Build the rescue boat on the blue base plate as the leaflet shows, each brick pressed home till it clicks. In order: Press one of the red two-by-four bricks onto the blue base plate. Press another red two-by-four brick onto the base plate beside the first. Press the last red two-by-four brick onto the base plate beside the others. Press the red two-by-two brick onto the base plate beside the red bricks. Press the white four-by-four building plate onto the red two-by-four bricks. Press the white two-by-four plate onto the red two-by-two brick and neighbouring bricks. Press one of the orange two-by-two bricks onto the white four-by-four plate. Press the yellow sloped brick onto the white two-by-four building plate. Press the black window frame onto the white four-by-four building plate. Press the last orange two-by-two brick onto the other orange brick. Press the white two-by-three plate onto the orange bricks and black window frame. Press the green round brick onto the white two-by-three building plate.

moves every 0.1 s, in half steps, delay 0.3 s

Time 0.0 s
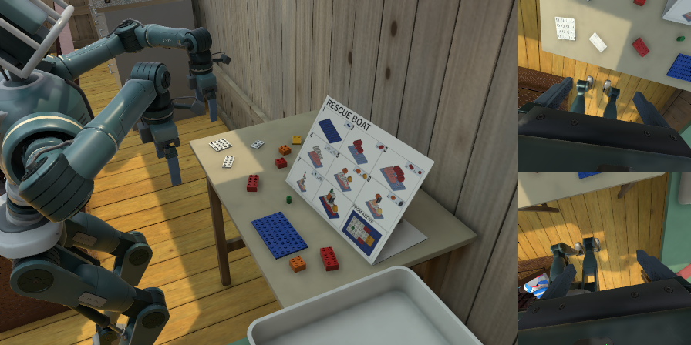C535 R443639448500600500543500410110e420597379 L455652543501600500543499410110e396608589

hold
B502500497
B507499488
B514498476
B521497465
B527496454
B533495445
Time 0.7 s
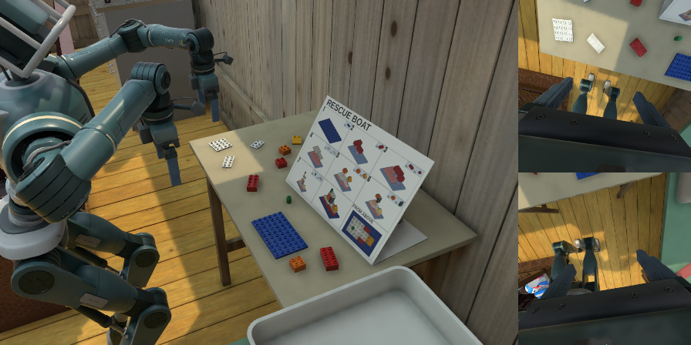C535 R444639446500600500539500408110e419597377 L459652540501600500540499408110e402608589

B537495437
B541494431
B543493426
B545492423
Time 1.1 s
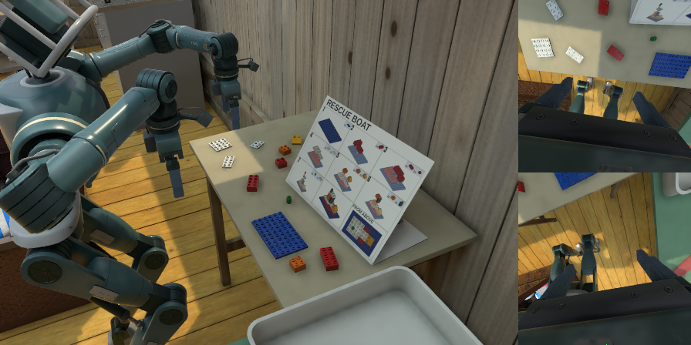C535 R449639436500600500526500404110e415597372 L477652527501600500527499404110e422608585

B545492423
B544492424
B542493427
B539493433
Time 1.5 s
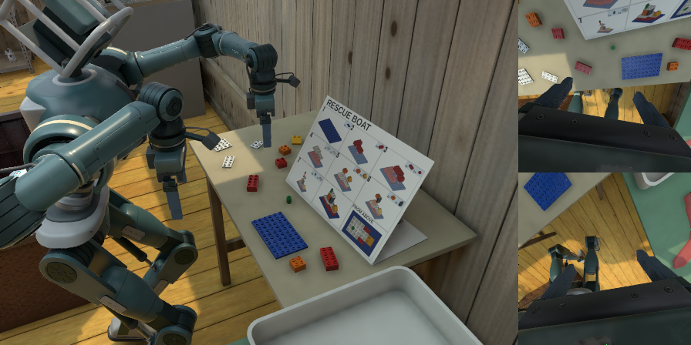C535 R454639417500600500501500400110e404597363 L504652498501600500501499400110e470608565

B536494438
B531495447
B526497456
B520498467
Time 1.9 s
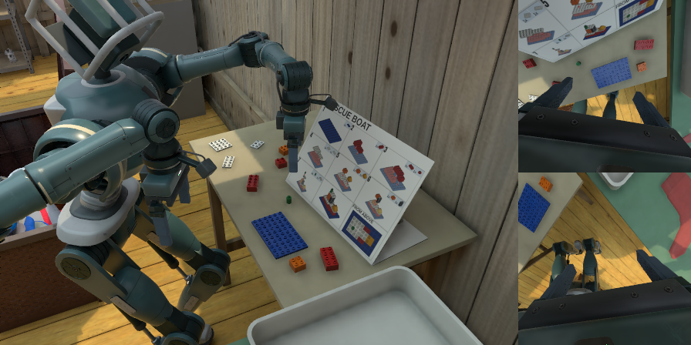C535 R454639402500600500482500402110e396597359 L519652473500600499483500401110e494608547

B512499479
B505499490
hold
hold
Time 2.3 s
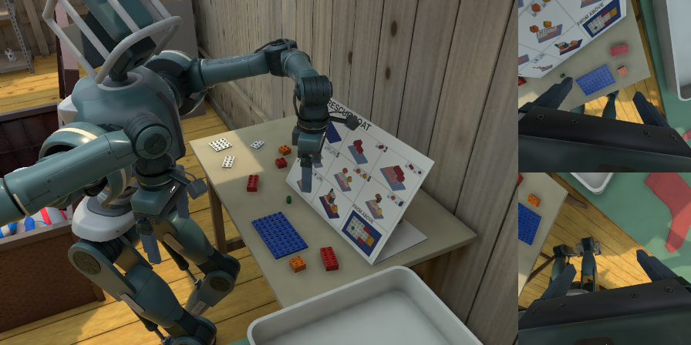C535 R453639392499600500470500405110e388597357 L526653454500600499470500404110e514608528

hold
hold
hold
L498504524500496500500
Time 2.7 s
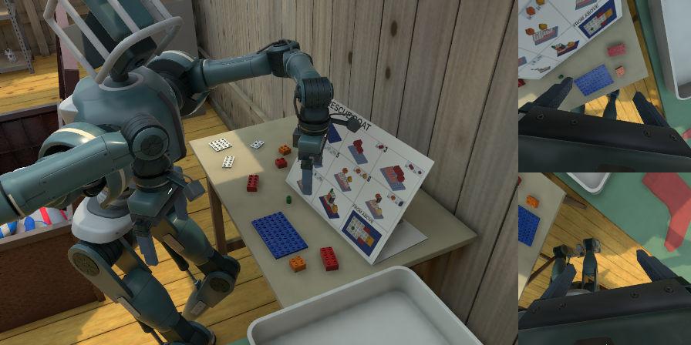C535 R453639392500600500470500405110e388597357 L526652453501600499470499405110e514608528

L498510549500494500500
L497514579500492500500
L495518600500492500460
L495520615501492501460
L495522617501492501460
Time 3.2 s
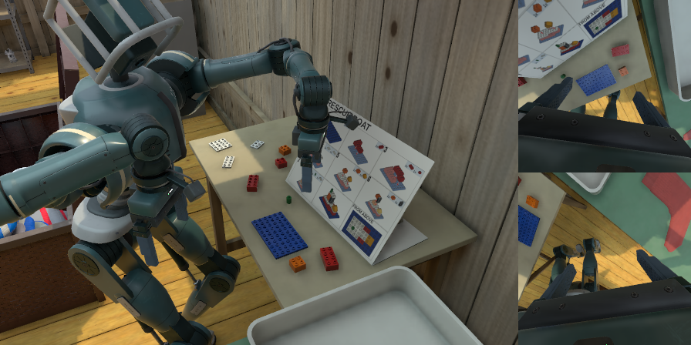C535 R453639392500600500470500405110e388597357 L525654460501600499473499404110e515609538

L495522620501494501463
L495522620501494501500
L495522620501492501500e453514609
L495522620501492501500
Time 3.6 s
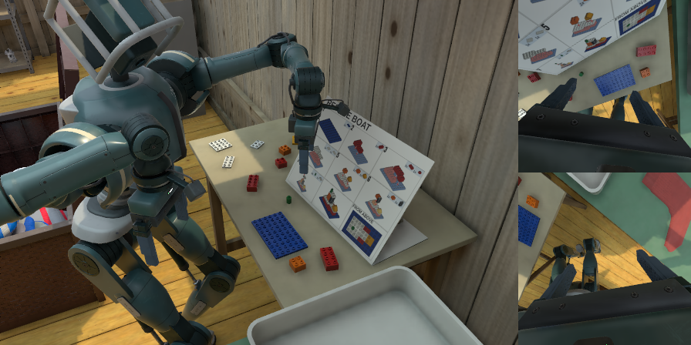C535 R453639392500600500470500405110e388597357 L525658482501600499478499402092e513612556

L495520617500492500500
L495522620501492501500
L495522620501492501500
L497520619500492500500
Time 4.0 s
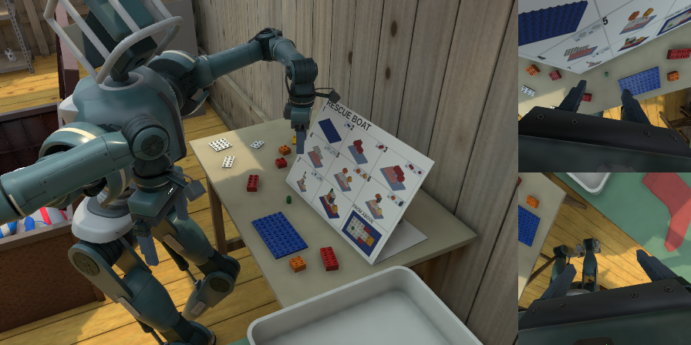C535 R453639392500600500470500405110e388597357 L523663511501600499484499401064e499617586

L497520616500494500500
L497522619501494501500
L497522619501492501500
L504524615501492499500
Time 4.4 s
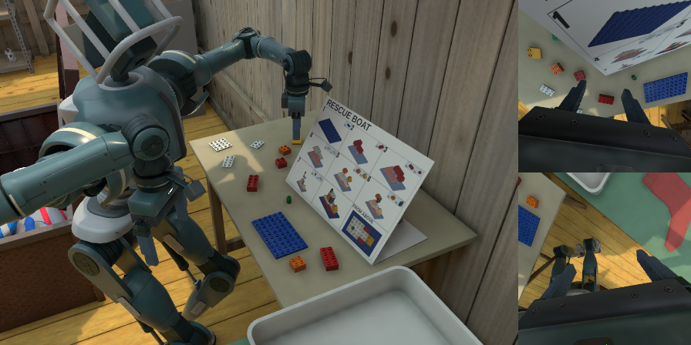C535 R453639392500600500470500405110e388597357 L522667534501600499489499401064e485621600

L531528596501492499500
L565536571501492501500
L595538536501492501500
L612538508501492499500
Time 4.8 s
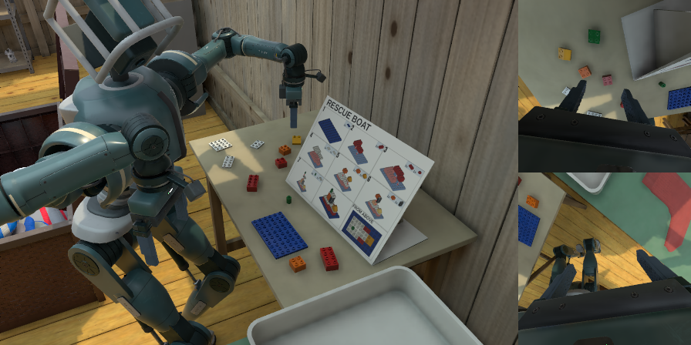C535 R453639392500600500470500405110e388597357 L523673563501600499495499400064e464624611

Re501500501 L617538494501492499500e594498450
L619538489501492499500
L615534491501492499500
L600538491501494499500
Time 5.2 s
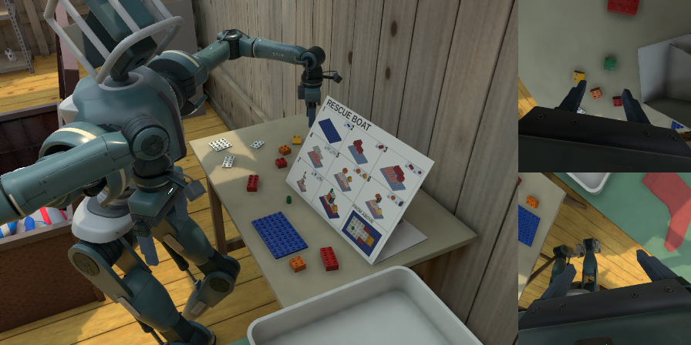C535 R453639392500600500470500405110e388597357 L543681570500600499501499400064e479624604

L572538490500494497500
L540534492
L520524494
L507514496
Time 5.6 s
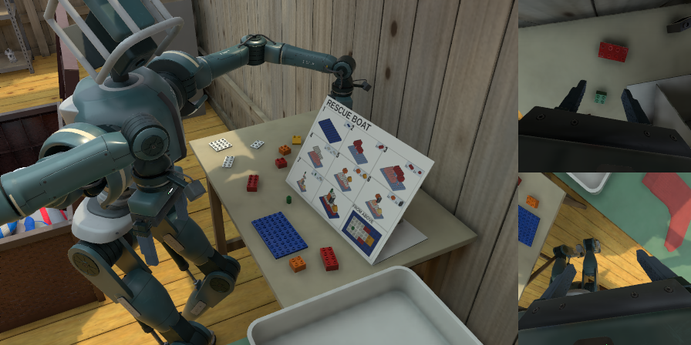C535 R453639392500600500470500405110e388597357 L563688569499600500506500400064e493625593

hold
hold
hold
hold
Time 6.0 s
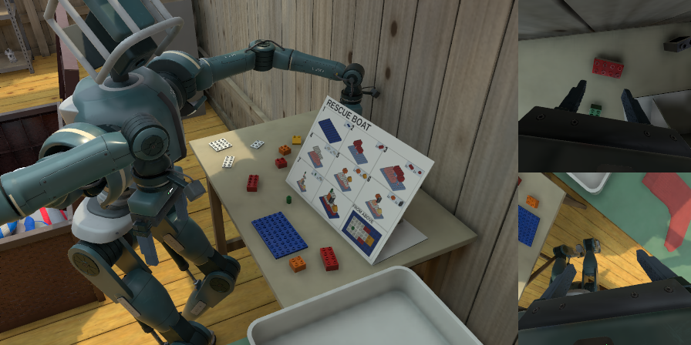C535 R453639392500600500470500405110e388597357 L569694568500600500508500400064e497627588

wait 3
L517514500
L533528502
L531538500500498500500
L523538500
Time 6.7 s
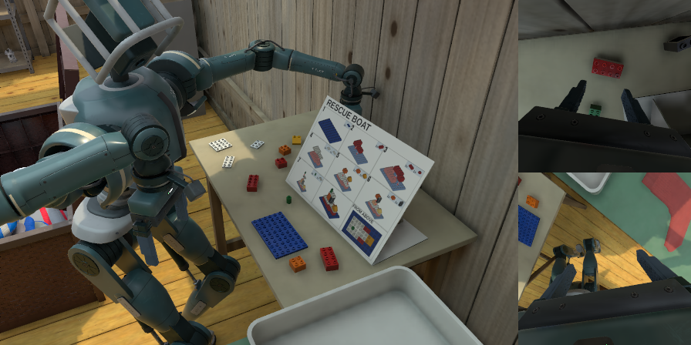C535 R453639392500600500470500405110e388597357 L569694568500600500508500400064e497627588

L511532500
L504524501
L501514501
L500508500
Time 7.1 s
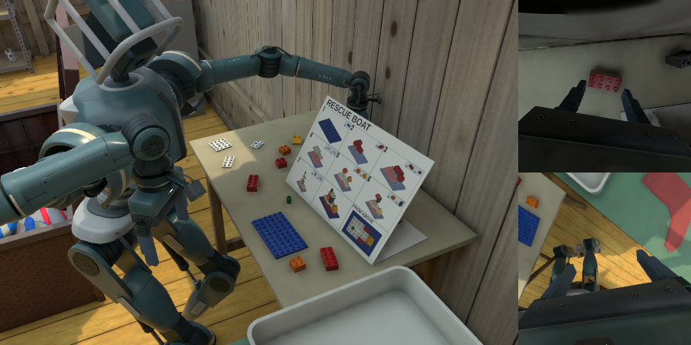C535 R453639392500600500470500405110e388597357 L575701568500600500509500400064e502631581

hold
L500500500500500500494
L500500500
hold
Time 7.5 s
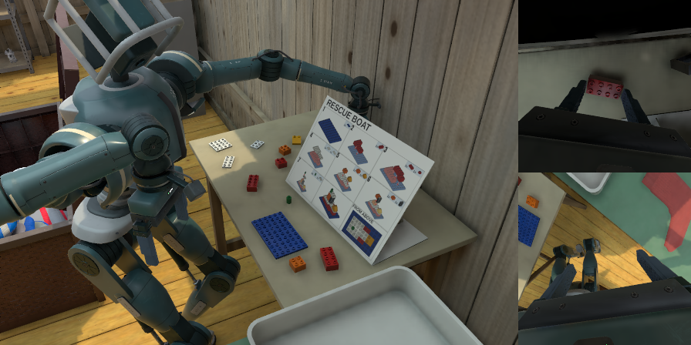C535 R453639392500600500470500405110e388597357 L575705568500600500509500400064e503633580

hold
hold
L500502500
L500506500
hold
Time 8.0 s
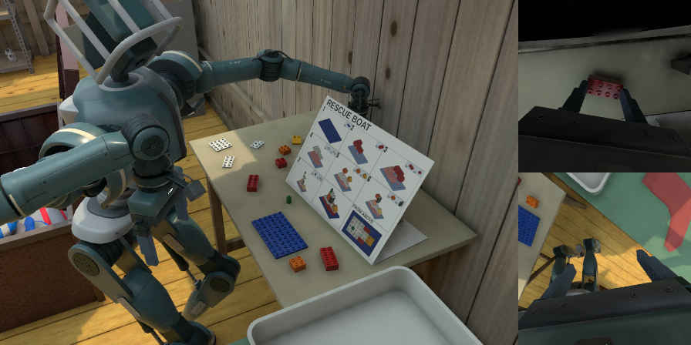C535 R453639392500600500470500405110e388597357 L575705568500600500509500400058e503633580

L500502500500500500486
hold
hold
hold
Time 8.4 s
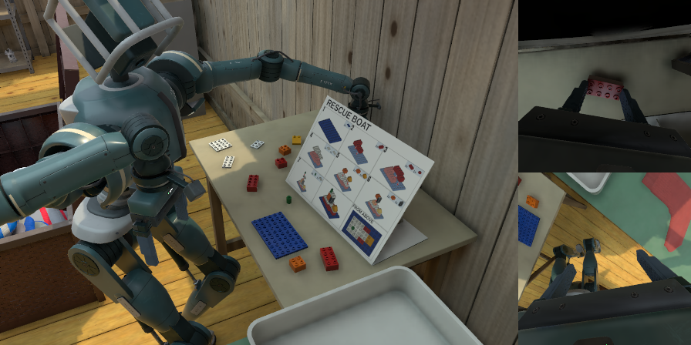C535 R453639392500600500470500405110e388597357 L575706568500600500509500400057e503633580

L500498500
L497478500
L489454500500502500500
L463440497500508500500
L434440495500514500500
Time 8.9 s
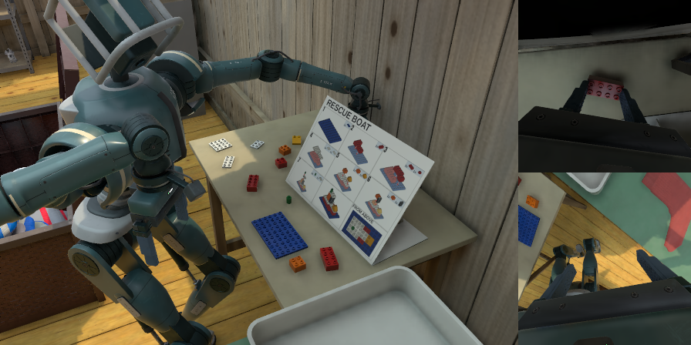C535 R453639392500600500470500405110e388597357 L575705568500600500509500400056e503633580

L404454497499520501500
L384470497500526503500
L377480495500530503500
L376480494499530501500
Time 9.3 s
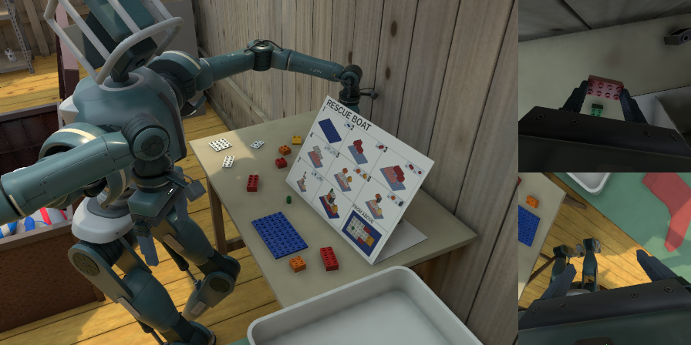C535 R453639392500600500470500405110e388597357 L565693568501600500501500400057e496628590

L376480494499530501500
L377480487499530501500
L387486463499530504500
L403494436500530503500
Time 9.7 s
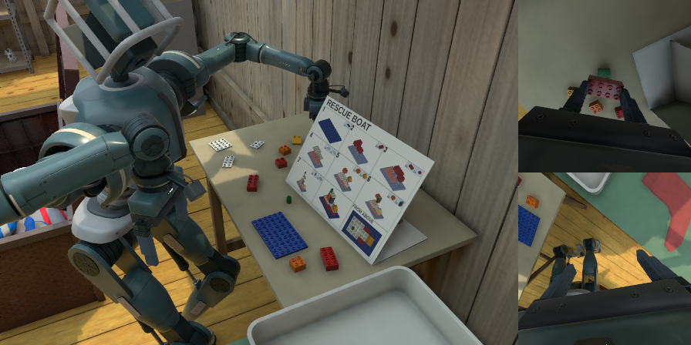C535 R453639392499600500470500405110e388597357 L539688567501600500480501402056e477625605

L434502408500530503500
L460508388500532503500
L474512380499530501500e592502457
L478514378499530501500e599498444
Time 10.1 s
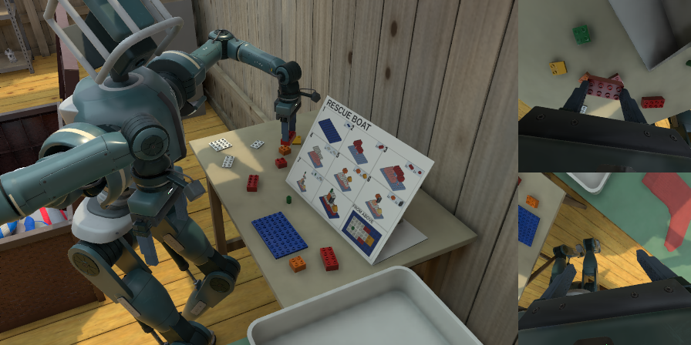C535 R453639392500600500470500405110e388597357 L516685556501600501459501409056e463625611

L481512378497530500500e602500430
L479512380500530500500e601502417
L481512381500530500500
L482512380497530500500
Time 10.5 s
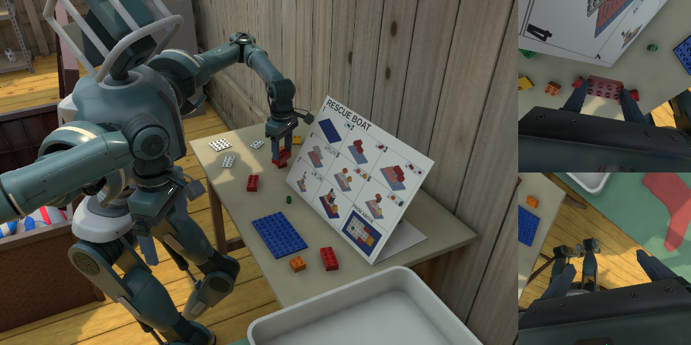C535 R453639392500600500470500405110e388597357 L511688530500600500439500421056e481625602

L482512380497528500500
L481514378500528500500
L482520385500530500500
L482526399497530500500e533514397
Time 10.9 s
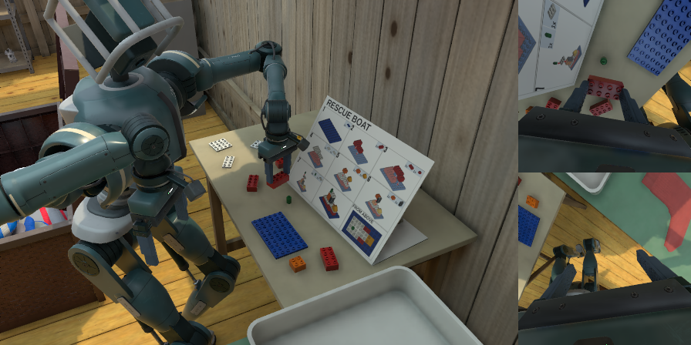C535 R453639392500600500470500405110e388597357 L506691501500600500421500439056e506627575

L486534432497522500500
L495536466499514499500
L500528489
L500516497500502500500
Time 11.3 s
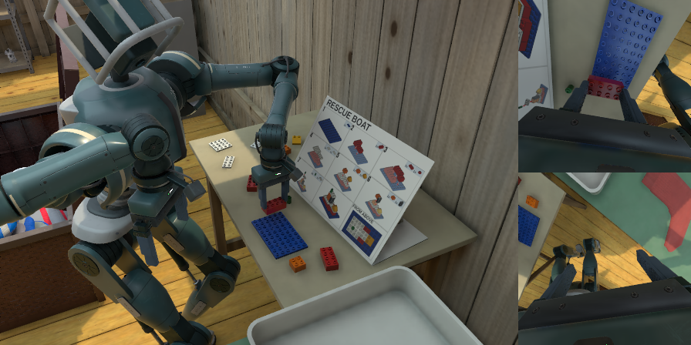C535 R453639392499600500470500405110e388597357 L503695480500600500411500455056e514630556

hold
L500502500
hold
hold
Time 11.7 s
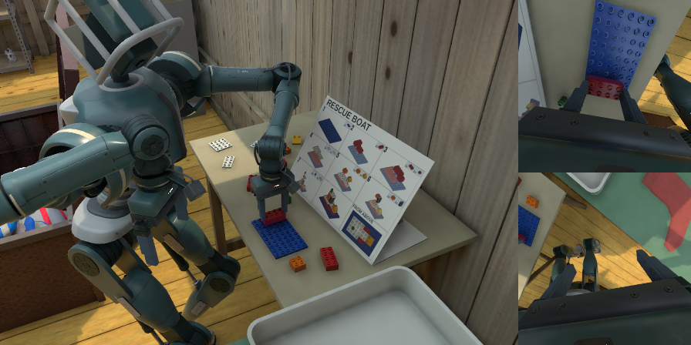C535 R453639392500600500470500405110e388597357 L502701478500600500409500458056e515633551

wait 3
L493502501
L489504500
L492508500
L497510500
L500510500
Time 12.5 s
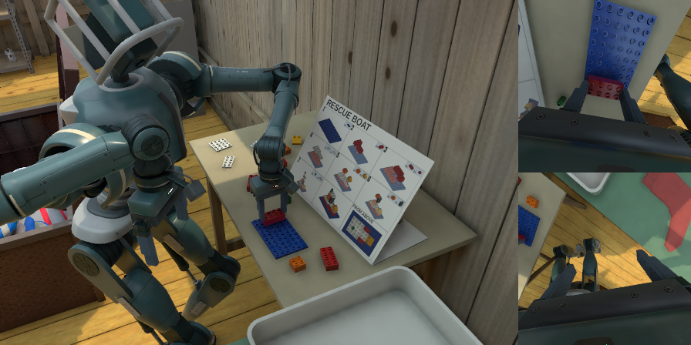C535 R453639392500600500470500405110e388597357 L501701478500600500409500458056e515633551

L501508499
L499504501
hold
hold
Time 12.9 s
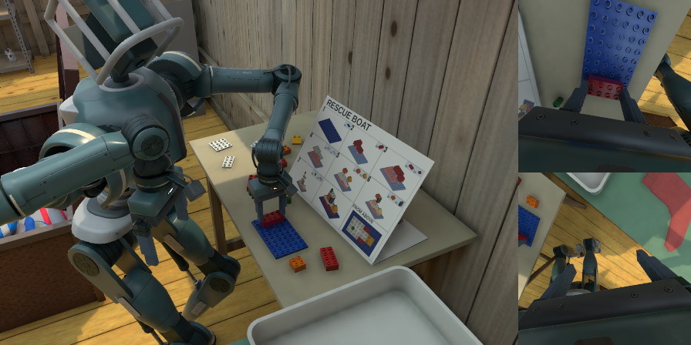C535 R453639392500600500470500405110e388597357 L501703478500600500409500458056e515634550

L500502497
hold
L501504499
L501512501
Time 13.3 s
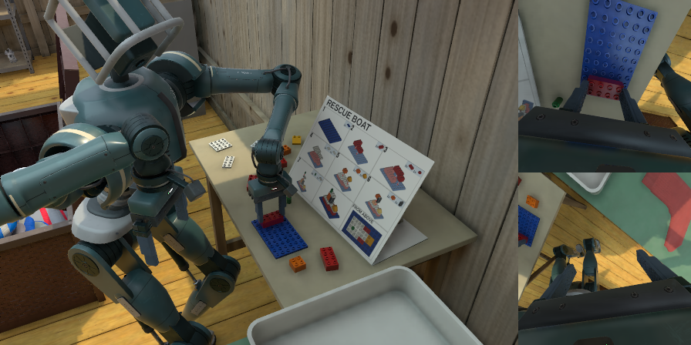C535 R453639392500600500470500405110e388597357 L501703478500600500409500458056e515634550

L501522501
L501530501
L501536501
L501534501
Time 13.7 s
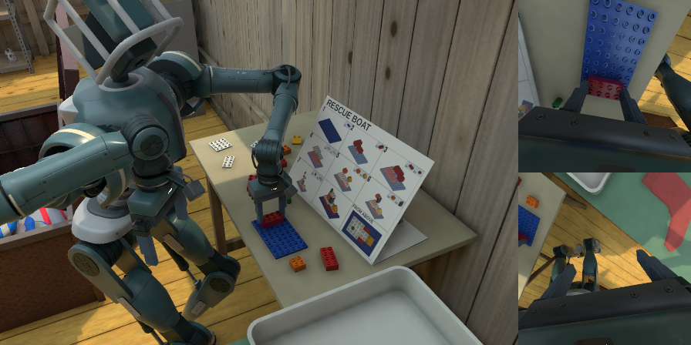C535 R452639392500600500470500405110e388597357 L501704478500600500409500458056e515635550

L501532501
L501520501
L501508501
L501504501
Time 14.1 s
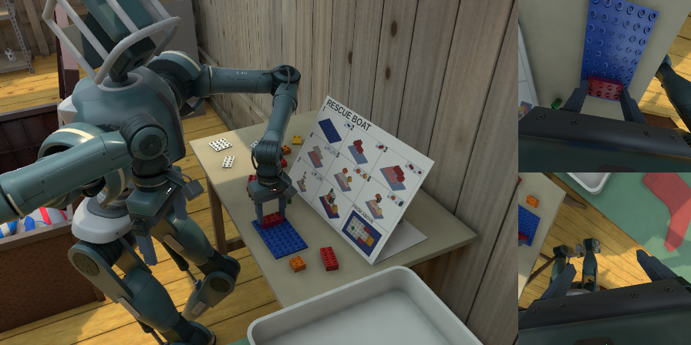C535 R452639392500600500470500405110e388597357 L501704478500600500409500458056e514635550

hold
hold
hold
L500502500
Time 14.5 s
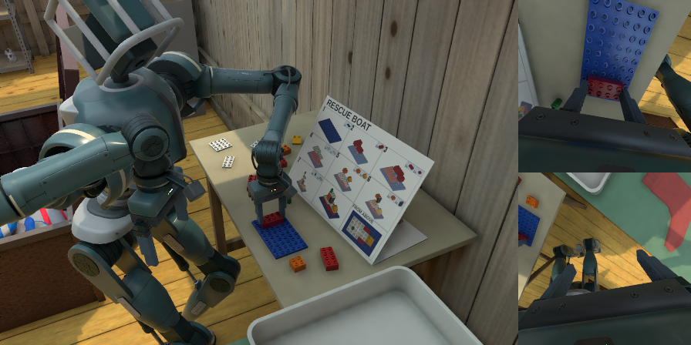C535 R453639392500600500470500405110e388597357 L501704478500600500409500458056e515635550

L500500500500500500510
L500500500500500500507
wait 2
L500496500
L503480497500494500500
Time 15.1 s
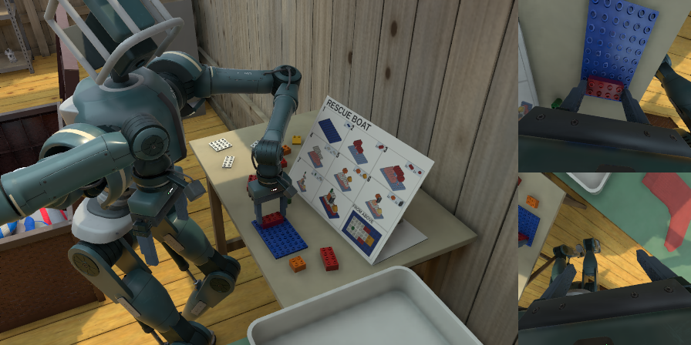C535 R453639392500600500470500405110e388597357 L501704478501600500409500459066e514635551

L506464494500482500500
L511460489500460500500
L518464482500440500468
L526470475500430500500
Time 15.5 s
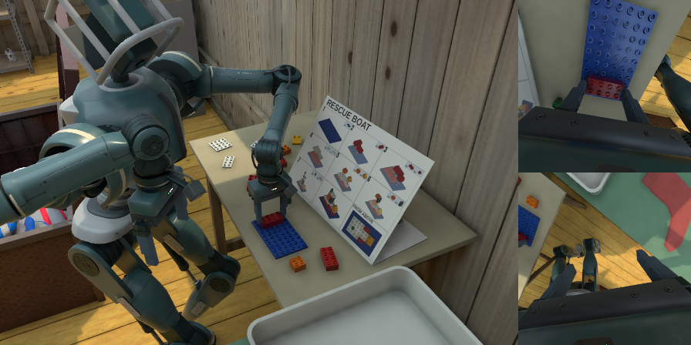C535 R453639392500600500470500405110e388597357 L501701477500600500411500455063e515633550

L530480470500430500500
L534488469500430500500
L534492469501428499500
L533496468501430499500
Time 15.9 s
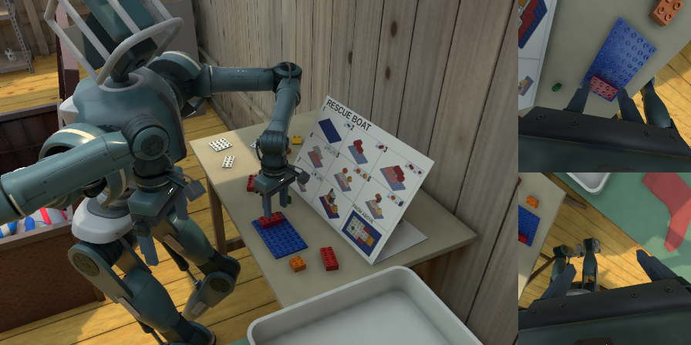C535 R453639392500600500470500405110e388597357 L506694473500600500439500421041e515631547

L534496466500430500500
L534496466500428500500e502494470
L534496466499428499500
L534496466500430497500
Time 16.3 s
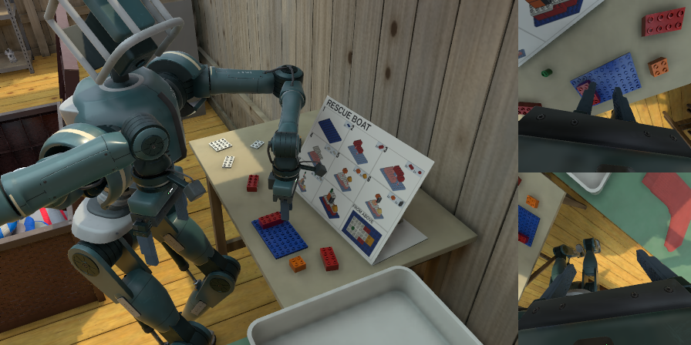C535 R453639392500600500470500405110e388597357 L513692466500600500487500401031e516632540

L534496466501430499500
L534496466500430500500
L534496466499428499500
L534496466500430497500
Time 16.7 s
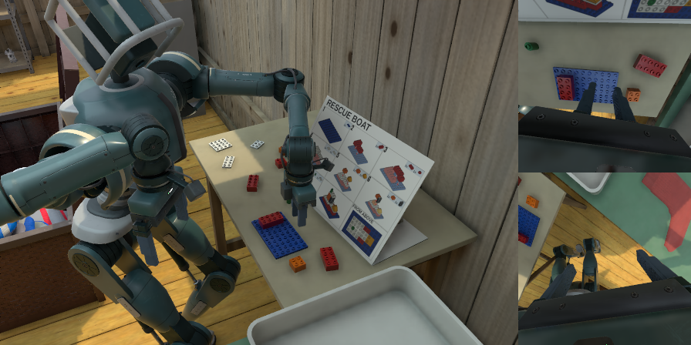C535 R453639392500600500470500405110e388597357 L519691460500600500534500406031e516631535

L534496466501430499500
L534494466500430500500
L534496466499428499500
L534498466500428497500
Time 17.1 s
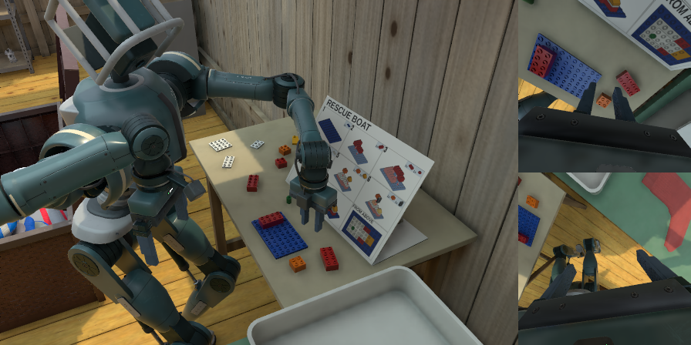C535 R453639392500600500470500405110e388597357 L527690452500600500577500437031e515631527

L533502468500432497500
L527512473499448499500
L521520482499466499500
L511518489500484500500
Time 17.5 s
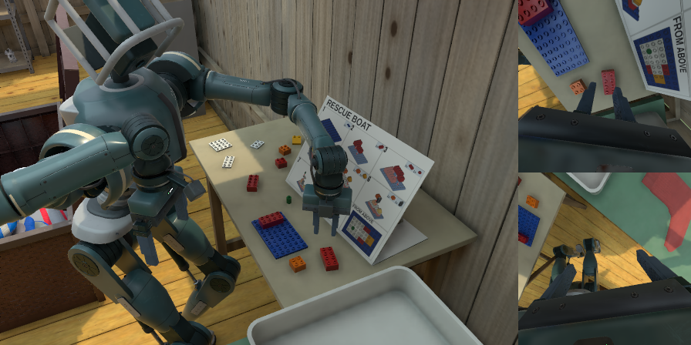C535 R453639392500600500470500405110e388597357 L535689444500600500600500492031e513631515

L504514496
hold
hold
hold
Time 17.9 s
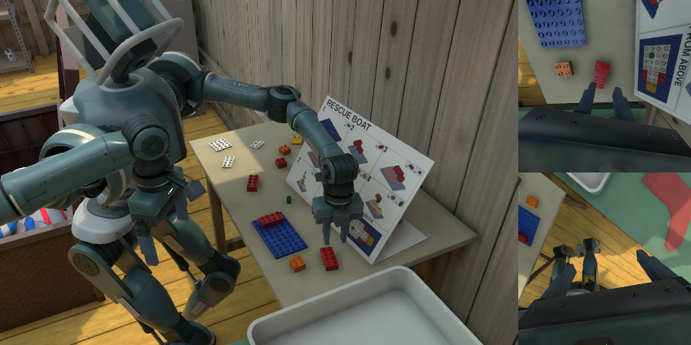C535 R453639392500600500470500405110e388597357 L539693441499600500599501514031e511633510

hold
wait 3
L493514501
L486530503
L486540503
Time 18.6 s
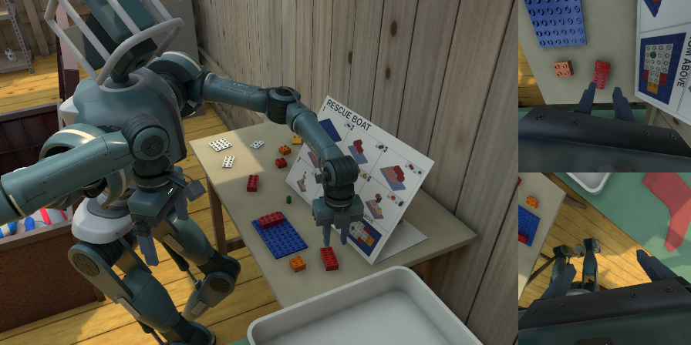C535 R453639392500600500470500405110e388598357 L539694441500600500599500514031e511633511

L489540503
L494534503
L499526501
L500516500
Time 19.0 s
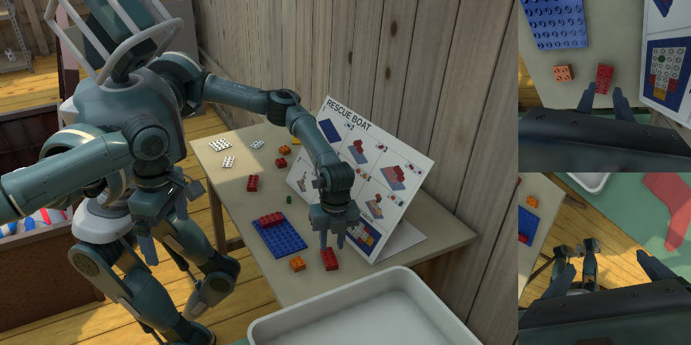C535 R453639392500600500470500405110e388598357 L537699441500600500599500514031e511636512

L499508499
hold
hold
L500500500500500500495
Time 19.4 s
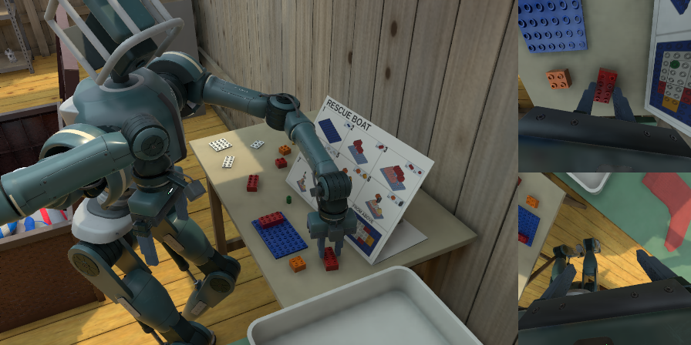C535 R453639392500600500470500405110e388598357 L536705441500600500599500514031e511639511

hold
hold
L500504500
L500506500
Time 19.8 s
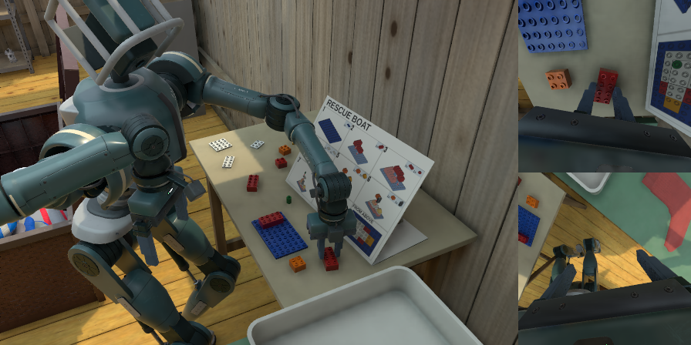C535 R453639392500600500470500405110e388598357 L536705441500600500599500514026e511639511

hold
L500502500500500500486
hold
hold
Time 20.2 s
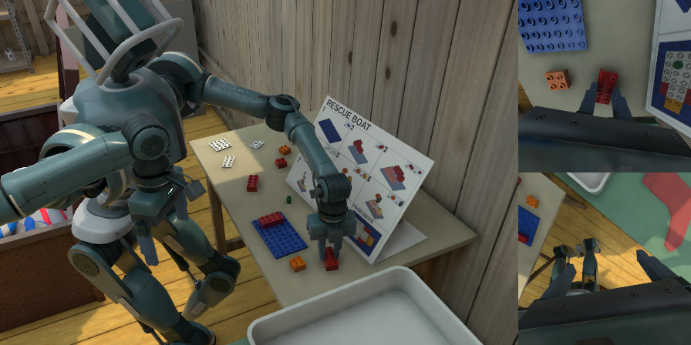C535 R453639392500600500470500405110e388597357 L536705441500600500599500514026e511639511

hold
L500498500
L494480500
L486456500
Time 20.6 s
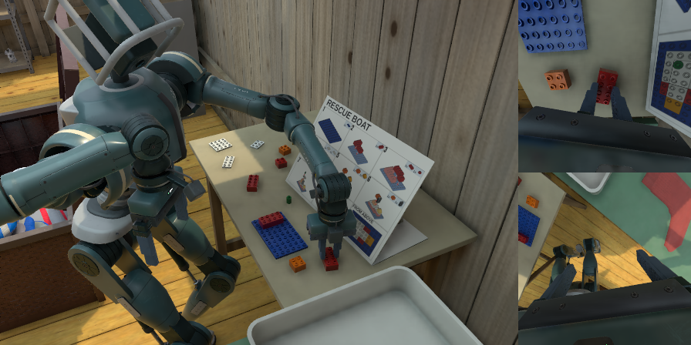C535 R453639392500600500470500405110e388597357 L536705441500600500599500514024e511639511

L460438497
L438436497
L436454498
L451474498
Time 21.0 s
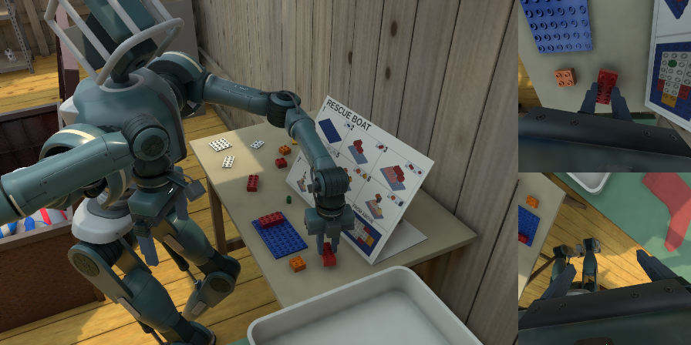C535 R453639392500600500470500405110e388598357 L532697441500600500599500514024e512635514

L473488498
hold
hold
hold
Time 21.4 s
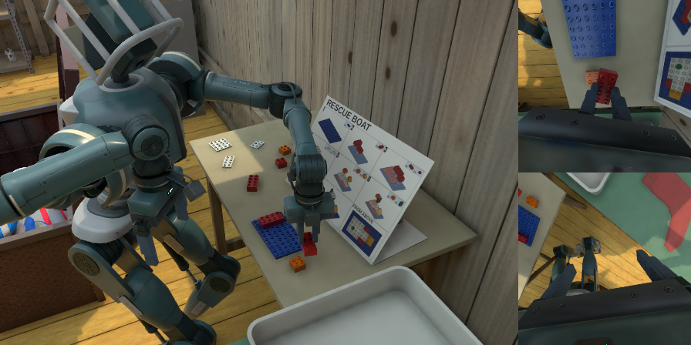C535 R453639392500600500470500405110e388598357 L521690441500600500599500514024e513632516

B499499504
B496494517
B493488534
B490483549
B488480559
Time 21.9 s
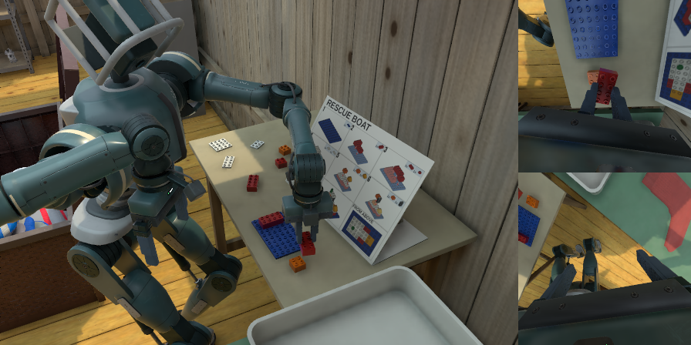C535 R453639392500600500471500404110e390597356 L521690441500600500599500515024e511632517

B487478565
B487477565
B488479560
B491483550
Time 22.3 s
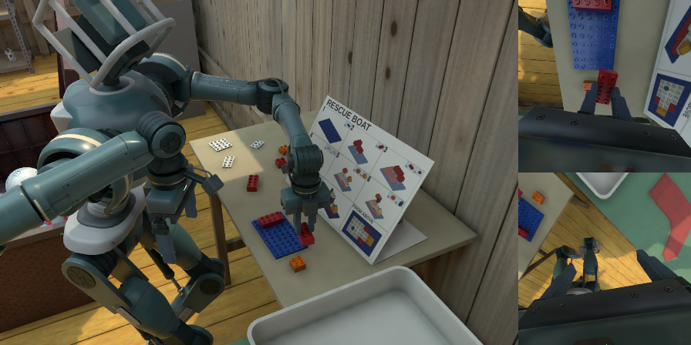C535 R461639394500600500486500401110e405597348 L521690453500600500595500530024e498632527

B494488536
B496494519
hold
hold
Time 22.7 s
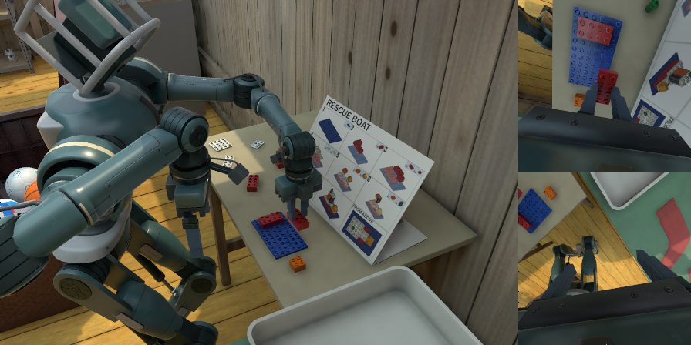C535 R468639397500600500501500400110e418597343 L518690464500600500590500544024e486632533

hold
hold
hold
L479498498500504500500
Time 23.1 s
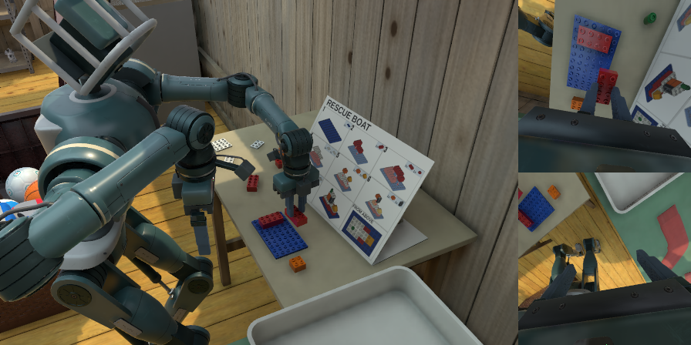C535 R470639398500600500504500400110e421597342 L517690467500600500588500547024e483632534

L456498496500506500500
L435504494500506500500
L426512494500506500500
L445522495500506500500
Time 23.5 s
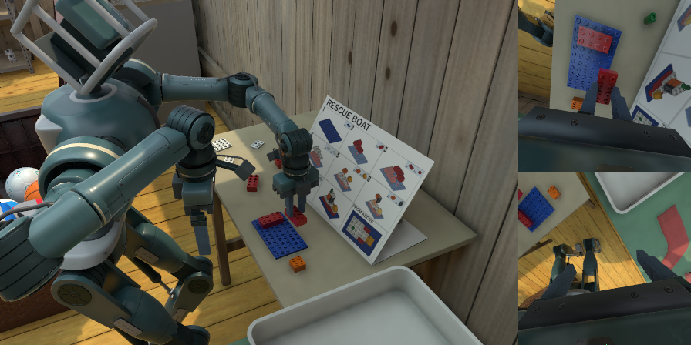C535 R470639398500600500504500400110e421598342 L514690466500600500589500545024e483632536

L472530497
L490526499
L497516500
L500506500
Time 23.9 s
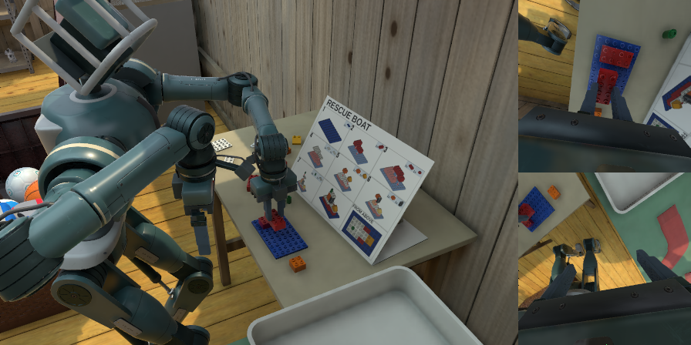C535 R470639398500600500504500400110e421598342 L502693465501600500591499542024e483634538

hold
hold
hold
hold
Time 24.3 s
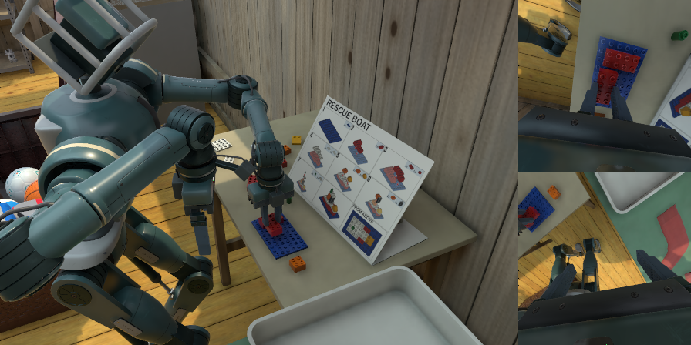C535 R470639398500600500504500400110e421598342 L501697465500600500591500542024e483636538

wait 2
L504504501500502500500
L507508501
L504516501
L501524501
L499524501
L497518503
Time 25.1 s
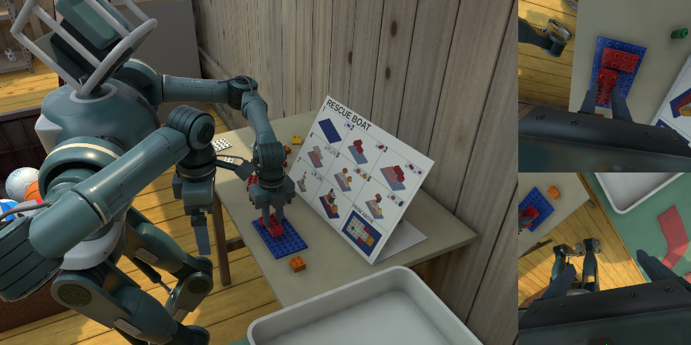C535 R470639398500600500504500400110e421597342 L502698465500600500591500541024e483636538

L497512503
L499508501
L501504501
L504502501
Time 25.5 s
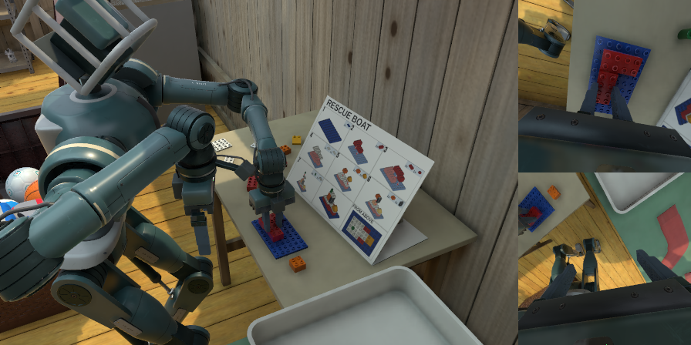C535 R470639398500600500504500400110e421597342 L502703466500600500591500541024e482639538

L503502500
L499504499
L499512499
L497522500
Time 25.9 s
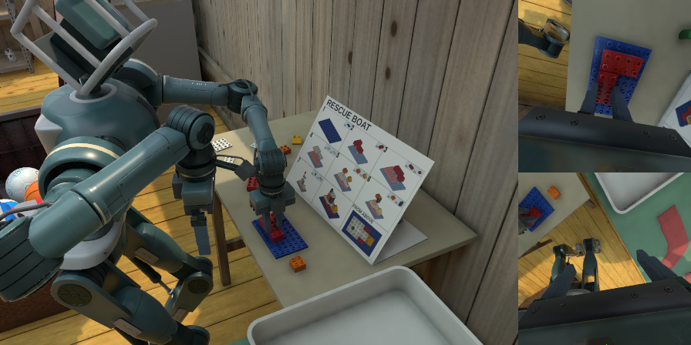C535 R470639398500600500504500400110e421597342 L502703466500600500591500541024e482639538

L497530500
L497536500
L497534500
L497532500
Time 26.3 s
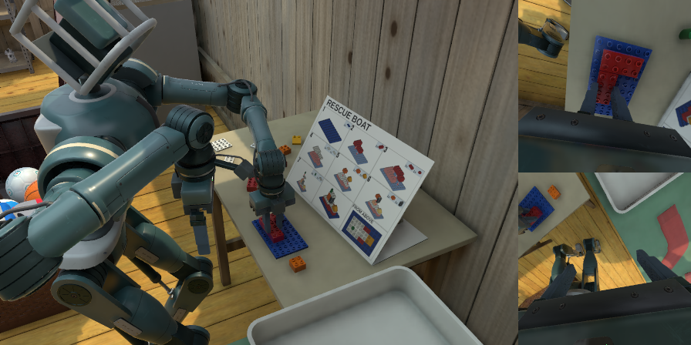C535 R469639398500600500504500400110e421597342 L502704466501600500591499541024e482639538

L497520500
L497508500
L497504500
hold
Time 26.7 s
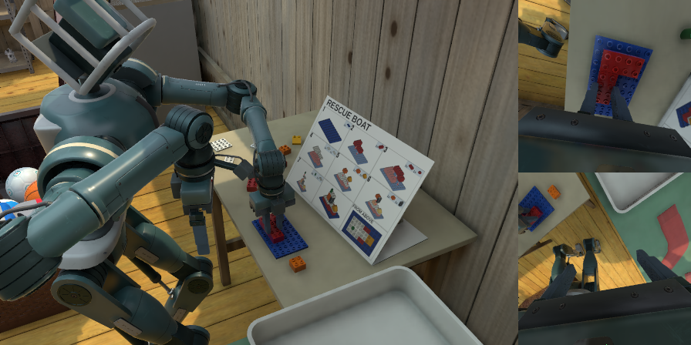C535 R469639398500600500504500400110e421598342 L502704466501600500591499541024e482639538

hold
hold
L499502499
L499502499501502501510
L497500500501502501507
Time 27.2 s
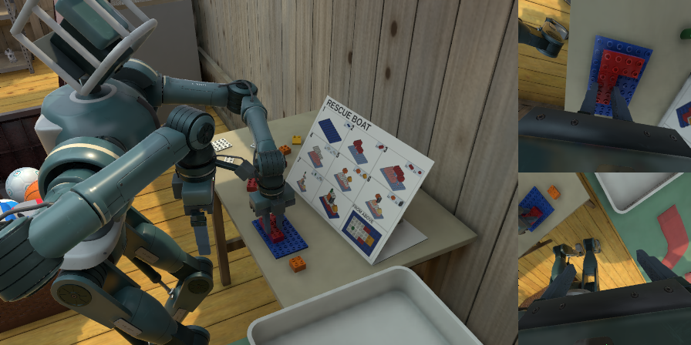C535 R470639398500600500504500400110e421598342 L502704466501600500591499541024e482639538

hold
hold
L501498501
L500480503500502500500
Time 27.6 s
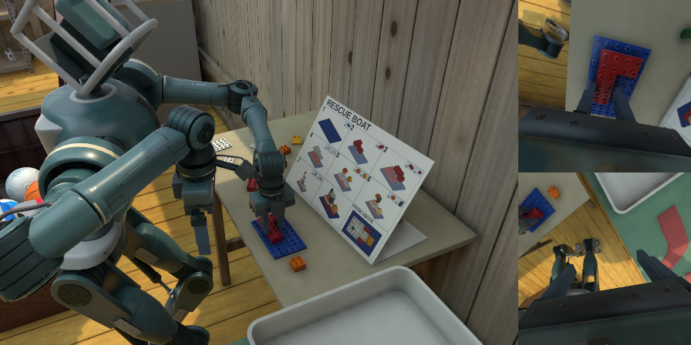C535 R470639398500600500504500400110e421597342 L502704466501600500592499540031e482639538

L499460510500506500500
L493448535499514501500
L487446566499520501500
L481462592500524500500
L477482605501526501500
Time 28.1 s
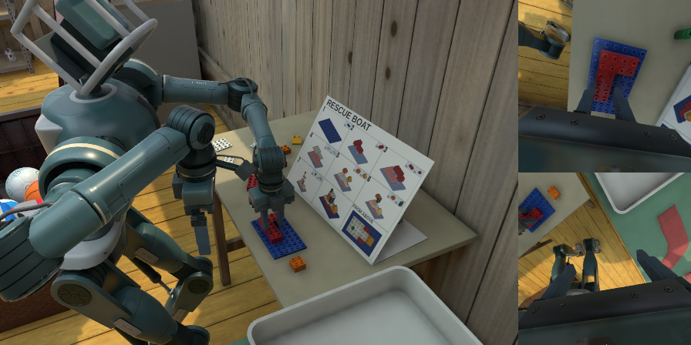C535 R470639398500600500504500400110e421597342 L501698468500600500593500537031e482635542

L475490612501526501500
L475492612500526500500
L475492612499524501500
L475492612500524503500
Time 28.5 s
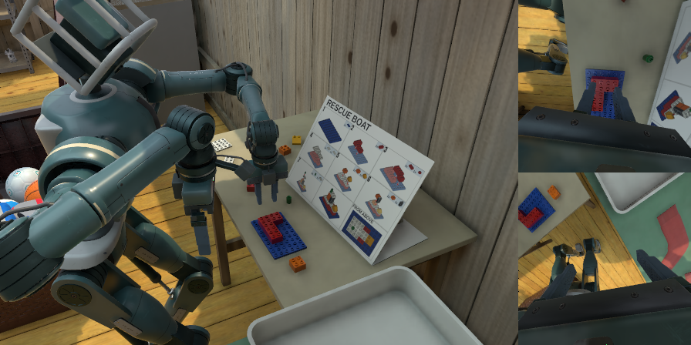C535 R470639398500600500504500400110e421598342 L498691485500600500598500522031e478632558

L475496603501526501500
L478502592501524501500
L486512565501518501500
L493520538500512500500
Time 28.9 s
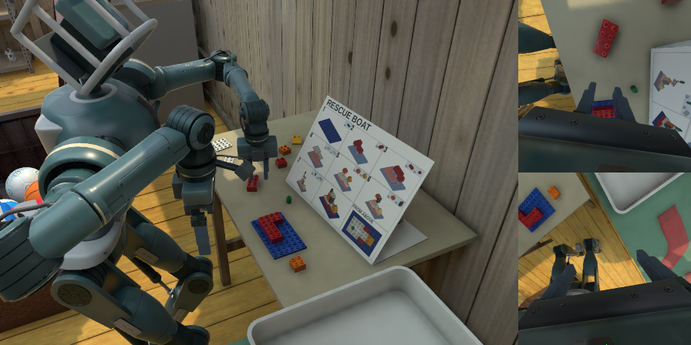C535 R470639398500600500504500400110e421598342 L491689512500600499600500501031e460630584

L499518516
L500514506
L500508500
hold
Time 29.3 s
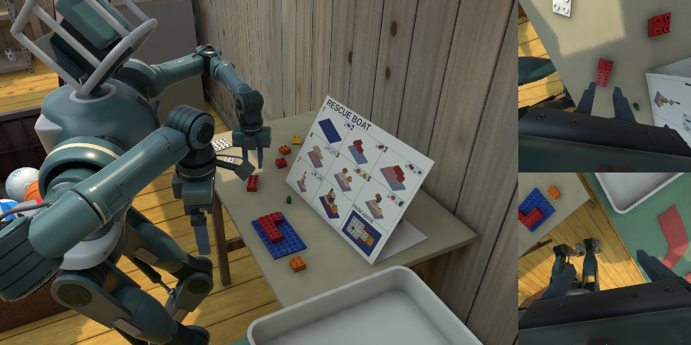C535 R470639398500600500504500400110e421598342 L489692525500600500599500488031e452631591

hold
hold
hold
hold
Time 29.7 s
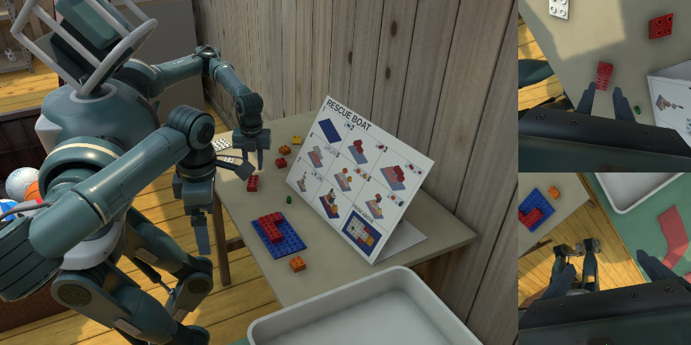C535 R470639398500600500504500400110e421597342 L489693525500600500599500489031e452631591

hold
L497514500
L494530503
L494540503
L497540503500498500500e500506500
L497534500e503506497
L500524500
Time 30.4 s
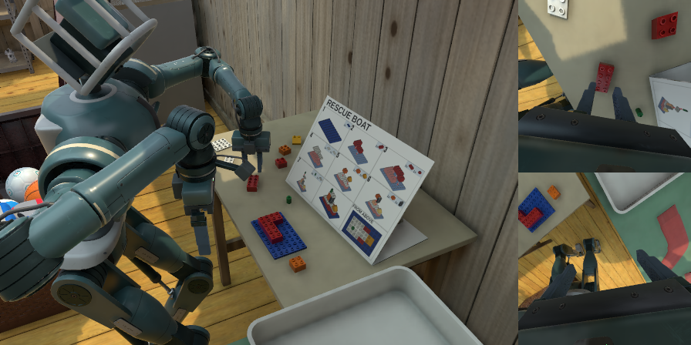C535 R470639398500600500504500400110e421597342 L488697525500600500599500489031e452632591

L500516500
L500508500
L500504500
L500500500500500500495
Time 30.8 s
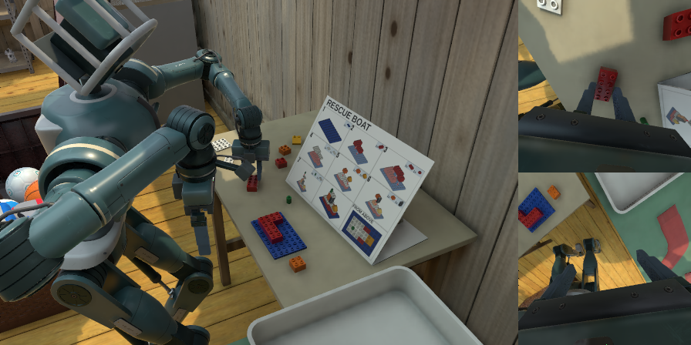C535 R470639398500600500504500400110e421598342 L488704525500600500599500489031e453635590

hold
hold
hold
hold
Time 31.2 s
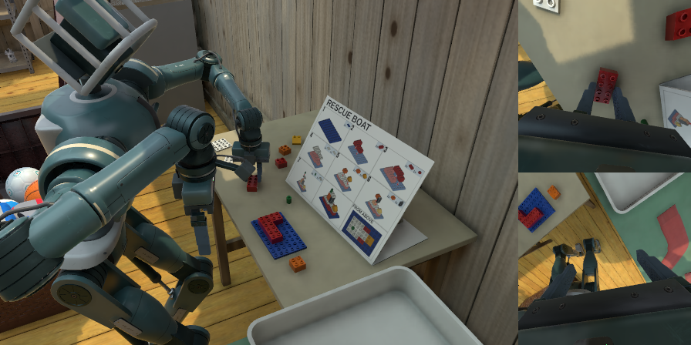C535 R470639398500600500504500400110e421598342 L488705525500600500599500489031e453635590

L500504500
L500506500
L500506500
L500502500500500500486
hold
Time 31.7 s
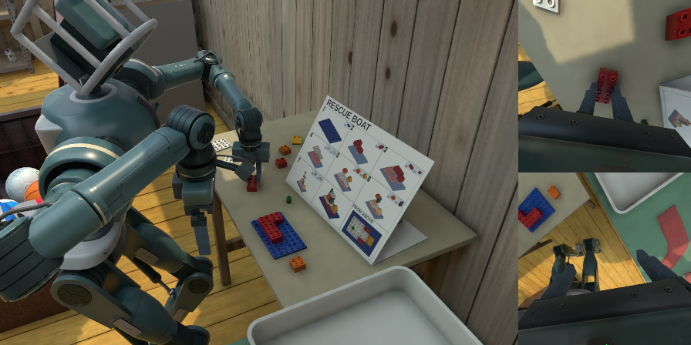C535 R470639398500600500504500400110e421598342 L488705525500600500599500489026e453635590

hold
hold
L500498500
L500482497500498500500
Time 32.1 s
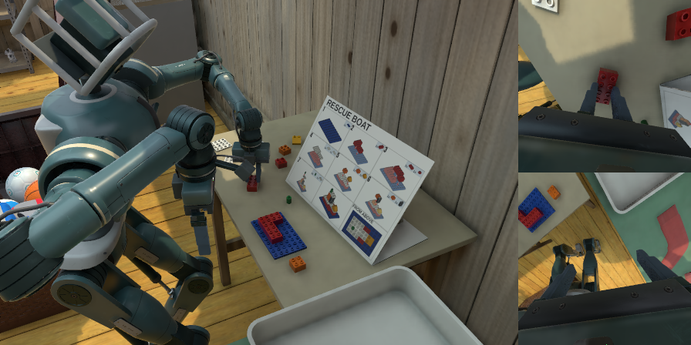C535 R470639398500600500504500400110e421598342 L488706525500600500599500489024e453635590

L504460490500494500500
L514446463500486500500
L526446435501478501500
L536462411501476501500
L539480397500476500500
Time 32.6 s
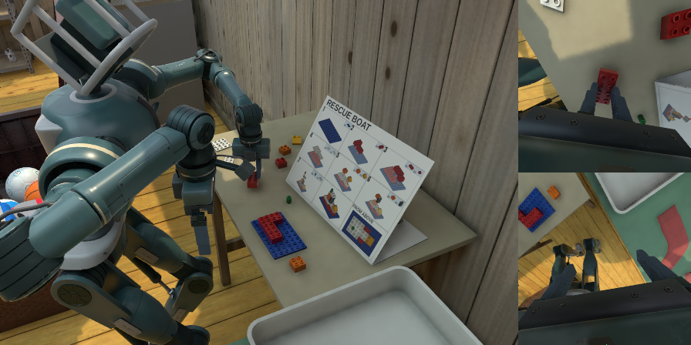C535 R470639398500600500504500400110e421598342 L488700523500600500600500493024e453634590

L540488393500474497500
L542488391500474497500e561496403
L542488391499476499500e554492396
L540492393500476500500
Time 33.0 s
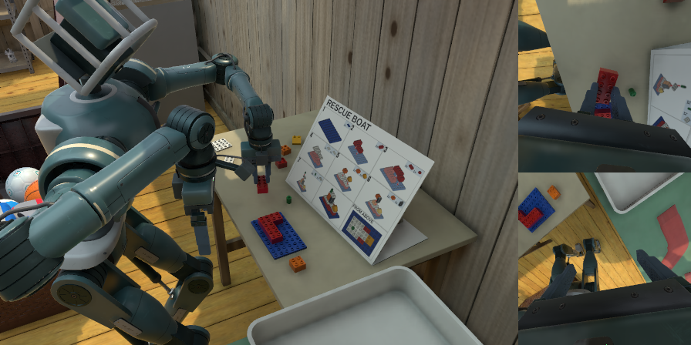C535 R470639398500600500504500400110e421597342 L497692501500600500599500514024e471633571

L539498400499474499500
L533506411499476499500
L523522441499482499500
L511532472500488497500
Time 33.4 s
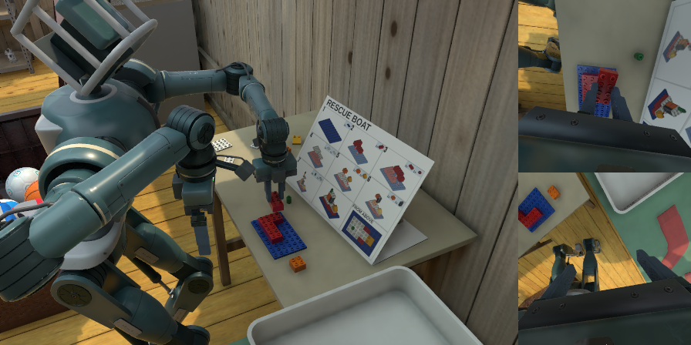C535 R470639398500600500504500400110e421598342 L506690478499600500595500532024e481632549

L504528493
L501516499
L501508501
hold
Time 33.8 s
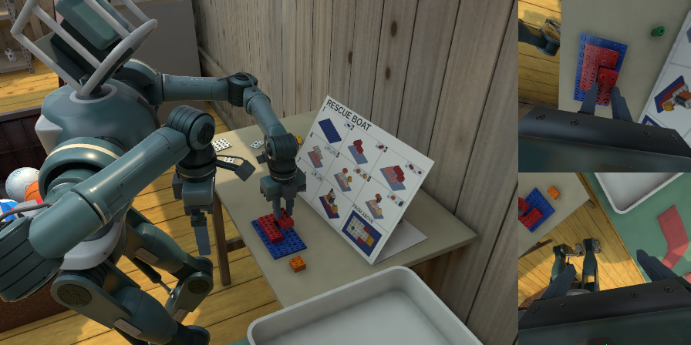C535 R470639398500600500504500400110e421598342 L509695469500600500591500542024e483634540

hold
hold
hold
hold
hold
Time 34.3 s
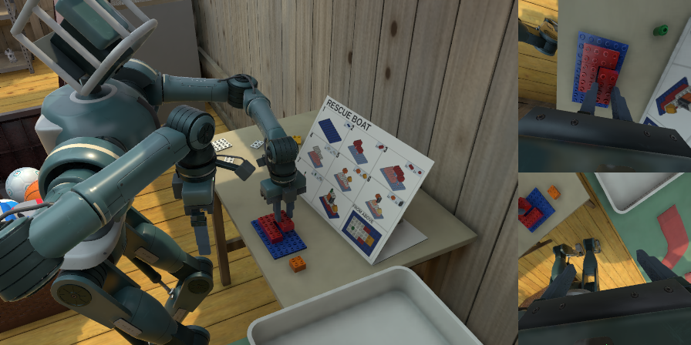C535 R470639398500600500504500400110e421598342 L509697469500600500591500541024e483635540

L500502497
L499508493500502500500
L500516494
L499522499
L496522501
L494518503
L497510503
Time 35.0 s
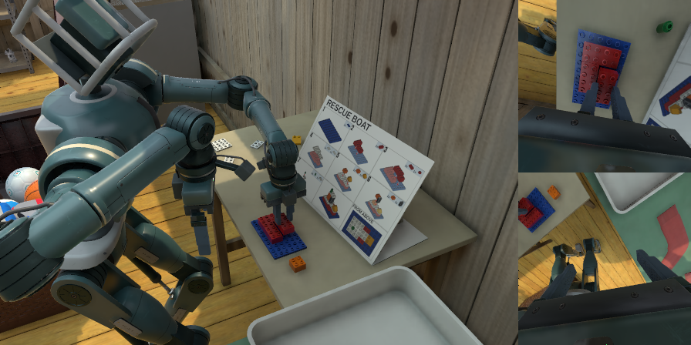C535 R470639398500600500504500400110e421598342 L509700468500600500591500541024e482637539

L499504501
L500502500
L500502500
L500502500
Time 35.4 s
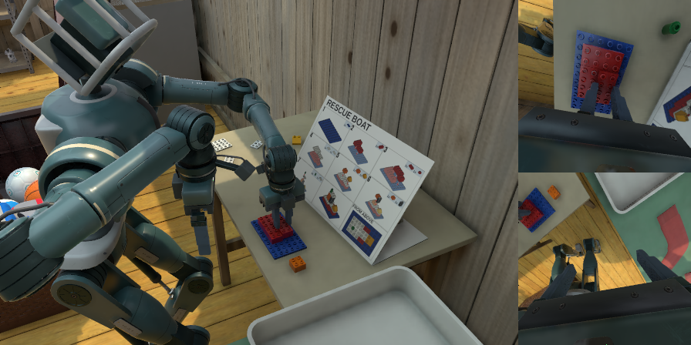C535 R470639398500600500504500400110e421598342 L508702469501600500591499541024e482638539

L500502500500500500510
L500500500500500500507
hold
hold
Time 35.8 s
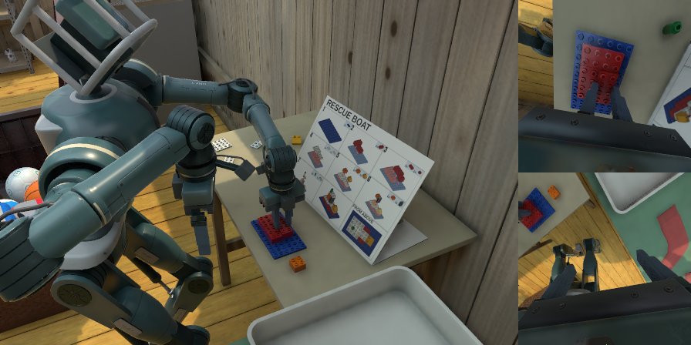C535 R470639398500600500504500400110e421598342 L508703469500600500591500541024e482638539

hold
L500492500
L500486500
L500488500
L500496500
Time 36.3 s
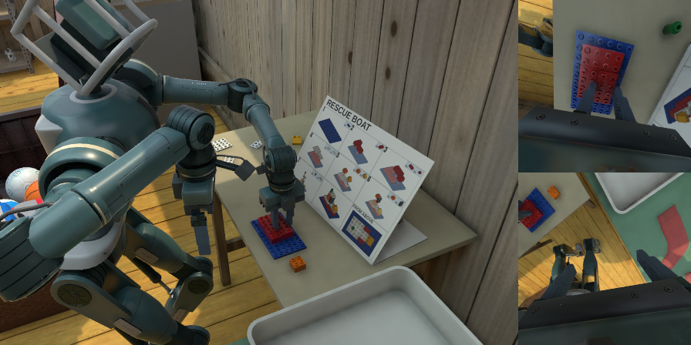C535 R470639398500600500504500400110e421598342 L508702469500600500591500541031e482638539

hold
L500502500500502500482
hold
L500500500
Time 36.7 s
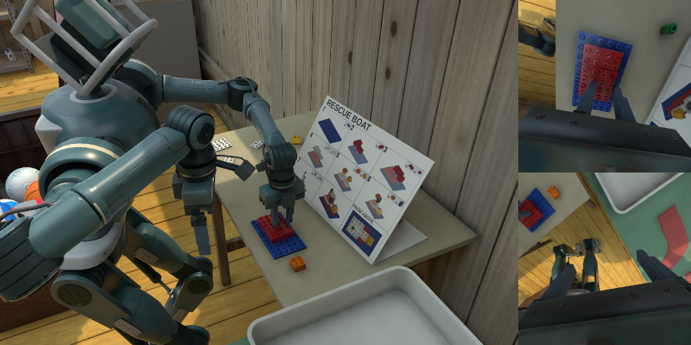C535 R470639398500600500504500400110e421598342 L508701469500600500591500541031e482637539

hold
L500500500
L500506500
L500512500
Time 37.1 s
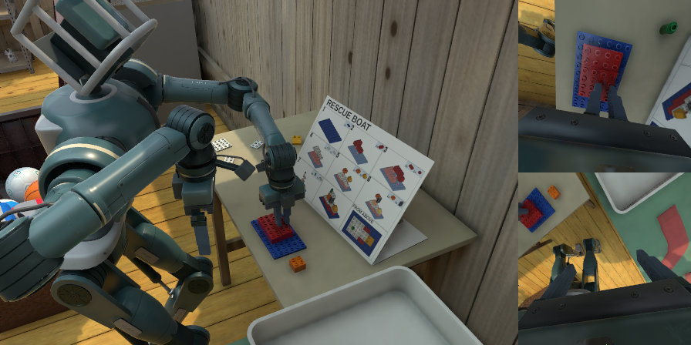C535 R470639398500600500504500400110e421598342 L508701469500600500592500540013e482637539

L500516500
L500520500
L500528500
L500536500
L499532501
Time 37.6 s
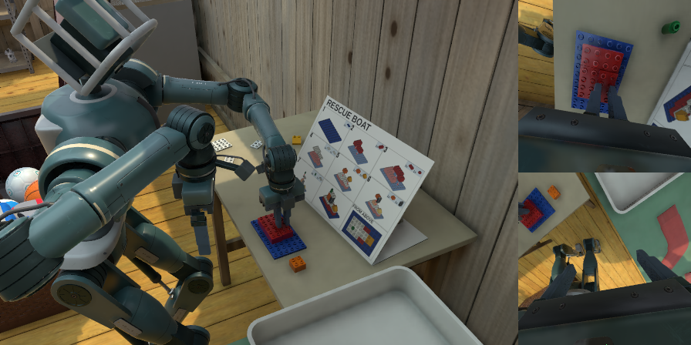C535 R469639398500600500504500400110e421598342 L508702469501600500592499540013e482638539

L499530501
L499518501
L500506500
L500504500
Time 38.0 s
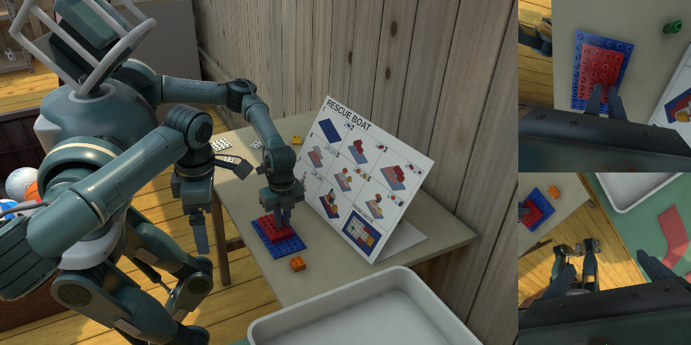C535 R469639398500600500504500400110e421598342 L508703469501600500592499540013e482639539

hold
hold
hold
L500480503501492501500
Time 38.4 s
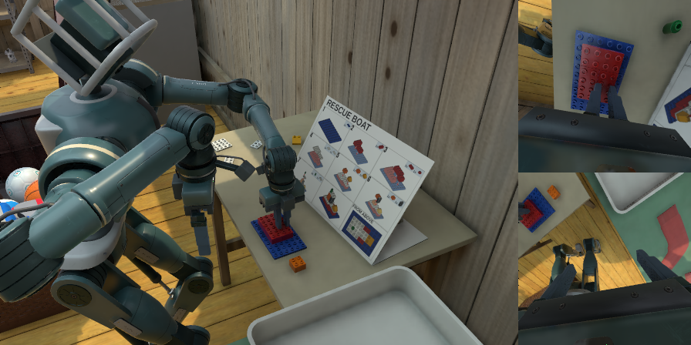C535 R470639398500600500504500400110e421598342 L508703469501600500592499540013e482639539

L500458508501480501500
L501442521500460500500
L501444538500440500534
L504456555500432500500
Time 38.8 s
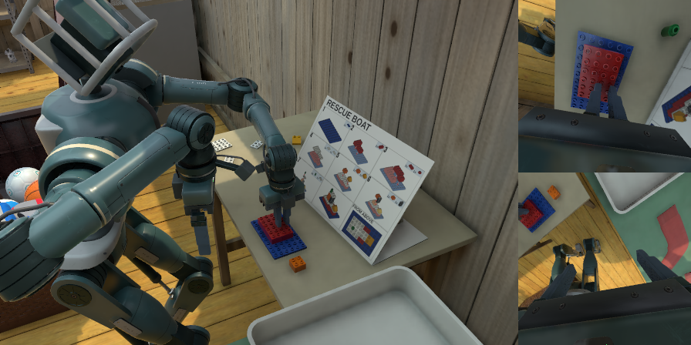C535 R470639398500600500504500400110e421598342 L508698469500600500589500546013e482636540

L504474569500430500500
L504482575500430500500
L504486575500430500500
L504488575501430501500
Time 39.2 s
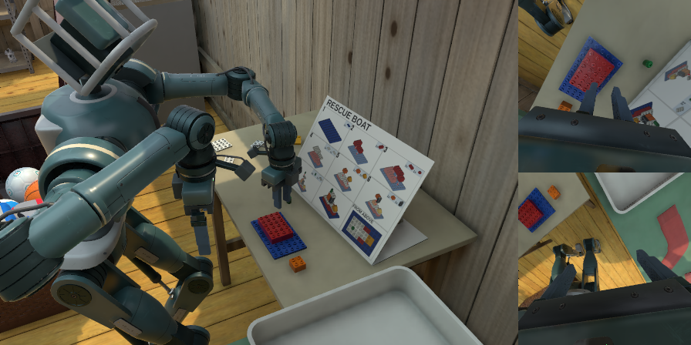C535 R470639398500600500504500400110e421598342 L509689481500600500557500582036e480632551

L504490575501428501500
L504488575501430499500
L502488576501430499500
L505488576501430501500
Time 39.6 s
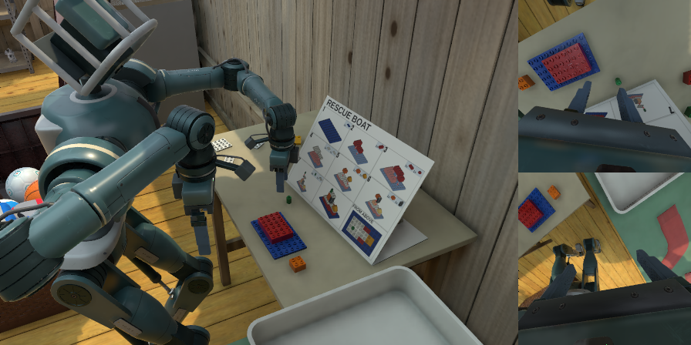C535 R470639398500600500504500400110e421598342 L509686495500600500515500599047e477632561

L504488575501430501500
L504488575500430500500
L504488575500430500500
L504490575501430501500
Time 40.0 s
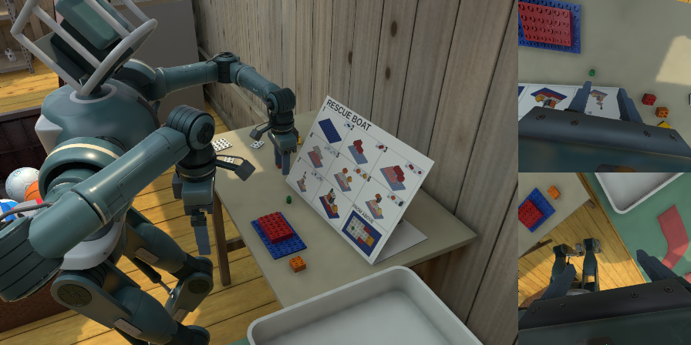C535 R470639398500600500504500400110e421598342 L510683514500600500456500590047e468630576

L504488575503430500500
L504488575501430499500
L504490575500430500500
L504496575501432501500e463492531
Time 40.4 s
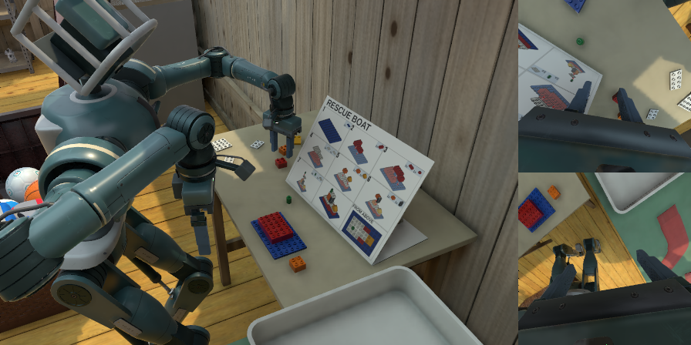C535 R470639398500600500504500400110e421598342 L511681530500600500417500555047e459629585

L505508571501432501500e470492524
L504532555500430500500
L501554538501432499500
L500556520503450500500
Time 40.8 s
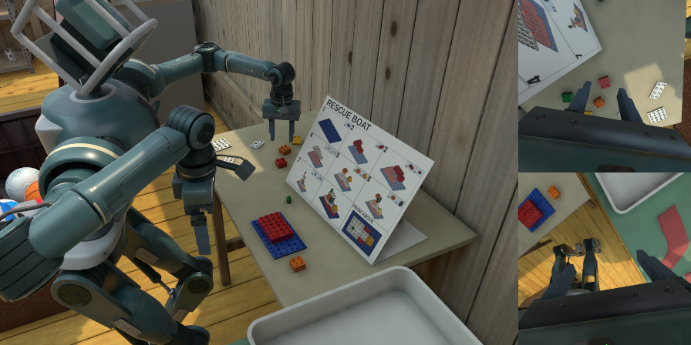C535 R470639398500600500504500400110e421598342 L512679545500600500401500513047e453628591

L501548507501468501500
L500532500500484500500
L500518500
hold
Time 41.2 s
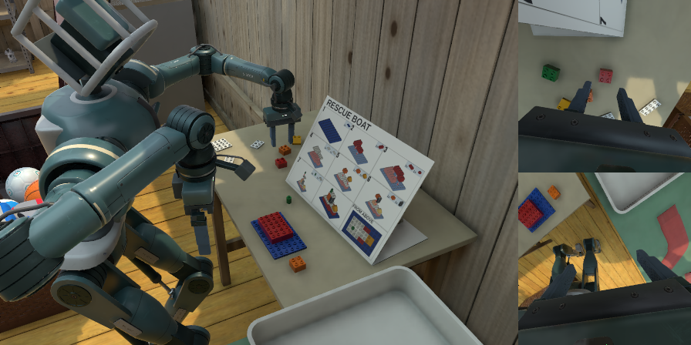C535 R470639398500600500504500400110e421598342 L512690552500600500405500469047e449631593

L500502500500500500500
hold
hold
hold
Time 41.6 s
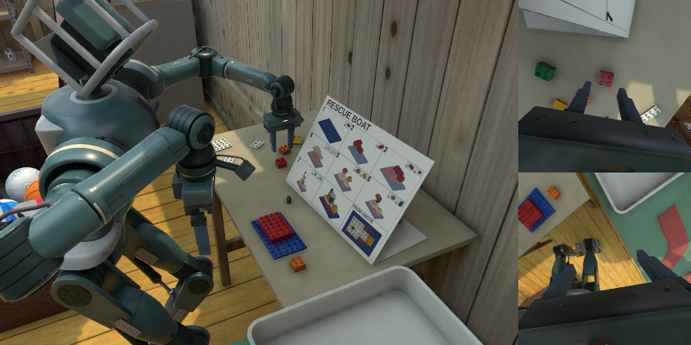C535 R470639398500600500504500400110e421598342 L512694552500600500406500465047e449633593

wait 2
L497518500
L494536500
L496550501
L496552501
L497546500
L500532500
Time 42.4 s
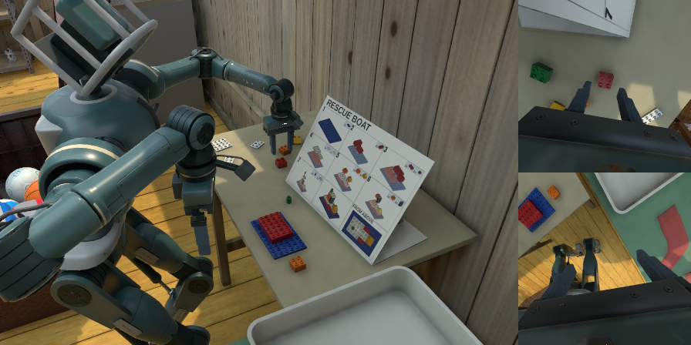C535 R470639398500600500504500400110e421598342 L511699552500600500406500465047e449635593

L500520500
L501510499500498500471
L500504500
L500502500500500500500
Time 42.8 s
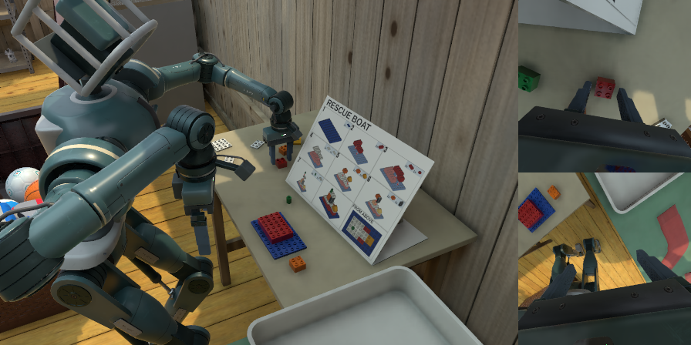C535 R470639398500600500504500400110e421598342 L511707552500600500406500465047e449638592

hold
hold
hold
L500496500500502500500
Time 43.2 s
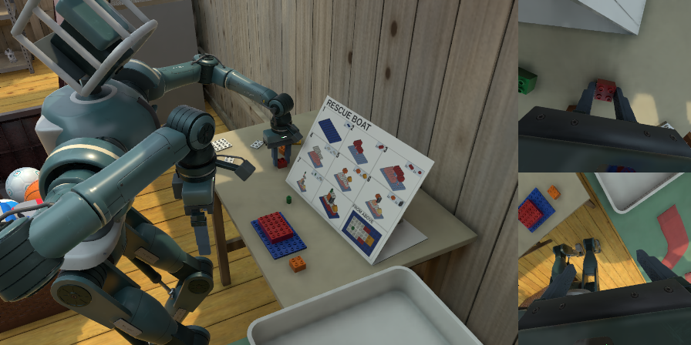C535 R470639398500600500504500400110e421598342 L511708552500600500407500464031e449638592

L500476500500508500500
L500452500500518500500
L500428500499540499500
L500414497500560500500
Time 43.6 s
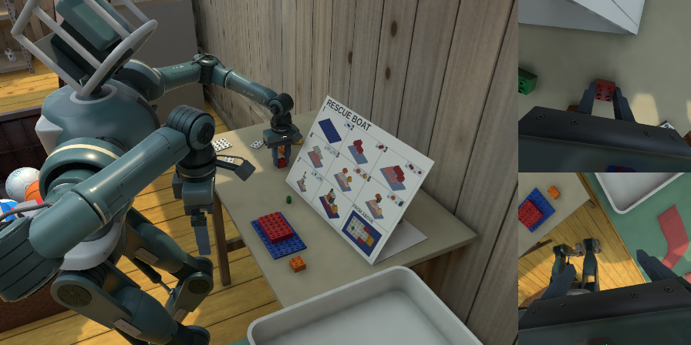C535 R470639398500600500504500400110e421598342 L511706552500600500406500467030e449638592

L500412486500568500500
L500422466499570501500e518466490
L500450441499570501500
L499480419500570500500
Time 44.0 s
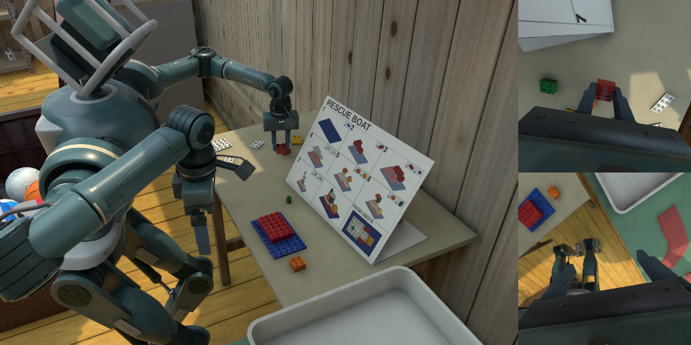C535 R470639398500600500504500400110e421598342 L511689551501600500400500506030e449632594

L498502409500570500500
L499508408500570500500
L496512408499570501500
L496512408499568501500
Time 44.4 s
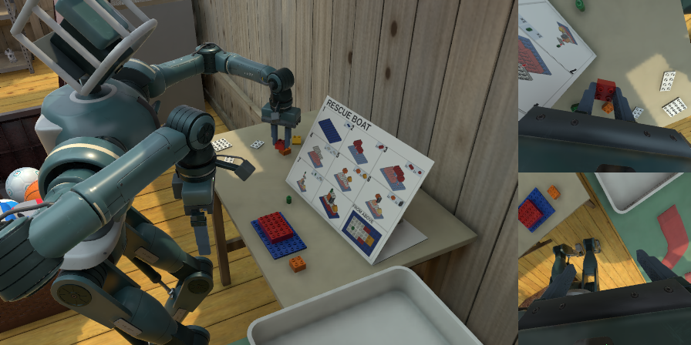C535 R470639398500600500504500400110e421598342 L511683535500600500417500556030e457629588

L499512408499568499500
L499510408499568499500
L498510407499570501500
L499510408499570501500
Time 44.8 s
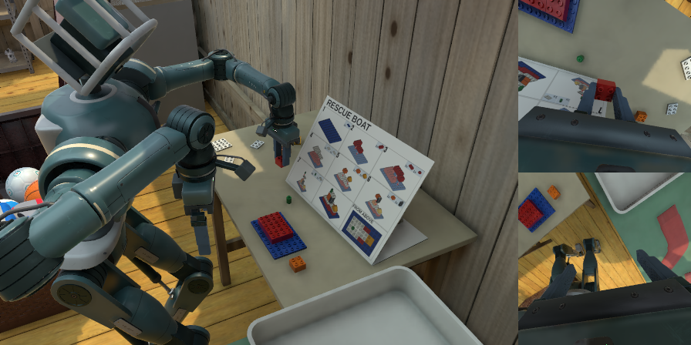C535 R470639398500600500504500400110e421598342 L511685515500600500456500590030e467631576

L499510408499570499500
L498510409499570499500
L496512408499570499500
L499512408499570501500
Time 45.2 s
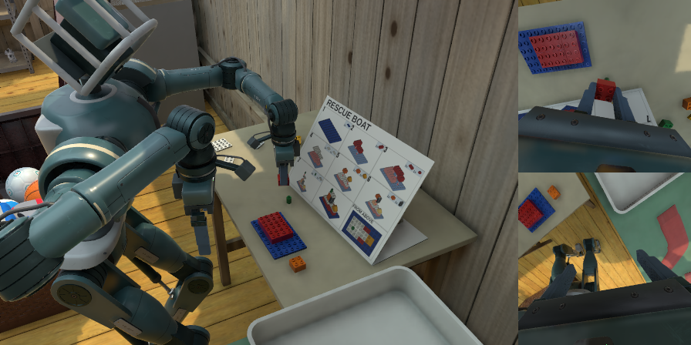C535 R470639398500600500504500400110e421598342 L510687494500600500507500600030e476632562

L499510408499570501500
L498510409499568499500
L498518409499570499500
L499526417499568499500
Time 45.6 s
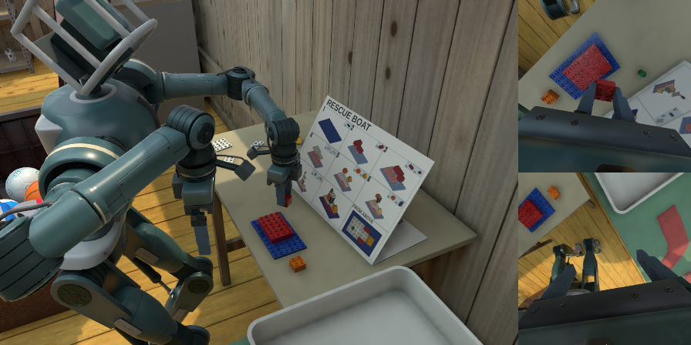C535 R470639398500600500504500400110e421597342 L510690474499600500557500582030e482633544

L499534442500552500500
L499536470500534500500
L499528490499518499500
L501516499
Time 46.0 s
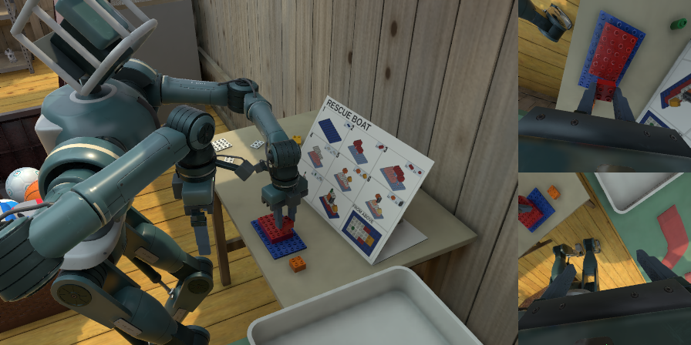C535 R470639397500600500504500400110e421597342 L510695457500600501588500547030e483635528

hold
L500502500
hold
hold
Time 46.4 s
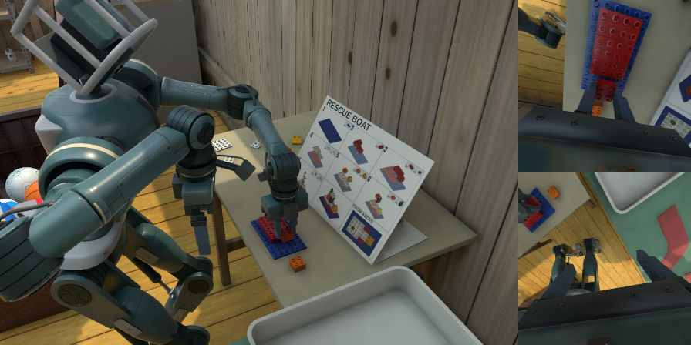C535 R470639398500600500504500400110e421598342 L510699456501600500592499540030e483637526

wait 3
L500504500
L500508500500498500500
L500516500
L500522500
L499522501
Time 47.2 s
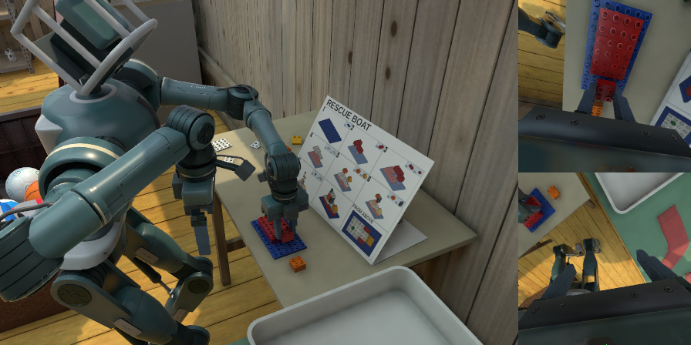C535 R470639398500600500504500400110e421598342 L509700456501600500591499541030e483638526

L497518503
L497512503
L499508501
L501504501
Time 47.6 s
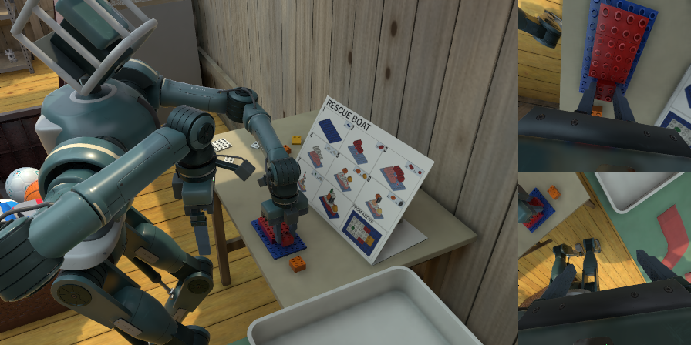C535 R470639398500600500504500400110e421598342 L509704456501600500591499541030e482640526

L504504501
hold
L500502500
L499506499
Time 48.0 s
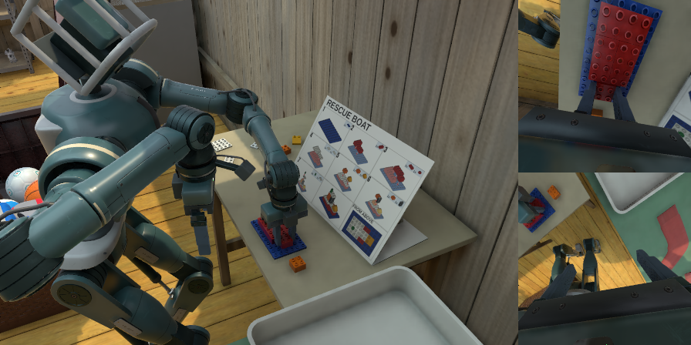C535 R470639398500600500504500400110e421598342 L509706456501600500591499541030e482641526

L499512499
L499516499
L499520499
hold
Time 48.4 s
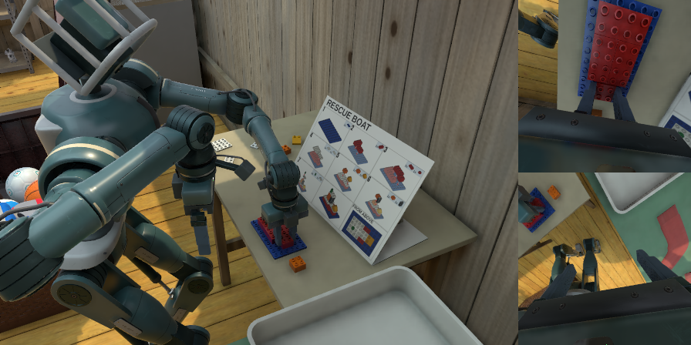C535 R469639398500600500504500400110e421598342 L509706456501600500591499541030e482641526

L500516500500500503500
L500510500
L497506500
L497504500
hold
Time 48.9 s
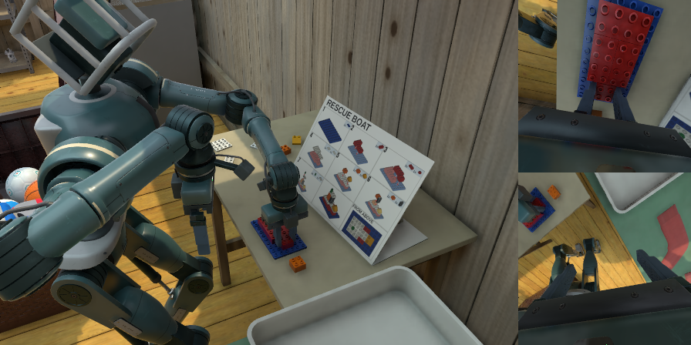C535 R469639398500600500504500400110e421598342 L509707456501600500591499541030e482641526

hold
L499502499
L499500499500500503510
hold
L499500501
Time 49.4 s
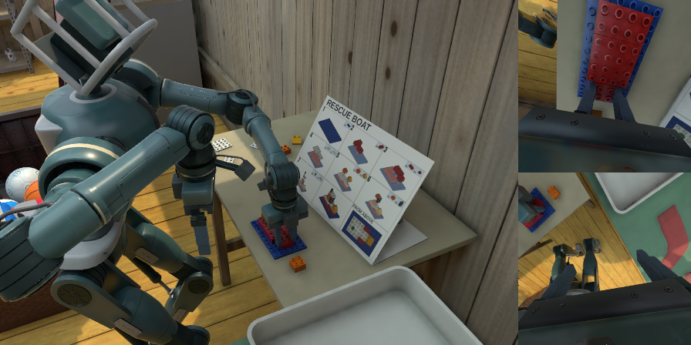C535 R470639398500600500504500400110e421598342 L510707456501600500591499541030e482641526

hold
L500496500
L500478503
L497456508
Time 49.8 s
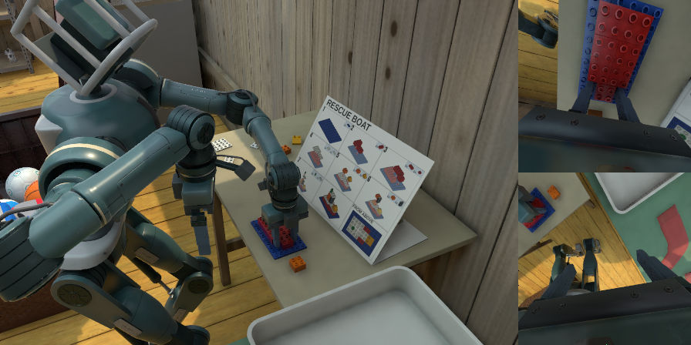C535 R470639398500600500504500400110e421598342 L509707456500600500591500541040e482641526

L489444534
L476444564500498500523
L466462590500496500500
L458484606
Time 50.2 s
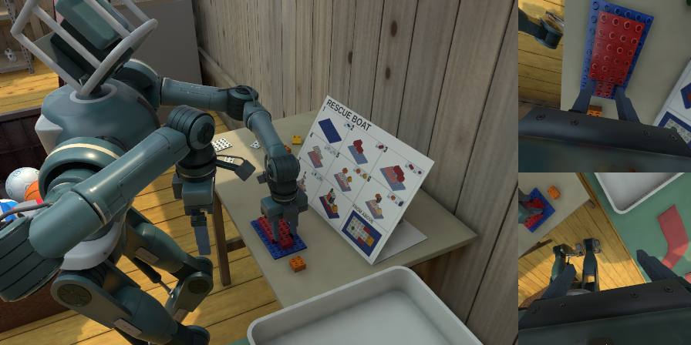C535 R470639398500600500504500400110e421598342 L508699459500600500591500541040e483637531

L457498610501496501500
L456500612e463490613
L456500612500496503500e454488607
L456500612
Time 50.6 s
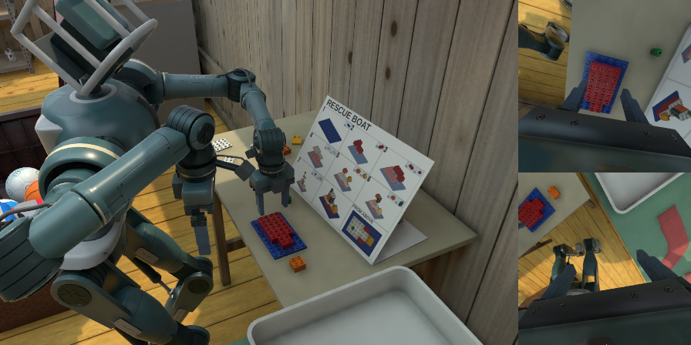C535 R470639398500600500504500400110e421598342 L500693481501600500590499544063e479634554

L454500613501498501500
L454500610501496501500
L456500612
L456500612501496501500
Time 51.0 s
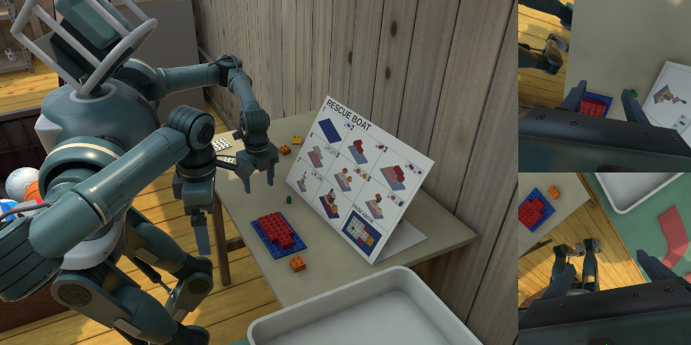C535 R470639398500600500504500400110e421598342 L492693502500600500589500545063e471632571

L457500610
L457498610499498501500
L457498610499496501500
L457498610
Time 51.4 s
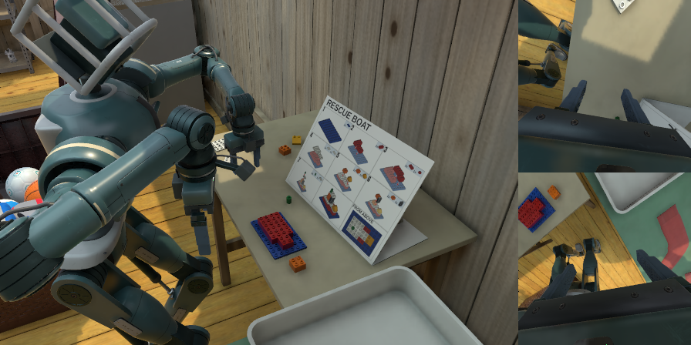C535 R470639398500600500504500400110e421598342 L481693529501600500588499548063e446630596

L458498609501496501500
L457498610
L457498610500496500500
L458500609
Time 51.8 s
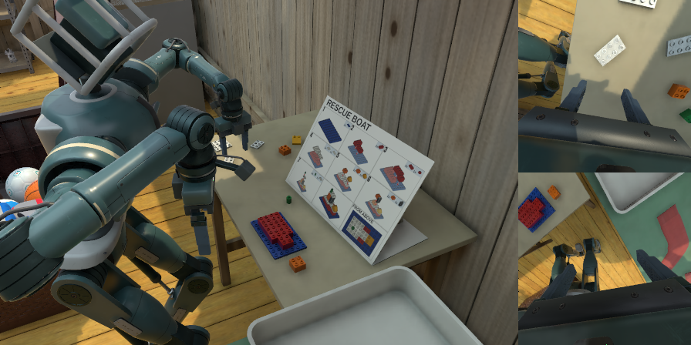C535 R470639398500600500504500400110e421598342 L471692553500600499587500550063e418627606

L461502603500496500500e404492491
L464506595e422498490
L473514566
L484522538503498500500
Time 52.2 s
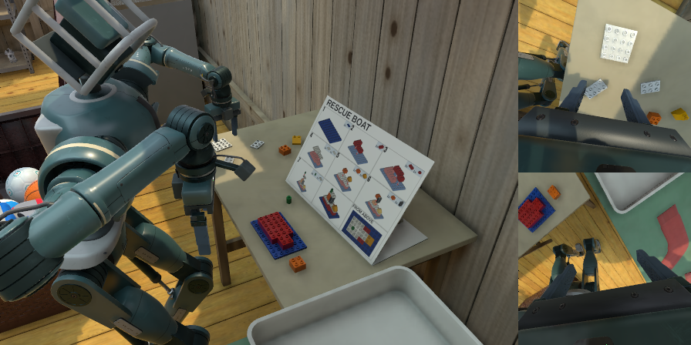C535 R470639398500600500504500400110e421598342 L463692574500600499585500552063e398624606

L494522517
L500514506
hold
hold
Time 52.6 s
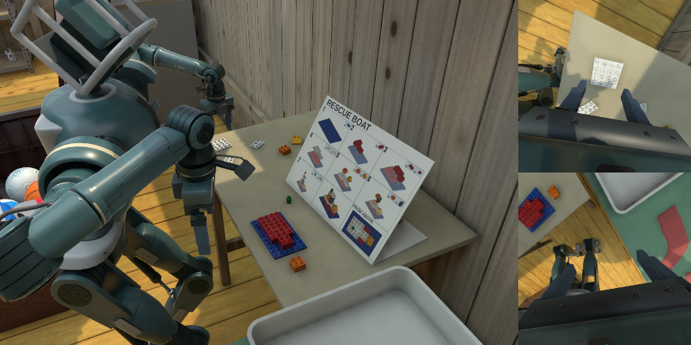C535 R470639398500600500504500400110e421598342 L458696587500600500584500554063e386623604

hold
hold
L500500500
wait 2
L497514503
L496530507500498500500
L496540507
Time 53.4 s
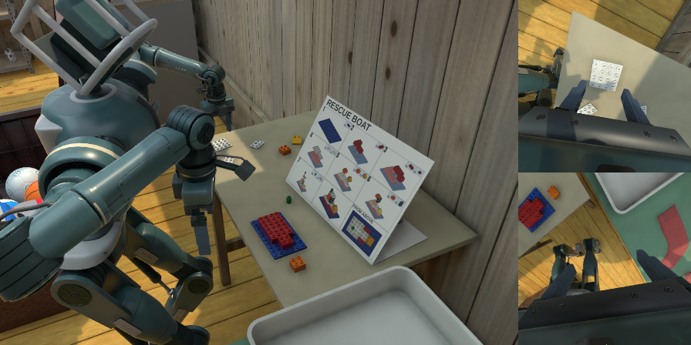C535 R470639398500600500504500400110e421597342 L458697587500600500585500553063e387623604

L496542504
L497534503
L499526501
L500516500
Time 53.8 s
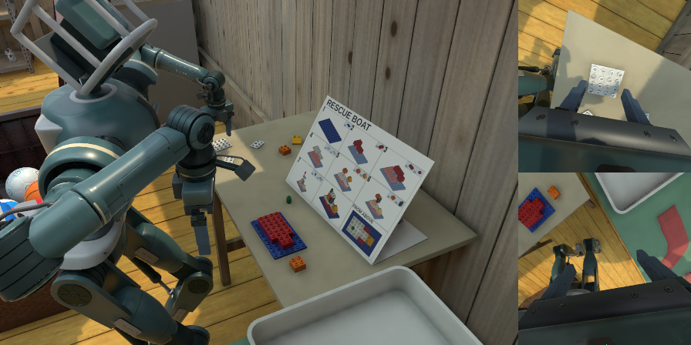C535 R470639398500600500504500400110e421597342 L457703588500600500584500554063e388623604

L500508500
hold
L500500500500500500495
hold
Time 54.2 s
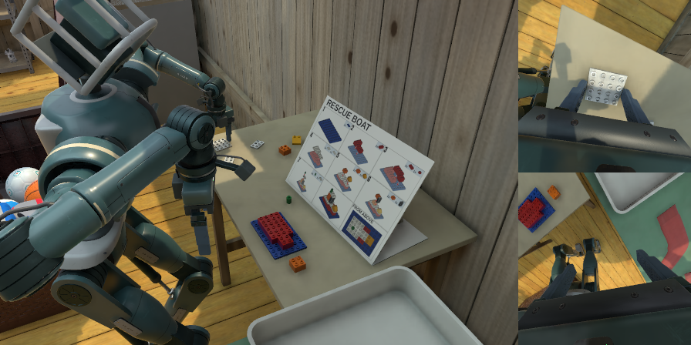C535 R470639398500600500504500400110e421597342 L457709588500600500584500554063e390623605

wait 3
L500502500
L500506500
hold
L500502500500500500486
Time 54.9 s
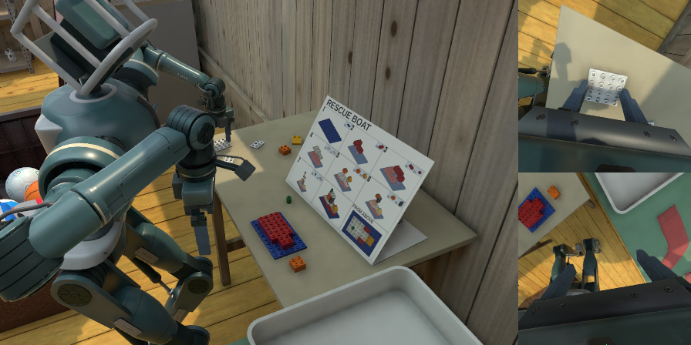C535 R470639398500600500504500400110e421597342 L457709588500600500584500554058e390623605

hold
hold
hold
L500498500
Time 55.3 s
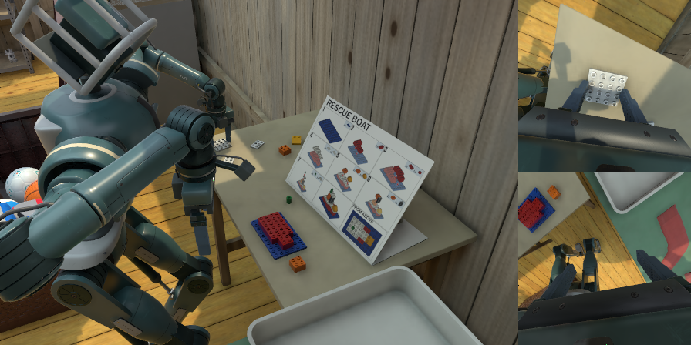C535 R470639398500600500504500400110e421597342 L457709588500600501584499554057e390623605

L500478497499504501500
L506454489500512500500
L516442459500528500500
L529444427500542500500
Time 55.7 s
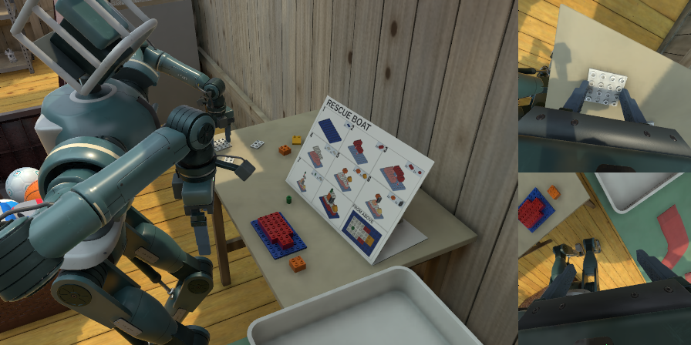C535 R470639398500600500504500400110e421598342 L457707588500600500585500553056e389623605

L539462403499546501500
L543484387499546501500
L543496381500546500500
L544496383499546499500
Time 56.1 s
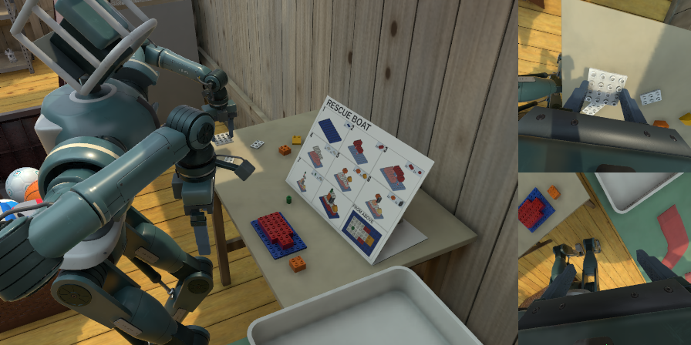C535 R470639398500600500504500400110e421597342 L462697577500600501594499533056e392623605

L546494381499548499500e636512478
L544494383500548500500
L546494384500546500500
L544496383499546501500
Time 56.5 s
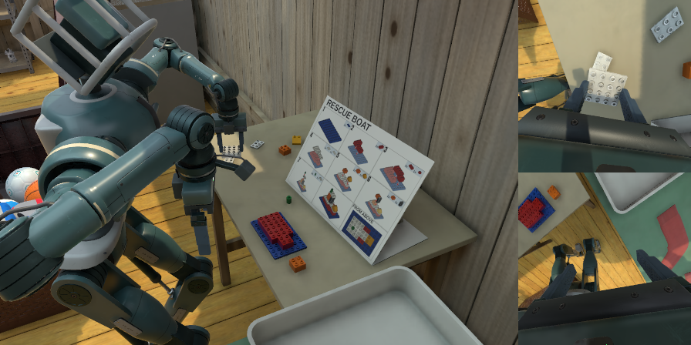C535 R470639398500600500504500400110e421597342 L473695548500600500600500494056e424628604

L546496381497546500500
L546494381499546499500
L546494381499548499500e601500403
L546494381499548499500
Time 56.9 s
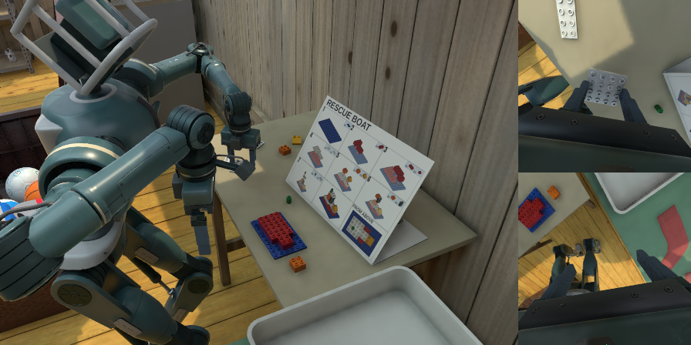C535 R470639398500600500504500400110e421597342 L481694526500600501593501464056e446630595

L544496383499546499500
L544496383497546500500
L543500387497548500500
L539510397499546499500
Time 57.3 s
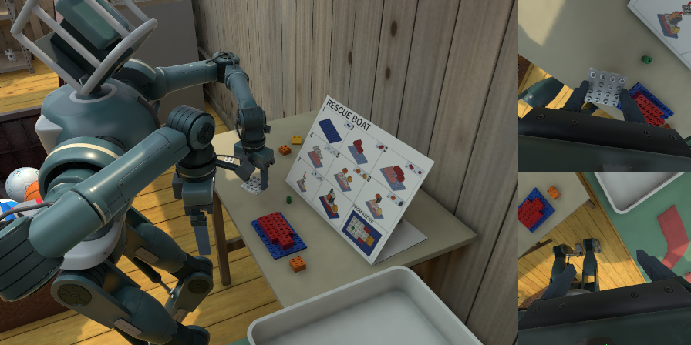C535 R470639398500600500504500400110e421597342 L493693497500600501572500430056e473631569

L527524431499534499500
L514534466500522500500
L506530489500512500500
L501518499
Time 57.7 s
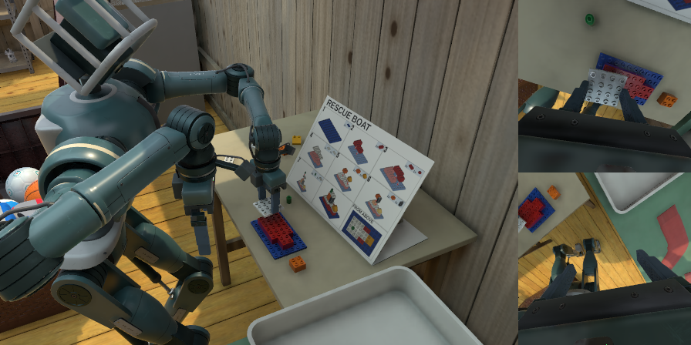C535 R470639397500600500504500400110e421597342 L500695476500600500546500411056e481633548

hold
hold
L500500500
hold
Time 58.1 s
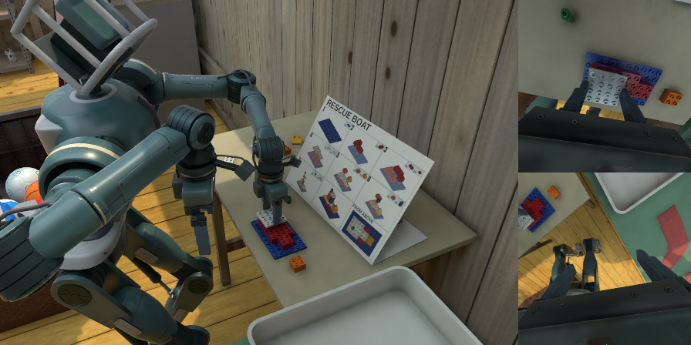C535 R470639398500600500504500400110e421598342 L501699474500600500541500409056e481635546

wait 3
L503508500
L504514501
L503514500
L501508501
L500504500
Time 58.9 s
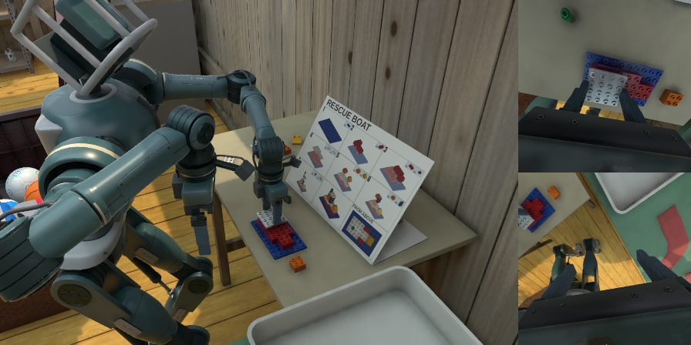C535 R470639398500600500504500400110e421598342 L501700474500600500541500409056e481636546

L497502500
L500502500
L503502500
hold
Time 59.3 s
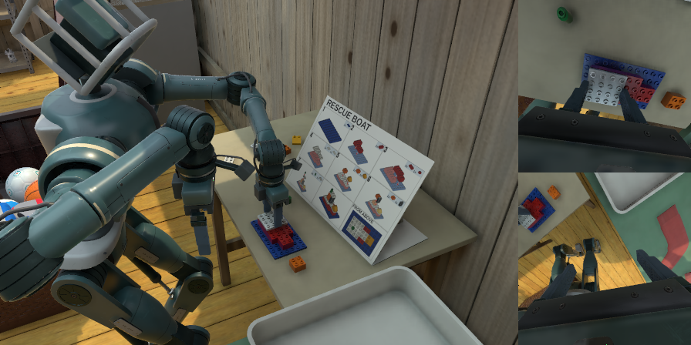C535 R470639398500600500504500400110e421598342 L502701474500600500541500409056e481636546

L500504500
L499510501
L499518501
L499524501
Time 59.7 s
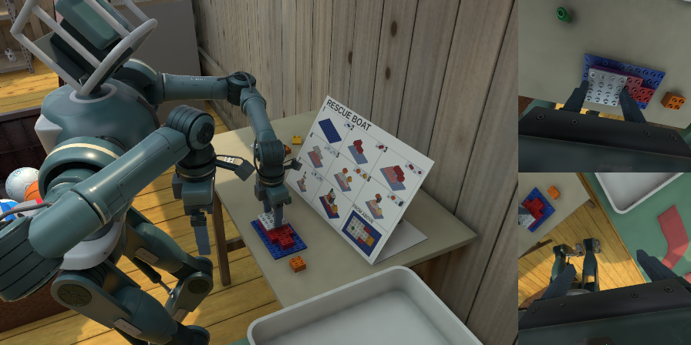C535 R470639398500600500504500400110e421598342 L502701474500600500541500409056e481636546

L499532501
L499540501
L499546501499500501500
L500546500493500499500
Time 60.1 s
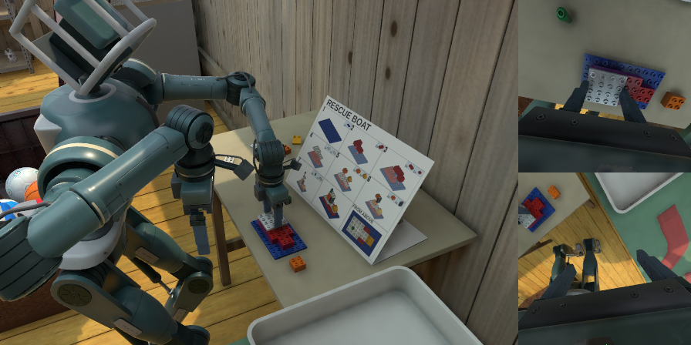C535 R469639398500600500504500400110e421597342 L502701474501600500541500409056e481636546

L500540497489500497500
L500540497489500497500
L500540497492500497500
L500540500501500501500
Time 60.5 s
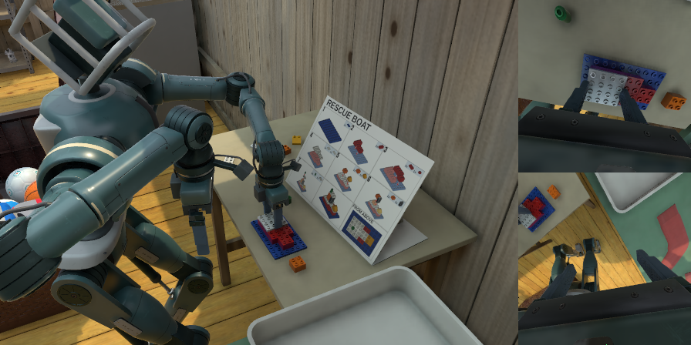C535 R469639398500600500504500400110e421598342 L502702474501600499541498409056e481637547

L497540503508500506500
L499538504510500507500
hold
L499540501503500503500
L500540500497500500500
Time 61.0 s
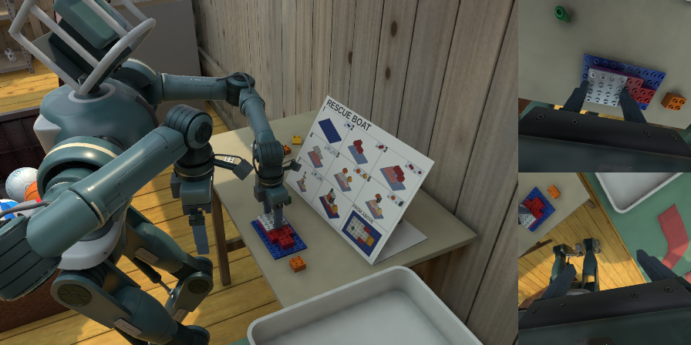C535 R469639398500600500504500400110e421598342 L502702474501600499541499409057e481637546

hold
L499536501501500501500
L499522501
L499508501
L499504501
hold
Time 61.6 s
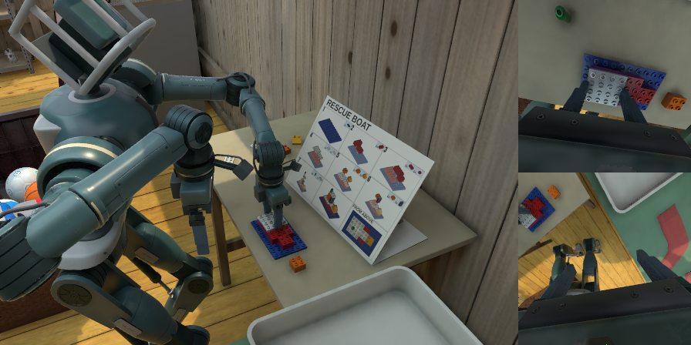C535 R469639398500600500504500400110e421598342 L502702474501600500541499409057e481637546

hold
hold
L500502500
L500500500501500501510
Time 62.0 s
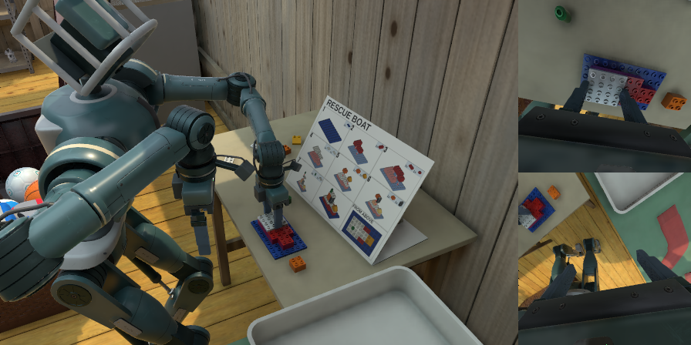C535 R470639398500600500504500400110e421598342 L502702474501600500541499409056e481637546

L499500501501500501507
hold
hold
L500498500
L500478503500496500500
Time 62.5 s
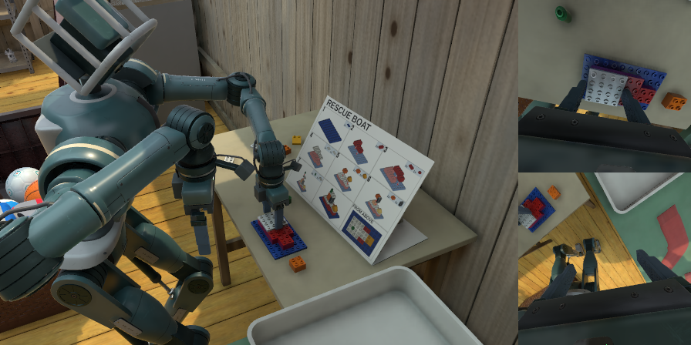C535 R470639398500600500504500400110e421597342 L502702474500600500541500409064e481637546

L497456508500490500500
L486444537500480500500
L473446566500470500468
L463468593500466500500
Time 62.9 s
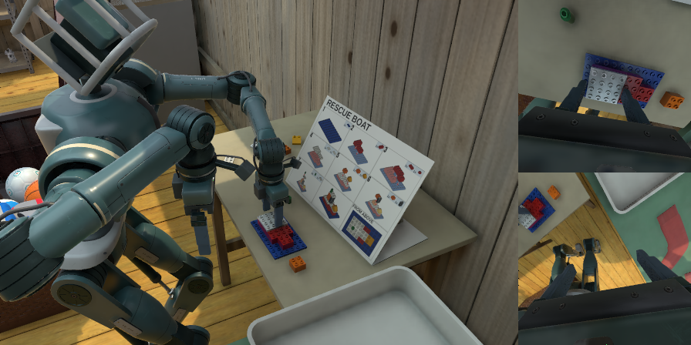C535 R470639398500600500504500400110e421597342 L501697475500600500544500410063e481634548

L456492606501466501500
L453502611501466501500
L453504611500466500500e430492603
L454506613500464500500
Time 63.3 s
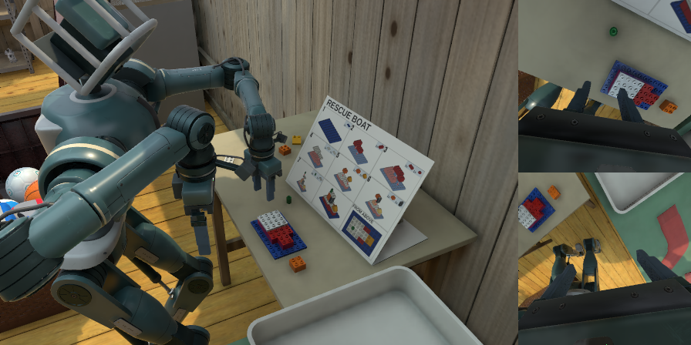C535 R470639398500600500504500400110e421598342 L495690491501600500562499421045e477630561

L454504613501464501500
L451504613500466503500
L453502611500466503500
L454502610501466501500
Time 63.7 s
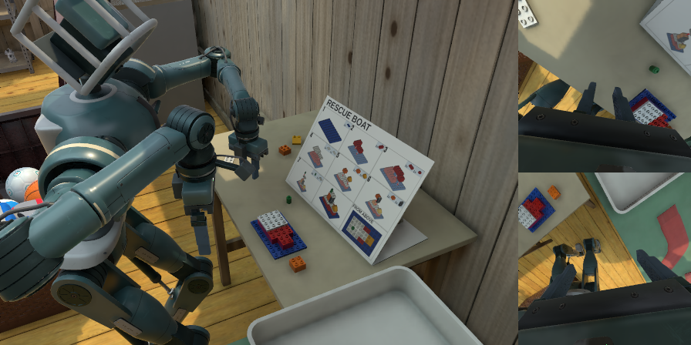C535 R470639398500600500504500400110e421598342 L484691518501600500582499443031e456629588

L454504610501466501500
L456506606500466500500
L461510597500466500500
L473518569503474500500
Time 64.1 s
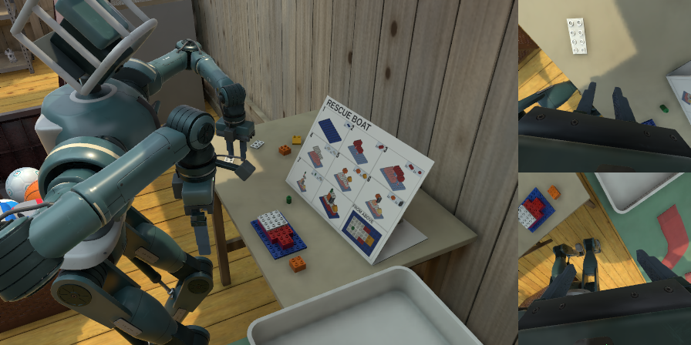C535 R470639398500600500504500400110e421598342 L473691542500600499594500466031e429628603

L486524540503484500500
L493520516501492501500
L499514504
L500508500
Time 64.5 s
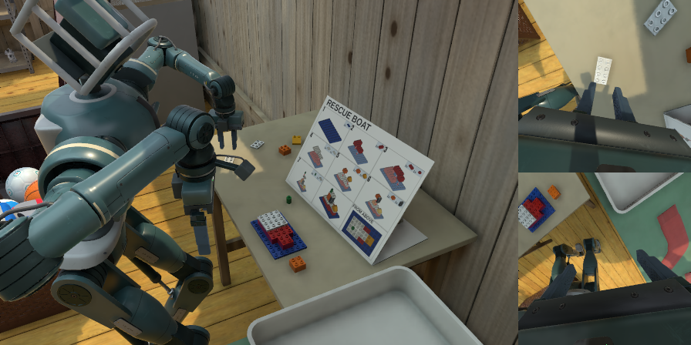C535 R470639398500600500504500400110e421598342 L467694557501600500599499484031e412627606

hold
hold
hold
hold
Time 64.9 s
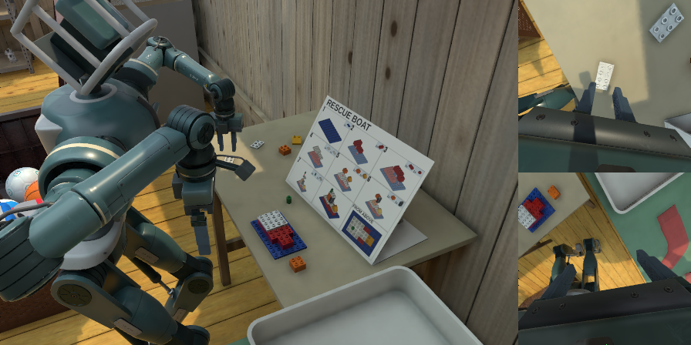C535 R470639398500600500504500400110e421597342 L467697558500600500599500486031e411627606

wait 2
L499514501
L497530506
L497538506
L497540506
L497534503
L500526500
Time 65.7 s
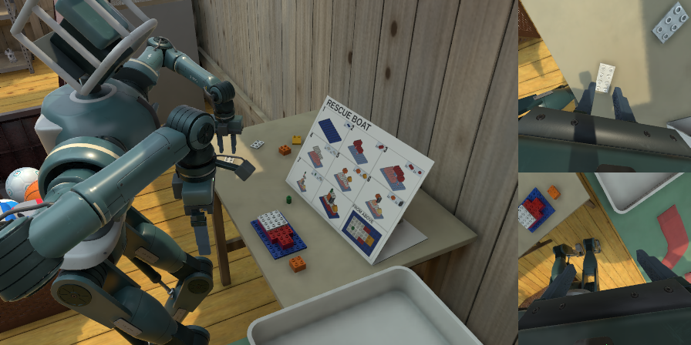C535 R470639398500600500504500400110e421597342 L466701559500600500599500486031e411627606

L501516499
L500508500
hold
L500500500500500500495
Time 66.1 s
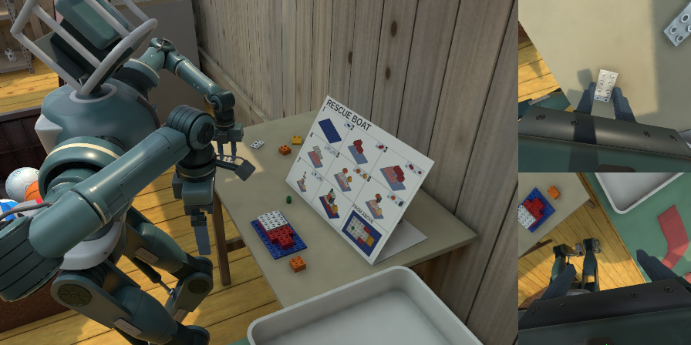C535 R470639398500600500504500400110e421597342 L466708559500600500599500486031e412629606

L500500500
hold
L500504500
L500506500
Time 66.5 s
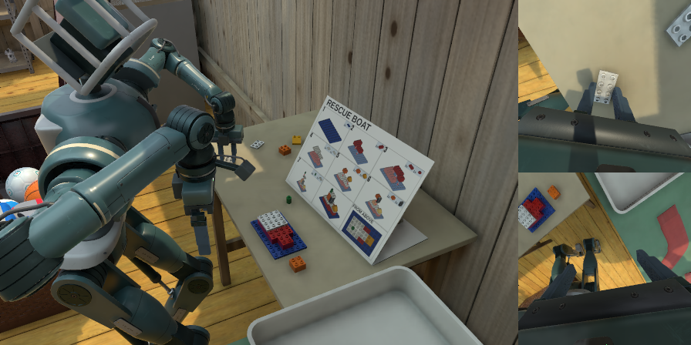C535 R470639398500600500504500400110e421597342 L466708559500600500599500486026e412629606

L500504500
L500502500500500500486
hold
hold
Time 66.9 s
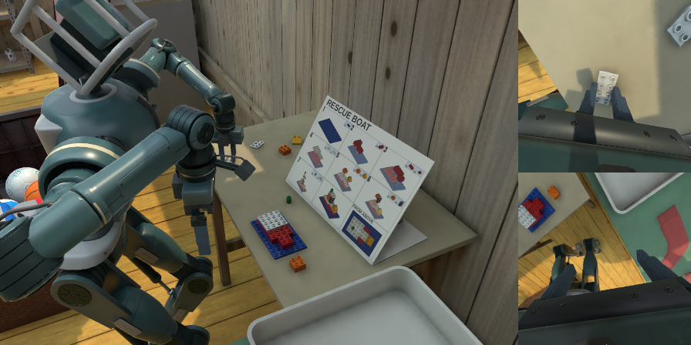C535 R470639398500600500504500400110e421597342 L466709559500600500599500486026e413629606

hold
L500498500
L501478499
L506454489500496500500
L517442460500490500500
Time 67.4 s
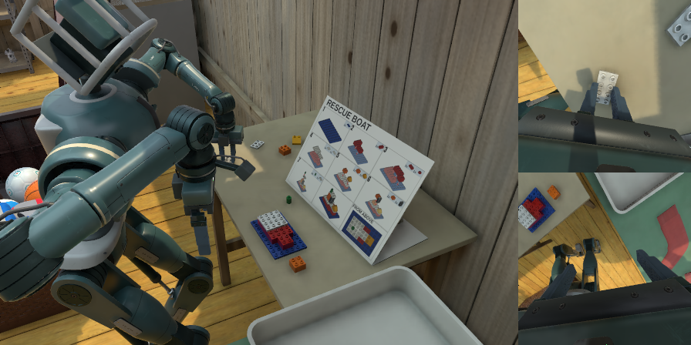C535 R470639398500600500504500400110e421597342 L466709559500600500599500486024e413629606

L530442428500484500500e572500490
L542462403500482500500e612502477
L546482390500482500500
L549494384500484500500
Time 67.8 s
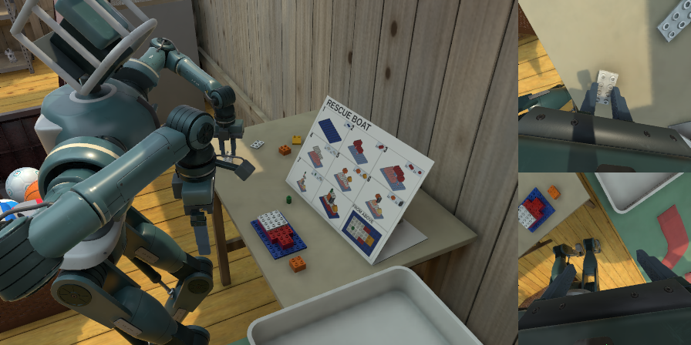C535 R469639398500600500504500400110e421597342 L468701556500600500599500490024e414628606

L550494383500482500500
L550494383500482500500
L549494381499482499500e607506411
L547494383499482499500e595500403
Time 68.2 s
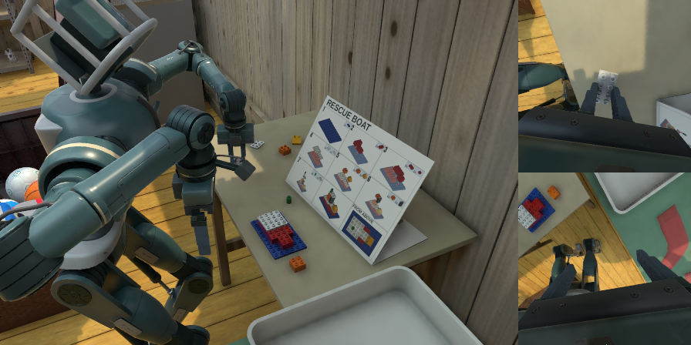C535 R470639398500600500504500400110e421597342 L479695530500600500600500504024e448631594

L550492383500484497500
L550492383500484497500
L549492381499482499500
L549494384500482500500
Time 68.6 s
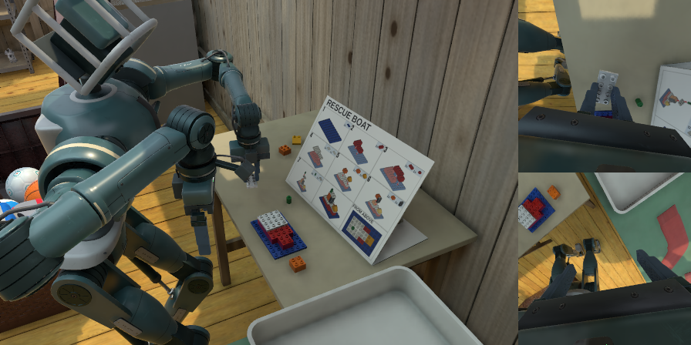C535 R470639398500600500504500400110e421598342 L489694504500600500598500518024e470632573

L549494384499484499500
L547500389499484499500
L544508400500484497500
L531524432500486497500
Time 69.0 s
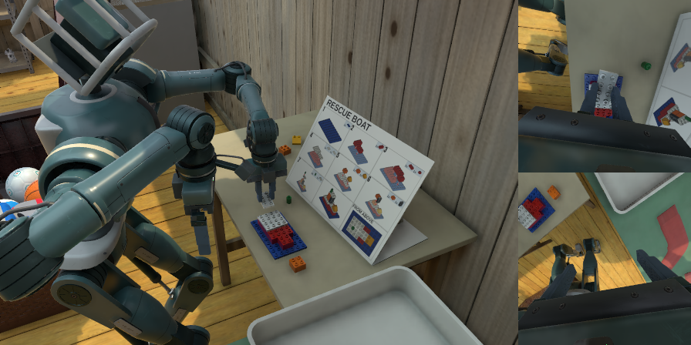C535 R470639398500600500504500400110e421597342 L500692479499600501595501531024e481633548

L516534465499492499500
L507530490499496499500
L503518500
hold
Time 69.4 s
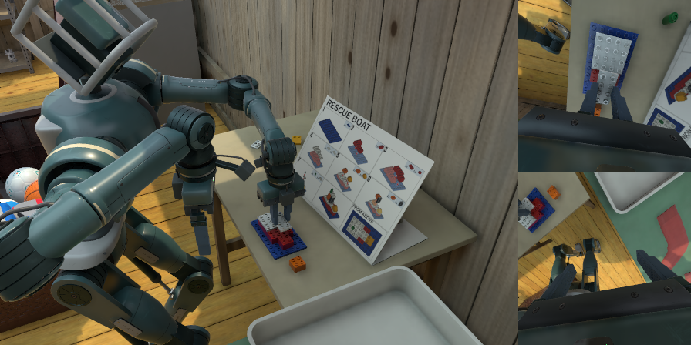C535 R470639397500600500504500400110e421597342 L507694461500600501592500540024e483634532

hold
hold
hold
hold
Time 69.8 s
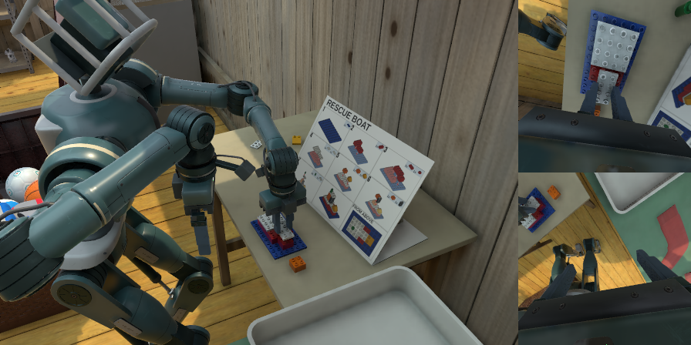C535 R470639398500600500504500400110e421598342 L508698460500600500591500542024e483636530

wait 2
L499504499
L497508500
L497512500
L499516501
L499514501
L497508500
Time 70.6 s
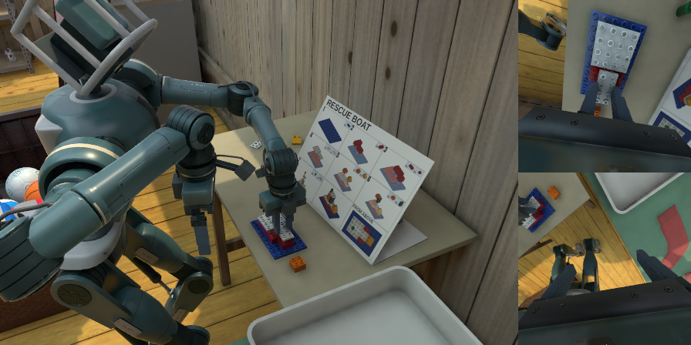C535 R470639398500600500504500400110e421598342 L508699460500600500591500542024e483637530

L501504501
L503504503
hold
L500506500
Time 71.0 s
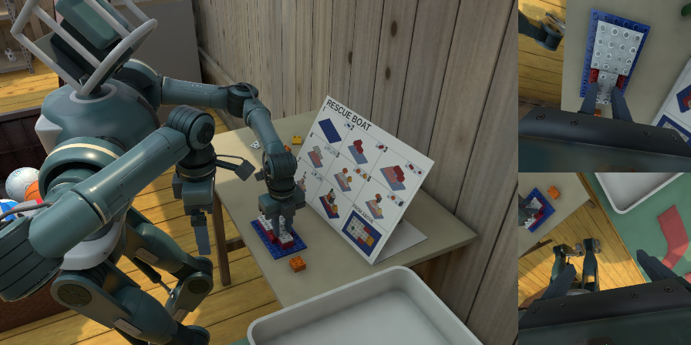C535 R470639398500600500504500400110e421598342 L508701460501600500591499542024e483638531

L500512500
L500522500
L500532500
L500536500
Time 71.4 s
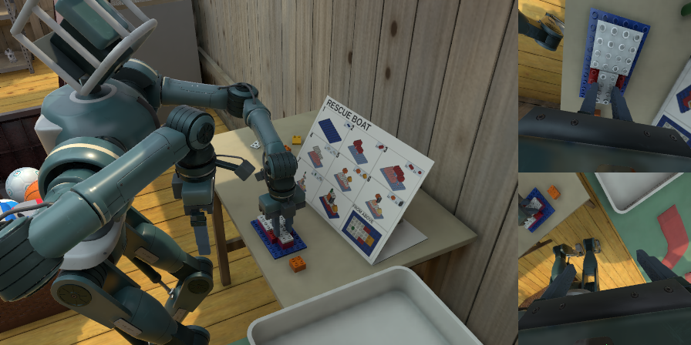C535 R469639398500600500504500400110e421598342 L508701460501600500591500542024e483638531

L500534500
L500532500
L500520500
L500508500
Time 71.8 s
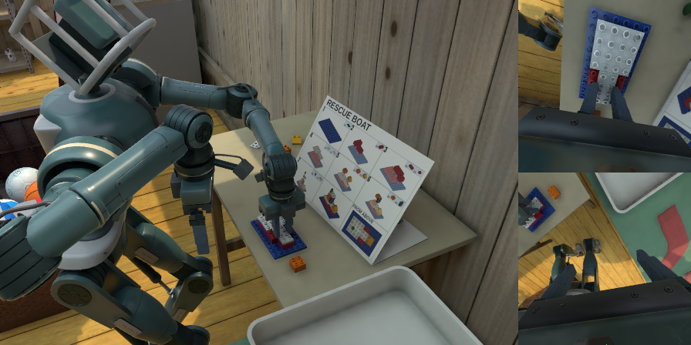C535 R469639398500600500504500400110e421598342 L508702460501600500591499542024e483639530

L500506500
hold
hold
hold
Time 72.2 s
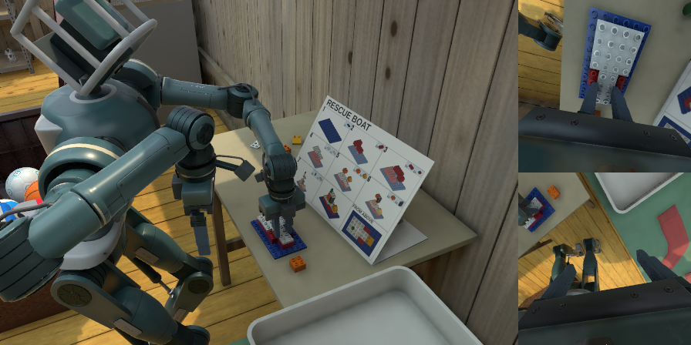C535 R470639398500600500504500400110e421598342 L508702460501600500591499542024e483639531

L499502499
L500500500500500503510
L500500500500500503507
L500500500500500500500
hold
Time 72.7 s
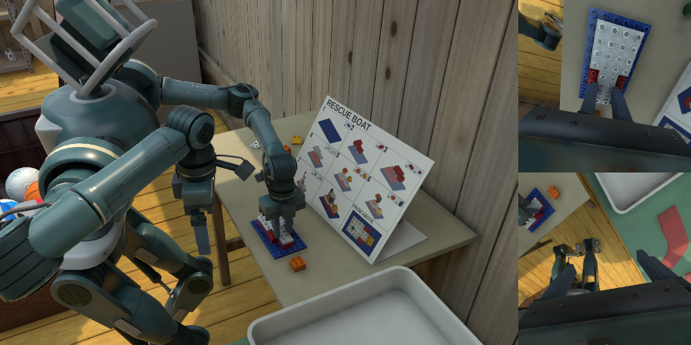C535 R470639398500600500504500400110e421598342 L508702460501600500591499542025e483639531

L500496500
L500478500
L500454503
L503432525500498500500
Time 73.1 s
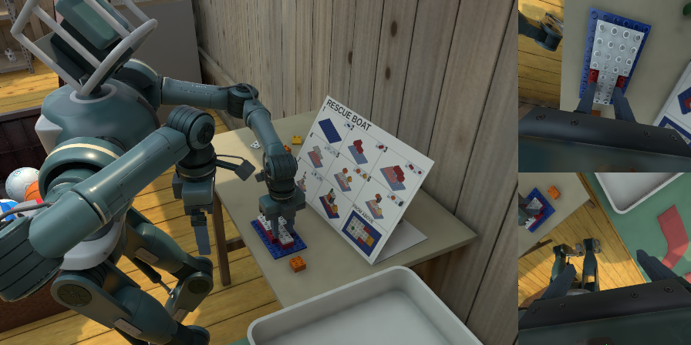C535 R470639398500600500504500400110e421598342 L508702460500600500591500542031e483638531

L504426552500496500516
L507442583500496500500
L508468605
L511482616501498501500
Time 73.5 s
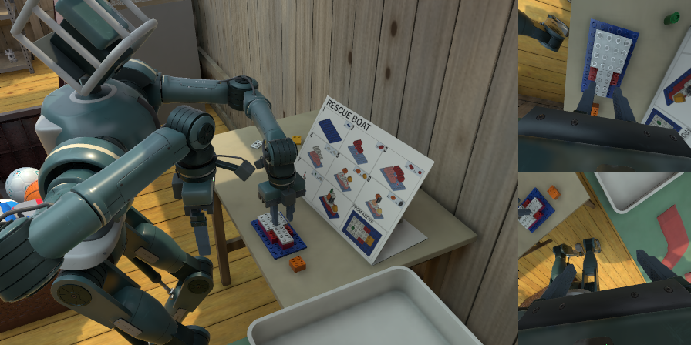C535 R470639397500600500504500400110e421598342 L508691464501600500590500543031e483634533

L511486619501496501500
L509486617500496503500
L508486619499496501500
L509486617500496500500
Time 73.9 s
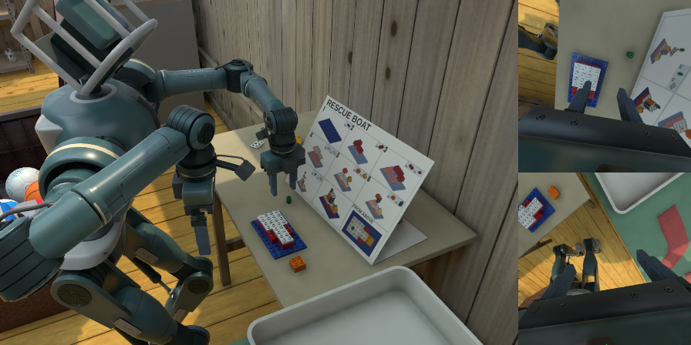C535 R470639398500600500504500400110e421598342 L510684486501600500589499545047e480629553

L508486616
L509486615501498501500
L511486616501496501500
L509486617500496500500
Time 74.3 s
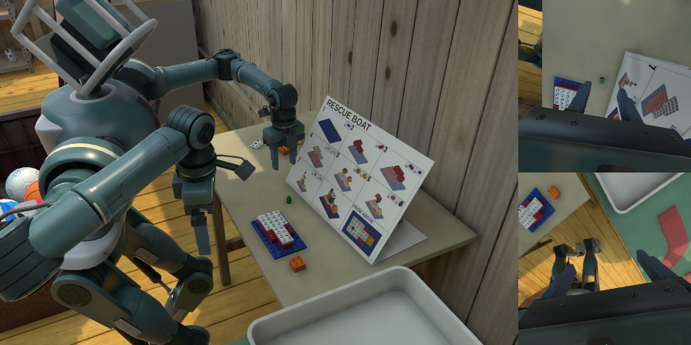C535 R470639398500600500504500400110e421598342 L512681512500600499588500547047e470628573

L509486617500496500500e447488549
L509486617e452486542
L509490615500496500500
L509498615
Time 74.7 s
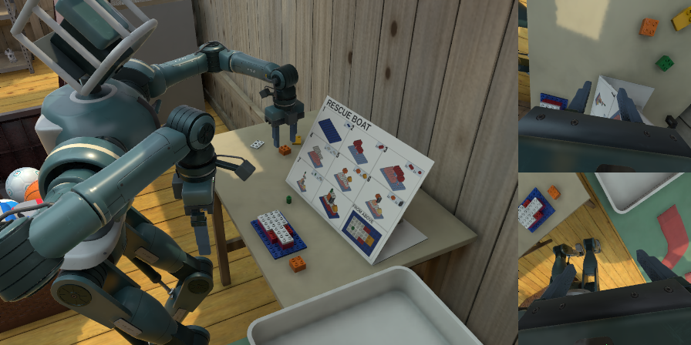C535 R470639398500600500504500400110e421598342 L514677541500600499587500550047e455626589

L509512609501496499500
L507548575
L503578540501498501500
L501576516501498501500
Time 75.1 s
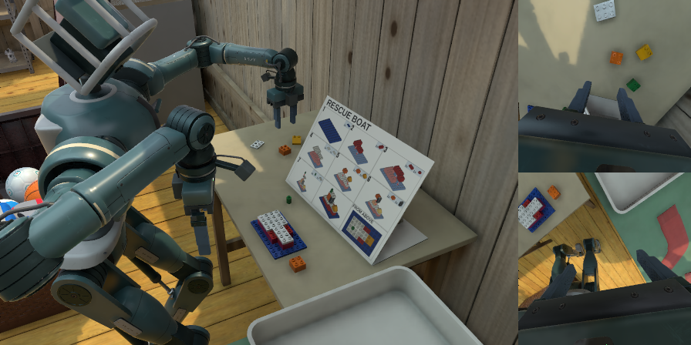C535 R470639398500600500504500400110e421598342 L516677566500600499585500552047e446625596

L501554501
L500532500
L500516500
L500506500
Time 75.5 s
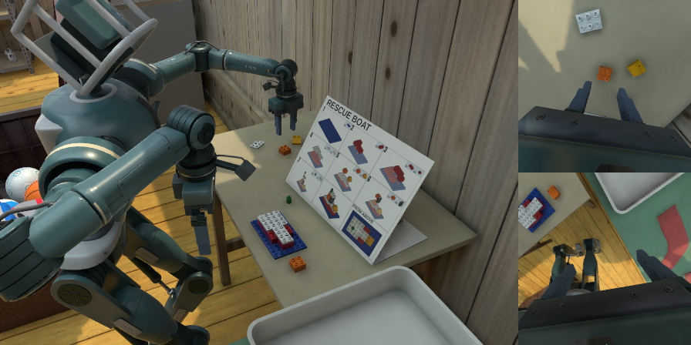C535 R470639398500600500504500400110e421597342 L516691572500600500585500553047e445630596

hold
hold
hold
hold
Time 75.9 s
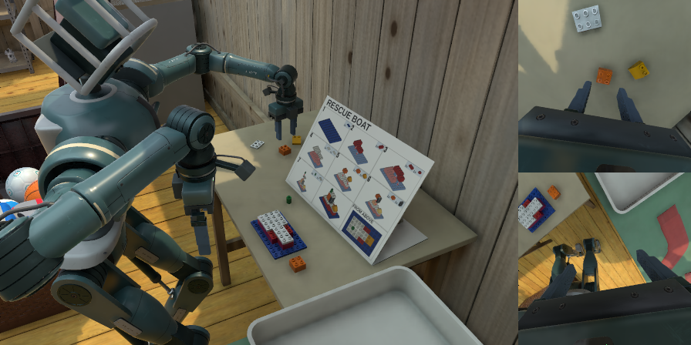C535 R470639398500600500504500400110e421597342 L516694572500600500585500553047e445631596

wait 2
L499518501500498500500
L494538503
L494550503
L497550503
L499544501
L500534500
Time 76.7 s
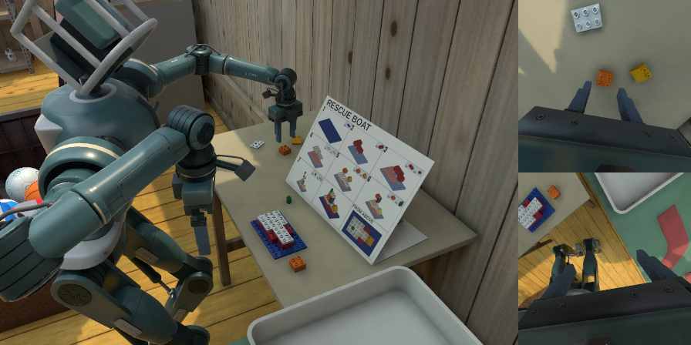C535 R470639398500600500504500400110e421597342 L516698572500600500584500554047e445632596

L500520500
L499510499500500500471
L499504499
hold
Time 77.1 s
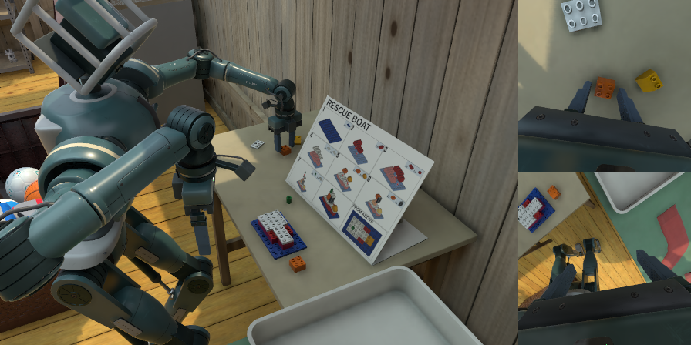C535 R470639398500600500504500400110e421597342 L515707572500600500584500554047e445636595

hold
hold
hold
L500496500
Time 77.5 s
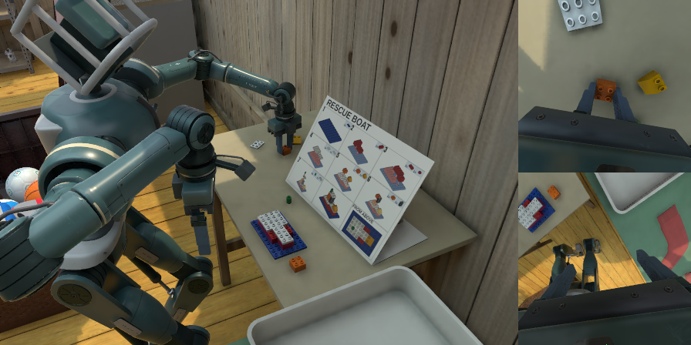C535 R470639398500600500504500400110e421597342 L515708572500600500584500554031e445636595

L500478500500504500500
L501452501500512500500
L500420500500526500500e496468507
L500400494500540500500e496458507
L496404467500546500500
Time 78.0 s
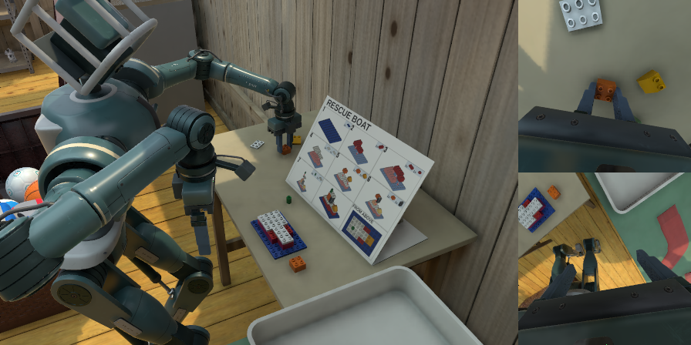C535 R470639398500600500504500400110e421597342 L515706572500600500585500553030e445635595

L492422435499548501500
L486456407499548501500
L482490388499546501500
L482506383500546500500
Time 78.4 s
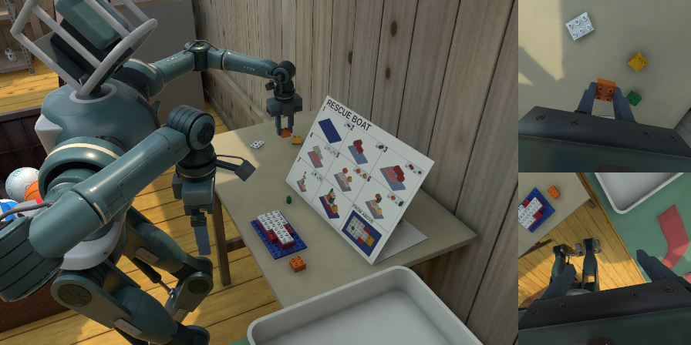C535 R470639398500600500504500400110e421598342 L515687569501600500596499529030e444628597

L482508380500546500500
L482508380499546501500
L481508381499546501500
L482508383500546500500e555498445
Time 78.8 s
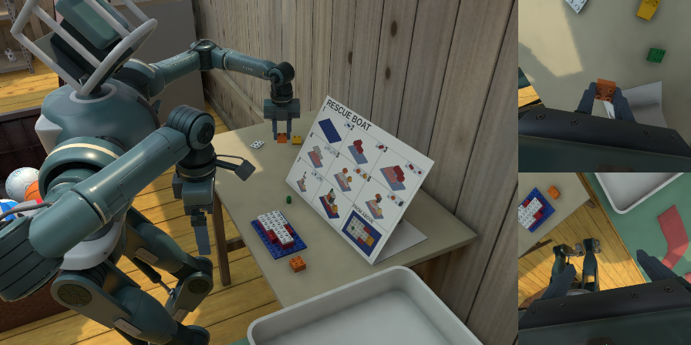C535 R470639398500600500504500400110e421597342 L512682547500600500600500493030e451627592

L482508383499546499500
L484508381497546500500
L482508380499548501500
L484508381500546500500
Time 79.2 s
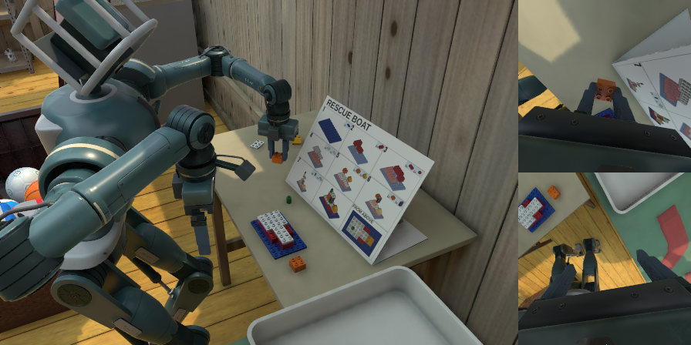C535 R470639398500600500504500400110e421598342 L507684517500600501589500455030e467628578

L482510383499546499500
L484522392499546499500
L485536408499546501500
L492542443499534501500
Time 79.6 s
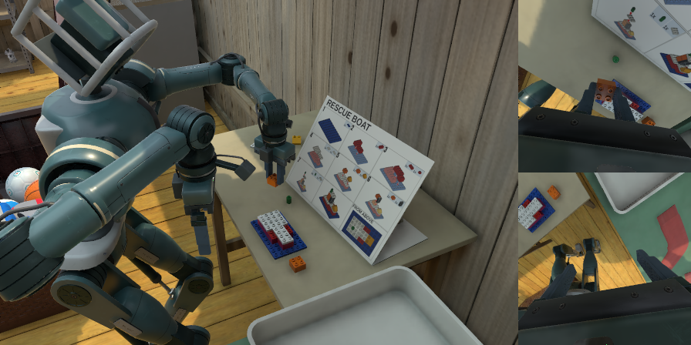C535 R470639398500600500504500400110e421598343 L504686494500600500571500430030e476629564

L497542477499522499500
L499530496499510499500
L500516500
L500506500
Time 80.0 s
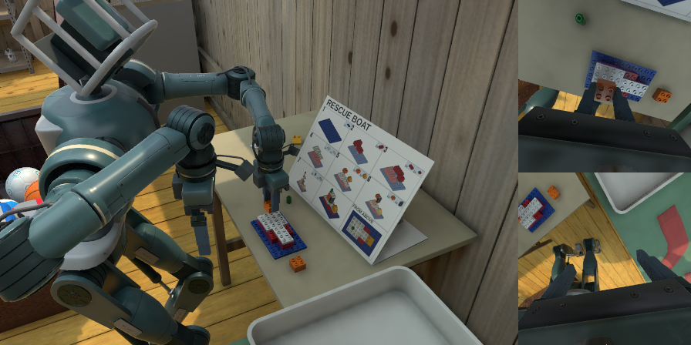C535 R470639397500600500504500400110e421598342 L501694474500600500544500410030e481634547

hold
hold
hold
hold
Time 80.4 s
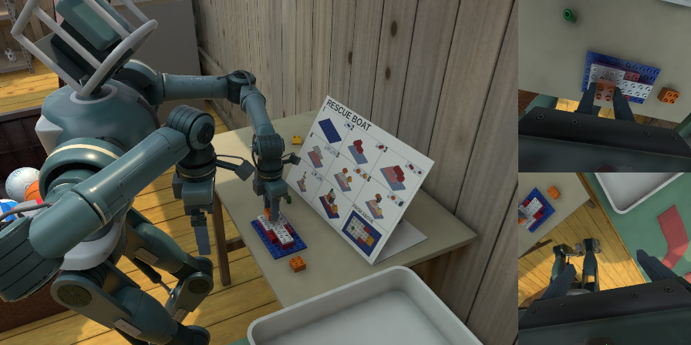C535 R470639398500600500504500400110e421598342 L501697474500600500542500409030e481635547

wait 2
L503506503500502500500
L506512503
L503512503
L501508501
L499506499
L497502497
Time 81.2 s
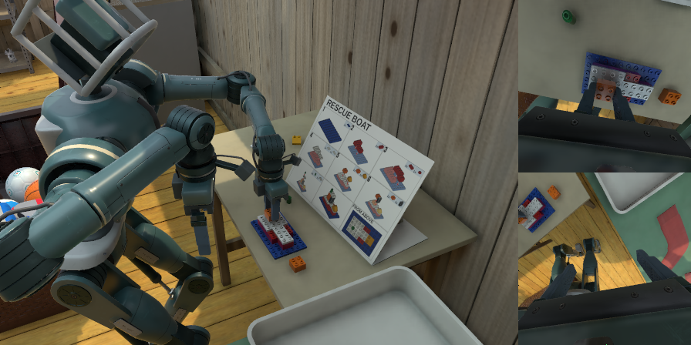C535 R470639398500600500504500400110e421598342 L502698475500600500541500409030e481636547

L499502499
L503500500
hold
L500502500
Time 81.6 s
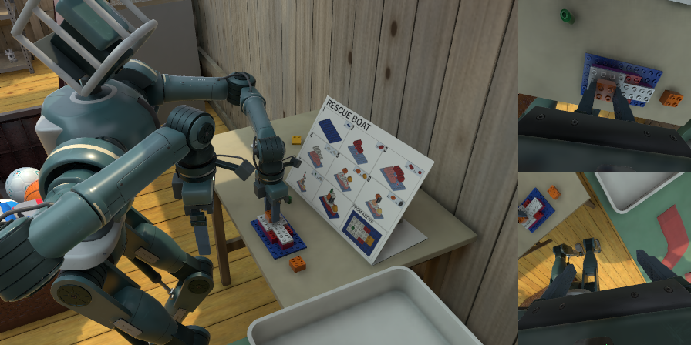C535 R470639398500600500504500400110e421598342 L501699474500600500541500409030e481637547

L499506501
L499512501
L499516501
L499520501
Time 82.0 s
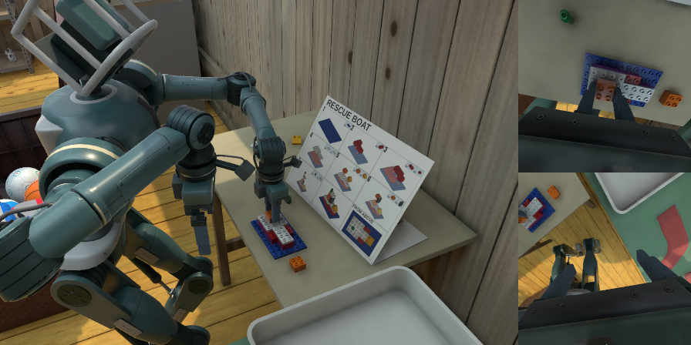C535 R470639398500600500504500400110e421598342 L502700474500600500541500409030e481637547

hold
hold
L499510501
L499504501
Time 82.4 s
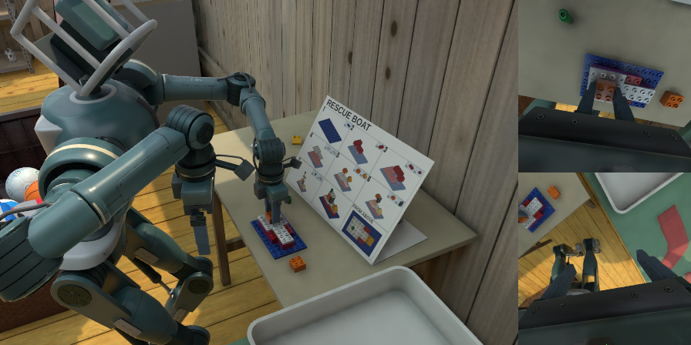C535 R469639398500600500504500400110e421598342 L502700474501600500541500409030e481637547

hold
hold
L499502501
L500500500499500501510
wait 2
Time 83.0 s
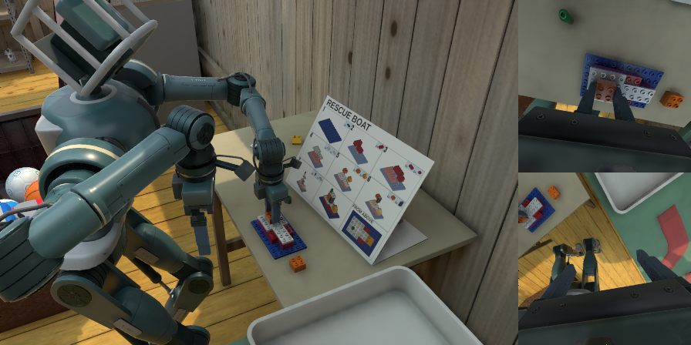C535 R470639398500600500504500400110e421598342 L502700474501600500541500409030e481637547

hold
L500496500
L500478503
L501454510500498500500
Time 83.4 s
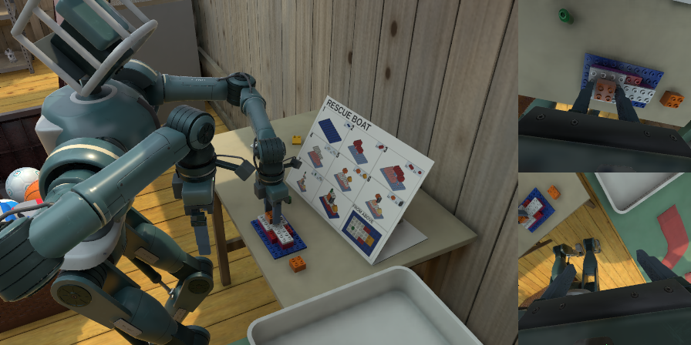C535 R470639398500600500504500400110e421598342 L502700475500600500541500409040e481637547

L508434534500488500500
L517430565501478501507
L522444593501474501500
L523464609500474500500
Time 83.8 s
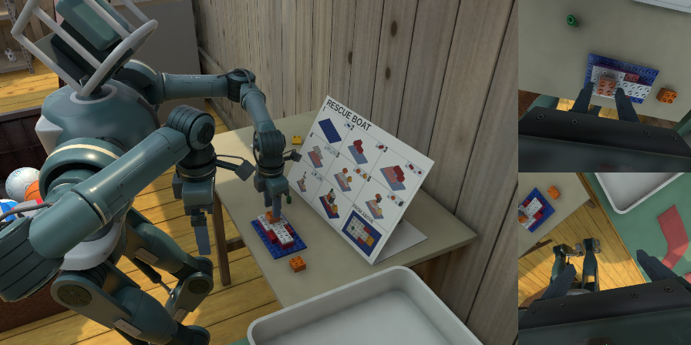C535 R470639398500600500504500400110e421598342 L502691478500600499544499410040e481633550

L528472616500474500500
L529474618501476501500
L526474615501476501500
L526474618501474499500e452482565
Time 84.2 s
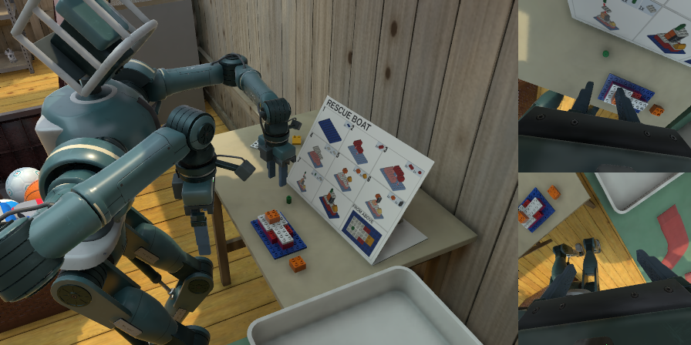C535 R470639398500600500504500400110e421598342 L508682501500600499561499421046e473628568

L528474616501474499500e452482556
L528474616500474500500e455484548
L528474616501474501500
L528474616501476501500
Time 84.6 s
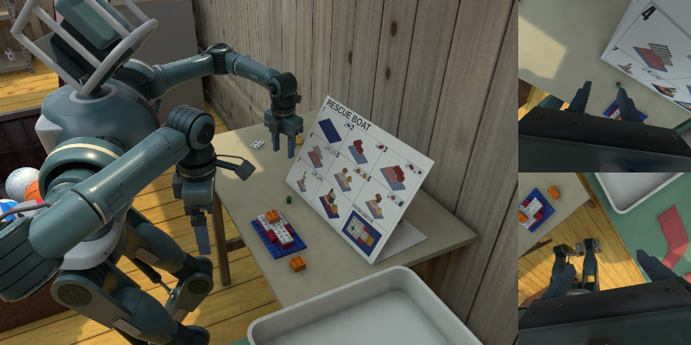C535 R470639398500600500504500400110e421598342 L513676523500600500573499432047e465625579

L526474615500476500500
L528474616501474499500
L528472616501474499500
L529474615501474499500
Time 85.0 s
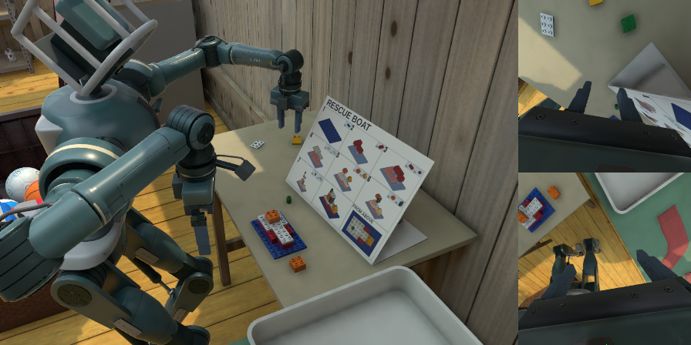C535 R470639398500600500504500400110e421598342 L518671548500600500585500447047e456623588

L529478618500474500500
L526492612501476501500
L519536585503476500500
L512584552503474500500
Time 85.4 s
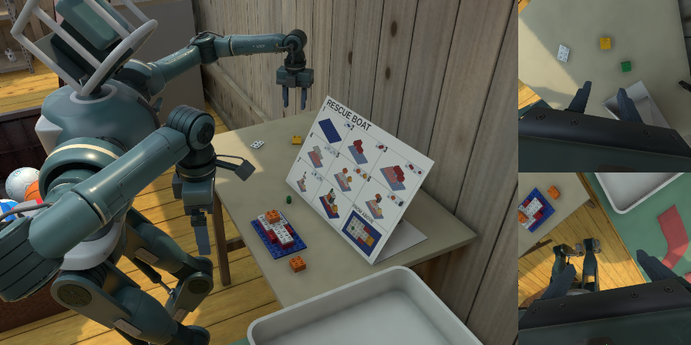C535 R470639398500600500504500400110e421598342 L524665574500600499594500465047e452621592

L507610524501474499500
L503608506501476499500
L500582500501482499500
L500556500501488499500e501512499
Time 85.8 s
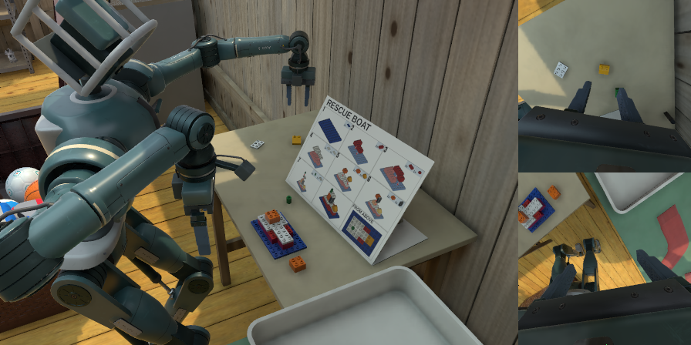C535 R470639398500600500504500400110e421598342 L528679590500600499599500486047e453626591

L500532500500494500500
L501516499
hold
L499502499
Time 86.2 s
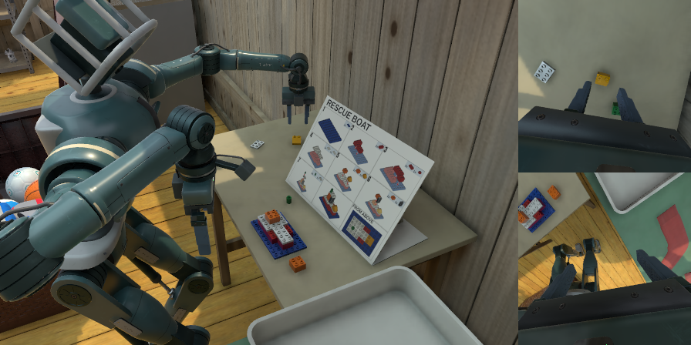C535 R470639398500600500504500400110e421598342 L528693591500600500600500496047e453630591

hold
L500500500
hold
hold
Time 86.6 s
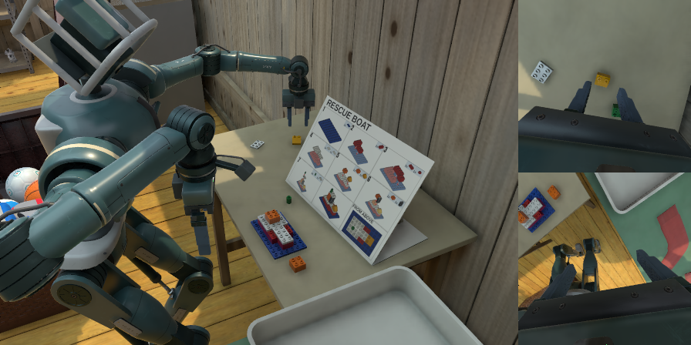C535 R470639398500600500504500400110e421598342 L528694590500600500600500496047e453631591

hold
L500500500500470500500
L500500500501440499500
L499498499501428499500
L499498499500428500500
L499500499500428500500
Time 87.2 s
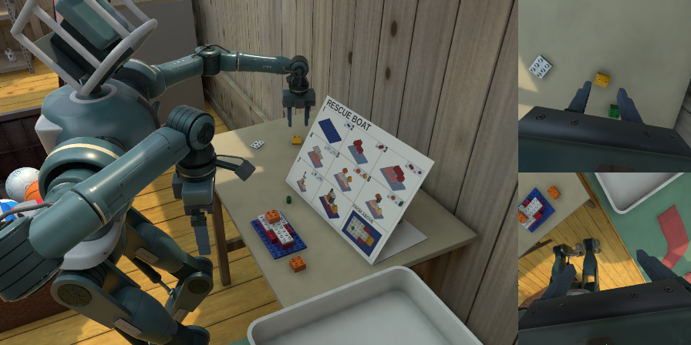C535 R470639398500600500504500400110e421598342 L528694590500600500598500518047e453631591

L499500499500428500500
L499498499500428500500
L499498499501430501500
L501500499501430501500
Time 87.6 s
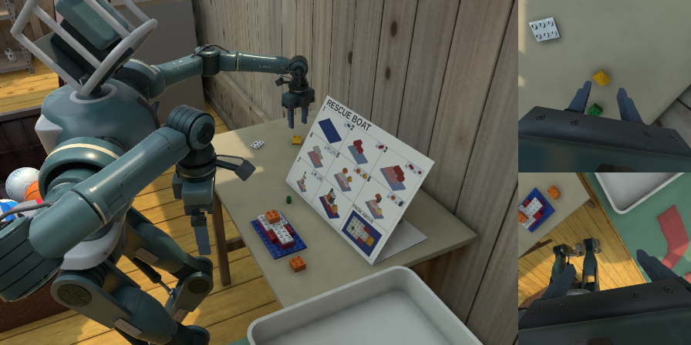C535 R470639398500600500504500400110e421598342 L528693590500600500579500561047e453631591

L501500499500428500500
L499498499501428499500
L499498499501428499500
L499498499500428500500
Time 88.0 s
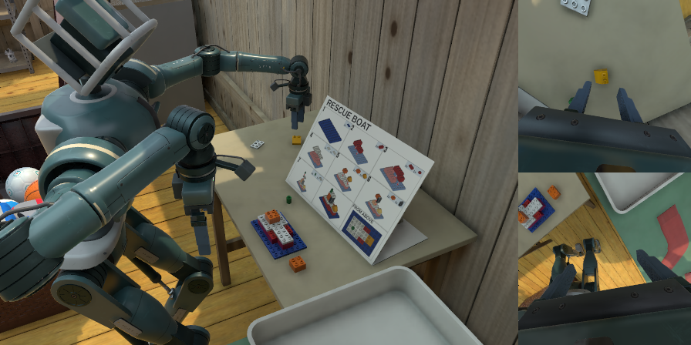C535 R470639398500600500504500400110e421598342 L528693590500600500537500593047e453631591

L499500499500428500500
L499500499500430500500
L501498499500430500500
L500498500501428501500
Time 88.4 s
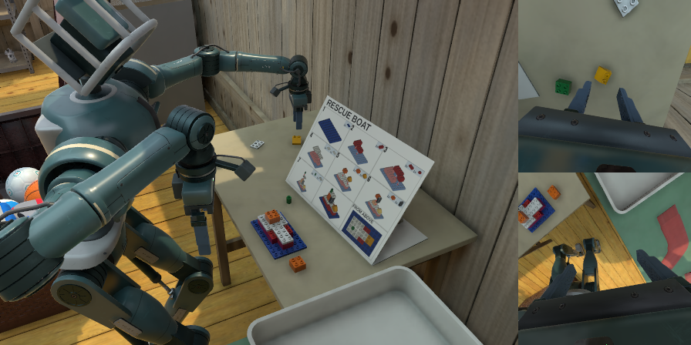C535 R470639398500600500504500400110e421598342 L527693590500600500484500599047e452631591

L499498499501428501500e497492500
L500498497501428499500
L501498499501428499500
L499502499500428500500
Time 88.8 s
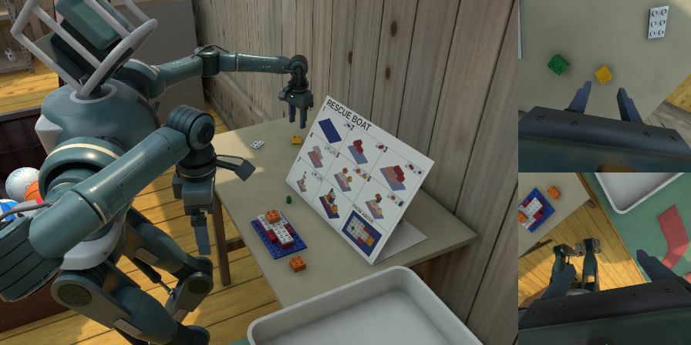C535 R470639398500600500504500400110e421597342 L527693589499600500431500572047e452631591

L499500499500430500500
L497500497500444500500
L496500493500462500500
L497506494500480500500
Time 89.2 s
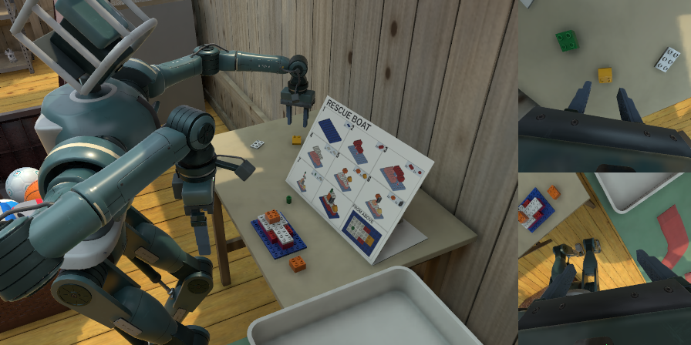C535 R470639398500600500504500400110e421597342 L527692589500600500405500532047e452631591

L499508499
L500506500
L500502500
hold
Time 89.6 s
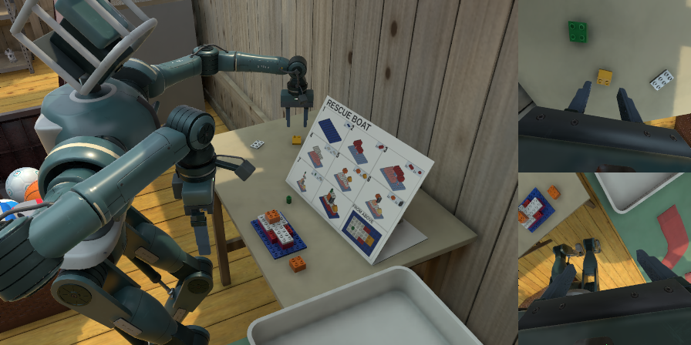C535 R470639398500600500504500400110e421597342 L527693588500600500400500508047e451631592

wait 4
L500520500
L500540500500502500500
L500552500
L500554500
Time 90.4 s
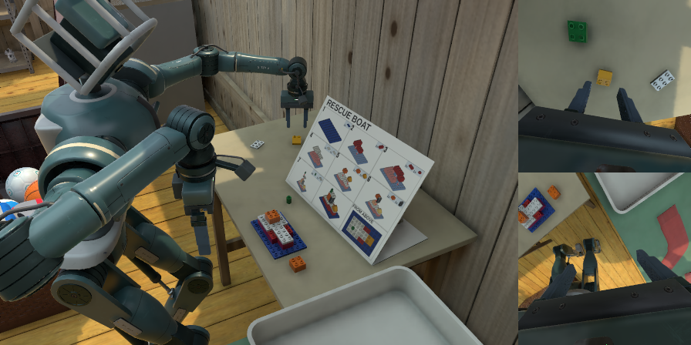C535 R470639398500600500504500400110e421597342 L527694588500600500400500509047e452632591

L500548500
L500536500
L500520500
L500510500
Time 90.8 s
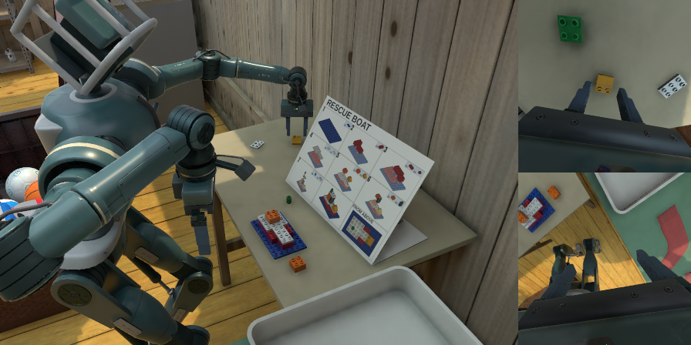C535 R470639398500600500504500400110e421597342 L527705588500600500400500510047e453636590

L500504500
L500502500500500500471
hold
hold
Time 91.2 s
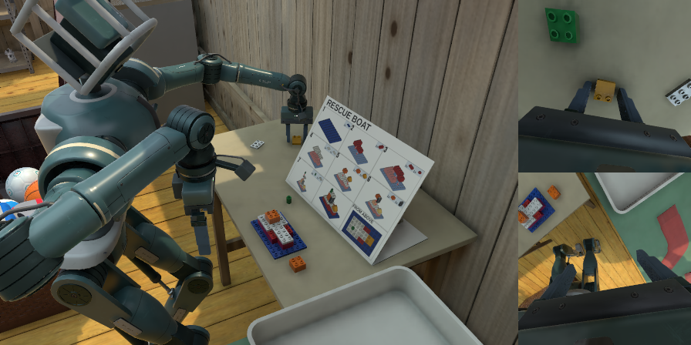C535 R470639398500600500504500400110e421597342 L527709588500600500400500509047e453638590

hold
hold
hold
L500496500
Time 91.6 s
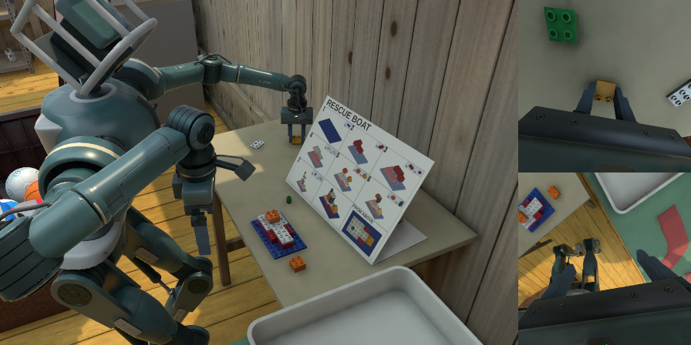C535 R470639398500600500504500400110e421597342 L527709588500600500400500509031e453638589

L499478499
L494458491
L478446472
L458444449
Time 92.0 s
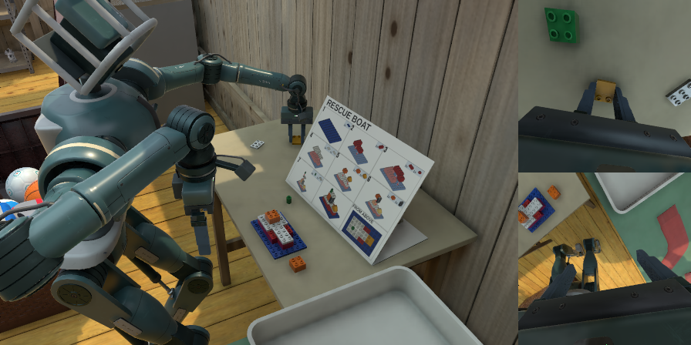C535 R470639398500600500504500400110e421597342 L527709588500600500400500510031e453637590

L441458429
L431476419
L427484415e470488518
L427486412e479486513
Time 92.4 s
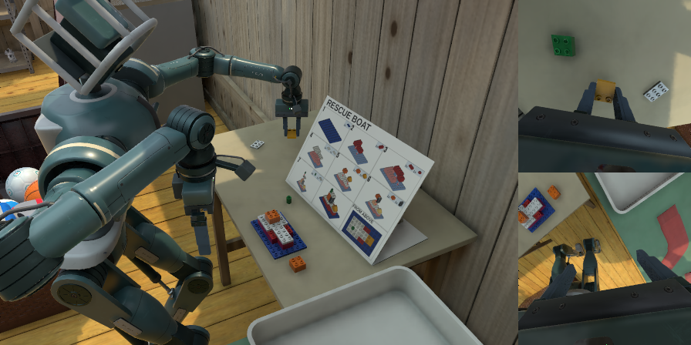C535 R470639398500600500504500400110e421597342 L520697580501600500400501509031e448633594

L425486411
L425488411
L431488416
L437488425500500503500
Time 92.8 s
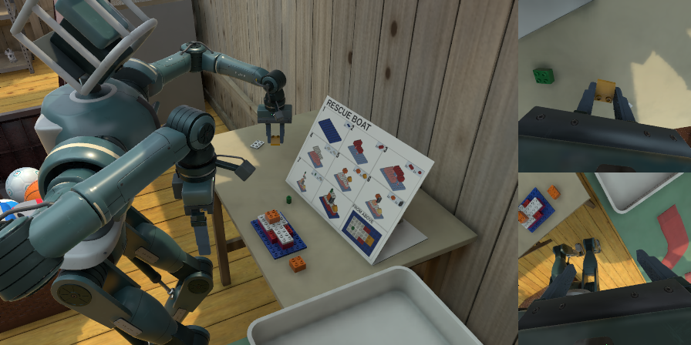C535 R470639398500600500504500400110e421597342 L505693561501600500400501510031e440630598

L451490442
L469494460
L486498480
L496500493
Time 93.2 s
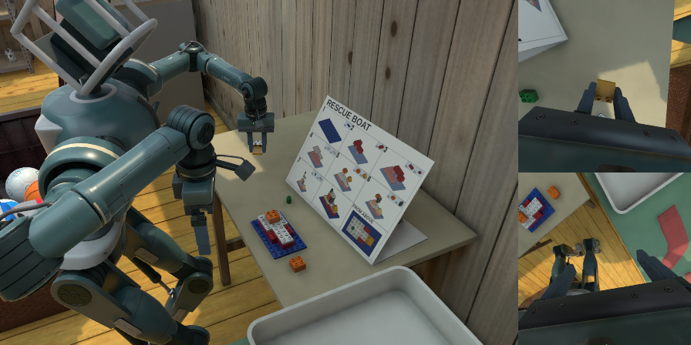C535 R470639398500600500504500400110e421597342 L490690543500600501400500510031e440630599

hold
hold
B500500499
B502500492
B506499480
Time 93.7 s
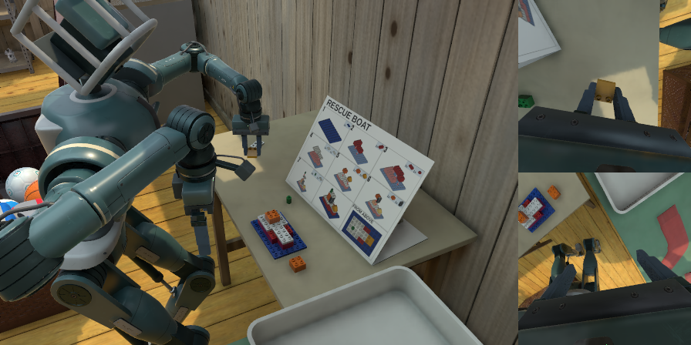C535 R470639398500600500504500400110e421597342 L488690540500600500400500510031e440630598

B510499466
B513498454
B515497443
B517496435
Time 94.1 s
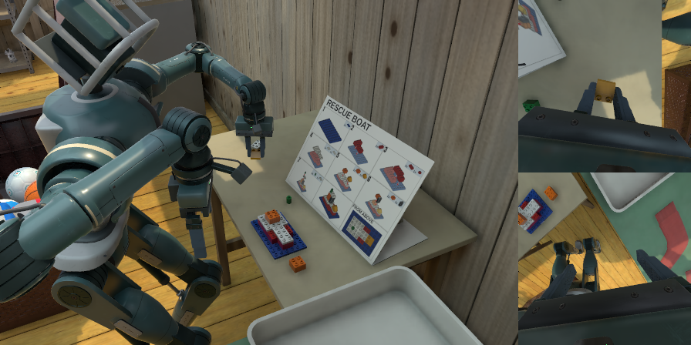C535 R468639394500600500499500400110e416598341 L494690535500600500401500515031e450630596

L500500500 B519496429
B520496427
B520496427
B519496431
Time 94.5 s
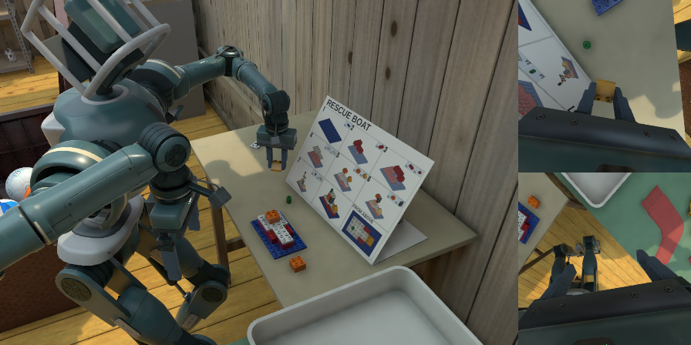C535 R459639380500600500480500402110e398598338 L512690514500600500406500534031e480630582

B517497438
B514498446
B511498457
B508498470
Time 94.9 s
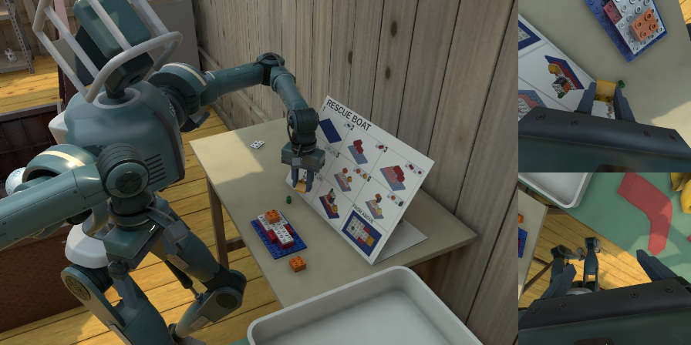C535 R447639367500600500460500408110e379598339 L527690487500600501415500553031e509630560

B504499484
hold
hold
hold
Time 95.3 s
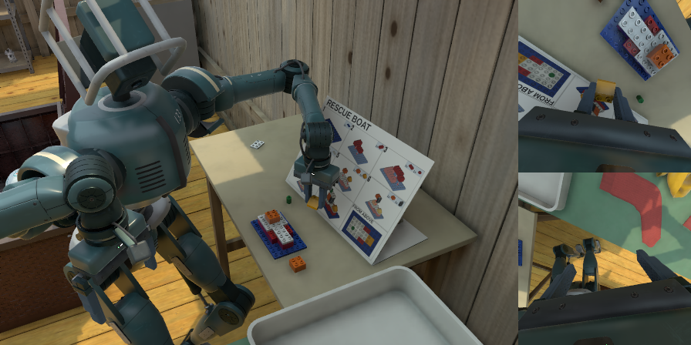C535 R440639362500600500451500413110e370598341 L531690474500600501420500560031e520630549

hold
L496500496500530500500
L490500493500560500500
L489500491500572500500
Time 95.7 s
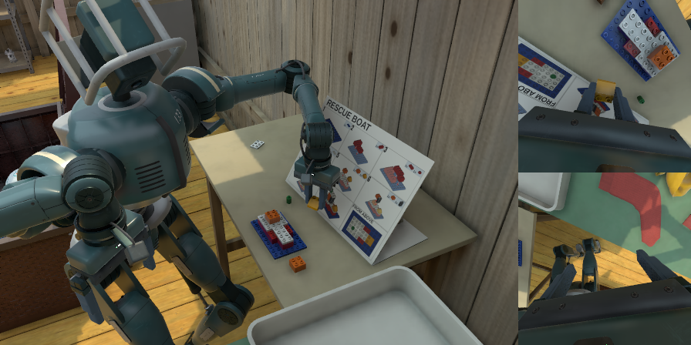C535 R440639363500600500451500413110e370598341 L531690474500600500420500561031e521630549

L490500490499572501500
L490500490499572501500
L489500491499572501500
L489500491500570500500e506492492
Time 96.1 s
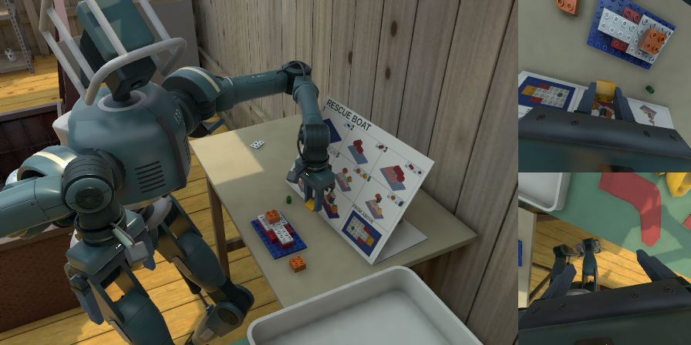C535 R440639363500600500451500413110e370597341 L529690472500600500458500591031e522631547

L489500491500570500500
L490500493499572501500
L490500493499572501500
L490500490500572500500
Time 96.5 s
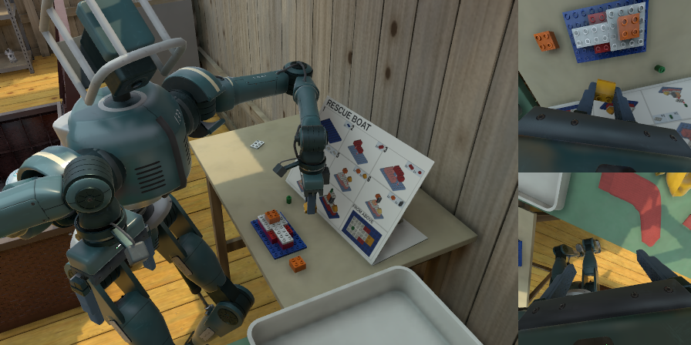C535 R440639363499600500451500413110e370598341 L527690471500600500504500600031e523630546

L490500490500572500500
L489500491499572501500
L489500491499570501500
L489500491500570500500
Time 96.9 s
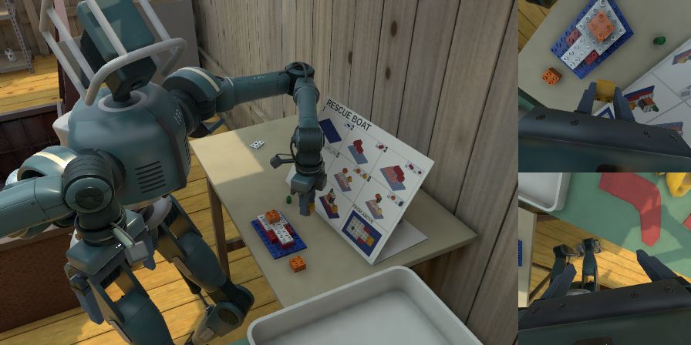C535 R440639363500600500451500413110e370598341 L525690469500600500555500584031e524630544

L489500491500572500500e506492489
L489500491499572501500
L492500491499572501500
L492500491499572501500
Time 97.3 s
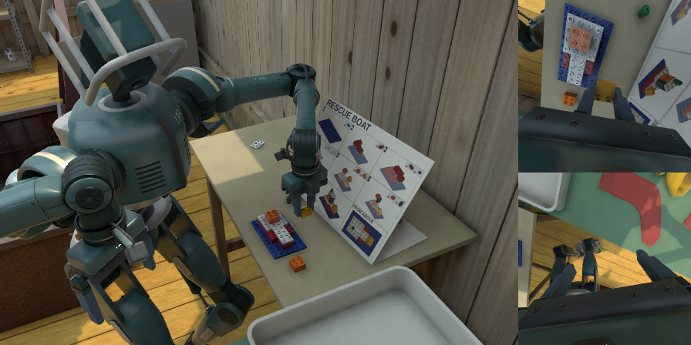C535 R440639363500600500451500413110e370598341 L522690467500600500590500544031e525631542

L490500490500572500500
L489500491500570500500
L489500491500570500500
L489500491499572501500e504496490
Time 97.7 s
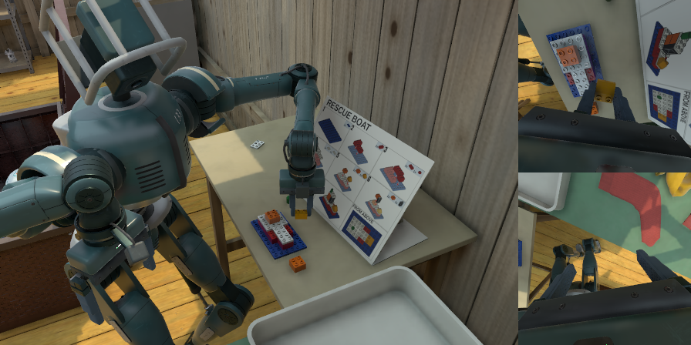C535 R440639363500600500451500413110e370597341 L520690465500600500599500484031e526630540

L489500491499572501500e504494490
L490500493499572501500e503496489
L490500493500570500500e504498487
L490502490500570500500e506500486
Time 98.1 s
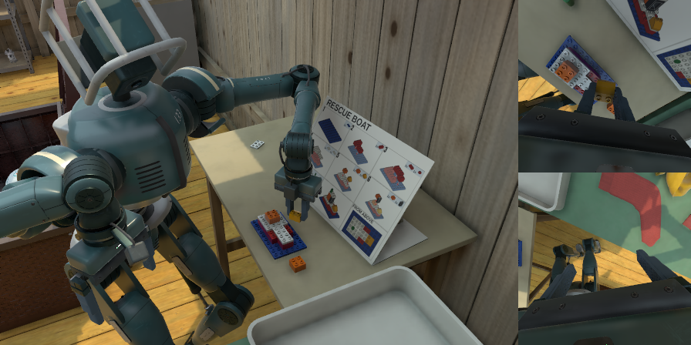C535 R440639363500600500451500413110e370598341 L517690463500600500576500436031e527629538

L490502490499572501500e504498487
L490500490499572501500
L490502493500570500500
L490504493500570500500
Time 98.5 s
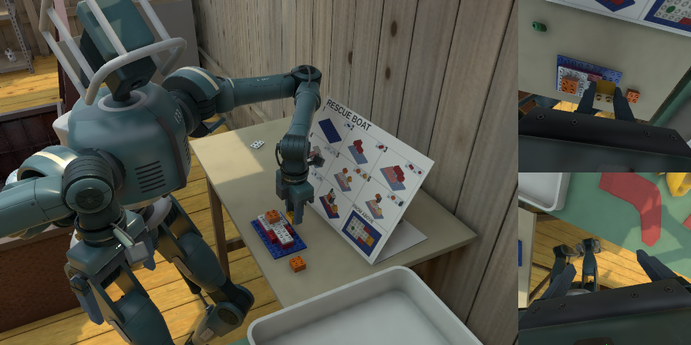C535 R440639363500600500451500413110e370598341 L515691461500600500539500408031e528629536

L490504493500572500500
L490504493499572501500
L490506493499572501500
L490506493500572500500e504498487
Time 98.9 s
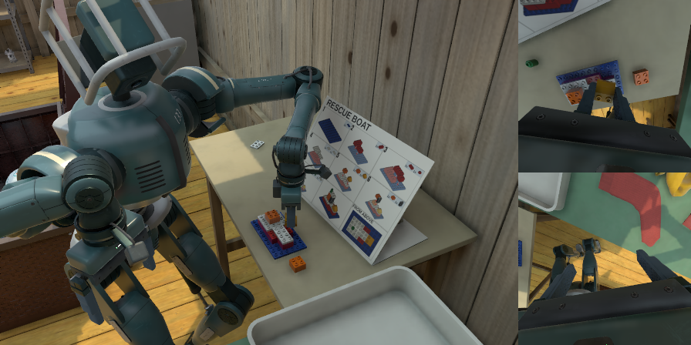C535 R440639363500600500451500413110e370597341 L513691459500600500486500401031e529629533

L492508491500572500500e506492486
L493508493500570500500
L494510494500568500500
L496516496500550500500
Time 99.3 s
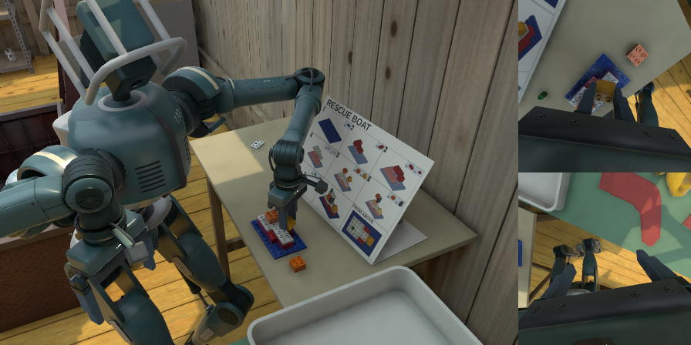C535 R440639363500600500451500413110e370598341 L511693457500600500432500427031e530629530

L496522499500528500500
L497518500500512500500
L499512499
L501506499
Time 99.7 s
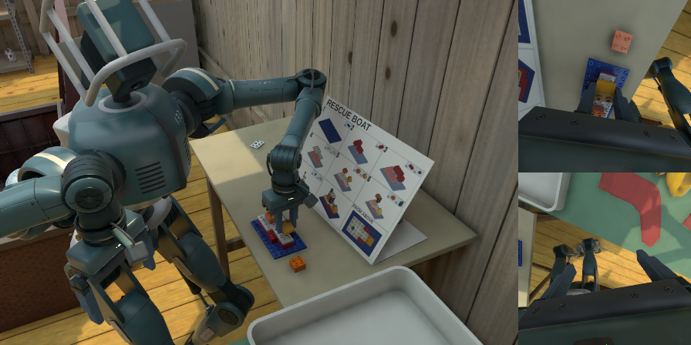C535 R440639363500600500451500413110e370598341 L510696456500600500410500457031e530630528

hold
hold
hold
hold
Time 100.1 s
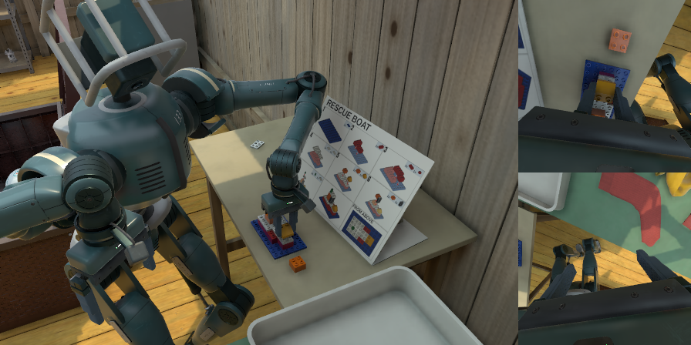C535 R440639363500600500451500413110e370598341 L510698456500600500409500459031e530631528

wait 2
L499508499500502500500
L499514499
L500514500
L500510500
L499506501
L497502503
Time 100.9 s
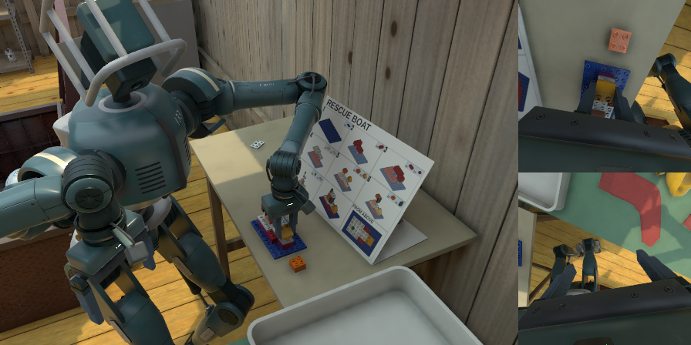C535 R440639363500600500451500413110e370598341 L510699456500600500409500459031e530631527

L497500500
L500500497
hold
L501502499
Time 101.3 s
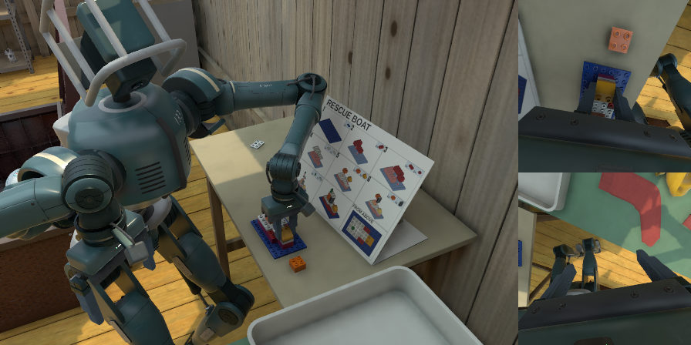C535 R440639363500600500451500413110e370598341 L510701456500600500409500459031e530632527

L501506501
L501512501
L501516501
L501518501
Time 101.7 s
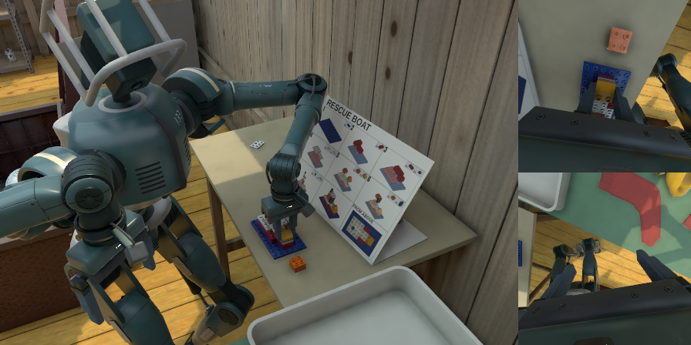C535 R440639363500600500451500413110e370598341 L510701456500600500409500459031e530632527

L501516501
hold
L501510501501500501500
L501504501
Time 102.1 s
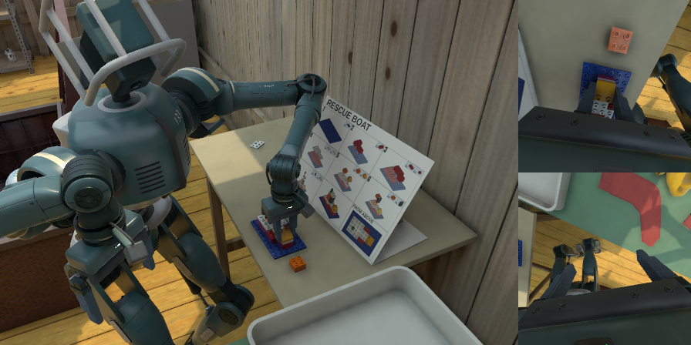C535 R440639363500600500451500413110e370598341 L510701456500600500409500459031e530633527

hold
hold
L500502500
L500500500500500500510
hold
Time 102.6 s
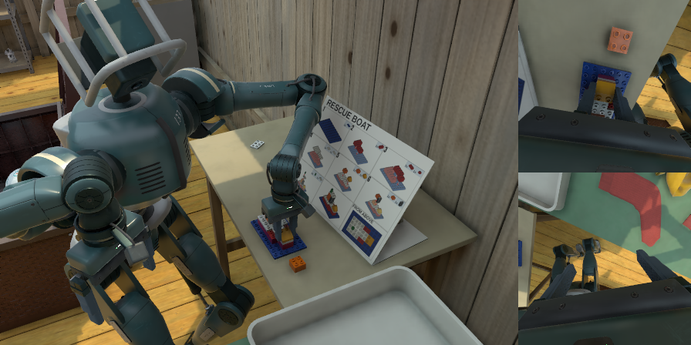C535 R440639363500600500451500413110e370598341 L510701456500600500409500459031e530633528

hold
hold
hold
hold
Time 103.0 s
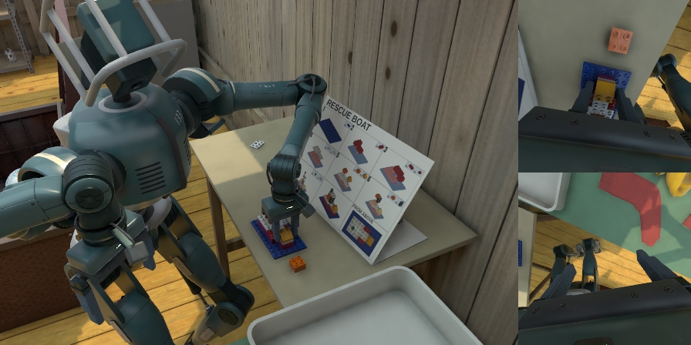C535 R440639363500600500451500413110e370598341 L510701456500600500409500459041e530633528

R500496500e499494499 L500496500e500492497
R500482500e499480499 L500482500e500480497
R500466500e500466500 L500466500e501466499
R500454500e501458501 L500454500e500458500
R500452500e500456503 L500452500e500456500
R500460500e500460500 L500458500e500462500
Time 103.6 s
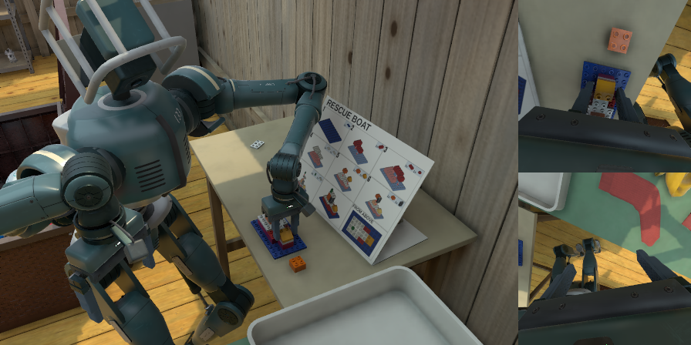C535 R440636363500600500451500413110e370594341 L510699456500600500409500459041e530628527

R500464500e499464499 L501466501e500464500
R500474500e500468497 L501474501e500466497
R500488500e500482497
R500498500 L499498499
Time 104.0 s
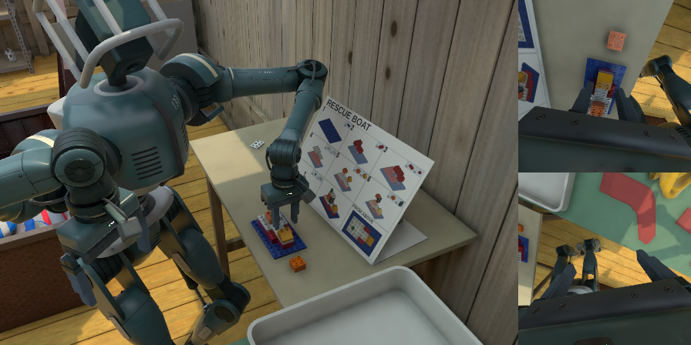C535 R440626363500600500451500413110e370585342 L510689456500600500409500459041e530619528

R500498500 L500498500
R500494500 L500494500
R500494500e500492500 L500492500e500494497
R500492500 L500492500
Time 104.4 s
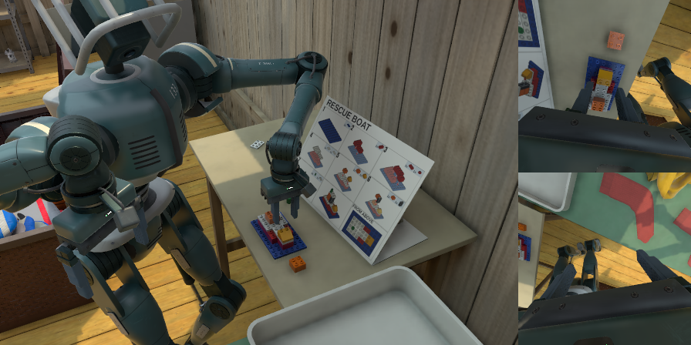C535 R440624363500600500451500413110e370582341 L510687456500600500409500459041e530617527

R500492500e500492500 L500492500e500492497
R500492500e500492500 L500492500e500492497
R500490500e500490500 L500490500e497490497
R500492500e500490500 L500492500e500492497
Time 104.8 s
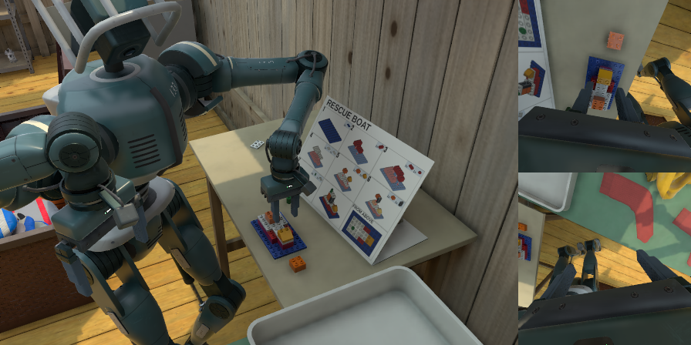C535 R440622363500600500451500413110e370581341 L510685456500600500409500459041e530615528

R500492500e500492500 L500492500e499492499
R500492500e500492500 L500492500e499492499
R500492500e500492500 L500492500e499492499
R500492500 L500492500
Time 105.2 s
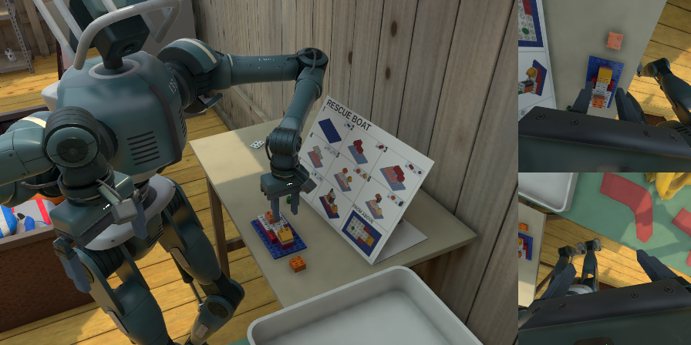C535 R440621363500600500451500413110e370579341 L510683456500600500409500459041e530614527

R500494500
R500496500e500496500 L500496500e501496499
hold
L500498500
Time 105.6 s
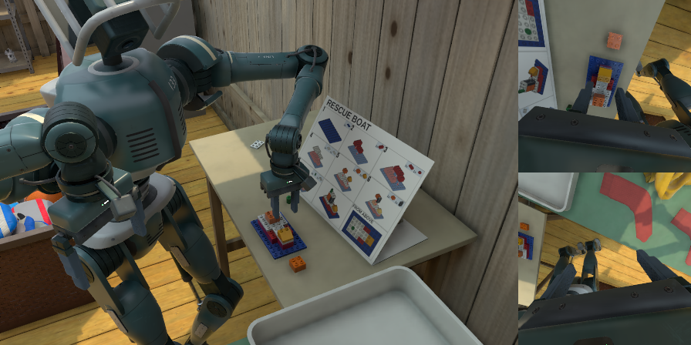C535 R440619363500600500451500413110e370577341 L510681456500600500409500459041e530612528

R500500500
hold
hold
L508488517501494499507
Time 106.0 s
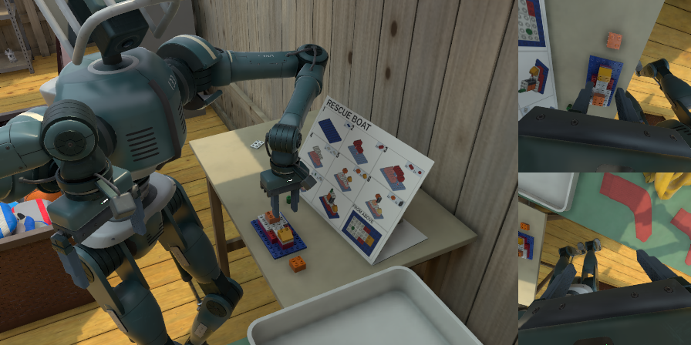C535 R440618363500600500451500413110e370577341 L510681456500600500409500459041e530612527

L520474534500486497500
L531460554500478497500
L539452568499474496500
L545446577500470494500
L543444578500470494500
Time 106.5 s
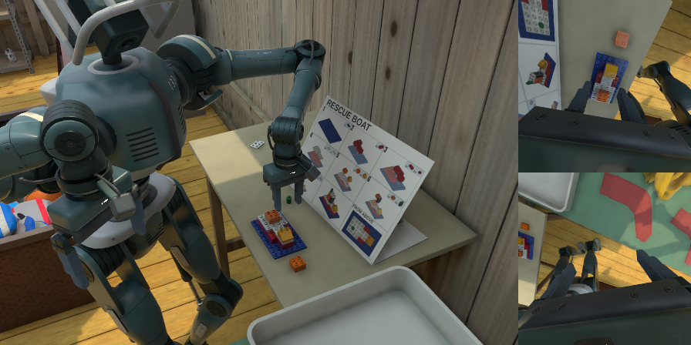C535 R440618363500600500451500413110e370577341 L513676463501600500413501451048e528609536

L543444578499470496500
L546444578499470496500
L546444578501470496500
L546444578501470496500
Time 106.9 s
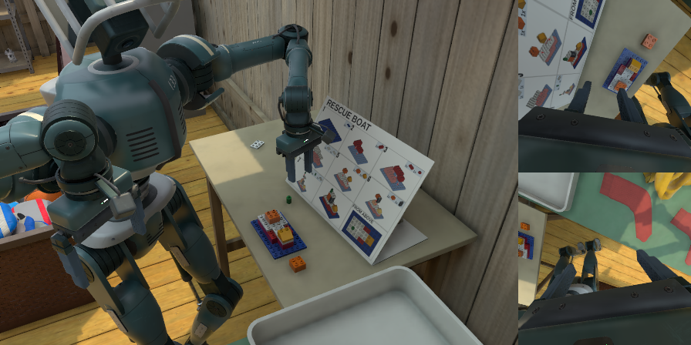C535 R440618363500600500451500413110e370577341 L522665478505600499424503435048e520605551

L546444578500470494500
L546444578500468494500
L546446581500470494500
L548448579500470494500
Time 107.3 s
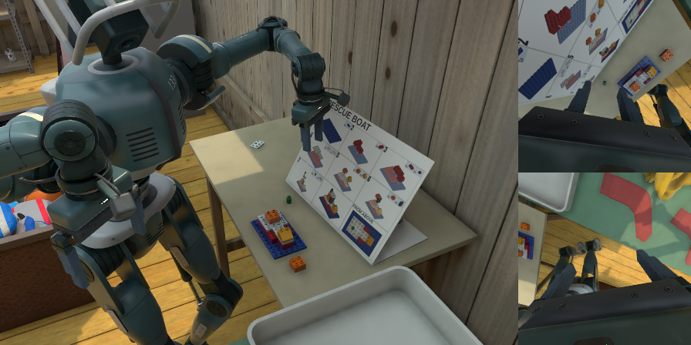C535 R440618363500600500451500413110e370577341 L532653495508600500441505419048e507603566

L550452582500470494500
L553460582500470494500
L558470584500470494500
L562478585500470494500
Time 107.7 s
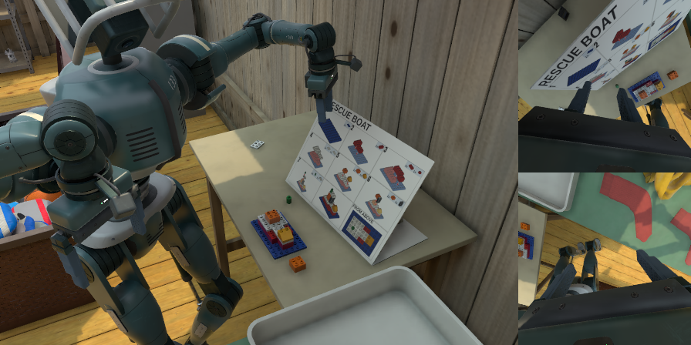C535 R440618363500600500451500413110e370577341 L542641513512599502462506408048e496604573

L565488585501470496500
L565496585503470494500
L566504584501470493500
L566512584499470493500
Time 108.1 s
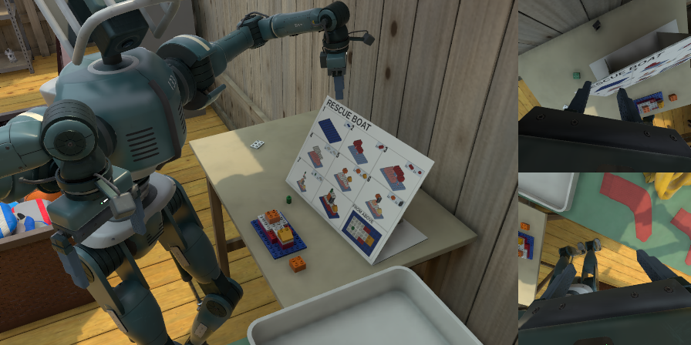C535 R440618363500600500451500413110e370577341 L554635532515599504484506402048e492604576

L560524584500470494500
L553536585501468493500
L539554582501470493500
L526566578500470494500
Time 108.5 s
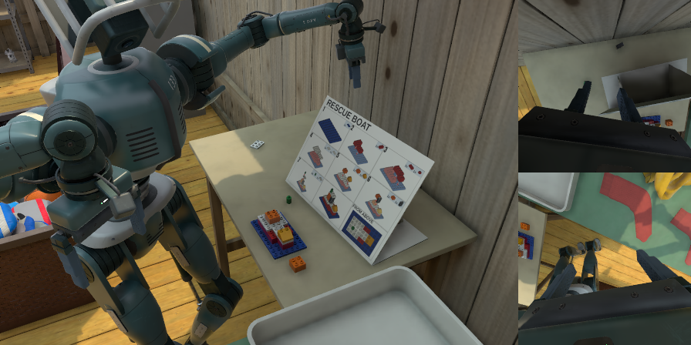C535 R440618363500600500451500413110e370577341 L568636550517598507507506400048e492604576

L512578569500470494500
Re499500499 L501586561501470493500e482510510
L493590555501470493500
L491592545499470493500
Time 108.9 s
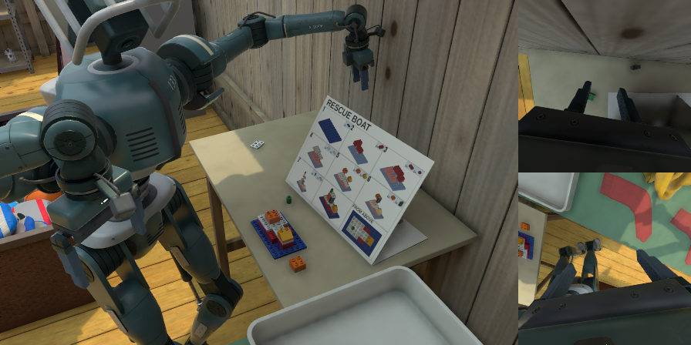C535 R440618363500600500451500413110e370577341 L576651570518598511533505406048e491604576

L496598527499470496500
L510594499500470494500
L524574459500472494500
L533550428500476494500
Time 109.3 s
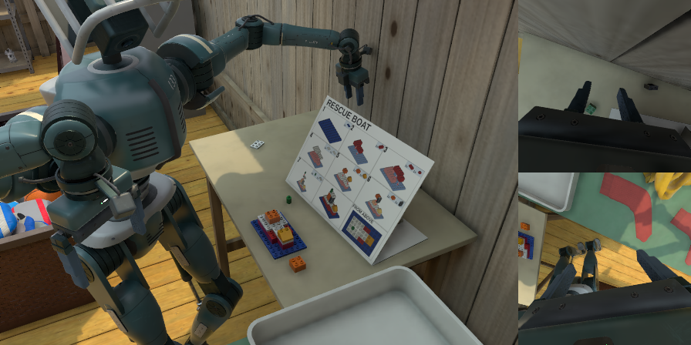C535 R440618363500600500451500413110e370577341 L574668579520597515551503414048e489605578

L536528414500486497500
L536516417
L531508427
L526506438
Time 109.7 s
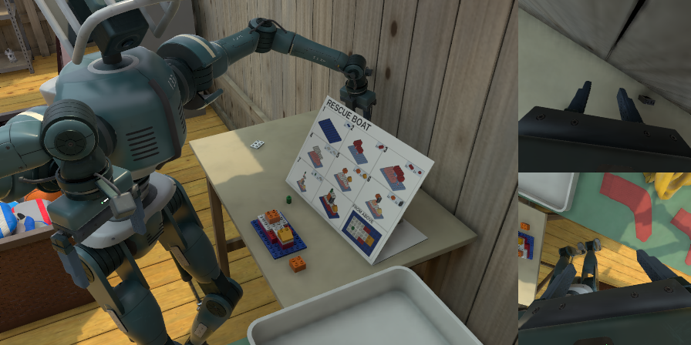C535 R440618363500600500451500413110e370577341 L580683569520596519567501426048e497606573

L523506444e536498470
L523506444e533496468
L524504442
L524508445
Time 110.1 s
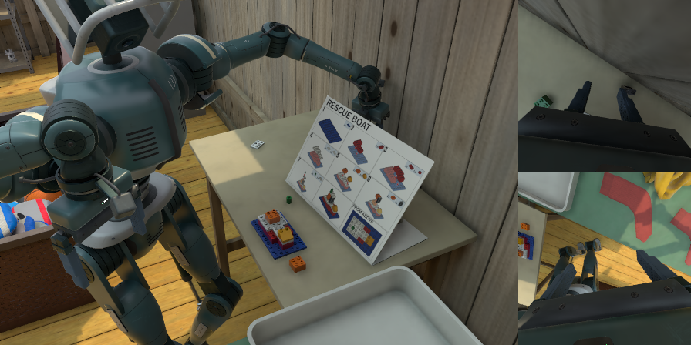C535 R440618363500600500451500413110e370577341 L587685552519596519567501426048e509607564

L520506452
L514506460
L509506477
L504508493
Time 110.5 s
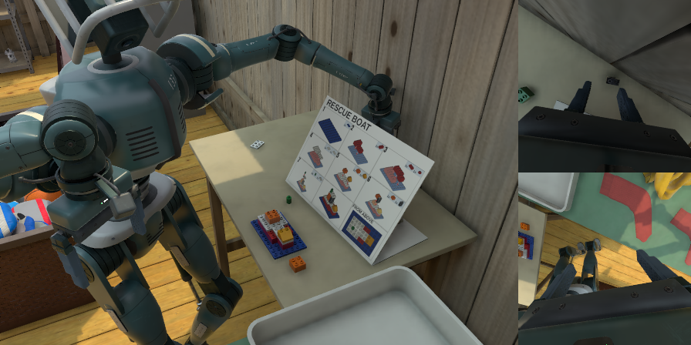C535 R440618363500600500451500413110e370577341 L592687540519596519567501426048e516608556

L501506501
hold
L500500500
hold
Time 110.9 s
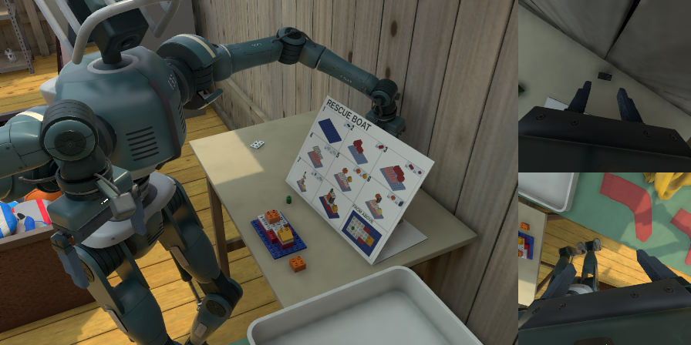C535 R440618363500600500451500413110e370577341 L593688537519596519567501426048e517608554

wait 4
Le504484496
L500502500e507476493
L500500500e507478493
Re500500500 Le506480492
Le506478489
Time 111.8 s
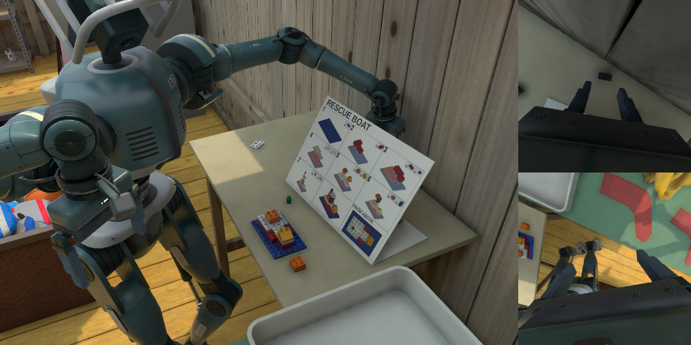C535 R440618363500600500451500413110e370577341 L593688537520596518567501426048e518606553

Le507478487
Le509478486
Le509480486
hold
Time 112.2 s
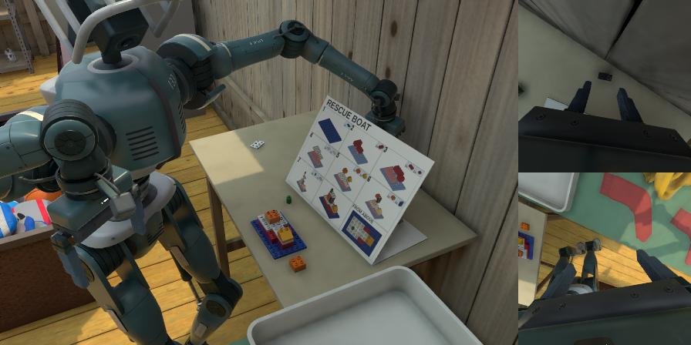C535 R440618363500600500451500413110e370577341 L593688537520596519567501426048e519602552

hold
L499500501500498500500
hold
L500500500
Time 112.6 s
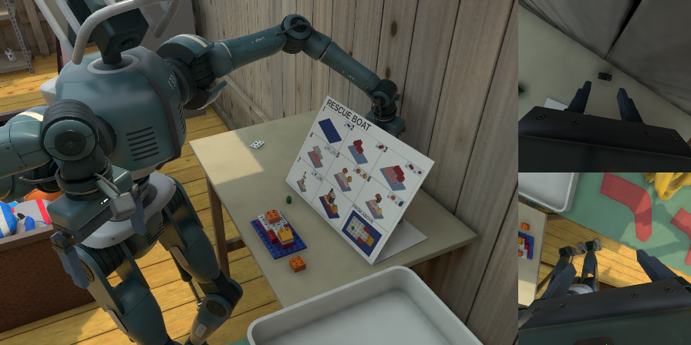C535 R440618363500600500451500413110e370577341 L593688537520596519567501426048e521598549

L504506501
L511522509
L515540516e510532487
Re500500500 L517550517500500497500e507546490
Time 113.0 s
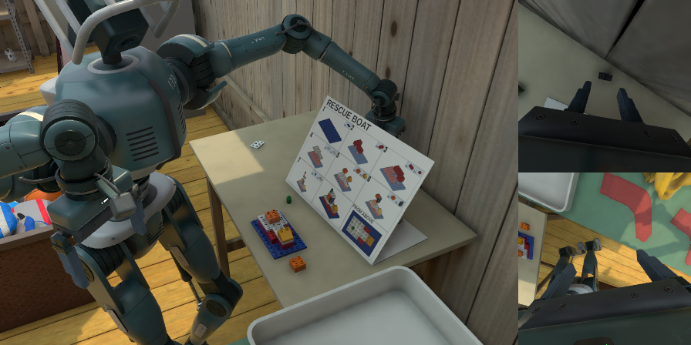C535 R440618363500600500451500413110e370577341 L593688537520596519568501426048e521598549

L513552513e504546490
L506542506e503536492
L501530501e503528494
L500518500e497518500
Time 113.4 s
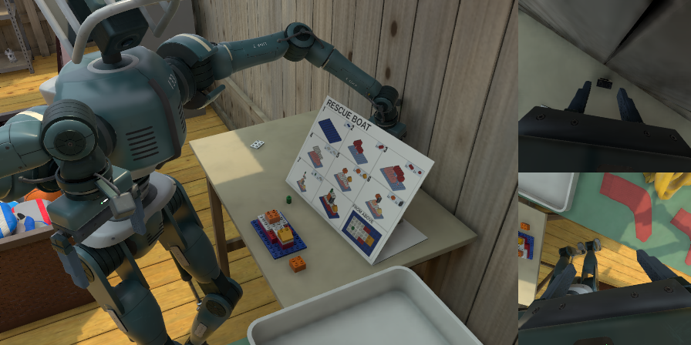C535 R440618363500600500451500413110e370577341 L596697540520596519568500427048e523607546

L500508500e500510500
L500502500e499504501
hold
hold
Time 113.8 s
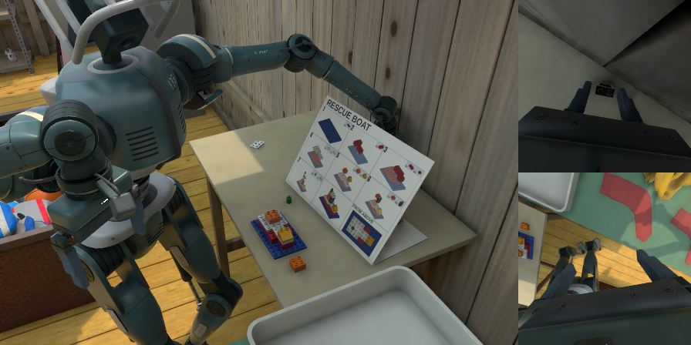C535 R440618363500600500451500413110e370577341 L597703541520596519568500427048e523611546

L501500501500500500471
hold
hold
hold
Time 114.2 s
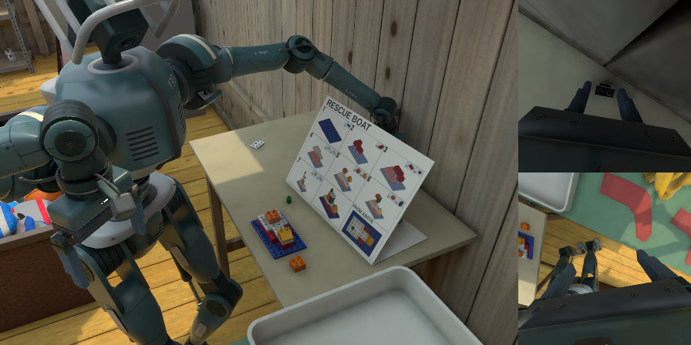C535 R440618363500600500451500413110e370577341 L597703541521596519568500427047e523612546

hold
hold
L497494500
L491476506
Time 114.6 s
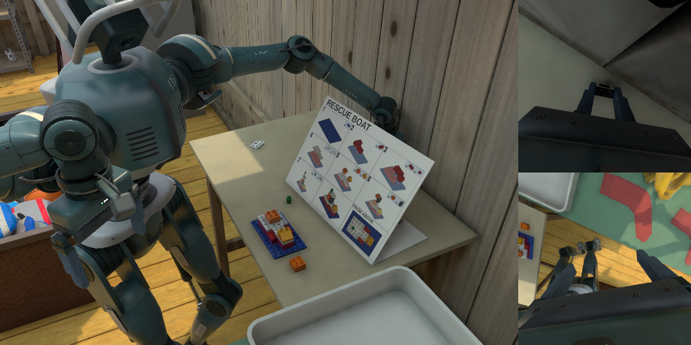C535 R440618363500600500451500413110e370577341 L597703541521596519568500427031e523612546

L480462520
L460458542
L445458563
L442458577
L449456582
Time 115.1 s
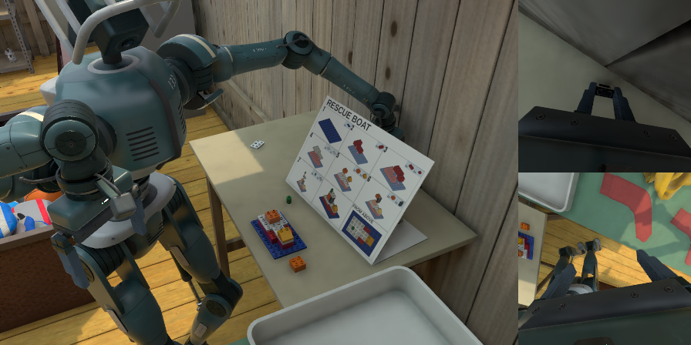C535 R440618362500600500451500413110e370577341 L594697544521596519568500426031e517607554

L454456585
L460454587500500503500
L466452588499500504500
L470444580496500504500
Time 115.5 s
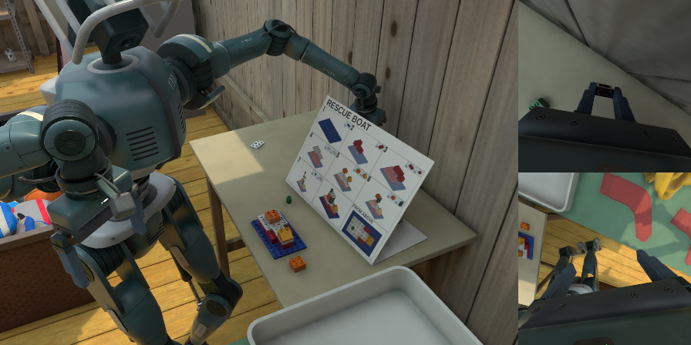C535 R440618363499600500451500413110e370577341 L582688561521596519568499426031e501606570

L473428555493500507500
L479414524491500511500
L492414477489496514500
L503418441487490515500
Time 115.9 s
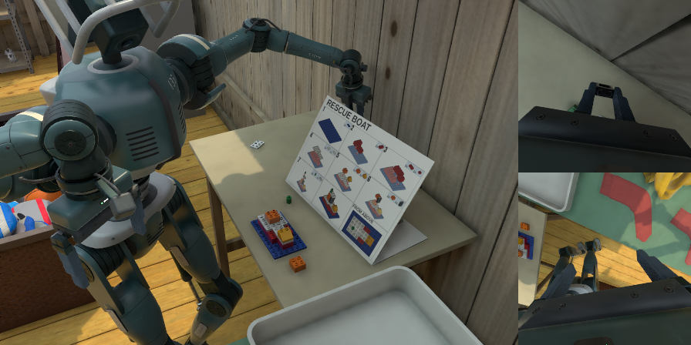C535 R440618363500600500451500413110e370577341 L575678577519597517568500426031e492607576

L509424421487482515500
L509430415487476513500
L508432411487472510500
L503434410487472510500
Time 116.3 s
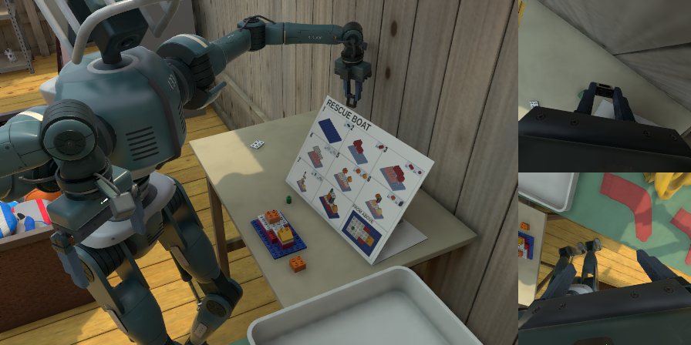C535 R440618363500600500451500413110e370577341 L573658572508599508571500430031e494605575

L498438409489472508500
L491444408491472506500
L482448405493472504500e516480485
L475454404494472503500e514480486
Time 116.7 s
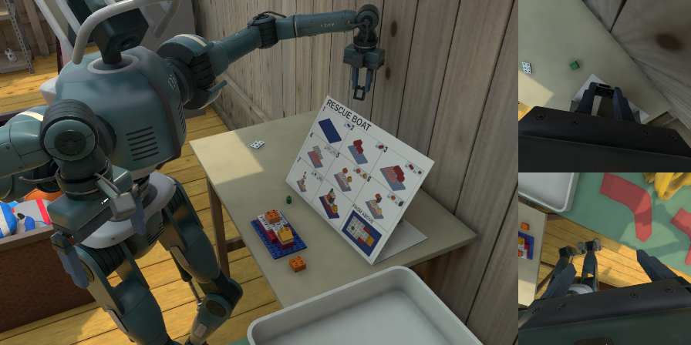C535 R440618363500600500451500413110e370577341 L574643553500600499584500446031e502601569

L468460405496470501500e511484489
L464466406499470501500
L458474406503472500500
L451490408504472499500
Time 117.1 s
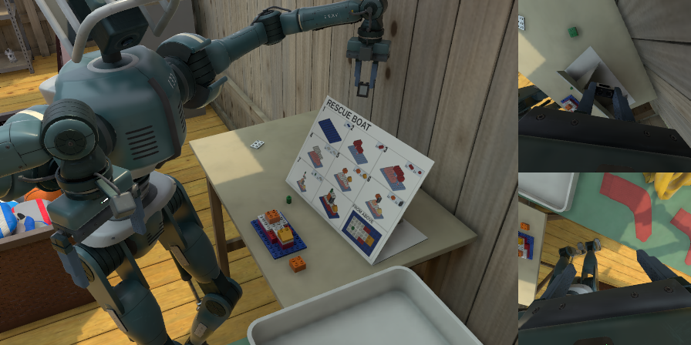C535 R440619363499600500451500413110e370577341 L569632532498600494594500465031e505598567

L444510415506472500500
L437528422508472500500
L434544436508470500500
L431556444511470500500
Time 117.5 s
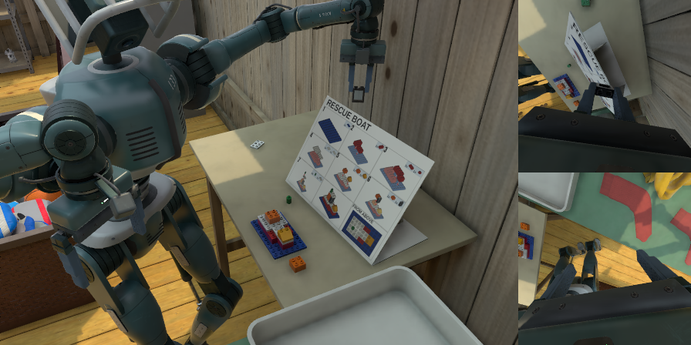C535 R440618363500600500451500413110e370577341 L561627514500600496599499483031e507596565

L431564450513472501500
L431566453514472503500e523496475
L432566454514470503500e528494466
L432566454514470503500e534494458
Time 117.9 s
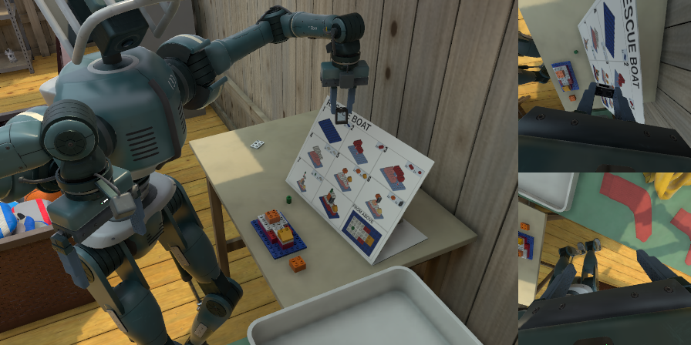C535 R440618363500600500451500413110e370577341 L545638498500600505600499507031e511596561

L431566453513472504500e538496445
L431566453513474504500
L430564454513480504500
L430564454510488504500
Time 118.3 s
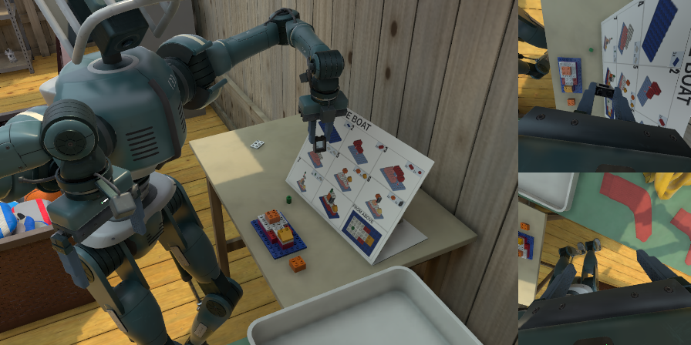C535 R440618363500600500451500413110e370577341 L530653488496599515596500528031e519595552

L431566453510494504500
L437568453507498504500
L446572460
L459572470500500500500
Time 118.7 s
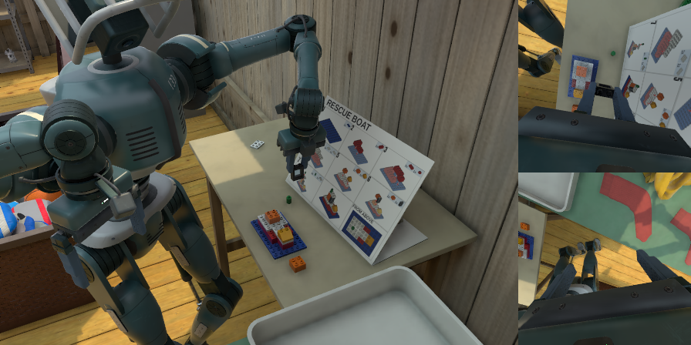C535 R440618363500600500451500413110e370577341 L515667477490597523592500540031e528598535

L476562484e509526463
L492544494
L500528500
L501514501
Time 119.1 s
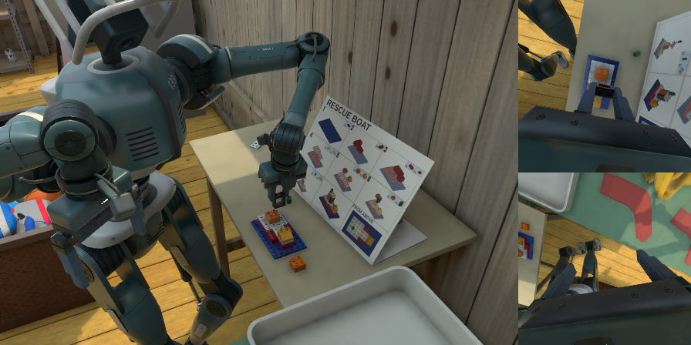C535 R440618363500600500451500413110e370577341 L504683469489596526592500540031e532605522

hold
L500500500
hold
hold
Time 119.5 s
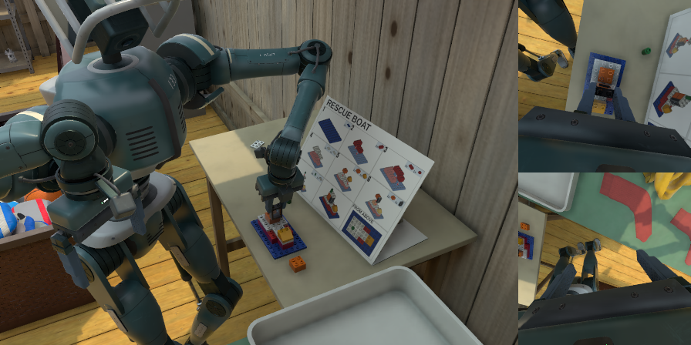C535 R440618363500600500451500413110e370577341 L504688469489596525592500540031e532607522

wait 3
L500504500
L501508499500498500500
L500516500
L500524500
L500524503
L499518504
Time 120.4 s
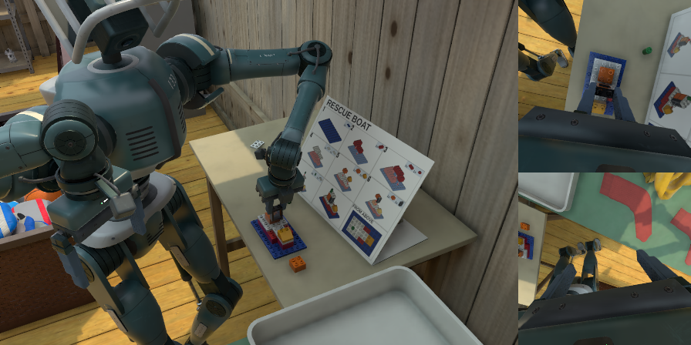C535 R440618363500600500451500413110e370577341 L504690469489596525591500541031e532608521

L497512503
L497508500
L500506500
L504502501
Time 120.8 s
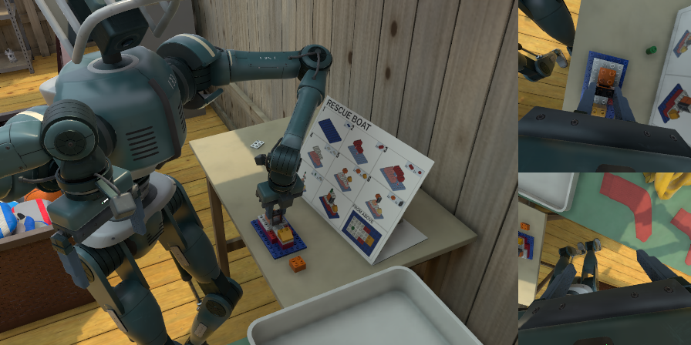C535 R440618363500600500451500413110e370577341 L504694470489596525591500541031e532610521

L504502501
L500504500
L499510501
L499516501
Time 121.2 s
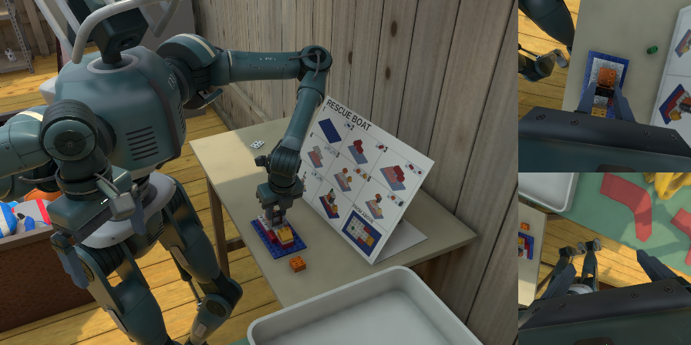C535 R440618363500600500451500413110e370577341 L504695470489596525591500541031e532611521

L499514501
L499512501
L499510501
L500506500
hold
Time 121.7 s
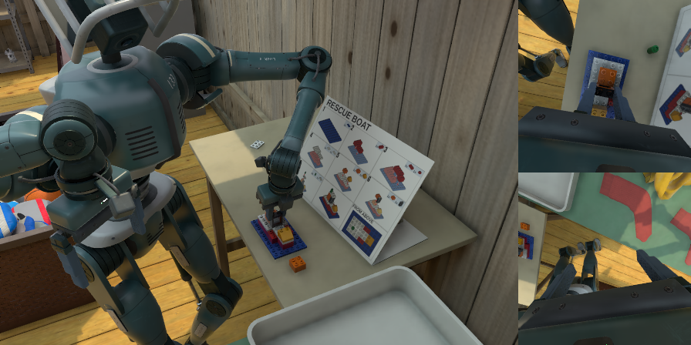C535 R440619363500600500451500413110e370577341 L504695470489596525591500541031e532611521

hold
L500504500
L500500500500500500510
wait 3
L500496500
L499480499
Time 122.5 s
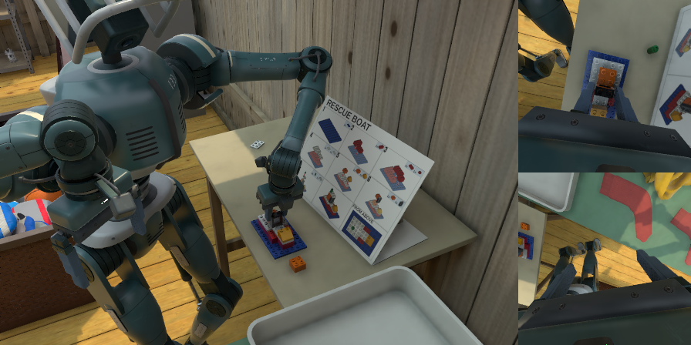C535 R440618363500600500451500413110e370577341 L504695470489596525591500541041e532611521

L501460493499500499500
L514448466490500496500
L529452438484498493507
L537478413480498491500e506484460
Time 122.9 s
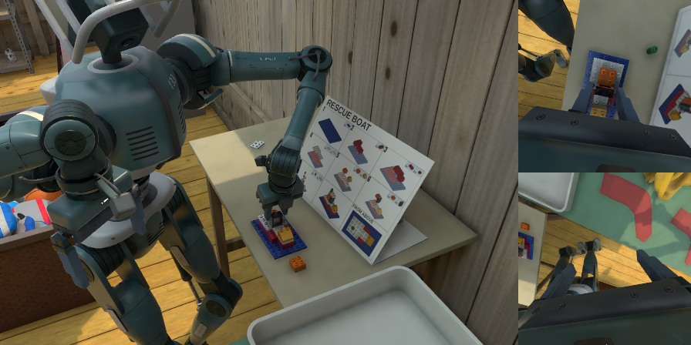C535 R440618363500600500451500413110e370577341 L504694469489596525591500541041e532610521

L543506398480498491500
L543522398480500491500
L539528411480500491500
L527530436484498493500
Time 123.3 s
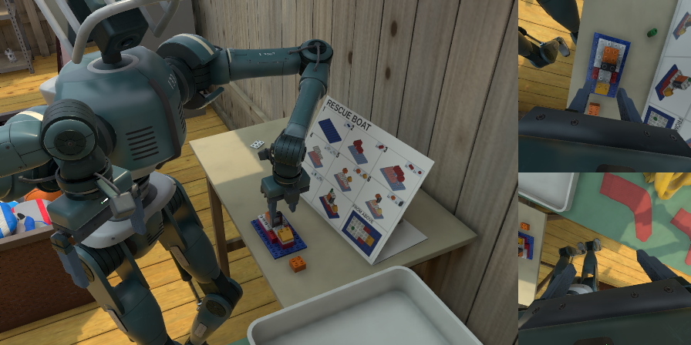C535 R440618363500600500451500413110e370577341 L509685457493599515591500542048e532606518

L516530465492498494500
L506524486494500497500
L503516497
L501508501
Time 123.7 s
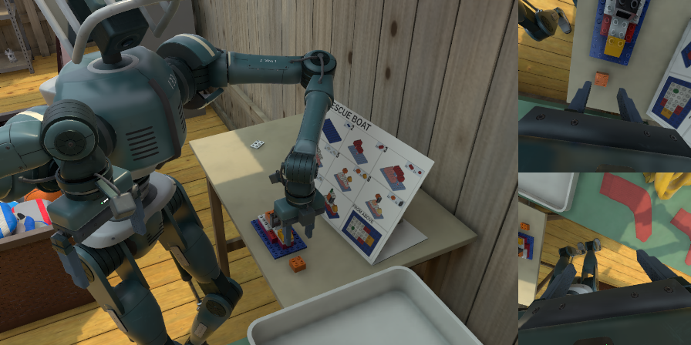C535 R440618363500600500451500413110e370577341 L517691438499600502590500543048e533611506

hold
hold
hold
hold
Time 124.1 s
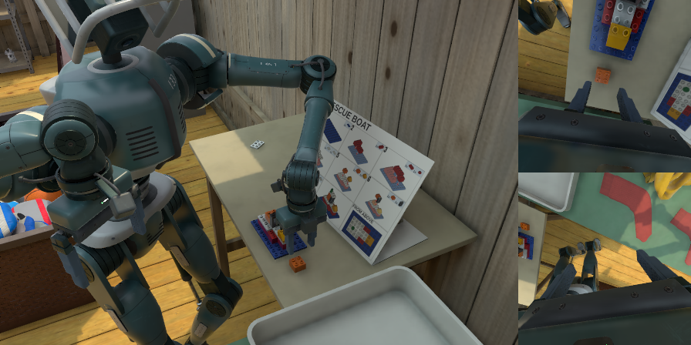C535 R440618363500600500451500413110e370577341 L518694437500600500591500543048e533612506

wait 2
L496518501
L493538501
L490550501
L493550501
L497542500
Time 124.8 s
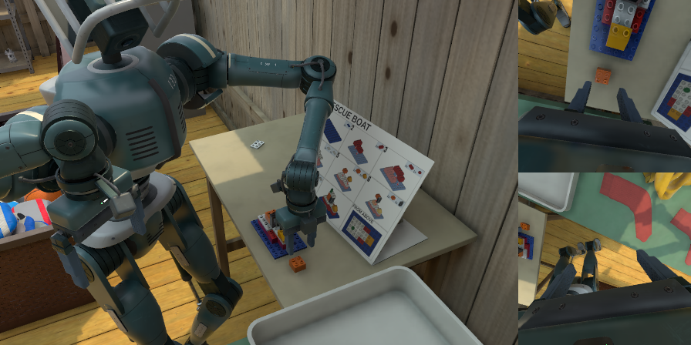C535 R440618363500600500451500413110e370577341 L517696437500600500590500543048e532614505

L500532500
L500520500
L500510500
L500504500
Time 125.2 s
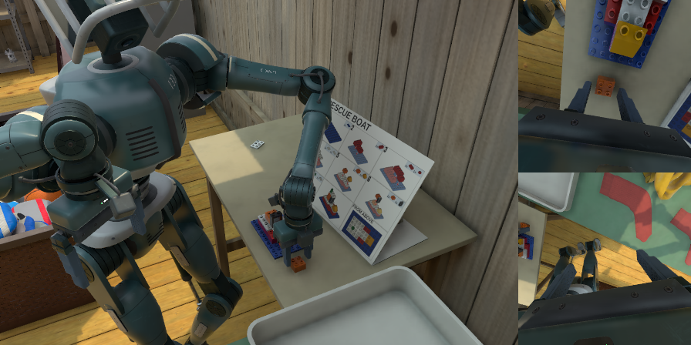C535 R440618363500600500451500413110e370577341 L516706437500600500590500543048e532619504

hold
L500500500501498499471
Le501492496
L500500500500500500500
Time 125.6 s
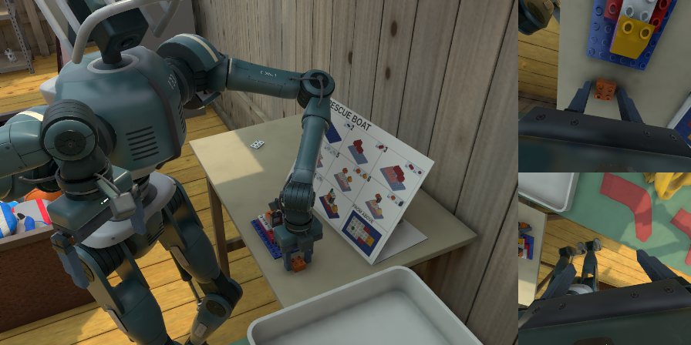C535 R440618363500600500451500413110e370577341 L516708437500600500590500543048e531620503

hold
hold
hold
L500496500
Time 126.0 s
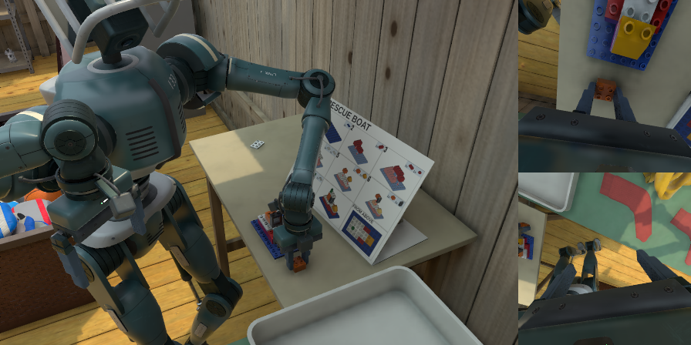C535 R440618363500600500451500413110e370577341 L516708437500600500590500543031e531619503

L500482500
L500462500
L500438500
L501420499
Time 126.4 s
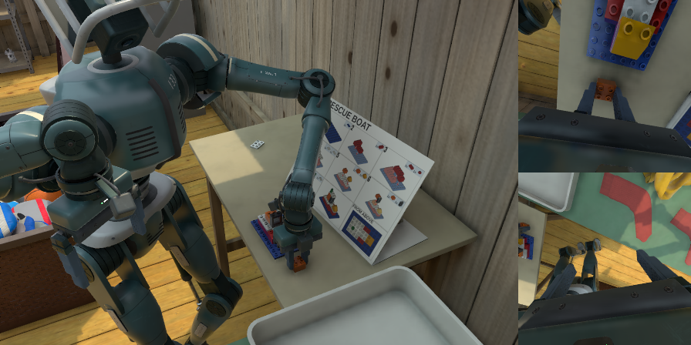C535 R440618363500600500451500413110e370577341 L516707437500600500590500543030e532619503

L500414500
L500418500
L500438500
L500458500
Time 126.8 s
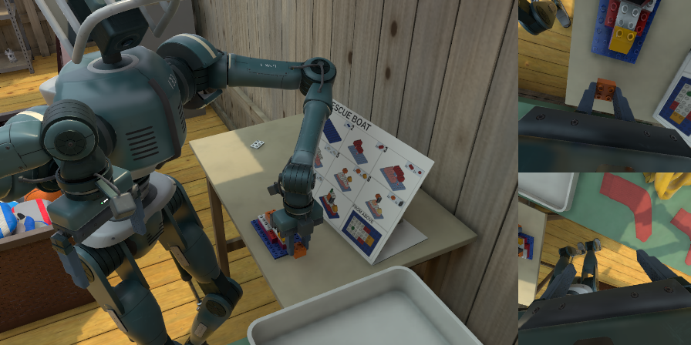C535 R440618363500600500451500413110e370577341 L516691437500600500590500543030e533610506

L500480500
hold
hold
hold
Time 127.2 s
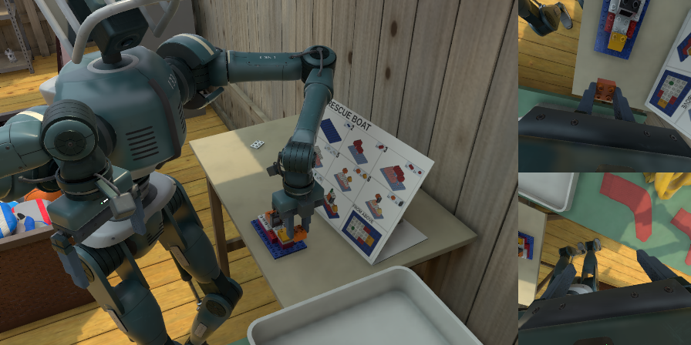C535 R440618363500600500451500413110e370577341 L516681437500600500590500543030e533606508

B499500504
B495499516
B490497532
B485495548
B481493559
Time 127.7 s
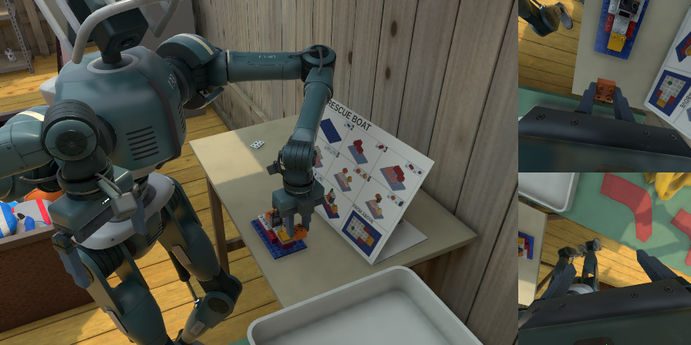C535 R441618363500600500452500412110e370577341 L516681438500600500590500544030e533606508

B479493566
B479493567
B480493564
B483494556
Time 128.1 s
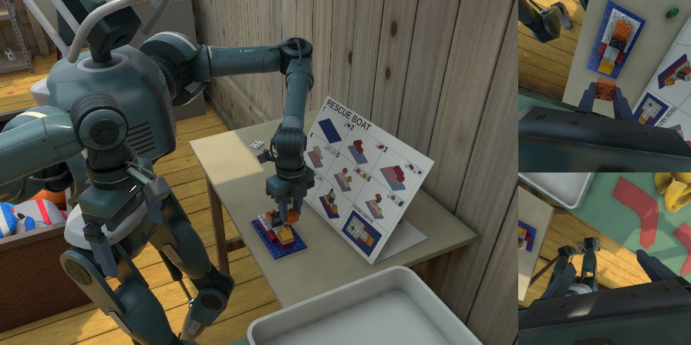C535 R449618369499600500466500406110e380577337 L512681455500600500582500557030e520606524

B487496543
B492497528
B497499512
hold
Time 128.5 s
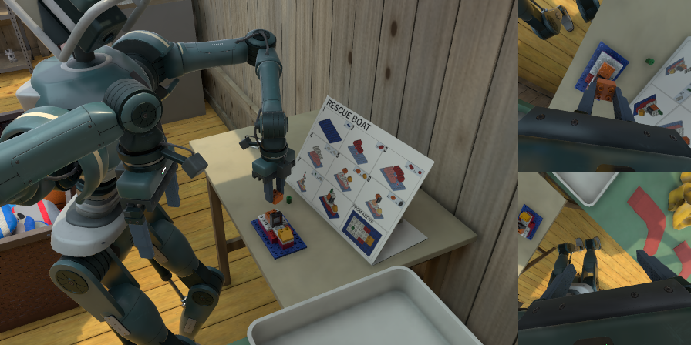C535 R457618378500600500484500401110e396577334 L503681474500600500570500571030e497606544

hold
hold
hold
L499504493500522500500
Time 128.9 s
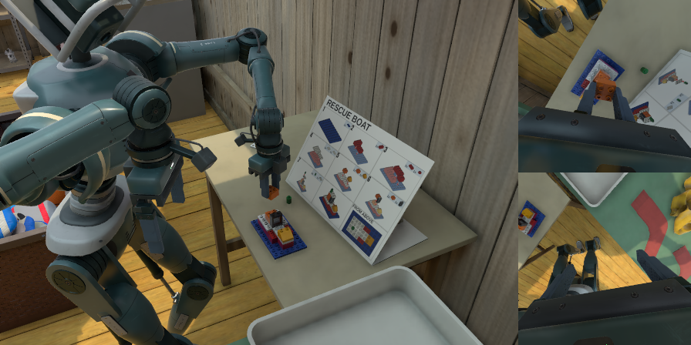C535 R458618379499600500487500401110e401577333 L501681477500600500568500573030e491606549

L499510484500542500500
L499516487500550500500
L499520493499546501500
L499522496499530501500
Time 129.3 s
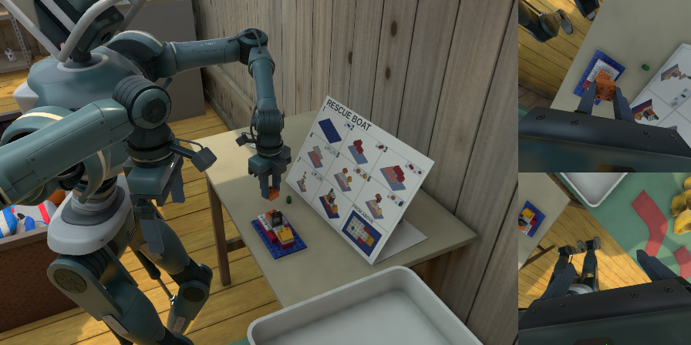C535 R458618379500600500487500401110e401577333 L501682475500600501579500562030e492606547

L499524499500514500500
L500520500
L500512500
L500506500
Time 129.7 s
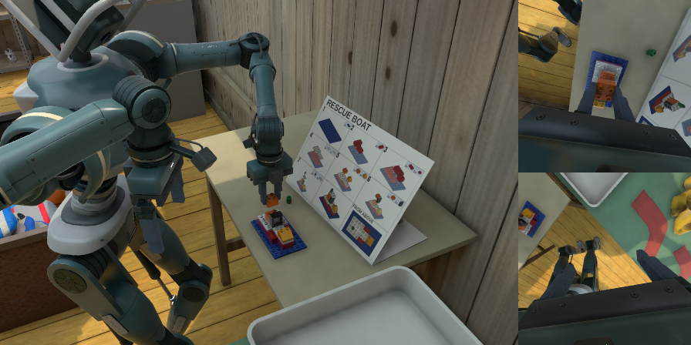C535 R458618379500600500487500401110e401577333 L501686474500600500591500542030e492609545

L500502500500500500500
hold
hold
hold
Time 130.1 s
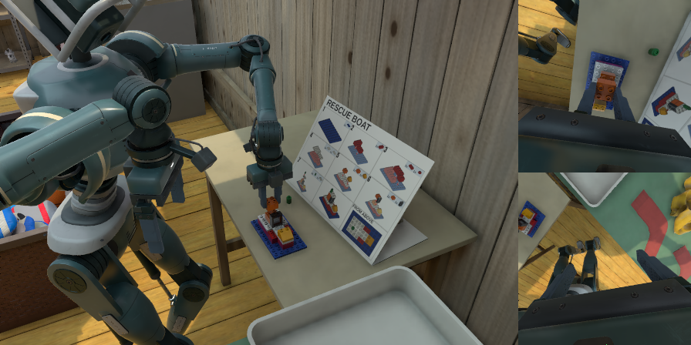C535 R458618379500600500487500401110e401577333 L501688474500600500591500541030e492610545

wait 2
L504504504
L507508507
L504516504
L500522500
L500522497
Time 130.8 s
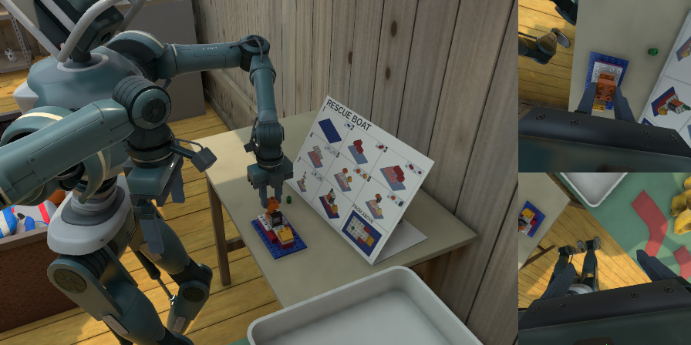C535 R458618379500600500487500401110e401577333 L502689475500600500591500541030e492610545

L503518497
L503514497
L501510499
hold
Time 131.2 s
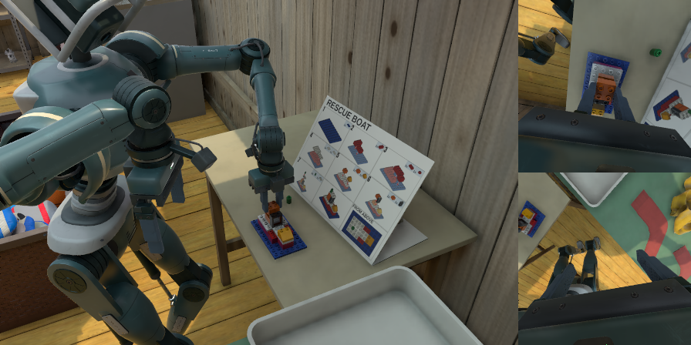C535 R458618379500600500487500401110e401577333 L502693475500600500591500541030e492612544

L497502500
hold
L500504500
L500506500
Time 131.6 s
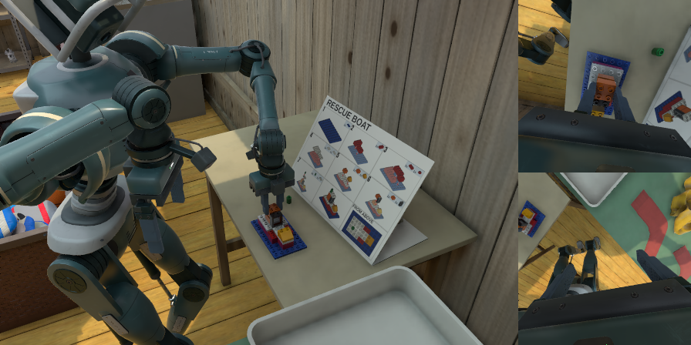C535 R458618379500600500487500401110e401577333 L502694474500600500591500541030e492613544

L500512500
L500518500
L500520500
hold
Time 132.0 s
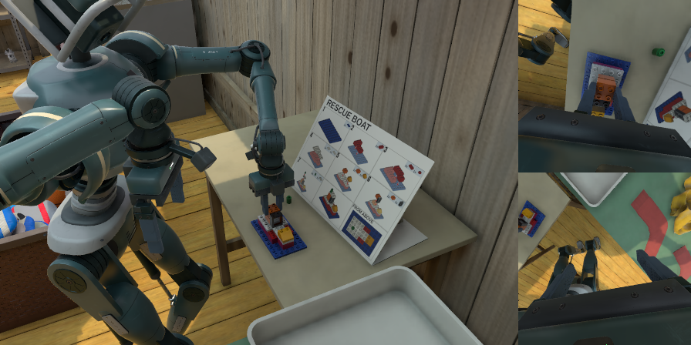C535 R458618379500600500487500401110e401577333 L502695474500600500591500541030e492613544

hold
L501510501
L501506501
L500504500
hold
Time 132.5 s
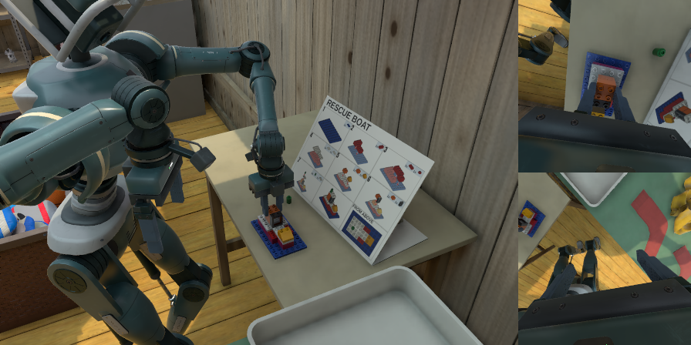C535 R458618379500600500487500401110e401577333 L502695474500600500591499541030e492614544

hold
L500502500
L500500500499500501510
hold
L500500500500500500500
hold
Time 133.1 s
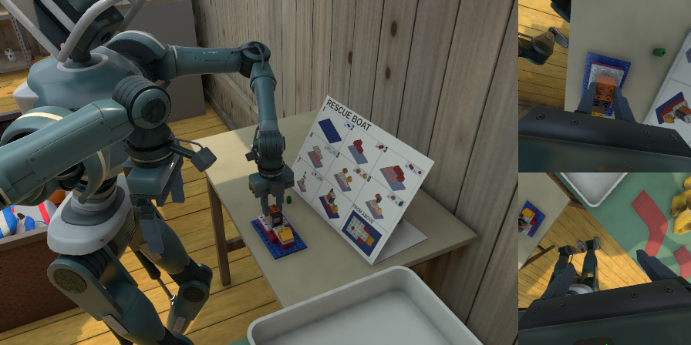C535 R458618379500600500487500401110e401577333 L502695474500600500591500541030e492614544

L500496500
L500476503
L500454511500498500500e497468520
L497446545500492500500e484460552
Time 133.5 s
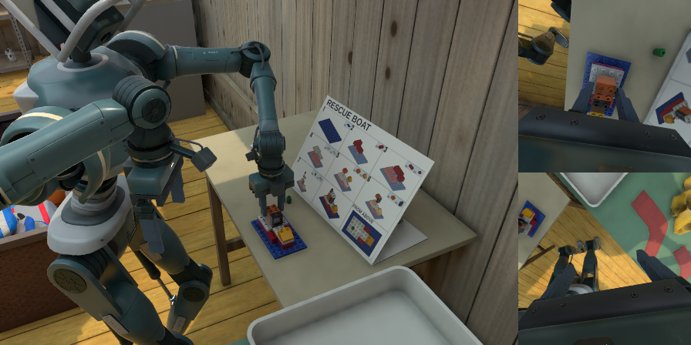C535 R458618379500600500487500401110e401577333 L502695474500600500591500541040e492614544

L493454583500486500508e466464585
L490476612500482500500
L489500623500482500500
L489510626500482503500
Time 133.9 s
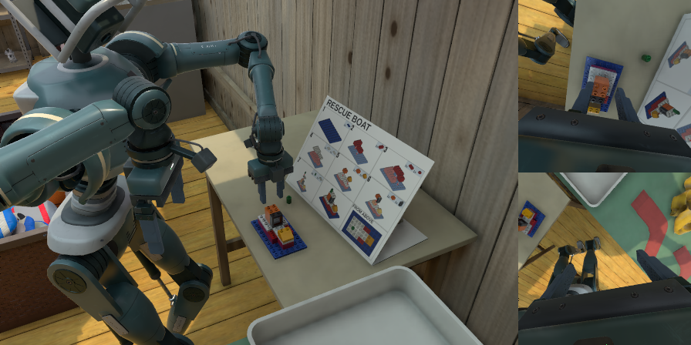C535 R458619379500600500487500401110e401577333 L501686481500600500589500545041e490608549

L489510626501484501500
L488512624500484500500
L488512624500482500500
L488510627501482501500
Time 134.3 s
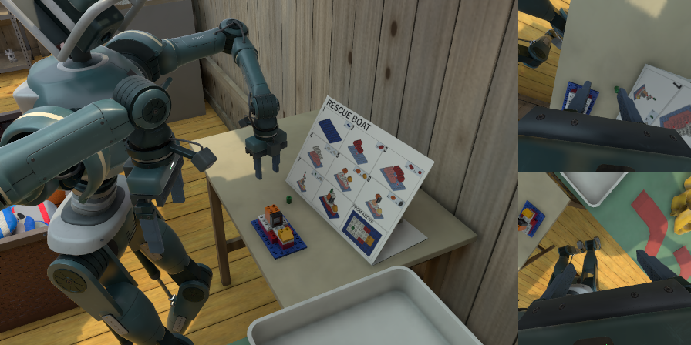C535 R458618379500600500487500401110e401577333 L499686511500600500582500558048e471606577

L489510626501484501500
L489510626500482500500
L489510626500482500500
L489510626501484499500
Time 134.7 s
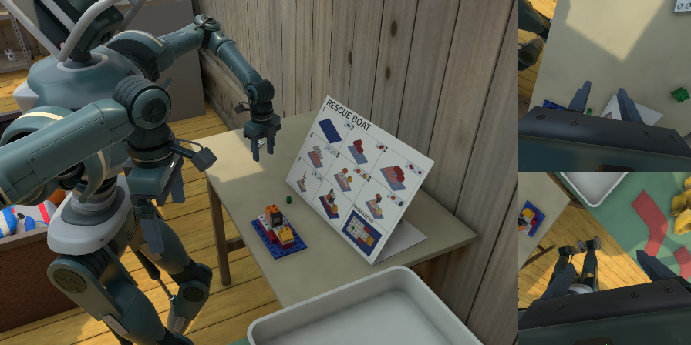C535 R458618379500600500487500401110e401577333 L496688536500600500575500566048e454606589

L491510624503484500500
L489512620501482501500
L491516610500482500500e459502504
L495522581501486499500e479504501
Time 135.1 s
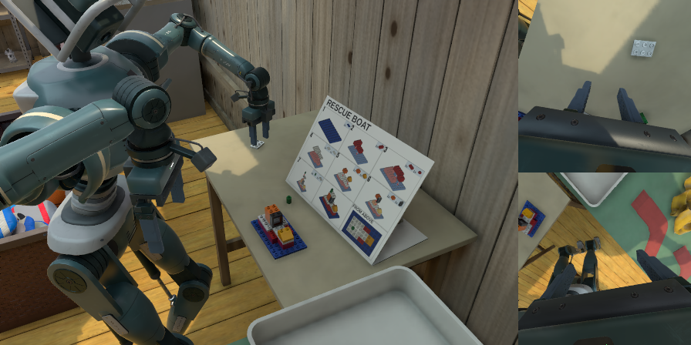C535 R458618379500600500487500401110e401577333 L494690563500600500566500576048e434606596

L497526548501492499500e499504499
L500522520e507500499
L499516504e507500499
Le503502497
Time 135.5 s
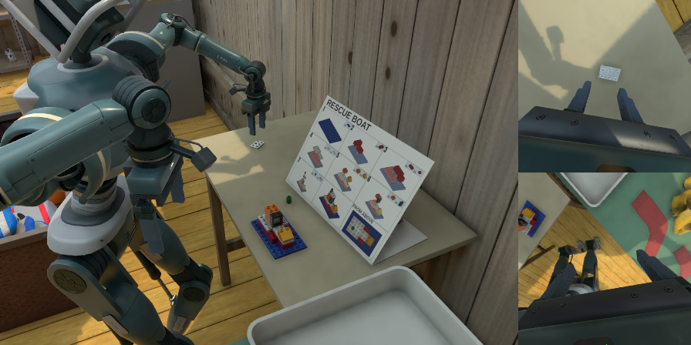C535 R458618379500600500487500401110e401577333 L492695585500600500556500583048e425606597

hold
L501500499500498500500
L500500500
hold
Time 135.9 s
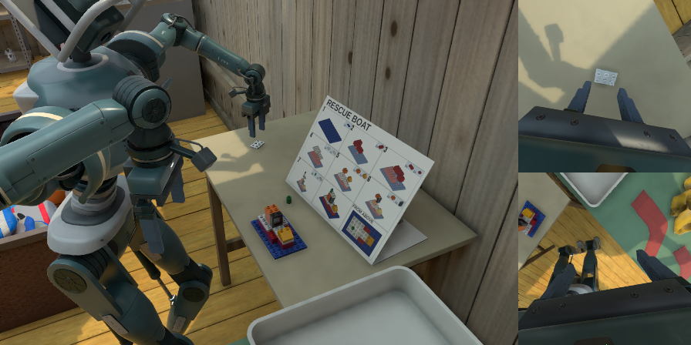C535 R458618379500600500487500401110e401577333 L492697585500600500556500583048e426606597

hold
hold
L499514501
L497530506
L497538506500498500500
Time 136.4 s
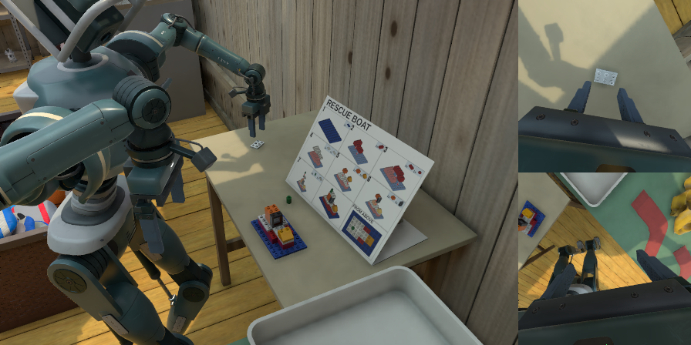C535 R458618379500600500487500401110e401577333 L492697585500600500555500583048e426606597

L497540503
L499534501
L500524500
L500514500
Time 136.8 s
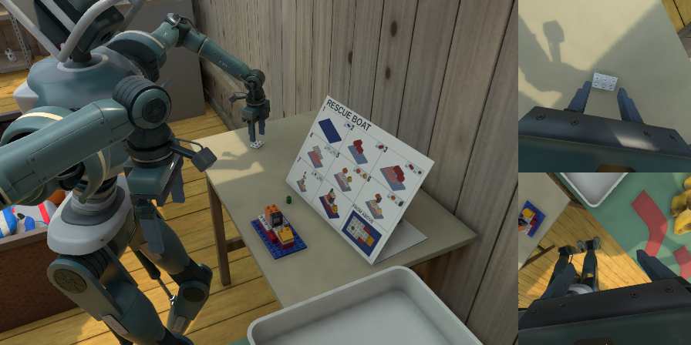C535 R458618379500600500487500401110e401577333 L491704586500600500555500584048e430607596

L500508500
hold
L500502500500500500494
L500500500
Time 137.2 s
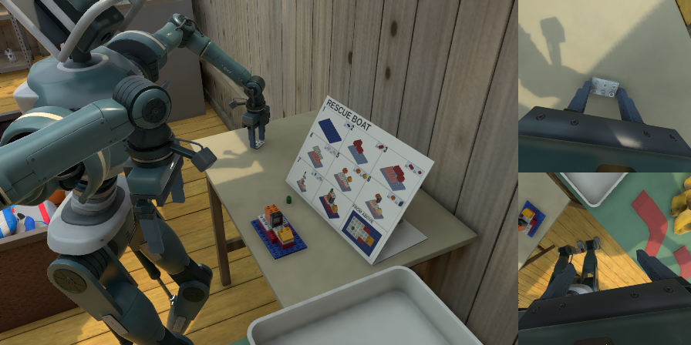C535 R458618379500600500487500401110e401577333 L491708586500600500555500584048e432607596

hold
hold
L500500500
L500502500
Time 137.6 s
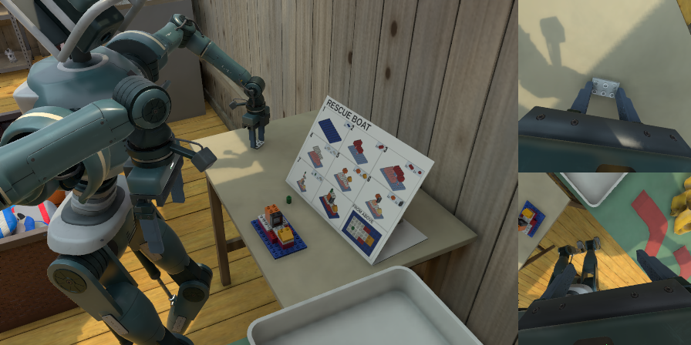C535 R458618379500600500487500401110e401577333 L491708586500600500555500584042e432607596

L500506500
hold
L500502500500500500486
hold
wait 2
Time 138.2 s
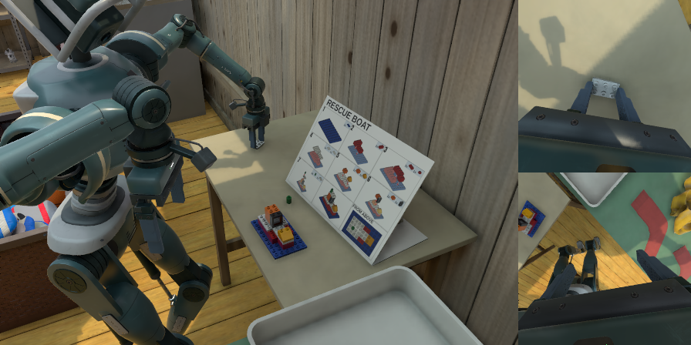C535 R458618379500600500487500401110e401577333 L491709586500600500555500584042e433607596

L500498500
L500480497500506500500
L501456490500516500500
L503438463500534500500
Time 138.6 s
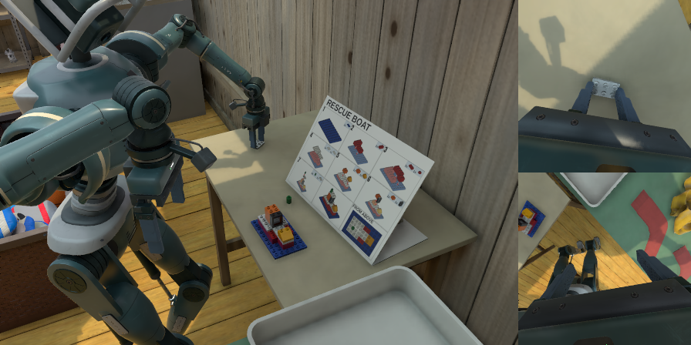C535 R458618379500600500487500401110e401577333 L491709586500600500555500584040e433607596

L507434434499550501500
L509452407499556501500
L512472390500558500500
L512482381500560500500
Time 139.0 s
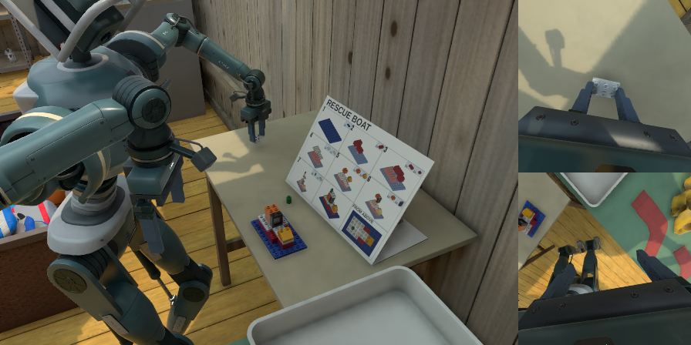C535 R458618379500600500487500401110e401577333 L492697578500600500573500568040e428606597

L511484380499558501500
L510484383499558501500e579500478
L510484383499558501500e585498469
L512482381500558500500e592498459
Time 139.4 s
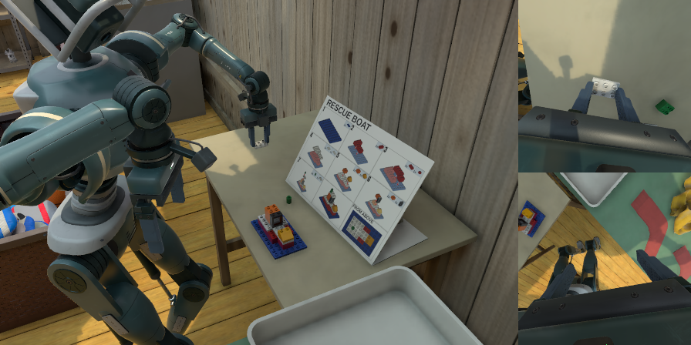C535 R458618379500600500487500401110e401577333 L494692557500600500594499535040e435606595

L510484383500558500500e594494452
L512482384497558500500
L510482383497558500500
L512484381500558500500
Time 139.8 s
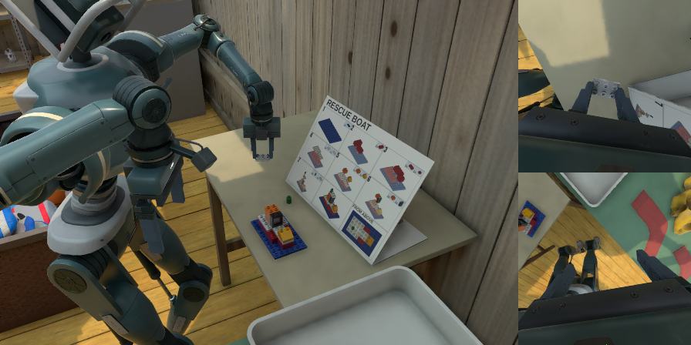C535 R458618379500600500487500401110e401577333 L497688527500600501599500486040e459606586

L512484381500558500500
L512484381499558501500e575490408
L512484384497558500500
L512490387497558500500
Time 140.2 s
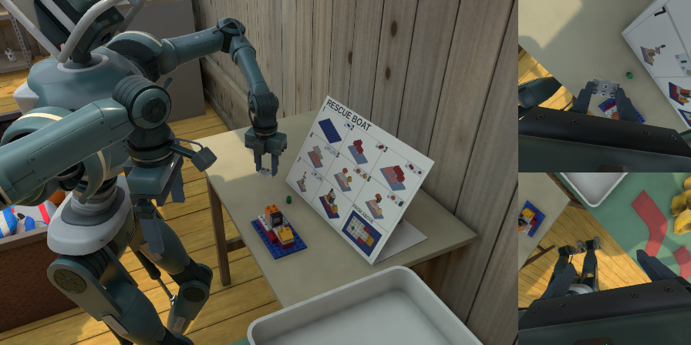C535 R458618379500600500487500401110e401577333 L500684501500600501584500445040e479605569

L509500398500556500500
L506518432500542500500
L503530466497528500500
L501528490497514500500
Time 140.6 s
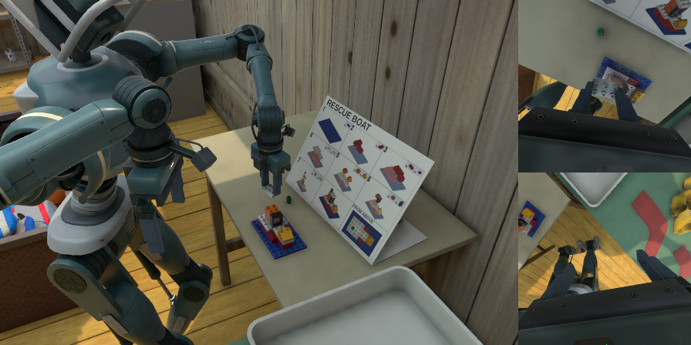C535 R458618379500600500487500401110e401577333 L502682477500600501552501415040e491605548

L501516499
hold
hold
hold
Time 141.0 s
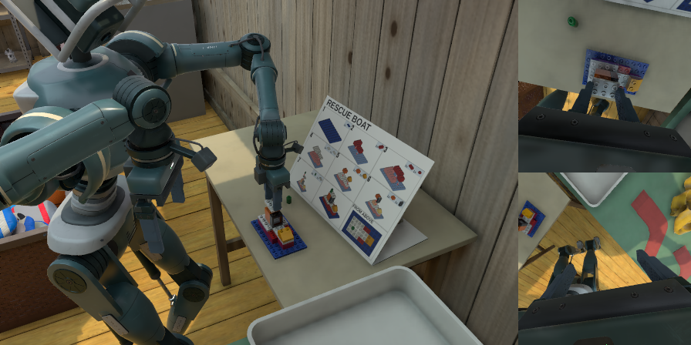C535 R458618379500600500487500401110e401577333 L503688473500600500540500409040e493608543

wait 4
L500508500
L501514501
L501514501
L501510501
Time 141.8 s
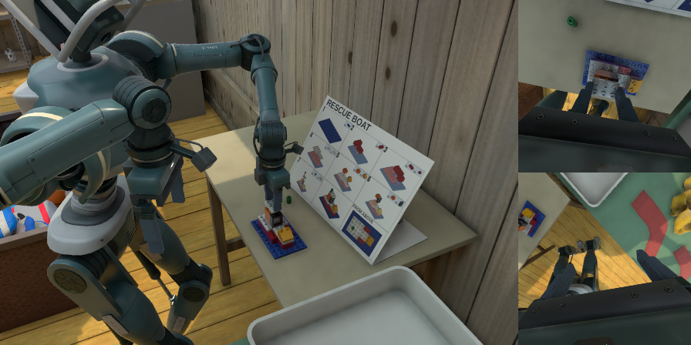C535 R458618379500600500487500401110e401577333 L503688473500600500541500409040e493608543

L497506500
L496504499
L499504499
L503504500
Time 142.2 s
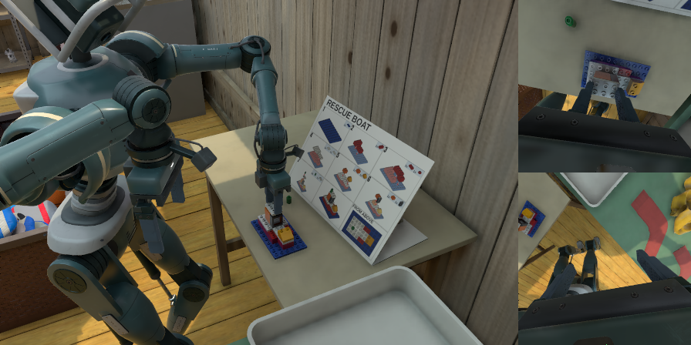C535 R458618379500600500487500401110e401577333 L503690473500600499541499409040e493610543

hold
L500504503
L499510501
L499518501
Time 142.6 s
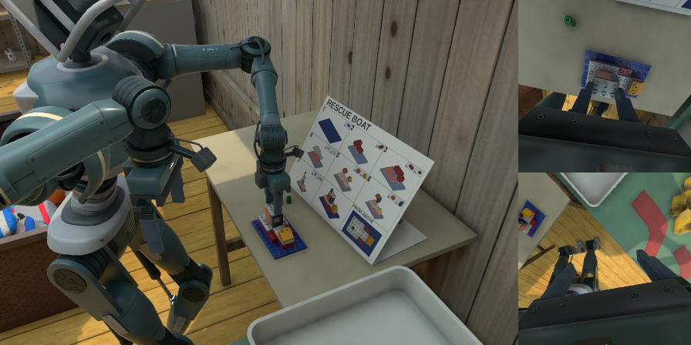C535 R458618379500600500487500401110e401577333 L503690472500600500541500409040e493610543

L499524501
L499528501
L499526501501498501500
L500524503
L500516503
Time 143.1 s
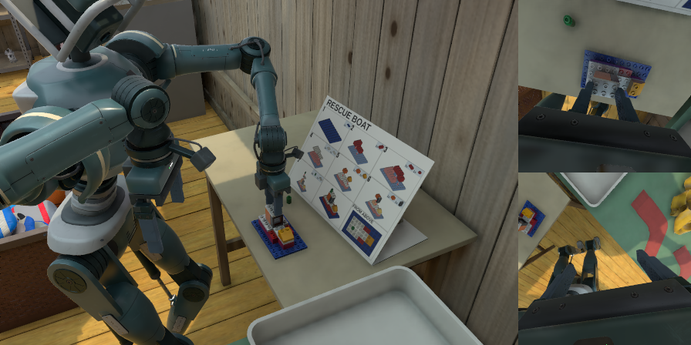C535 R458618379500600500487500401110e401577333 L503691472500600500541499409040e493610543

L499508501
L499506501
hold
hold
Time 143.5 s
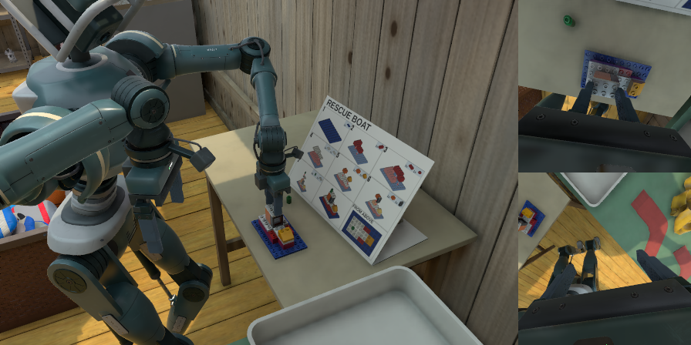C535 R458618379500600500487500401110e401577333 L503691472501600500541500409040e493610543

hold
L500502503
L500500503500500500510
L499500501500500500507
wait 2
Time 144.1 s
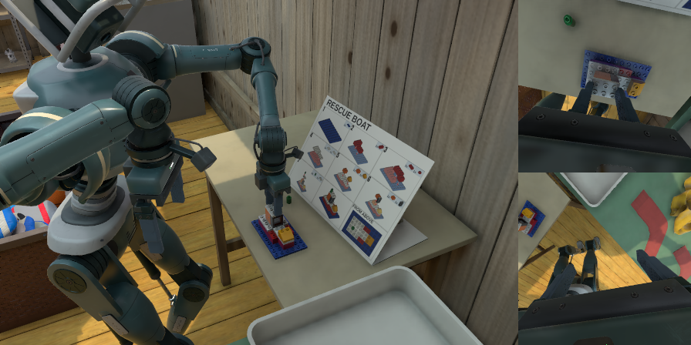C535 R458618379500600500487500401110e401577333 L503691473500600500541500409040e493610543

L501498501
L503482506
L507466513
L518466538
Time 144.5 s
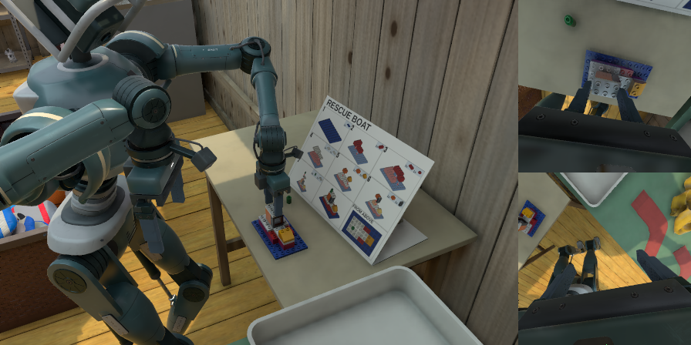C535 R458618379500600500487500401110e401577333 L503691473500600500541500409047e493610543

L531476565500500500484e480478554
L538490586e473480564
L541506592e469494562
L538520586
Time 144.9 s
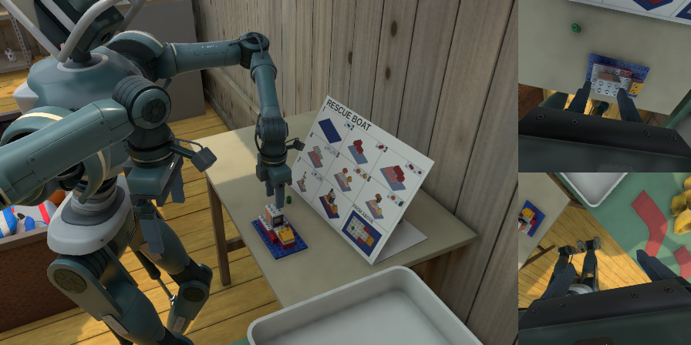C535 R458618379500600500487500401110e401577333 L506685479501600500541500409047e490606551

L534528571
L521534547
L510532521
L503524506
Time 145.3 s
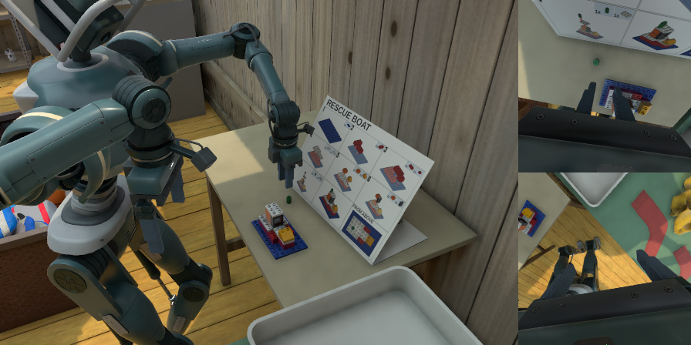C535 R458618379500600500487500401110e401577333 L513686496500600500541499409031e485605561

L501516501
L500508500500500500500
hold
hold
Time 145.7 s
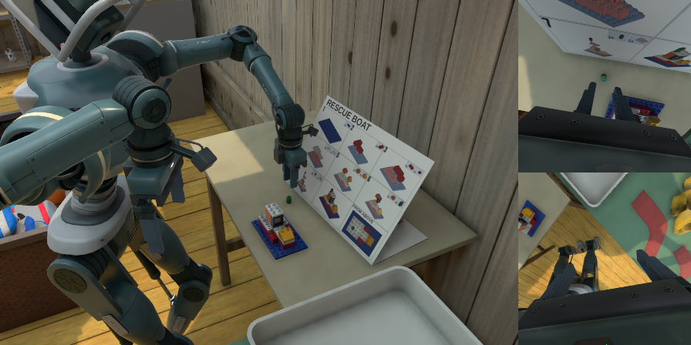C535 R458618379500600500487500401110e401577333 L516693502500600500541500409031e483608563

hold
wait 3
L497518500
L494536500
L494550500
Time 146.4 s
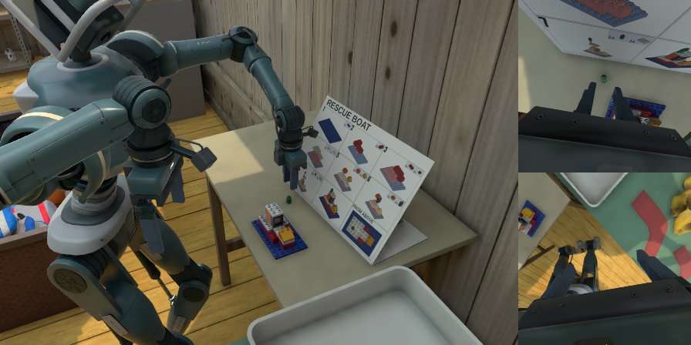C535 R458618379500600500487500401110e401577333 L516694502500600500541500409031e483609563

L497550500
L499544501
L500534500
L500520500
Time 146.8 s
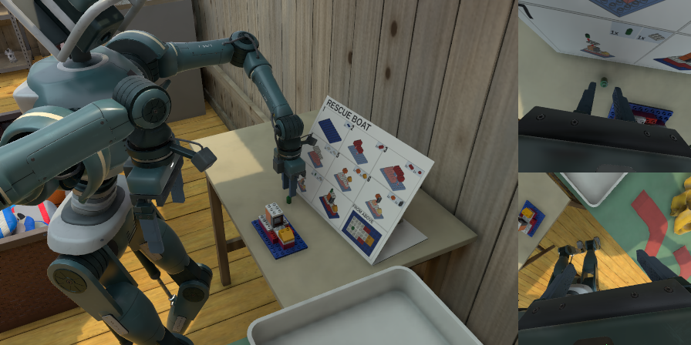C535 R458618379500600500487500401110e401577333 L515703502500600500541500409031e484614561

L500510500500500500469
hold
hold
hold
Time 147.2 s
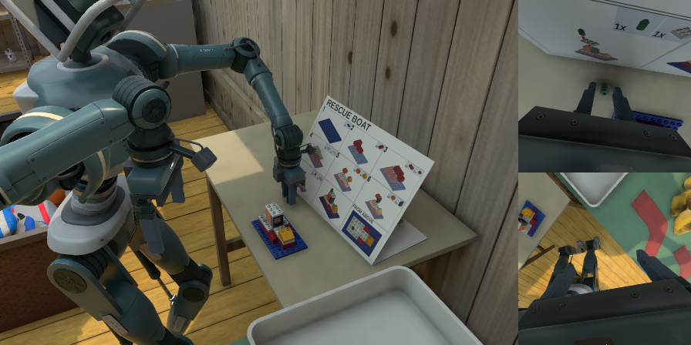C535 R458618379500600500487500401110e401577333 L515708502500600500541500409031e484616560

hold
hold
L500496500
L497480497
L494458489
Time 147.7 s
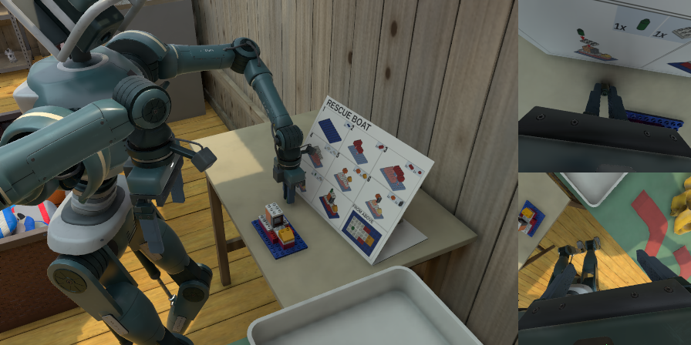C535 R458618379500600500487500401110e401577333 L515708502500600500541500409014e484616560

L485438470e507468496
L471428450e513460487
L459426430
L454430422
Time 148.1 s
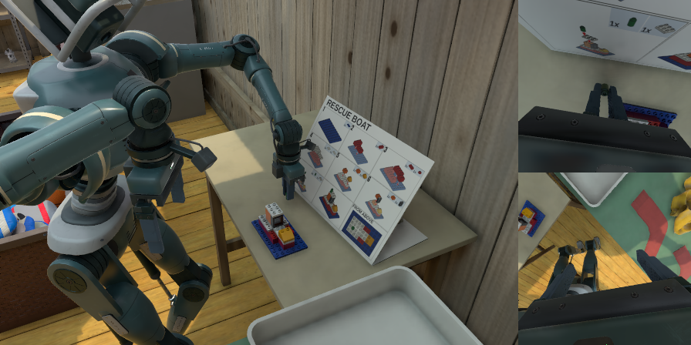C535 R458618379500600500487500401110e401577333 L514702500500600500541500409014e484614561

L454440422
L458454426
L471486448
L483514472
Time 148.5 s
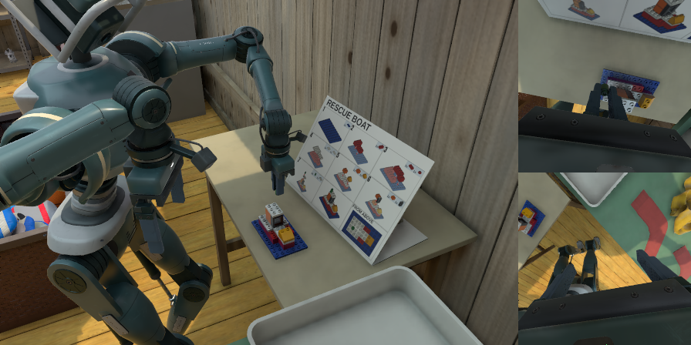C535 R458618379500600500487500401110e401577333 L504685483500600500541500409014e489606553

L493522490
L499516499
hold
L500502500
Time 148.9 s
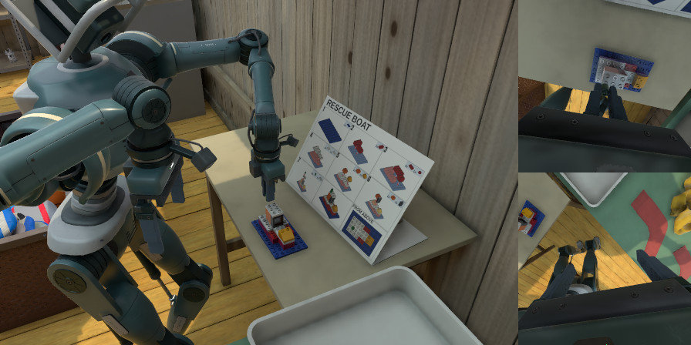C535 R458618379500600500487500401110e401577333 L499684475500600500541500409014e491606547

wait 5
L501506499
L503512500
L501512501
L501510501
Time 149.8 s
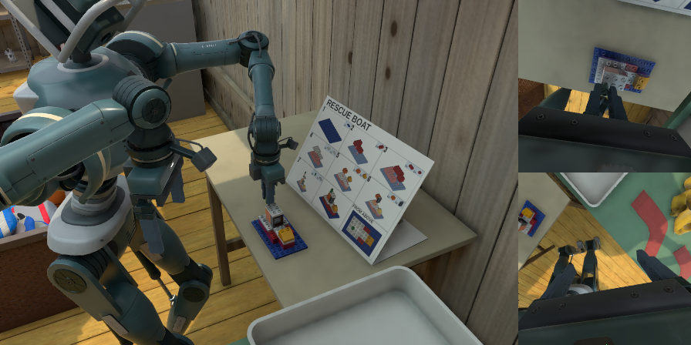C535 R458618379500600500487500401110e401577333 L499686475500600500541500409014e492607547

L499506499
hold
L500502497
L504502499
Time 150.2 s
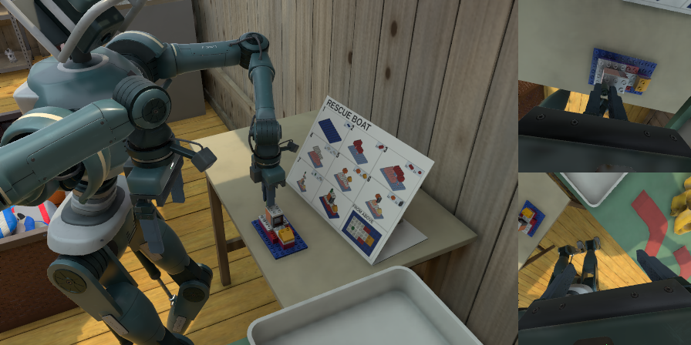C535 R458618379500600500487500401110e401577333 L500688476500600500541500409014e492608546

L503502500
L499502501
L497504500
L497506500
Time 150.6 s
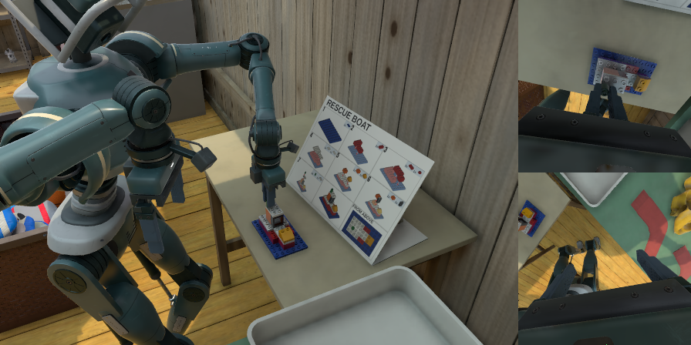C535 R458618379500600500487500401110e401577333 L500688475500600500541500409014e492609546

hold
hold
hold
L499502501500500500506
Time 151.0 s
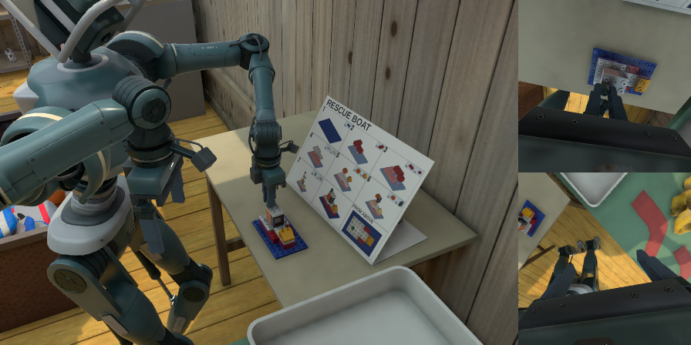C535 R458618379500600500487500401110e401577333 L500689475500600500541500409014e492609546

hold
L500506500
L500512500
L500514500
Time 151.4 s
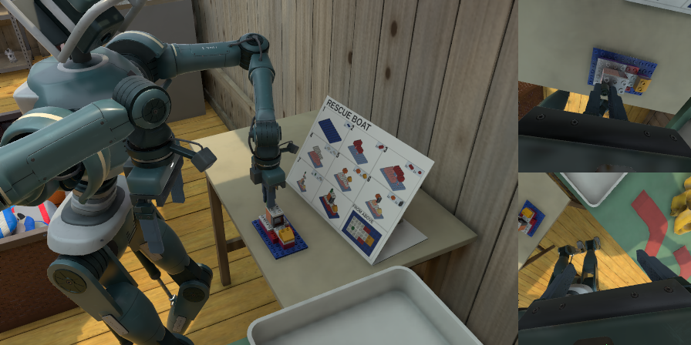C535 R458618379500600500487500401110e401577333 L500689475500600500541499409015e492609546

hold
L500512500
L500506500
L500504500
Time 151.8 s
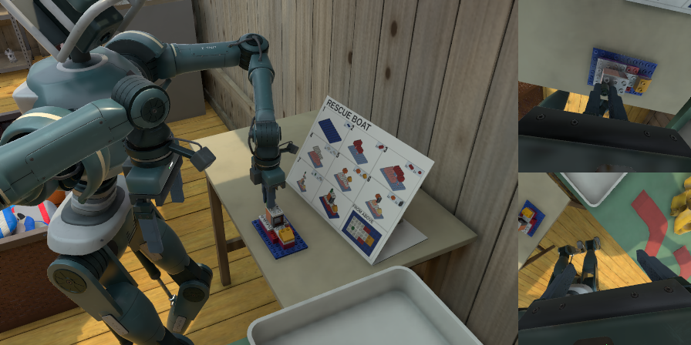C535 R458618379500600500487500401110e401577333 L500689475501600500541500409015e492609546

hold
hold
L500502500
L500500500500500500510
L500500500500500500509
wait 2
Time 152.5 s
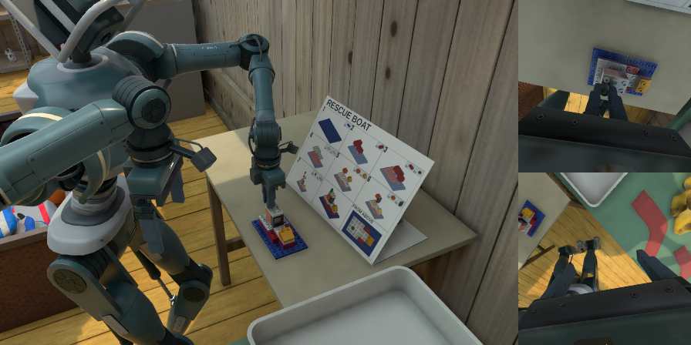C535 R458618379500600500487500401110e401577333 L500689475500600500541500409015e492609546

L500496500
L500478503
L497456511
L490442535
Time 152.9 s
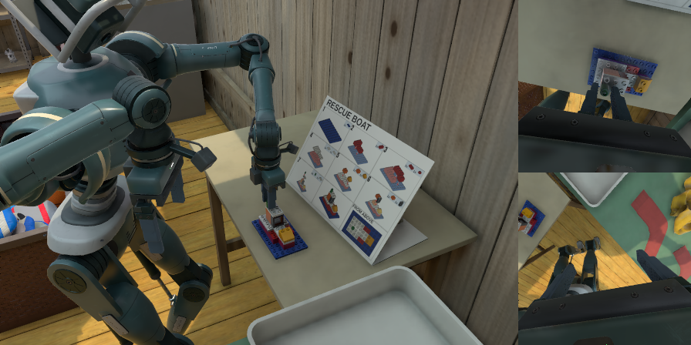C535 R458618379500600500487500401110e401577333 L500689475500600500541500409024e492609546

L483440565500500500526
L476454589e453468586
L471472602e439478594
L470482603500500503500e427492594
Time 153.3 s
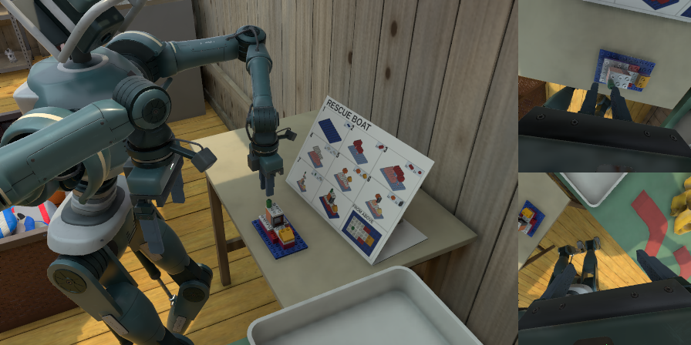C535 R458618379500600500487500401110e401577333 L498679481501600500541499409024e490605551

L473486595e423498587
L480488573e436498563
L487492549
L493496524
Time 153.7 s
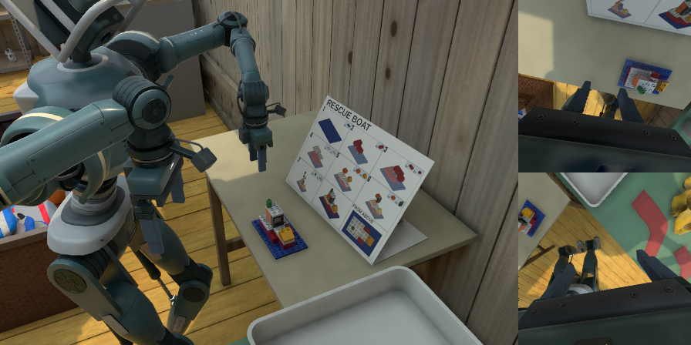C535 R458619379500600500487500401110e401577333 L492673502500600499541499409050e477600571

hold
hold
hold
hold
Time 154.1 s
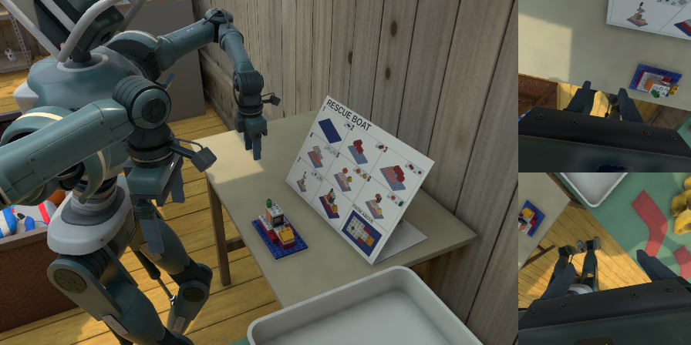C535 R458618379500600500487500401110e401577333 L490671512500600500541500409050e466600581

hold
hold
hold
hold
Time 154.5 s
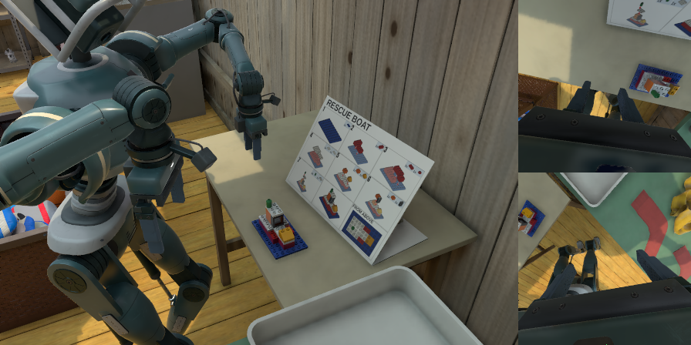C535 R458618379500600500487500401110e401577333 L490671511500600500541500409050e466600581

hold
hold
hold
hold
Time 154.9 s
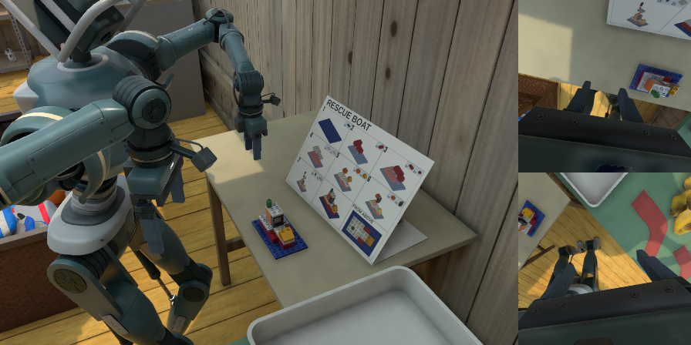C535 R458618379500600500487500401110e401577333 L490671511500600500541500409050e466600581

done
